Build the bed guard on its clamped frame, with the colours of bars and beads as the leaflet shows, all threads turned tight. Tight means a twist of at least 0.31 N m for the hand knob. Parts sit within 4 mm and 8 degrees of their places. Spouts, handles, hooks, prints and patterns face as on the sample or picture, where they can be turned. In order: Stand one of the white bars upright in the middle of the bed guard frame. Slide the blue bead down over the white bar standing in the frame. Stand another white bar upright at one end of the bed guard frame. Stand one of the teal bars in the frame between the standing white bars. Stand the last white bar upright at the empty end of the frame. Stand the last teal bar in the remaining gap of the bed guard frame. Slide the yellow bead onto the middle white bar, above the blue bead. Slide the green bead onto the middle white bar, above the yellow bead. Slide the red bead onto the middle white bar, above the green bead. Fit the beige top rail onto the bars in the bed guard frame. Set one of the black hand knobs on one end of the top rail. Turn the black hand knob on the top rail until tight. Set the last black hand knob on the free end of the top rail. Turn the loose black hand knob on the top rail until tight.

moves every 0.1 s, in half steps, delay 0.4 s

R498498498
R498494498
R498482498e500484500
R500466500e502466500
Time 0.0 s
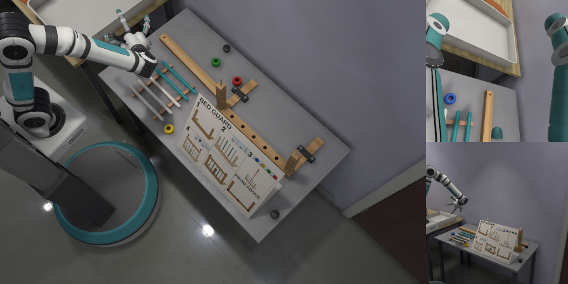C568 R412792477462541583592522531158t500410647i585472647m553573647r447573647l415472647e365697402

R500454500e500458500
R498450498e494458499
R498452498e494458499
R498458498e500460500
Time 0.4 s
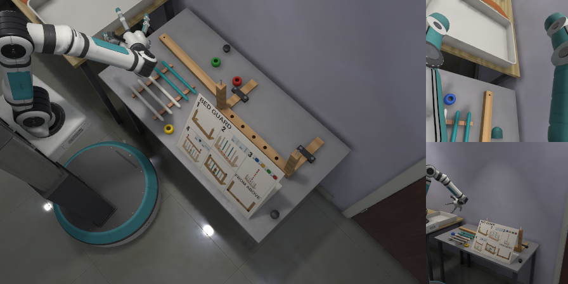C568 R412788477462541583592522531158t500410647i585472647m553573647r447573647l415472647e365694402

R500458498e500460500
R500460498e502460500
R498462498e502460500
R498468500e506462501
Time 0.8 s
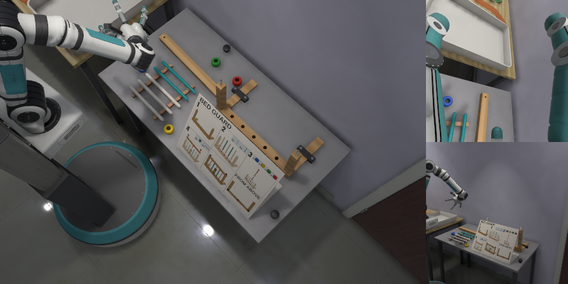C568 R412779477462541583592522531158t500410647i585472647m553573647r447573647l415472647e364686402

R498480500e510472502
hold
hold
hold
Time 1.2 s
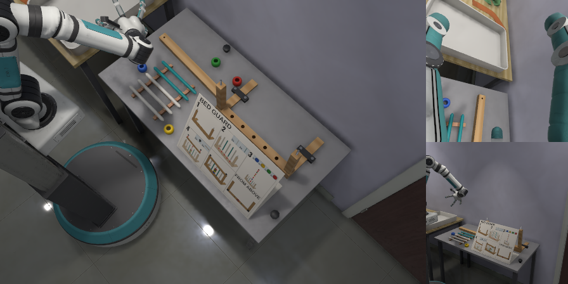C568 R412770477462541583592522531158t500410647i585472647m553573647r447573647l415472647e364675402

hold
hold
B501498499
B505491497
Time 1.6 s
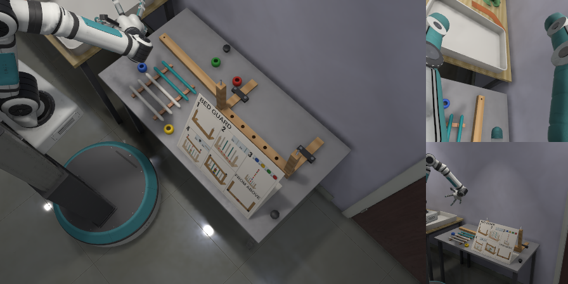C568 R412769477462541583592522531158t500410647i585472647m553573647r447573647l415472647e365674403

B511482495
B516472492
B520463489
B524456486
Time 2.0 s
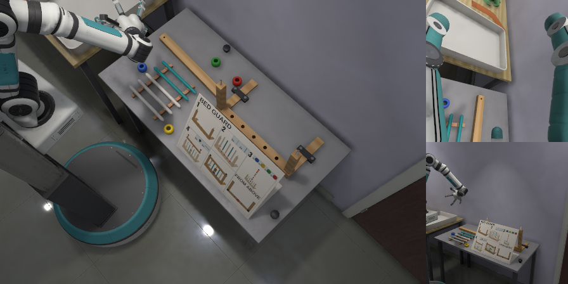C568 R412769477463541583593522531158t500410647i585472647m553573647r447573647l415472647e365674402

B527451485
B529447484
B531444483
B531443482
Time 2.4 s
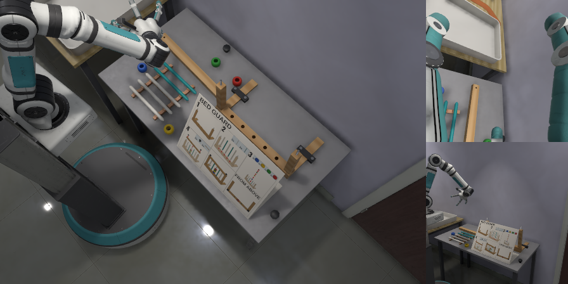C568 R431769472465541584593522528158t500410647i585472647m553573647r447573647l415472647e379674399

B531444482
B529447483
B527451485
B524457487
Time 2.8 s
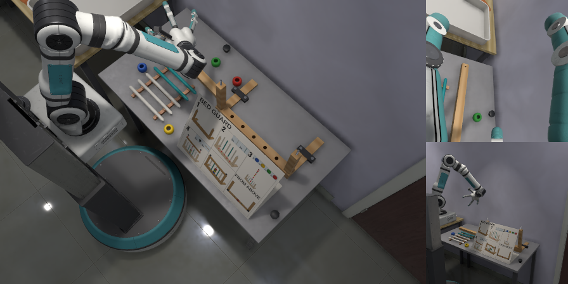C568 R462769462469541586595522523158t500410647i585472647m553573647r447573647l415472647e406674393

B520464489
B516472491
B511481494
B505491497
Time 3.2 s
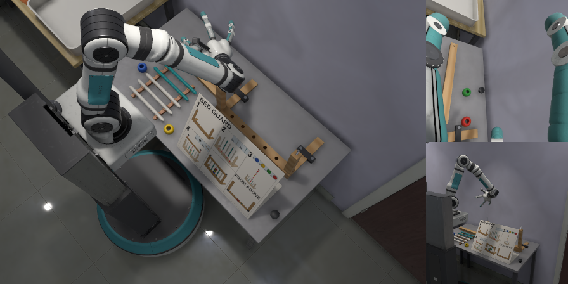C568 R493769451474541588596523518158t500410647i585472647m553573647r447573647l415472647e433674384

hold
hold
hold
hold
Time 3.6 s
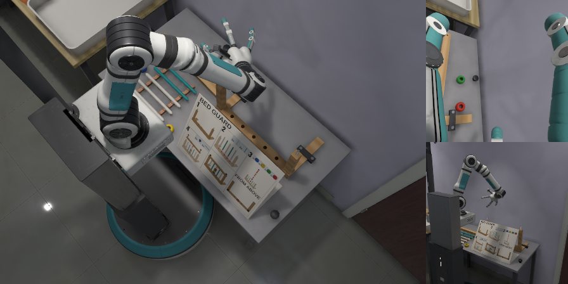C568 R507769445476540588596523516158t500410647i585472647m553573647r447573647l415472647e448674379

hold
hold
hold
R498500498498500498500
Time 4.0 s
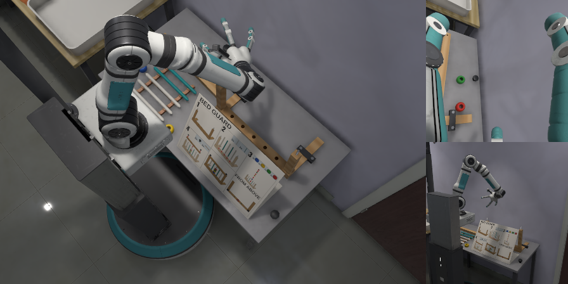C568 R506769445476541588596522516158t500410647i585472647m553573647r447573647l415472647e448674379

R496502498490504493500t500504500i496501500m498497500r502497500l504501500
R494508500481506487500t500507500i493502500m496494500r504494500l507502500
R492516501466508476500t500510500i491503500m494492500r506492500l509503500
R488524499452510467500t500510500i490503500m494492500r506492500l510503500
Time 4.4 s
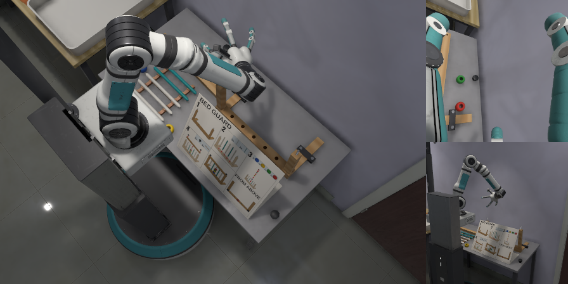C568 R507769445476541588596522516158t500410647i585472647m553573647r447573647l415472647e448674379

R488532495446508462500t500509500i490503500m494491500r506491500l510503500
R491540491444500462500t500506500i490504500m494491500r506491500l510504500
R495546490444490470500t500505500i490504500m494491500r506491500l510504500
R499550488443482482500t500505500i490503500m494492500r506492500l510503500
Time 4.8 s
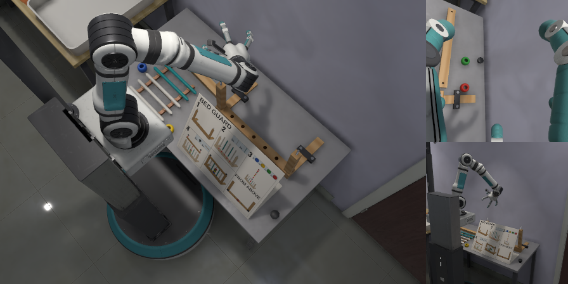C568 R506773445487560579599511508146t500419647i577475647m548566647r452566647l423475647e440671378

R501550486444474496500t500507500i496501500m497497500r503497500l504501500
R503548484447472511500t500508500i496501500m497497500r503497500l504501500
R503538484455478515500t500499500i496501500m497497500r503497500l504501500
R503524488467484512500t500510500i479507498m487482498r513482498l521507498
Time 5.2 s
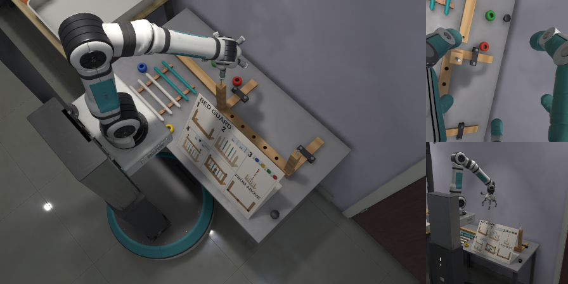C568 R504783443504588547599490511123t500428647i565479647m540555647r460555647l435479647e426670377

R499512492484490507500t500499500i499500500m500499500r500499500l501500500
Rt500503500i504499500l496499500
Rt500499499
hold
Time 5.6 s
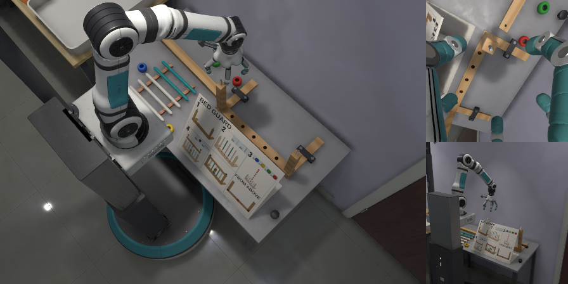C568 R505793439492599512595504531112t500433647i559481647m536551647r464551647l441481647e438672385

hold
hold
hold
R498498496
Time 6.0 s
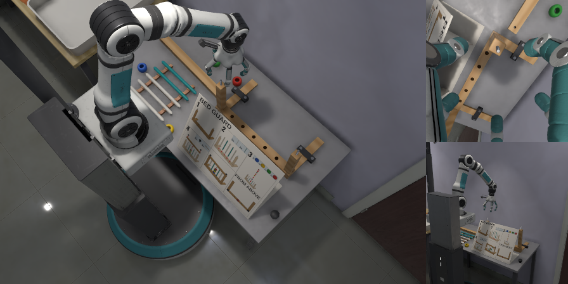C568 R504794438490599507594507534108t500437647i559481647m536550647r464550647l441481647e441673388

hold
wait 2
R484506501500494498500t500504501i498501500m499498500r501498500l502501500
R465514508500486494500t500507501i494502500m496496500r504496500l506502500
R445524516501476490500t500510500i491503500m494493500r506493500l509503500
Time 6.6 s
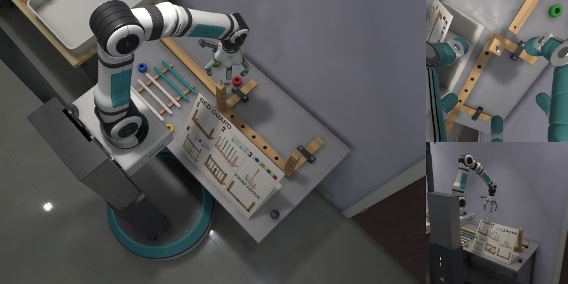C568 R504794438490599507594507534109t500437646i560481647m537550647r463550647l440481647e441673388

R426534523501466486500t500511500i489503500m493491500r507491500l511503500
R410544526501458486500t500511500i489503500m493490500r507490500l511503500
R402548528501454486500t500511500i489504500m493490500r507490500l511504500
R400548529499452488500t500511500i489504500m493490500r507490500l511504500
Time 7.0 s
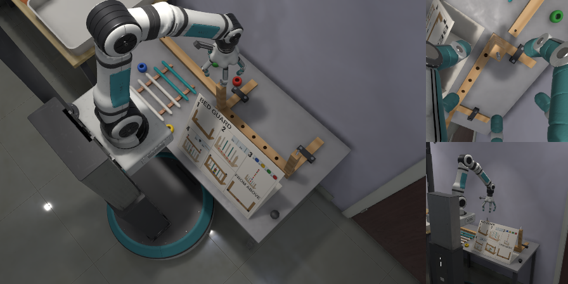C568 R499797440493600507591504541102t500442647i557482647m535548647r465548647l443482647e440672388

R400548529497452490500t500512500i488504500m493490500r507490500l512504500
R400550527497452492500t500512500i488504500m493490500r507490500l512504500
R400550527494452496500t500506500i488504500m493490500r507490500l512504500
R400550527490452497500t500506500i494502500m496495500r504495500l506502500
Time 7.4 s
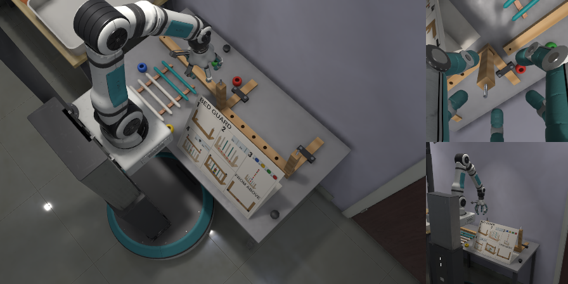C568 R477808447503600505570494571072t500457647i543486647m526536647r474536647l457486647e432671389

R400550527488452497500t500502499m499498499r501498499
R400550527486454499500t500509497i490503496m494491496r506491496l510503496
R400550525482454499500t500502500i498500500m499499500r501498500l502500500
R400552524478454497500t500505498i492503497m495493497r505493497l508503497
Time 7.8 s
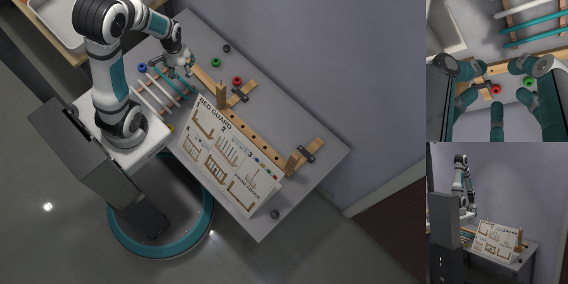C568 R457818453507600502543495590049t500467647i531490647m519526647r481526647l469490647e430672395

R400554524478454497500t500498501i503499501m502503501r498503501l497499501
R400554524474456496500t500498501
R400556522472458496500
R401560520470458494500m501502501r499502501
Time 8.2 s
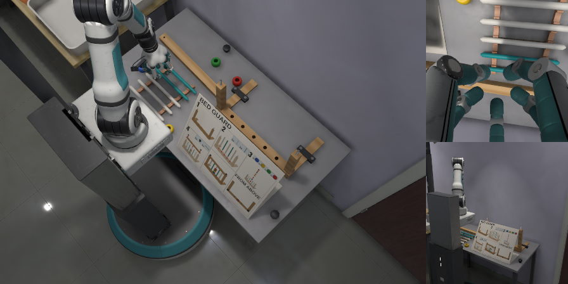C568 R435830459511599492508507599037t500473646i525492646m515521646r484521646l475492646e425678412

R405564516466460494500
R411570514464462492500
R419576515464464492500
R433578512468468494500
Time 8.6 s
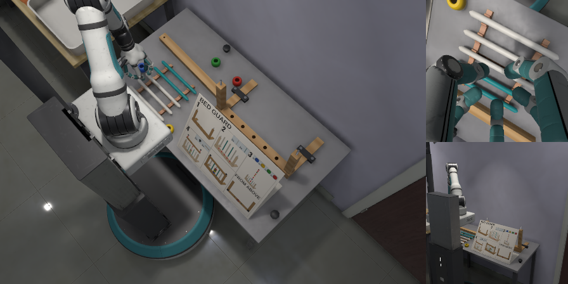C568 R412843464520595477475528593041t500471647i527491646m517523646r483523646l473491646e411690431

R449574507472474494500
R468558504480482495500
R480540503488490497500
R492518501494496500500
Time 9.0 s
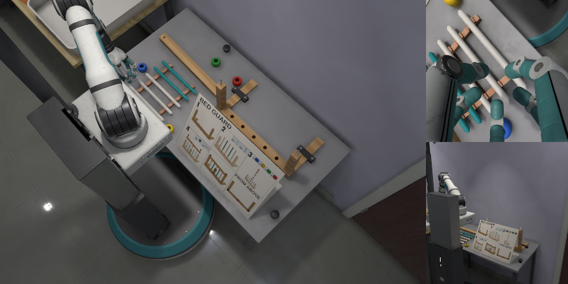C568 R392861468537583458452556568042t500471647i527491646m517524646r483524646l473491646e389720448

hold
R502498498
hold
hold
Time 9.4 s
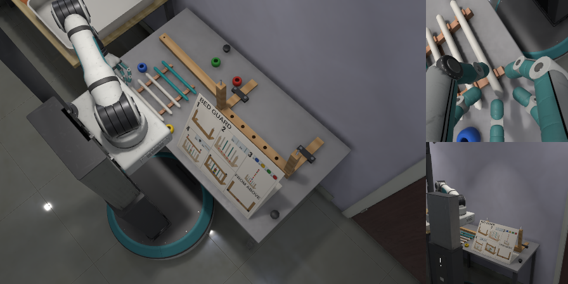C568 R387870468544576453448565556042t500471647i527491646m517524646r483524646l473491646e383735451

hold
hold
R502498500
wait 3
R512508499
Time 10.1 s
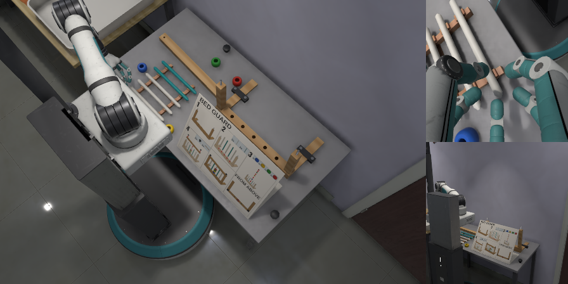C568 R387870468544576453448564556042t500471647i527491646m517524646r483524646l473491646e383735451

R524518500
R532530500
R534538498
R524540498500498500500
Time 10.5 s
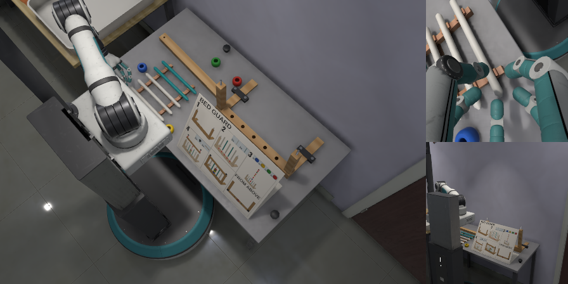C568 R388871469544576453448564556042t500471647i527491646m517524646r483524646l473491646e383735451

R512536499
R504532498
R500528498
R500516498
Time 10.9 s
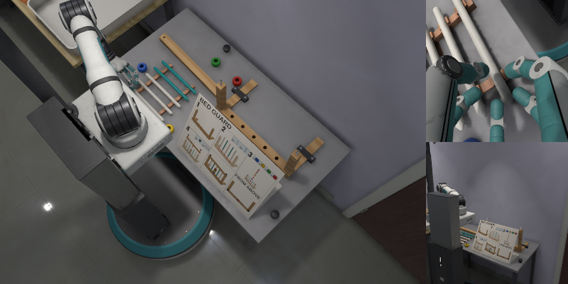C568 R394879469544576453448565556042t500471647i527491646m517524646r483524646l473491646e386741454

hold
hold
Rt500502500i499500500m499501501r501501501l501500500
Rt500505500i496501501m497498501r503498501l504501501
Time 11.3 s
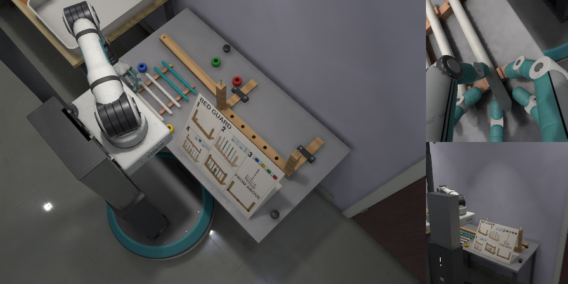C568 R395885469544576453448565556040t500471647i527491646m517522646r483522646l473491646e386746455

Rt500509500i493502501m495495501r505495501l507502501
Rt500511500i490503500m494493501r506493501l510503500
Rt500509500i489504499m493492500r507491500l511504499
Rt500499499i489504499l511504499
Rt500505497i497501498m498497497r502497497l503501498
Rt500508496i495502496m496495495r504495495l504501496
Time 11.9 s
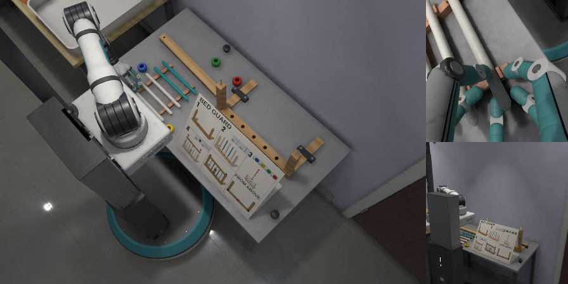C568 R395885469544576453448564556030t500477647i523492647m514519647r486519647l477492647e386746455

Rt500509496r503497495
R500496498t500507497
R500492498m496494496r504494496l504502498
R500488498t500507496i496501497m495493495r505493495l505502497
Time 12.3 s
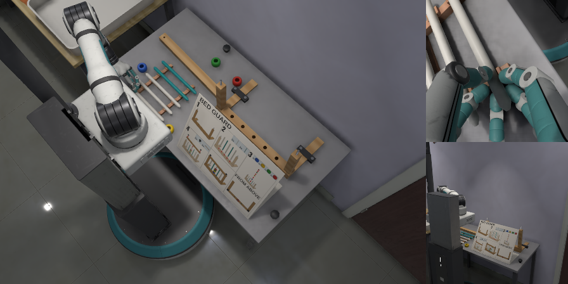C568 R395885469544576453448565555023t500477647i517494648m511514648r489514648l483494648e386746455

R500484498t500508496i496501497m495492495r506492495l506502496
R500478498t500509496i494502497m495492495r506492495l506502497
R502474498t500509496i493502497m494491495r507491495l506502497
R502470500t500510495i492503495m493491494l507502496
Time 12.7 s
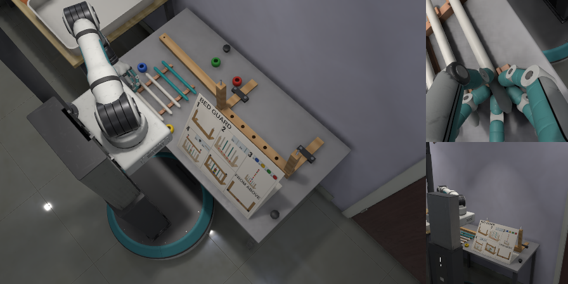C568 R395884469545576453448565555022t500480647i515495645m511515646r489515646l485495645e386746455

R500466500
R500462498
R500452498t500507496l508503495
R500432498t500506497r507493495
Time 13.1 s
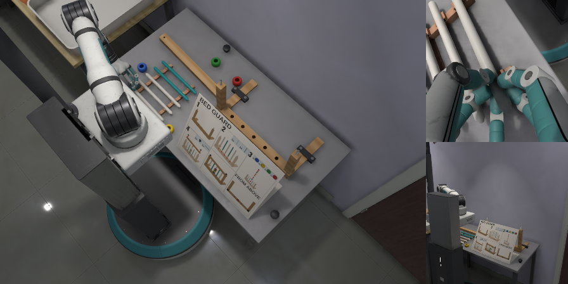C568 R395880469544576453448565556019t500481646i513496644m510514645r490514645l487496644e386742454

R500412498i492503495m494493496l508504495
R500402498
R502402496500502500500
R514402495504508498500l509504494
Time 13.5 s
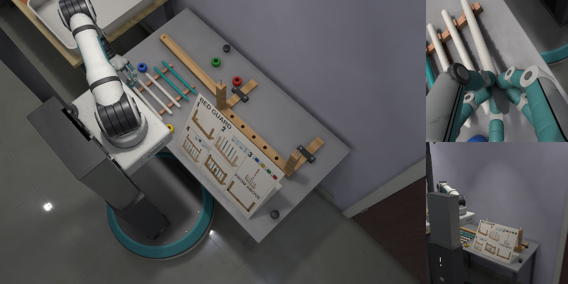C568 R395872469544577453448564556016t500484645i513496643m510512644r490512645l487495644e387734453

R530404494512516497500i492504495
R559408490524530496500t500505498m494494496
R587416488535544492500r507494495
R601432485541552493500i491504494
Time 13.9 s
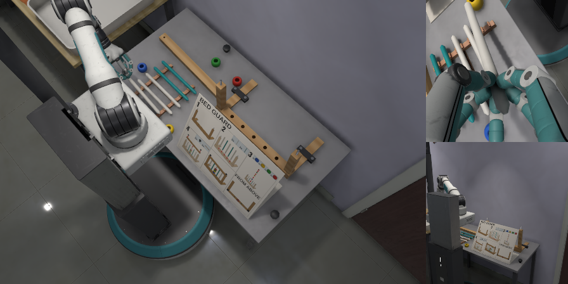C568 R395851469544577453448564556015t500484645i513495643m510512644r490512645l487495644e390717447

R605448485545554493500
R607460485545554493500r507495496
R607468483543554493500t500504498l509504494
R609474483543556493500
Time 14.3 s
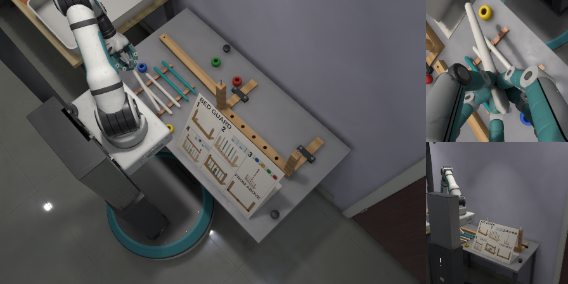C568 R407831467536584459464553577015t500484645i513496643m510512644r490512644l487495643e402696435

R609480485540558495500
R609484485538558495500
R609486483538560495500
R609488483536562496500m494495496l510504493
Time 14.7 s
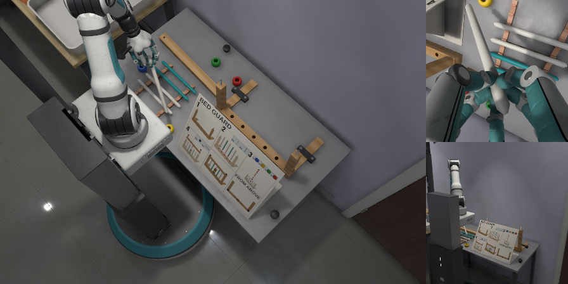C568 R431823465526594476504523597015t500484645i513496643m510512644r491512644l487495643e418682419

R611490483534562496500
R611490481532562496500
R610490479532564498500i490504493r506495496
R612492477530564498500
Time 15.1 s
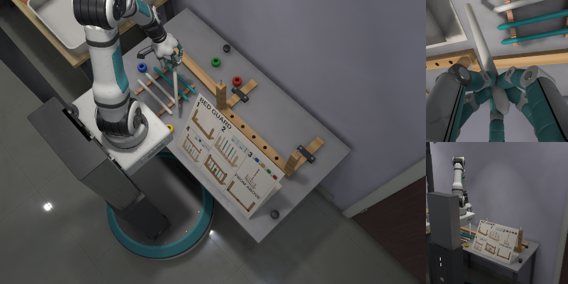C568 R455819462523597495548493587015t500484645i513496643m510512644r491512644l487496643e428676406

R612492473528564500500
R611494465524566500500
R611496455520568501500t500503498
R606496441514566503500
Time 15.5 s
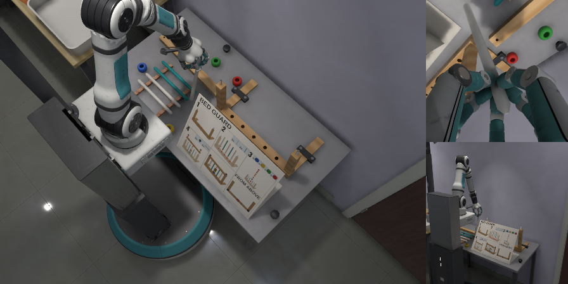C568 R483817458525596510586473544015t500484645i513496643m510512644r491512644l488496643e437675400

R599498424506562504500
R590498414498558506500i490505493
R580500407491554509500l510504493
R570500408487548511500
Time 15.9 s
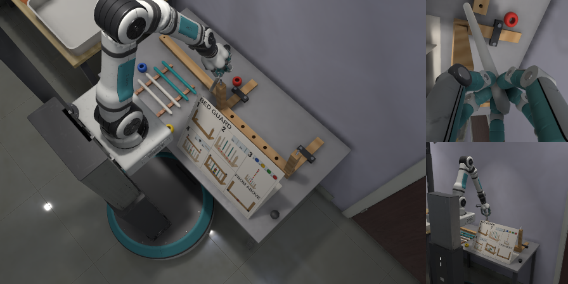C568 R504816451529595513596471498015t500484645i513496643m510512644r491512644l488496643e443676398

R560502414485540513500t500503499
R542502435489530511500
R527500456492520505500
R512498477494510502500l511504493
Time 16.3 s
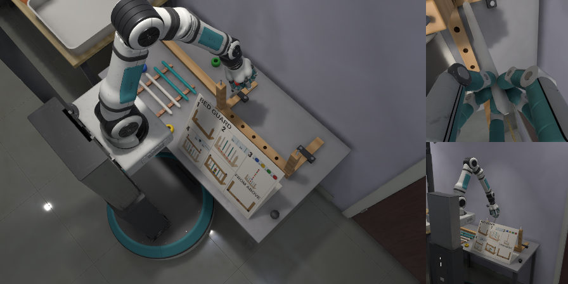C568 R526816430526597498585476452016t500484645i513496643m510513644r491513644l488496643e455679395

R502498494
hold
hold
hold
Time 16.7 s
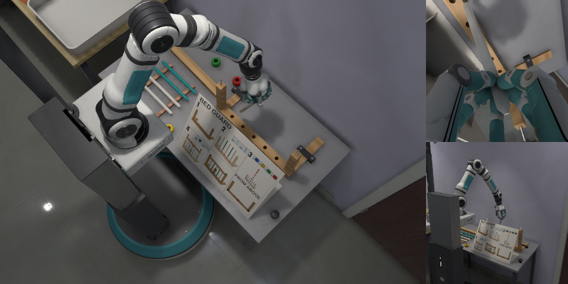C568 R534817417518598487575478438016t500484645i513496643m510513644r491513644l488496643e460681394

hold
R498500498t500502499
Ri489505492m493495496
hold
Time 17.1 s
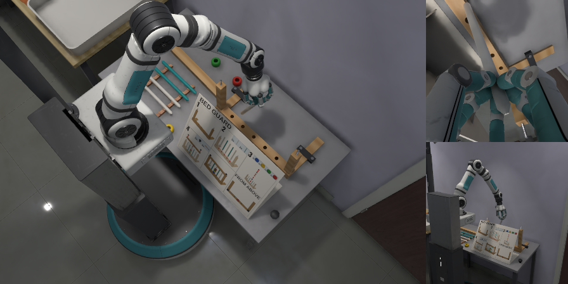C568 R535817417518597485575477437016t500484645i513496643m510513644r491513644l488496643e461682394

hold
R497502486494498494500t500509495i482507486m489488491r512488491l518507486
R494506472489494485500t500517489i473510476m483479481r518479481l527510476
R491508461483492479500t500517489i472510475m482478480r519479480l528510475
R491508455482492475500t500516490
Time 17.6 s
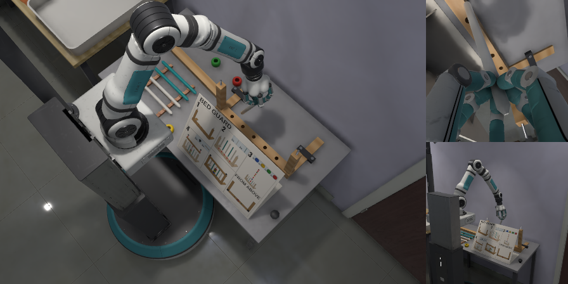C568 R534817417518597485575477437016t500484645i513496643m509513644r491513645l488496643e461682394

R493512461485492479500t500515491
R496514472489492485500
R497508484
R499502492i472510475
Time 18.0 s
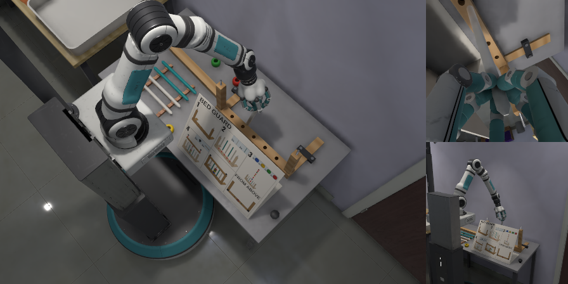C568 R534819409532591476573460445013t500486644i512497642m509512644r491512644l489497642e458680394

hold
hold
hold
hold
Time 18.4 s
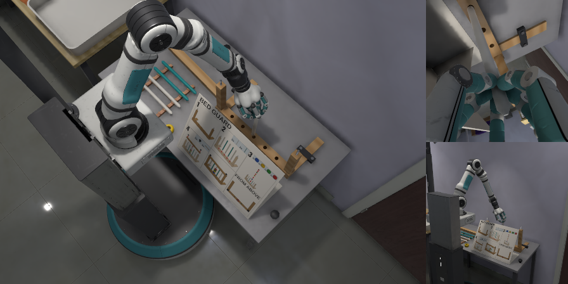C568 R533821405539588473572452449013t500486644i512497642m509512644r491512644l489497642e459681395

R498508500
R498518500500500498500
R500520498t500514492m482479481l528510475
R498518498
R498510498500500500500
hold
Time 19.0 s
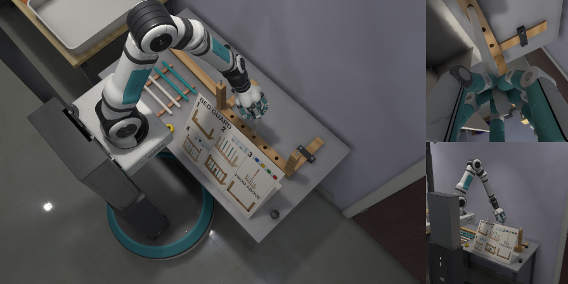C568 R533822405539588473572452450013t500486644i512497642m509512644r491512644l489497642e460681395

hold
R500510498
R500524498
R500530498
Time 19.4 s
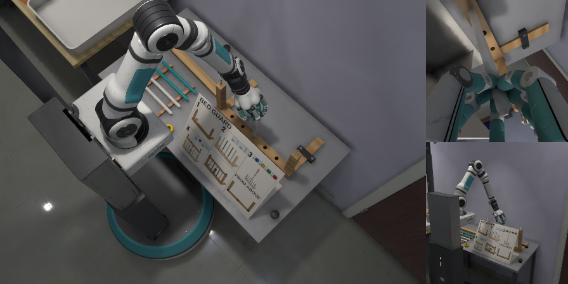C568 R533826405540588472572452450013t500486644i512497642m509512644r491512644l489497642e462683397

R498530498
R498526498
R498518498
R498508498i472510474r519480481l528510474
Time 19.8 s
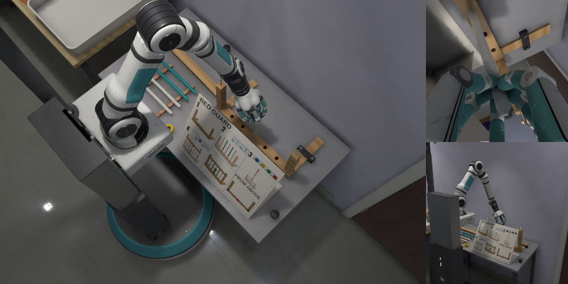C568 R533828405540588472572452450013t500486644i512497642m509512644r491512644l489497642e465685398

hold
hold
hold
Rt500507496i484506488m490489491r510489491l516506488
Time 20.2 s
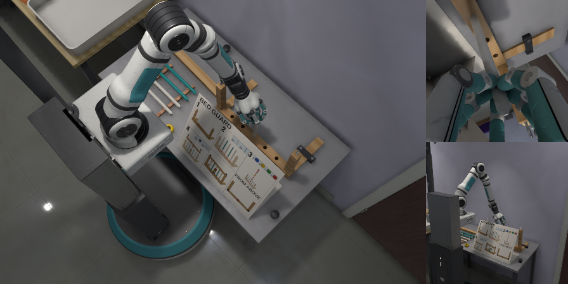C568 R533834405540588472572452450013t500486644i512497642m509512644r492512644l489497642e469688400

Rt500499500i499500500m500499500r500499500l501500500
R500498498i501500500m500501500r500501500l499500500
Rt500499500
Ri500500499m500500499r500500499l500500499
R498500498t500499499i500500499m500500499r500500499l500500499
Rt500494500i504498500m502503500r498503500l496498500
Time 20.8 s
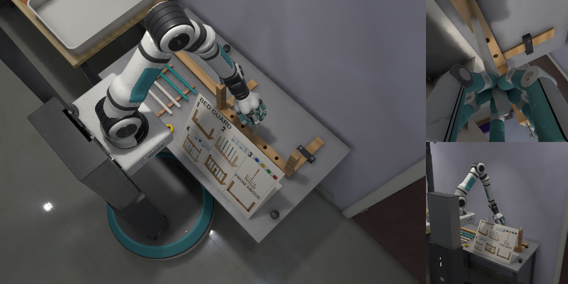C568 R533834405540588473572452450015t500485645i513497643m510513645r491513645l487497643e469688400

Rt500487501i512495502m506509501r494509501l487495502
Rt500488502i514494504m507510502r493510502l485495504
Ri510496504m505507502r495507502l490496504
hold
Rt500499501i501500501
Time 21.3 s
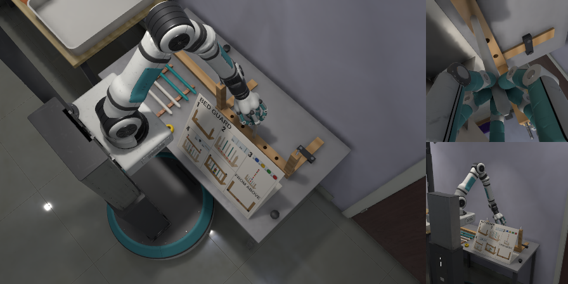C568 R533834405540588473572452450022t500481644i516496642m511515644r489515644l485496642e469688400

hold
hold
R500496498
hold
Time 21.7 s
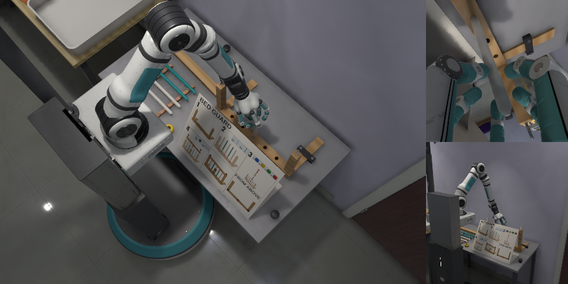C568 R533834405540588473572452450041t500471646i528491647m517523646r483523646l473491646e469688400

R498496498
hold
hold
hold
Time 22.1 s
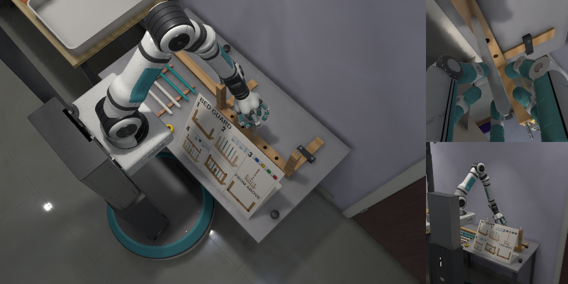C568 R533834405540588473572452450042t500471647i527491647m517523646r483523646l473491647e469688400

R498480498t500497500i503499500m502503500r498503500l497499500
R498460500t500493500i507498500m504506500r495506500l493498500
R494442504500496500500t500492500i507497500m504506500r495506500l493498500
R483430509500492500500t500495500
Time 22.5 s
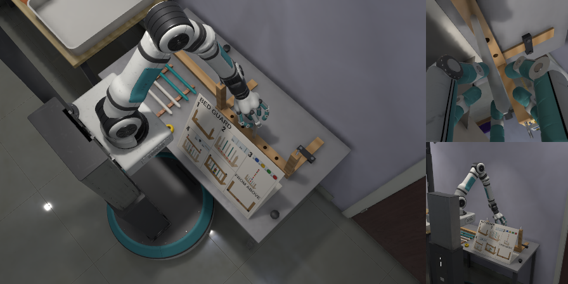C568 R533834405540588473572452450042t500471647i527491647m517523646r483523646l473491647e468688400

R458428527500480502500i503499500l497499500
R431434548500466504500
R416450561500458506500
R407466568497454508500
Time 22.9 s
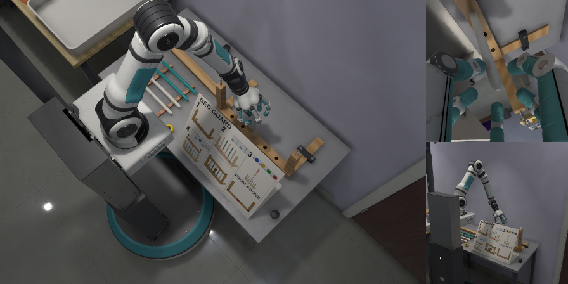C568 R532822406541588474573452452056t500463647i534489647m521529646r479529646l466489647e459681396

R405484570495452508500
R405498572495452510500
R405510572495452512500
R405520572493452512500
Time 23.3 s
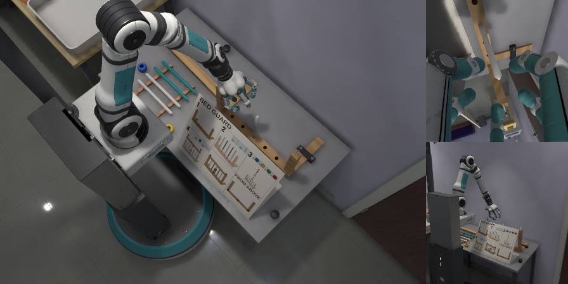C568 R514811419543589486586454477057t500463647i535489647m521530646r478530646l465488647e440673390

R405528570493452512500
R407532570493454512500
R407536568493454510500
R405538566493452510500
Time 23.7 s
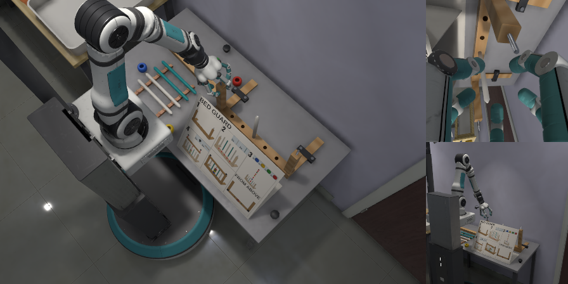C568 R496811434541591496591459507057t500463647i535489647m521530646r478530646l465488647e434672390

R404538564493452510500
R404540562493454508500
R404542562493454508500
R404542562493454508500
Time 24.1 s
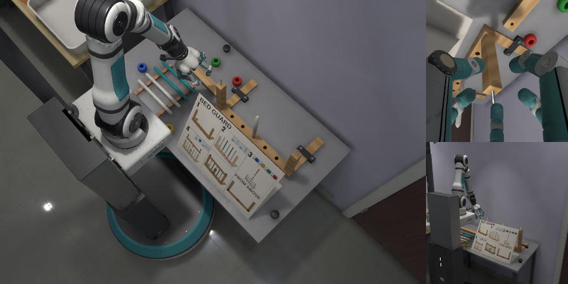C568 R472820452534594504583468545057t500463647i535489647m521530646r478530646l465488647e431674400

R404544560494456506500
R404546558492456503500
R404548558492456501500
R406550558492458499500
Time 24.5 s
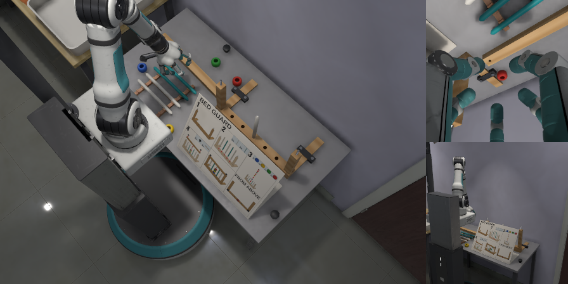C568 R453827464528596509566474570057t500463647i535489647m521530646r478530646l465488647e428677409

R408554556492460499500
R410560554490460499500
R414566552490462499500
R418570551492466497500
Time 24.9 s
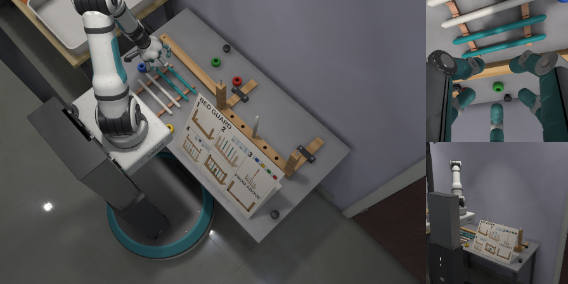C568 R429839479524596511536481591057t500463647i535489647m521530646r478530646l465488647e417687427

R431574544492470497500
R443572536492474497500
R460554525496480500500
R475536516498488500500
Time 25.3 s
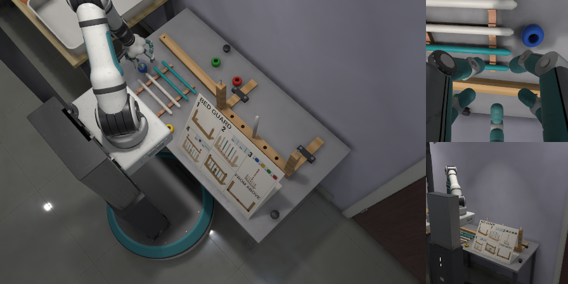C568 R412852490523597510512487599057t500463647i535489647m521530646r478530646l465488647e409697438

R488516505500494500500
R496504500
hold
R502498498
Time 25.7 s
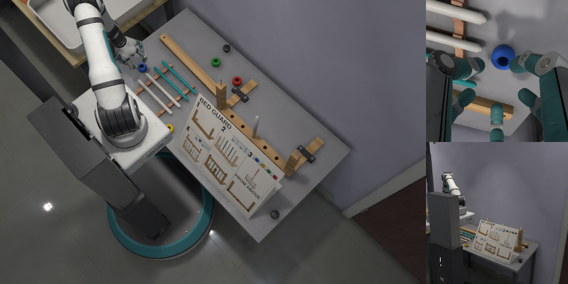C568 R401866498523597509494492600058t500463647i535489647m521530646r478530646l465488647e400713448

hold
hold
hold
R502496496
hold
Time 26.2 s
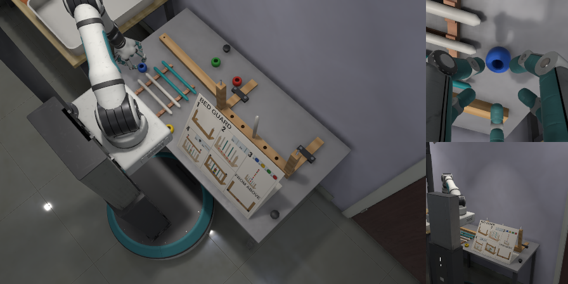C568 R400867498523597509492492599058t500463647i535489647m521530646r478530646l465488647e398715449

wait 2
R504514500
R506532502
R510546503
R510552503
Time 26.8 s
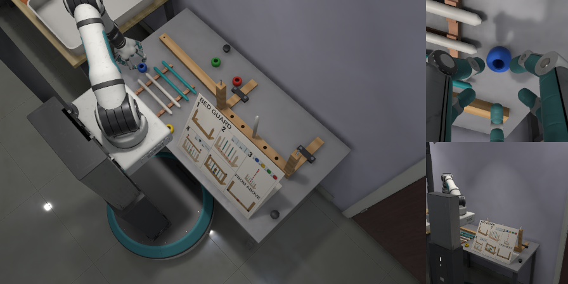C568 R400867498523597509492492599058t500463647i535489647m521530646r478530646l465488647e399715449

R508550503
R506540500
R506532500
R504528498
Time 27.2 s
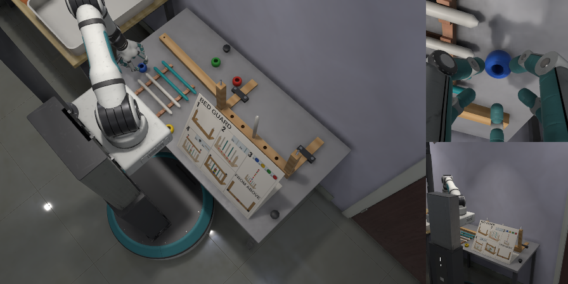C568 R401874499523597509492493599058t500463647i535489647m521530646r478530646l465488647e399720452

R502516498
hold
hold
Rt500502500i499500500m499499500r501499500l502501500
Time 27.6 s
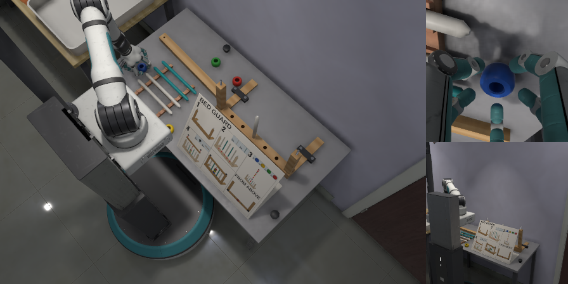C568 R403885500523597509492493599058t500463647i535489647m521530646r478530646l465488647e399730456

Rt500505500i496501500m497496500r503496500l505502500
Rt500505500
Rt500505500i496501500m497496500r503496500l505502500
Rt500505500i496502500m497496500r503496500l505501500
Rt500505500i496502500m497496500r503496500l505501500
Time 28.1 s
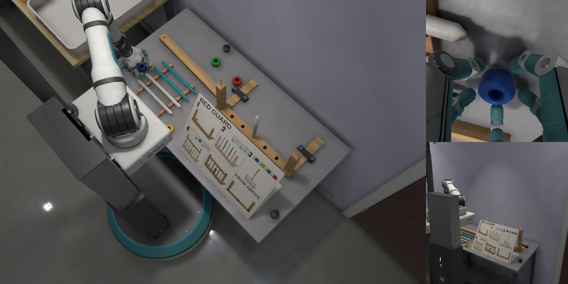C568 R403886500523597509492492599055t500465647i534489646m521529646r479529646l466489647e399731456

Rt500505500i496502500m497496500r503496500l505501500
Rt500501500i500499500m500499500r501499500l501500500
Rt500505498i495502498m496494497r504495497l507502497
R500500498t500509495i489503495m493489494r507490494l512504494
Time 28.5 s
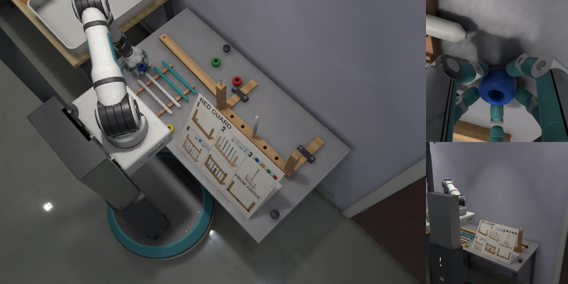C568 R403886500523597509492492599044t500470647i530490646m518525647r482525647l471491647e399731456

R500498498t500512494i485505493m490486492r509487492l516505492
R500486498r508488494
R500472498l514504494
R500456498
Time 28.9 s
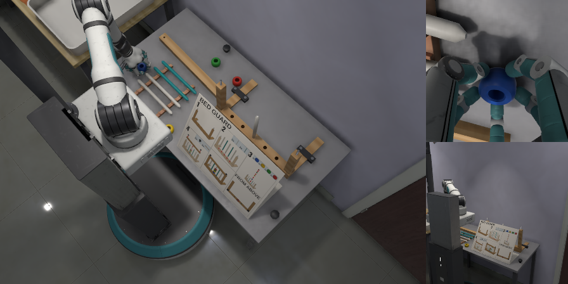C568 R403886500523597509492492599041t500472647i528491646m517524647r483523646l473491647e399731456

R502442496
R513426489502506502500
R527412482504516504500
R546408469506526506500
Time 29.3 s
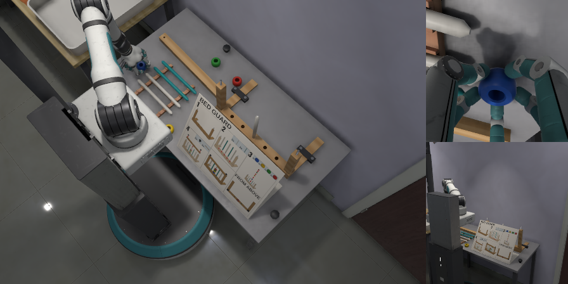C568 R403881500523597509492492599040t500472646i528491646m517523646r484523646l473492646e399726454

R561410456507534509500
R570416448507538509500
R576424445507542509500
R580432441509544509500
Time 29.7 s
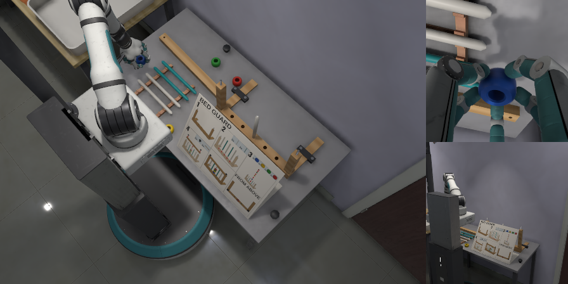C568 R409863496521597510504489599040t500472646i528491646m517523646r484523646l473492646e405709447

R582436439509546509500
R584442435507548509500
R586446436508550507500
R587448434508552505500
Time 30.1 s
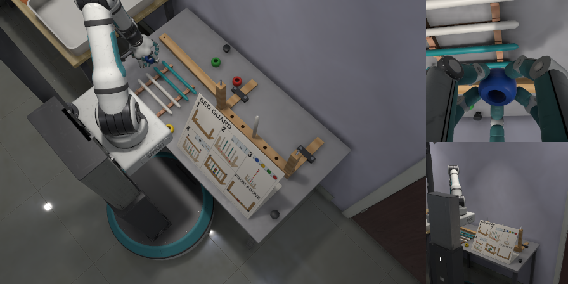C568 R425846484516598511535484592040t500472646i528491646m517523646r484523646l473492646e417692433

R587450434506554504500i487506494l514503494
R587454434504554502500
R589454432504554502500
R589454432502554502500
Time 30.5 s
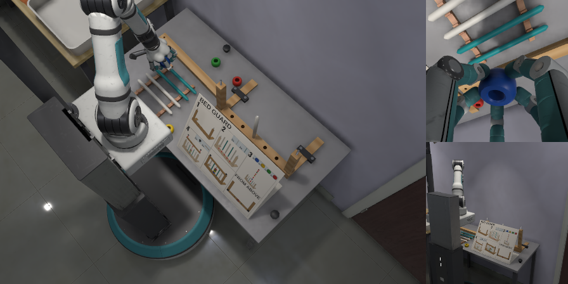C568 R442835472515598511565482574040t500472646i528491646m517523646r484523646l473492646e426683422

R589456432502554502500
R589458432500556502500
R591460432498556502500
R593462432496556504500
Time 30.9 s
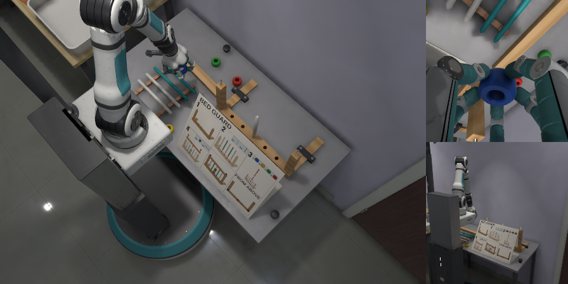C568 R461825457516598509590482541040t500472646i528491646m517523646r484522646l473491646e432676405

R595466430494556504500
R597472430494558506500
R599478432491558507500
R603484433489556509500
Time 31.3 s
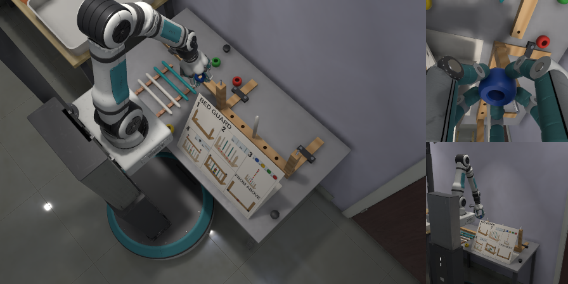C568 R481816442515599502599485499040t500472646i528491646m517523646r484522646l473491646e434672393

R603492433489556511500
R603504433489558513500
R601514434487556513500
R590528442487550513500
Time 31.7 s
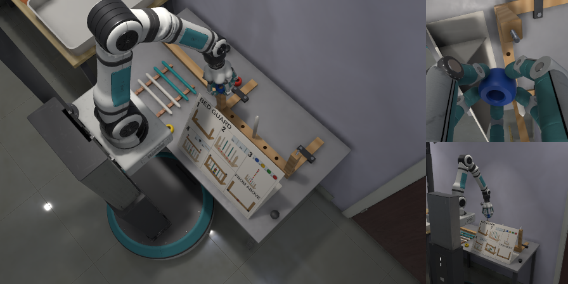C568 R505810425506599491588490453040t500472646i528491646m517523646r484522646l473491646e443674390

R578536449489542511500
R555534462491530507500
R534524476494518506500
R515512489496508502500
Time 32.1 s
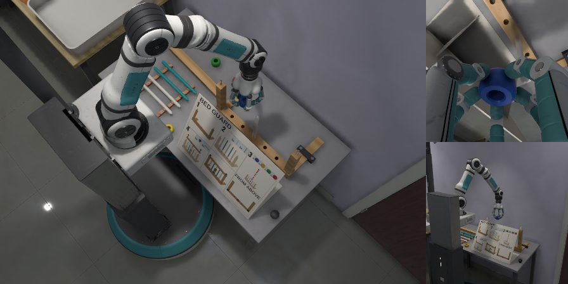C568 R524812412492598484565493424040t500472646i528491646m517523646r484523646l473491646e458679391

R502502496
hold
Ri486505494m492486493r507489495l514502494
hold
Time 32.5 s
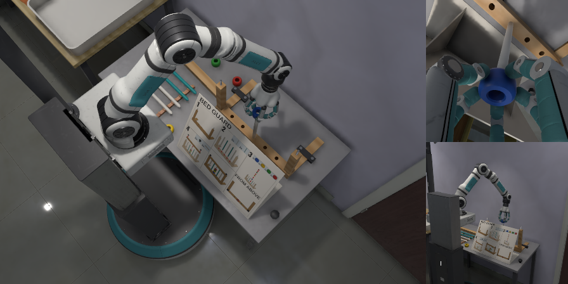C568 R534819405482597482548493413040t500472646i528491646m517523646r484523646l473491646e473689392

hold
hold
R496500500
hold
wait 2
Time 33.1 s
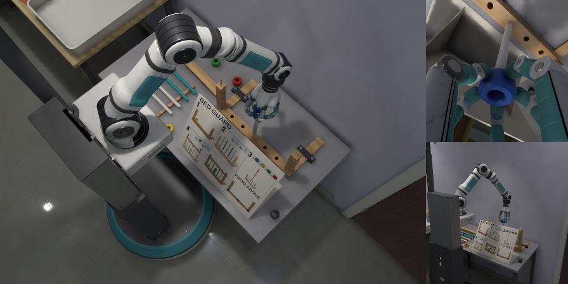C568 R534819405482597481548492413040t500472646i528491646m517523646r484522646l474491646e474690392

R498506498
R498516498
R498522498498502502500
R498522498
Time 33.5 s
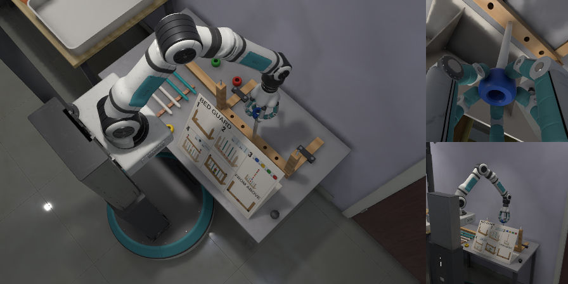C568 R534819405482597481548492413040t500472646i528491646m517523646r484522646l474491646e474690392

R498526498498500502500
R496532496498498504500
R496540496496500504500
R496546496494500504500
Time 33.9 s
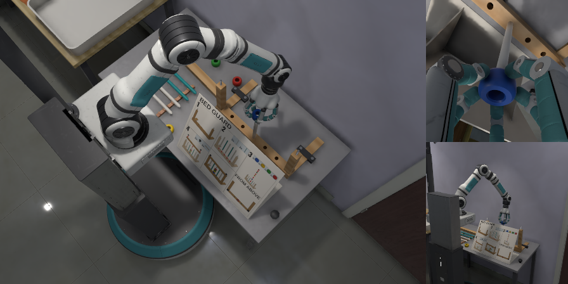C568 R534823405481596480547491412040t500472646i528491646m517523646r484522646l474491646e476691393

R494544496496500504500
R494534496498500504500
R494518496498500504500
R494506496
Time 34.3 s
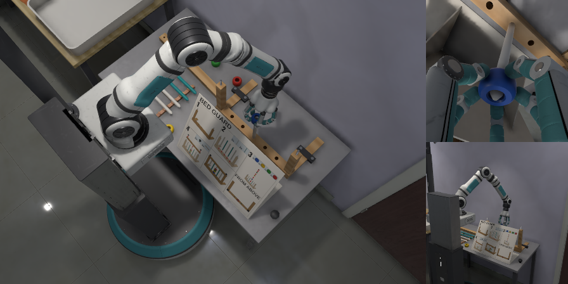C568 R533831404479595478548490413040t500472646i528491646m517523646r484522646l474491646e481696395

hold
hold
R496508498491500507500t500510496i488505495m493489495r506491496l512502496
R498516498483500515500t500504498i495502498m497495498r502496498l505501498
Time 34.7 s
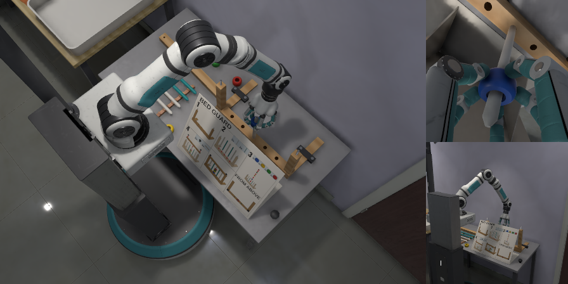C568 R533837404477594476548490413040t500472646i528491646m517523646r484522646l474491646e485701397

R498524500479500521500t500499500i500500501m500501500r500500499l500500499
R498528500476500524500i501500500r500500499l500500499
R496540498479500521500t500499500m501501500
R498552498485500513500t500499500i500500499r500501500l499500500
R496560498
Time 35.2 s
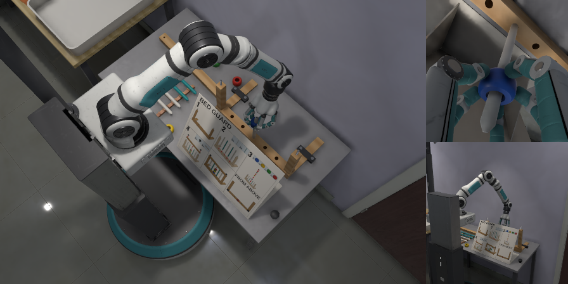C568 R534839404472592471549487414041t500472646i528490646m517523646r483523646l473491647e488705399

R496564498
R498564498i499501500
R498566498
R496562498
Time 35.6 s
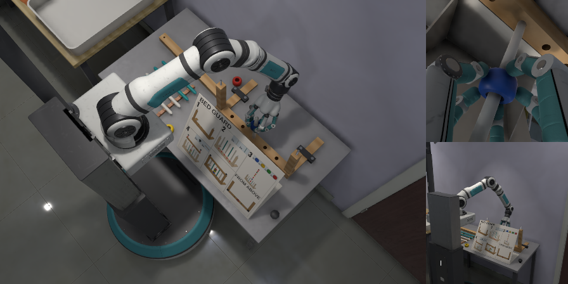C568 R534849404460582458551482416045t500470647i531489646m519525646r483524646l471491646e496723405

R496554498i498502501
R498540498
R498528498i497502500
Ri496502499
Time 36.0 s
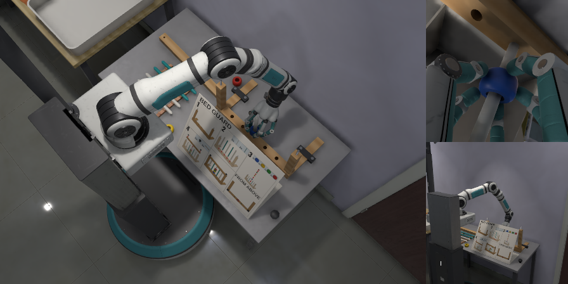C568 R534862404460581458551482416045t500469647i531489646m519525646r483525646l471491646e499732406

R496502498
R496500496500500502500r500499500
hold
hold
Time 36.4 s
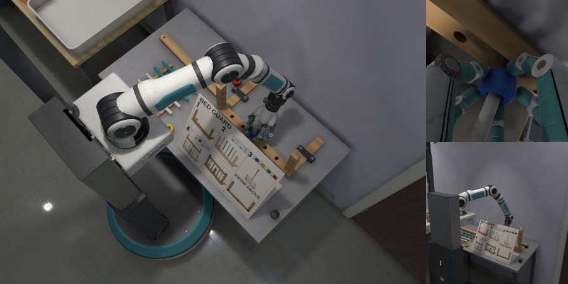C568 R534871405460581458551482416045t500469647i531490647m519525646r483525646l471491646e501740407

R498500500t500499500i499501500m501501500r499500500l499499500
R500500502t500495500i504500500m503504500r497504500l496498500
R502502502t500494500i506499500m503505500r496506500l495498500
R504502502i508498501r496506500
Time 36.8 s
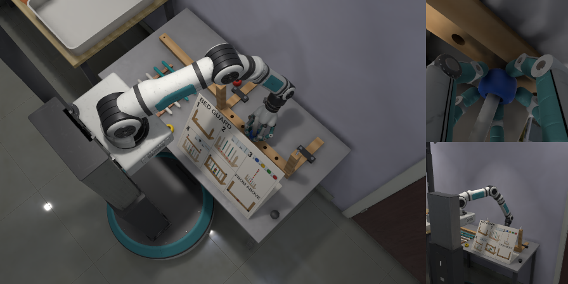C568 R534872405459581458551482416046t500469647i530490646m519525646r482525646l471491646e501740407

Ri509497502r498503500
Ri503499501r500501500
Ri499500500l499500500
Ri498500500
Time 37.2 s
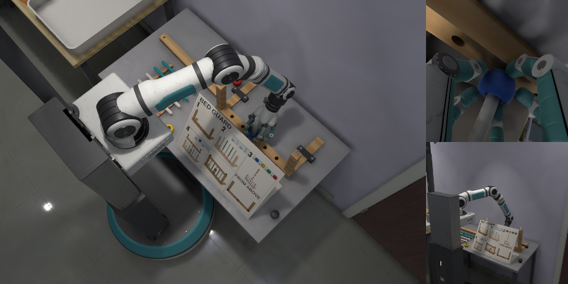C568 R535872405459581458551482416055t500465647i531490645m521529646r479528646l467489646e501742407

R502496502
R511488511502500496500
R523478522507500492500
R532470530511500491500
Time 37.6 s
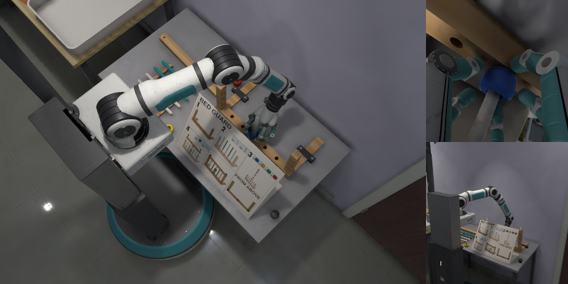C568 R535872405459581458551482416058t500463647i536489647m522530646r478531646l465489647e501742407

R538462537511500489500
R538446539511498489500
R529432542513494491500
R502430558514472495500
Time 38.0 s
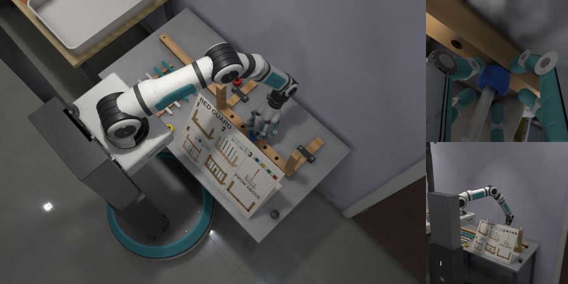C568 R539869409462584461551483415058t500463647i535488647m522530646r478530646l465489647e501740408

R473436576514448499500
R450450585512436501500
R440466582512432505500
R433480578510430507500
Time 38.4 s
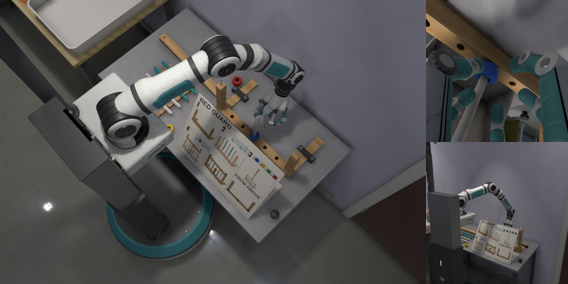C568 R546856421472590467558489419058t500463647i535488647m522530646r478530646l465489647e496728410

R429488573507430509500
R423494571505430508500
R421498569505430510500
R415500567503430512500
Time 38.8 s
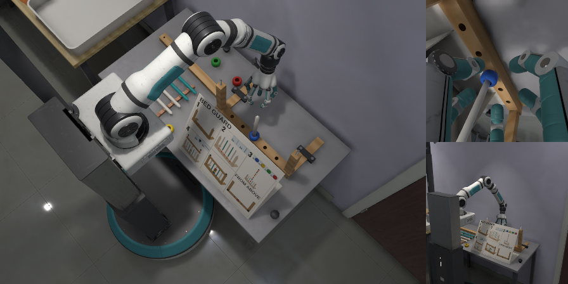C568 R536848437486593465587495452058t500463647i535488647m522530646r478530646l465489647e487718417

R412502562499430512500
R404506558497430512500
R396508553497432512500
R389506547497434514500
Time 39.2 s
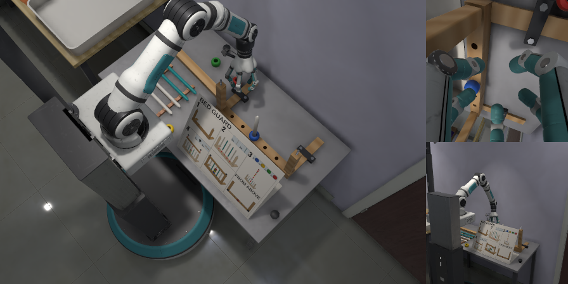C568 R519847453499593464600503505058t500463647i535488647m522530646r478530646l465489647e475712427

R383506538495436514500
R382508532491438511500
R380510528489440511500
R378510526489442513500
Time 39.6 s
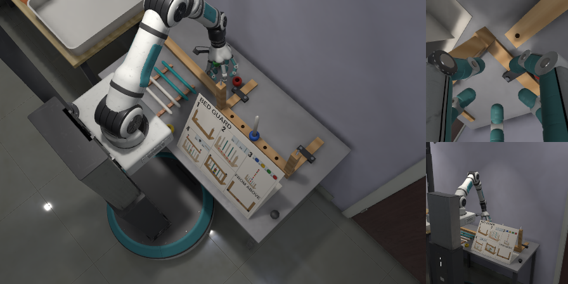C568 R494849468511593465578514560058t500463647i535488647m522530646r478530646l465489647e457708438

R378510522487444513500
R378512520483444513500
R378514520479444513500
R378516522477446511500
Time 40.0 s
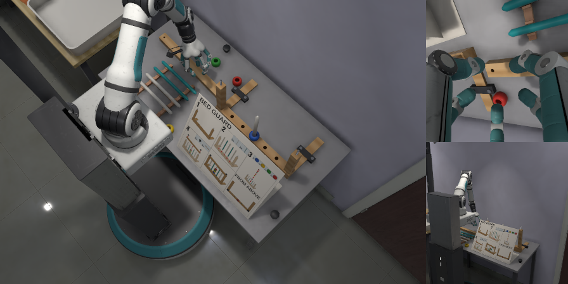C568 R467851475520591465541525588058t500463647i535488647m522530646r478530646l465489647e440708445

R378520520475448510500
R381528518473448512500
R387536517471448512500
R397546515471452510500
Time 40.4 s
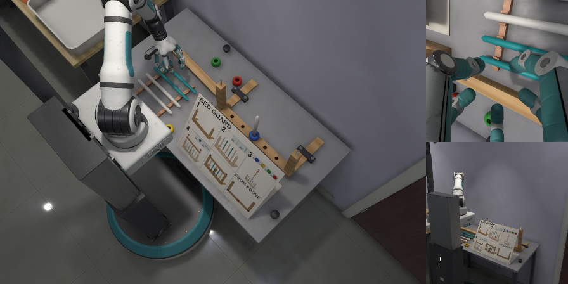C568 R440855480529588461498541591058t500463647i535488647m522530646r478530646l465489647e422713451

R413552512471458508500
R439546508478468507500
R462532505488480505500
R484516501496490504500
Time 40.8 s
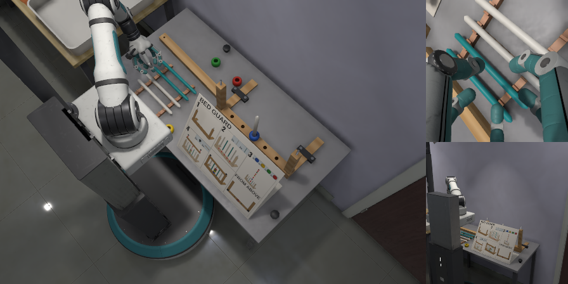C568 R418861484537582456465556575058t500463647i535488647m522530646r478530646l465489647e407723455

R496504498
hold
hold
hold
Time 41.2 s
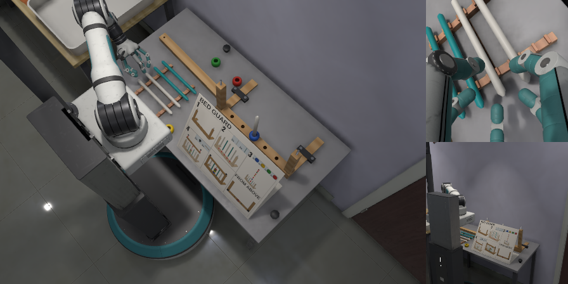C568 R405870486544577453448564556058t500463647i535488647m522530646r478530646l465489647e396739457

hold
R502496498
hold
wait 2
R512510497t500504500i497501500m498497500r502497500l503501500
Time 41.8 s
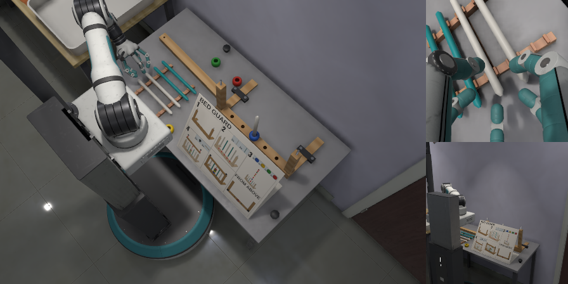C568 R405870486544577453448564556058t500463647i535488647m522530646r478530646l465489647e396740457

R526522496t500505500i495502500m497496500r502496500l505502500
R530530496t500505500r502496500
R528532496t500505500i495502500m497496500r503496500l505502500
R522534495t500503500i496501500m498496500r503496500l504501500
R512536497t500502499i497501499m498498499r502498499l503501499
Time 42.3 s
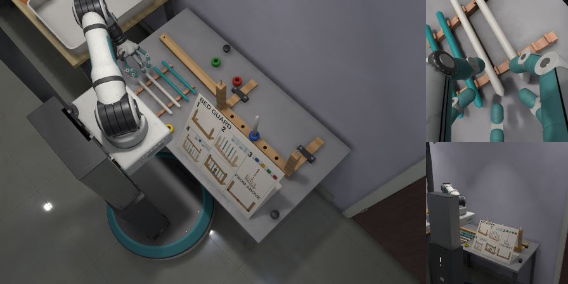C568 R407871486544577453448564556057t500464647i535489647m521530646r479530646l465489647e396740458

R504536498t500506498i492503497m495493497r505494497l508502497
R500530498t500501500i499500500m499499500r501499500l501500500
R500516498t500499501
hold
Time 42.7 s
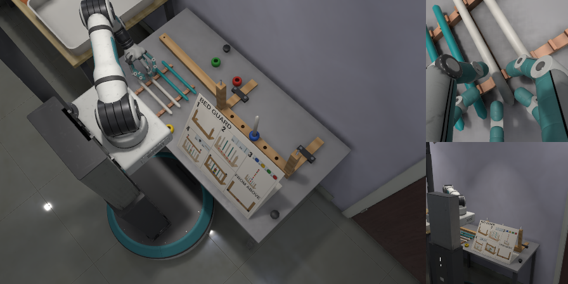C568 R413879486544577453448564556045t500470647i529491647m518525647r482525646l471491647e399746460

R500498498500500500500
Rm502503501r498503502
Rm502503501
Rt500502500i499501500m500501501r499501501l501500500
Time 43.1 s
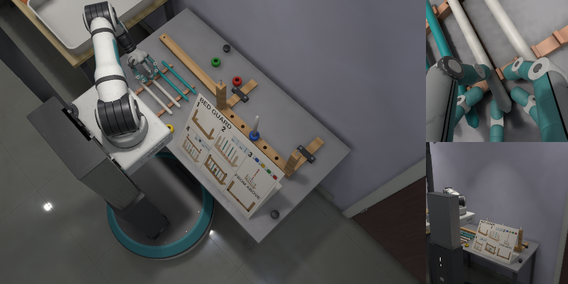C568 R413885486544577453448564556037t500473646i526492646m516521645r484521645l474491646e399752460

Rt500505500i495502500m498498501r501498501l504502500
Rt500509500i492503500m495495501r504495501l508503500
R500500496t500511500i490503500m494492501r506493501l510503500
Rt500509500i489503500m493491500r507491500l511504500
Rt500502499i493502500m496494499r504494499l507502500
Rt500505497i496501497m498497497r502497497l503501497
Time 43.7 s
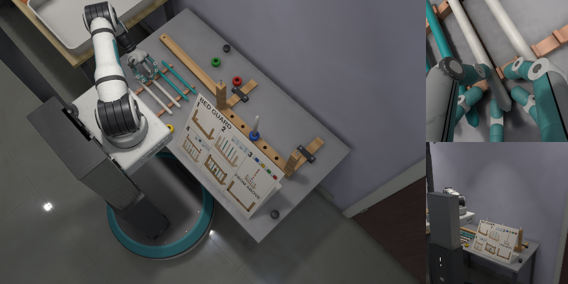C568 R413885486544577453448564556033t500476647i523493647m515520647r485520647l476492647e399752460

Rt500507495i495502495m497495495r503496495l505501495
Rm497496495
R500496498t500506497i497502497l504502497
R500492498t500506497i497502498m496494496r504494496l504502498
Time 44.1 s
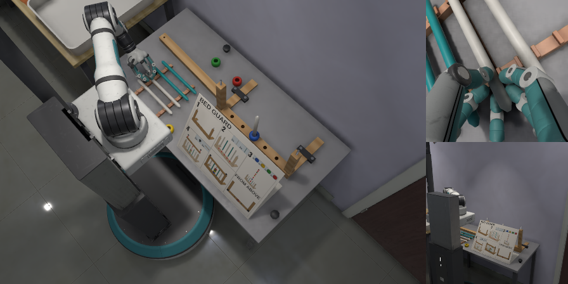C568 R413885486544576453448564556023t500478648i517494648m511515648r489515647l483494648e399752460

R500488498t500507497i496502498m495493496r504493496l505502498
R500484498i494502497m495492496r505492496l506502497
R500478498t500508496i494502497m494492495r505492495l505502497
R500474498t500509496i493502496m494491495r506492495l506502496
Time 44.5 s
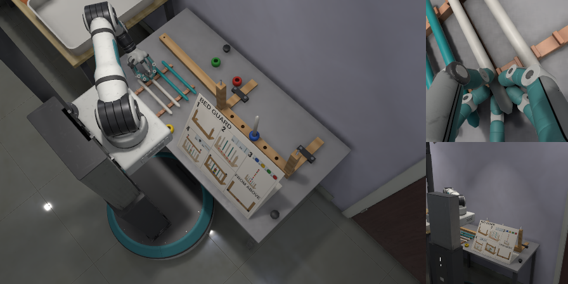C568 R413884486544576453448565556023t500480646i516495645m511515646r489516646l484495645e399752460

R500470498r506492495l507502496
R500466498t500509496i493502496m494492495
R500462496t500508496i493503495
R500452498t500507496i492503495l507503495
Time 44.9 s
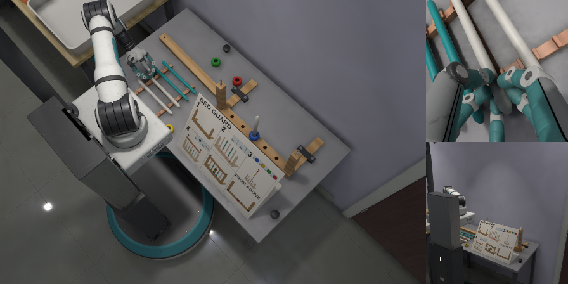C568 R413881486544577453448564556020t500481646i513496644m510514645r490514645l487496644e399749460

R500432498m494494496
R500414498t500505497r506494496l508503495
R500404498i492503495
R500402496
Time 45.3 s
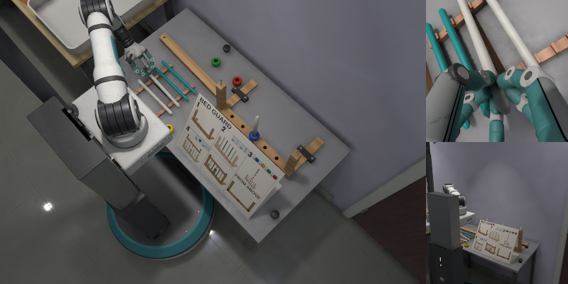C568 R413872486544577453448564556016t500484645i513496643m510512644r490513644l487495643e400739459

R511402493504506498500
R525404490512514497500t500504498i491503494r506495496l508504494
R551408479526528494500l509504494
R576418469539542493500
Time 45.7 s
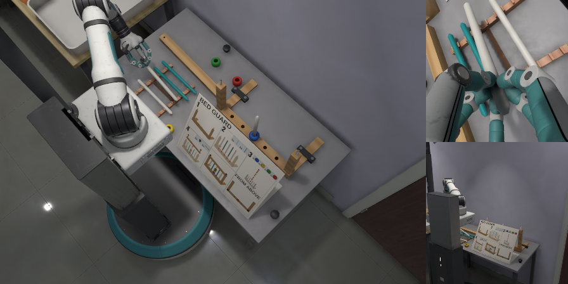C568 R413852486544577454447564556016t500484645i513496643m510512644r490512644l487495643e401723453

R591434464545550491500r505495497
R594450466547552491500i491504494
R594462468547552491500m494495497
R596472466547552491500r506495497
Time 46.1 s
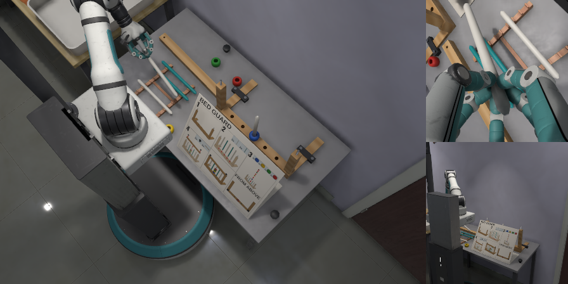C568 R424832482538584461463552577016t500484645i513496643m510512644r490513644l487496643e410701441

R596478466547554491500
R596482466545554493500
R596484466540556495500t500503498
R598486466540558495500i490503493
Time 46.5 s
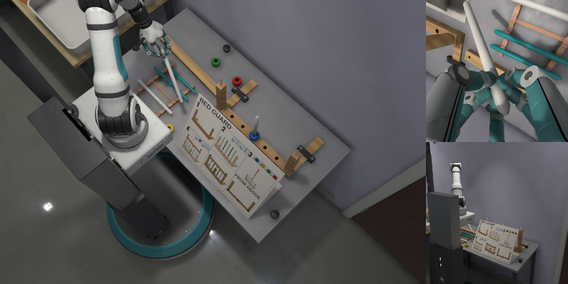C568 R442825476531592477497525597016t500484645i513496643m509513644r490513644l487496643e420688429

R599488464538560495500r506495496l510504493
R599488464536560496500t500503499
R599488464536560496500
R599490462534562498500
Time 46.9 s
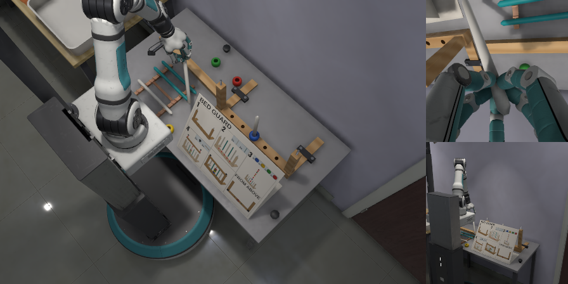C568 R464821470530595496539492592016t500484644i513496643m509513645r490513645l487496643e430680415

R601488461532564498500i490504493
R601490459530564498500
R603490455526564498500m494495496r506496497
R604490447520564497500
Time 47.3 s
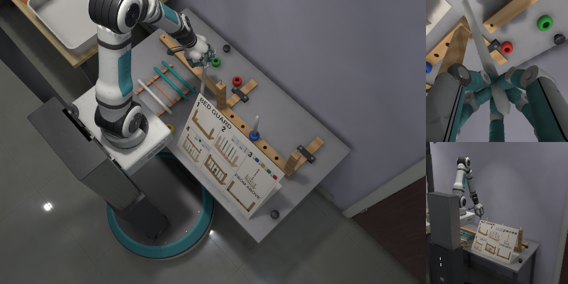C568 R486819463533594508575469558016t500484645i512496643m509513645r490513645l487496643e437677406

R601492434512560495500t500502499
R595494424502552494500
R581496419490542493500
R567496422482534493500
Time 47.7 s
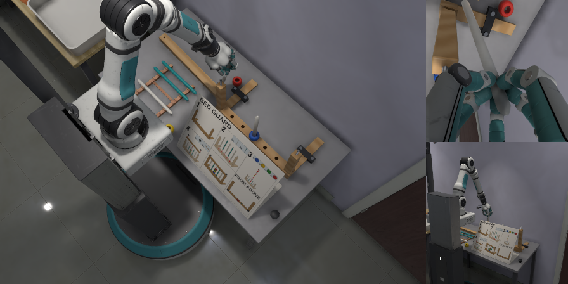C568 R509817453538592511592461508016t500484645i512496643m509513645r490513645l487496643e444677402

R546498439484522495500l511504493
R529498458488514497500
R513498479m494496497
R502498494496502500500
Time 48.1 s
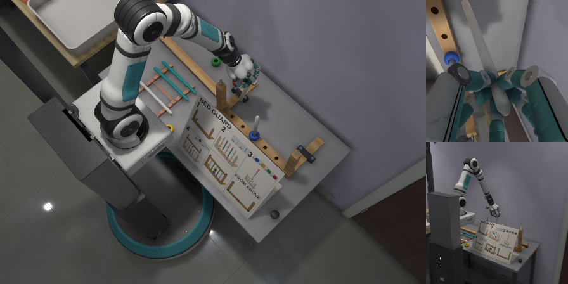C568 R529817436543590495587457475016t500484645i512496643m509513645r490513645l487496643e452679400

hold
hold
R500498498m494495496
hold
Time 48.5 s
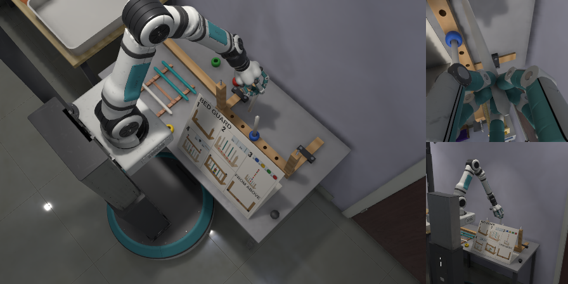C568 R535817429544589485583454470016t500484645i512496643m509513645r490513645l487496643e456681400

R503498490500502498500t500508496i482506486m489488491r511488491l518507486
R509500479500504498500t500516490i473509476m483479481r518479481l527510476
R519500459500508500500t500516490i472509476l528510475
R528500442498510500500i473509476
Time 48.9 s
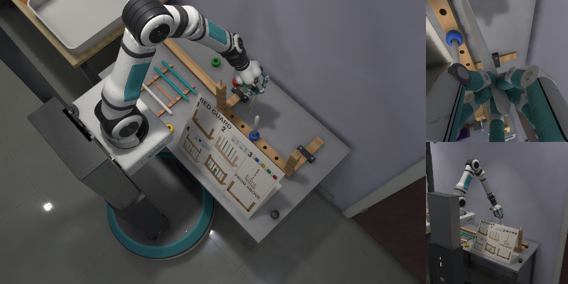C568 R535817429543589484583454470016t500484645i512496643m509513645r490513645l487496643e456681401

R533502430498514498500
R535502424498514498500
R535502422498514498500t500514492m483480482l527509475
R535502420498514498500
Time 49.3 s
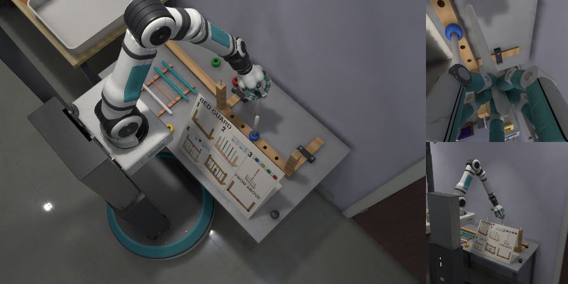C568 R538817423543588482582453466013t500486644i512497642m509512644r491512644l488497642e458681399

R533504420498516498500
R531504422498516498500
R531504424498514498500
R529506426498512498500i472509475
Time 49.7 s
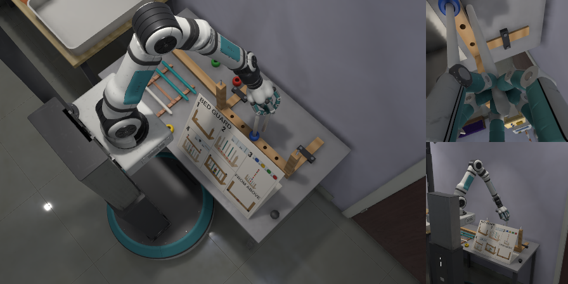C568 R546818406542588476577452459013t500486644i512497642m509512644r491512644l488497642e462682395

R524508437498510498500
R519506455500508498500
R510504473
Rt500513492r518480481l528509474
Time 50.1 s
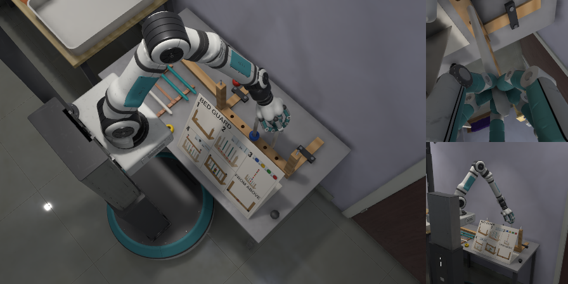C568 R553819389540587471572451451013t500486644i512497642m509512644r491512644l488497642e467684389

R498498498
hold
hold
hold
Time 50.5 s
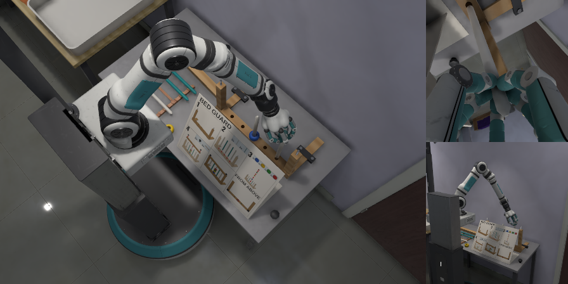C568 R557821380539587469569450447013t500486644i512497642m509512644r491512644l488497642e471686386

hold
R496498500
hold
Ri472510474m482481482
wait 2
R498506500
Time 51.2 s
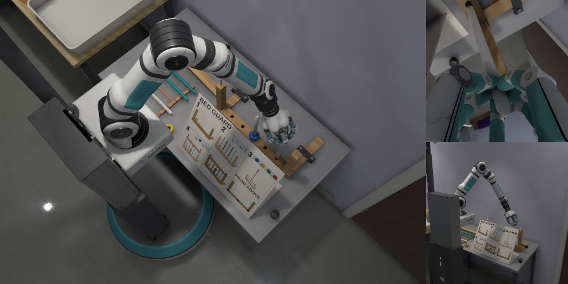C568 R557821380540586469569450447013t500486644i512497642m509512644r491512644l488497642e471686386

R498512500
R500514498t500512493r518481482l528510473
R498514498
R498512498
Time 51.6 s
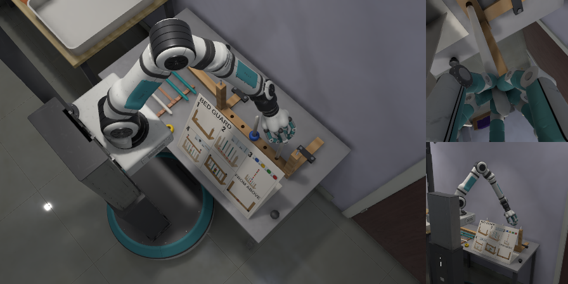C568 R557821380540586469569450447013t500486644i512497642m509512644r491512644l488497642e471686386

R498512500
hold
hold
R498498498
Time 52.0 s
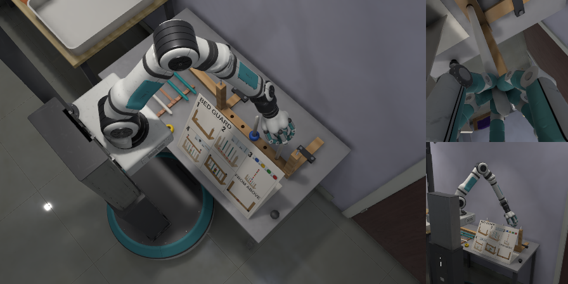C568 R557824380540587469569450447013t500486644i512497642m509512644r491512644l488497642e473688386

hold
R498500498i471510473l529510472
R498510500
R498522500
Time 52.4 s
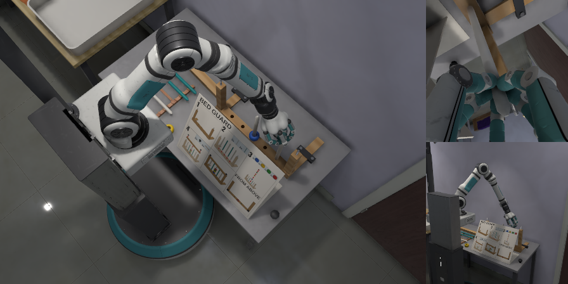C568 R557826380540586469569450448013t500486644i512497642m509512644r491512644l488497642e474688386

R498528500
R498530498
R498526498
R498518500
R498508500
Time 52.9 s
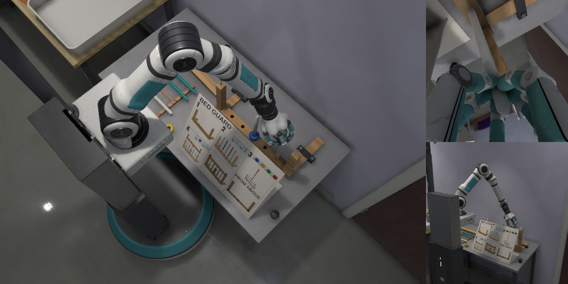C568 R557829380539586469569450447013t500486644i512497642m509512644r491512644l488497642e477691387

hold
Rt500511494i471510472
hold
Rt500508496i477508480m486485488r514485487l523508480
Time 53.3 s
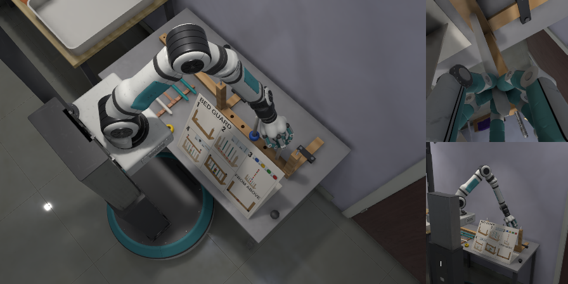C568 R557834380540586469569450447013t500486644i512497642m509512644r491512644l488497641e480693388

Rt500503498i491503494m495495496r505495496l509503494
Rt500500499i500500501m500500501r500500501l500500501
R498500498t500499500i501500500m500501500r500501500l499500500
Rt500499500
Rt500499500i500499499m500500499r500500499l500499499
Rt500497500i502499499m501501499r499501499l498499499
Rt500490501i509496501m505506500r495506500l491496501
Rt500487502i515494503m507510501r493509501l485494503
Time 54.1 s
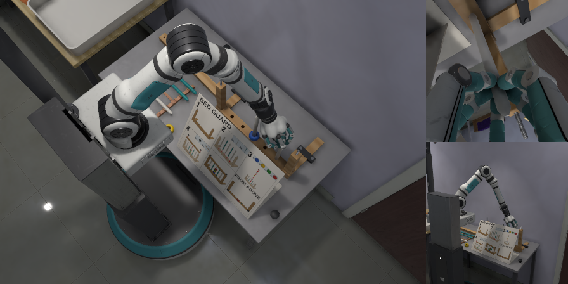C568 R557835380540586469569450448018t500485644i514497642m510514645r490514645l486497642e480693388

Rt500490502i512495504m506508502r494508502l488495504
Ri506497503l494498503
Ri502499502
Rl500500501
R498496500
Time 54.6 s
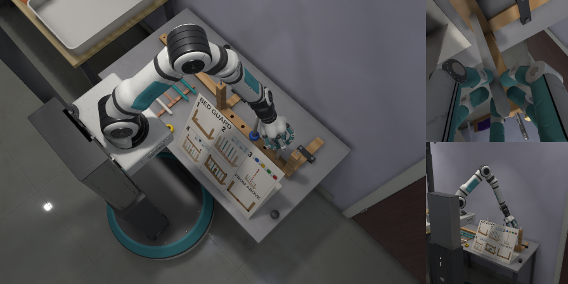C568 R557835380540587469569450447035t500474646i523493644m515521645r485520645l477493644e480694388

hold
R498496498
hold
hold
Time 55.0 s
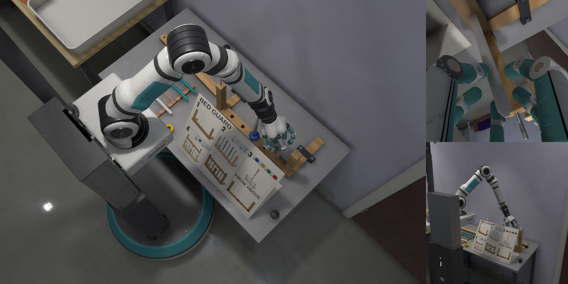C568 R557835380540587469569450447041t500471646i527491646m517523646r483523646l473491646e480694388

R498498500
hold
hold
R498480500
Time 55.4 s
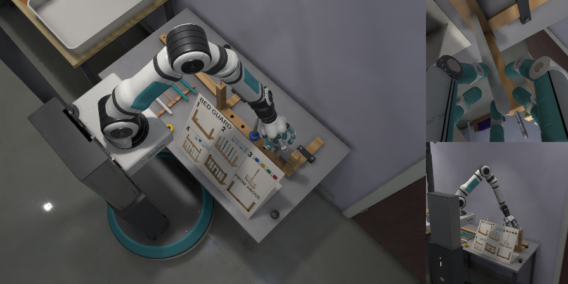C568 R557834380540587469569450447041t500471646i527491646m517523646r483523646l473491646e480693388

R498460500
R492442503498496500500
R483430513498490500500
R464428534494478504500
R440434554489464507500l499500500
R425446571489454509500
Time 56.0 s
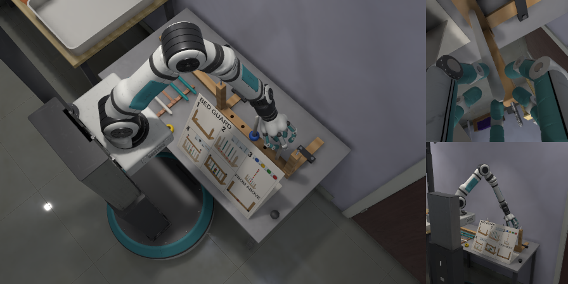C568 R556829380540586469569450448041t500471646i527491646m517523646r483523646l473491646e477691387

R419458577489450509500
R415472579487448511500
R413482580485446511500
R412492582485446513500
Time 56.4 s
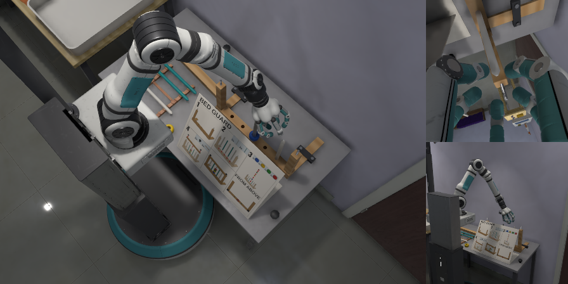C568 R545812392544586474582450471042t500471646i527491646m517523646r483523646l472491646e458678387

R412498582485448513500
R412504582485448513500
R413508580483448513500
R415512581483448513500
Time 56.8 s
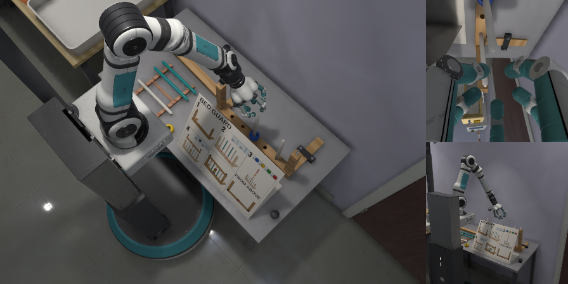C568 R528808408546587482589455507042t500471646i527491646m517523646r483523646l472491646e446674388

R413518580481448513500
R413524580481450513500
R415530579479450513500
R415536577477452513500
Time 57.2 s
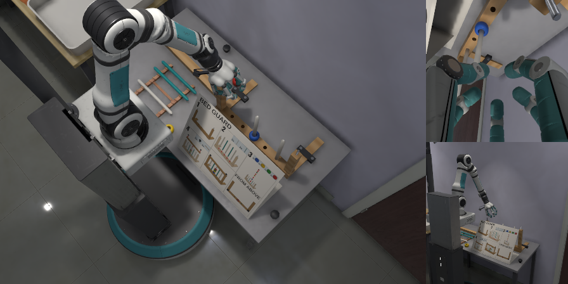C568 R506809429543589489580468551042t500471646i527491646m517523646r483523646l472491646e437672391

R415540575475452512500
R415544575475452512500
R415544573475454512500
R415546571473456512500
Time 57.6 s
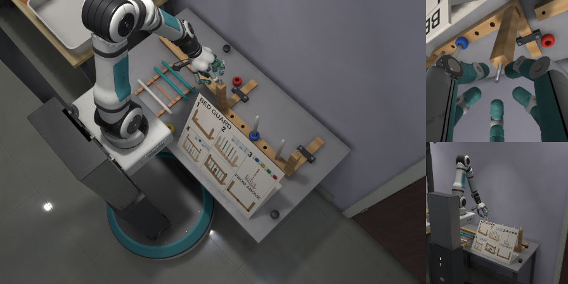C568 R489815444540591489560483578042t500471646i527491646m517523646r483523646l472491646e435674398

R415548571471458510500
R415550571471458510500
R417552569469460510500
R419554567469460510500
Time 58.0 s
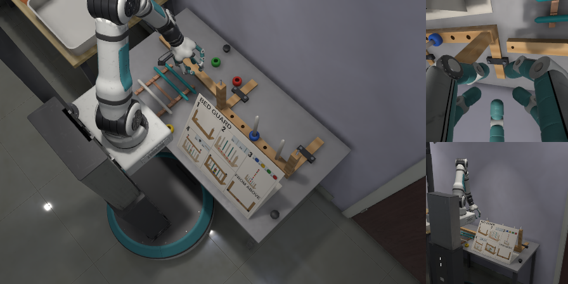C568 R470824461537592484529505596042t500471646i527491646m517523646r483523646l472491646e433680415

R419558567469460510500
R422562565467462510500
R426566563467464510500
R434570560467466510500
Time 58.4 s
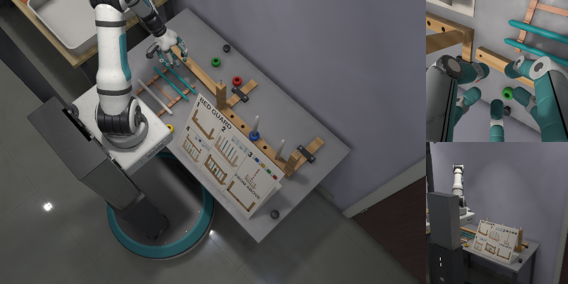C568 R452836477537589474497529596042t500471646i527491646m517523646r483523646l472491646e426693434

R442574554469468510500
R453576547473472510500
R463572540479476509500
R476556528486482505500
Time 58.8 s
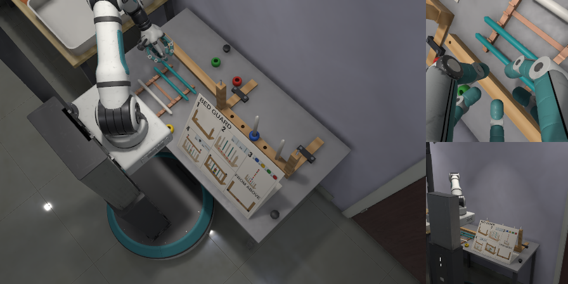C568 R433852493541582460466554577042t500471646i527491646m517523646r483523646l472491646e413720454

R487538517492488503500
R493518508496494502500
hold
hold
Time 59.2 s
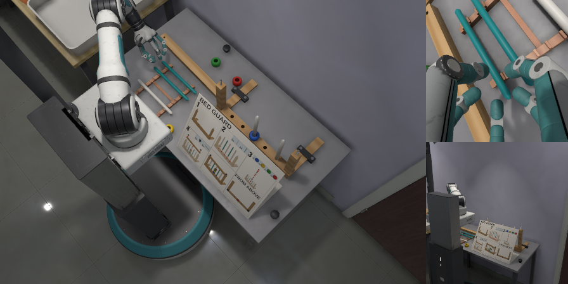C568 R425866502543577454451563560042t500471646i527491646m517523646r483523646l472491646e408741460

hold
hold
hold
hold
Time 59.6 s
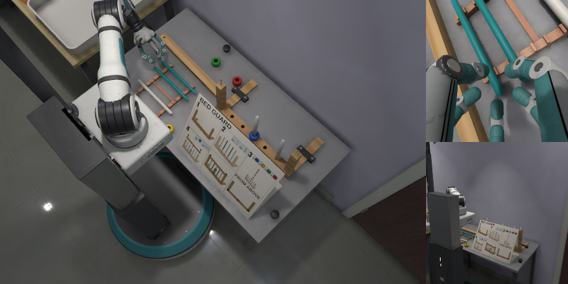C568 R423870503544576453448565556042t500471646i527491646m517523646r483523646l472491646e407750462

R502496496
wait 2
R500498498
R502500498
R510508497
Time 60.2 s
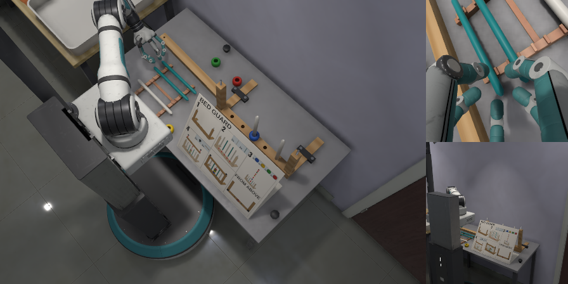C568 R424870503544576453448565556042t500471646i527491646m517523646r483523646l472491646e407749462

R520518495
R530530496
R532536496
R522538495
R510536497
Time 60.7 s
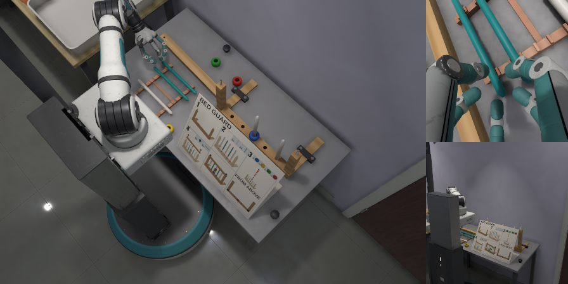C568 R425872503544576453448565556042t500471646i527491646m517523646r483523646l472491646e408750462

R504532496
R502528498
R500516498
hold
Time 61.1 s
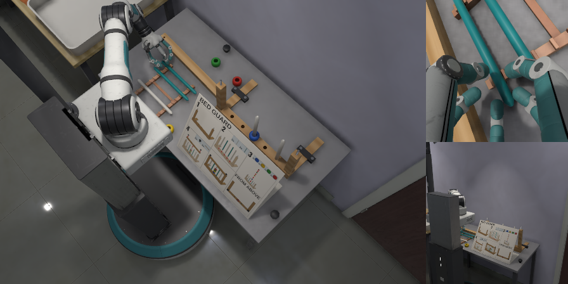C568 R431880503544576453448565556042t500471646i527491646m517523646r483523646l472491646e411757462

Rm500502501r500502501
hold
Rt500501500i499500500m500501501r500501501l501500500
Rt500505500i496502500m498498501r502498501l505501500
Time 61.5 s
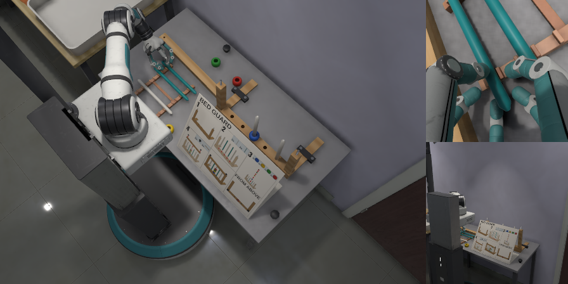C568 R431885503544576453448565556040t500471646i527491646m517522646r483522646l472491646e411763462

Rt500508500i493503500m496496501r504496501l508502500
Rt500510500i490503500m494493500r506493500l510503500
Rt500511500i489503500m493492500r507492500l511504500
Rt500498500i489503500m493491500r507491500l511504500
Rt500504498i498501498m498498498r502498498l503501498
Rt500506495i497501495m497496495r503496495l504501495
Ri497501495m498499495r503498495
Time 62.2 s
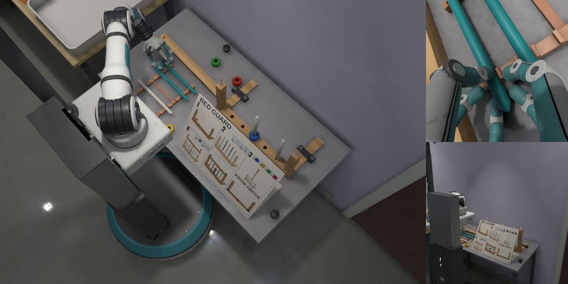C568 R431885503544576453448565556027t500478647i520493647m513517647r487517647l480493647e411763462

R500494496t500506497m497497497
R500490498m496496497r504495497
R500486498t500506497i497501499m495494496r504494496l504501498
R500484498i496502498m495493496r505493496l505502498
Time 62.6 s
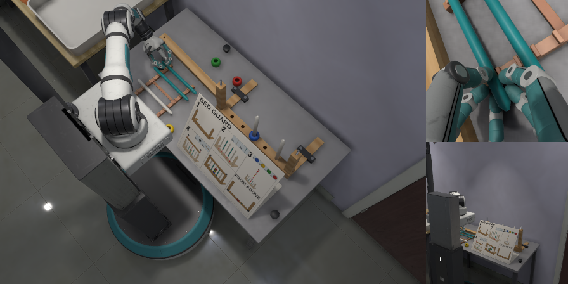C568 R431885503545576453448565556022t500479647i517494646m511514646r489514647l482494647e411763462

R500480498t500507496i495502497m495493495r505492495l505502497
R500474498t500508496i495502497m494492495r506492495l506502497
R500470498i494502497r506492495l506502496
R500466496t500507497
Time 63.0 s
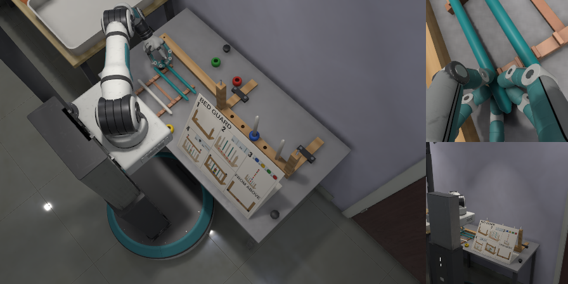C568 R431884503545576453448565556022t500480646i514495643m511515645r489515645l486495643e411761462

R500462498l507503496
R500454498t500505498i494503496
R498434498i493503496m494494496r506494496
R498414498i493503495
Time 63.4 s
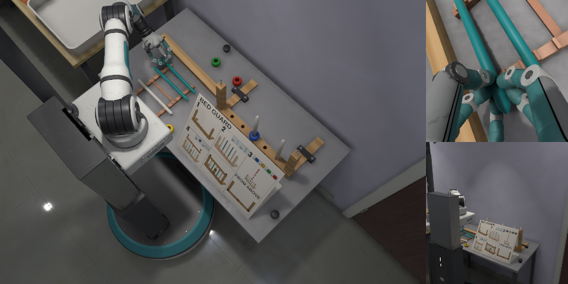C568 R431879503544576453448565556018t500482645i513495643m510513644r490513644l487495643e411756463

R500406496l507504495
R502402496500502500500i492503495m495495497r505495497
R508402495504506500500t500503499m495496497l508504495
R519406487512510497500
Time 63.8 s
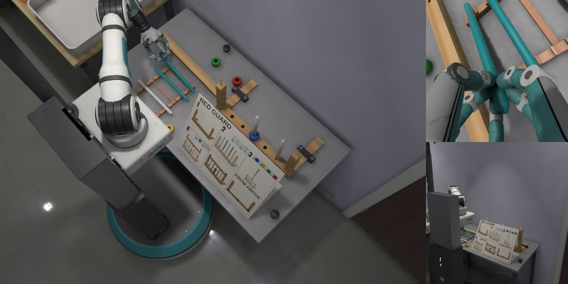C568 R431866503544577453448564556015t500484644i513495643m510512644r490512644l487495643e411742461

R542416475526522494500m494496497
R563426462541536491500r505496497
R577440455547544489500
R581452453549548489500i492504495
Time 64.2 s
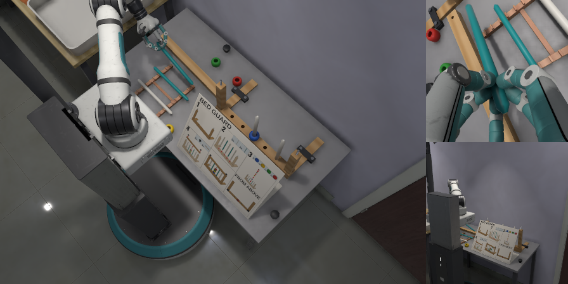C568 R432847503543578454449563558015t500484644i513495643m510512644r490512644l487495643e412728457

R581462451549550489500
R581470451549550491500t500502499i492503494m495496497r506496497l509504494
R581476451547552493500
R584480449544554495500i491503494
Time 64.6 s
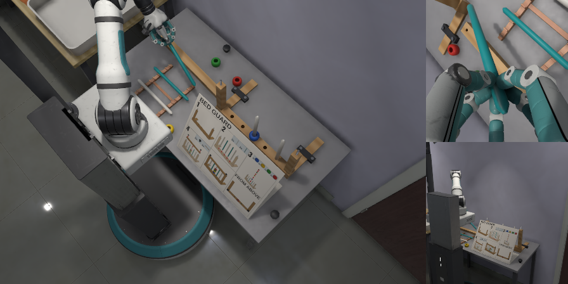C568 R445831496539586467470546584015t500484645i513495643m510512644r490512644l487495643e421704445

R584484447542554495500
R584484447540556495500
R582484449538558497500
R582486447536560498500l509504493
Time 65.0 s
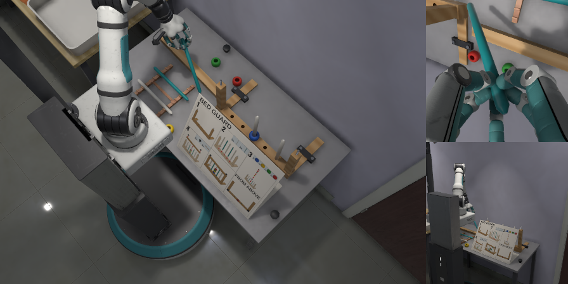C568 R463825486535593487508511599016t500484645i512496642m510512644r490513644l487496643e430689429

R584488445536560498500
R584488445534562498500
R582488445532562500500t500501499m495496497
R584488443530564500500
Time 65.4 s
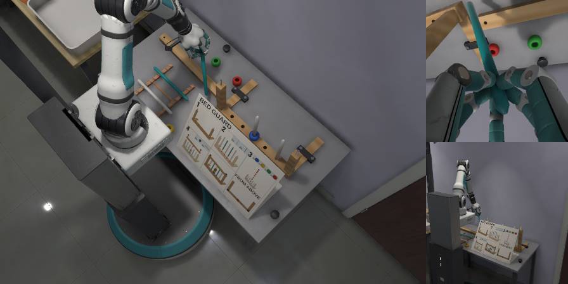C568 R482822476535594501549480585016t500484645i512496642m510512644r490513644l487496643e437682417

R584488437528564498500i491504494
R585488433524564498500
R583488423516562497500
R582490413506558494500t500501500
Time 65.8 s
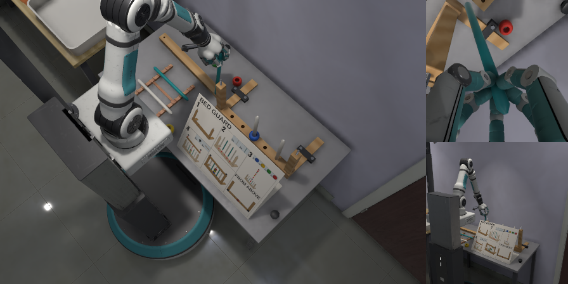C568 R503819463538592509584462539016t500484644i512496642m510512644r490513644l487496642e445679407

R572494413496546494500l510504494
R558494418488536495500m495497498r506496497
R541496433488526497500
R527496454490516497500i490504493l510504493
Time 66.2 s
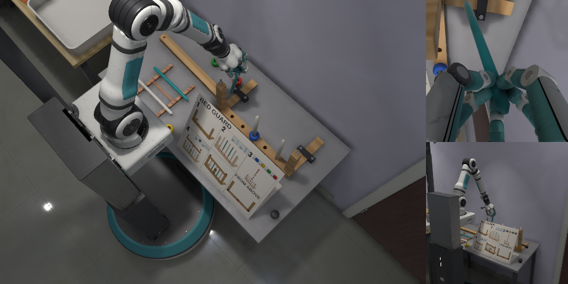C568 R519818450542591505591458495016t500484644i512496642m510513644r490513644l487496642e450679403

R512498477
R503498492m494496496
R500498498498500500500
Rm494496497
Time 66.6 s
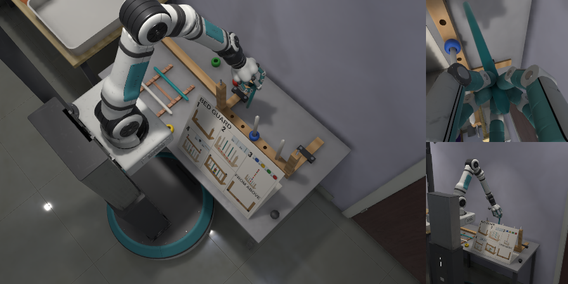C568 R533817432544589488584455471016t500484645i513496642m510513644r490513644l488496642e455681401

hold
R498498496t500502499i488504492m493494496r507493495l512505492
R503498482t500510494i479507483m486485488r513485487l520508483
R512498467500502498500t500516490i473509476m482480481r517479481l526510476
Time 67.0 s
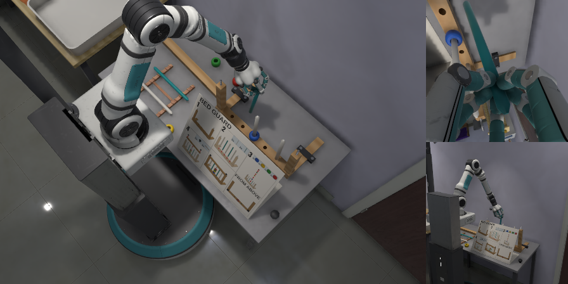C568 R535817429544588484583453470016t500484645i512496642m510513644r491513644l488496642e456681401

R522498445500504496500t500515491l527510476
R527500426t500513492l526509477
R528502414500504498500
R528502412500504496500
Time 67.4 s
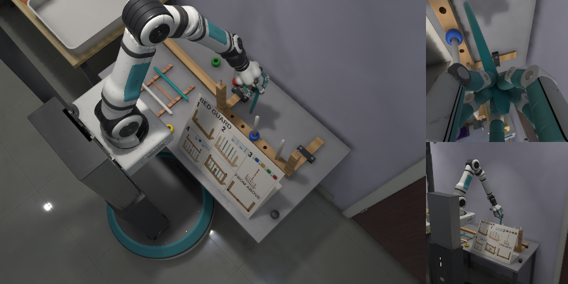C568 R535817426544588484583453470014t500485644i512496641m509512644r491512644l488496642e457681399

R522506413500502498500
R513512417l527509476
R508512432498500502500
R503510452
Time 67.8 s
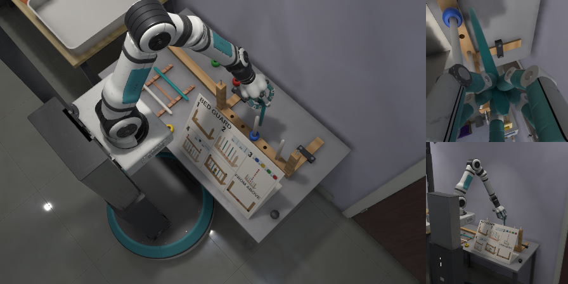C568 R541817413545587483581452468013t500486643i511496641m509512643r491512643l488497641e459680395

R502506476t500512493i473509476m483481483
R499502492
hold
hold
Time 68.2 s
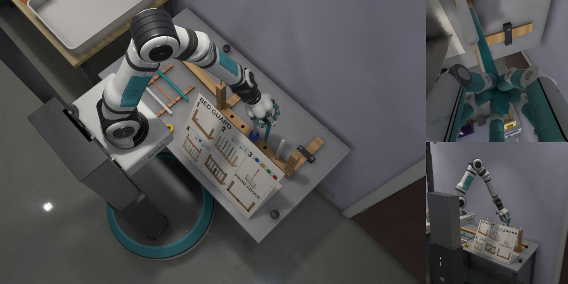C568 R545819395545587482581451467013t500486643i511496641m509512643r491512643l488496641e462681388

R500496500500500502500
hold
R498502498
R498510498500500498500
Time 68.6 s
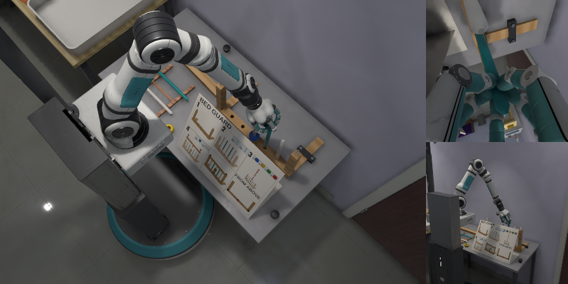C568 R545821392545587482581451468013t500486643i511496641m509512643r491512643l488496641e463681387

R498514500
R498514500
R498512498t500511493i473510475r517481483l527510475
R500512498
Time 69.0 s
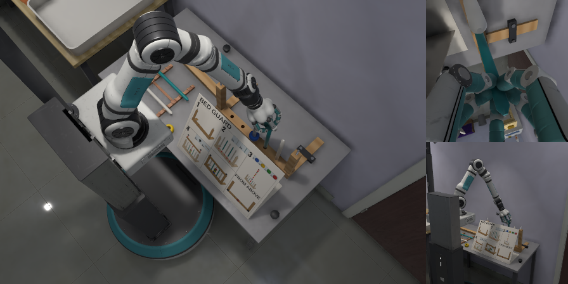C568 R545821392544588482582452468013t500486643i511496641m509512643r491512643l488496641e463681387

R500510498
R498504498t500511494
Ri472510474
hold
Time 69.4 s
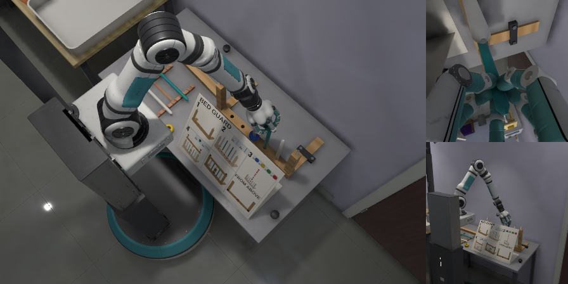C568 R545824392545587482581452468013t500486643i511496641m509512643r491512643l488496641e466683388

hold
hold
Rl528510474
hold
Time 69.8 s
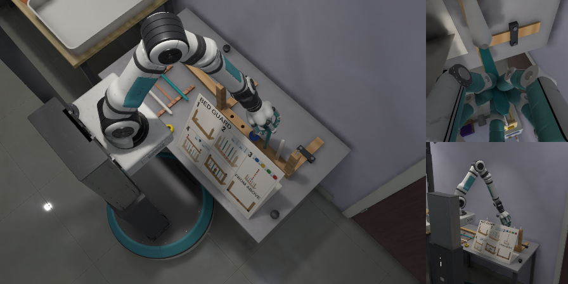C568 R545826392545587482581452468013t500486644i511496641m509512643r491512643l488497641e467683388

R496500498
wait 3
R498510498
R498522498
R500528500
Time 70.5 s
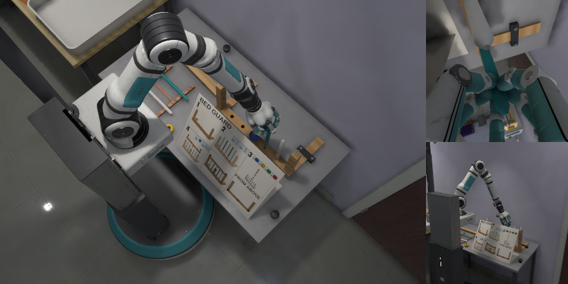C568 R545826392545588482581452468013t500486644i511496641m509512643r491512643l488497641e467683388

R500530500
R498526498t500510495i472510473m482482483r517482484
R498518498
R498508498
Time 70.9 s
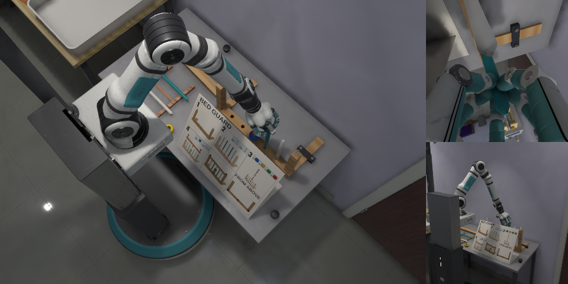C568 R545828392545588482581452468013t500486644i511496641m509512643r491512643l488497641e469685389

hold
hold
hold
Rt500505497i484505488m490490492r509490492l516505488
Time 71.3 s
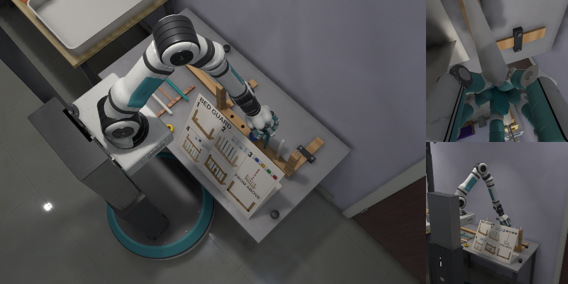C568 R545834392545588482581452468013t500486644i511497641m509512643r491512643l488497641e473688390

Rt500499500i499500500m500499500r500499500l501500500
R498500500i501500500m500501500r500501500l499500500
Rt500499500
R500500498t500499500i500500499m500500499r500500499l500500499
Ri500500499m500500499r500500499l500500499
Rt500494500i505498500m502503499r498503499l495498500
Rt500486501i513495503m506509501r494509501l487495503
Rt500486502i515494504m507510502r493510502l485494504
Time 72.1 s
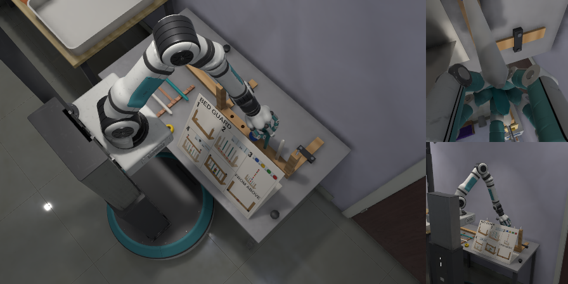C568 R545834392545587482581451468017t500485644i513497642m510514644r490514644l486497642e473688390

Rt500492502i510496504m505507503r495507503l490496504
Rl496498503
Ri501500502
hold
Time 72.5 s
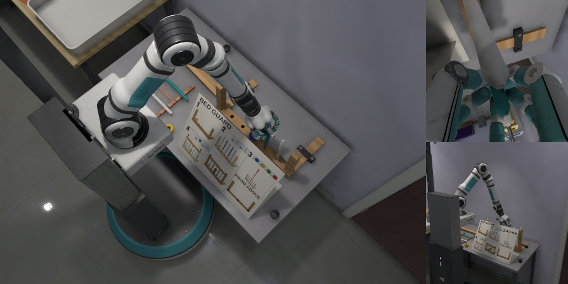C568 R545835392545588482581452468031t500476645i520494643m513519644r487519644l479494643e473688390

hold
R498496500
hold
hold
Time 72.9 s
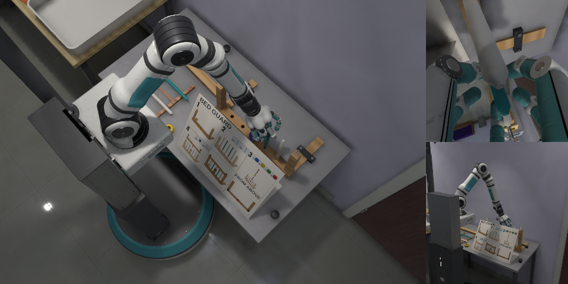C568 R545834392545587482581452468042t500471646i528491646m517524647r483524646l472491646e473688390

R498498498
hold
hold
R498480498
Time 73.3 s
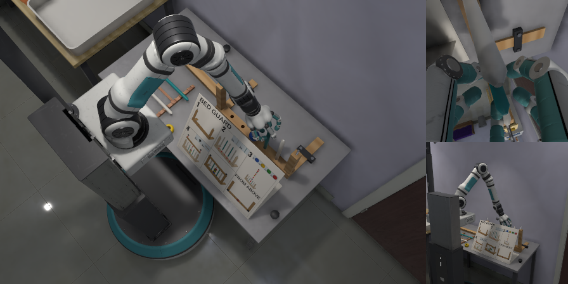C568 R545834392545587482581452468042t500471646i528491647m517524647r483524647l473491647e473688390

R498460500
R492442503498496500500
R481432511496490500500
R458428529492478501500
R433434550488466503500
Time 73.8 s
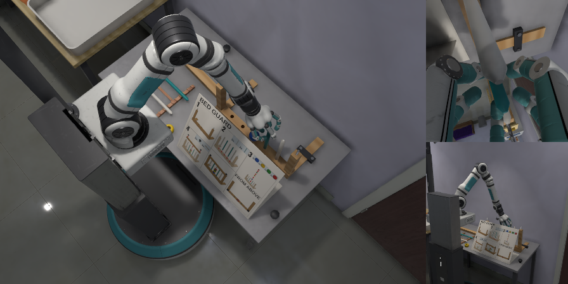C568 R545832392545587482581452468042t500471646i528491647m517524647r483524647l473491647e472687390

R418450563486458505500
R411466570484454507500
R409480574481452509500
R407492574481450511500
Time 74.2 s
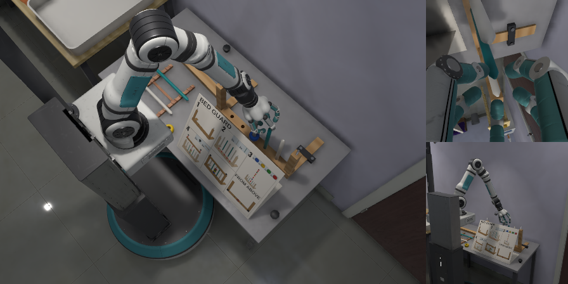C568 R540818396546587483584451477042t500471646i528491647m517524647r483524647l473491647e458679388

R407502576481450513500
R405508574481452513500
R405514574481452513500
R405518572481452513500
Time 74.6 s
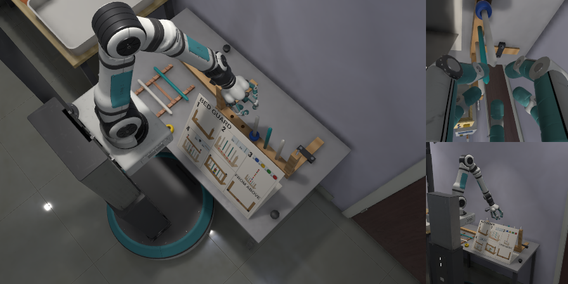C568 R521810411547587488588454513042t500471646i528491647m517524647r483524647l473491647e441673387

R403524566479452513500
R402528564479452513500
R400534560479454513500
R398538553479454513500
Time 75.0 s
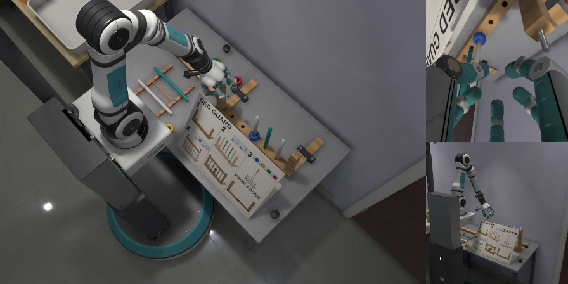C568 R497812430543590492577468555042t500471646i528491647m517524647r483524647l473491647e433672391

R397540549477452513500
R397542547475454510500
R397546545473456510500
R397548543473456510500
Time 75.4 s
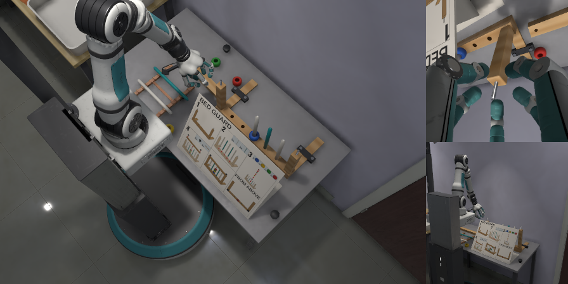C568 R478817443539592491558483580042t500471646i528491647m517524647r483524647l473491647e432673398

R397548543473456510500
R397550541471458510500
R397552539469460510500
R397556539467460510500
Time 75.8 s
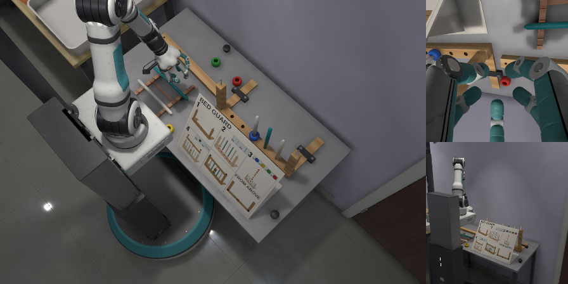C568 R455826453536592486527504596042t500471646i528491647m517524647r483524647l473491647e426679414

R401560540467460508500
R403564538465462508500
R409570536465464508500
R416576535465466508500
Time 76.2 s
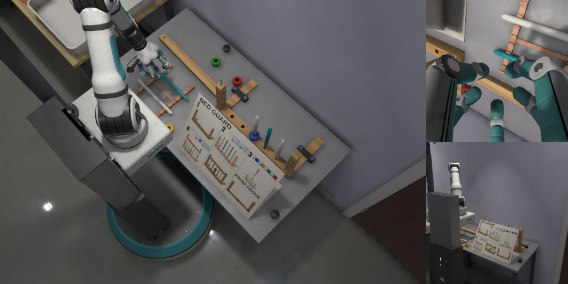C568 R432837463535591477495527596042t500471646i528491647m517524647r483524647l473491647e415690430

R430580529467470508500
R446578525471474508500
R465562516480482507500
R477542509488488503500
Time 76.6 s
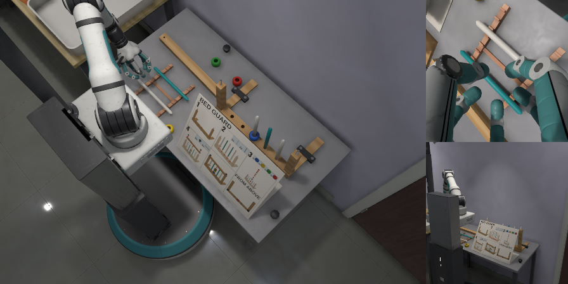C568 R408853472540583462463552577042t500471646i528491647m517524647r483524647l473491647e396716449

R490520503496494502500
R498504500500498502500
hold
hold
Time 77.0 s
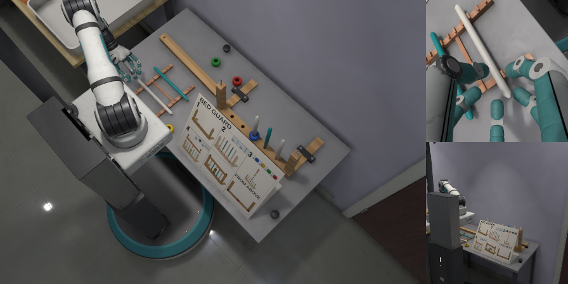C568 R398868477544577454450564559042t500471646i528491647m517524647r483524647l473491647e390733454

hold
hold
hold
R502498498
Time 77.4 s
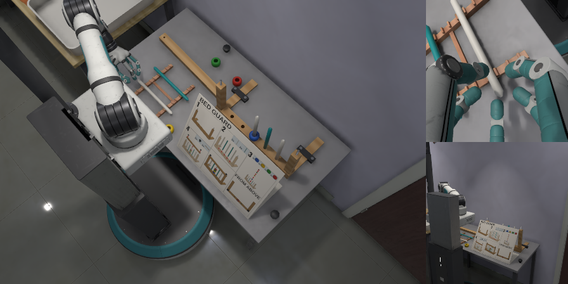C568 R396870477544577453447564556042t500471646i528491647m517524647r483524647l473491647e389737455

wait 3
R512508499
R522520497
R530530498
R532538498
R522540495
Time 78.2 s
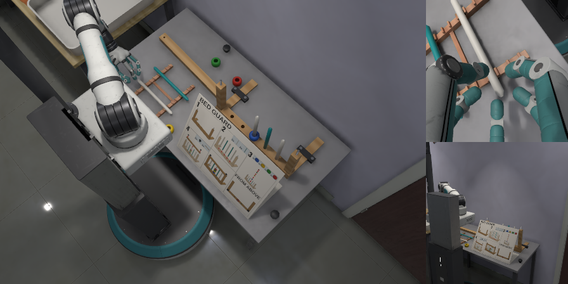C568 R397871478544577453447564556042t500471646i528491647m517524647r483524647l473491647e389737455

R510536497
R504532498
R502528498
R500514498
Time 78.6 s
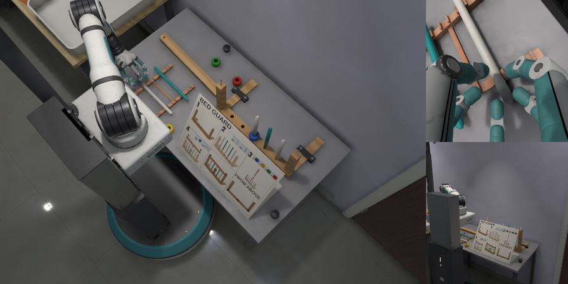C568 R403878477544577453448564556042t500471646i528491647m517524647r483524647l473491647e392741457

hold
hold
Rt500503500i497501500m498499501r502499501l503501500
Rt500506500i493502500m496496501r504497501l507502500
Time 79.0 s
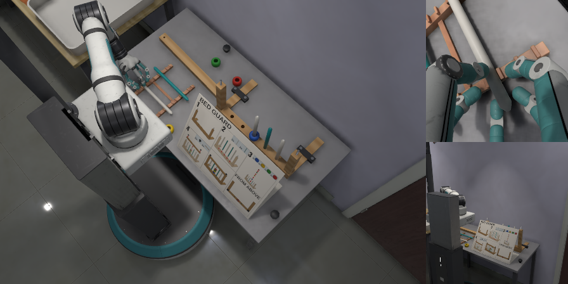C568 R404885477544577453448564556040t500471646i528491647m517522646r483522646l473491647e393748458

Rt500509501i490503500m494494501r506494501l510503500
R502500496t500511500i489503500m493492500r507492500l511504500
Rt500502500i488504500m493491500r507491500l512504500
Rt500503498i498501498m498498498r501498498l503501498
Rt500506496i494502495m496495495r503496495l506502494
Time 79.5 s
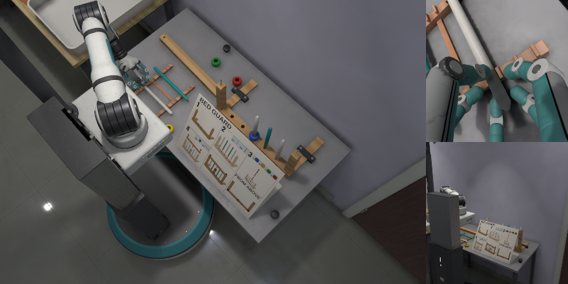C568 R404885477544577453447564556031t500476647i523493647m514518647r486519647l478493647e393749458

Rm497497495r503497495
R500498498
R500494498m497495497l504501498
R500490498t500506497m496494496r504494496l505501498
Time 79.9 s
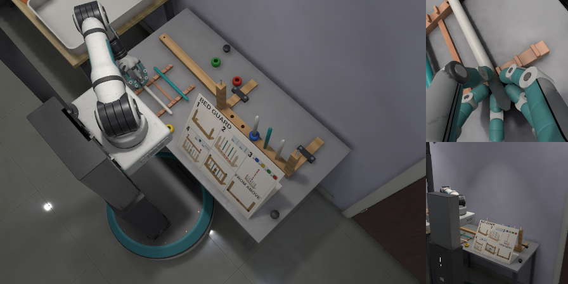C568 R404885477544576453448564556023t500478647i518494648m511514647r489514647l482494648e393749458

R500486498t500507497i495501498m495493496r505493496l506501498
R500482498i494502497m495492496r505493496l506502497
R500478498t500508496i494502496m494492495r506492495l506502496
R500472498t500509496i493502496m494491495r506492495l507503496
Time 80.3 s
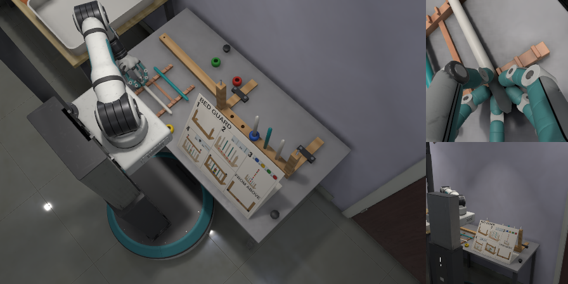C568 R404884477544576453448565556023t500479646i515495645m511515646r489515646l484495644e393748458

R500468498i493502495m494492494
R500466498l508503495
R500460498i493503495m494493495
R500444498
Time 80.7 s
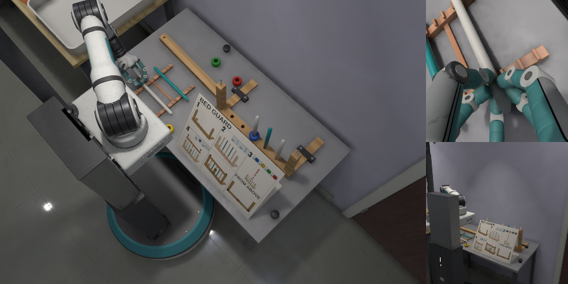C568 R404880477544577453447564556019t500481646i513496644m510513645r490514645l487495643e393743457

R500424498t500506497i492503496
R500410498i492503495l509504494
R500404498t500504497
R504404496500500500500m494495497r505495497
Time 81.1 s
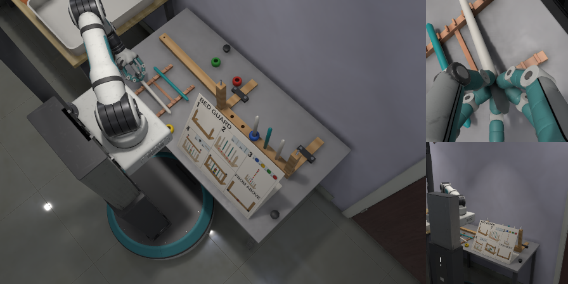C568 R404870477544577453447564556016t500483645i513496643m510512644r490512644l487495643e393735456

R512404497504500502500t500504498
R530410496511496511500l510504494
R555420492519492519500t500503499
R575430489524490526500
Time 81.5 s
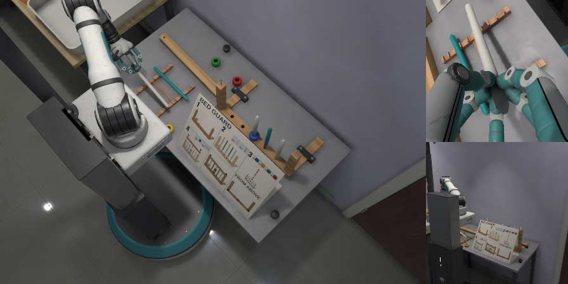C568 R404853477544577454447564556015t500484644i513496643m509512644r490512644l487496643e395723451

R589440490530488528500i491503494
R597446488534488530500l510504493
R607456485536488528500r506496497
R615464486534488526500
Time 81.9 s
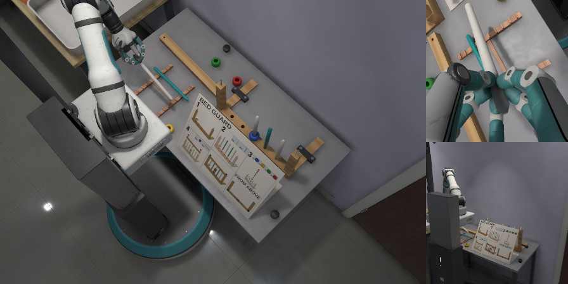C568 R413834477536586465438551560015t500484644i513496643m509512644r490512644l487496643e403702441

R615472486531490520500
R611480487529492516500i491504494
R607484485525494514500l511504493
R609486483521498511500m494495496
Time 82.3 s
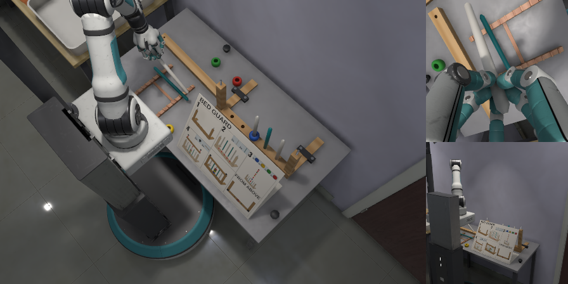C568 R435824475517598492425518563016t500484645i513496643m509512644r491513644l487496643e420682421

R612488479517502511500
R612490473513504515500
R615490465511506521500t500502499
R617490462512508527500l511504492
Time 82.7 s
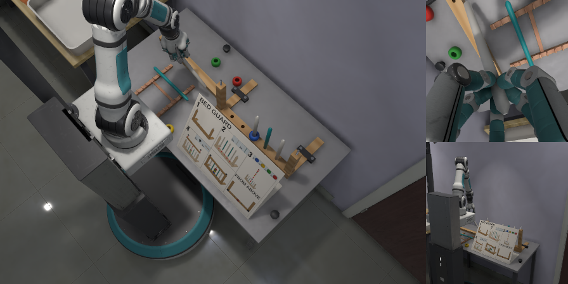C568 R459820473503599513421495561016t500484644i513496643m509512645r491513644l487496643e433677408

R611494461512508531500
R603496461512506533500l511505492
R580496467510504529500
R554496475507502520500
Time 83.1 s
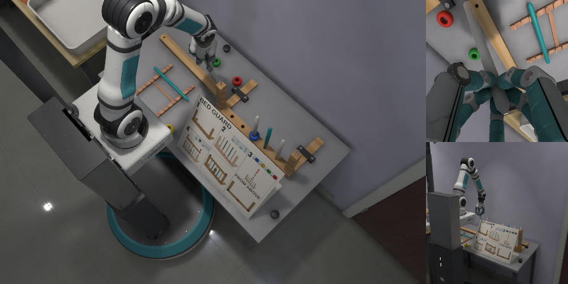C568 R484818467490597524426477563016t500484644i513496643m509512644r491513644l487496643e445678404

R527496486503500510500i490504493m494495496l511504492
R508498495502500502500
R500498498
hold
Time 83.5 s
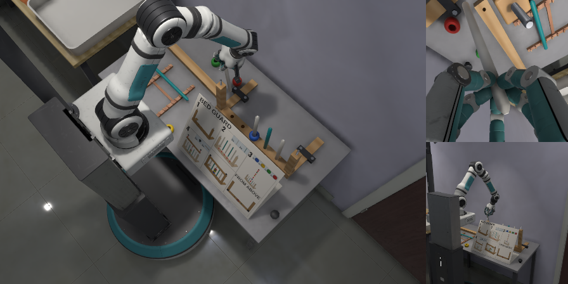C568 R504817460469589532436455563016t500484644i513496643m509512644r491513644l487496643e463685402

hold
hold
Rt500501499
R498500498
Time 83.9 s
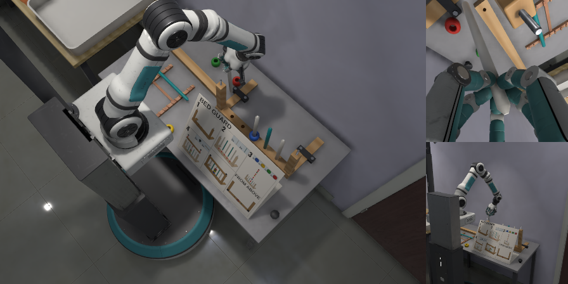C568 R507817459467588533438453562016t500484644i513496643m509512644r491513644l487496643e467688402

hold
R498498498m493496497
Rt500501500
Ri489504493
R500498494t500505498i485506489m490491493r509491494l516506489
R503500484t500513493i475508480m484482484r515483486l525509480
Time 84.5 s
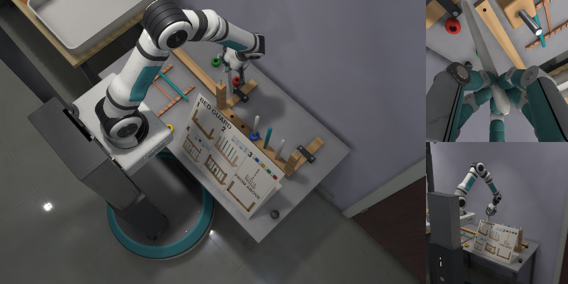C568 R507817459467588533438453563016t500483644i513496643m509512644r491513644l487496643e467688402

R506500466500502500500t500516490i472509475m482478480r517479481l528510475
R510502447502504500500
R512504433r517480482l528510475
R515504425502502502500t500513492
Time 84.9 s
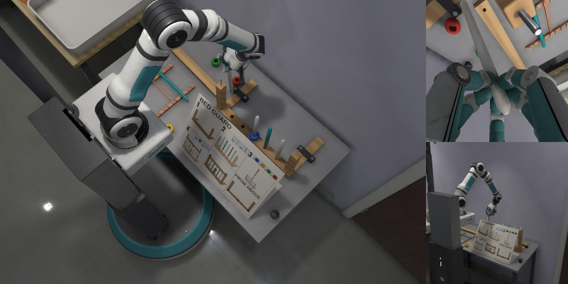C568 R507817458467588533438453563015t500484644i513497643m509512645r491513644l488496642e467687401

R511506423500504502500
R507506424500504502500l528510474
R502508432500504504500
R501508450
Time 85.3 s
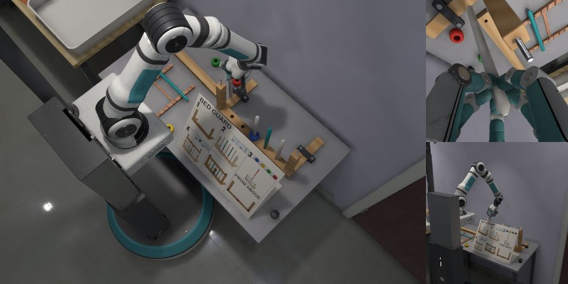C568 R509818449468588535439452563013t500486643i512497642m508512644r491512644l488496642e468686397

R500508468
R499504486500502500500
R498500496
hold
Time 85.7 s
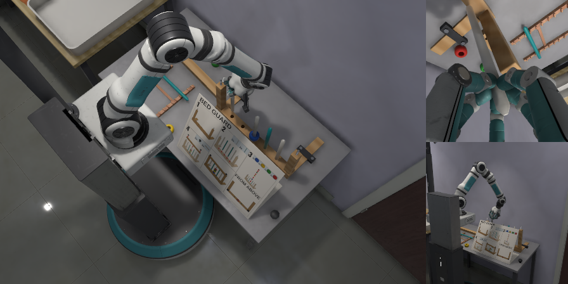C568 R511820431467587537442450565013t500486643i512497642m508512644r491512644l488496642e470686389

Ri472510475m482480481l529510474
R498500500
R500506500
R500512498t500512493
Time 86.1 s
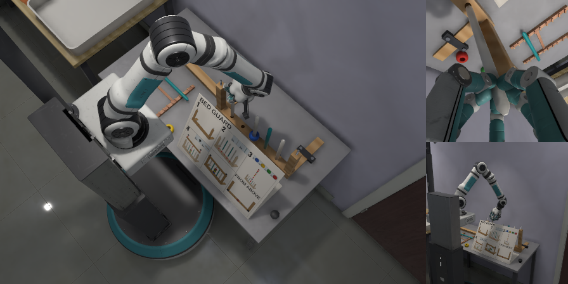C568 R511821428467587537443450565013t500486643i512497642m508512644r491512644l488496642e471686388

R500514498l529510473
R498514500r517481483
R498512500
R498510498
R498506498
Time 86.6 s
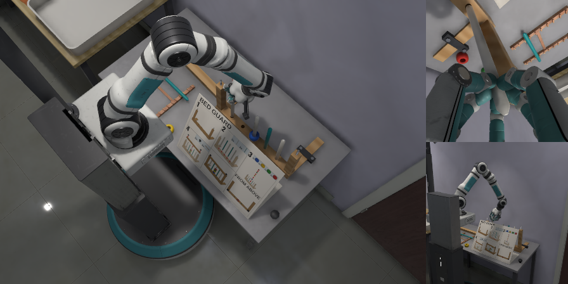C568 R511822429467587537443450566013t500486643i512497642m508512644r491512644l488496642e472687389

Ri472509474l529511472
Rr518481483
hold
R500502498i472510474
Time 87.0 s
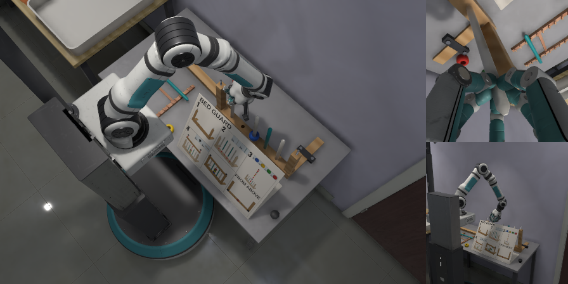C568 R511825429467587537443450565013t500486644i512497642m508512644r491512644l488496642e474689389

R500512498t500511493
R498522498
R498530500
R500530500
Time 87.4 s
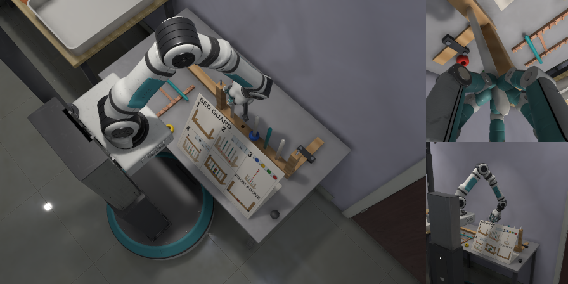C568 R511826429467587537443450565013t500486643i512497642m508512644r492512644l488497642e474689389

R500524498t500511494
R498516498
hold
hold
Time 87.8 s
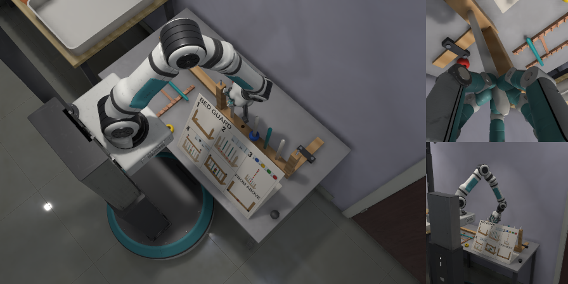C568 R511831429467587537443450565013t500486643i512497642m508512644r492512644l488497642e478693390

hold
Rt500507496i480507484m487486488r512487489l521507483
Rt500502499i495502497m497496498r503497498l506502497
Rt500499500i501500500m500500501r500500501l499500500
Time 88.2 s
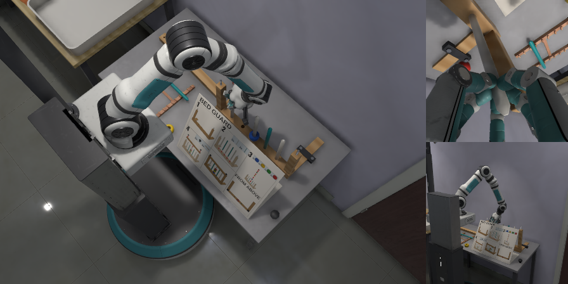C568 R511834429467587537443450565013t500486644i512497642m508512644r492512644l488497642e480694391

Rm500501500r500501500
Rt500499499m500500499
Rt500499500i500499500m500500499r500500499l500500499
Rt500496500i503498500m501502499r498502499l497499500
Rt500490502i510496502m506508500r494508500l489496502
Rt500489502i514494503m507510501r493510501l485494504
Ri510496503m506508502r495507502l489495504
Rt500495502m503504502l495498503
Rt500498501i502499501r499501501l499499501
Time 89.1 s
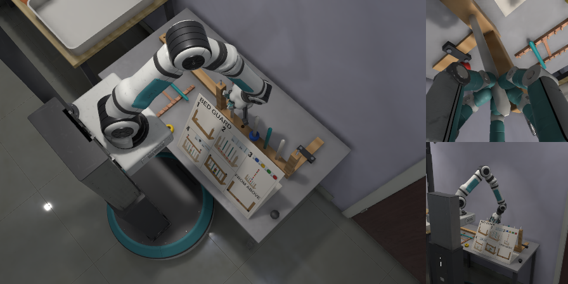C568 R511834429467587537443450565020t500482644i515496643m511515644r489515644l485496642e480694391

hold
hold
R498496498i501500501
Rt500499500
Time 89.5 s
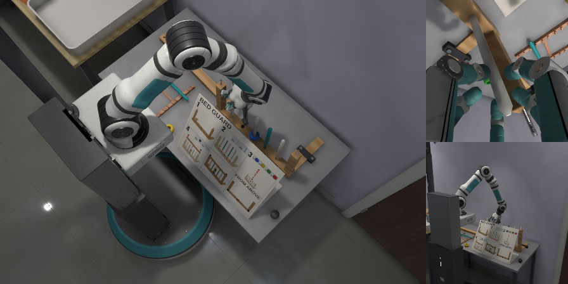C568 R511835429467587537443450565040t500473646i526492645m517523646r484523646l473491646e480694391

R500496498
hold
R498498500
hold
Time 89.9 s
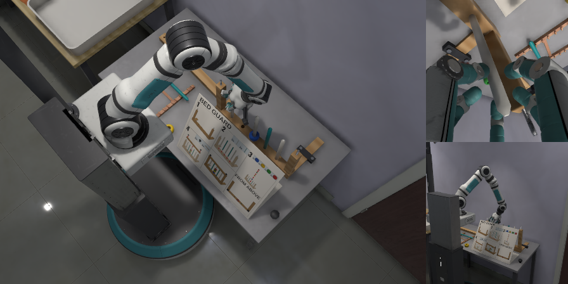C568 R511834429467587537443450565041t500472646i527491646m517524647r483523646l473491646e479694391

hold
R498482498
R498462498
R496442502500500498500
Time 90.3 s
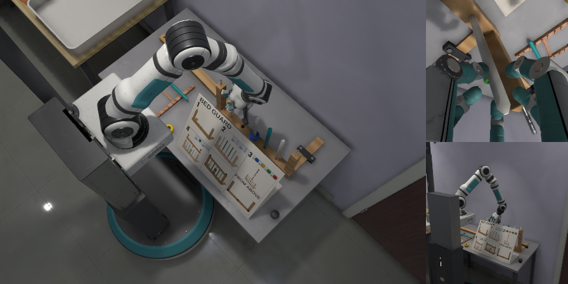C568 R511834429467587537443450566042t500471647i528491647m517524647r483523646l473491646e479694391

R489430509498500496500
R468426530493498487500
R446428553485498477500
R429442568484498471500
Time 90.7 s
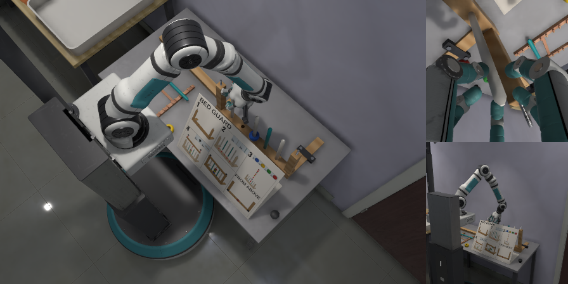C568 R511830429467587537443450565042t500471647i528491647m517524647r483523646l473491646e477691390

R419460575484498471500
R413486572484498475500
R411508568485498477500
R410526564487498481500
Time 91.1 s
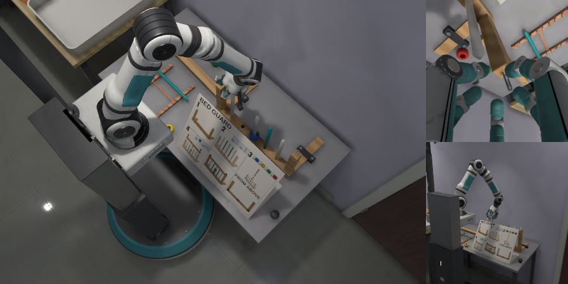C568 R503813437479593530437464568042t500471647i528491647m517524647r483523646l473491646e452677391

R408540562489498485500
R410548558489498489500
R410550554487498491500
R410552552485498491500
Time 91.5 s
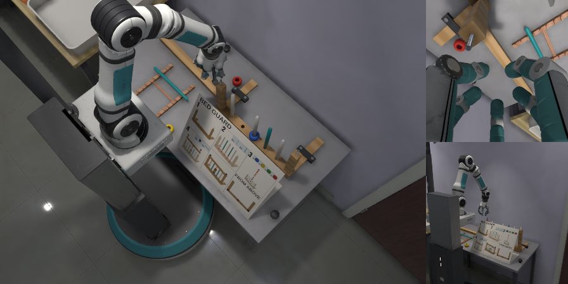C568 R484812453498598517430486570042t500471647i528491647m517524647r483523646l473491646e439674395

R410554552485498491500
R413556550483500491500
R413558548479500489500
R413560548477502484500
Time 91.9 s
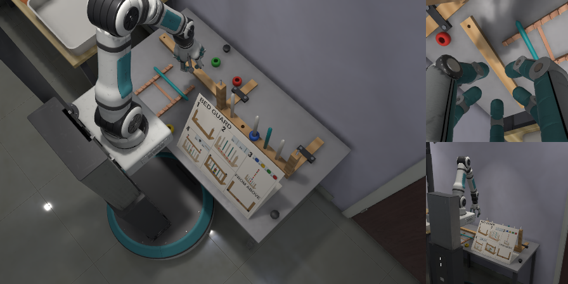C568 R467822464506599508428498569042t500471647i528491647m517524647r483523646l473491646e437677406

R413562548477504482500
R415566547475504480500
R419568543473504478500
R425570539476506476500
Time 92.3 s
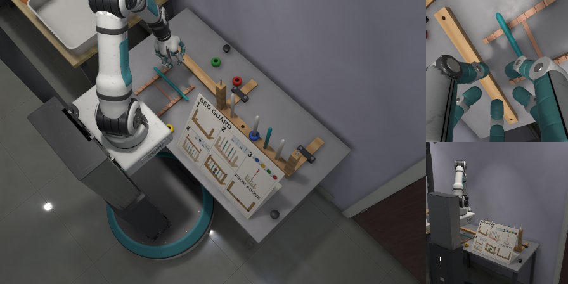C568 R447834476514599493428515568042t500471647i528491647m517524647r483523646l473491646e429687426

R436570534477506478500
R450570529479504481500
R460568523481504485500
R473556516487504489500
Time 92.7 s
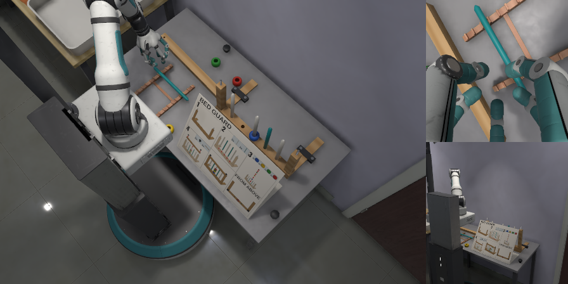C568 R429849487529592473434540564042t500471647i528491647m517524647r483523646l473491646e415707447

R483538511493502491500
R492518505
hold
hold
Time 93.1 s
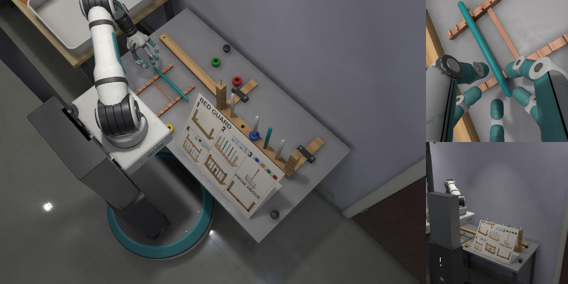C568 R417865493541580456445560558042t500471647i528491647m517524647r483523646l473491646e404734458

hold
hold
hold
R510508497
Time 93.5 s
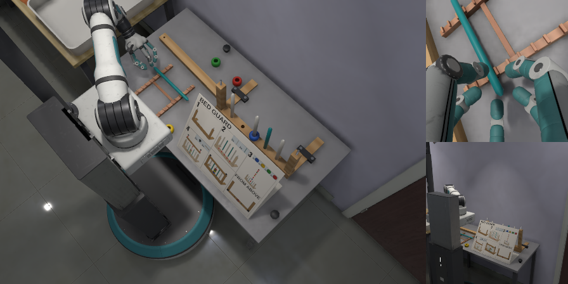C568 R415870495544577453448564556042t500471647i528491647m517524647r483523646l473491646e402744460

R522520497
R530530496
R532536496
R524538496
R510536497
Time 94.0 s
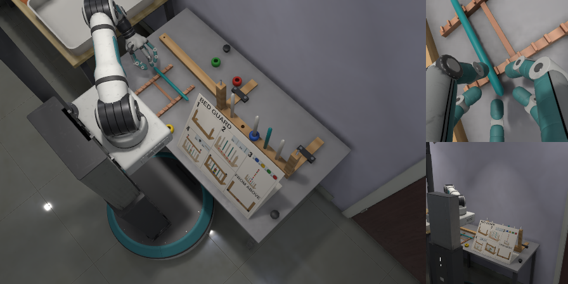C568 R415871495544577453447564556042t500471647i528491647m517524647r483523646l473491646e402744460

R502532496
R500528498
R500516498
hold
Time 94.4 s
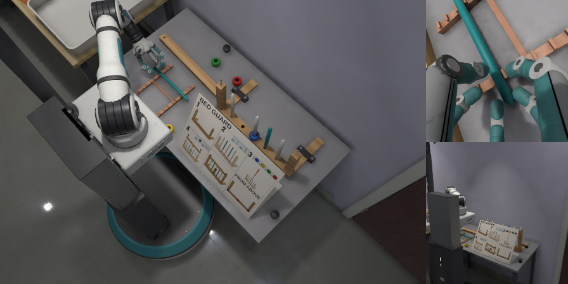C568 R422879495544577453447564556042t500471647i528491647m517524647r483523646l473491646e405751461

Rm500503501r499502501
Rr499503502
Rt500502500i498500500m499502501r500502501l501501500
Rt500505500i495502500m497498501r502499501l504502500
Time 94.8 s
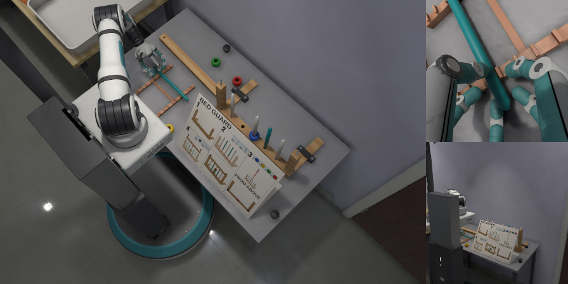C568 R422885495544577454447564556039t500471647i528491647m517521646r484521645l473491646e405756462

Rt500508500i492503500m495495501r504496501l508503500
Rt500510500i489503500m493493501r506493501l510503500
Rt500504500i488504499m493492500r507492500l511503500
Rt500501499i491503499m496495499r506493500l509503500
Rt500504497i497501497m498497497r502498497l503501497
Rt500508496i495501495m497496495r502497495l505501495
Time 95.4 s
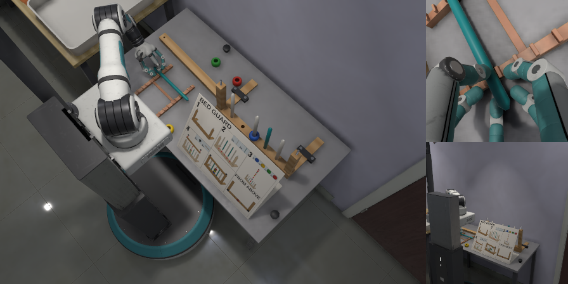C568 R422885495544577454447564556033t500475647i524492647m515519647r485519646l476492647e405756462

Ri494502495m496496496l505501495
R502494496t500509497i492502496m495494496r504494496l508501496
R500490498t500509497i490502496m494492495r506492496l510502496
R500486498t500510496i490502495m493490494r507491495l510502495
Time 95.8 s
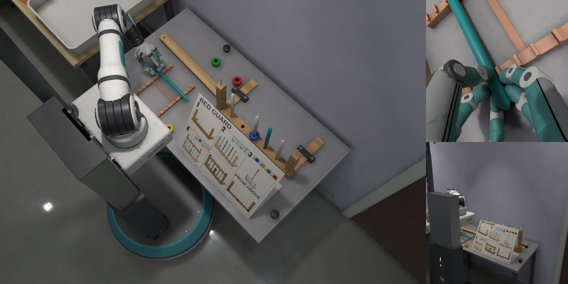C568 R422885495544577453447564556023t500476647i518494648m511514647r490514647l483495648e405756462

R500486498t500510495i491502495m492489493r508490494
R500480498t500511495i493502496m492488493r508489493l508503496
R500472498
R500468498
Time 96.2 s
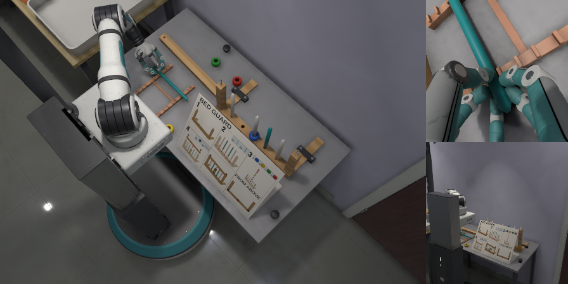C568 R422884495544576453448564556022t500479646i515496645m510514646r489515645l485495644e405756462

R500468496
R500460496i493504495m492490493l508504494
R500450498
R500432498
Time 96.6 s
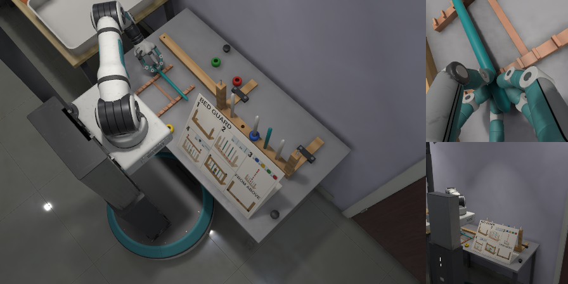C568 R422880495544577453447564556019t500481646i513496644m510513645r490513645l487495644e405752461

R498414498t500507496i492505495m492492493r507492494
R498404498m492492494l508505495
R502402496500502498500
R511402493506508496500t500506497r508493495
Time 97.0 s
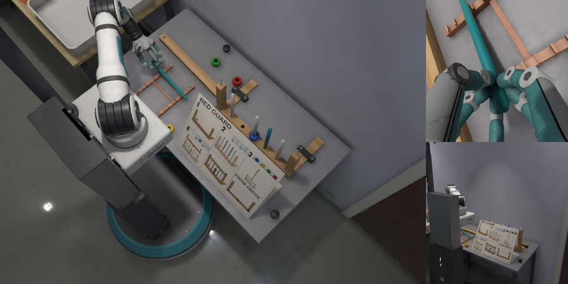C568 R422872495544577454447564556015t500483645i513496644m509511645r490512644l487495644e406743461

R523408489516516495500
R541424483531532492500m491493494
R558442476543544491500
R566456472547550489500
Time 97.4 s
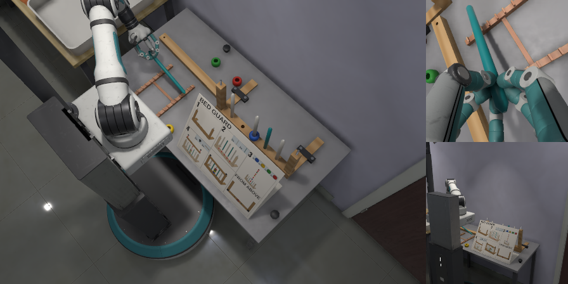C568 R422852494544577454448564557014t500484645i513496644m509511644r490511644l487495644e406727456

R568464472547552489500
R566472472545554489500t500505497
R566476470543554489500r509492494l509505494
R566478468541556489500i493505496
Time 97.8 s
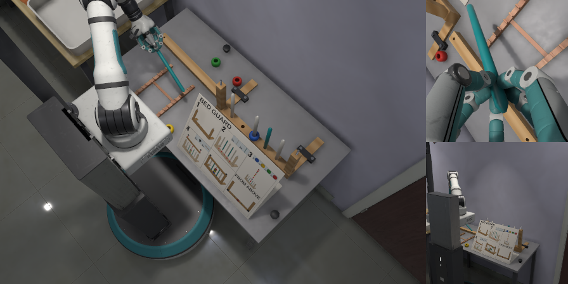C568 R431835492539584463466550579015t500484645i513496644m509511644r490512644l487496644e413707446

R566480468539560491500
R568482470537562490500m491492494
R568482470535562490500
R566484468531562492500i493505495l509506494
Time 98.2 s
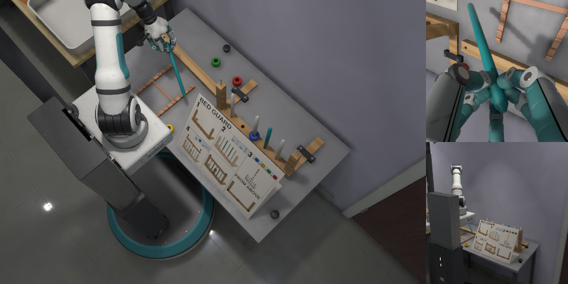C568 R446829486534592479507520598015t500484645i513496644m509511644r490512644l487496644e422693434

R564484468527564492500
R564484470525566490500r510492493
R564484470525566490500
R564484472523568489500
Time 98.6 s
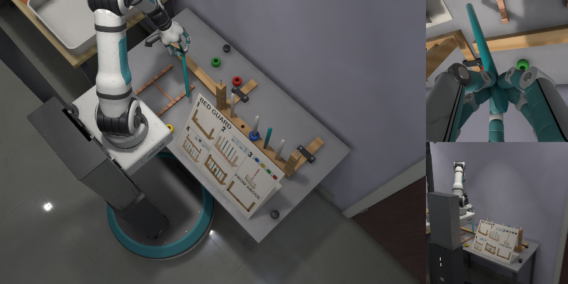C568 R461826480534594490551490585015t500484645i513496644m509512645r490512644l487496644e429686425

R562486470519568489500
R562486470515568489500t500504498m490492493
R562486472513568489500
R560488472511570487500
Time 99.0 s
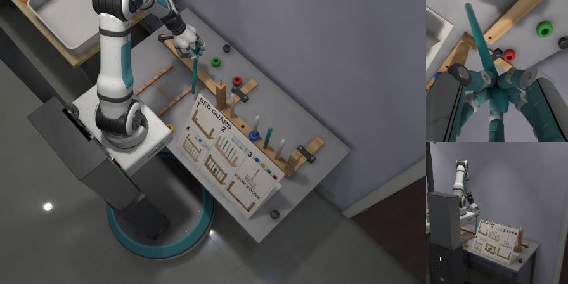C568 R475823474535593492584472547015t500484645i513496644m509512645r491512644l487496644e435683420

R558488472509570485500
R556486474507566484500l508506495
R552488473507562486500r510492493
R539490479505548488500
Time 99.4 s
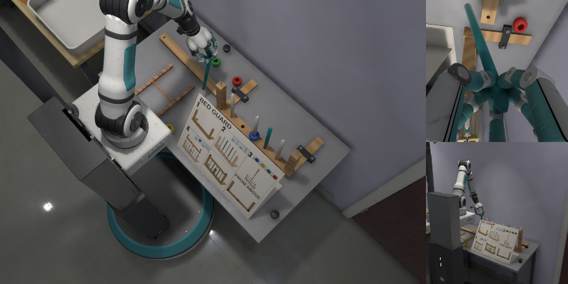C568 R489820468536592484592462494015t500484645i513496644m509512645r491512644l487496644e440684418

R525494486503532492500l508506494
R513496493500516496500
hold
hold
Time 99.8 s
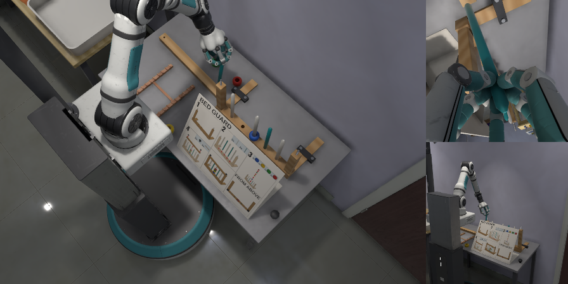C568 R502817462535589471573455448015t500484645i513496644m509512645r491512644l487496644e446686420

Rt500503498
hold
hold
R507498482502506500500t500510494i485509489m484485486r516485486l516509488
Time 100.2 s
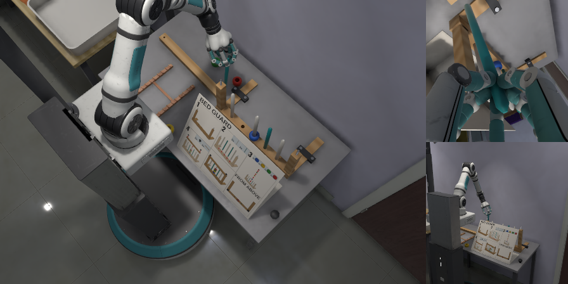C568 R505817460533588466562453437015t500484645i513496644m509512645r491512644l487496644e449688421

R514498465502514500500t500518488i475511479m479477476r521477476l526512478
R526500446502520498500t500518488i474512479m478476475r521476475
R533502432500526498500t500517489l526511478
R537502422500530498500
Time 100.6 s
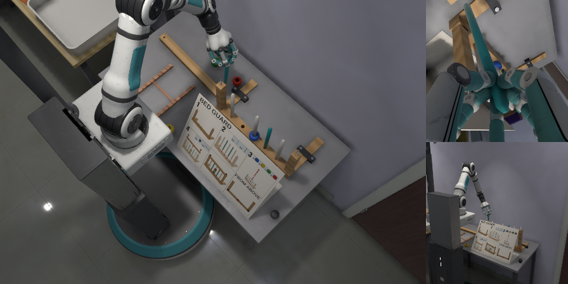C568 R506817460533588466562453437015t500484644i513496644m509512645r491512644l487496644e448688421

R537500418502532498500t500516490r521477475
R536502416502532498500
R532504416500530500500
R527504418498528500500
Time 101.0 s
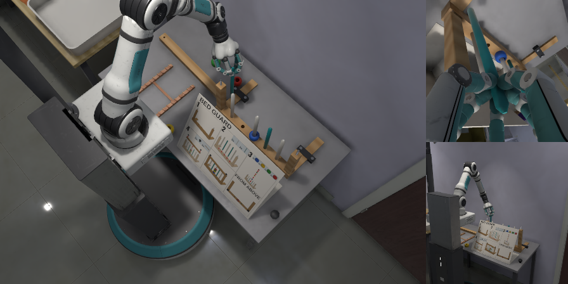C568 R511817447527588462550453427012t500486643i512497643m508511644r491511643l488497643e452687417

R523506423498526502500
R516506439498522502500
R511506459498514502500
R505504478500506500500
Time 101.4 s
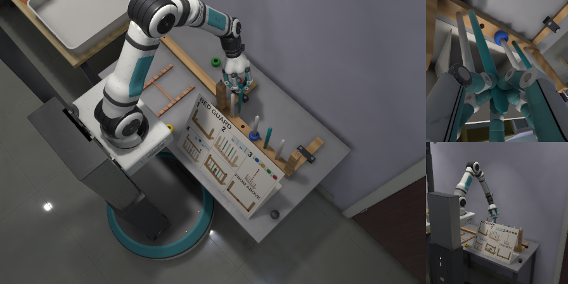C568 R519818429518589457531454417012t500486643i512497644m508511644r491511643l488497643e458686410

hold
Rt500515491m478477475r522477475l526512478
hold
hold
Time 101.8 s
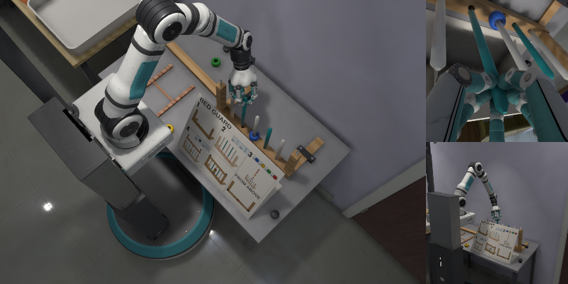C568 R522820418510588454519453414012t500486643i512497644m508511644r491511643l488497643e463687406

R498508498498500500500
R500518498
R500520498498500500500
R500518498m477477474
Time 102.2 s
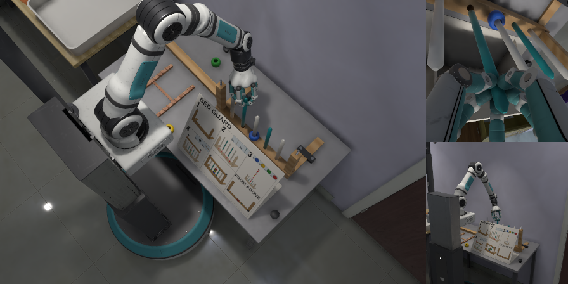C568 R522820417511588455519453414012t500486644i512497644m508511644r492511643l488497643e463687406

R498512500
R498510498i475511479m478478477r521478477l526511478
hold
R498510494
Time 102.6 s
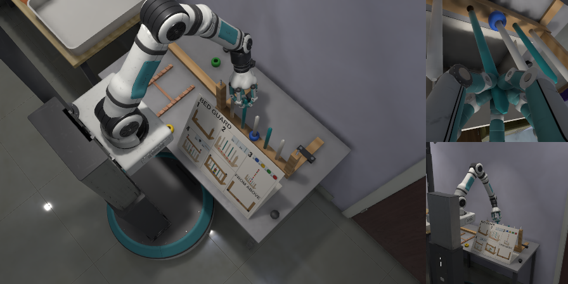C568 R522823417511588453519452415012t500486644i512498643m508511644r492512643l488497643e465689408

R498508494
R498500496
R496492498
R496484498t500513491m477477475r522477476
R498478498
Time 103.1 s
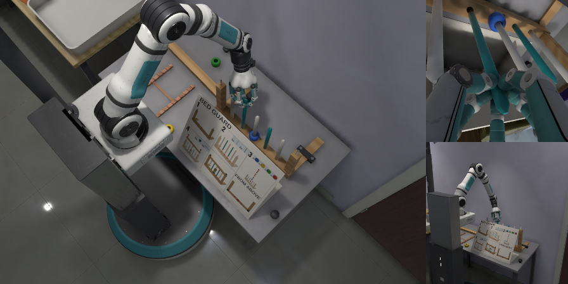C568 R522824418511587453519452415012t500487643i512498643m508512644r492512643l488498643e465689408

R498484498
hold
hold
R502508498
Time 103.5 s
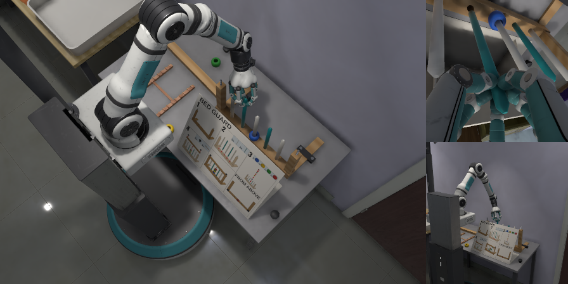C568 R522821418511588453519452414012t500486644i512498643m508511644r492512643l488497643e464688408

R502518496502500498500
R500520494
R498518496
R500510498
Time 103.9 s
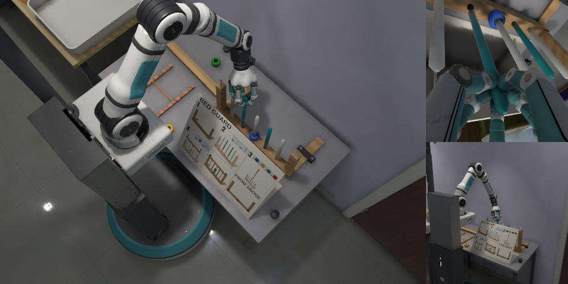C568 R522821418511588453519452414012t500486644i512498643m508511644r492512643l488497643e463687407

R500502498
hold
hold
R500512498
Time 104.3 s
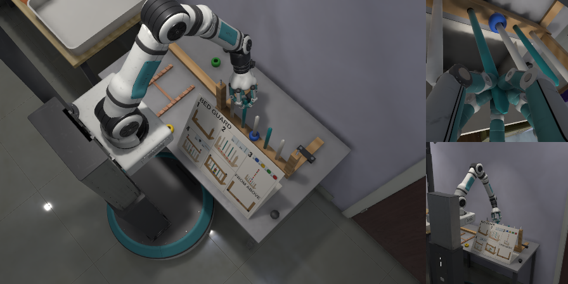C568 R522825417511588454519452414012t500486644i512498643m508511644r492512643l488497643e465689408

R500524498t500513492m477478475r522477475
R500530498
R498530498
R498526498
R498518498
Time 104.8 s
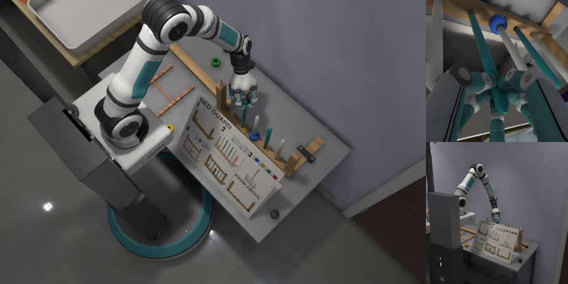C568 R522828417511588454519452414012t500486644i512498643m508511644r492512643l488497643e467691409

R498508498
hold
hold
Rt500509495i481509486m481482483r517481483l520509485
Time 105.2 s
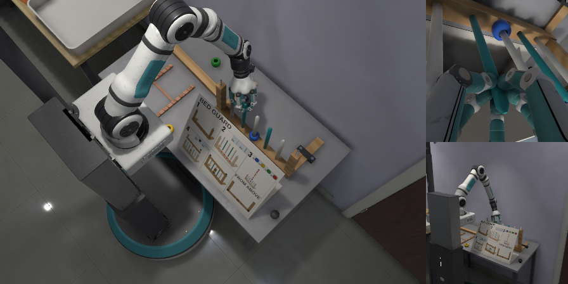C568 R522834417511588454519452414012t500486644i512498643m508512644r492512643l488497643e470694412

Rt500503498i493503496m493494495r507494495l507503496
Rt500499500i501500500m500500501r501500500l500500501
Rm500501500r500501500l499500500
Rm500500499
Rt500499500i500500499m500500499r500500499l499500499
Rt500497500i502499499m501501499r499501499l498499499
Rt500490501i509496501m504507500r496506500l491496501
Rt500488502i514494502m507510501r493510502l486494502
Ri511495503l489495503
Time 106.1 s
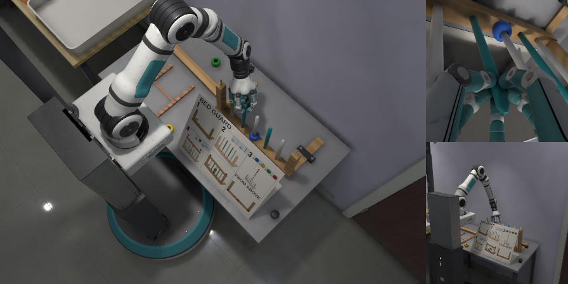C568 R522834418512588454519452414017t500485644i514498644m510514645r490514644l486497644e470694412

Rr496505502
Rt500498501m501502501
hold
R500498498m500500501
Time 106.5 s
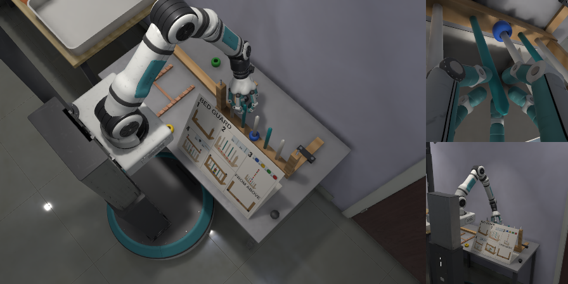C568 R522834417512588454519452414037t500473646i525493645m516522645r485522645l475492645e470694412

R500496498
hold
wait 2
R500480498t500496500i504498500m502503500r498503500l496499501
R498462498t500493500i507497500m504505500r496506500l493498501
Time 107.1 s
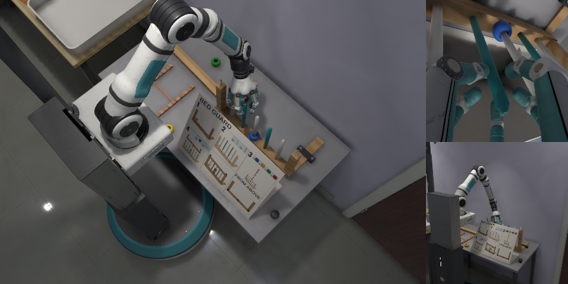C568 R522834418512588454519452414042t500471647i527492646m517524647r483524646l473491646e470694412

R496444498502498500500t500492500i507497500m505506500r495506500l492498500
R490430503502492500500t500495500
R467426516506474502500l497499500
R442430530510456505500
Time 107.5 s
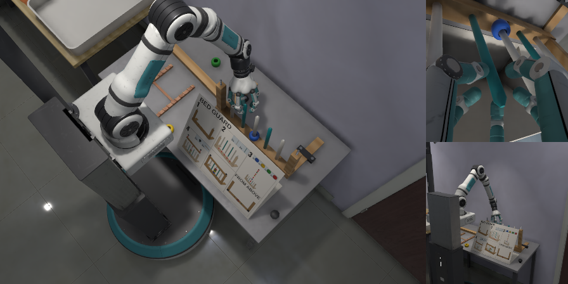C568 R522830417512588454519452414047t500468647i530490646m518526647r482526646l470490647e468692410

R421446541510444507500i501500500
R407466548509436511500
R401484550505434512500
R401496550501436512500
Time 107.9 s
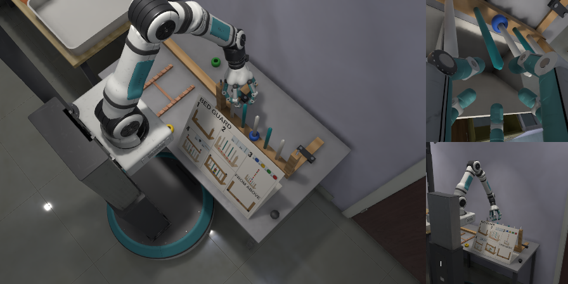C568 R518816420517590459532456416058t500463647i535489646m522530647r478530646l465489646e459684405

R401510546497436514500
R405522540493434516500
R414540526491434515500
R421554513491436515500
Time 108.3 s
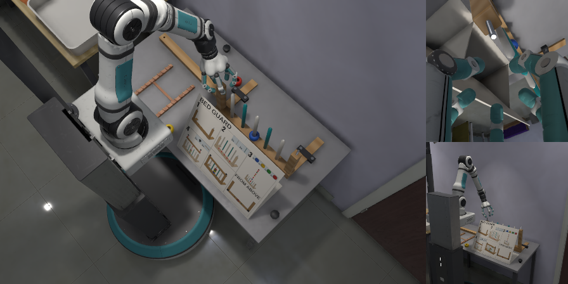C568 R497810432527593475571463439058t500463647i535489646m522530647r478530646l465489647e440675397

R430568499489436515500
R437576490485436515500
R441582482483438517500
R441586476481440519500
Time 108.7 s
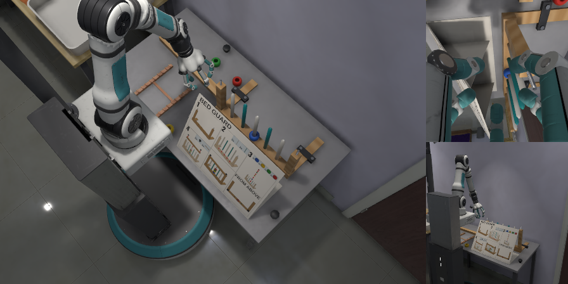C568 R477816440528595483594469484058t500463647i535489646m522530647r478530646l465489647e433673398

R442588470481440519500
R440586466481440521500
R441586460482440523500
R441584454486442525500
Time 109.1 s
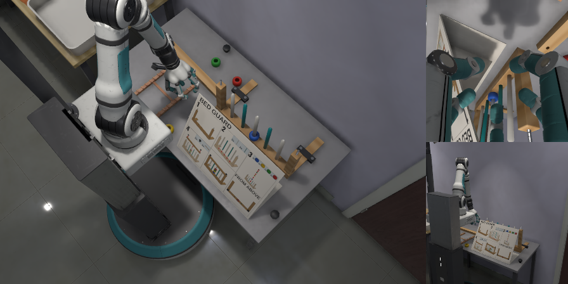C568 R462834438524596484592482534058t500463647i535489646m522530647r478530646l465489647e434678410

R443574450488448527500
R451562453490456525500
R464546462495468522500
R476530472497480516500
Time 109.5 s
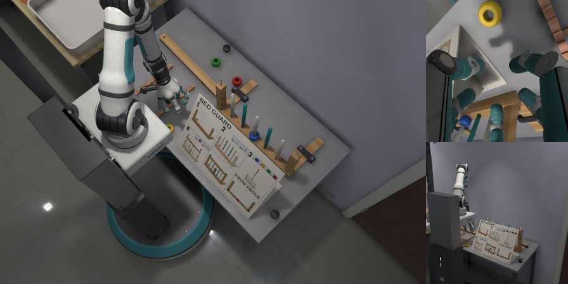C568 R447856429517596479564506577058t500463647i535489646m522530647r478530646l465489647e435694434

R489514485499492508500
R496502494500498502500
R500498498
hold
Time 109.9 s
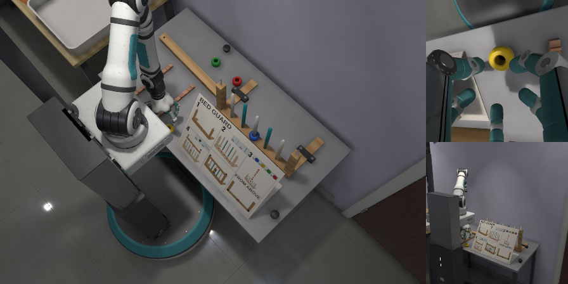C568 R439866421507597477541518589058t500463647i535489646m522530647r478530646l465489647e436703442

hold
hold
hold
R502500496
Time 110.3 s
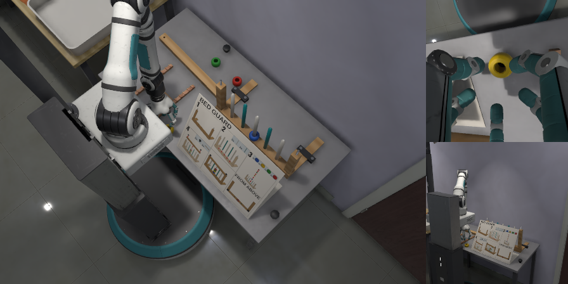C568 R438867420506597476539519590058t500463647i535489646m522530647r478530646l465489647e436705444

hold
hold
hold
R500514496
R502530494
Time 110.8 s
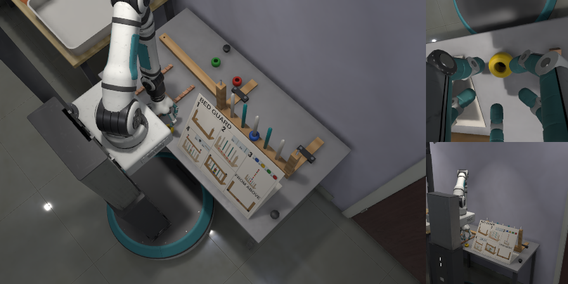C568 R438867420506597476539519590058t500463647i535489646m522530647r478530646l465489647e436705444

R504538494
R504542494
R504542494
R503540492
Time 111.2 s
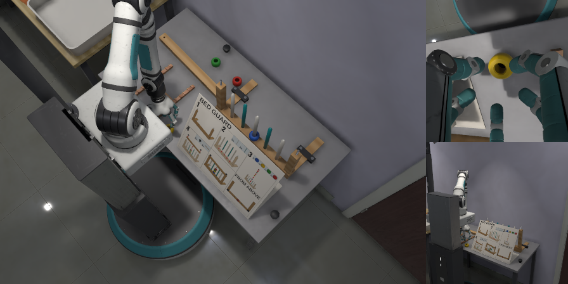C568 R438870420506597476539520590058t500463647i535489646m522530647r478530646l465489647e437707445

R502536494
R500532494
R500526496
R500514496
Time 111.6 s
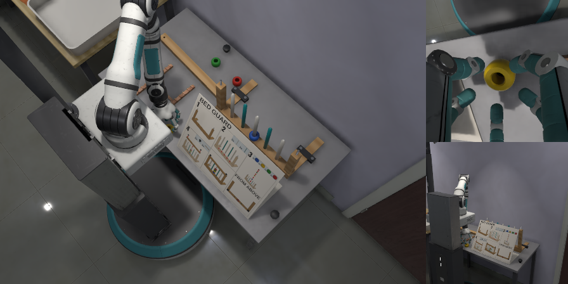C568 R439879419506597476539520590058t500463647i535489646m522530647r478530646l465489647e440717451

hold
hold
Rt500502500i498501500m499499500r501499500l503501500
Rt500505500i496501500m497497500r503497500l505501500
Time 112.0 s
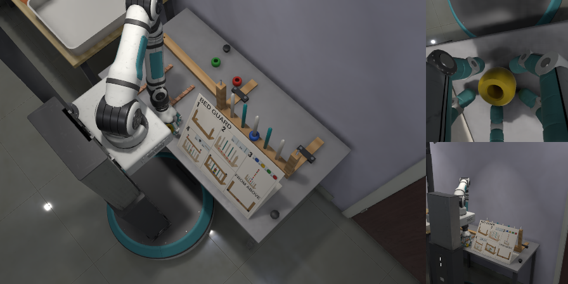C568 R439886419506597476539520590058t500463647i535489646m522529646r478530646l465489647e441725454

Ri496501500
Rt500505500i496501500m497497500r503497500l505501500
Rt500505500i496501500m498497500r503496500l505502500
Rt500505500i496501500m498497500l505502500
Rt500505500i496502500m498497500r502496500l505502500
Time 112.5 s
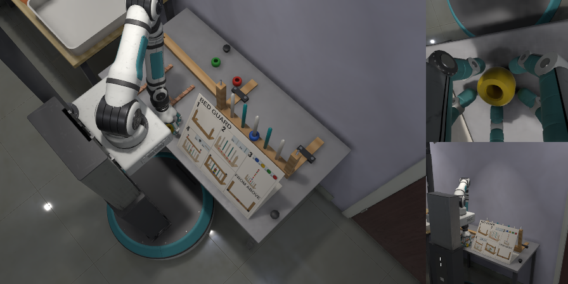C568 R439886419506597477539519590055t500465647i534489646m521528646r479529646l467489647e441726454

Rt500499500i495502500m501501500r502496500l501500500
Rt500502499i498501499m499498499r501498499l503501498
Rt500506497i493502497m495493497r505494497l509503496
Rt500511495i487504494m492488494r508490494l515505493
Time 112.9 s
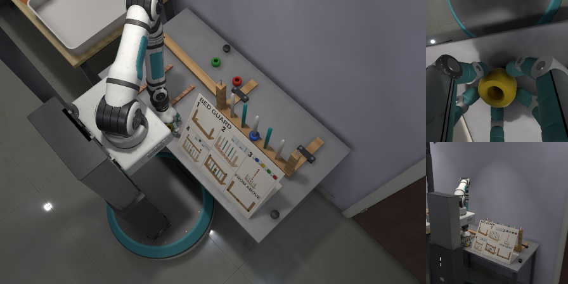C568 R439886418506597476539519590045t500471647i529490647m518525646r482525646l472491647e441726454

Rt500512495i485505493m491487493r509488493l516505493
R500494498
R500482498t500510496r508488494
R500470498m491487494
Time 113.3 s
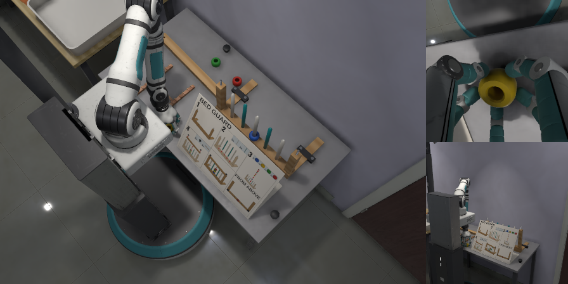C568 R439886418506597476539519590042t500472646i528491647m518525646r483524646l473491646e441726454

R500456498
R502446498
R508442507502502496500
R513444513505506492500
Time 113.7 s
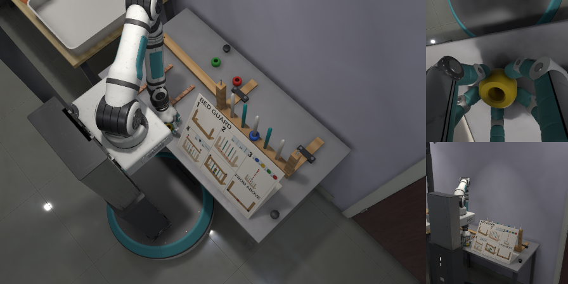C568 R439884419506597476539519590041t500473646i527491646m517524646r484523646l474492646e441724454

R519444519505506488500
R530442530505510484500l513506494
R540440539505514482500
R547432543507516480500
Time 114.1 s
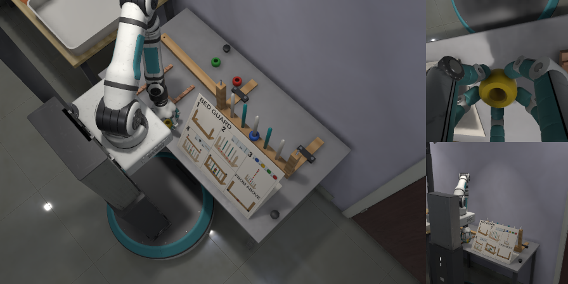C568 R440873420507597477540518590040t500474646i527491646m517524646r484523646l475491646e440712447

R553418548509516481500
R557408544509518483500
R558404540509520487500
R560404534509520489500
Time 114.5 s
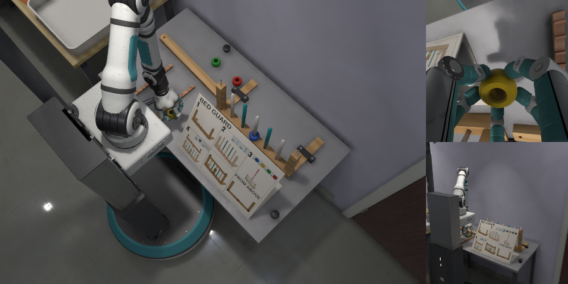C568 R448859428518597481549508587040t500474646i527491646m517524646r484523646l475492646e436694434

R564404528509520491500
R571408515506522494500
R580416499508524499500
R589428482508526501500
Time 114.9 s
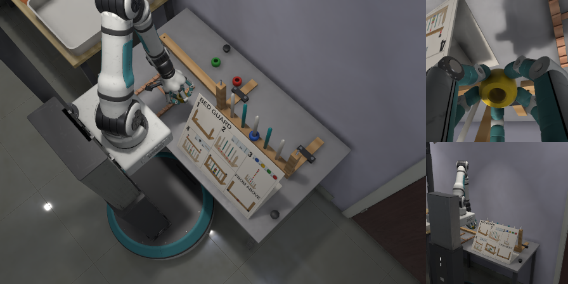C568 R460841437526595484560497580040t500474646i527491646m517524646r484523646l475492646e435683420

R597442464506528504500
R599458450505530508500i486506494r507487494l513506494
R602472441503530508500
R603484435501528510500
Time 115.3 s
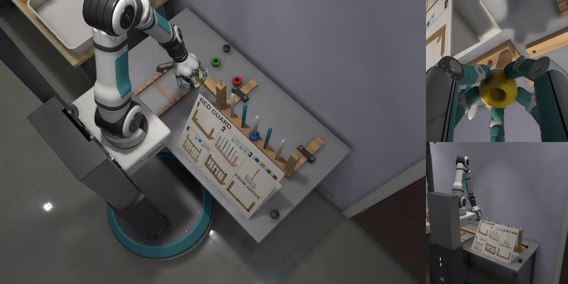C568 R475821441527595486572490568040t500474646i527491646m517524646r484523646l475492646e435675401

R601492430499528514500
R601502428497528518500
R599512430497528522500
R593522434497526522500
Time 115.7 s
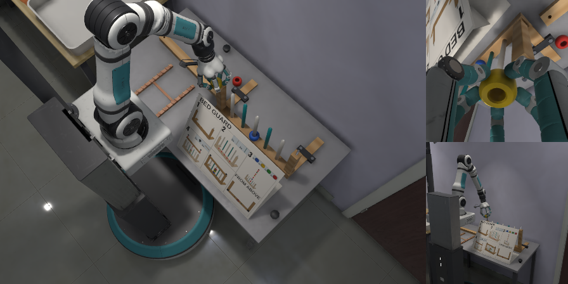C568 R497811431517597485586492550040t500474646i527491646m517524646r484523646l475492646e439673393

R582530439497522520500
R563530450497516518500
R542526465497510512500
R523516481498506506500i486507493m492486493l513507494
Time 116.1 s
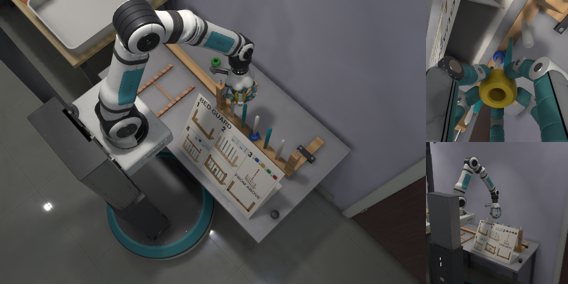C568 R519811416499598482595506530040t500474646i527491646m517524646r484523646l475492646e455678393

R507506492
hold
hold
hold
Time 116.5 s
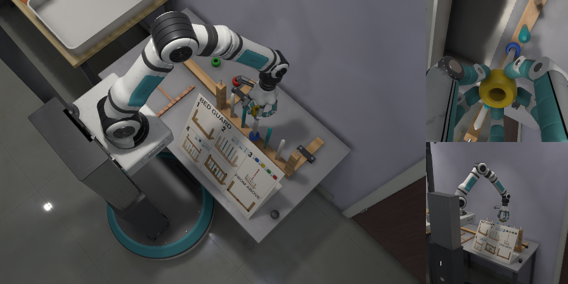C568 R534818405483597482597520517040t500474646i527491646m517524646r484523646l475492646e473688392

hold
hold
R496498500
hold
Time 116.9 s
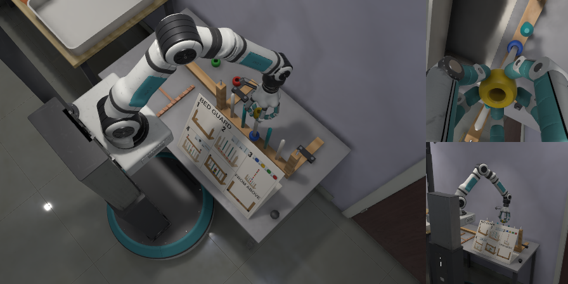C568 R535819404482597481597521516040t500474646i527491646m517524646r483523646l474492646e474690392

hold
hold
R498508498
R498516498500500502500
R498520498
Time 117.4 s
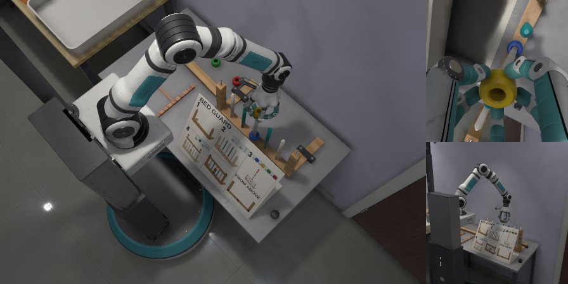C568 R534819405482597481597521516040t500474646i527491646m517524646r483523646l474492646e474689392

R498522498498500502500
R496526498
R494532498498500502500
R494540496496500504500t500508497r508487493l512508494
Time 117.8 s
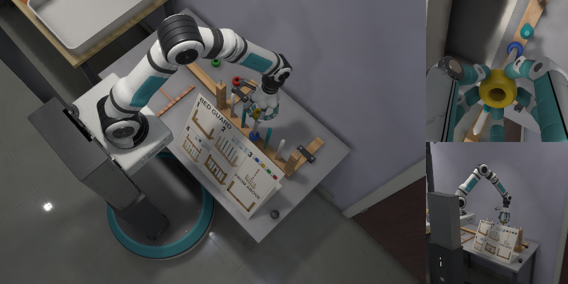C568 R534821404481596481596522516040t500474646i527491646m517524646r483523646l474492646e475691393

R494548496494500506500
R494546496494500506500
R492540495t500510495m494488495r508489494
R492524495498500504500
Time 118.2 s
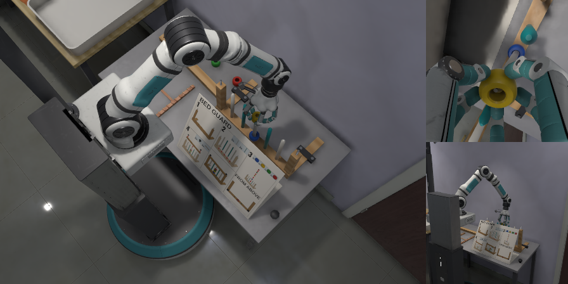C568 R534828404480596479596524515040t500474646i527491646m517524646r483523646l474492646e479694394

hold
hold
hold
R496508496489500509500t500509497i489506495m495489497r507490496l512507494
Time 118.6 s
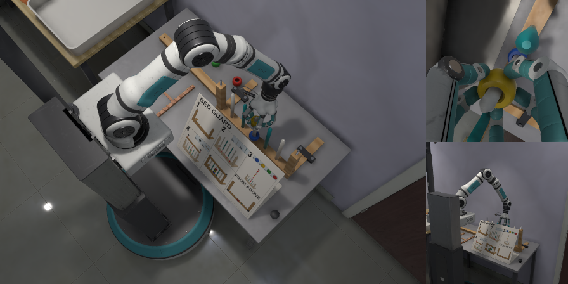C568 R533837404478595477595526514040t500473647i526491646m516523644r483523645l474491647e484700396

R498516498481500517500t500504499i495502498m498495499r503496498l505503498
R498524500476500524500t500500499i500500501m500500501r499500500l499500500
R498530500474500526500t500500499i501500500m500501500
R496542498479500521500t500500499m500501500r499500500l500500499
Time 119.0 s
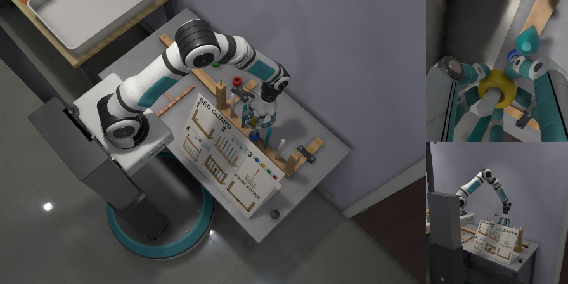C568 R533837404477594476595527514040t500473646i527491646m517524644r483523645l474492647e484701396

R496552498485500515500t500499500i501500499m501501500r500501500l500500499
R496560496r500501500
R496564498t500499500
R496560498m499498500
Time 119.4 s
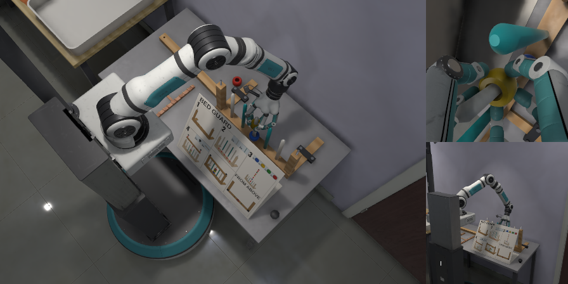C568 R534843404463585462590543509043t500471647i528490647m517524644r482524646l471491648e492712402

R496554498
R496542498m498497500
R498528498
R498512498m497496500
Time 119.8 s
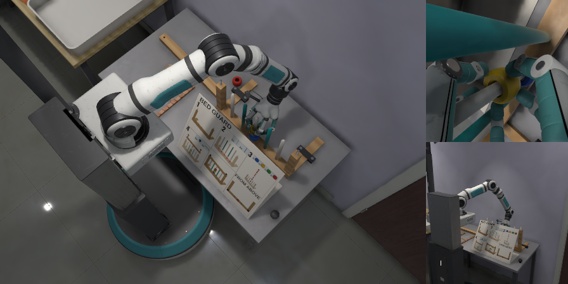C568 R534856404459581458588547507047t500470647i529490646m519527645r482525646l472491647e497726405

Rr500499500
Ri499500500m497496500
R494500496
Rt500499500i501500500m498498499l498499500
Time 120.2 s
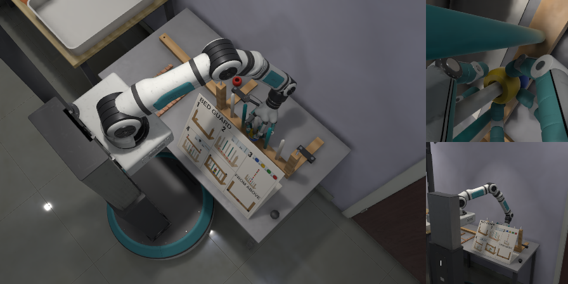C568 R534864405460581458588547507046t500470647i529490646m519526645r482525646l472491647e500734406

R498502498t500494500i505499500m501502500r497503500l493498500
R500502500t500493500i506499500m504505500r497505500
R500500502i505499501m505507502r497505501
R502500502m505507502
R502498502m503503501
Rm501500500
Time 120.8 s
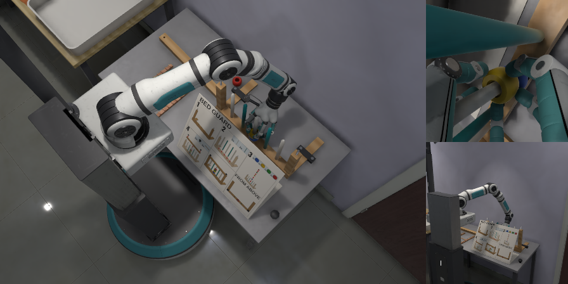C568 R534864405460581458588547507047t500469647i530490646m518526645r482525646l470490647e500734406

R500498500m499498500
Rm498498500
R500498500m498498500
R509490509502500496500
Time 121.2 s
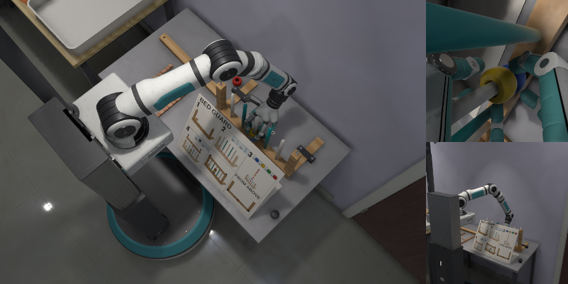C568 R535865405459581458588547507060t500463647i535489647m523533647r479530647l465489647e500735407

R523480520506500494500
R532470530511500491500
R538462537511500489500
R538448537511500489500
R532436538513500487500
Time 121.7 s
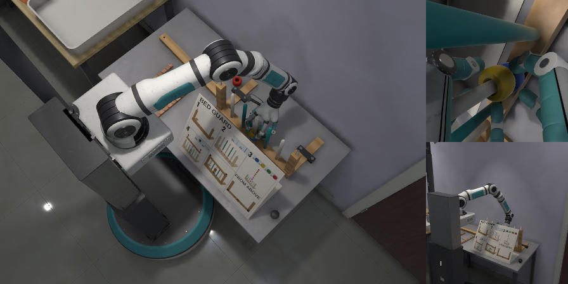C568 R536864406460582458588546507058t500463647i535489647m522530646r479530647l465489647e500735407

R510436557521496481500
R485444581530494474500
R460464596534492468500
R443484600536492468500
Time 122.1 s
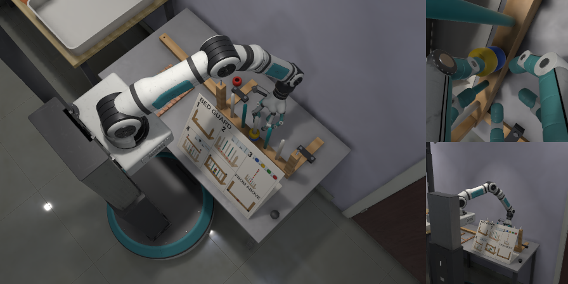C568 R544856414467588465591539510058t500463647i535489647m522530646r479530647l465489647e498730407

R433500598534492472500
R430510596532490476500
R428516595529490482500
R428518593525492486500
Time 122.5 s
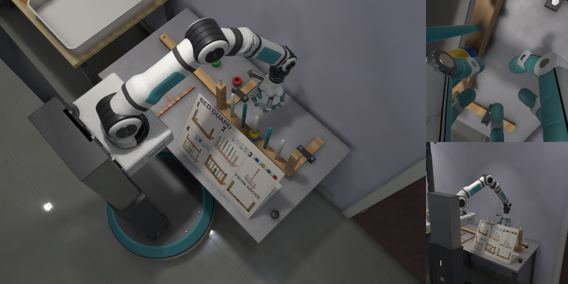C568 R543845432485597483596518520058t500463647i535489647m522530646r479530647l465489647e488712409

R426520591521492489500
R424522591516490495500
R426524591514490499500
R426526591510490503500
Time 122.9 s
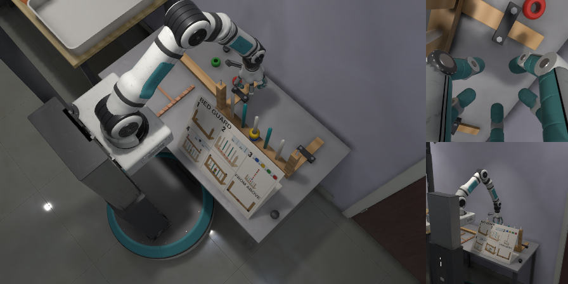C568 R526847457506599509595492529058t500463647i535489647m522530646r479530647l465489647e474702417

R428532589508490507500
R430538586505490510500
R437546576505490510500
R448550567503490510500
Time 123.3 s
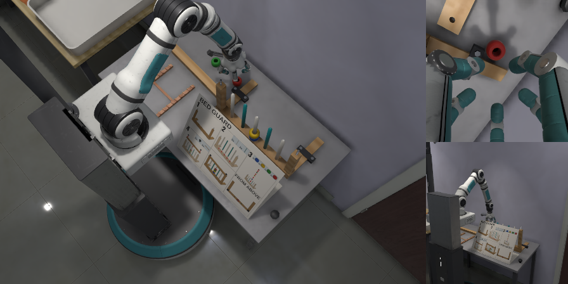C568 R512851475509598519593485533058t500463647i535489647m522530646r479530647l465489647e469703424

R463544546501492508500
R476532526502496506500
R489514511
hold
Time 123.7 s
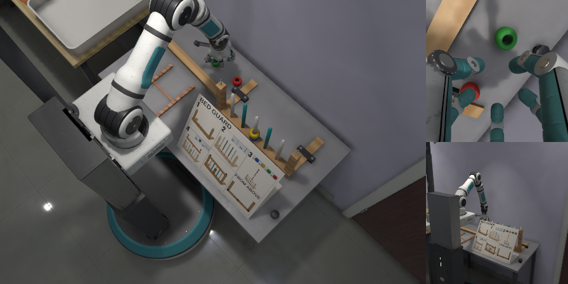C568 R497860495502597523591489539058t500463647i535489647m522530646r479530647l465489647e465712436

R500498498
hold
hold
hold
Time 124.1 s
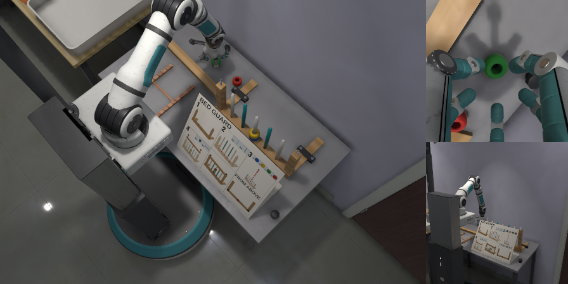C568 R491867502497597524590492543058t500463647i535489647m522530646r479530647l465489647e464720442

R500498496
hold
R500498496
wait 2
R502512500
R504530504
R506546506
R507552509
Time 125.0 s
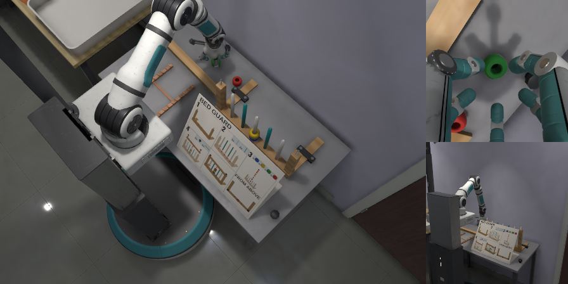C568 R491867502497597524590492543058t500463647i535489647m522530646r479530647l465489647e464720442

R506550506
R502540504
R500532504
R500528502
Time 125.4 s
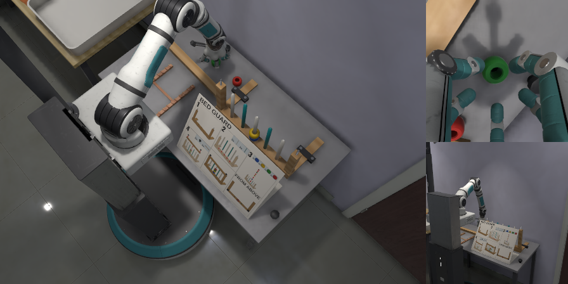C568 R492874503497597524590493543058t500463647i535489647m522530646r479530647l465489647e465725444

R500516500
hold
R500498498
hold
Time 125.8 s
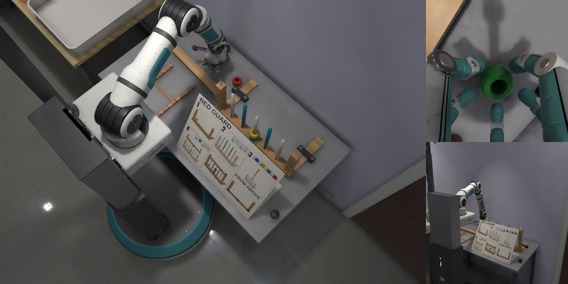C568 R493884505497597524590493543058t500463647i535489647m522530646r479530647l465489647e467735446

Rt500502500i498501500m499499500r501498500l501500500
Rt500505500i495502500m497496500r503496500l504501500
Rr503496500
Rt500505500i495501500m497496500r503496500l504501500
Rt500505500i495501500m497496500r503496500l504501500
Rt500505500i495501500m497496500r503496500l504501500
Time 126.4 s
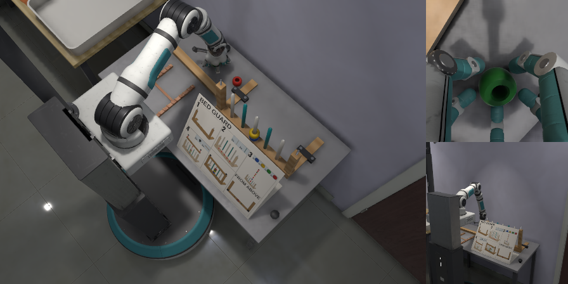C568 R493886505497597524590492543054t500465647i533490647m521529646r480528647l466489646e467737447

Rt500505500i494502500m497496500r503496500l504501500
Rt500501500i498501499m499499500r501498499l501500500
Rt500504498i492503496m496494497r504493497l507502497
Rt500508495i487504493m493489494r508489493l512504494
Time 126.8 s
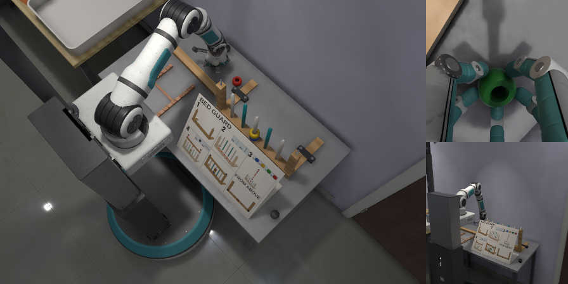C568 R493886505497597524590492543044t500470647i528491647m518525647r482524647l470490647e467737447

R500496498t500511495i484505492m491487493r510486492l516506493
R500484498
R500470498l514505494
R500456496
R500444494500498500500
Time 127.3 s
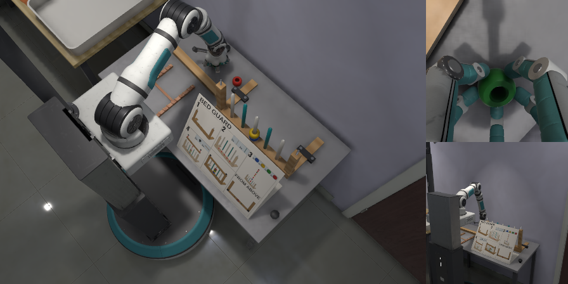C568 R493886505497597524590492543041t500472646i527491647m517523646r483523647l472490646e467737447

R507426486500492496500
R514412473500484494500
R525406454499470490500
R536408434499458484500
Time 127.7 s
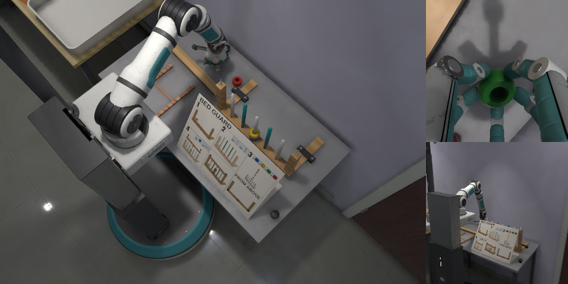C568 R493880505497597524590492543040t500473646i526491646m516523646r484523646l472491646e466732446

R543416423499452482500
R548424417495448482500
R548432413493444484500
R550436411493440484500
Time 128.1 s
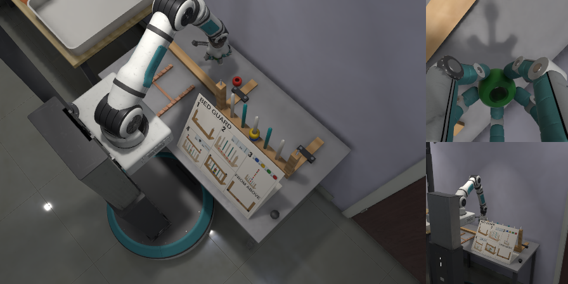C568 R496862500499597524583488554040t500473646i526491646m516523646r484523646l472491646e465716438

R550440407491440485500
R550442405489440489500
R548444403487438491500
R547446401486438493500
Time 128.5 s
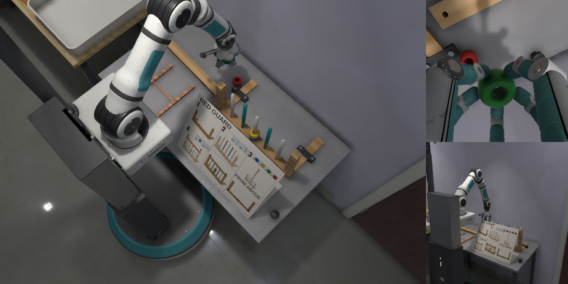C568 R507843480503598522548479585040t500473646i526491646m516523646r484523646l472491646e466697421

R543450399486436495500
R539452396486436499500
R535454394484436503500
R535456392484434505500i486506494m492488494r509487493l514506493
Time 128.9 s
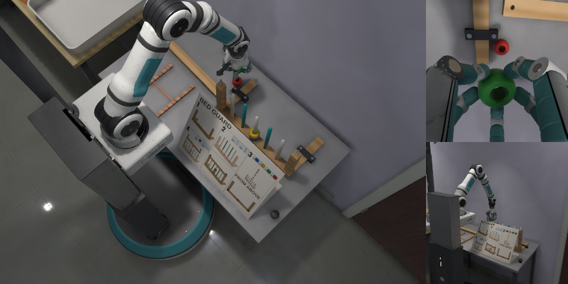C568 R517832461503599517508483598040t500473646i526491646m516523646r484523646l472491646e466691411

R533464392483434511500
R531474392481436515500
R527490398483440517500
R524504409485446519500
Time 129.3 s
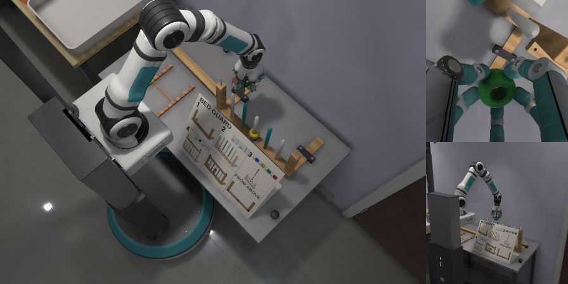C568 R525822439498600507460493592040t500473646i526491646m516523646r484523646l472491646e465686399

R519512431487460515500
R511516455491474511500
R503510478496486506500
hold
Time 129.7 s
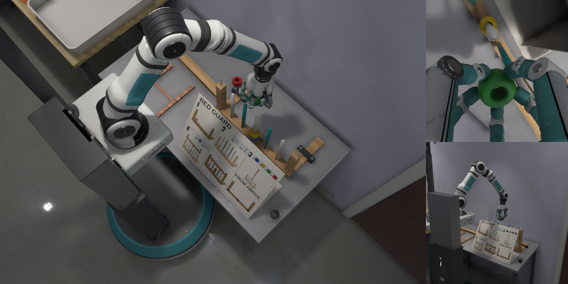C568 R532816415488599492422496563040t500473646i526491646m516523646r484523646l472491646e469686393

hold
hold
hold
hold
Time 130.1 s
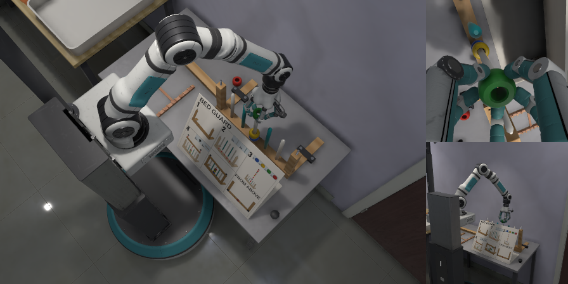C568 R535819404482597482411492545040t500473646i526491646m516523646r484523646l472491646e474689392

R496500500
hold
R498498500
hold
hold
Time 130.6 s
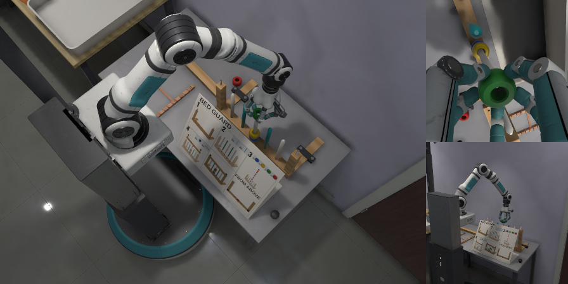C568 R535819404482597482411492544040t500473646i526491646m516523646r484523646l472491646e474689392

R498508498498500500500
R498516498498500502500
R498520498
R498522498
R498526496498500502500
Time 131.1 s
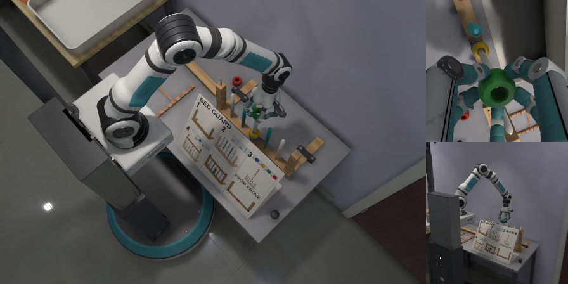C568 R534819404482597482411492544040t500473646i526491646m516523646r484523646l472491646e474689392

R496532498496500504500
R496542498496500504500
R496548498496500504500
R494542498496500504500
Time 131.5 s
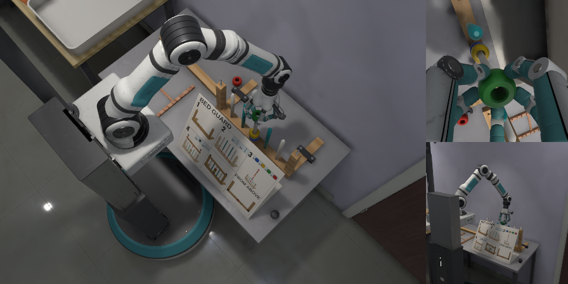C568 R534825404481596480411491545040t500473646i526491646m516523646r484523646l472491646e478693393

R494532498496500504500
R494518496
R494506496
hold
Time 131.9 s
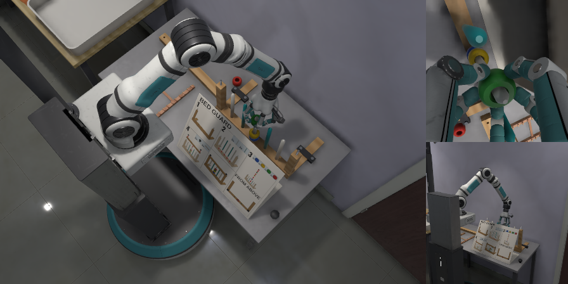C568 R534834404478595477411490545040t500473646i526491646m516523646r484523646l472491646e482698395

hold
R496508498491500509500t500505498i493503497m496494497r504493497l507503497
R496518500483500517500t500501500i499500500m500499500r501500500l501500500
R498524500479500521500t500499500i501500500m501500500r500501500l499500500
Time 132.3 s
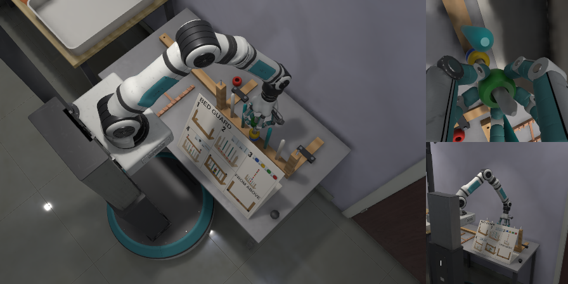C568 R534837404477594476411490545040t500473646i526491647m516523646r483523646l472491646e485701397

R498528500476500523500t500499500m500500499
R496540500481500519500i500500499m500500499r499500499l499500500
R496550500487500513500t500499500i501500500m500501500
R496554498491500507500i501500500m500501500
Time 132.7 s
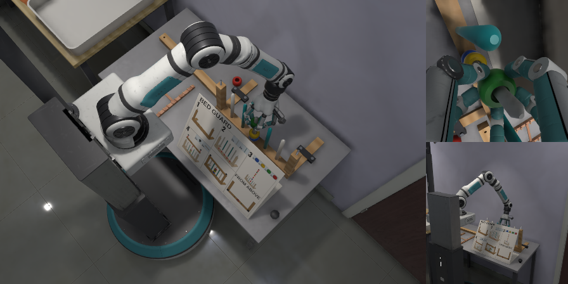C568 R534840404468589467412486546043t500472646i528491647m517524647r483524647l471490646e490709400

R496552498r500501500
R496540498t500500499
R498526498r501500500
R498512498l502502500
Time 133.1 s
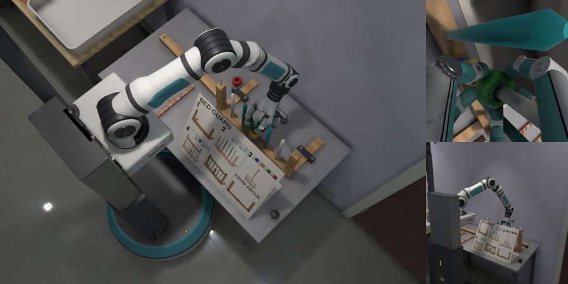C568 R534849404460582459414482548045t500470646i528491647m517525646r482525646l469489646e495720404

Rl503502500
hold
hold
R498500500t500496501i505498500m503503500r497503501l499500500
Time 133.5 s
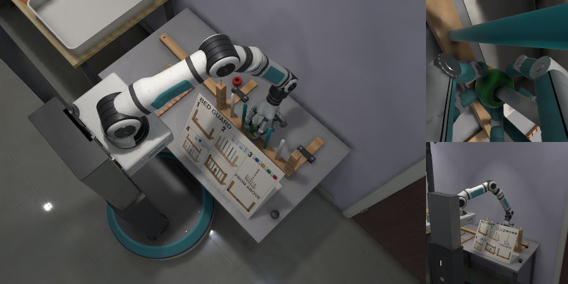C568 R534857404459581458414482548045t500470646i529491647m518525646r482525646l468489646e498728406

R500500502t500494500i506498499m504504500r496505500l496499500
R502500502t500494500m504504500l494498500
R504500502t500497500i503499500r498503500l495498500
R504498502l498499500
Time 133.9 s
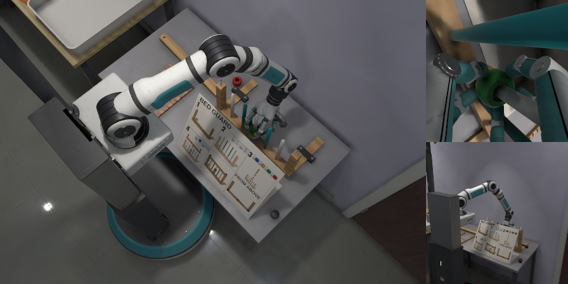C568 R534857404460581458414482548045t500470646i529491647m518525646r482525646l469490646e498728406

hold
R498498500i501500500l502500500
hold
R500496500
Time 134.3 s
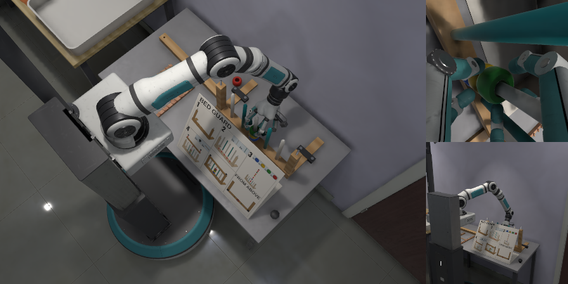C568 R535857405459581458414482548057t500464646i534489646m521529646r479530646l463488646e498729406

R509488509504500496500t500499500
R523480522506500494500
R532472530509500491500
R538464535511500489500
R538450537513500489500
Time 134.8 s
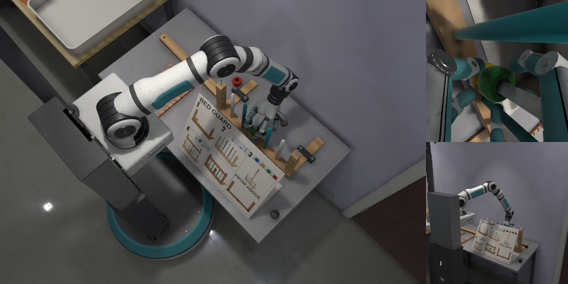C568 R536856406460582459414482548057t500463646i535489646m522530646r478530646l465488646e498729406

R534440538513500487500
R514444555518506473500
R491458576523512457500
R468484588525516450500
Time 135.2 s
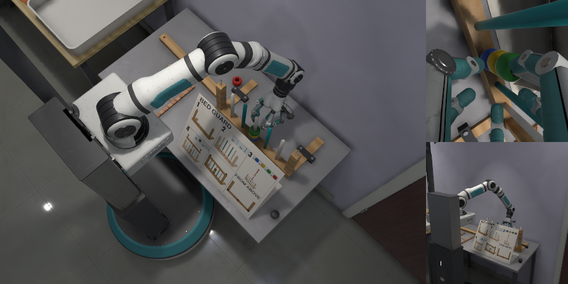C568 R543850413466587464413485547058t500463646i535489646m522530646r478530646l465488646e497726406

R454510595529520450500
R446528597529524456500
R442536594524526464500
R438540596520526475500
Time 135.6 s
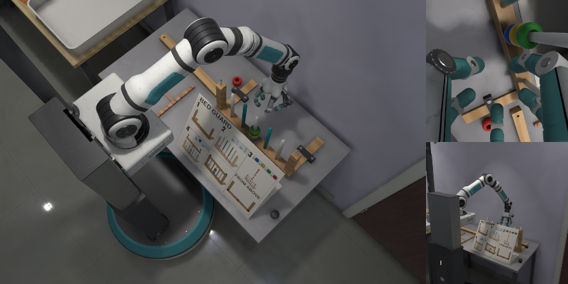C568 R546840428487597479414500551058t500463646i535488646m522530646r478530646l465488646e489712407

R436540596515526485500
R436544592509526491500
R438548588502528494500
R445552579496528498500
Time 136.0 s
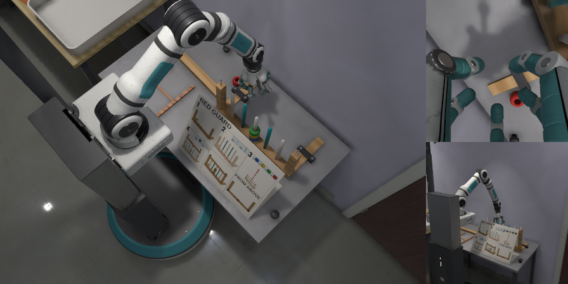C568 R534847450516599497427514567058t500463646i535489646m522530646r478530646l465488646e477702414

R456556565492524499500
R469548544494518500500
R482534525496510498500
R491516507500504500500
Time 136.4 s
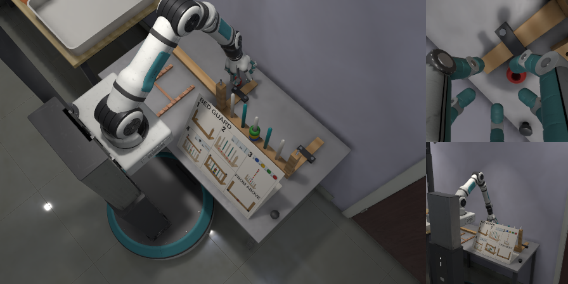C568 R521857471522597497443516581058t500463646i535489646m522530646r478530646l465488646e471709429

hold
hold
R502498498500500500500
hold
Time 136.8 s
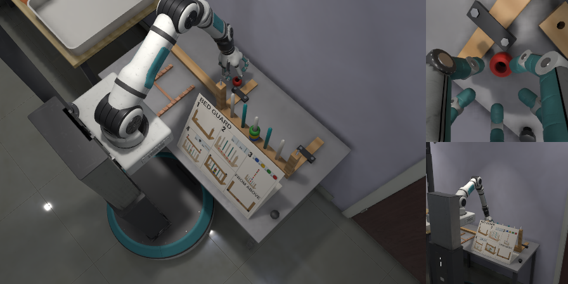C568 R515867480522597490453520586058t500463646i535489646m522530646r478530646l465488646e468721440

hold
hold
hold
R500496496
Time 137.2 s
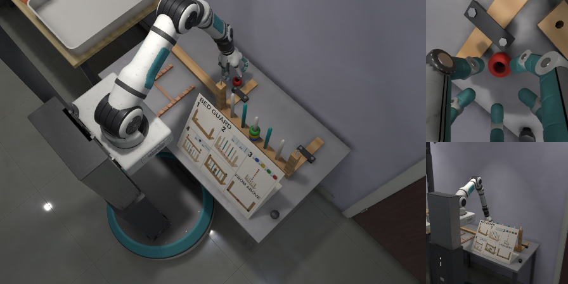C568 R515867480522597490453519586058t500463646i535489646m522530646r478530646l465488646e468721440

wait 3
R502514498
R506532498
R508546499
R508554499
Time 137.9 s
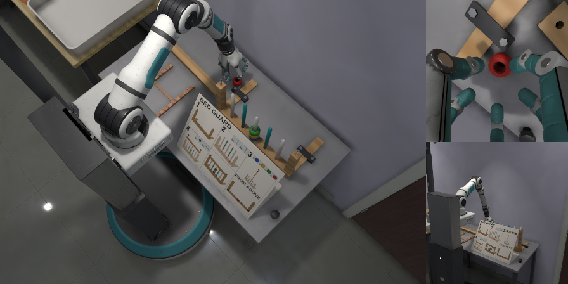C568 R515867479522597490453519586058t500463646i535489646m522530646r478530646l465488646e468721440

R504550496
R504540496
R504534496
R502528496
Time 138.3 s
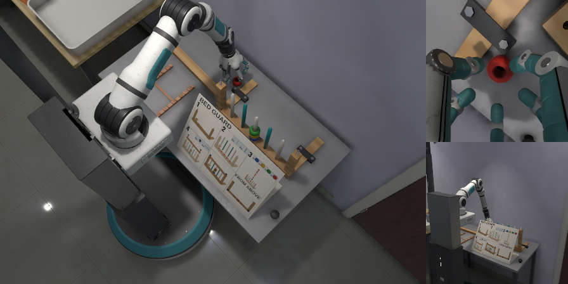C568 R516874480522597490453520586058t500463646i535489646m522530646r478530646l465488646e470727441

R502514498
R500504496
hold
hold
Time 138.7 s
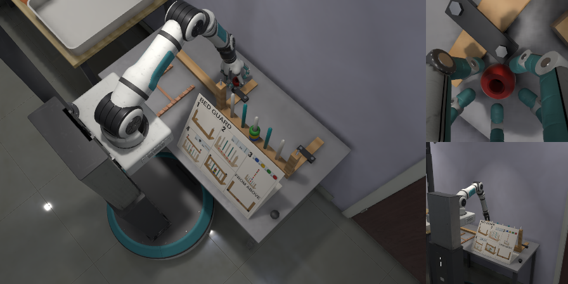C568 R517884479522597490453520586058t500463646i535489646m522530646r478530646l465488646e472736443

Rt500501500i499500500r501499500l501501500
Rt500504500i495501500m498497500r503496500l504502500
hold
Rt500504500i496502500r503496500l504501500
Rt500504500i495502500m498497500r503496500l504501500
Rt500504500m498497500r503496500l504501500
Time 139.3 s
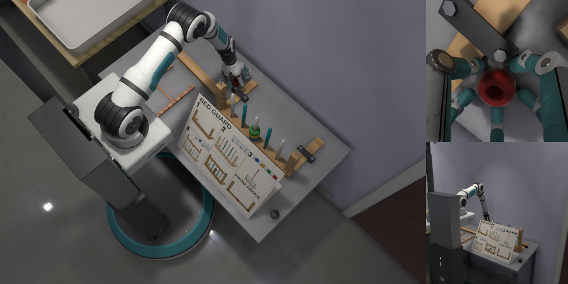C568 R517886479522597490453519586057t500463646i535489646m521529646r479530646l465489646e472737443

Rt500504500i495501500r503496500l504501500
Rt500504500i499500500m498497500r503496500l504501500
Rt500499500m498497500r500500499l499500500
Rr499500499l499500500
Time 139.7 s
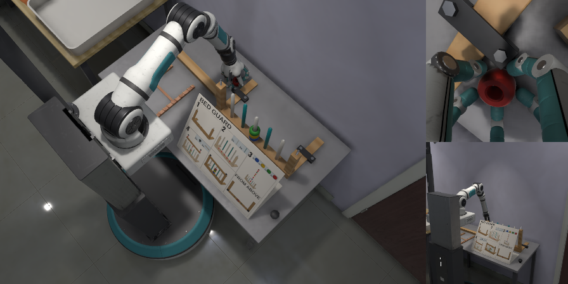C568 R517886479522597490453519586047t500468646i530490647m519526646r482525647l470490646e472737443

Rt500504498i493502497m497497498r504494497l506502497
Rt500509497i487504495m494492496r508489495l513504495
R500496498t500512496i483506493m491488494r511485493l517506493
R500484498m492488494
R500470498
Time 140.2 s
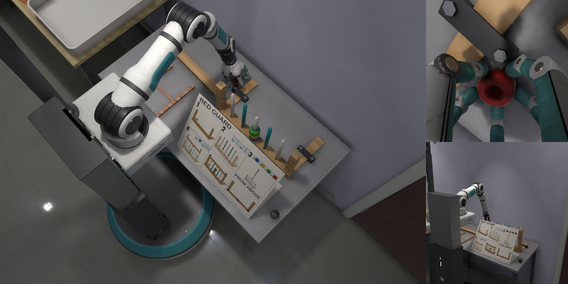C568 R517886479522597490453519586044t500469646i529490647m517523646r483524647l470490647e472737443

R500452498
R500436496500502500500
R509418485502508500500
R520404471506516498500
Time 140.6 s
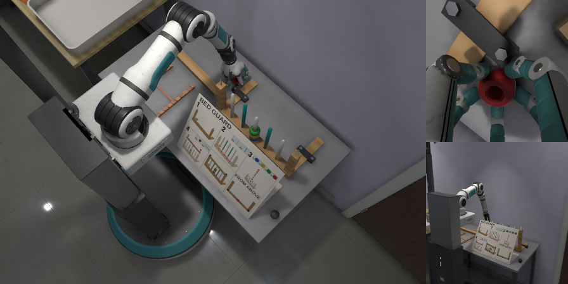C568 R517884479522597490453519586040t500471646i527491647m517523646r484523646l473491646e472736443

R531398454512530499500
R538398440516540499500
R541404427516548499500
R540412416518556499500
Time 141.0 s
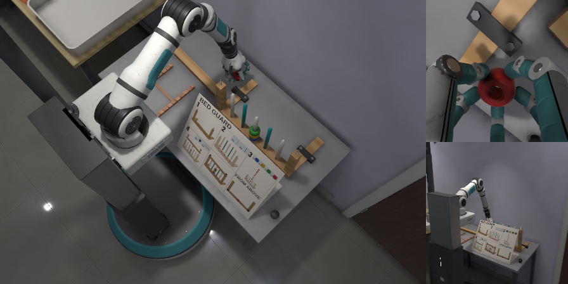C568 R519869477522597491457518588040t500471646i527491647m517523646r485523646l473491646e471725440

R532420408518564499500
R526426404516568501500
R520430403512570503500
R516434405508570503500
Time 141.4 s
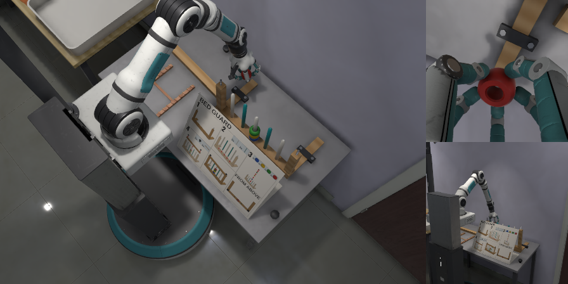C568 R528845461521598497494505600040t500471646i527491647m517523646r485523646l473491646e471702421

R514438405504570506500
R512442407499572512500
R510452406495570516500
R506462408491568517500
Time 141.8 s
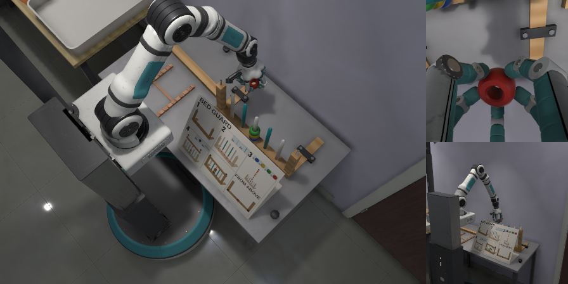C568 R533831443518598497540495592040t500471646i527491647m517522646r485523646l473491646e468692409

R504474412487566521500
R501488418486560523500i484506492r509485492l514505494
R500504436489546519500
R499512458491530513500
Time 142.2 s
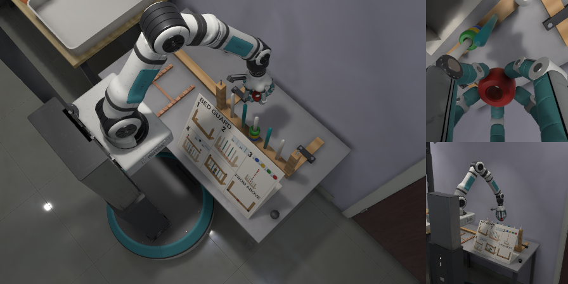C568 R535818419503599488585504552040t500471646i527491647m517522646r485523646l473491646e467685396

R499506478494514506500
R499500492
hold
R498498500500500500500
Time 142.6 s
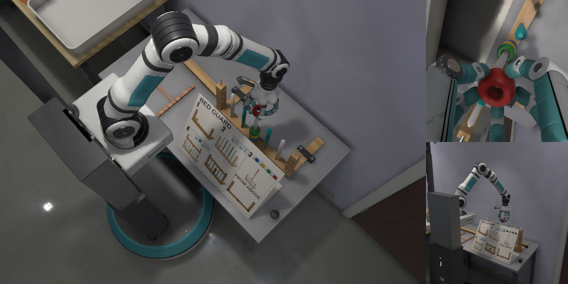C568 R534818406484597483596519520040t500471646i527491646m517523646r484523646l473491646e472688392

R500500500
R498508500
R498516500498500502500
R498522498
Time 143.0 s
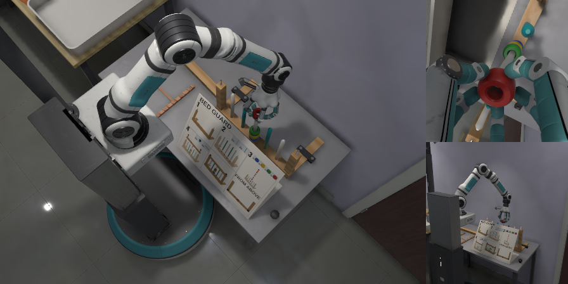C568 R534818404482597482597521516040t500471646i527491646m517523646r484523646l473491646e474689392

R500522498
R498526498498500502500
R496532498496500504500
R496542498496500504500
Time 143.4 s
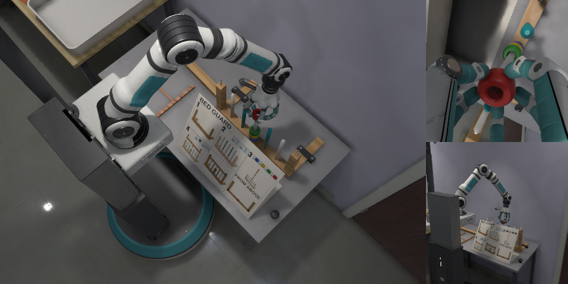C568 R534821404481596481596522515040t500471646i527491646m517523646r484523646l473491646e475691393

R496548496496500504500
R496542496496500504500
R496532496496500504500
R494518496i485506493m492489494l514506494
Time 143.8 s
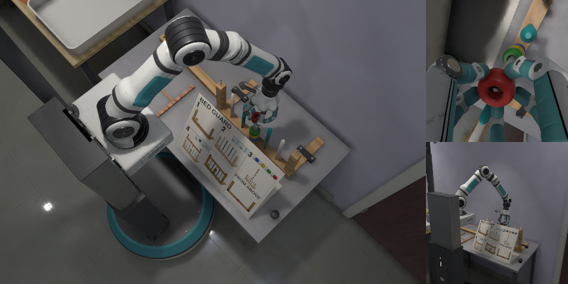C568 R534828404479595478596524515040t500471646i527491646m517523646r484523646l473491646e479694394

R494506498
hold
R496500496
R496502496498500502500t500508497i489505495m494492496r507488494l510504496
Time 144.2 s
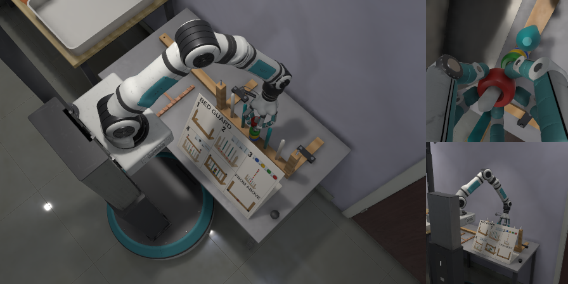C568 R534837404477594476595527514040t500471646i527491646m517522646r484522646l473491646e485701396

R496508498491500509500t500503499i496502499m498497499r503496499l504501499
R498516500485500515500t500499500i500499500m500500501r499500500l499500500
R498524500479500521500m500501500
R498528498476500523500t500499499i501500499m500501500r499500499
R496534498481500519500m500501500r500500499l499500500
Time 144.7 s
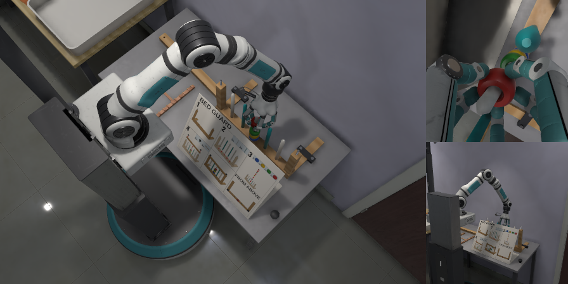C568 R534837404476594475595528514040t500471646i527491646m517523646r484523646l473491647e486703398

R496536498487500513500l499500500
R496532498493500508500m500499499
R498524498i499500500m499498499
R496512498r500499500
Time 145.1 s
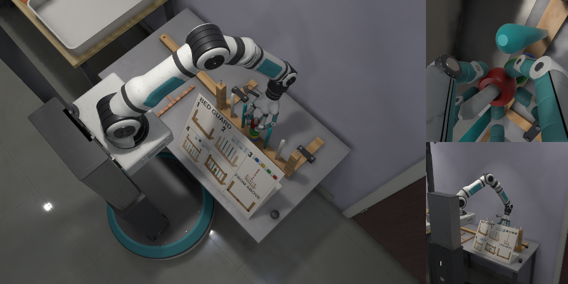C568 R534842404464586463591541509044t500470646i529491647m518525646r483524647l471491647e492713402

Rm499497499
R496500498r499499500
Ri499500500m499497500
Rt500498500i501499500m500499500r498501500l498499499
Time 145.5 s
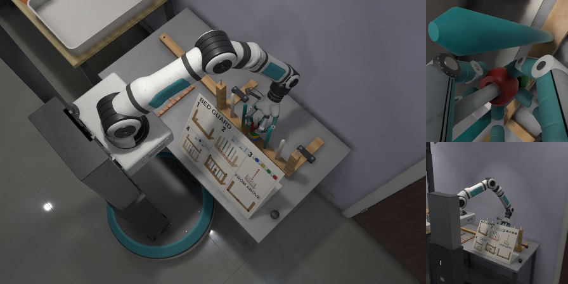C568 R534849404459581458588547507046t500469646i530491646m519526646r483525646l470491647e496722404

R500498500t500494501i505498500m502503501r496506500l495498500
R502500502i506498500m503504501l495498500
R502500502m503505501
R502500504i502499500m502503500
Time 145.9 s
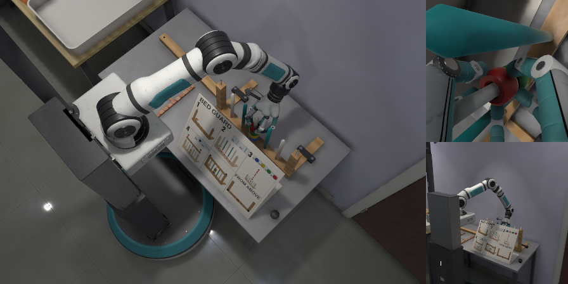C568 R534849404459581458588547507046t500469646i530490647m519525646r483524646l470491647e496722405

R502498502m501501500
hold
hold
hold
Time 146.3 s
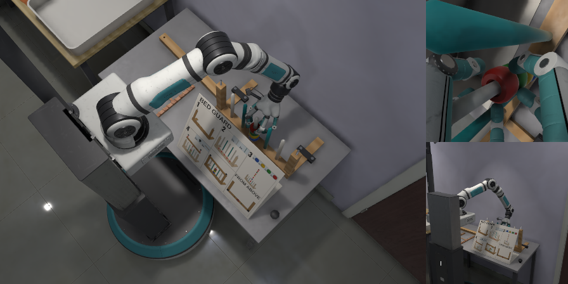C568 R535849405459581458588547507057t500464647i535488647m521529647r479530646l465489647e496723405

hold
hold
R498500502
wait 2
R498498498
hold
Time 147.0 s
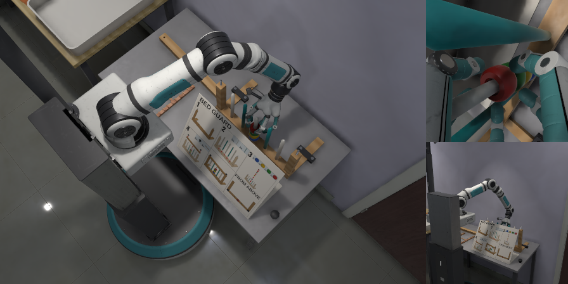C568 R535849405459581458588547507058t500463647i535488647m522530646r479530646l465489647e496723405

R500496500
R507490509502500498500
R517484517504500494500
R526476526507500492500
R532468530509500491500
R536456534511500489500
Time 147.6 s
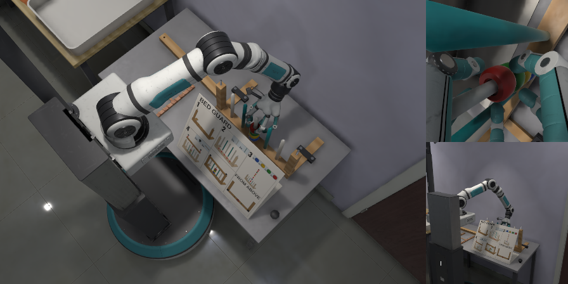C568 R535849406459581458588547507058t500463647i535488647m522530646r479530646l465489647e496723405

R534446538513498489500
R521440553517496485500
R505442571519494481500
R485456579521490479500
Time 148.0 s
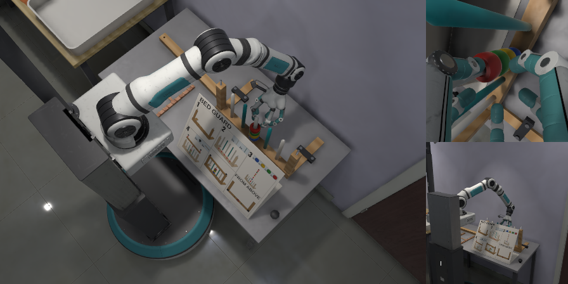C568 R542844412465586463591541509058t500463647i535488647m522530646r479530646l465489647e495721406

R469472582521488479500
R468484566517490483500
R475492544513494489500
R487498519508498495500
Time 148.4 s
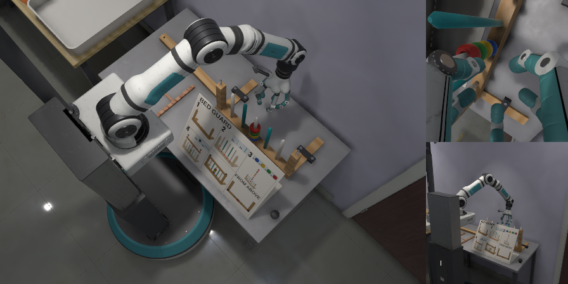C568 R545831428479595476595526519058t500463647i535488647m522530646r479530646l465489647e486708407

hold
R500498498500500500500
hold
Rt500499500i501500500r499500500l499500500
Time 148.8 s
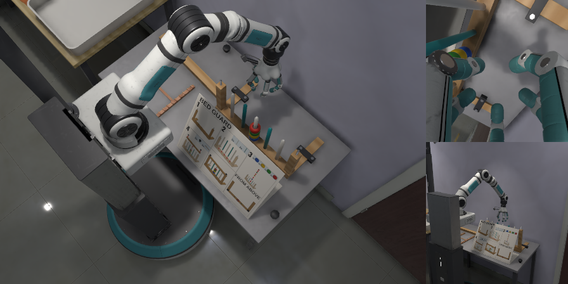C568 R540829439490598484596514526058t500463647i535488647m522530646r479530646l465489647e480702409

Rt500492502i511497503m504506502r495506502l488496503
Rt500476505i536489504m514520505r485520505l470490505
Rt500459503i561480493m523532503r476534503l444482496
Rt500459498i564479481m524533498r475535498l442481486
Rt500470495m519526495r482525495l458486484
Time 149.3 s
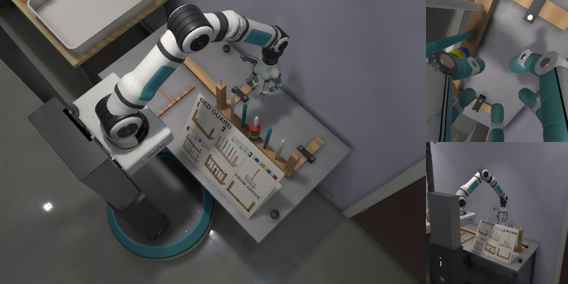C568 R540829439490598484595514526058t500463647i536488647m522530646r478530647l465489647e480702409

Rt500485496l478493488
Ri509497492l488496491
Rt500498499r498502499l491497492
Rl496499496
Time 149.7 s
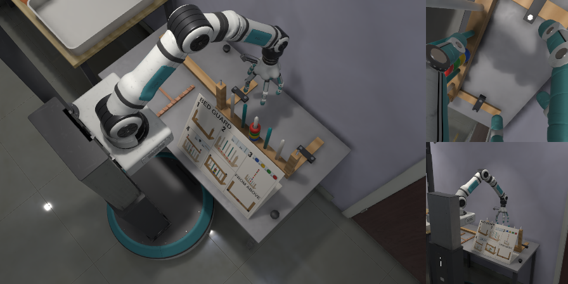C568 R540829439490598484595514526130t500425651i589471645m542558651r457560651l416473648e480702409

R496500500t500507500m498498500r501498500l494498494
R489502507504498496500t500511500m496495500r504495500
R483504517506496494500t500512500m494493500r506493500
R478504523506496494500t500509500m494492500r506492500
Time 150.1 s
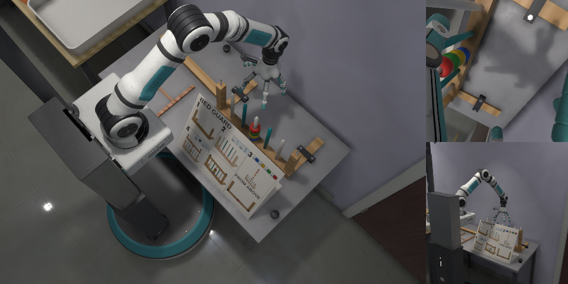C568 R540829439490598484595514526158t500411647i611464630m553572647r448572647l393465635e480702409

R474506528509496493500t500506500m494491500r506492500
R466510536511494491500t500504500m494491500r506491500
R459512541513492489500t500504500m494491500r506491500
R457512547513492489500t500505500m493491500r506491500
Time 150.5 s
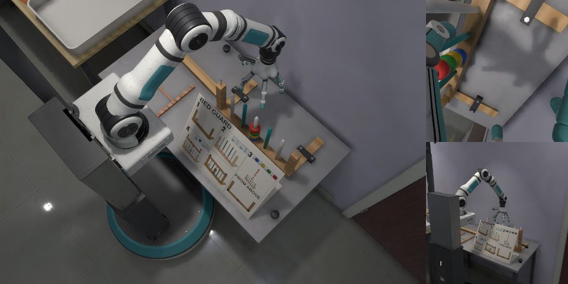C568 R538830441492599486595512528148t500421647i612463629m549567647r451567647l392465633e478701410

R453514549513492489500t500506500m493491500r506491500
R451516549513490489500t500507500m493491500r507491500
R449516549513490491500t500508500m493490500r507491500
R447516547513490493500t500508500m493490500r507491500
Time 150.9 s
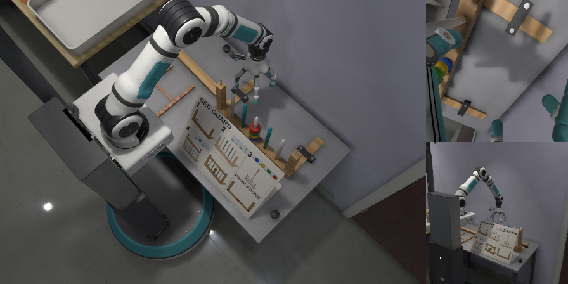C568 R532832450499600493594503533126t500428647i612463629m541557647r459557647l392465633e473697412

R447518545511488493500t500508500m493490500r507491500
R445518544508488495500t500508500m493490500r507490500
R445518544508490497500t500508500m497496500r504495500
R443520542508490497500t500509500m497496500r503495500
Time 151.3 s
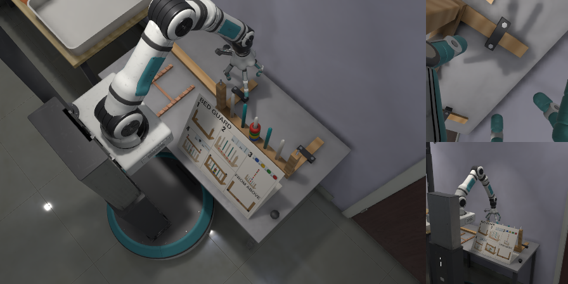C568 R520837463508600504591491540100t500437647i612463629m532545647r467545647l392465633e466695417

R443520540506488498500t500510500r502497500
R443520538502488500500t500511500
R443520538502490502500t500503499i499500501m497496499r503496499l496499496
R441522538502490502500t500502500i501500500m500499500r501499500
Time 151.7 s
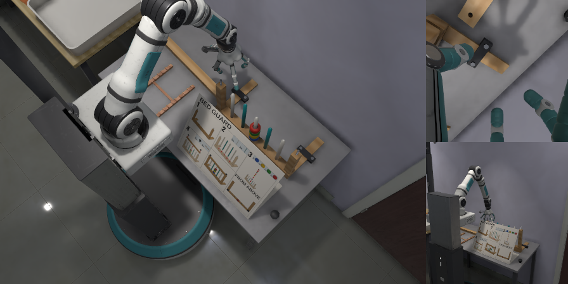C568 R509840472512599510588485546080t500446647i612463629m526536647r474537647l392465633e462696421

R441522536500490502500t500502500
R442522534498492504500m501501500
R442524534496494506500
R444526534496494506500
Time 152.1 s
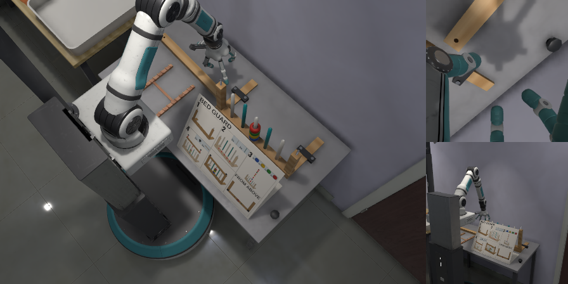C568 R496845482511598513583483553068t500457647i612463629m524533647r476533647l392465633e458698428

R444530532494492506500
R446532531492492505500
R448532527492494505500
R454534523494496506500l496499496
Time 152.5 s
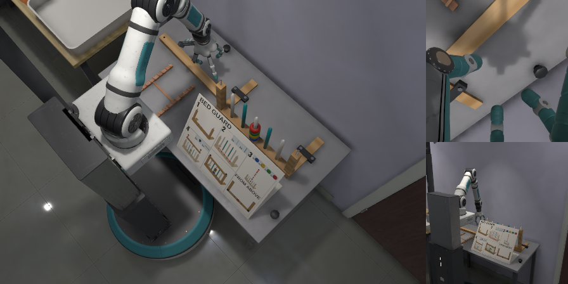C568 R483851491508599512580486558066t500459647i613463629m524533647r476533647l392465633e453702435

R461536521494496506500
R469532516494498504500
R475526512496498502500
R481522509498498502500l496498496
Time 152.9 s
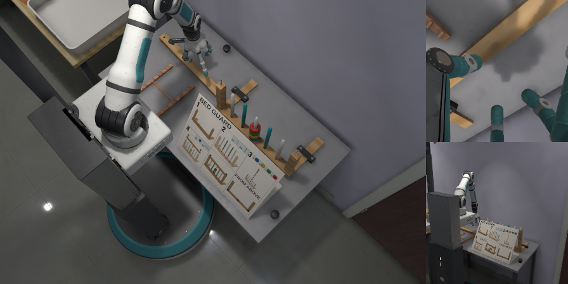C568 R470860498503600505577494563066t500459647i613463629m524533646r476533647l392465633e448712445

R488516505498498502500
R494506500
R498500498
Rl496499496
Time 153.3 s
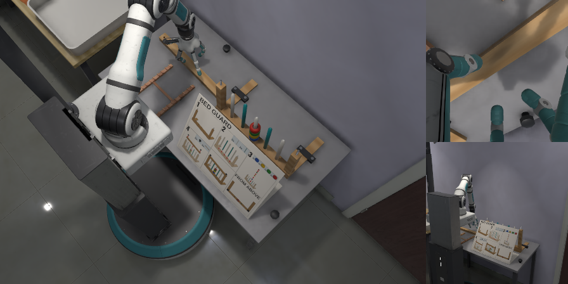C568 R463866502501600501576498565066t500459647i613463629m524533646r476533647l392465634e446717449

hold
hold
hold
R502496496
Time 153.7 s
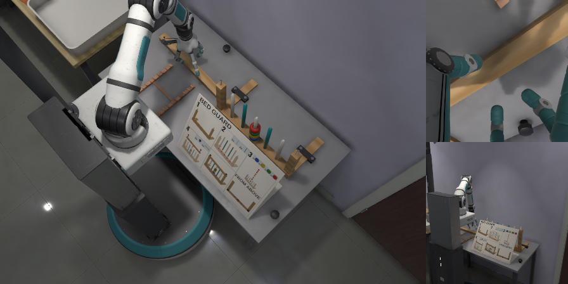C568 R462869503500600500576500565066t500459647i613463629m524533646r476533647l391465633e445720451

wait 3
R500512498
R500530498
R500544498
R500548498
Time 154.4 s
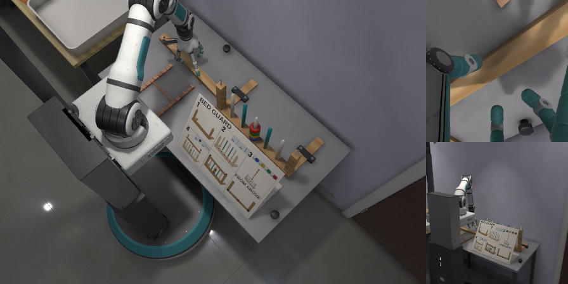C568 R462869503500600500576500565066t500459647i613463629m524533646r476533647l391465633e445720450

R500546498
R500540498
R500532498
R500526498
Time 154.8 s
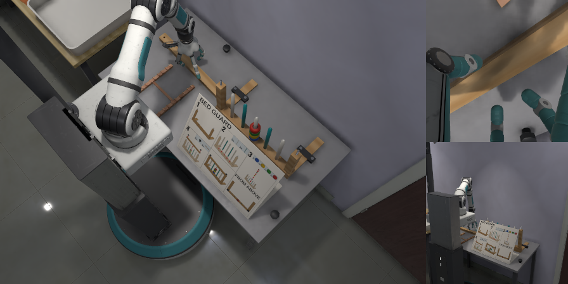C568 R462876503500600500576500565066t500459647i613463629m525533646r476533647l391465633e446725452

R500514498
hold
hold
Rt500502500m499499500r501498500
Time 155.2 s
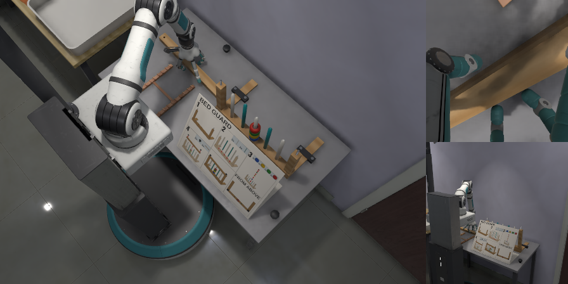C568 R462886503500600500576500565066t500459647i613463629m525533646r476533647l391465633e447734456

Rt500506500m497496500r503495500
hold
Rt500506500m497496500r503495500
Rt500506500m497496500r503495500
Rt500506500m497496500r504496500
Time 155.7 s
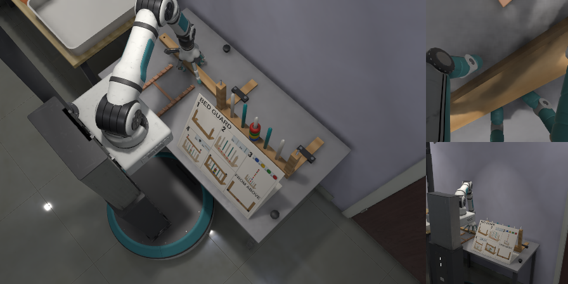C568 R462886503500600500576500565064t500460647i613463629m524533646r477532647l391465633e447734456

Rt500506500m497496500r504496500
Rt500506500m497496500r504495500
Rt500506500m497496500r500499499
Rt500502499m499500500r501498499
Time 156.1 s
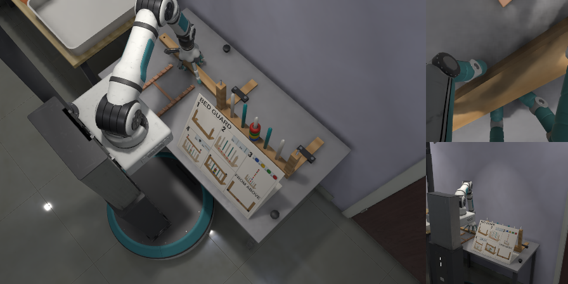C568 R462886503500600500576500565050t500468647i613463629m521528646r480526647l391465633e447734456

Rt500514493i498501502m493491495r508488494l498499498
Rt500526485i495501504m487481489r515479488l501500500
Rt500534477i494502505m482475483r520472481l504501503
R500494498i494502505m484476484r518473482l505502504
R500488498i494502505m484476484l504501503
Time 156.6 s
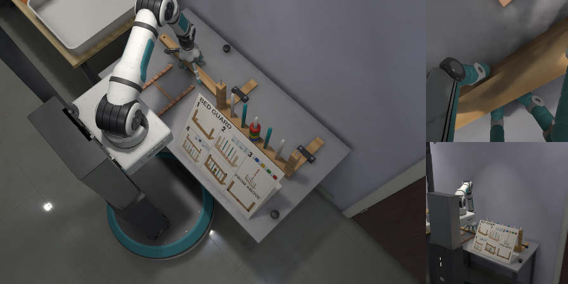C568 R462886503500600500576500565044t500472648i613463629m518525647r482525647l391465633e447734456

R500482498i494502505l502501501
R500478498t500532479i494502505
R500468498i494502504m485475484r516472482l499500499
R500454498i494502504
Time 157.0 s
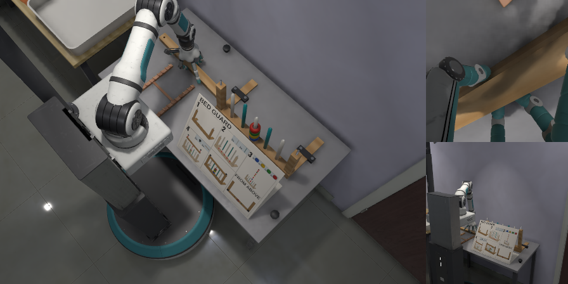C568 R462886503500600500576500565039t500474646i607465634m516524646r485524646l398467639e447734456

R500436498
R504424496i495502503r515472482l496499498
R515416485500498500500
R528416474498496502500
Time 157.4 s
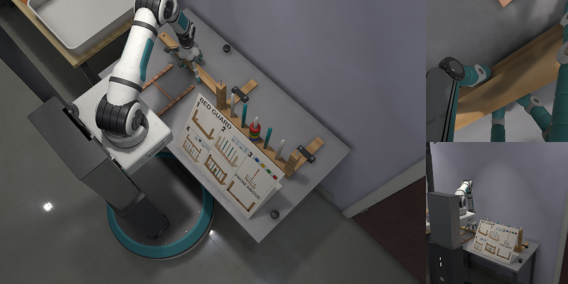C568 R462881503500600500576500565039t500474646i600468640m516524646r485524646l404469642e446728454

R540418467498494502500i497501501m486475484
R547422459498494500500l501500500
R551428453498494500500i497501501
R555432452498492502500i496501502l502501501
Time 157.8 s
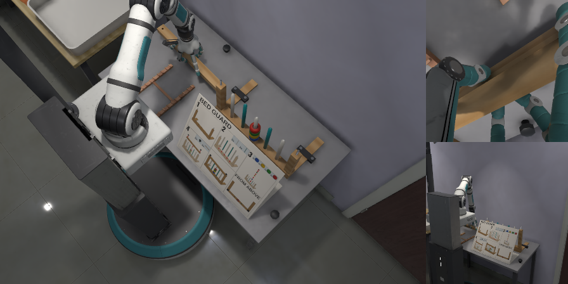C568 R464867502501600500575499566039t500474646i595469643m516524646r485524646l402468641e446718449

R558436448498492502500r515472482l504501502
R560440446498494500500l505501503
R560444444498494500500
R560446442498496500500m487474484l504501502
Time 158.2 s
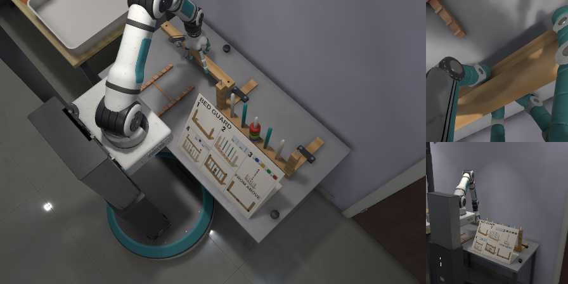C568 R474851493500600499572501569039t500474646i592470644m516524646r485523646l402468641e450705439

R558446438498498500500
R556448436
R556450434
R555452431r514471482l502501501
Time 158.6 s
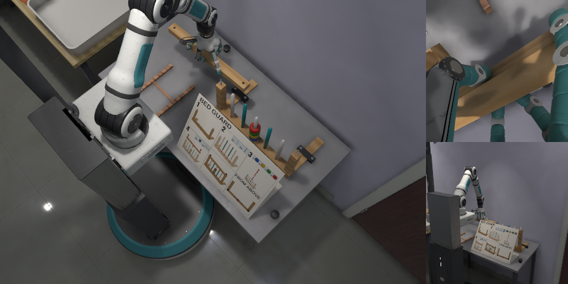C568 R487838482499600498568502573039t500474646i589471645m516524646r484523646l406469643e454696428

R553452429500502500500
R549456425500504500500
R547458423
R547460421500502500500
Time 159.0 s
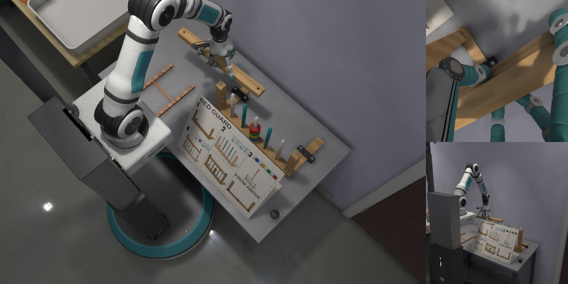C568 R500827468499600498568503574039t500474646i589471645m516524646r485523646l409470644e456689417

R544464417500504500500
R542468417
R542470417500504498500
R540472414m488473484r513471482
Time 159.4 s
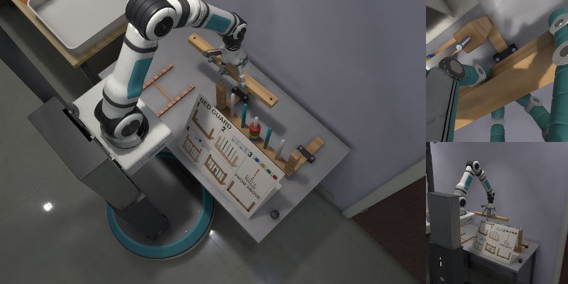C568 R511818452499600498569502573039t500474646i589471645m516524646r484523646l409470645e457684406

R538478410500502498500
R540486410502504498500
R540498414
R535508420500502498500
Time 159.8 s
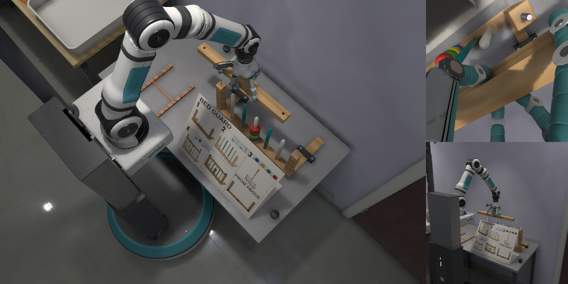C568 R521812434499600499571502571039t500474646i589471645m516524646r484523646l409470645e457680396

R526514436
R517514457
R509506481
R500500494500502500500
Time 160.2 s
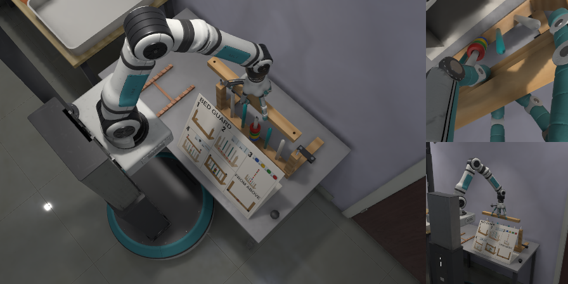C568 R530809414499600500572500569039t500474646i589470645m516523646r484523646l410470645e458679388

hold
hold
hold
Rm489473484r512470482
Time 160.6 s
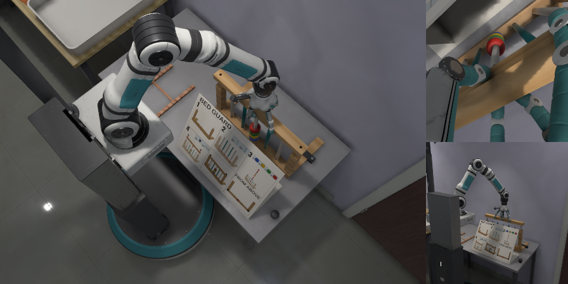C568 R534813404500600500573500569039t500474646i589470645m516523646r484523646l410470645e462680385

hold
hold
R496496500
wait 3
R500500500498500498500
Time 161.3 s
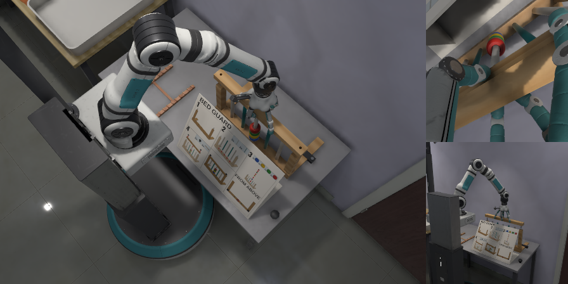C568 R534813404500600500573500568039t500474646i589470645m516523646r484523646l410470645e462680385

R500504500
R500506500
R500506500
R500504500m490473485r511470482
R500502500
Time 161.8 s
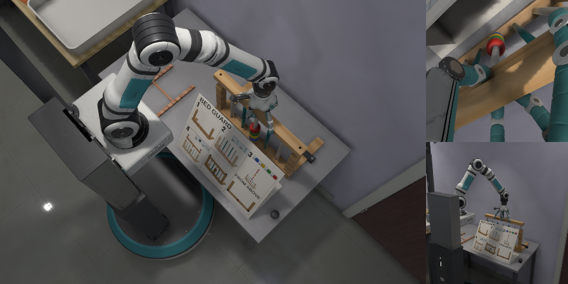C568 R534813404500600500573500568039t500474646i589470645m516523646r484523646l410470645e462681385

hold
R496498498
hold
R494496496
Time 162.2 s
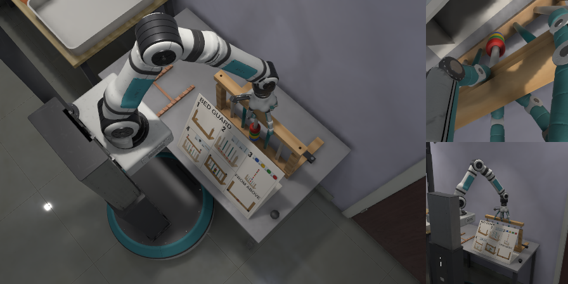C568 R534816405501600500573500568039t500474646i589470645m516523646r484523646l410470645e464681386

R494496496
R496498496
hold
R498500498
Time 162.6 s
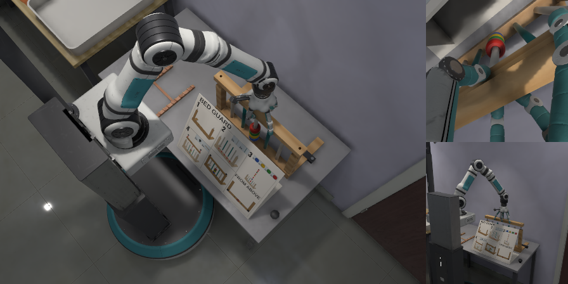C568 R534816405501600500573500568039t500474646i589470645m516523646r484523646l410470645e464681386

R500502500
R500504500
hold
hold
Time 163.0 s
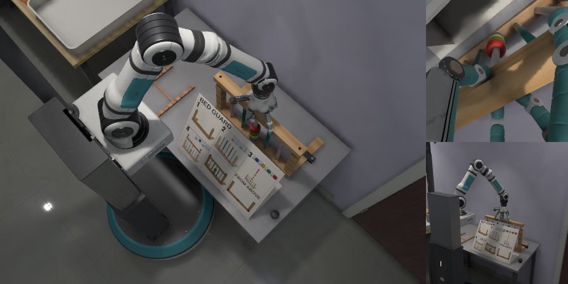C568 R534816404501600500573500568039t500474646i589470645m516523646r484523646l410470645e464681386

hold
R498506498i500501500m491473485r510470482
R498518498
R498520500
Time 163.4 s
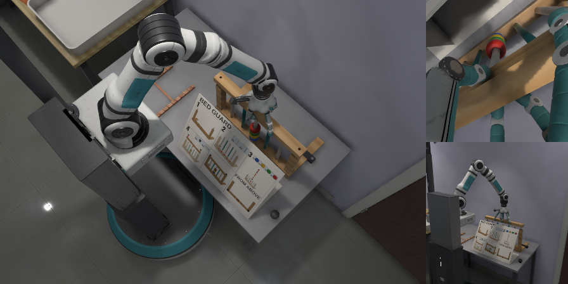C568 R534818405501600500573500568039t500474646i589470645m516523646r484523646l410470645e465682386

R498516500
R498512498
R498510498
R498512500
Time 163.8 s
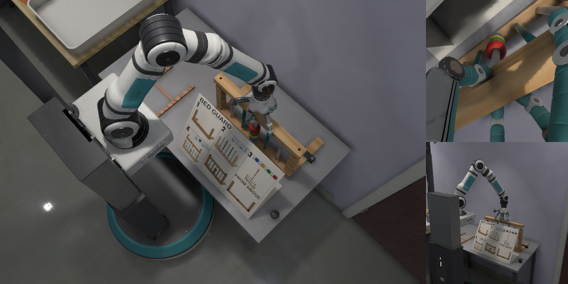C568 R534821404501600500573500568039t500474646i589470645m516523646r484523646l410470645e467684387

R498512500
hold
hold
hold
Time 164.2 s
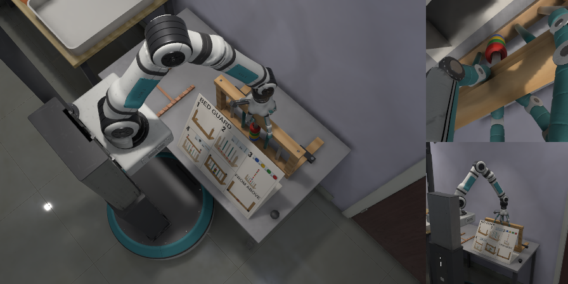C568 R534825405501600500573500568039t500474646i589470645m516523646r484523646l410470645e469685387

hold
hold
hold
Rm492473485r509470483
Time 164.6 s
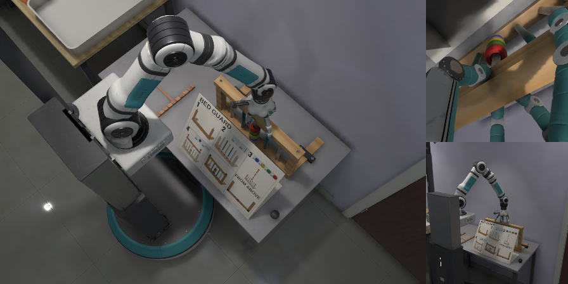C568 R534826405501600500573500568039t500474646i589470645m516523646r484523646l410470645e470685388

hold
R498502498t500518491m494487494r507485493
Rt500501500i500501500m499500500r501500500l500501500
R498500498t500499500i499500500m500501500r500501500l500501500
Ri500500501m501500500r499500500l499500500
R498498498t500500499i501500500m501500500r499500500l500499500
Rt500499500l501500500
Rt500495500i502500499m504503500r496503500l499500499
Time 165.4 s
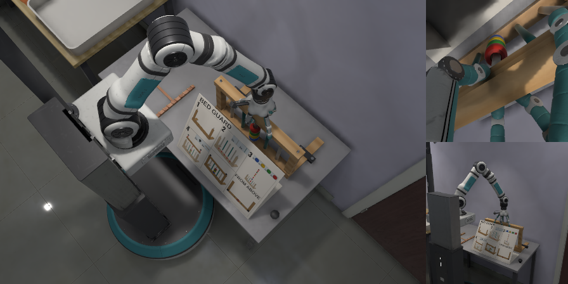C568 R534826405501600500573500568042t500472647i589470645m517525646r484525647l410470645e470685388

Rt500492500i510498494m506505500r495505499l488497493
Ri520495487m506506500r495505499l487497492
Rt500497500i517495488m502503500r498502500l487497492
Ri513496490m499500500l488497491
R498490500i507498494l490497493
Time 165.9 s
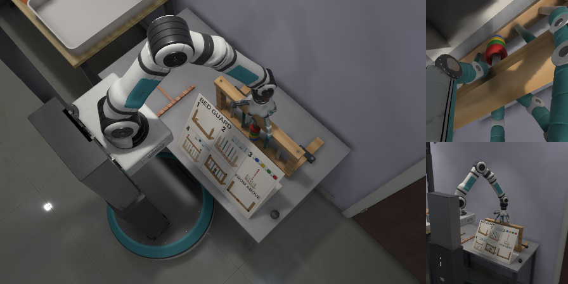C568 R534826405501600500573500568051t500467647i592469644m520527646r481527647l407469643e470685387

R498476500l493498494
R498462498
R498448498l498499498
R500446498
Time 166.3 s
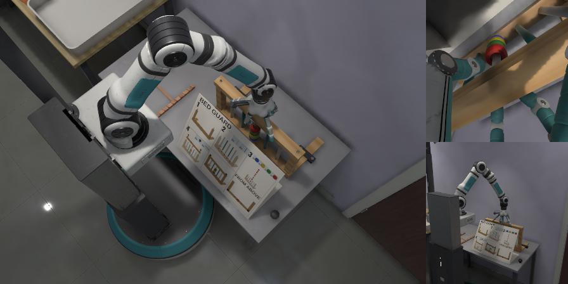C568 R534825405501600500573500568057t500464646i610464631m521530646r479530647l391465633e469685387

R498456500
R498472500
hold
hold
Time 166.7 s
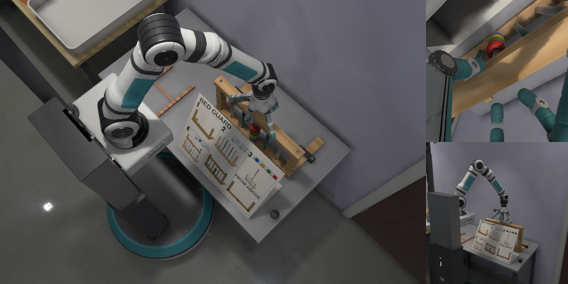C568 R534815405501600500573500568056t500464646i612464630m521529646r479529647l389464631e463681386

hold
hold
R498498498l501500500
Rt500492503i497501503m505506503r495506503l504501504
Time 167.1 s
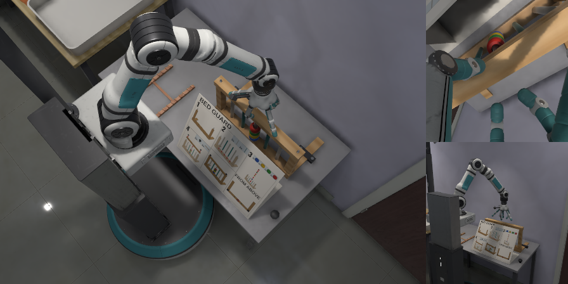C568 R534811405501600500573500568056t500464646i612464630m521529646r479529647l387463629e461680385

Rt500476505i488504509m515520506r485520505l512504510
Rt500459503i479507514m525534503r475534502l521507514
Rt500459499i477507514m527537498r474537498l524508515
Rt500468495i484505509m519526495r481526495
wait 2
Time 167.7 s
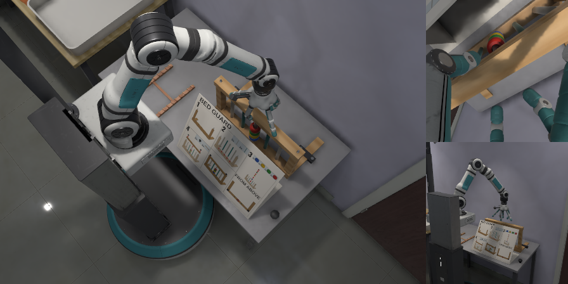C568 R534811405501600500573500568085t500449651i606466635m530541651r470541651l393465635e461680385

Rt500498499
hold
R498498504500498498500t500506500i496501500m499498500r502498500l504501500
R497498514500494496500t500510500i493502500m496495500r504495500l507502500
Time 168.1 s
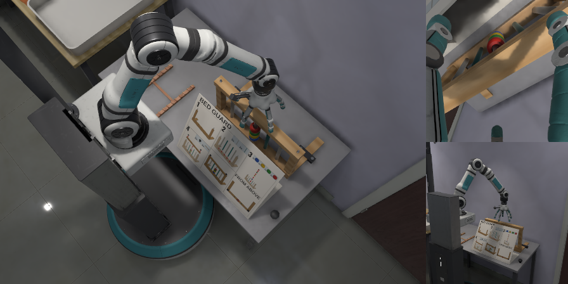C568 R534811405501600500573500568158t500410647i587472647m552572647r448572647l414472647e461680385

R494498526500490494500t500512500i491503500m495493500r505493500l509503500
R492496536500486494500t500510499i490503499m494492499r506492499l510503499
R491496544501484492500i490503499m494492499r506491499l510504499
R488498553501482490500t500505500i490503500m494492500r506491500l510504500
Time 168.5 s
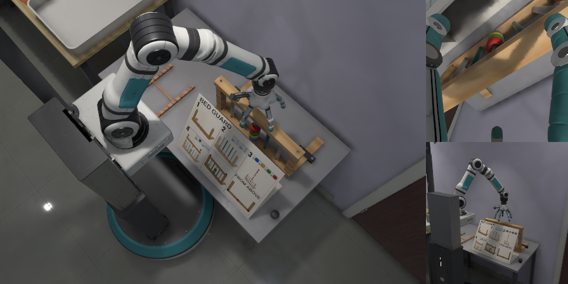C568 R534811406502600500572499570156t500415647i582473647m551570647r449570647l418473647e461680386

R488498561501478490500t500504500i490503500m494492500r506491500l510503500
R488498567499476488500t500505500i489504500m494491500r507491500l510503500
R485500571499476488500t500506500i489504500m493491500r507491500l511503500
R485502573501474488500t500507500i489504500m493491500r507491500l511504500
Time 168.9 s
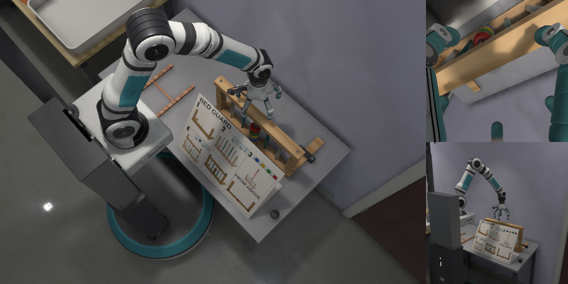C568 R533811414507600500564495577134t500425646i571477646m544561647r456560646l429477646e459679388

R485506573501474490500t500508500i489504500m493491500r507491500l511504500
R483510571501474490500t500509500i489504500m493490500r507490500l511504500
R481514571501474490500t500509500i489504500m493490500r507490500l511504500
R479518569501476492500t500509500i489503500m493490500r507490500l511504500
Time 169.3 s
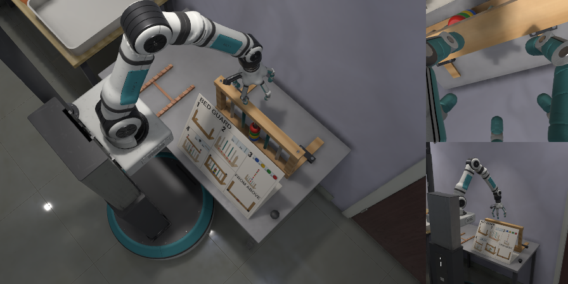C568 R530812432517599502546491588110t500433646i557481647m536550647r465549647l442481647e456679395

R480522567501478492500t500509500i488503500m493490500r507490500l512504500
R480524567503478492500t500510500i488503500m493490500r507490500l512503500
R478526565502476494500t500511500i495502500m497495500r503496500l505501500
R478528563500476494500t500511500i495502500m497495500r503496500l505501500
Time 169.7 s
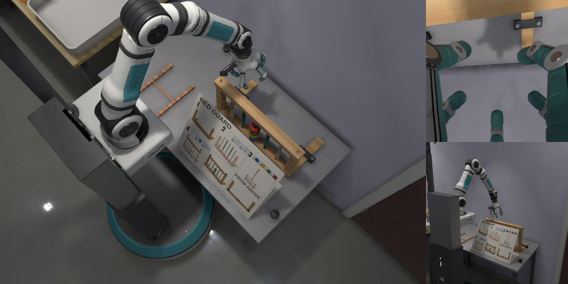C568 R527814447523597505529489595088t500442646i546485647m529540647r472539647l453485647e455681400

R478530563498478494500t500511500m498497500l503501500
R476532563498480494500t500503500i496501499m497497499r502497499l504501499
R476532563498480496500t500511496i481506492m488484492r512484492l519506492
R476532561498480496500t500502500i499500500m499499500r501499500l501501500
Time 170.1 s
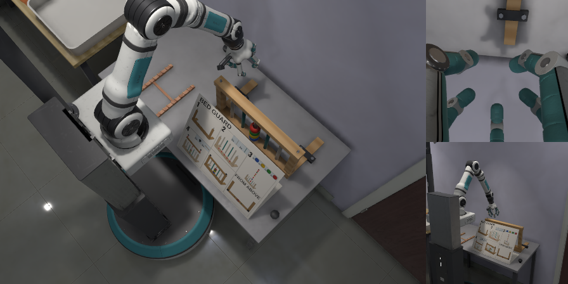C568 R523820462527596509511487599064t500455646i535488647m522530647r478530647l464488647e456684408

R478532561498480496500t500503500
R478534561498480496500t500503500i499501500m499499500r501499500l501501500
R476534561496480496500t500501501i504499501m503504501r497504501l496498501
R476534561494482496500i503499501r498503501l497499501
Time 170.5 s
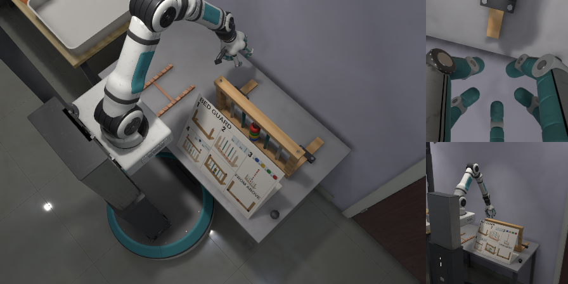C568 R517828477529595511495490599043t500465645i525492643m516522644r484522643l475492643e457690417

R476536561494482496500
R478538559494482496500
R478540557494484494500
R478544555492484493500
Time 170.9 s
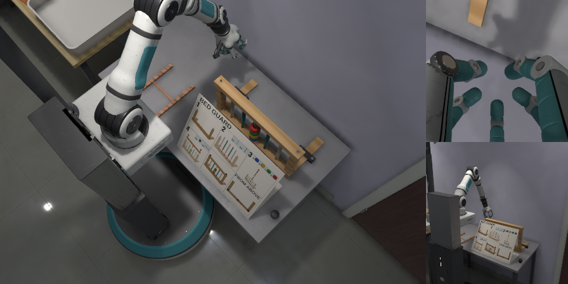C568 R512836491530595513480493598045t500467646i528491645m517524645r483524645l472491645e457697427

R480546553492484495500
R483546551494486496500
R483546547494488494500
R485546541494488496500
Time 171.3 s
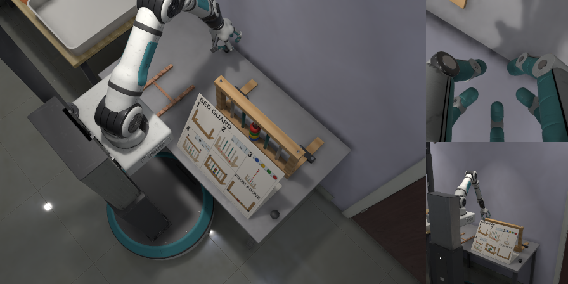C568 R507845505532594511467500594052t500466647i532490646m520527646r480527646l468490647e456707438

R488544533494490496500
R492538528496492496500
R493530522498494498500
R495524516498496498500
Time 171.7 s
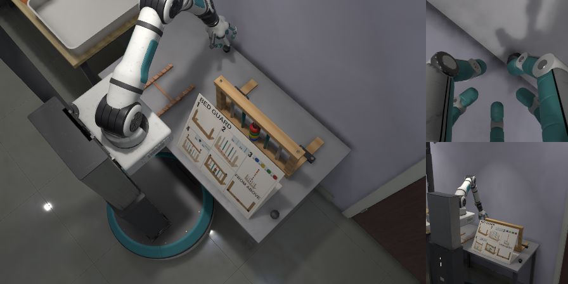C568 R503856517535593509457507590052t500466647i532490646m520527646r480527646l468490647e454720447

R497516510
R498506502500498498500
hold
hold
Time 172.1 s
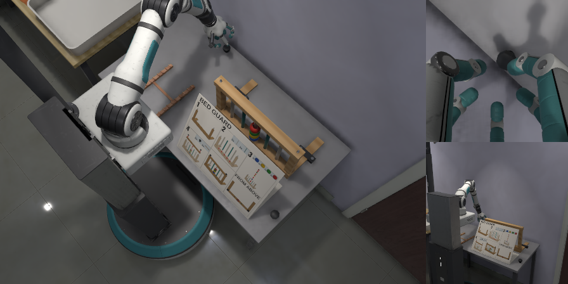C568 R502865523536593508452511587052t500466647i532490646m520527646r480527646l468490647e453733453

hold
hold
hold
R502498496
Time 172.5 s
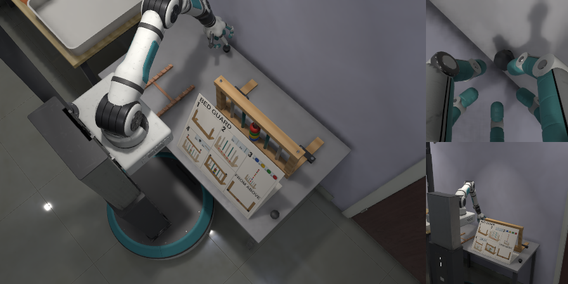C568 R501866524537592508452512587052t500466647i532490646m520527646r480527646l468490647e452734454

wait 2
R500496498
hold
R500498498
R502512498
R506526500
R510542501
R512552501
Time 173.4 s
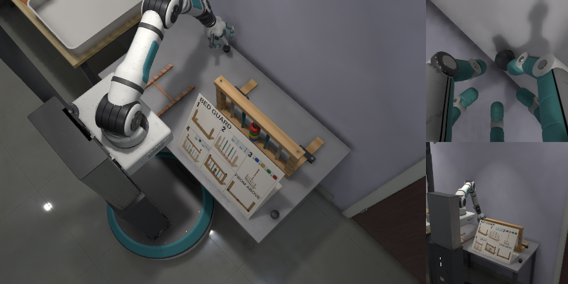C568 R502866524537592508452512587052t500466647i532490646m520527646r480527646l468490647e452734453

R510550501
R508540501
R506534498
R504528498
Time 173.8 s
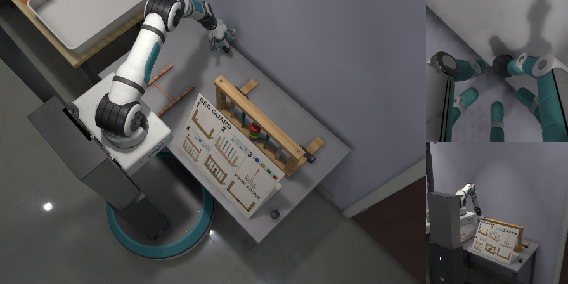C568 R503874524537593508452512587052t500466647i532490646m520527646r480527646l468490647e453739455

R502516498
hold
hold
R500496498t500501500i499500500r500499500l501500500
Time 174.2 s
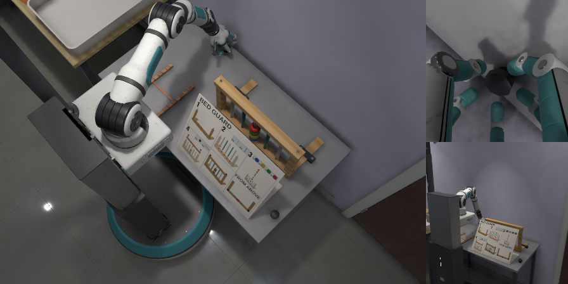C568 R505883525537593508452512587052t500466647i532490646m520527646r480527646l468490647e455749456

Rt500505500i496501500m498497500r503496500l505501500
hold
Rt500505500i496502500m498497500r503496500l505502500
Rt500505500i495502500m498497500r503496500l505502500
Rt500505500m498497500r503496500l505502500
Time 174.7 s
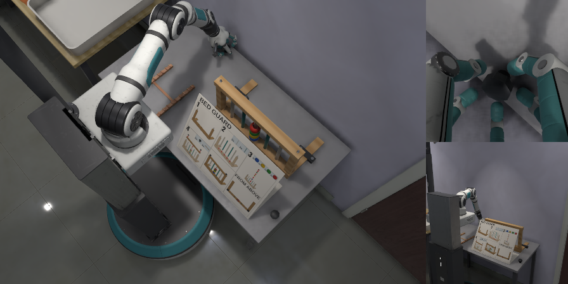C568 R505885525537592508452512587051t500467647i532490646m520527646r480527646l468490647e455752456

Rt500505500i495501500m498497500r503496500l505502500
Rt500505500i499500500m497497500r503496500l502501500
Rt500499500m497496501r500500499l500500499
Rt500503498i495501498m498498499r502496498l505501498
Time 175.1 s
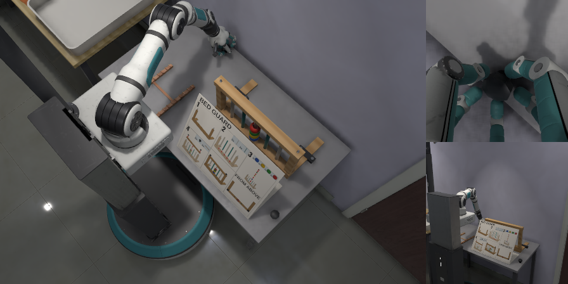C568 R505885525537592508452512587039t500474647i526492647m517524646r484522647l475492647e455752456

Rt500507496i489503495m495493496r506491495l511503495
Rt500512495i484505493m493489493r509487493l516505493
Rt500512494i484505492m492488492r510487492l516505492
R500496498t500512495
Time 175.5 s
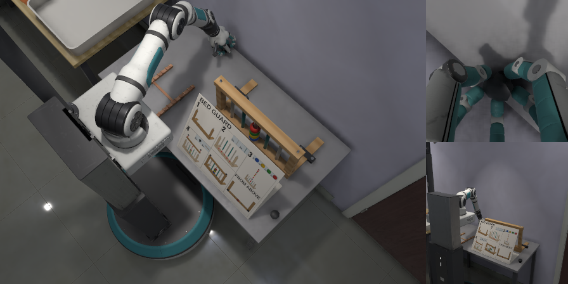C568 R505885525537592508452512587036t500475647i526492647m516522647r485521647l475492647e455751456

R500494496t500511495m492489494
R494492494r509487493
R491494491
R485496487
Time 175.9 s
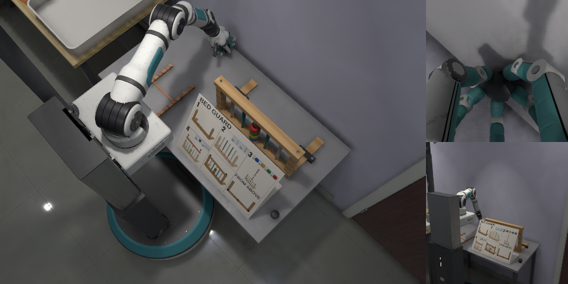C568 R505885525537592508452512587033t500476646i524492646m515521646r486520646l477493646e455752456

R479498481
R481500483
R487502489
R492502493
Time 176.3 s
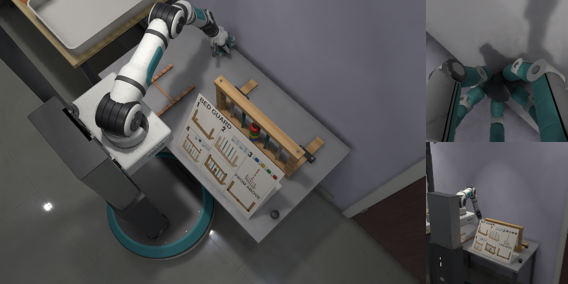C568 R503884523537592508452512587034t500476646i524493646m515521646r486520646l477493646e454749456

hold
hold
Rt500509496i488503494m493491495r507489494l513503494
Rt500503498i495501498m497496498r503496498l505501498
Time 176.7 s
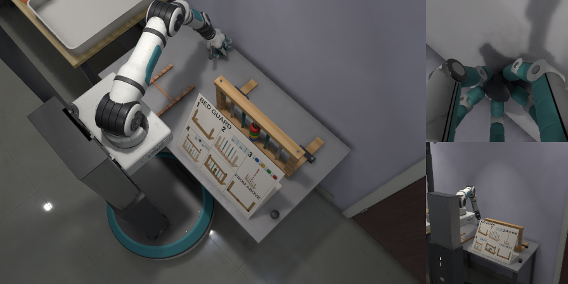C568 R500885521537592508452512587034t500476646i524493646m515521646r486520646l477493646e453747456

Rt500499500i501500500m501500500r500501500l499500500
Rm500501500
Rm500501500r500501500
Rt500499500i501500500m500501500r499500500l499500500
Rt500497500i502499500m502502500r498502500l498499500
Rt500495500i504498500m503504500r497503500l496498500
Rt500497500i503499500m502503500
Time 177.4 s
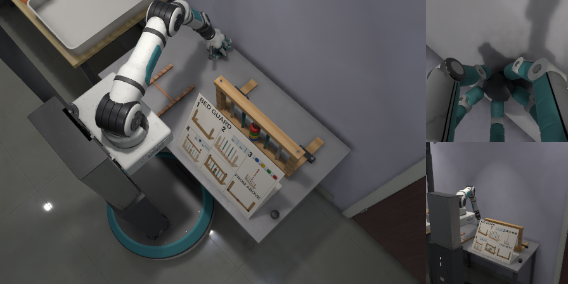C568 R500885521537592508452512587037t500475647i526492647m516522646r485522647l475493647e453747456

Rt500497500l497499500
R500498496500500502500m500499500
R502498496499500508500m499499500
R502496498497500514500
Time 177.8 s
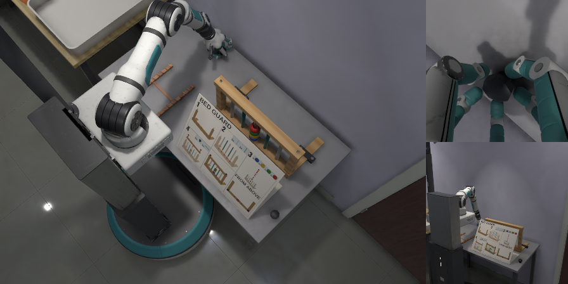C568 R500885521537592508452512587043t500471647i528491647m518525646r483524647l473492647e453747456

R502496498497500518500
R504498498497500520500
R504496498495500522500
R502496498495500522500
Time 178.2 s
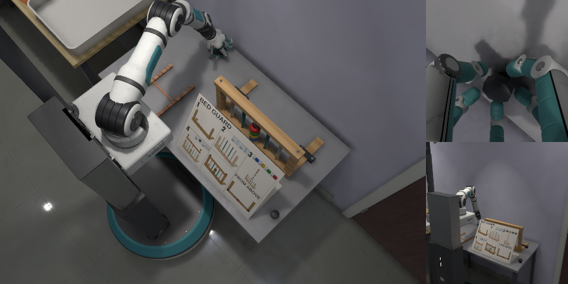C568 R500885521532595507451510587046t500469647i530491647m518525646r482525647l471491647e455747456

R502496498497500520500
R502498498497500520500
R504496498497500520500
R502498498497500518500
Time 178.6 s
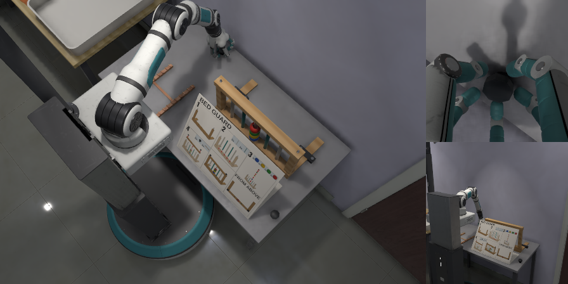C568 R501885521517599503450506586046t500469647i530491647m518525646r482525647l471491647e459750454

R500498498499500512500
R500498498
hold
R500496498
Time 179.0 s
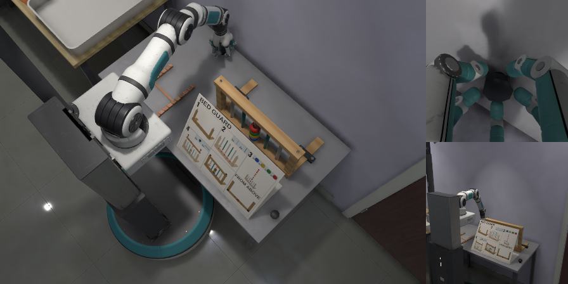C568 R501885521504600501450501586046t500469647i530491647m518525646r482525647l471491647e462754453

Rt500502500i498500500r501498500l502500500
Rt500505500i495501500m498497501r503496500l505501500
Rt500505500r503496500
Rt500505500i495502500m497496500r504495500l505502500
Rt500505500i495502500m497495500r504495500l505502500
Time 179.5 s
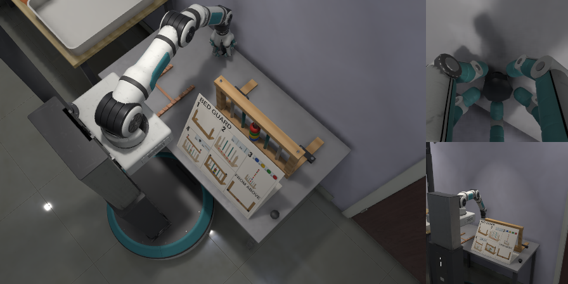C568 R501885521500600501450500586046t500469647i530491647m518525646r482525647l471491647e463756452

Rt500505500i495502500m497495500r502498500l505502500
Rt500502499i496501499m498497499r503496498l503501499
Rt500508496i488504494m493491494r508489493l511503494
Rt500513493i481506489m488484489r512483489l518506489
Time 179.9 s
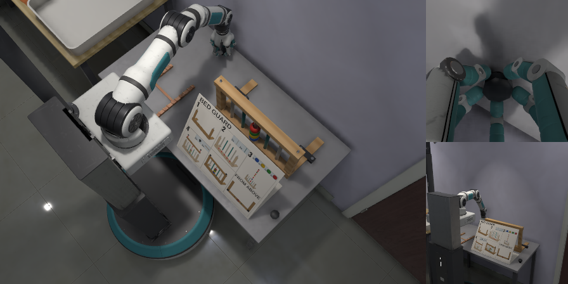C568 R501885521500600501450500586036t500475647i525492647m516522647r485521647l476492647e463756452

Rt500516492i478507487m487482488r514481487l521507488
R500496498t500515492
R500486498
R500474496
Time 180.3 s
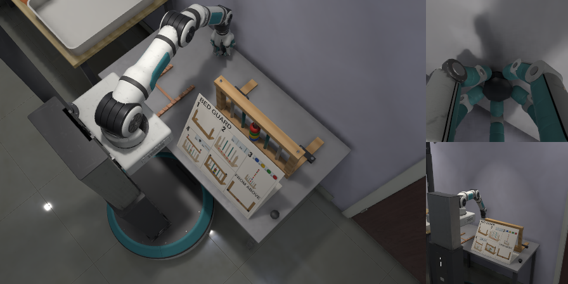C568 R501885521500600500450500586032t500476647i523492647m514520646r486519647l478493646e463756452

R500460496
R500448496
R499430492
R499416482502498498500
R500410466506498494500
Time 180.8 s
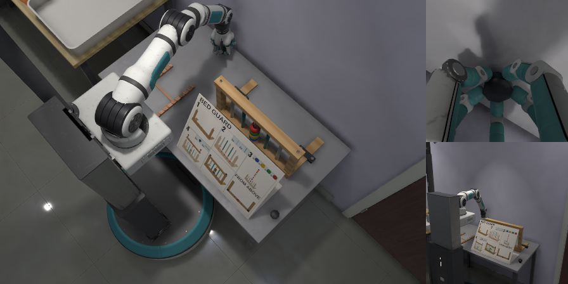C568 R501882521500600501450500586032t500477646i523492647m514520646r486519647l478493646e463753452

R499412450511498493500
R500416438513496493500
R501418430513496491500
R499420422513496491500
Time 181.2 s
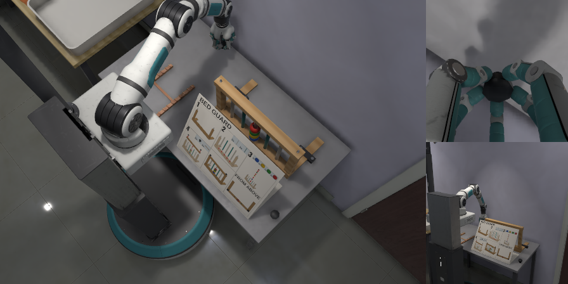C568 R501868520501600502449499586032t500477646i523492647m514520646r486519647l478493646e463739450

R498422416511494491500
R498424410509496493500
R496424410506496494500
R498426408502496494500
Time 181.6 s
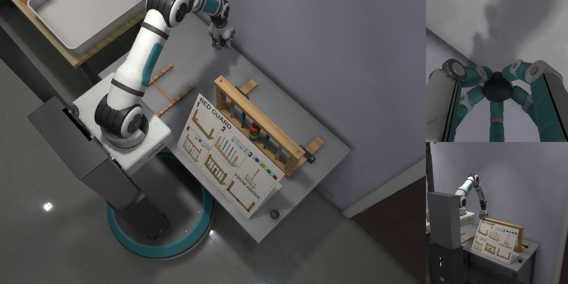C568 R501849507508599511447494585032t500477646i523492647m514520646r486519647l478493646e460713440

R498428408498496496500
R496430408494496500500
R496430406492496503500
R498432404487496507500
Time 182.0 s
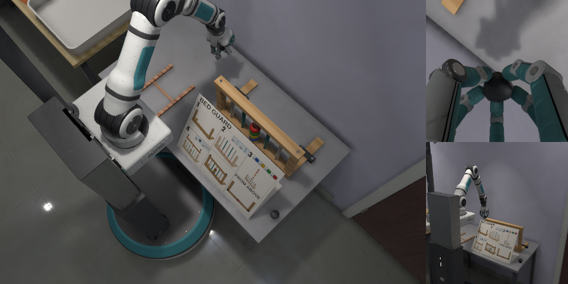C568 R501830486514597520443491582032t500477646i523492647m514520646r486519647l478493646e453688419

R498436404483496509500
R498450408481496513500
R498468414481496515500
R498486432483496513500
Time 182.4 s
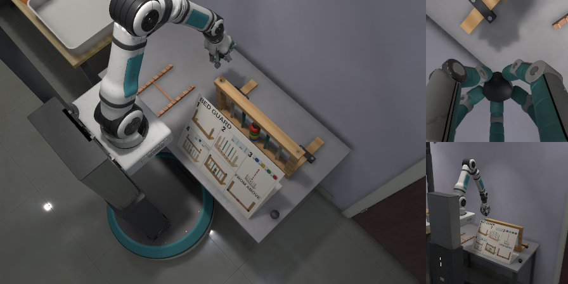C568 R500816468514597518441494580032t500477646i523492647m514520646r486519647l478493646e447679405

R499500454487498511500
R500504476
hold
R498498496498500500500
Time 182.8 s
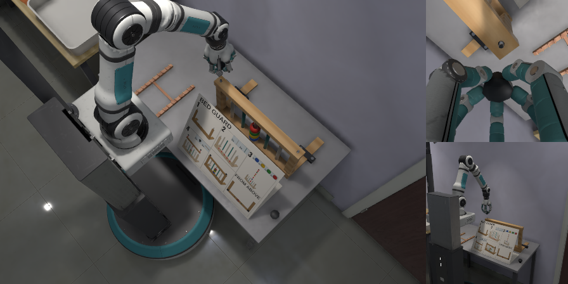C568 R499806448505600506438498579032t500477646i523492647m514520646r486519647l478493646e441674393

hold
R500500498
R500508498
R500520498
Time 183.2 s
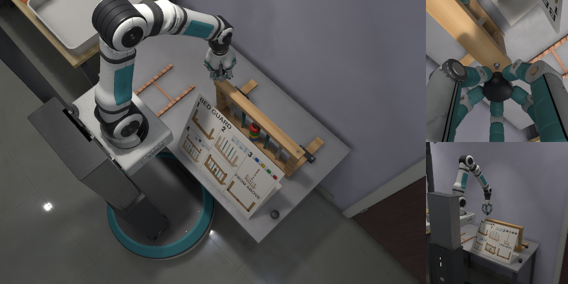C568 R499806442500600501438499578032t500477646i523492647m514520646r486519647l478493646e442674392

R500526498
R502528498
R500522496
R500516496500496500500
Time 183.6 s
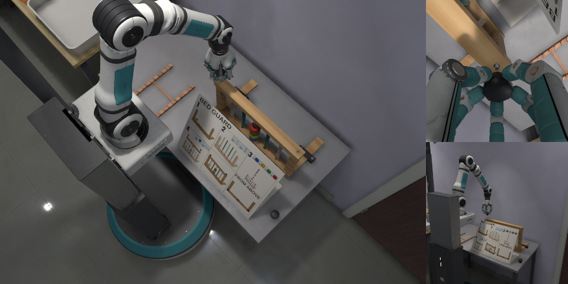C568 R499807441500600500438500578032t500477646i523492647m514520646r486519647l478493646e443675394

R500510498500482500500
R500504500500466500500
R498502500500456500500i479508488r513482489l520506489
R498500500502454500500
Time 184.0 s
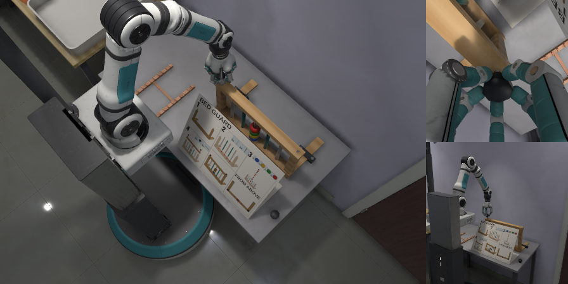C568 R499813442500600500438500578032t500477646i523492647m514520646r486519647l478493646e446676396

R498500498502454500500
R496498496500456500500
R498498494500456500500
R498498494500456500500
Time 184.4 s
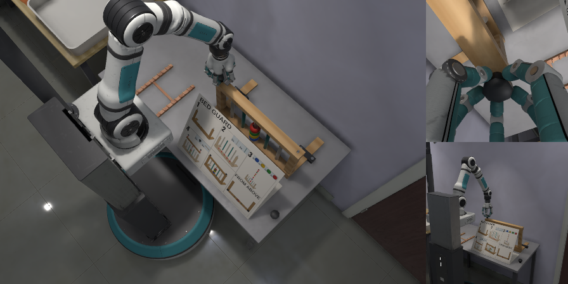C568 R499815442500600500422500562032t500477646i523493647m514520646r486519647l478493646e447677397

R498498494500456500500
R500498494500454500500
R502498494500454500500
R502498496500456500500
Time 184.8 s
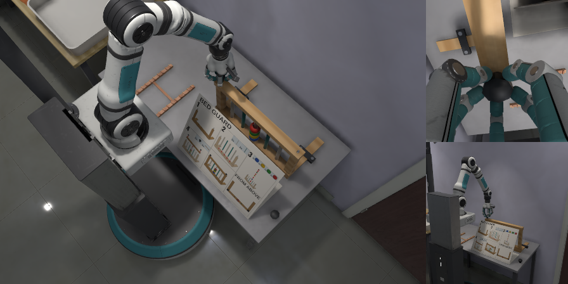C568 R499815442500600500405500531032t500477646i523493647m514520646r485519647l478493646e447676397

R502498498500456500500
R502498498500456500500
R500500498500456500500
R498500498500456500500
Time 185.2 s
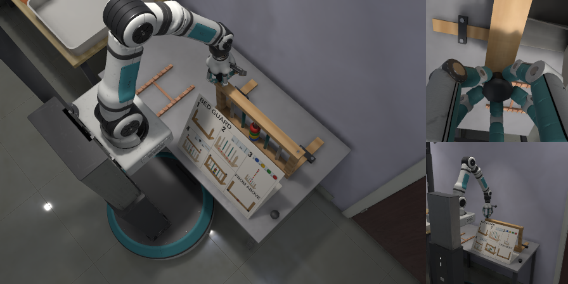C568 R499815442500600500400500492032t500477646i523493647m514520646r485519647l478493646e447676397

R498500496500472498500i479506488l520507489
hold
R498498498500500500500
R500498496
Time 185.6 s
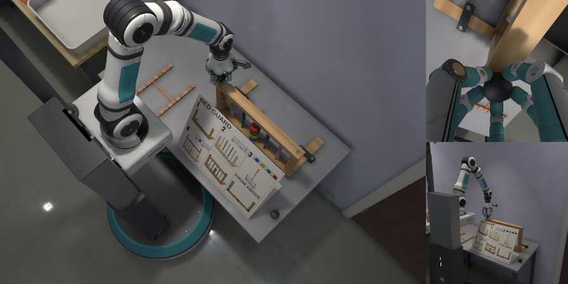C568 R499815442500600500407500463032t500477646i523493647m514520646r485519647l478493646e447677397

R500498496500502500500
R500500498500514500500
R500504496500532500500
R500504496500562500500
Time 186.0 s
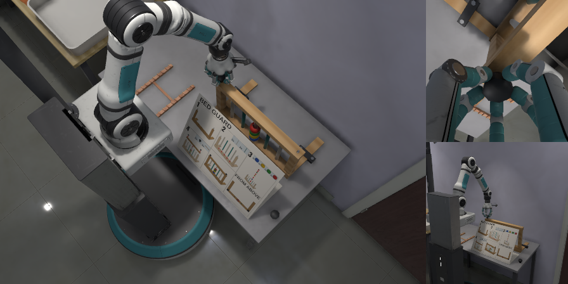C568 R499815442500600500412500452032t500477646i523493647m514520646r486519647l478493646e447677397

R500504496500588500500
R500504494500602500500
R500504494500604500500
R498504496500604500500
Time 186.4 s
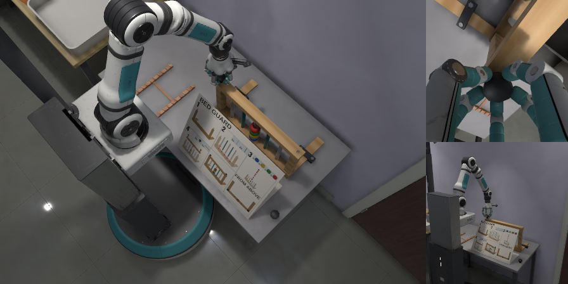C568 R499816442500600500405500469032t500477646i523493646m514520646r486519647l478493646e448677397

R498504494500606500500
R498504494500606500500
R498504496500604500500
R498504496500604502500
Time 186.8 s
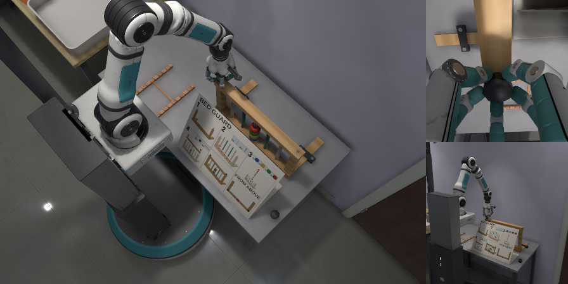C568 R499816442500600500406500534032t500477646i523493646m514520646r486519647l478493646e448677397

R498504496500606502500
R498504496500606500500
R498504496500604500500
R498504496500604500500
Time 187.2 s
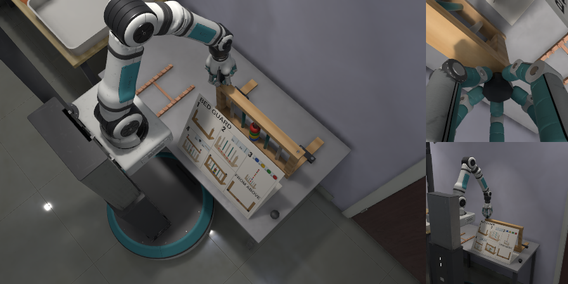C568 R499816442501600500459500591032t500477646i523493646m514520646r486519647l478493646e448677397

R498504496500606502500
R498504496500606502500
R498504496500604500500
R498504498500604500500
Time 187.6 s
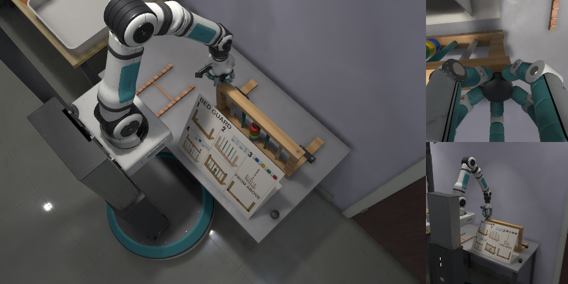C568 R499816442501600500537499593032t500477646i523493646m514520646r486520647l478493646e448677397

R498504498500606500500
R498502498500606500500
R498502498502604500500
R500504498502604500500
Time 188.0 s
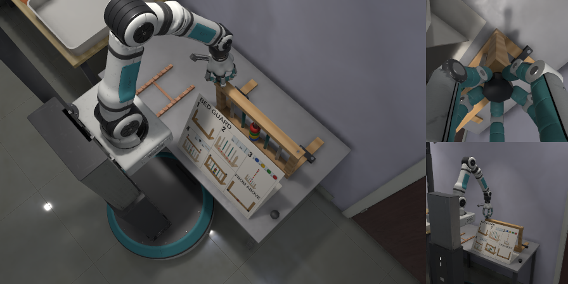C568 R499816442501600500592499538032t500477646i523492646m515520646r486519647l478493646e447677397

R500502498500606500500
R500502498500606500500
R500502498502604500500
R500502496502604500500
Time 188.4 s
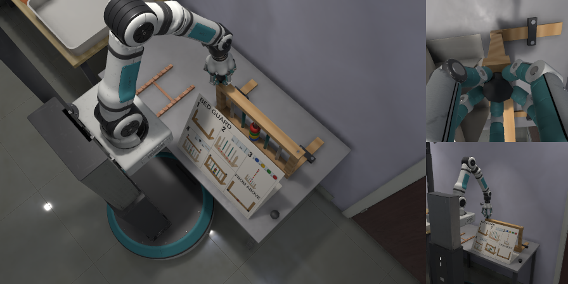C568 R499816442501600500592499460032t500477646i523492646m514520646r486519647l478493646e447677397

R500502496500604500500
R500502496500606500500i479508488m487484489r513482488l520506489
R500502496500606500500
R500502496500588500500
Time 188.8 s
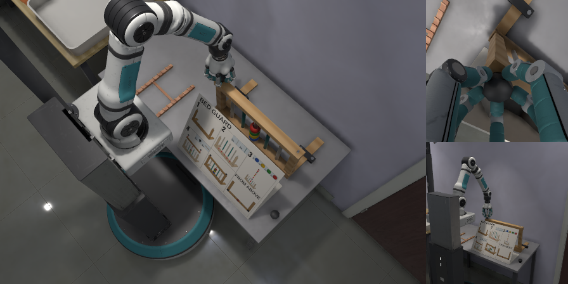C568 R499816442500600500535500406032t500477646i523492646m514520646r486519647l478493646e448677398

R500502496500546500500
R500502496500514500500
hold
hold
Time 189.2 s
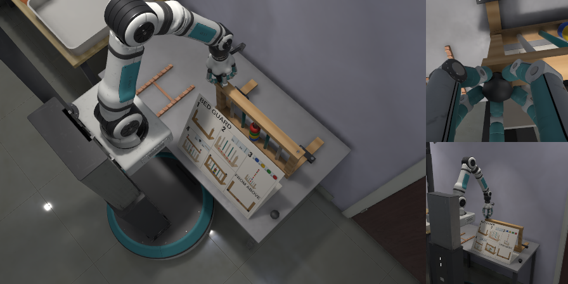C568 R499816442500600500457500410032t500477646i523493646m514520646r486519647l478493646e448677398

Rt500509496i487505494m492489494r508489494l512504494
Rt500501499i498501499m499498499r502498499l502501499
R498500494500498500500t500499500i501500500m500501500r500501500l499500500
hold
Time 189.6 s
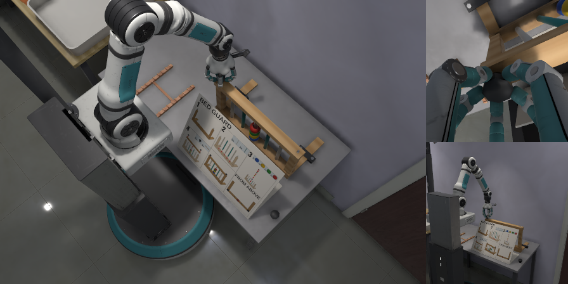C568 R499816442500600500439500421033t500476646i523493647m514520646r485520647l477493647e448677398

R498500496500498500500t500500499m500501500r500501500
R498500496500490500500t500499500i501500500m501501500r500501500l500500499
R498500496500454500500t500496500i504499500m503503500r498503500l497499500
R500500496500416500500t500496500r498504500l496499500
R500500496500400500500m501502500r498503500l496500500
R500498498502398500500t500499500
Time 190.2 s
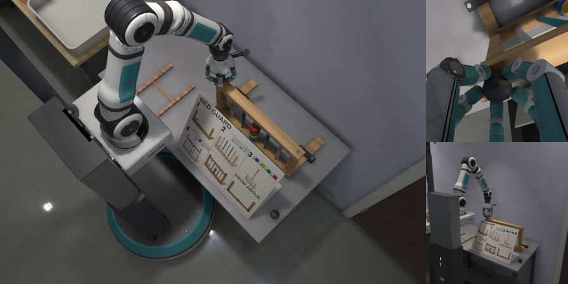C568 R499816442500600500441500419036t500474646i525492647m515522647r484521647l476492647e448677398

R498498498502398500500m501500500l499500500
R498498496500400500500m501500500
R500498496500400500500
R500498498500398500500
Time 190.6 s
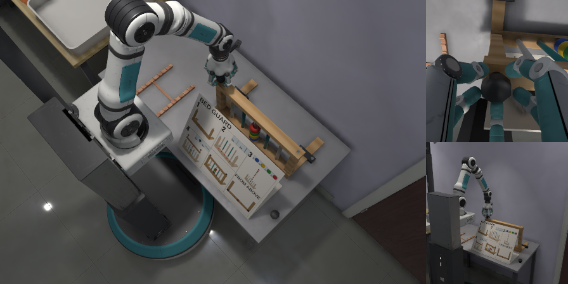C568 R499816442500600500499500400043t500470646i528491647m517524647r482524647l472491646e448677398

R500498498500398500500
R500498498500398500500
R500498498500398500500
R498500498500398500500
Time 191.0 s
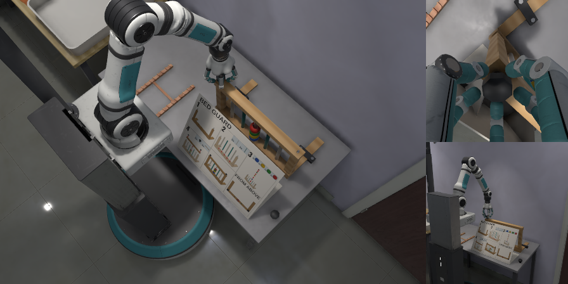C568 R499816442500600500576500435044t500470646i529491647m518524647r482524647l472491646e448677397

R498500496500398500500
R500498496500398500500
R500498498500398500500
R500498498500398500500
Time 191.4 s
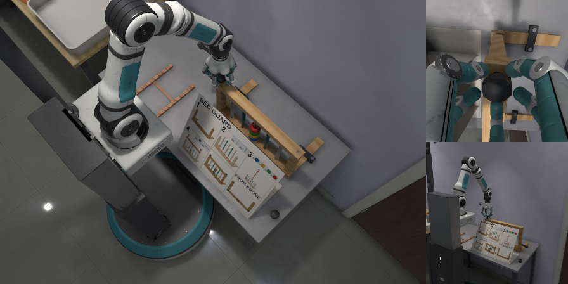C568 R499816442500600500600500498044t500470646i529491647m518524647r482524647l472491646e448677398

R498498498500398500500
R498498498500400500500
R500498496500400500500
R500498496500398500500
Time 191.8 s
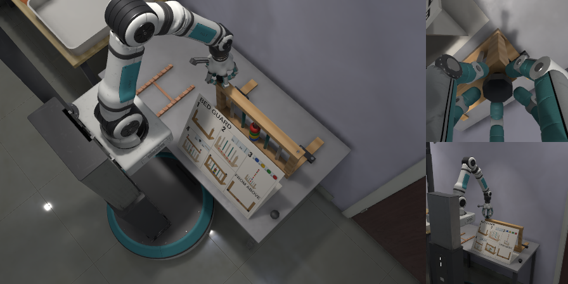C568 R499816442500600500572500569044t500470646i529491647m518524647r482524647l472491646e448677398

R500498498500398500500
R498500498500398500500
R498500498500398500500
R498498498500398500500
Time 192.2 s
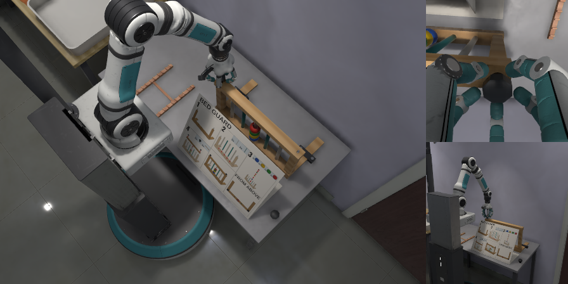C568 R499816442500600500503500600044t500470646i529491647m518524647r482524647l472491646e448677398

R500498496500398500500
R500498496500398500500
R500498498500398500500
R498498498500398500500
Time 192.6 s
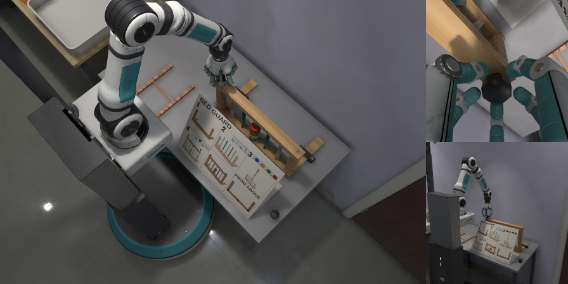C568 R499816442500600500431500573044t500470646i529491647m518524647r482524647l472491646e448677398

R498498498500400500500
R500498496502410500500
R500498496502446500500
R498498496500482500500
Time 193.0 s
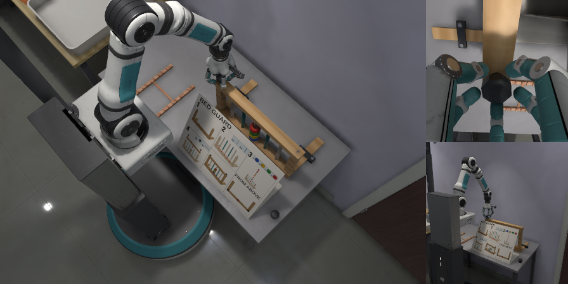C568 R499816442500600500400500503044t500470646i529491647m518524647r482524647l472491646e448677398

hold
R500498498
Rt500502500i497501500m499498500r502497499l502500500
R500500498500502500500t500505500i495502500m497496500r504495499l505501500
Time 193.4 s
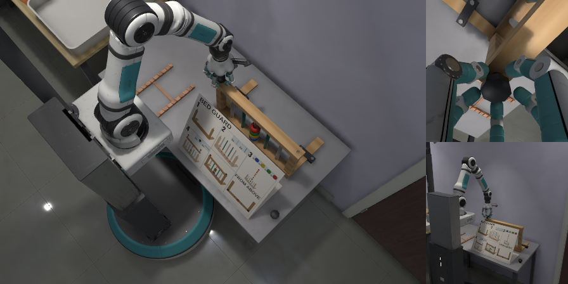C568 R499816441500600500413500452044t500470646i529491647m518524647r482524647l472491646e448677397

R498500498500504500500i495502500m497496500
R498500498500508500500t500505500i494502500m497496500r503496500l505502500
R500500496502518500500t500499500i494501500m497496500r500501500l500501500
R500500496502552500500t500501500i498500499m499499500r500499500l501501500
R498500496500586500500t500507497i491503495m494493496r505491496l510502496
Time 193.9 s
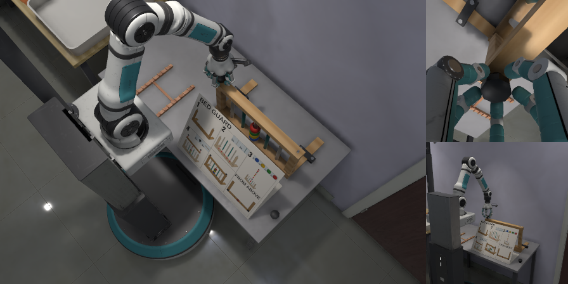C568 R499816442500600500412500453037t500474647i525492647m516521647r485521647l475491647e448677398

R498500498500600500500t500513494i483506490m490487491r510485491l518505491
R500500498500602500500t500516492i479508488m487482488r513481488l523507488
R500498498500602500500m488483489
R500498498500600500500t500514493r512482489
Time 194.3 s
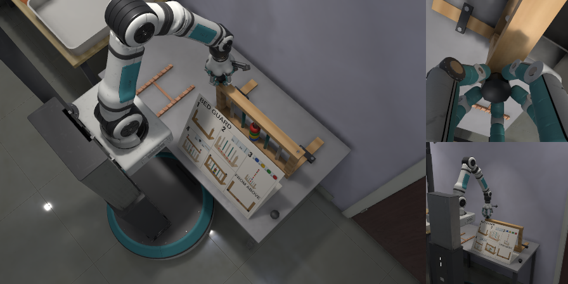C568 R499816441500600500401500489035t500474647i523492647m515520647r485521647l475493647e448677397

R500498498500600500500m487484489l521505489
R500496496500602500500
R500496496500602500500
R500498496500602500500
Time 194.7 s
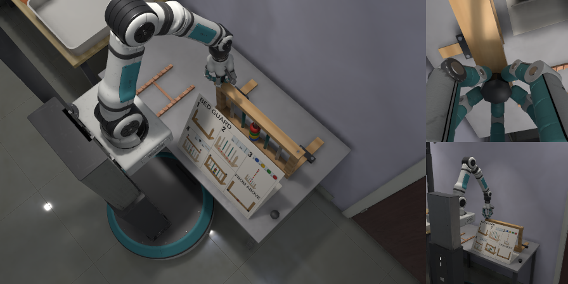C568 R499816442500600500416500554032t500476646i522492646m514519646r486520646l476493646e448677398

R500496496500602500500
R500496496500600500500
R500496496502600500500
R500496496502602500500
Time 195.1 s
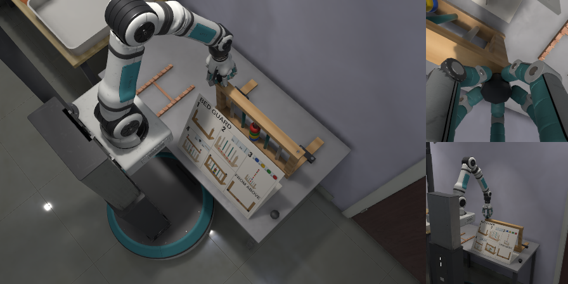C568 R499816442500600500478500598032t500476646i522492646m514519646r487520646l476493646e448677398

R500496496500602500500
R500496496500602500500
R500496494500602500500
R500496494500600500500
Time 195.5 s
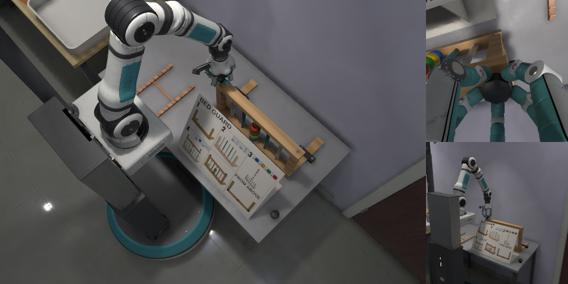C568 R499816442500600500561499579032t500476646i522492646m514519646r487520646l476493646e448677398

R500496494502600500500
R498496494502602500500
R498496494500602500500
R498496496500602500500
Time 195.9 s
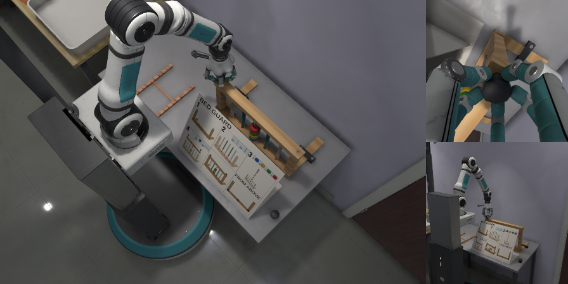C568 R499816442500600500597500523032t500476646i522492646m515519646r487520646l476493646e448677398

R498496496500602500500
R498496496500600500500
R498496496500600500500
R498496496502602500500
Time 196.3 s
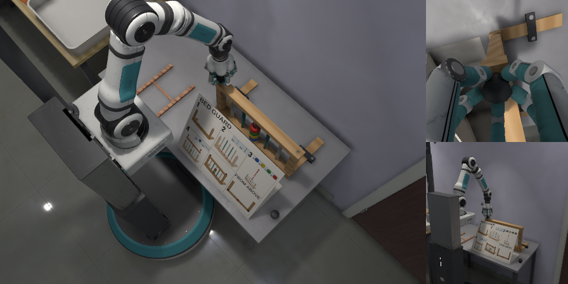C568 R499816442501600500586500449032t500476646i522492646m515518646r487520646l476493646e448677398

R498496496502602500500
R498496496500602500500
R498496496500602500500
R498496496500588500500
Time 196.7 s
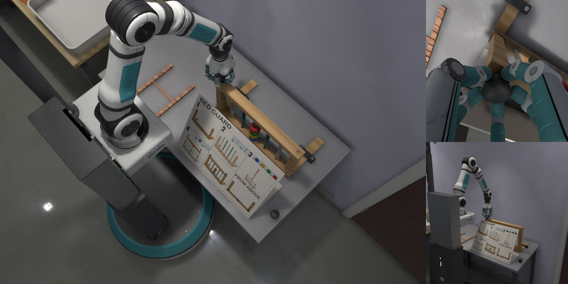C568 R499817442500600500525500403032t500476646i522492646m515518646r487520646l476493646e448677398

R498496496500550500500
hold
Ri480509489m486485490r511482489
hold
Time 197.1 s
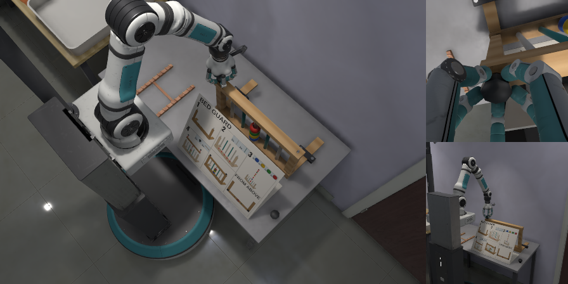C568 R499817442500600500451500413032t500476646i522492646m515518646r487520646l476493646e448677398

Rt500510495i487506493m491490493r507488493l514503493
Rt500502499i497501499m498497499r502497499l504501499
Rt500499500i500499500m501500500r500501500l499500500
Ri501500500m501500500
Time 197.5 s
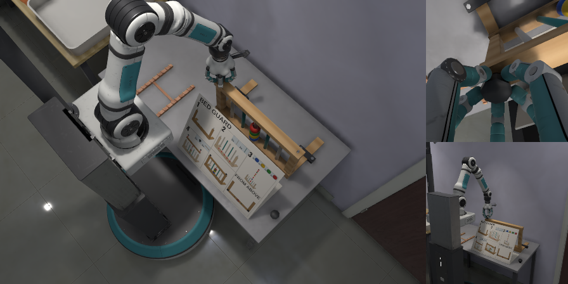C568 R499817442500600500439500421032t500476646i522492647m514518646r487520646l476493646e448677398

R500498498500498500500t500500499m500501499r500501499
Rt500500499i501500499m500501499l500500499
R498498498500484500500t500497499i503499499m502503499r498503499l497499499
R498498498500446500500t500497500m502503500r498503500
R500498498500412500500m502502500r498502500
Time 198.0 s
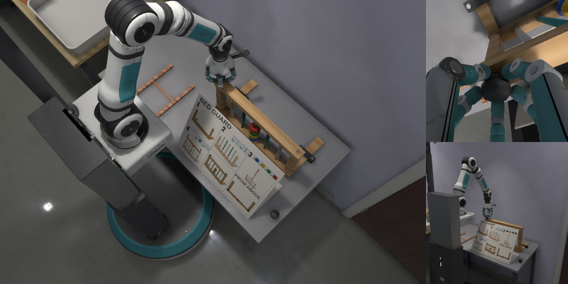C568 R499816441500600500439500420035t500473647i524491647m516519647r486521647l474492647e448677398

R500498498500400500500i502500500m501502500
R500498496500398500500m500501500
R500498496500398500500r499500501l500500501
R500498498500398500500m500501501
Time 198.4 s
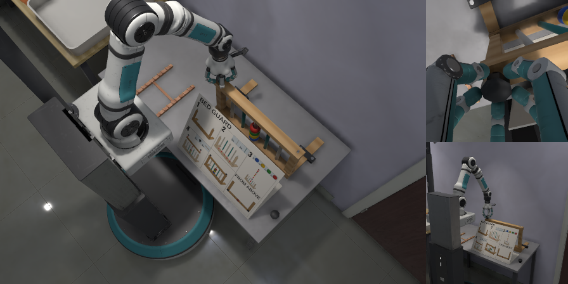C568 R499816442500600500456500410040t500471646i526491646m517522646r484523646l473492646e448677398

R498498498500398500500
R498498498500398500500
R500498496500400500500
R500498496500400500500
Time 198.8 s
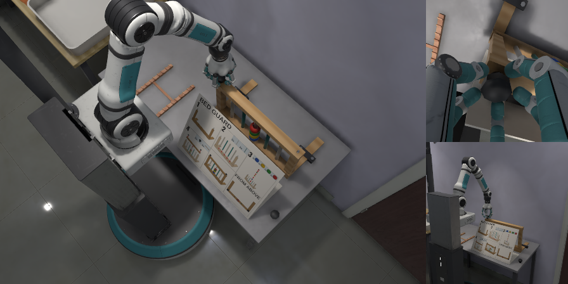C568 R499816442501600500541500409043t500470646i528491646m517523646r483524646l471491646e448677398

R500498498500398500500
R500498498500398500500
R498500498500398500500
R498500498500398500500
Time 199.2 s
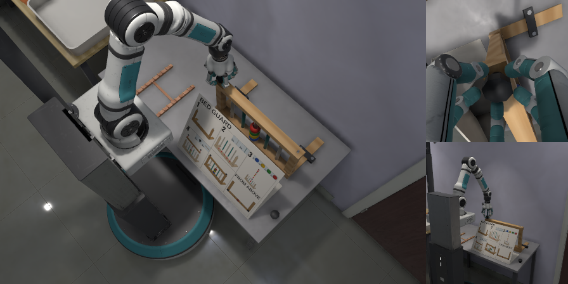C568 R499816442501600500589499455044t500470646i528491646m518524647r483524647l471491647e448677398

R500498498500398500500
R500498496500398500500
R500498496500398500500
R498498498500398500500
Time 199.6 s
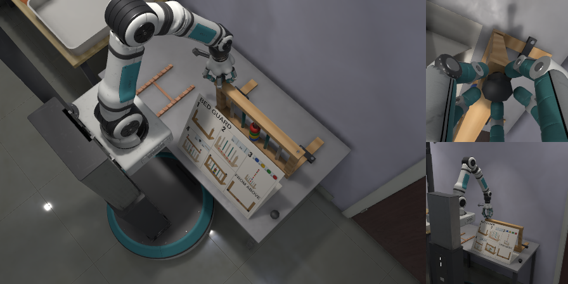C568 R499816442500600500595499531044t500470646i528491646m518524647r483524647l471491647e448677398

R498498498500398500500
R500498496500398500500
R500498496500400498500
R498498498500400498500
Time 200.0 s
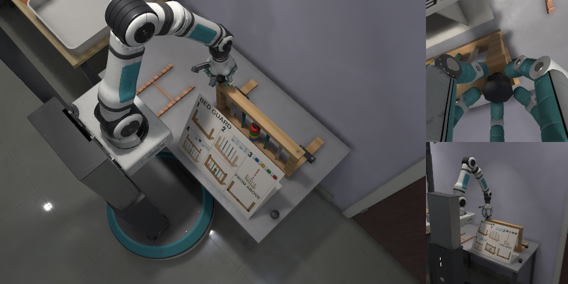C568 R499816442500600501537500593044t500470646i528491646m518524647r483524647l471491647e448677398

R498498498500398500500
R500498498500398500500
R500498498500398500500
R500498498500398500500
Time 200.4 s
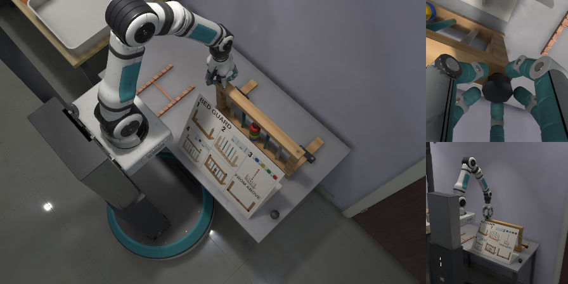C568 R499816442500600500461500592044t500470646i528491646m518524647r483524647l471491647e448677398

R498498496500398500500
R498498496500398498500
R500498498500398498500
R500498498500414500500
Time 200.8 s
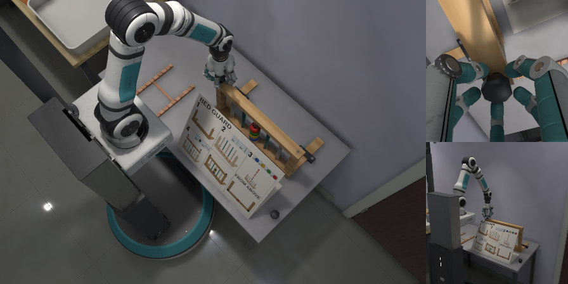C568 R499816442500600500407500537044t500470646i528491646m518524647r483524647l471491647e448677398

R498500498500456500500
R498500496500488500500
hold
hold
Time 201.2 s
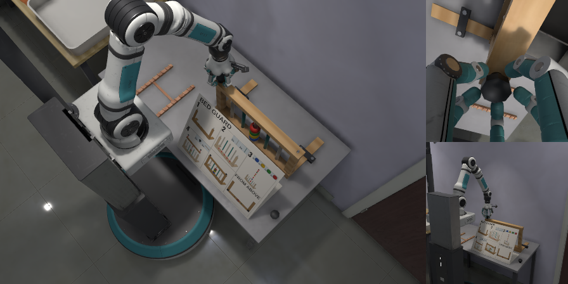C568 R499816442501600500405500470044t500470646i528491646m518524647r483524647l471491647e448677398

R500498498502504500500t500502501i498501501m498497500r502497500l504501500
Rt500504501i496502501m497496500r503495500l506501500
R500498498500506500500t500504500i496502500m496495500
R500500498500516500500t500506500i494502500m496495500r503495500l506502500
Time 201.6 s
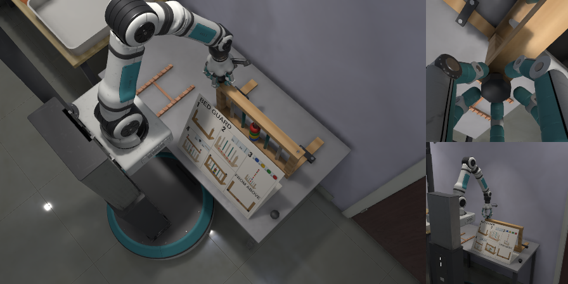C568 R499816442500600500413500451044t500470646i528491646m518524647r483524647l471491647e448677398

R500500496500548500500t500506499i494502499m496495499r501499499l501500499
R500498496500584500500t500503499i495501498m497496498r503496498l506501498
R498500496500600500500t500508495i488504493m492489493r508489493l514504493
R498500498500600500500t500513492i481506489m488483488r513482488l522506488
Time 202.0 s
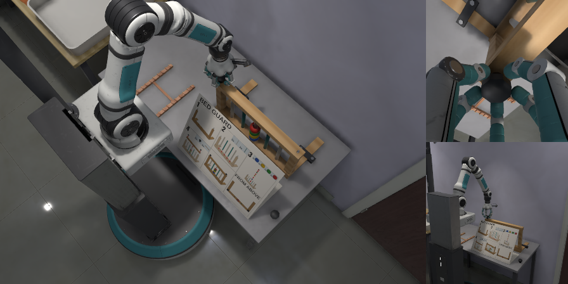C568 R499816442500600500411500454036t500473647i525492647m515521647r485521647l475492647e448677398

R500498498500600500500t500515492i480507488m487482487r513481488l524507487
R500498496500602500500
R500496496500602500500m487483488l522507488
R500496496502602500500
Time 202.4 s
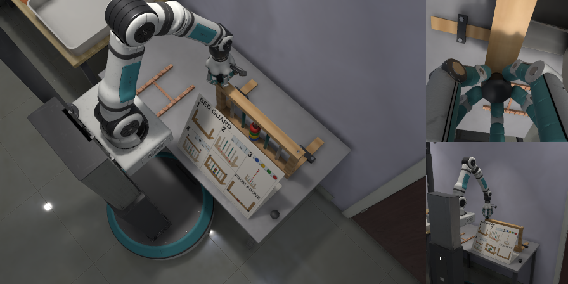C568 R499816442500600500400500507033t500475647i523493647m514520647r485520647l476493647e448677398

R500496496502602500500
R500496496500600500500
R500496496500600500500
R500496496500602500500
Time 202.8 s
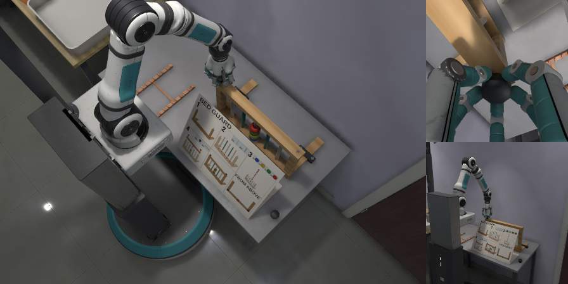C568 R499817442500600500434500575032t500476646i522493646m514519646r486520646l477493647e448677398

R500496496500602500500
R500496496500602500500
R500496496502602500500
R500496496502600500500
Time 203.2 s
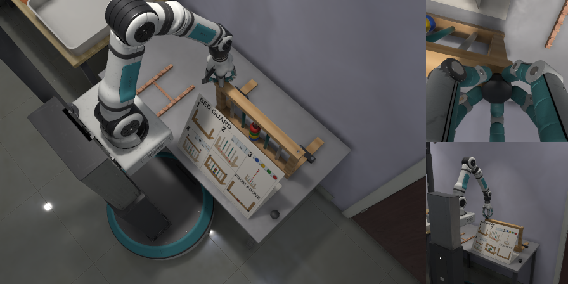C568 R499817442500600500505500600032t500476646i522493646m514519646r486520646l477493647e448677398

R500496496500600502500
R500496496500602502500
R500496494500602500500
R498496494500602500500
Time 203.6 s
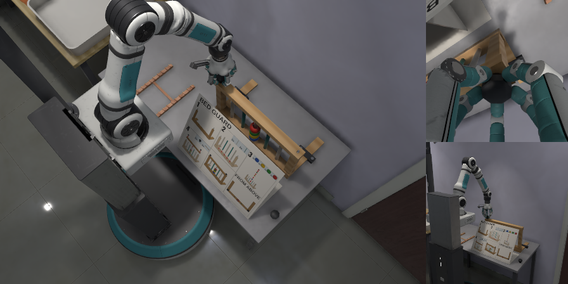C568 R499817442501600500574499567032t500476646i522493646m514519646r486520646l477493647e448677398

R498496496500602500500
R498496496500600500500
R498496496500600500500
R498496496500602500500
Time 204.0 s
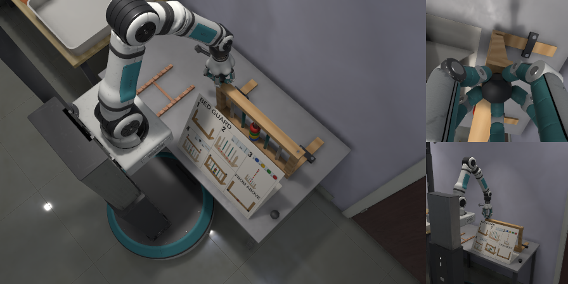C568 R499817442500600500600500496032t500476646i523493646m514519646r486520646l477493647e448677398

R498496496500602500500
R498496496500602500500
R498496496500602500500
R498496496500600500500
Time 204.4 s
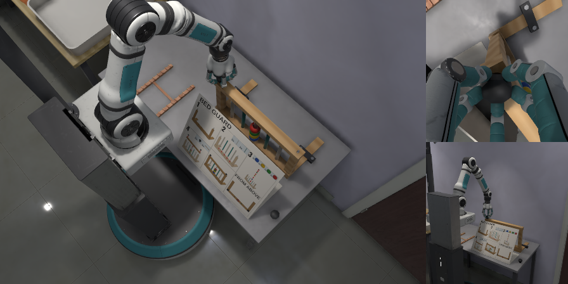C568 R499817442500600500569500427032t500476646i523493646m514519646r486520646l477493647e448677398

R498496496500600500500
R498496496500592500500
R498496496500554500500
R498494496500518500500
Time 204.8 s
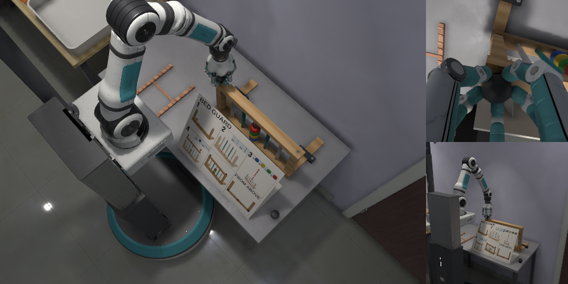C568 R499817442500600500488500401032t500476646i523493646m514519646r486520646l477493647e448677398

Rm486483488r511482489
hold
Rt500510495i486505493m490488492r508487493l516505492
Rt500503499i496502498m497496498r503496498l505502498
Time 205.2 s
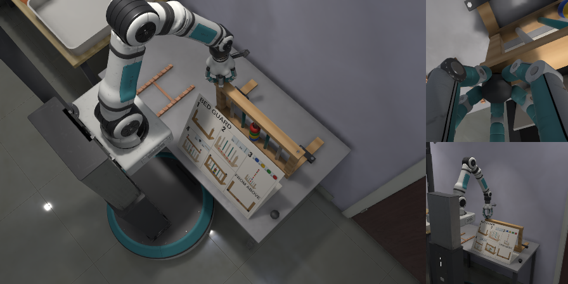C568 R499817442500600500440500420032t500476646i523493646m514519646r486519646l477493647e448677398

R498496496500498500500t500499500i501500500m501500500r500501500l499500500
Rm501501500
R500496498500498500500r500501500
R500498498500496500500t500500499i500500499l500500499
R500498498500486500500t500497499i503499499m502502499r498503499l497500499
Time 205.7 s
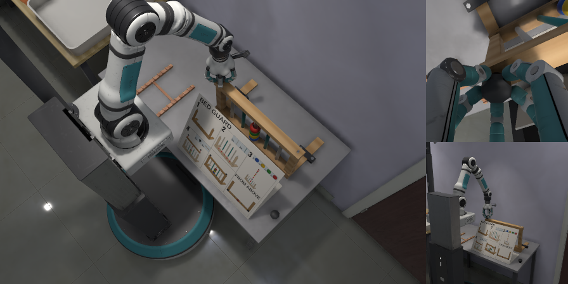C568 R499817442500600500439500421033t500475647i523492647m514519647r486520646l476492647e448677398

R498498498500452500500l497499499
R498498498500416500500
R500498496500400500500m501503500r499502500l498499500
R500498496500398500500t500500501i501500501m501502501r499501501
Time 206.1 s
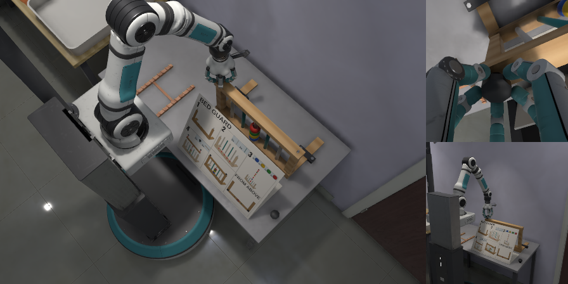C568 R499817442500600500442500419036t500473646i525492646m515520647r485521647l475492647e448677398

R500498498502398500500
R500498498502398500500
R500498496500398500500
R498498496500398500500
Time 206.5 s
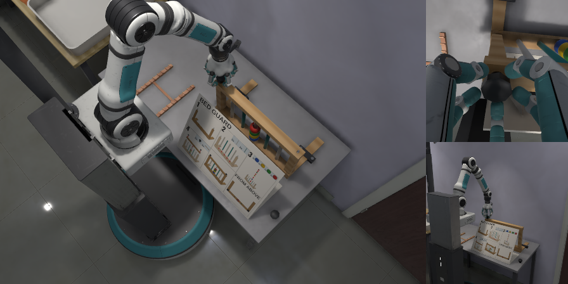C568 R499817442500600500501500400042t500470646i527491646m517523646r483524646l472491646e448677398

R498498498500398500500
R500498498500400500500
R500498498500400500500
R500500498500398500500
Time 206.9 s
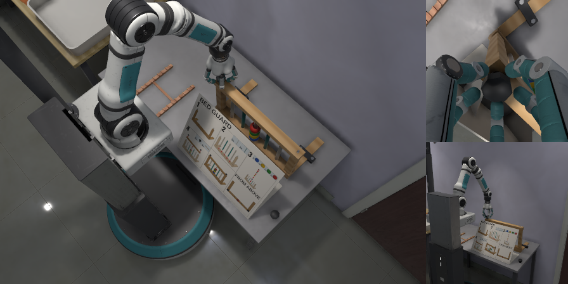C568 R499817441500600500571500430044t500470647i528491647m518524647r482524647l471491646e448677398

R498500498500398500500
R498498498500398500500
R500498496500398500500
R500498496500398500500
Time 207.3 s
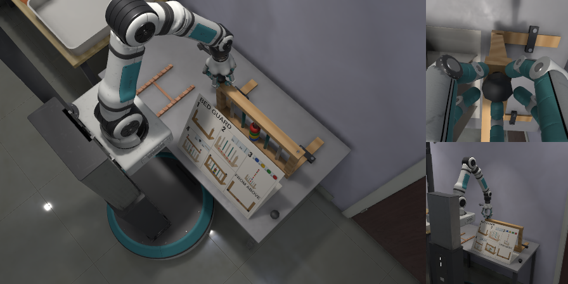C568 R499817442500600500600500500044t500470647i528491647m518524647r482524647l471491646e448677398

R500498498500398500500
R498498498500398500500
R498498498500398500500
R500498498500398500500
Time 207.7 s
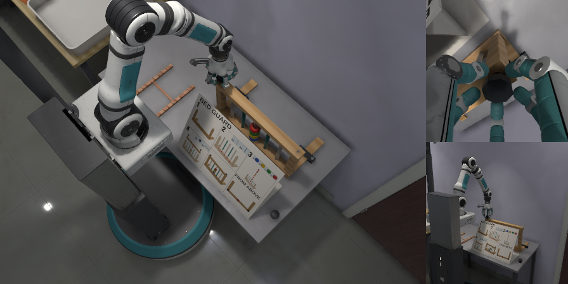C568 R499817442500600500571500570044t500470647i528491647m518524647r482524647l471491646e448677398

R500498496500398500500
R498498496500400500500
R498498498500400500500
R500498498500398500500
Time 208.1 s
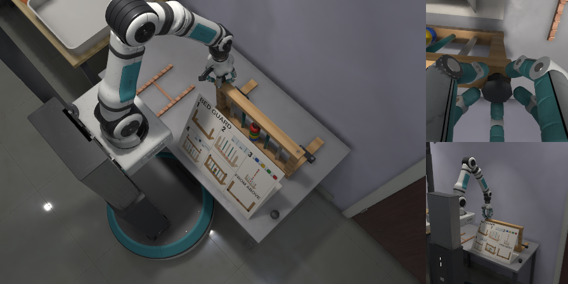C568 R499817442500600500500500600044t500470647i528491647m518524647r482524647l471491646e448677398

R500498498500398500500
R500498496500398500500
R498498496500398500500
R498498498502398500500
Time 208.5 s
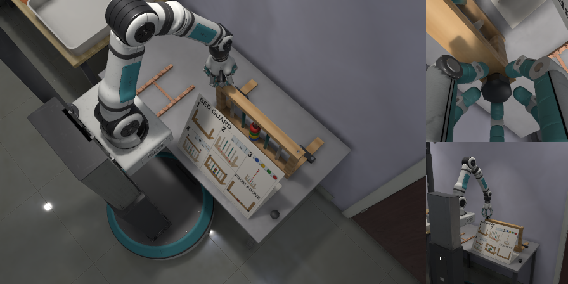C568 R499817442500600500423500564044t500470647i528491647m518524647r482524647l471491646e448677398

R500498498502398500500
R500498496500412500500
R500500496500450500500
hold
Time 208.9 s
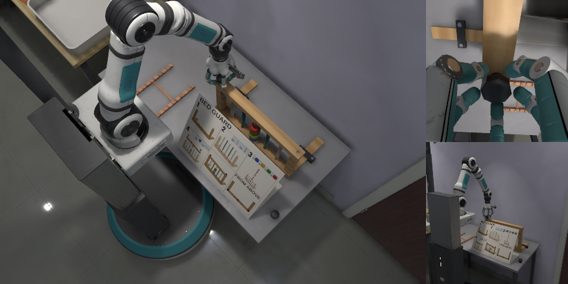C568 R499817442500600500400500501044t500470647i528491647m518524647r482524647l471491646e448677398

R498498498
hold
hold
R500498498500502500500t500501500i499500500m499499500r500499500
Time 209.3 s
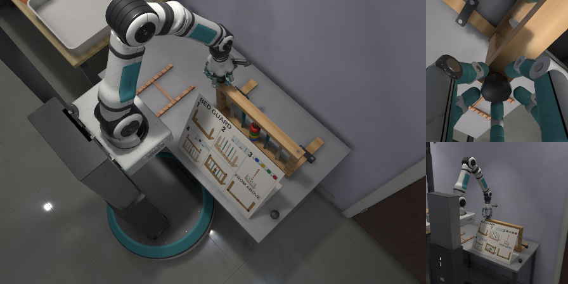C568 R499817442500600500412500452044t500470647i528491647m518524647r482524647l471491646e448677398

R500500498500504500500t500505500i496501500m497496500r503496500l503501500
R500500496500506500500t500505500i495502500l504501500
R500498496500514500500t500505500i495502500m496496500r503496500l504501500
R498498498500548500500t500500499i495502500m496496500r503496500l504501500
R498498498500584500500t500500499i494502499m498498499r500499499l505501500
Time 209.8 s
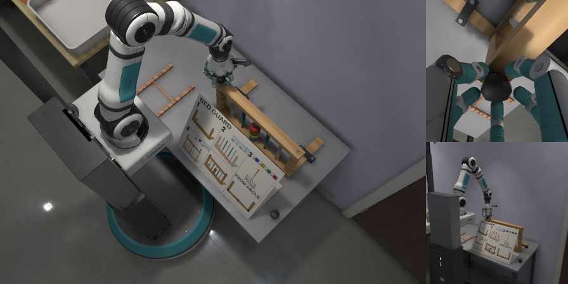C568 R499817442500600500412500452043t500471647i528491647m518524647r482524647l471491646e448677398

R498498496500598500500t500503499i497501499m498498499r501498499l501500500
R500500498500602500500t500509497i490503495m494492495r506491495l509503496
R500500498500602500500t500514494i483506490m489485491r511484491l517505491
R500498498500602500500t500516492i479507487m486481487r514481487l521506488
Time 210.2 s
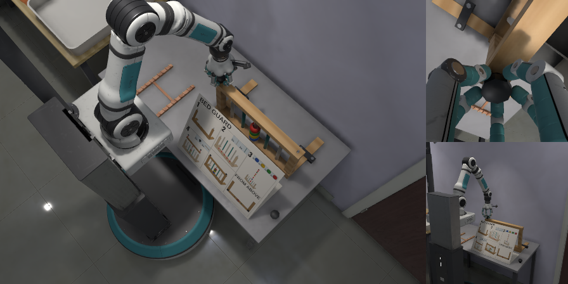C568 R499817442500600500402500478035t500474647i524492648m515520648r485521647l475492647e448677398

R500498498500602500500m486482488r513481488
R500498498500600498500i480507488
R500496496500600498500
R500496496502602500500
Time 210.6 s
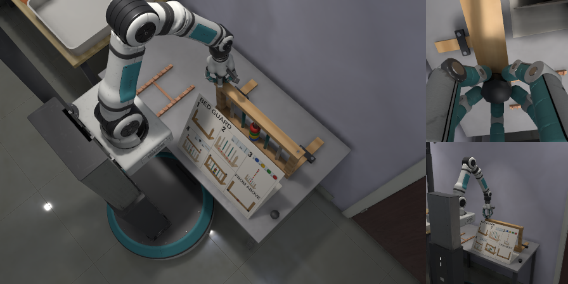C568 R499817442500600500415500553032t500476646i522493647m514519647r486520647l476493646e448677398

R500496496502602500500
R500496496500602500500
R500496496500602500500
R500496496500600500500
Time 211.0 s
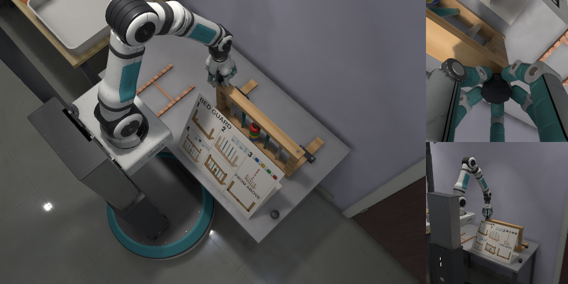C568 R499817442500600500467500594032t500476646i522493646m514519647r486520646l476493646e448677398

R500496496500600500500
R500496496500602500500
R500496494500602500500
R500496494500602500500
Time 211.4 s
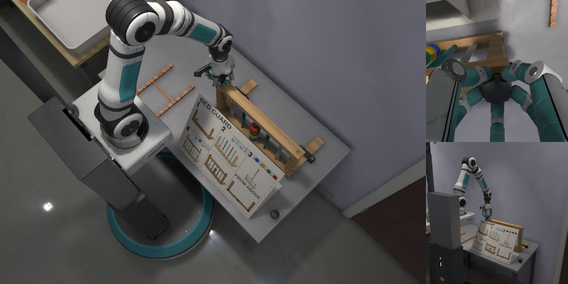C568 R499817442500600500543500590032t500476646i522493646m514519647r486520646l476493646e448677398

R500496494500602500500
R500496494500600500500i480508488m485483488r511481488l520504489
R498496494500600500500
R498496494500602500500
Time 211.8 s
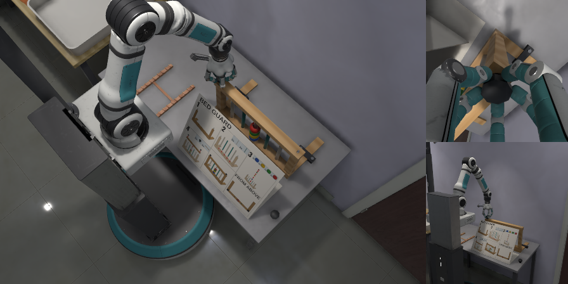C568 R499817442500600500594500534032t500476646i522493646m514519647r486520646l476493646e448677398

R498496494500602500500
R498496494500602500500
R498496494500602500500
R498496496500600500500
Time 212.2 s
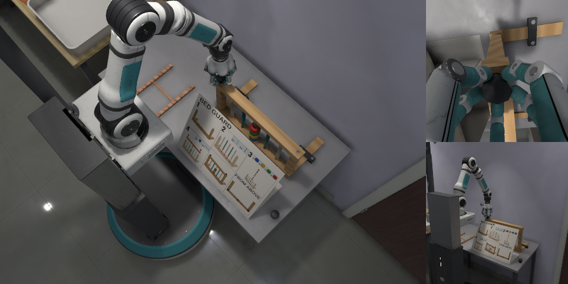C568 R499817442500600500591500459032t500476646i522493646m514519647r486520646l476493646e448677398

R498496496500600500500
R498496496500602500500
R498496496500602500500
R498496496502592500500
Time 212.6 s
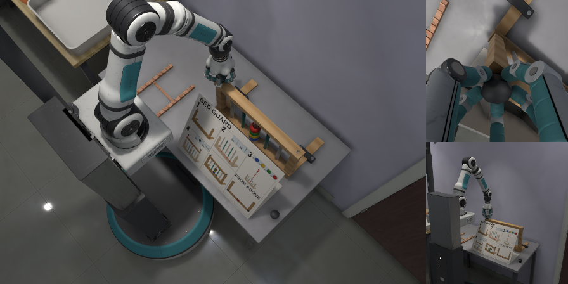C568 R499817442500600500536500407032t500476646i522493646m514519646r486520646l476492646e448677398

R498496496502554500500
hold
hold
Rt500514494i481508489m487484489r512483490l519505490
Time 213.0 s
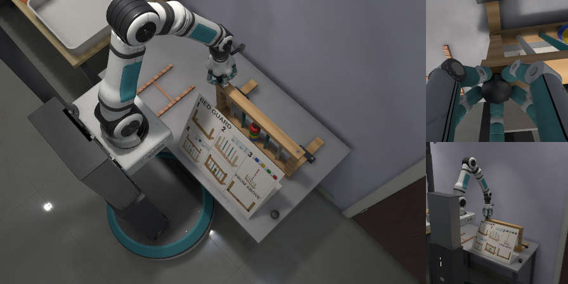C568 R499817442500600500460500408032t500476646i522493646m514519646r486520646l476492646e448677398

Rt500507498i491504496m493492496r506492496l510503496
Rt500500499i499500500m500499500r500499500l501500500
Rt500500499i501500500m500501500r500501500l499500500
Rt500500499m500501499r500501499
R498498498500498500500t500500499i500500499m500501499r500501499l500500499
R498498498500490500500t500499499i501500499m501501499r499501499l499500499
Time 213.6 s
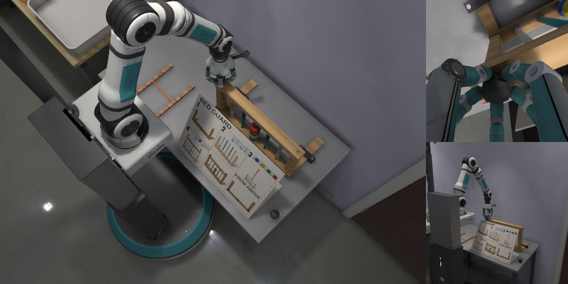C568 R499817442500600500439501420032t500476647i522493647m514519647r485520646l476492646e448677398

R498498498500454500500t500497500i503499499m502503500r498503500l497499499
R500498498500416500500t500497500i503499499r498502500
R500498498500400500500m501502500
R500498498500398500500i502499500m501502500l500500501
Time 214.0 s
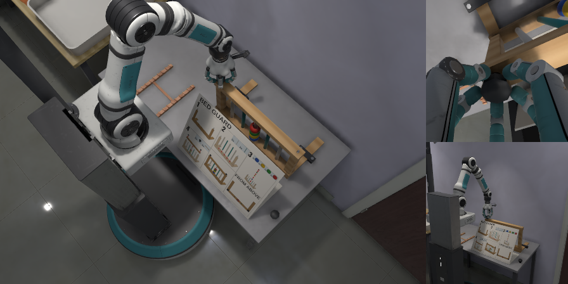C568 R499817442500600500440501420036t500474647i524492647m515520647r484521646l474491647e448677398

R500498498500398500500r500501500
R498498496500398500500l500501500
R498498496500398500500
R500498498500398500500l499500500
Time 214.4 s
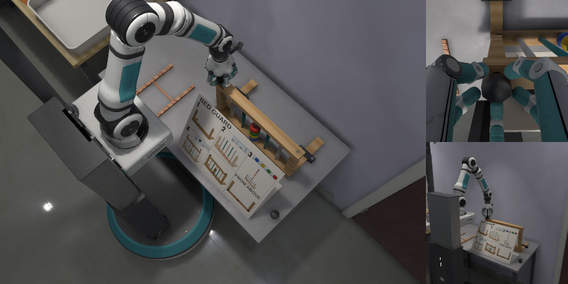C568 R499817442500600500489500401042t500470646i527491646m517523647r483523646l472490646e448677398

R500498498500398500500
R500498498500398500500
R498498496500398500500
R498498496500398500500
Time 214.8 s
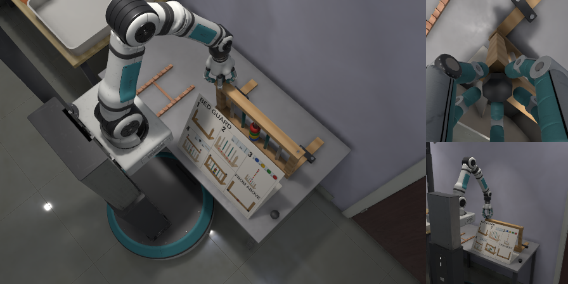C568 R499817442500600500570500429044t500470646i528491646m517524646r483524646l472491646e448677398

R500498498500398500500
R500498498500398500500
R500498498500398500500
R498498498500398500500
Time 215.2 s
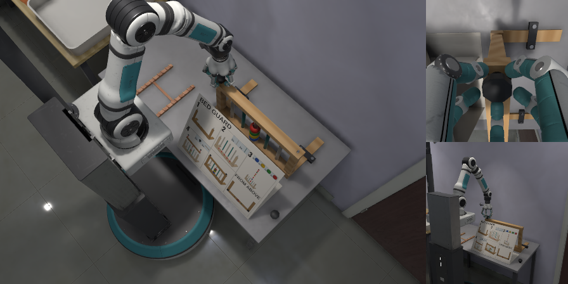C568 R499817442500600500599500489044t500470646i528491646m517524647r483524646l471491646e448677398

R498498498500396500500
R500498496500396500500
R500498496500398500500
R500500498500398500500
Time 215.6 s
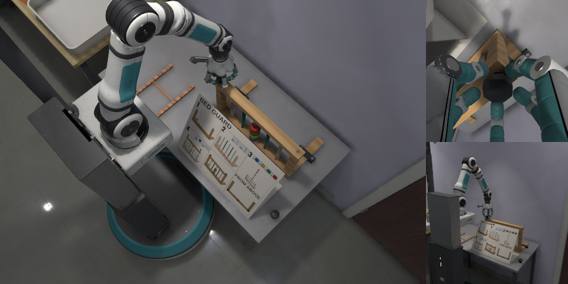C568 R499817442500600500578500563044t500470646i528491646m517524647r483524646l471491646e448677398

R498500498500398500500
R498498498500398500500
R500498496500398500500
R500498496500398500500
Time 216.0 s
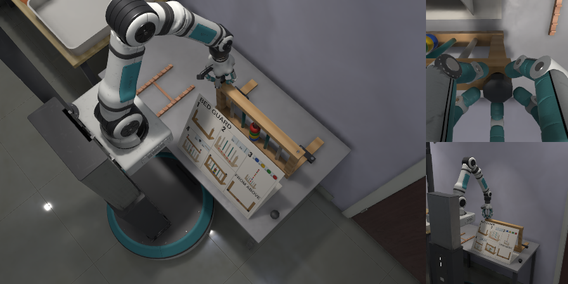C568 R499817442500600500510500599044t500470646i528491646m517524647r483524646l471491646e448677398

R498498498500400500500
R498498498500432500500
hold
R500498496502496500500
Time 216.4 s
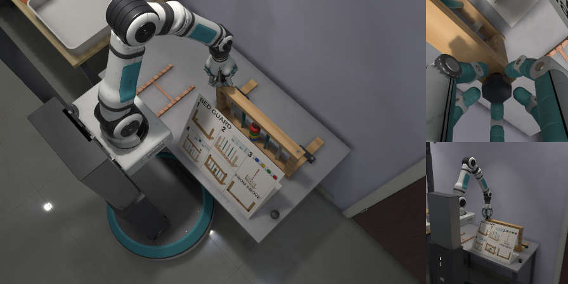C568 R499817442500600500437500578044t500470646i528491646m517524647r483524646l471491646e448677398

hold
hold
R500498498500502498500m500499500
R500500498500504500500t500504500i497501500m498496500r502497500l504501500
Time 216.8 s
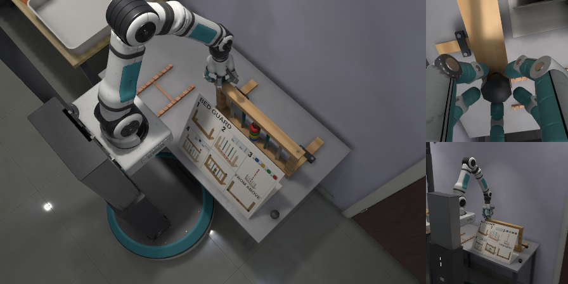C568 R499817442500600500407500538044t500470646i528491646m517524647r483524646l471491646e448677398

R498500498500508500500m497496500
R500498498500516500500t500504500i496501500m497496500r502496500l504501500
R500498498500548500500t500504500i496501500m497496500r502496500l504502500
R500498498500584500500t500504500m499500500r502496500l505502500
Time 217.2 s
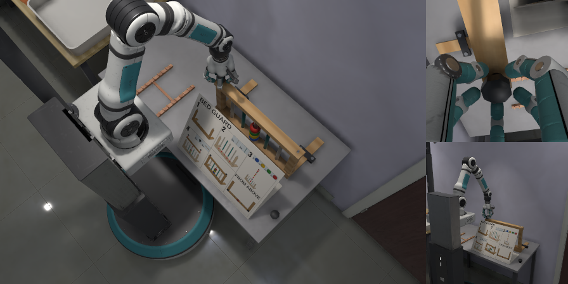C568 R499817442500600500408500538044t500470646i528491646m517524647r483524646l471491646e448677398

R498498498500600500500t500499500i496502500r499500500l501500500
R498500496500602500500t500504498i495502498m495494497r503495497l506501497
R500500496500602500500t500513493i483506491m487483489r511484490l518505490
R500498498500602500500t500521489i474509483m482475482r518475482l529509482
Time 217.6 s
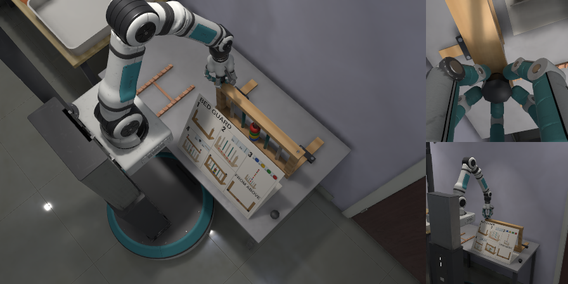C568 R499817442500600500417500555036t500474646i524492646m515520647r485522647l475492647e448677398

R500498498502602500500t500522488i471509481m480473479r519473480l531510480
R500498496502602500500l530510480
R500496496500602500500i472510481r518475481
R500496496500602500500
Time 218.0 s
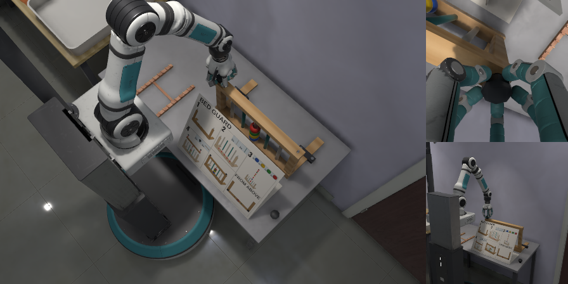C568 R499817442500600500488500599033t500476646i522493646m515519646r486520646l477493646e448677398

R500496496500602500500r517474481
R500496496500602500500
R500496496500602500500
R500496496500602500500
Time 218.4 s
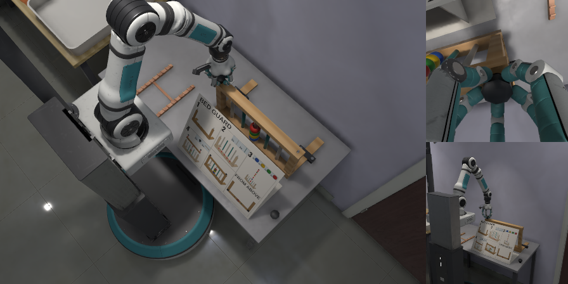C568 R499817442500600500554500584031t500477646i522492646m515519646r487520646l477493646e448677398

R500496496500602500500m478476480r515473481l529507481
R500496496500604500500t500521488i472513480m476477479l530505481
R500496496500604500500i473515480r512472481l530503481
R500496498500604498500m473479480r510471482l530502482
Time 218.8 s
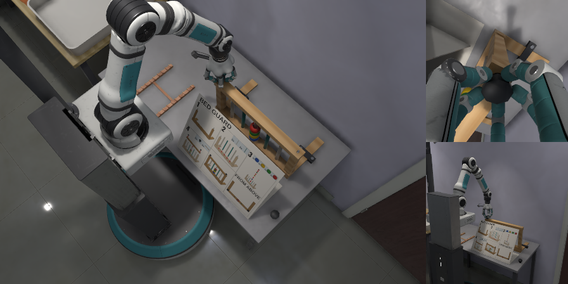C568 R499817442500600500598500522031t500477646i522492646m516518646r488521646l477494646e448677398

R500496498500594498500i473518480m472480479r508470482l529501482
R500496496500558500500
R502496496i473519480m471480479r508470482l530500482
hold
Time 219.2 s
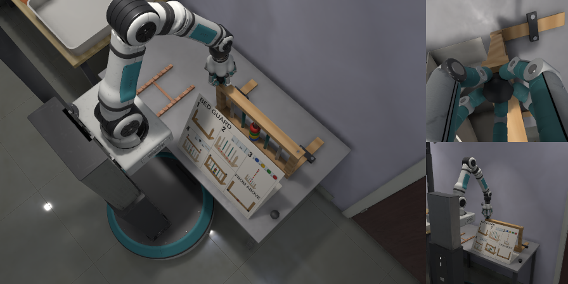C568 R499817442500600500580500440032t500477646i522488646m519515646r492522645l478496645e448677398

Ri474520479m471481479r507469481l530499481
R500496496500510500500
R500496496500542500500t501521488i474521480m470481479r507469481
R500496496500564500500
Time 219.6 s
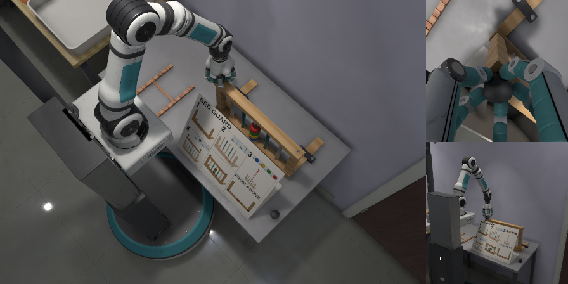C568 R499817442500600500555500416032t500477646i522489646m519516646r491522645l478496646e448677398

R500496496500544500500t501521488m470482479r506468481l531498481
R500496496500518500500t501521488i474522479m469482479
hold
Rt501521488i475523479r505467481l531497481
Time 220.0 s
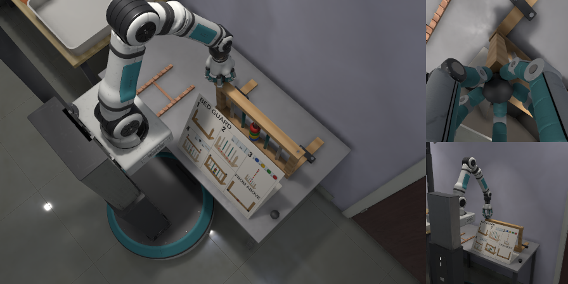C568 R499817442500600500544500410031t500477646i522489646m518516646r490521645l478495646e448677398

Rt501515492i478514485m478483485r509477486l524499487
Rt500505498i494505497m493496497r501493497l507499497
Rt500499500i500500501m500501500r500501500l499500500
Ri500501500r499500500
R502496496i500501500m499501500r499500500
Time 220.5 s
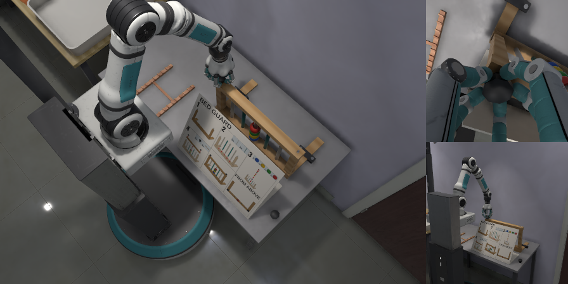C568 R499817442500600500528500404032t500477646i522489646m518516646r490521646l478495646e448677398

Rt500500499i501501499l500499499
Rt500498499i503501499m501503499r497502499l498498499
Rt500493500i508501500m503509500r493505500l493496500
Rt500491500i509501500m502510500r492505500l491494500
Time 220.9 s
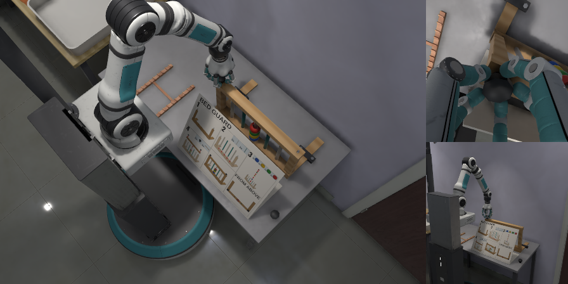C568 R499817442500600500526500404036t500474646i523487647m520517647r490523646l475495646e448677398

Rt500494501i506501501m500508501r493503501l494496501
hold
Rm499501500
hold
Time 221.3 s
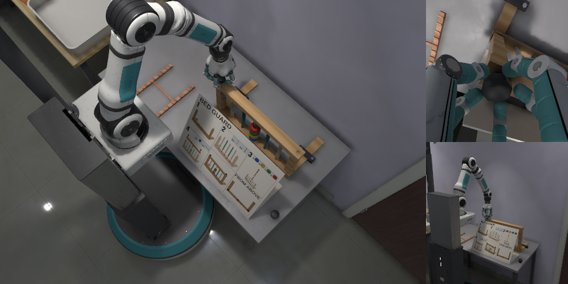C568 R499817442500600500526500403044t500470646i528488646m521522646r486526646l472492646e448677398

Rl501500500
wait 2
R498478498
R500458494500498500500
R507444480502492498500
R518436463502482498500
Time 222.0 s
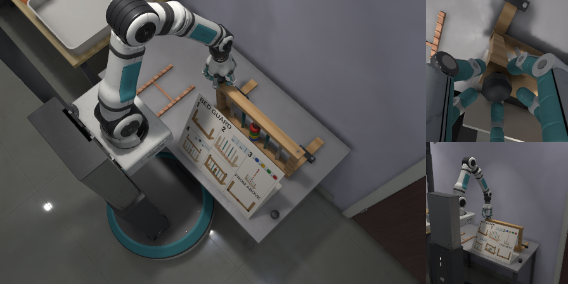C568 R499817442500600500526500403052t500466647i532489647m520527647r481527646l468489647e448677398

R536440434502466498500
R552452409502454496500
R557468398502448494500
R557478394500446494500
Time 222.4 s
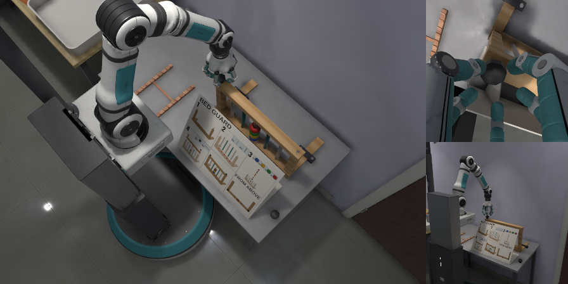C568 R500807439501600501530501405052t500466647i532489647m520527647r481527646l468489647e444675393

R557488392498446496500
R559496390498446496500
R559502390496448494500
R557506390496450494500
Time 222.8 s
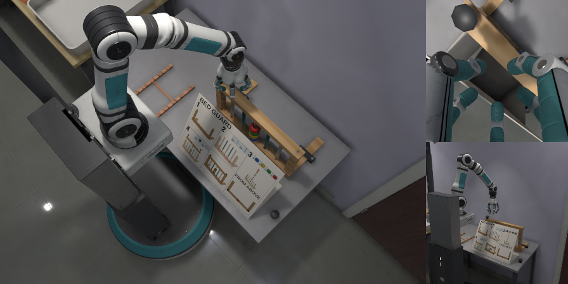C568 R511798420503600504561501421052t500466647i532489647m520527647r481527646l468489647e438672384

R557508392494452496500
R557512392494452496500
R555514391494452494500
R555516389494454494500
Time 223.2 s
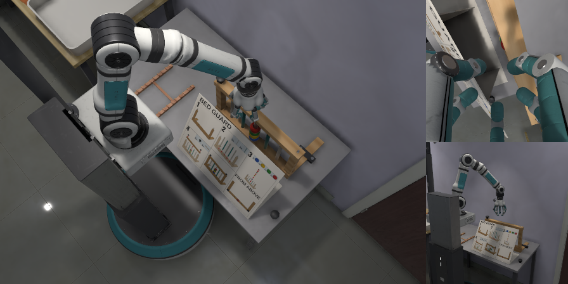C568 R524797396505600505588498452052t500466647i532489647m520527647r481527646l468489647e441672379

R555520391494456496500
R555526393494456496500
R553532393494454496500
R551538395494454496500
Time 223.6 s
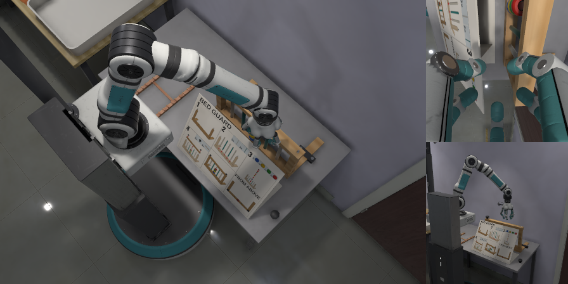C568 R537800372507600504599494487052t500466647i532489647m520527647r481527646l468489647e451675374

R549550401496454498500
R542564407496454500500
R535582418494452500500
R527596432494450500500
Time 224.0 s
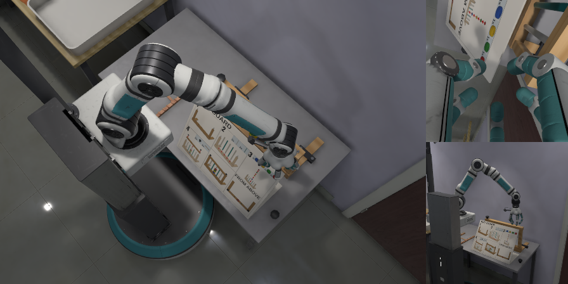C568 R549806348508600504597491521052t500466647i532489647m520527647r481527646l468489647e463681365

R517608449496448502500
R506614462494448504500
R496618474494448504500
R487618483494448502500
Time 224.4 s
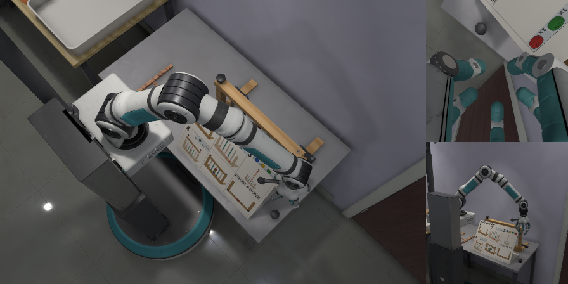C568 R559824326506600504580493559052t500466647i532489647m520527647r481527646l468489647e481697352

R481612489496452502500
R478600495496458502500
R482574497496470500500
R488546499498482500500
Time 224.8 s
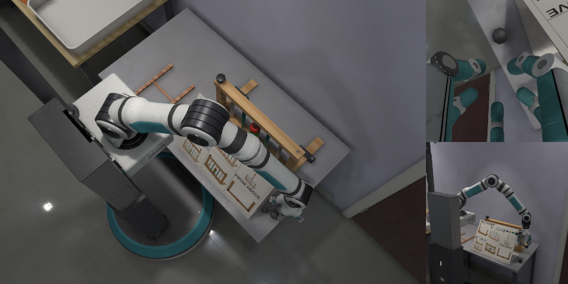C568 R559847320502600503555497583052t500466647i532489647m520527647r481527646l468489647e490710346

R492522499498490500500
hold
hold
hold
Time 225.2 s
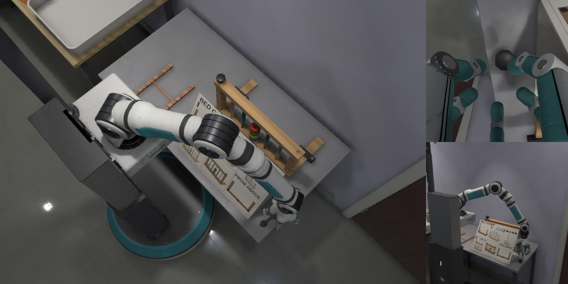C568 R555866318500600501530499595052t500466647i532489647m520527647r481527646l468489647e496723343

hold
hold
R496498502
R496498504
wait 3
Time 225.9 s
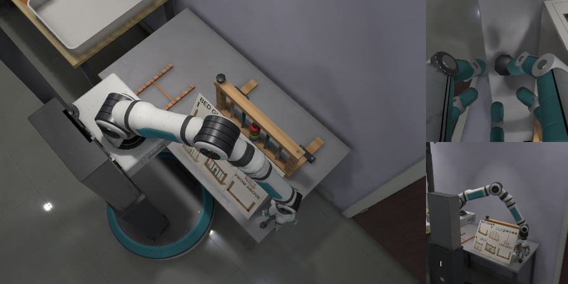C568 R555868318500600500527500596052t500466647i532489647m520527647r481527646l468489647e497725343

R496510504
R494524506
R491538509
R493546512
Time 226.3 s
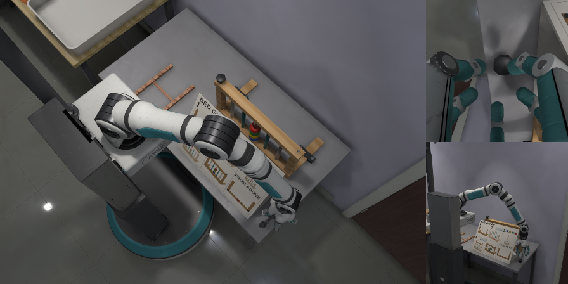C568 R555868319500600500527500596052t500466647i532489647m520527647r481527646l468489647e497725343

R493546510
R496536506
R498530502
R496526502
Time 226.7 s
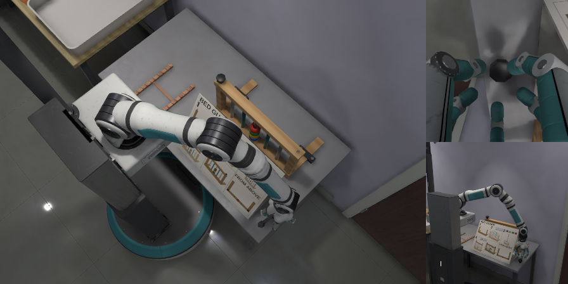C568 R553876320500600500527500596052t500466647i532489647m520527647r481527646l468489647e499730343

hold
R498502500
hold
hold
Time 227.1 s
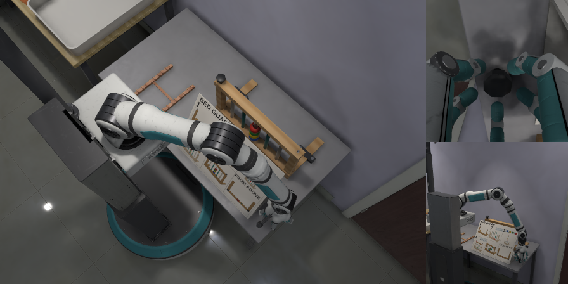C568 R553884321500600500527500596052t500466647i532489647m520527647r481527646l468489647e501736342

Rt500502500i498501500m498499500r500499500l501501500
Rt500505500i495502500m496496500r502496500l505502500
Rt500505500i495502500
Rt500505500i495502500m497496500r503496500l505501500
Rt500505500i495502500m497496500r503496500l505501500
Rt500505500i495502500m497496500r503496500l505501500
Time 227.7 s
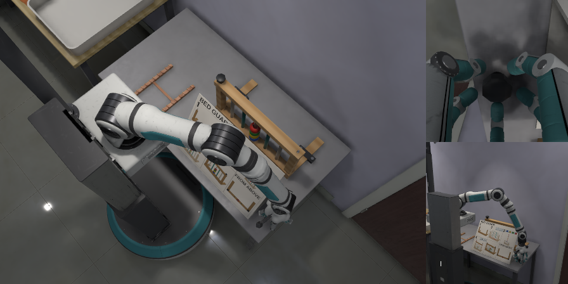C568 R553885321500600500527500596051t500467647i531489647m520527647r480527646l468490647e501737342

Rt500505500i494502500m497496500r503496500l505502500
Rt500505500i494502500m497495500r503496500l505502500
Rt500503499i495502498m497496498r502497499l504502498
Rt500508495i488504493m492489493r507490494l512504493
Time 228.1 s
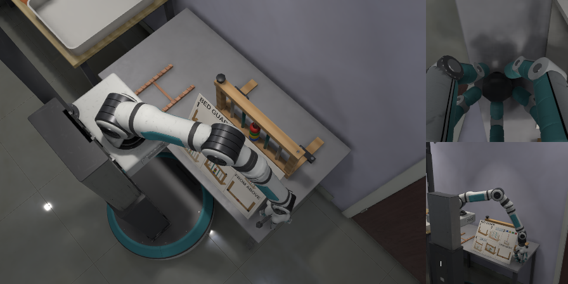C568 R553885321500600500527500596038t500473647i525492647m516522647r484522646l474491647e501737342

Rt500514492i480506488m488483488r512484489l520506488
Rt500515492i479507487m487482488r513483488l521507488
R500494500
R500484500m488483489
R498470502
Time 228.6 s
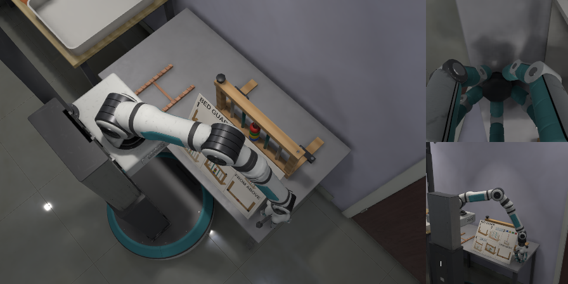C568 R553885321500600500527500596034t500476647i523493647m514520647r485520647l476492647e501737342

R496456502
R500442500
R510422501500502498500
R524408504500502494500
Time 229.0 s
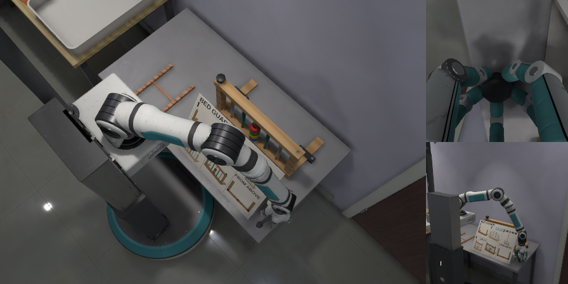C568 R553883321500600500527500596032t500476646i522493646m514519646r485520646l477492646e500736342

R541400511499502492500
R553398516499504488500
R555396524497500486500
R550396535497496486500
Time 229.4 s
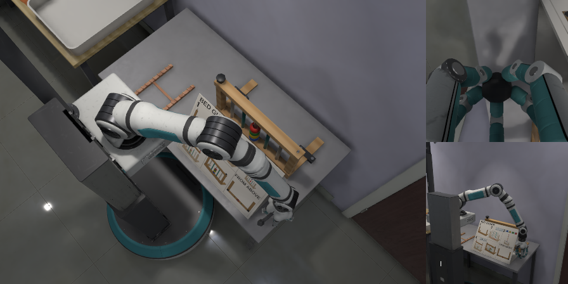C568 R554871321501600500528500596032t500476646i522493646m514519646r485520646l477492646e497726344

R541396547497492488500
R529396554497490492500
R516400563496488496500
R505404573498486498500
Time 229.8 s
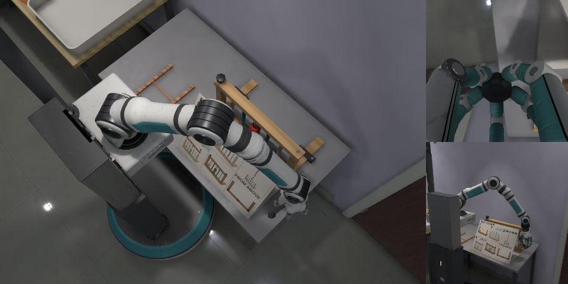C568 R565848325510600498529499596032t500476646i522493646m514519646r485520646l477492646e492712349

R495410582500486504500
R488420587501486510500
R484436589503488514500
R482454585505492518500
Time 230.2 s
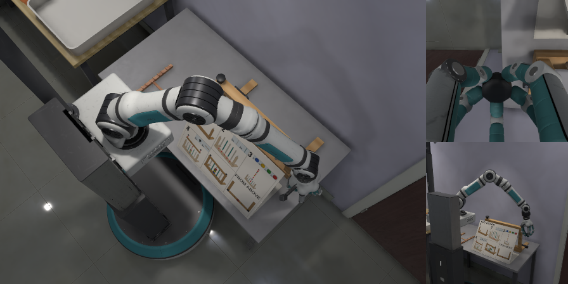C568 R573826336517599496522500598032t500476646i522493646m514519646r485520646l477492646e485700358

R486476567503494518500
R491494546503494514500
R495502522501498508500
R496500506502500504500
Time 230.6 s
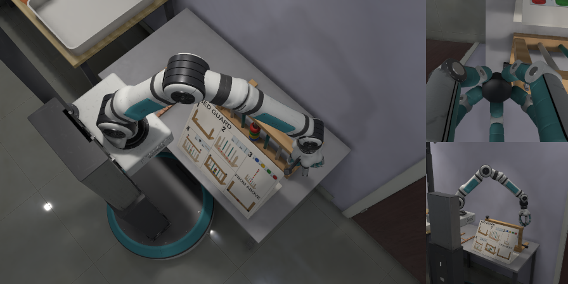C568 R571809356511599498512501599032t500476646i522493646m514519646r485520646l477492646e479691367

hold
hold
hold
hold
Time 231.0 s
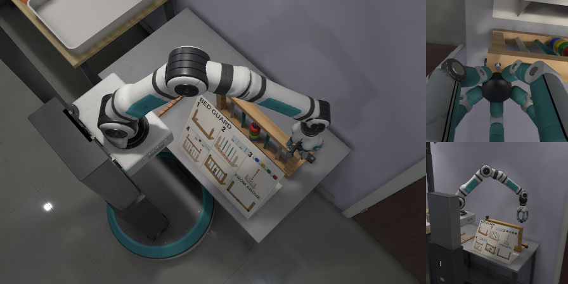C568 R569806367500600500509500600032t500476646i522493646m514519646r485520646l477492646e480692371

R498510500
R496522500
R496528500
R498528500
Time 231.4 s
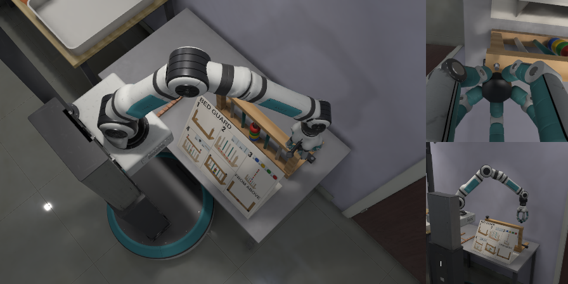C568 R569806367500600500508500600032t500476646i522493646m514519646r485520646l477492646e480693371

R498522500
R498512500500496498500
R496508500500480498500i480506489
R496506500500464500500
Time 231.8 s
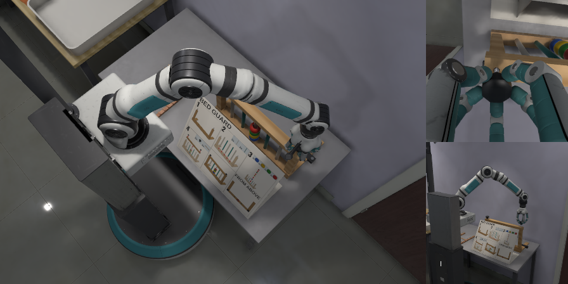C568 R569812367500600500508500600032t500476646i522493646m514519646r485520646l477492646e483695371

R498502500500456500500
R496498500498454500500
R496496500498456500500
R494498500500456500500
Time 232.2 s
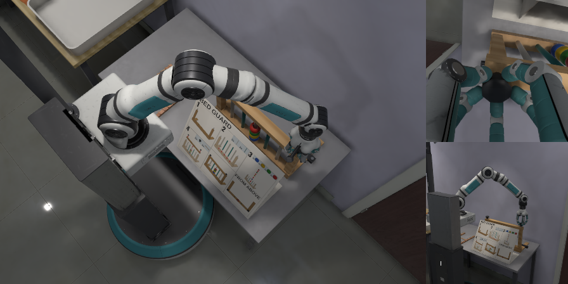C568 R569815367500600501498499600032t500476646i522493646m514519646r485520646l477492646e483695371

R496498496500456500500
R496498496500456500500
R496498496500454500500
R498498496500454500500
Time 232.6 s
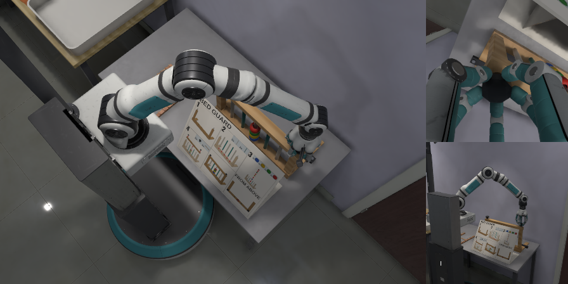C568 R569815367500600500464500593032t500476646i522493646m514519646r485519646l477492646e484696371

R500498496500456500500
R500498498500456500500
R500498500500456500500
R500498500500456500500
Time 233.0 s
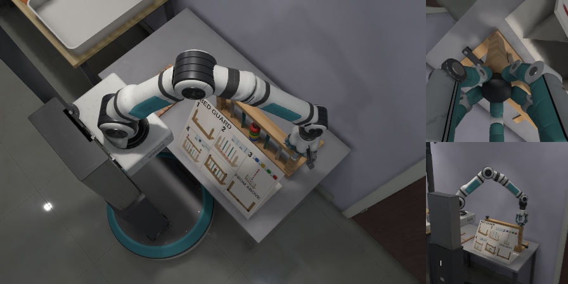C568 R569815367500600500434500575032t500476646i522493646m514520646r485520646l477492646e484696371

R498498500498454498500
R496498498498458498500
R496498498500476500500
R498498498500492500500
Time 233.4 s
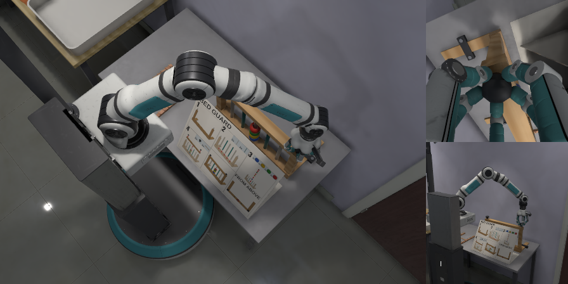C568 R569815367500600501412499548032t500476646i522493646m514520646r485520646l477492646e484696371

hold
hold
R498500498500516500500
R496502498500536500500
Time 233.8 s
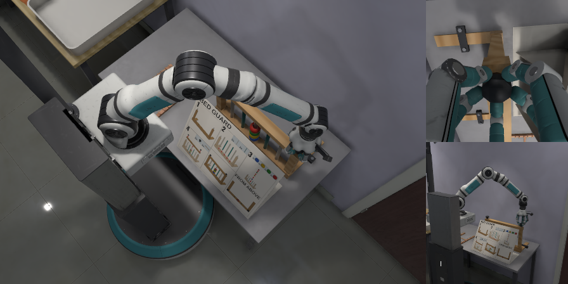C568 R569815367500600500403500525032t500476646i522493646m514520646r485520646l477492646e484696371

R496504498500566500500
R496504498500594500500
R496504498500606500500
R496504498500606500500
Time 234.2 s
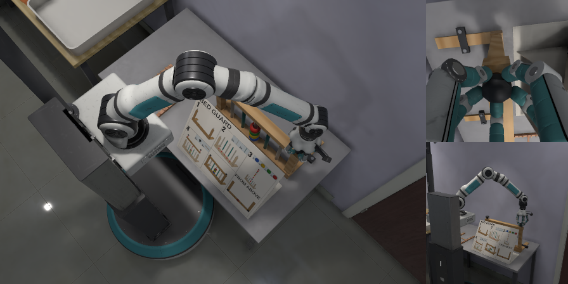C568 R569816367500600500406500533032t500476646i522493646m514520646r485520646l477492646e484696371

R496504498500606500500
R496504498500608500500
R496504498500608500500
R496504498500606500500m488482489r513483489l520505490
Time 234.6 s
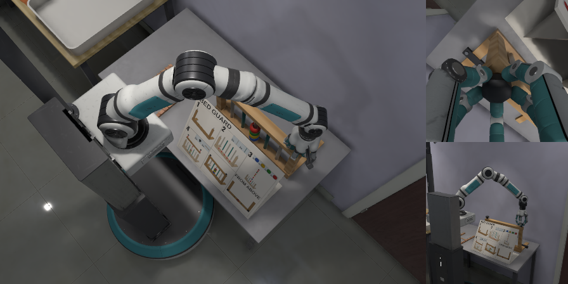C568 R569816367500600500448500585032t500477646i522493646m514520646r485520646l477493646e484696371

R496504498502606500500
R496504500502606500500
R496504500500608502500
R496504500500608502500
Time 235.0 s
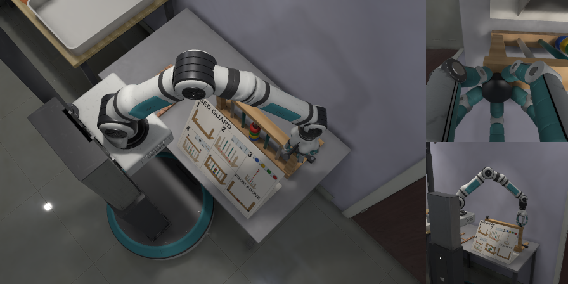C568 R569816367501600500525500597032t500477646i522493646m514520646r486520646l477493646e484696371

R496504500500606500500
R496504500500606500500
R498504500500608500500
R498504500500608500500
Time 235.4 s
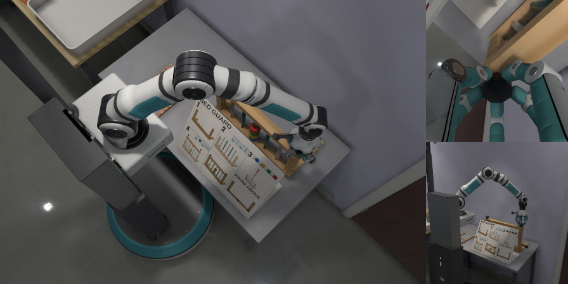C568 R569816367500600500587500550032t500477646i522493646m514519646r486520646l477492646e484696371

R498504498502606500500
R498504498502606500500
R498504498500608500500
R498504500500608500500
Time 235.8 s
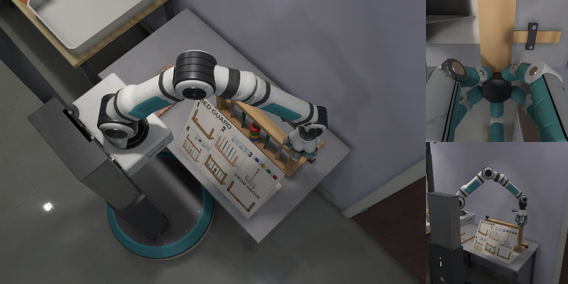C568 R569816367500600500596500472032t500476646i522493646m514519646r486520646l477492646e484696371

R498504498500606500500
R498502498500606500500
R498502498500606500500
R498502498500606500500
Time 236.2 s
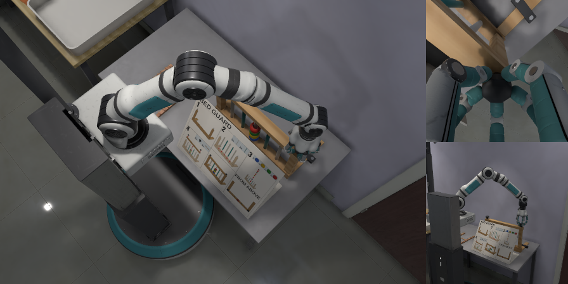C568 R569816367500600500547500412032t500476646i522492646m514519646r486520646l477492646e484696371

R498502498500608500500
R498502498500608500500
R498502498500606500500
R498502496500606500500
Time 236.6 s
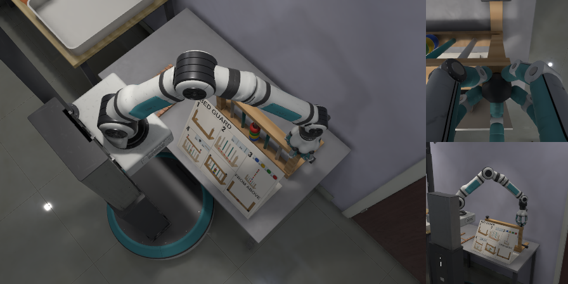C568 R569816367500600500470500405032t500476646i522492646m514519646r486520646l477492646e484696371

R498502496500588500500
R498502498500546500500
hold
hold
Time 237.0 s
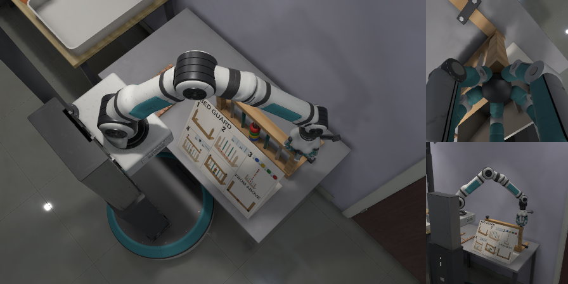C568 R569816367500600500407500464032t500476646i522493646m514519646r485520646l477492646e485697371

Rt499511495i484505492m490486492r510486492l517505492
Rt500504498i494502497m496494497r504495497l507502497
R496500498t500499500i501500500m501500500r500501500l500500501
R496500500500500500500l499500500
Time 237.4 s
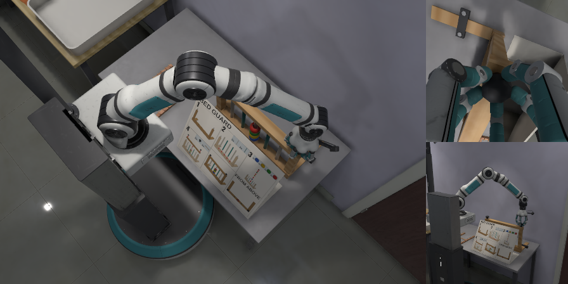C568 R569816367500600500401500483033t500476646i523492647m514520646r485520646l476492646e485697371

Rm500501500r500501500
R496500498500492500500t500499500i500500499m500501500l499500500
R496500498500456500500t500498500i502499500m501502500r499502500l498499500
R496500500500418500500t500496500i504499500m503503500r498503500l497499500
R496498500500402500500i503499500l497499499
R498498500500398498500m501501500r499501500l498500499
R498498500500398498500i502499500m501501500l499500500
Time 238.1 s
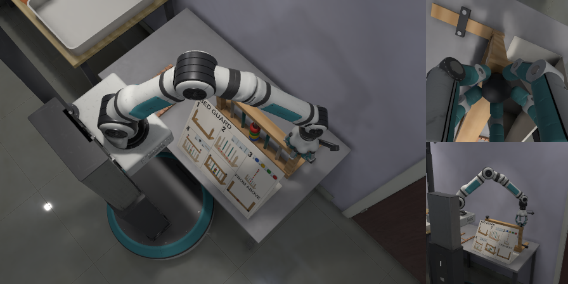C568 R569816367500600500405500468037t500473646i524492646m515521647r484521646l474491647e484696371

R498498500500400500500
R498498500500400500500
R496498500500398500500
R496496500500398500500r500501500
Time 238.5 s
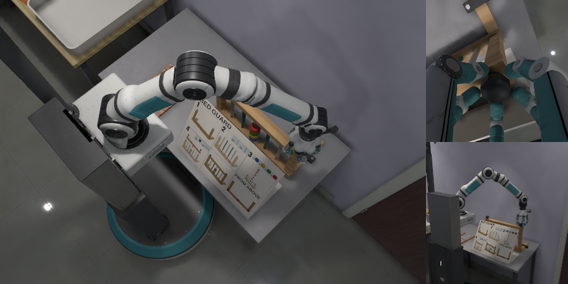C568 R569816367500600500454500411043t500470646i527491646m517524647r482524646l472490646e484696371

R498496500500398500500
R498498500500398500500
R498500500500398500500
R498498500500400500500
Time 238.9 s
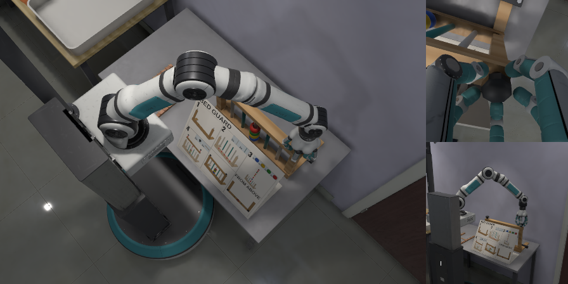C568 R569816367500600500520500402043t500470646i528490647m517524647r482524646l472490647e484696371

R498498500500400500500
R496498500500398500500
R496498500500398500500
R498496500500398498500
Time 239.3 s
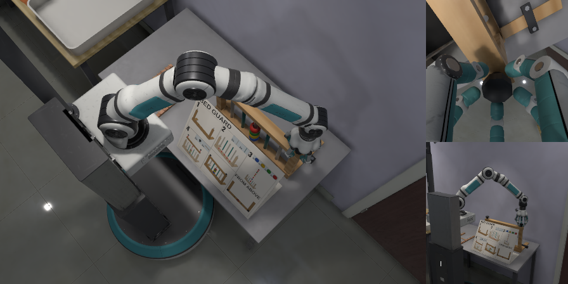C568 R569816367500600500583500445044t500470646i528490647m517524647r482525646l472490647e484696371

R498498500500398498500
R498498500500398500500
R498498500500400500500
R498498500500400500500
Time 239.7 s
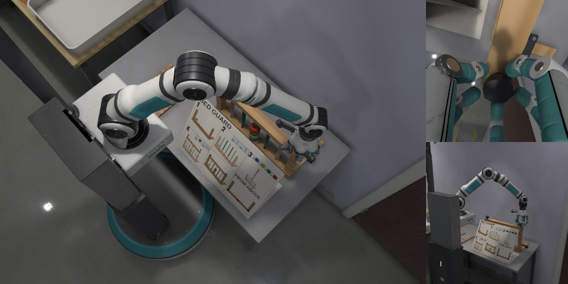C568 R569816367500600500596500529044t500470646i528490647m517524647r482525646l472490647e484696371

R496498500498398500500
R496498500498398498500
R498498500500398498500
R498496500500398500500
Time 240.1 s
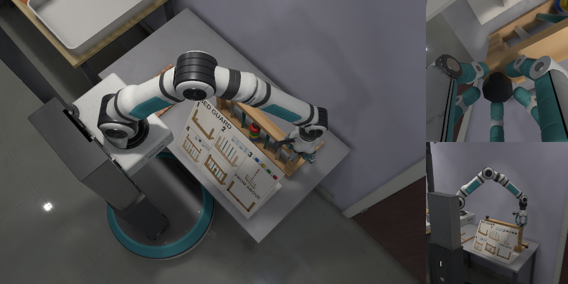C568 R569816367500600501557499582044t500470646i528490647m517524647r482525646l472490647e484696371

R496498500500398500500
R496498500500400500500
R498498500500400500500
R498498500500398500500
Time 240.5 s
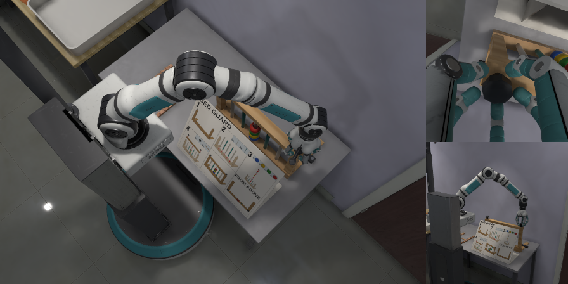C568 R569816367500600500482500598044t500470646i528490647m517524647r482525646l472490647e484696371

R498498500500408500500
R498496500500446498500
hold
R496498500500498500500
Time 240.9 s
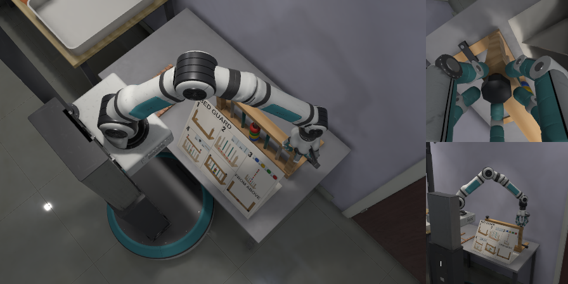C568 R569816367500600500418500557044t500470646i528490647m517524647r482525646l472490647e484696371

hold
Rt500502500i498501500m499498500r501499500l502501500
R498498500500502500500t500505500i495502500m497496500r503496500l505502500
R498498500500506500500m497496500
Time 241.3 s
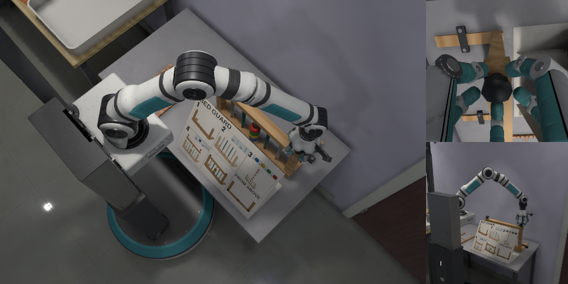C568 R569816367500600500404500526044t500470646i528490647m517524647r482525646l472490647e484696371

R498498500500508500500t500505500i495502500m497496500r503496500l505502500
R496498500500516500500t500505500i495502500m497496500r503496500l501500500
R496498500500552500500t500499500i498501500m500499500r499500500
R496500500500586500500t500506497i492503496m494493496r505493496l509503496
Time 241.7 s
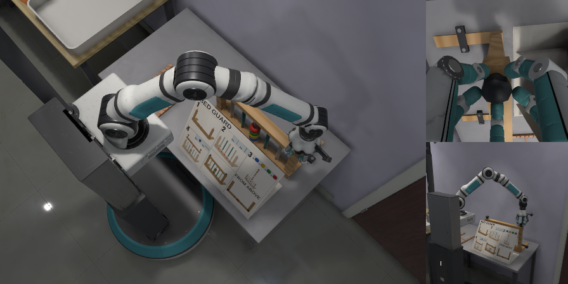C568 R569816367500600500404500528037t500474647i525492647m516521647r484522647l475492647e484697371

R498500500500598500500t500511494i485505492m490487492r509487492l517505492
R498498500500600500500t500516492i480507488m487482488r513482488l523507488
R498498500500602500500
R498498500500602500500l521506488
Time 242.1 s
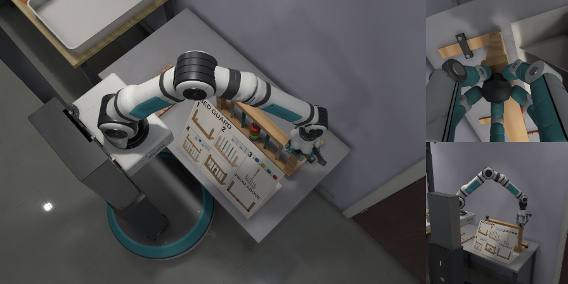C568 R569816367500600500416500554036t500474647i523492647m515520647r485522647l475492647e484696371

R498496500500600500500
R498496500500600500500r511482490
R498496498500602500500
R498496498500602500500
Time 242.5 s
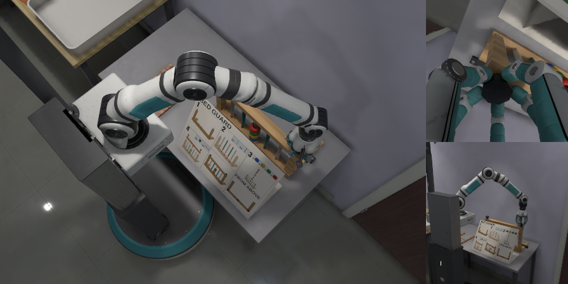C568 R569816367500600500478499597032t500477646i522493646m514519646r486521646l477493646e485697371

R498496498500600500500m486483488l520505489
R498496498500600500500
R498496498500602500500
R498496498500602500500
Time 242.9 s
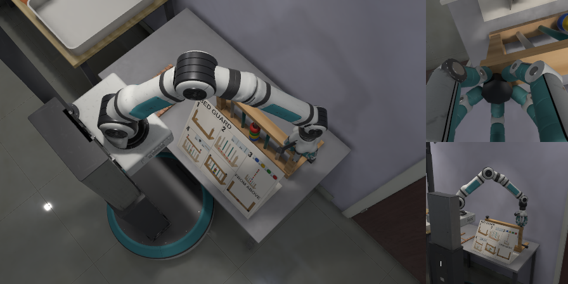C568 R569816367500600500552500585032t500477646i522493646m515519646r486520646l477493646e484697371

R498496498500600500500
R498496498500600500500
R498496498500602500500
R498496498500602500500
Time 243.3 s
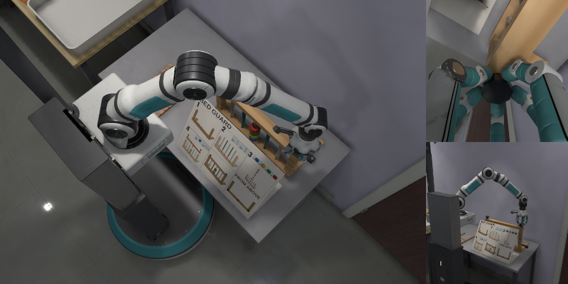C568 R569817367500600500597500524032t500476646i522493646m515519646r486520646l477493646e484696371

R496496498500600500500
R496496498500600500500
R496496498500602500500
R496496498500602500500
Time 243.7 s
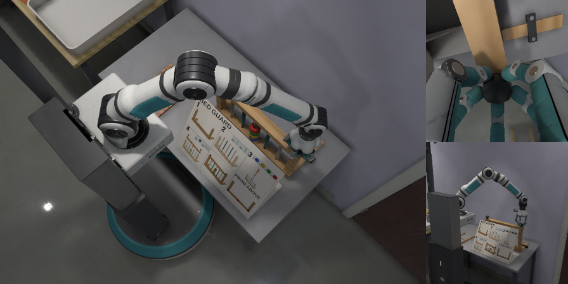C568 R569817367500600500586500449032t500476646i522493646m514519646r486520646l477492646e484697371

R496496498500600500500m486484489r510482490
R496496498500600500500
R496496498500602500500
R496496498500602500500
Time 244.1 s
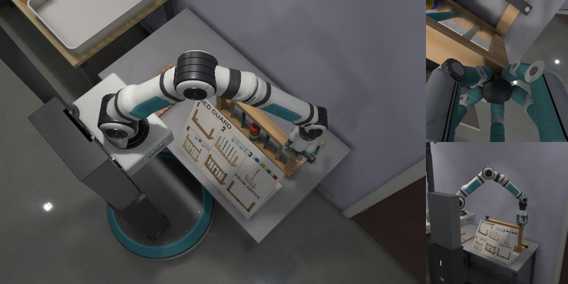C568 R569817367500600500517500401032t500476646i522493646m514519646r486520646l477492646e484697371

R496496498500600500500
R496496498500600500500
R496496500500602500500
R496496500500590500500
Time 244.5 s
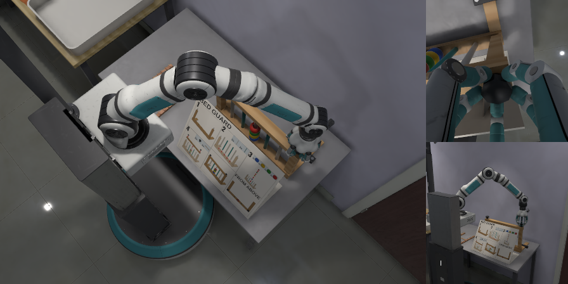C568 R569817367500600500451500413032t500476646i522493646m514519646r486520646l477492646e485697371

R496496500500550500500
hold
hold
Rt500513493i482506490m488486490r510484490l519506490
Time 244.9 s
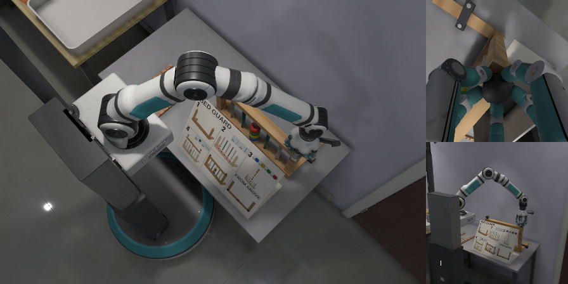C568 R569817367500600500403500478032t500476646i522493646m514519646r485520646l477492646e485697371

Rt500506497i492503496m494493496r505493496l509503496
Rt500499500i500500501m500500501r500500501l500500501
Ri501500500m500501500r500501500l499500500
R496496500500498498500m500501500r500501500
R498498500500490498500t500500499i500500499m500501499r500500499l500500499
R498498500500454500500t500499499i501500499m501501499r499501499l499500499
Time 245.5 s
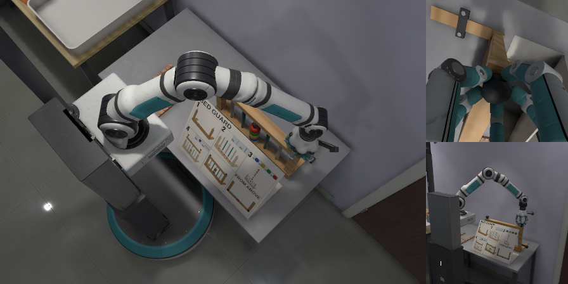C568 R569817367500600500401500484032t500476646i522493646m514519646r485520646l476492647e485697371

R496498500500418500500t500496499i504499499m503503499r498503499l497499499
R496498500500402500500m502502500
R498496500500398500500t500498500i502499500r499502500
R498498500500398500500t500500501i502499501m501501501
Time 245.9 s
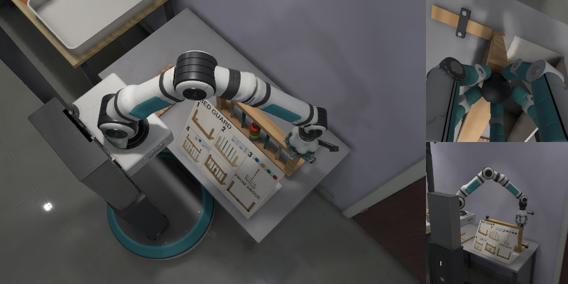C568 R569816367500600500402501480036t500474647i524492647m515521647r484521647l474491647e484696371

R498498500500398498500t500500501m501501500r500500501
R498498500500398498500
R496496500500400500500
R496498500500400500500
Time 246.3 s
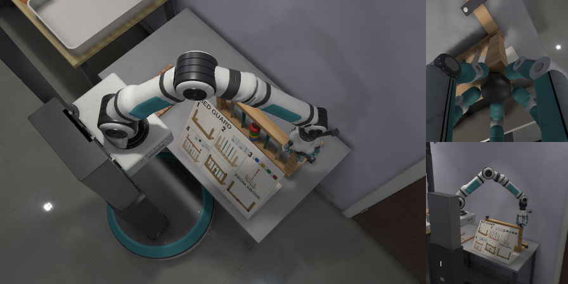C568 R569816367500600500438500422042t500470646i527491646m517523646r482524646l472490646e485697371

R498498500500398500500
R498498500500398500500
R498498500500398500500
R498498500500398500500
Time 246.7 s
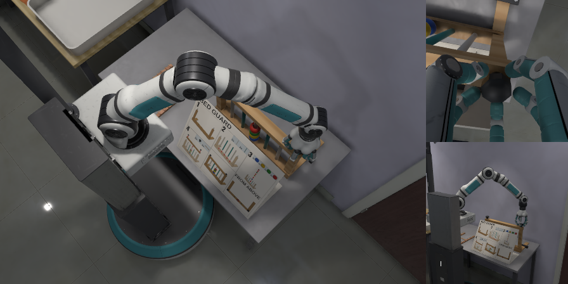C568 R569816367500600500520500402043t500470647i528491647m517524646r482524647l472490646e484696371

R496498500500398498500
R496498500500398498500
R498496500500400500500
R498498500500400500500
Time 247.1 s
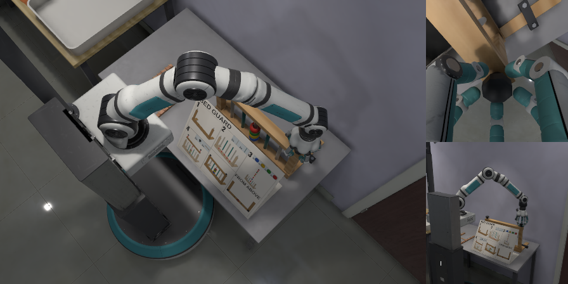C568 R569816367500600500578500437043t500470647i528491647m517524646r482524647l472490646e485697371

R498498500500398500500
R496498500498398500500
R496498500498398500500
R498498500500398500500
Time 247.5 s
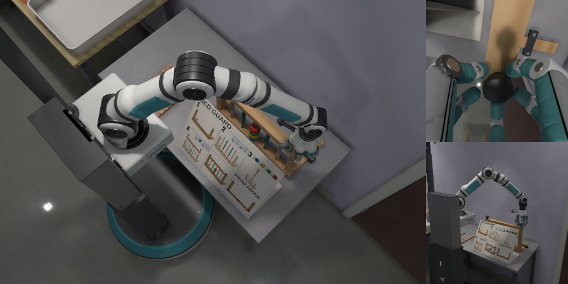C568 R569816367500600501598500519043t500470647i528491647m517524646r482524647l472490646e485697371

R498496500500398500500
R498496500500398498500
R498498500500398498500
R496498500500400500500
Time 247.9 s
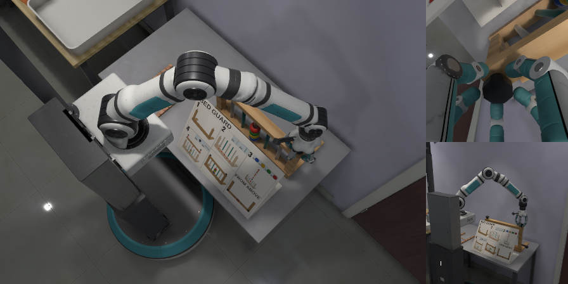C568 R569817367500600500564500577043t500470647i528491647m517524646r482524647l472490646e485697371

R496498500500400500500
R498498500500398500500
R498498500500398500500
R498498500500398500500
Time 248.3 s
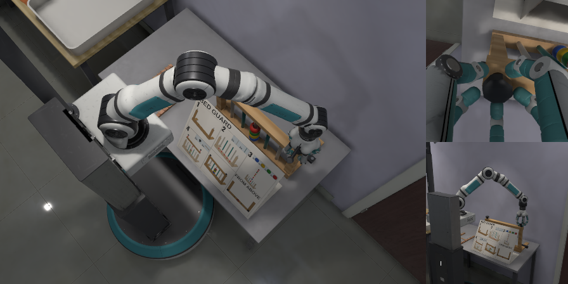C568 R569816367501600500491500600043t500470647i528491647m517524646r482524647l472490646e484696371

R496498500500408500500
R496498500500446498500
hold
R498496500500498500500
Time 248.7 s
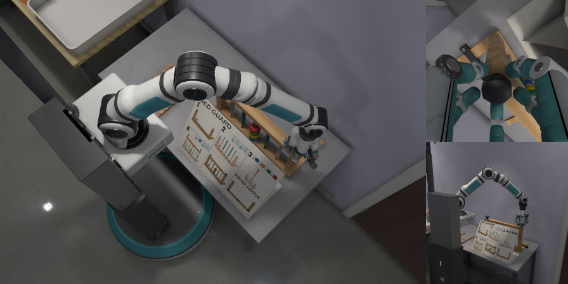C568 R569816367500600500418500557043t500470647i528491647m517524646r482524647l472490646e485697371

hold
hold
R496498500500504500500t500502500i498501500m499499500r502498500l501501501
Rt500505500i495502500m497496500r503496500l503502501
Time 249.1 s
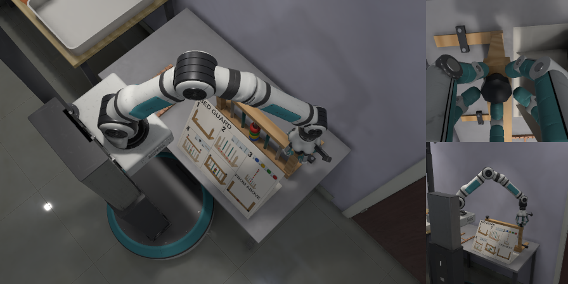C568 R569817367500600500403500526043t500470647i528491647m517524646r482524647l472490646e484696371

R498500500500506500500r503496500l504502500
R498500500500516500500t500505500i495501500m497496500r503495500l505502500
R498498500500548500500t500499500i495501500m497496500r501499500l506502500
R498498500500582500500t500501499i498501499m499499499r501498499l502500499
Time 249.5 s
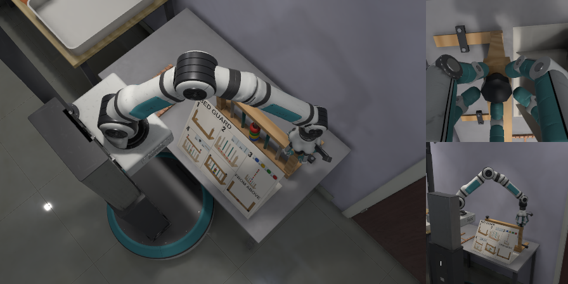C568 R569816367500600500404500527043t500471647i528491647m517524646r483524647l472490646e484697371

R498498500500598500500t500507497i490503495m494492496r506491495l509503495
R498500498500602500500t500513494i483506490m490486491r511484490l517505490
R498498498500602500500t500516492i479507487m487483488r513481487l521506488
R498496500500602500500t500514493i480507488r513481488l520506489
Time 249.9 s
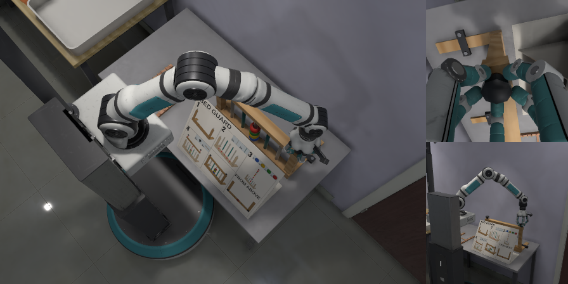C568 R569816367500600500410500544035t500474647i524492647m515520647r485521648l475492647e485697371

R498496500500600500500
R498496498500600500500i480506489
R498496498500602500500
R498496498500602500500
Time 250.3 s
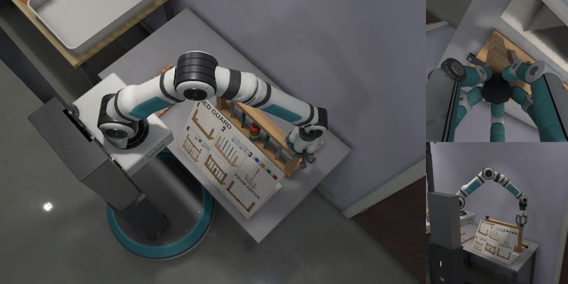C568 R569817367500600500466499594032t500476646i522493646m514519646r486520646l477493646e485697371

R498496498500600500500
R498496498500600500500
R498496498500602500500
R498496498500602500500
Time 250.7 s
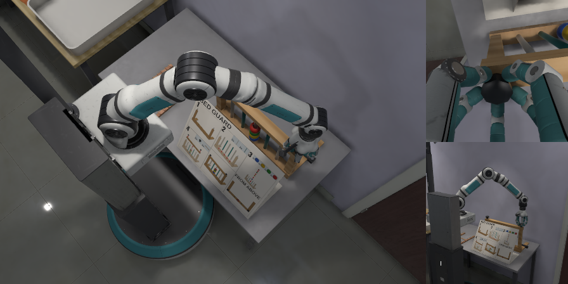C568 R569817367500600501542500591032t500476646i522493646m514519646r486520646l477493646e485697371

R498496498500600500500
R498496498500600500500
R496496498500602500500t500514493i480508489m487484489r512482489l519505490
R496496498500602500500
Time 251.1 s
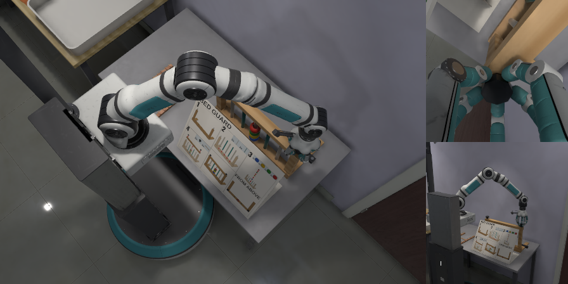C568 R569817367500600501593500536032t500476646i522492646m514519646r487520646l477493646e485697371

R496496498500602500500
R496496498500600500500
R496496498500600500500
R496496498500602500500
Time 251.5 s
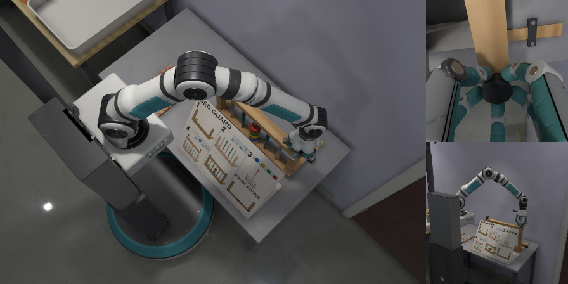C568 R569817367500600500587500451032t500476646i522493646m514519646r487520646l477493646e485697371

R496494498500602500500
R496494498500600500500
R496496498500600500500
R496494498500602500500
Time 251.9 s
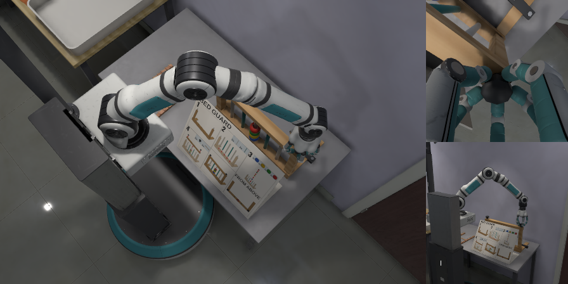C568 R569817367500600500529500404032t500476646i522493646m514519646r487520646l477493646e485697371

R496494498500602500500
R496494498500602500500
R496494498500602500500
R496494500500590500500
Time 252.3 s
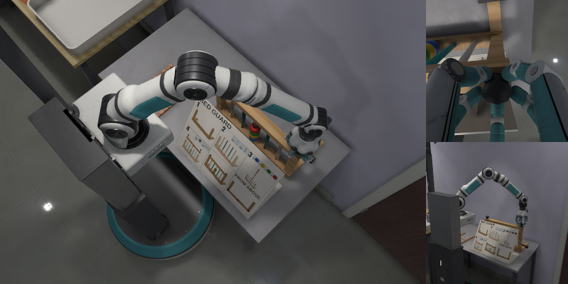C568 R569817367500600500462500407032t500476646i522493646m514519646r486520646l477493646e485697371

R496494500500554500500
hold
hold
Ri482507490m488485490r512483489l518506491
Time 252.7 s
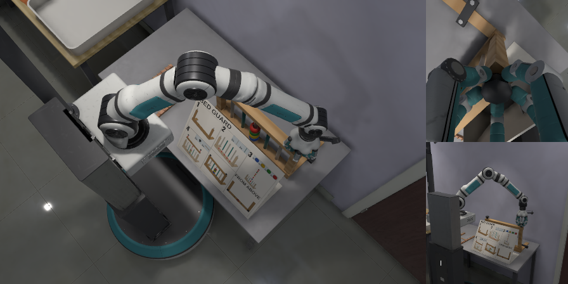C568 R569817367500600500408500461032t500476646i522493646m514519646r486520646l477492646e485697371

Rt500507497i491504496m494493496r506491496l509503497
Rt500499500i499500500m500499500r501500500l501500500
Ri501500500m501500500r500501500l500500499
R498496500500498500500m501500499l500500499
R498498500t500500499i500500499m500501499r500500499l500500499
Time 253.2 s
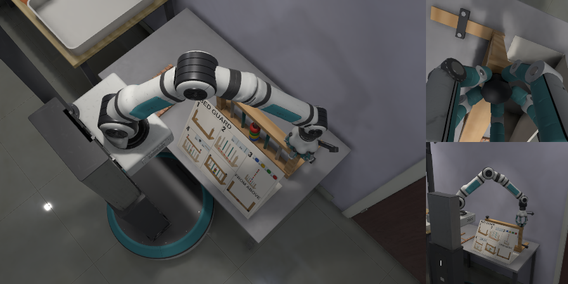C568 R569817367500600500401500484032t500476646i522493646m514519646r486520646l476492646e485697371

R496498500500490500500t500499499i501500499m501501499r499501499l499500499
R496498500500454500500t500497500i503499500m502502500r498502500l497499500
R498496500500418500500t500497500i503499500r499503500
R498498500500402500500t500498500i502499500r499502500l498500500
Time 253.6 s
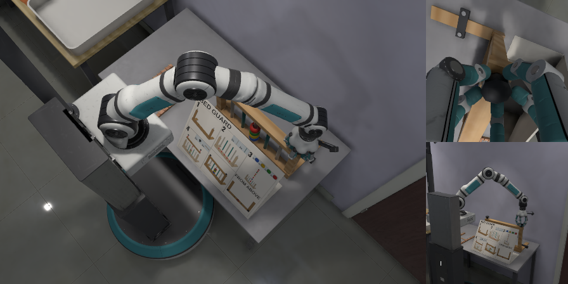C568 R569817367500600500401500483036t500474646i524492647m515521646r485522647l475492646e485697371

R498498500500398500500i502499500m501501500
R496498500500398498500m500501500
R496498500500398498500r499500500
R496498500500400500500m500501500
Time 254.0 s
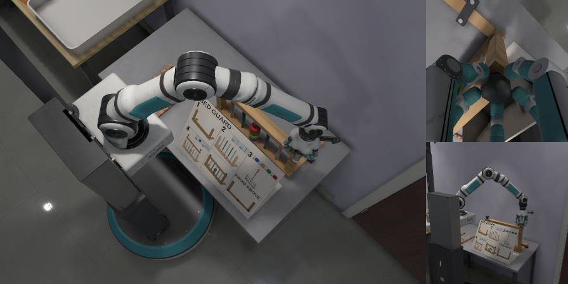C568 R569817367500600500424500435041t500471646i527491646m517522646r483524647l472491646e485697371

R498498500500400500500
R498498500500398500500t500499501m501501501
R498498500500398500500
R498498500500398500500
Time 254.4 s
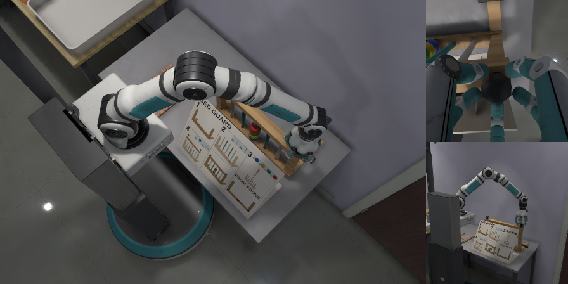C568 R569817367500600500482500402042t500471646i528491646m517523646r483524646l472491646e484696371

R498498500500398500500
R496496500500398500500
R496496500500398500500
R498498500500398500500
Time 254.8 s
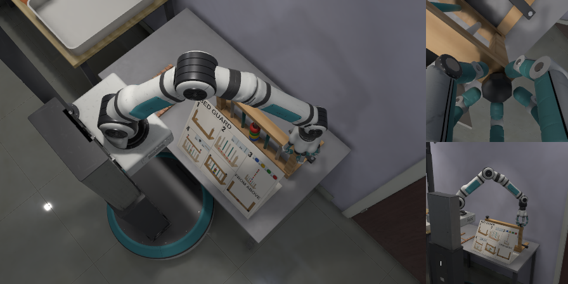C568 R569817367500600500556500417044t500470647i528491646m518524647r482524646l472491646e485697371

R498498500500400500500
R498498500500400500500
R498498500500398498500
R498498500500398498500
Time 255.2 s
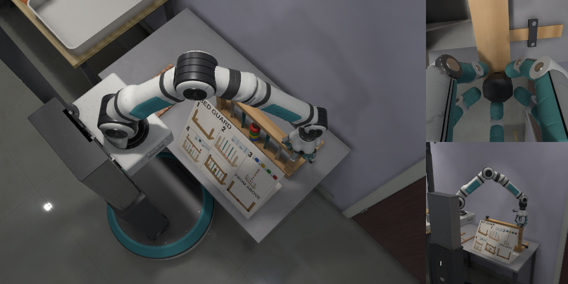C568 R569817367500600500598500481044t500470647i528491646m518524647r482524646l472491646e485697371

R496496500500398500500
R496498500500398500500
R498498500500398500500
R498498500500398500500
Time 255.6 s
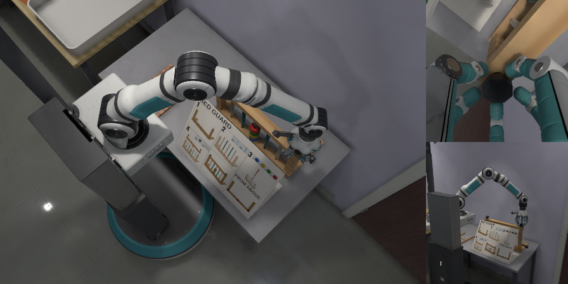C568 R569817367500600500577499563044t500470647i528491646m518524647r482524646l472491646e485697371

R498498500500398498500
R496498500500400498500
R496496500498400500500
R498498500498398500500
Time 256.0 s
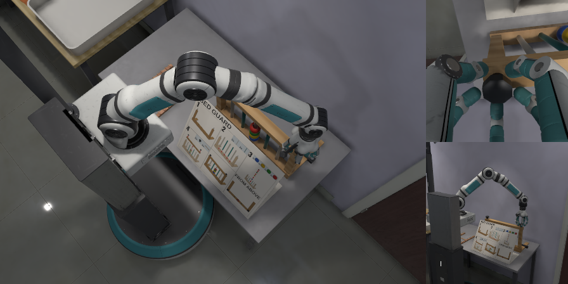C568 R569817367500600500520500598044t500470647i528491646m518524647r482524646l472491646e485697371

R498498500500398500500
R496498500500398500500
R496496500500408498500
R498498500500446498500
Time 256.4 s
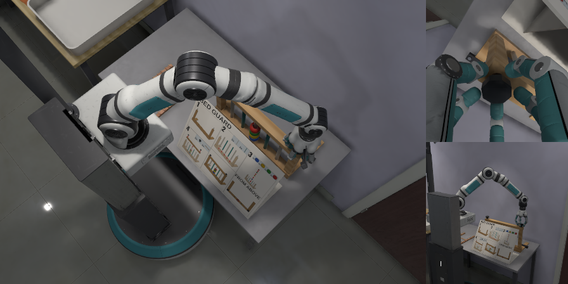C568 R569817367500600500437500578044t500470647i528491646m518524647r482524646l472491646e485697371

R498498500500484500500
hold
R498498500500500500500
hold
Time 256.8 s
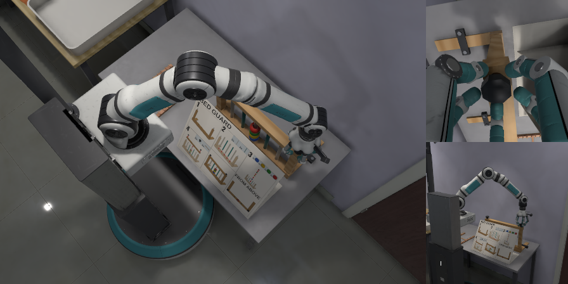C568 R569817367501600500404501527044t500470647i528491646m518524647r482524646l472491646e484696371

Rt500503500i498501500m498498500r501499500l501500501
R496498500500502500500t500506500i496502500m497496500r503496500l504501501
R496498500500504500500i496502500m496495500
R498498500500508500500t500506500i495501500m497495500r503496500l505502500
R498498500500518500500t500501500i495501500m496495500r501500500l506502500
R496498500500552500500t500500499i498500500m499499499l501500499
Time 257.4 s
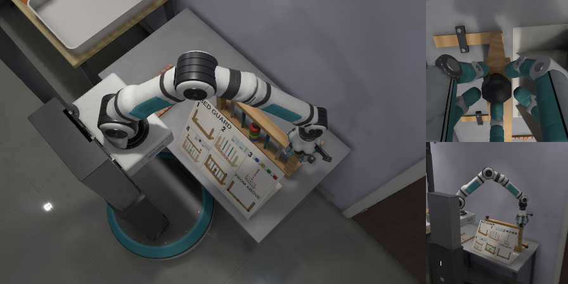C568 R569817367500600500403500526042t500471647i527491646m517524647r483524646l472491647e485697371

R496500500500586500500t500507496i492503496m494492495r505492496l510502495
R498500500500598500500t500514494i485505492m489486491r510485492l517505491
R498498500500600500500t500517491i480507488m486482487r513481488l523507487
R498496500500602498500t500516493m486482488
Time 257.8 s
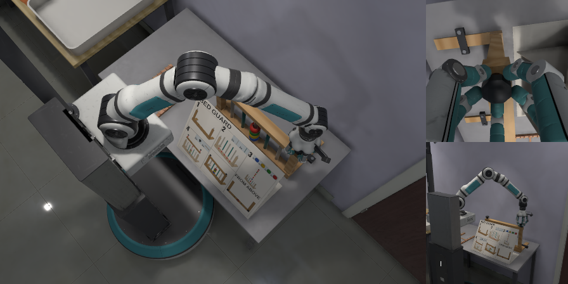C568 R569817367500600500406500533035t500475648i524492647m515520648r485522647l475493648e485697371

R498496500500602498500l522506488
R498496500500602500500
R498496498500600500500t500515492r511481489
R498496498500600500500
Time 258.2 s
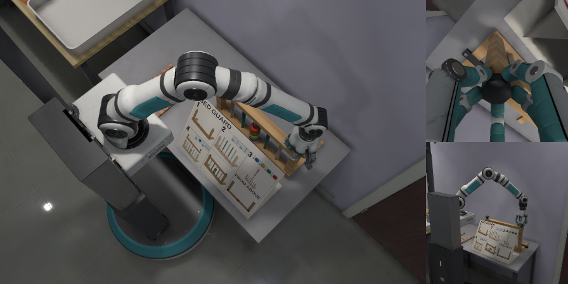C568 R569817367500600500449500586032t500476646i522493646m514519647r486521646l476493647e485697371

R498496498500602500500
R498496498500602500500
R498496498500600500500
R498496498500600500500
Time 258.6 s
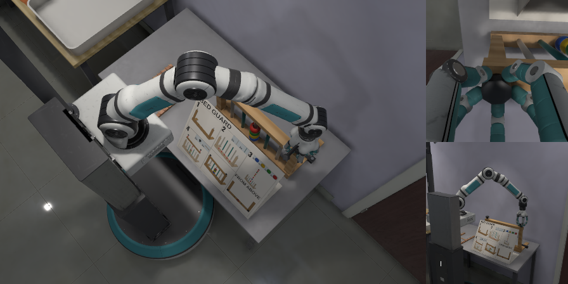C568 R569817367500600500524500597032t500477646i522493646m514519647r486521646l476493646e485697371

R498496498500602500500
R498496496500602500500
R498496496500602500500
R498496496500602500500
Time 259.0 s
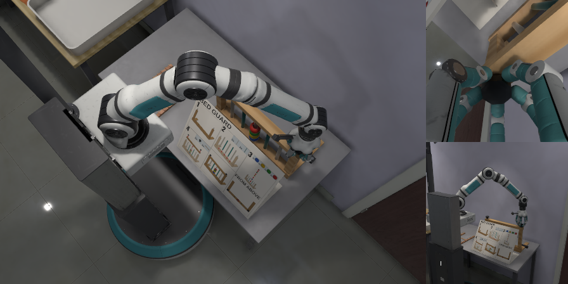C568 R569817367500600500585500552032t500477646i522493646m514519647r486521646l476493646e485697371

R496496496500600500500i481508489m485483488r510481489l521505489
R496496496500600500500
R496496496500602500500
R496496496500602500500
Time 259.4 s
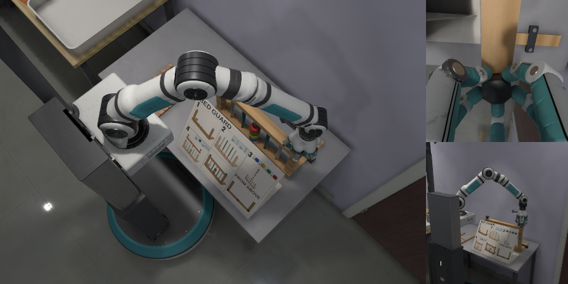C568 R569817367500600500595500468032t500476646i522493646m515519646r486521646l476493646e485697371

R496496498500602500500
R496496498500602500500
R494496498500600500500
R494496498500600500500
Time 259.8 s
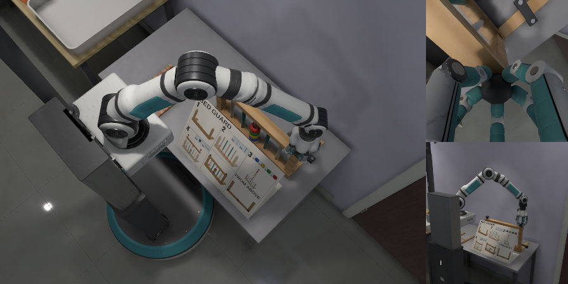C568 R569817367500600500553500415032t500476646i522493646m514519646r486520646l476492647e485697371

R496496498500602500500
R496494498500602500500
R496494500500600500500
R496494500500600500500
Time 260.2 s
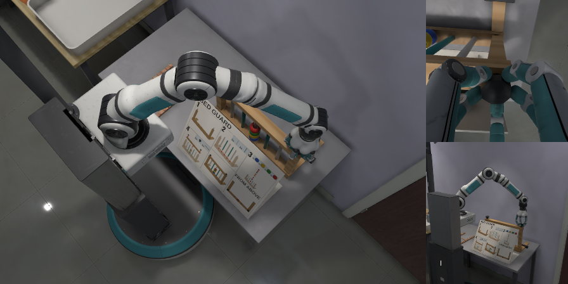C568 R569817367500600501479501402032t500476646i522493646m514519646r486520646l476492647e485697371

R496494500500588500500m486484489l522507488
R496494500500550500500
hold
R496494500500502500500
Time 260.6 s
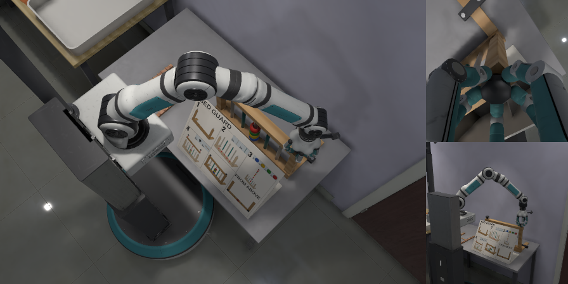C568 R569817367500600501416501445032t500476646i522493646m514519646r485520646l476492647e485697371

hold
Rt500510495i488504493m491489493r507487493l515505493
Rt500502499i497501499m498497499r502497499l504501499
Rt500499500i501500500m500501500r500501500l499500500
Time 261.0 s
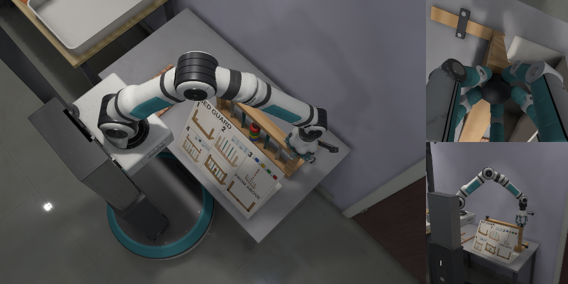C568 R569817367500600501401500484032t500476646i522493646m514519646r485520646l476492647e485697371

Rm500501500
R498496500500498500500t500500499m500501499r500501499l500500499
Rt500500499i501500499m500501499r500500499l500500499
R496498500500484500500t500497499i503499499m502503499r498502499l497499499
R496498500500446500500t500496500i504499500m502503500r498503500
R496498500500412500500t500497500i503499500m502502500r498502500l497499500
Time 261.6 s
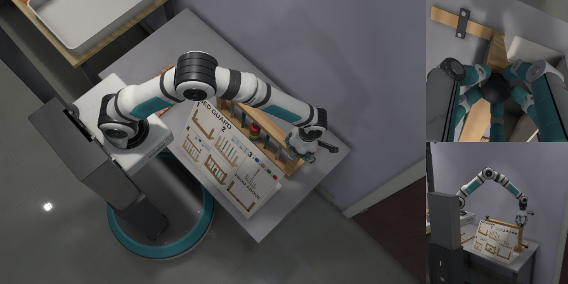C568 R569817367500600501401500484036t500474647i524492647m515520647r484521647l474492648e485697371

R498498502500400500500m502502500l499500500
R498498502500398498500m501501500
R498498500500398498500i501499500
R496498498500398500500i501499501
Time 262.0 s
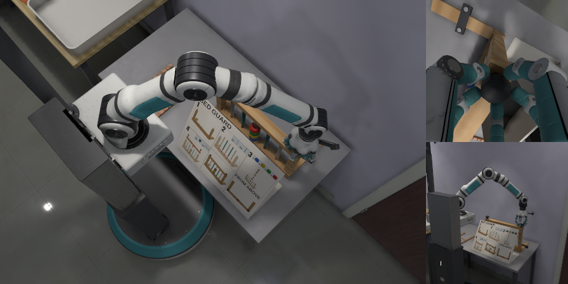C568 R569817367500600501410500456042t500471646i527492646m516523646r483524646l472491646e485697371

R496498500500398500500
R498498500500398500500
R498496500500398500500
R498498500500398500500
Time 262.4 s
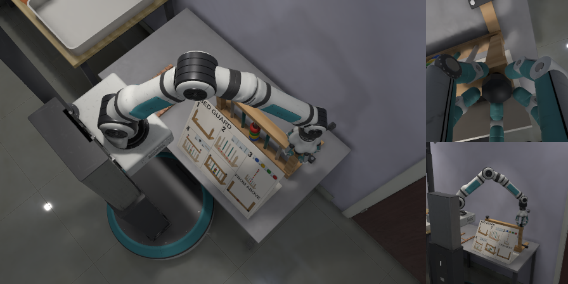C568 R569817367500600500467500406044t500470646i528491646m517524646r482524646l471491647e485697371

R498498500500398498500
R498498500500396498500
R496496500500396500500
R496498500500398500500
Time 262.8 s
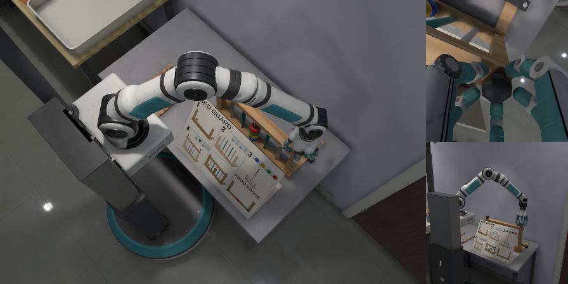C568 R569817367500600500534500406044t500470646i529491647m517524646r482524646l471491647e485697371

R498498500500398500500
R498498500500398500500
R498498500500398500500
R498498500500398500500
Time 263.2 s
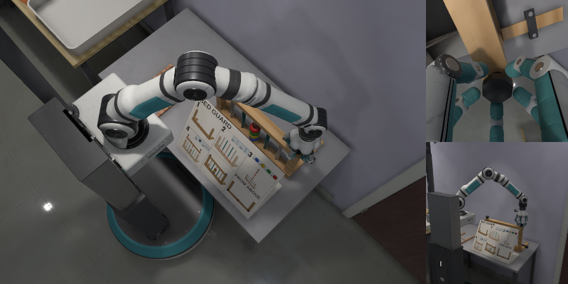C568 R569817367500600500591500459044t500470646i529491647m517524646r482524646l471491647e485697371

R496498500500398498500
R496498500500398498500
R498496500498398500500
R498496500498398500500
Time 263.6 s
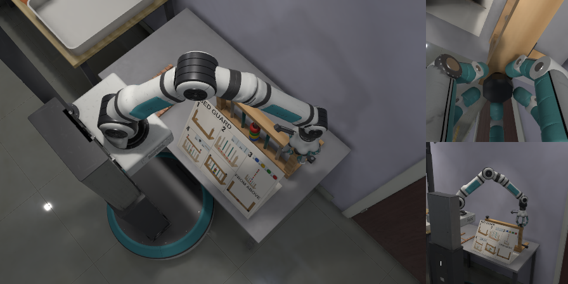C568 R569817367500600500590500544044t500470646i529491647m517524646r482524646l471491647e485697371

R498498500500398500500
R496498500500398500500
R496498500500404500500
R498498500500440500500
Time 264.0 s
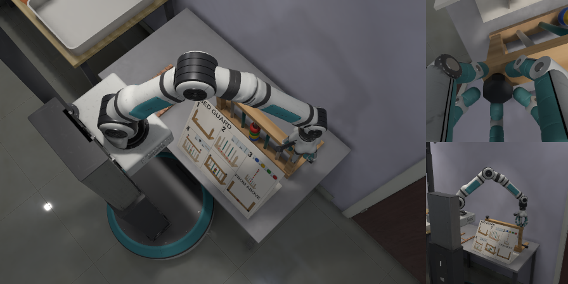C568 R569817367500600500532500595044t500470646i529491647m517524646r482524646l471491647e485697371

R498498500
hold
hold
R498498500500502498500t500503500i496501500m499498500r502498500l503501500
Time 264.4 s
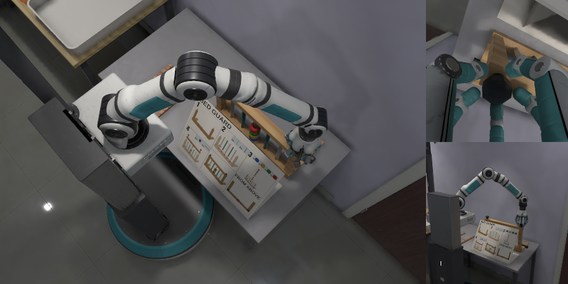C568 R569817367500600500467500594044t500470646i529491647m517524646r482524646l471491647e485697371

R498498500500504498500t500504500i495502500m498497500r503497500l505501500
R496498500500506500500t500504500i495502500m498497500
R496498500500514500500t500504500i495502500m498497500r503497500l505501500
R498498500500550500500t500504500i495502500m497497500r500501500l505502500
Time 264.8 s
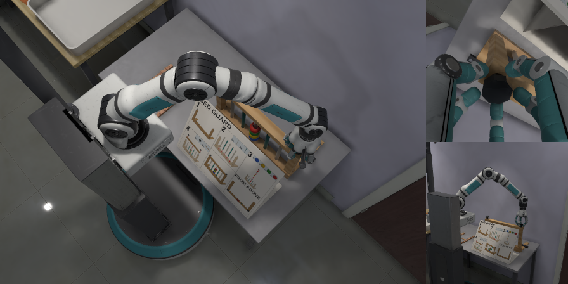C568 R569817367500600500459500591044t500470646i528491647m517524646r482524646l471491647e485697371

R498498500500584500500t500504500i499500499m499499500r499500500l501500500
R498498500500598500500t500506497i489504494m494492495r506491495l510503495
R498500500500602500500t500514492i477508486m486482487r513481488l522506487
R498498500500602500500t500521487i468511478m480474479r519473481l532509479
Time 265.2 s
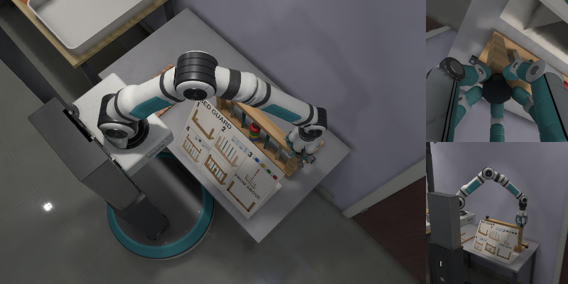C568 R569817367500600500469500595036t500475646i524492647m516521647r485522647l475492647e485697371

R498496500500602500500r518475482l530509480
R498496500500602498500m481475481
R498496498500602498500
R498496498502602500500m481476481
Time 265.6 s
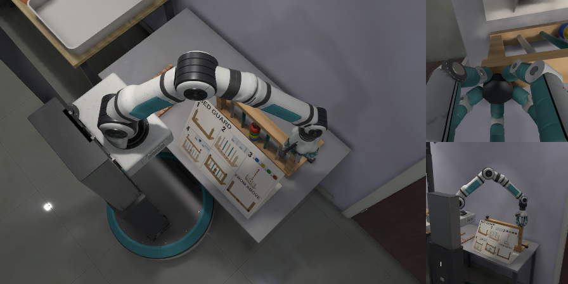C568 R569817367500600500543500591032t500477646i522493646m515520646r486520645l477493646e485697371

R498496498502602500500
R498496498500602500500
R498496498500602500500
R498496498500602500500
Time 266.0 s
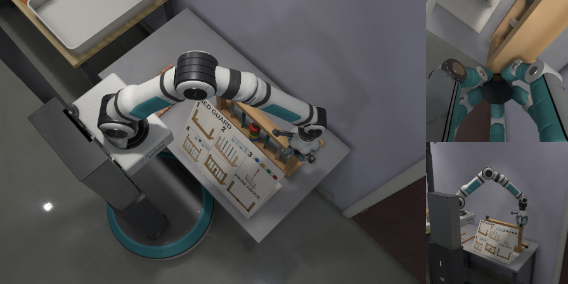C568 R569817367500600500597500525032t500477645i522492646m515519645r486520645l478493646e485697371

R498496498500602500500r517476483l530508481
R498496498500602500500
R498496498500602500500
R498496496500602500500
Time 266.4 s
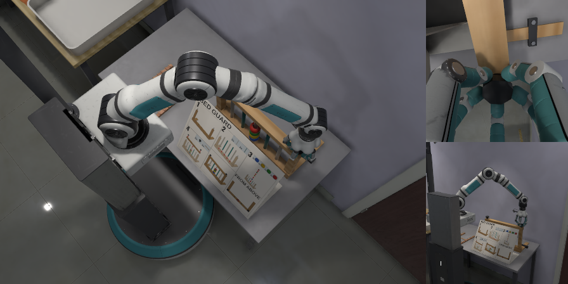C568 R569817367500600501591500458032t500477645i522492646m515519645r486520645l478493646e485697371

R498496496500602500500
R498494498500594500500i470513479r516476483l530506481
R498494498498556500500
Rm477479481r513475483l530503481
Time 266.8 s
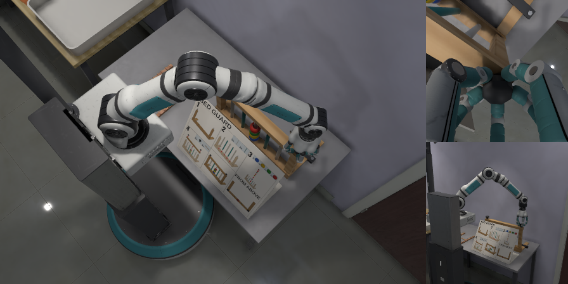C568 R569818367500600501526501403031t500477646i522491646m516519645r487520645l478493646e485697371

R498494496500504500500i471516479r511474484l530502481
hold
R498494496500512500500
R498494496500550500500i471517479m476480481l530501481
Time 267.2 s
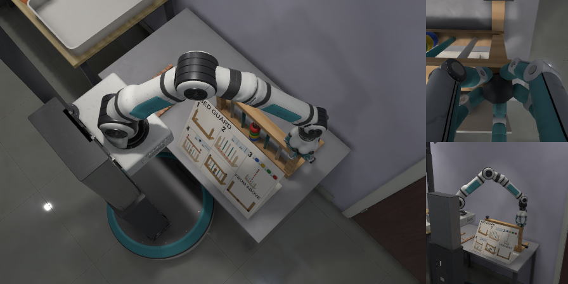C568 R569818367500600500483500401032t500477646i522490646m518517645r489521645l478495646e485697371

R498494496500582500500
R498494496498564500500t501521488i471518479m475481481r510473484l531499481
hold
R498494496500508500500t501521488i472520479m473482481r508472484l531497482
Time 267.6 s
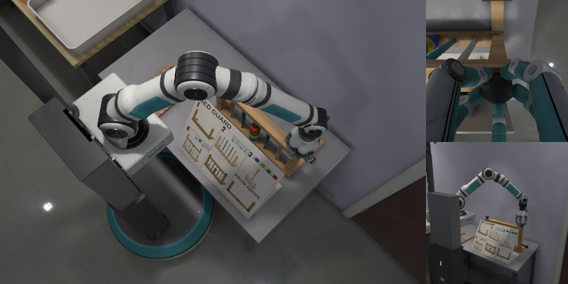C568 R569818367500600501475501403031t500477646i522490646m518517645r489521645l478495646e485697371

hold
Rt501517491i475516483m478483485r508477487l526499485
Rt500507497i490507496m491494496r503491497l510499496
Rt500499500i500500501m500500501r500500501l500500499
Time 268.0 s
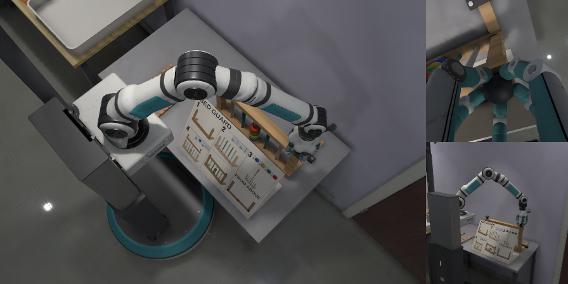C568 R569818367500600500444500417032t500477646i522489646m519517645r490521645l478495645e485697371

Ri501500500m500501500r499500500l499500500
Rt500500499r499500499
Rt500500499i501501499m500501499r499500499l500499499
Rt500499499i502501499m501503499r498502499l499499499
Rt500494500i508500499m502507500r495505500l494496499
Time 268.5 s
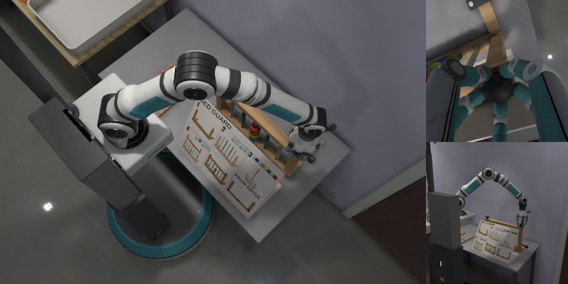C568 R569817367500600500443500418035t500474646i523487648m520517646r490523646l476495646e485697371

Rt500492500i508501500m501508501r493505501l492494500
Rm500507501r493503501
Rt500497501l497497501
Ri502501500
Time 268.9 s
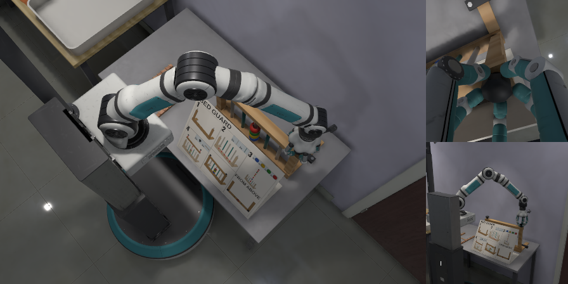C568 R569817367500600500442500418038t500473646i524488646m520519645r488524645l474495646e485697371

Ri501501500
Rm500501500r499500500
hold
R498496500
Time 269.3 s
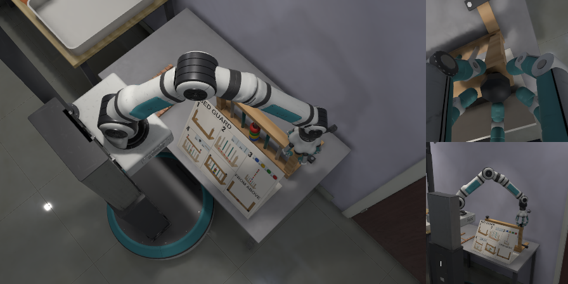C568 R569817367500600500442500418051t500466647i532489646m521526646r481527646l468489646e485697371

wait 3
R496484500
R496466500500500498500
R490448499501500492500
R482440501499500486500
R472446500497500478500
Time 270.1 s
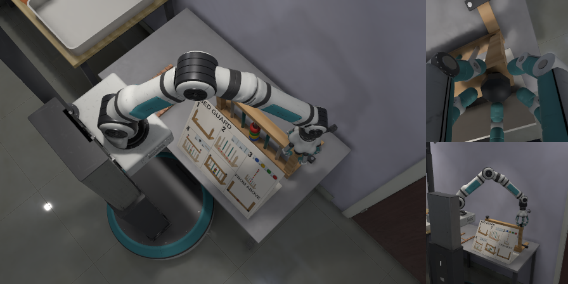C568 R569817367500600500442500418052t500466647i532489646m521527646r480527646l468489646e485697371

R466458502498500472500
R462464501500500468500
R462464501500500468500
R462466501498500468500
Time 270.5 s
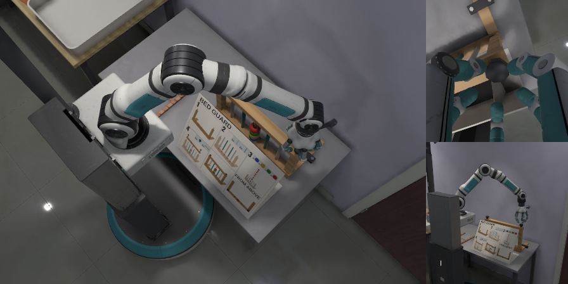C568 R567806367508600500443504418052t500466647i532489646m521527646r480527646l468489646e478690371

R464468502498500468500
R468472502498500472500
R474476500499500478500
R484486499501500488500
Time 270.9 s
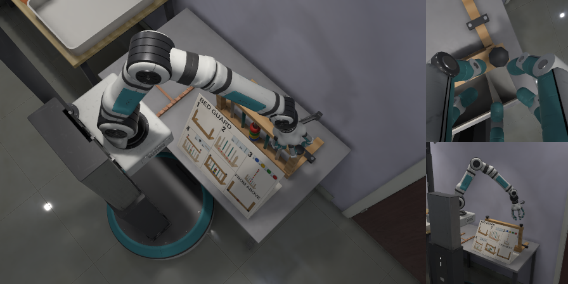C568 R560798367532595499445518418052t500466647i532489646m521527646r480527646l468489646e460679372

hold
hold
hold
hold
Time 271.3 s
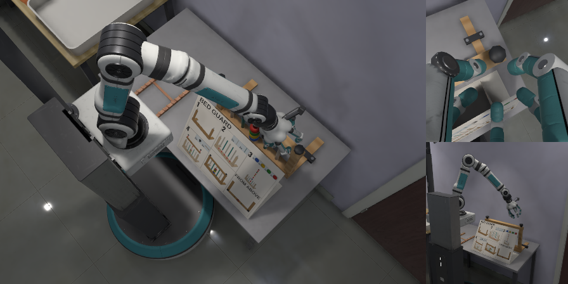C568 R554792367550587498450527418052t500466647i532489646m521527646r480527646l468489646e445673373

hold
hold
hold
hold
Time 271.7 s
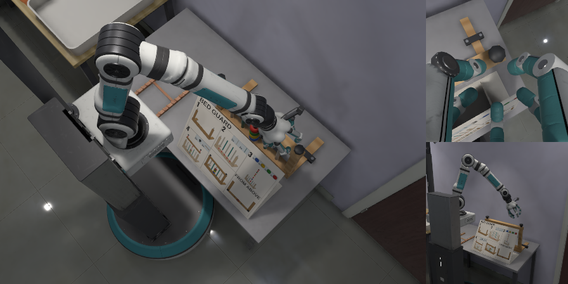C568 R554792367550587498450527418052t500466647i532489646m521527646r480527646l468489646e444673373

hold
hold
hold
hold
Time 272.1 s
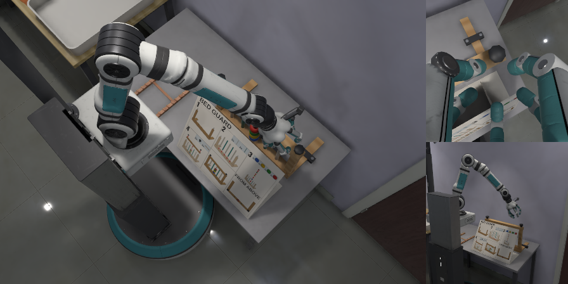C568 R554792367550587498450527418052t500466647i532489646m521527646r480527646l468489646e444673373

hold
hold
hold
hold
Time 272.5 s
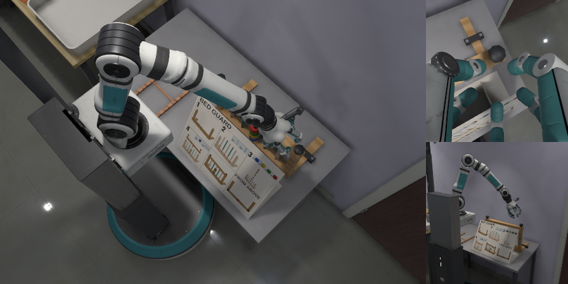C568 R554792367550587498450527418052t500466647i532489646m521527646r480527646l468489646e444673373

done
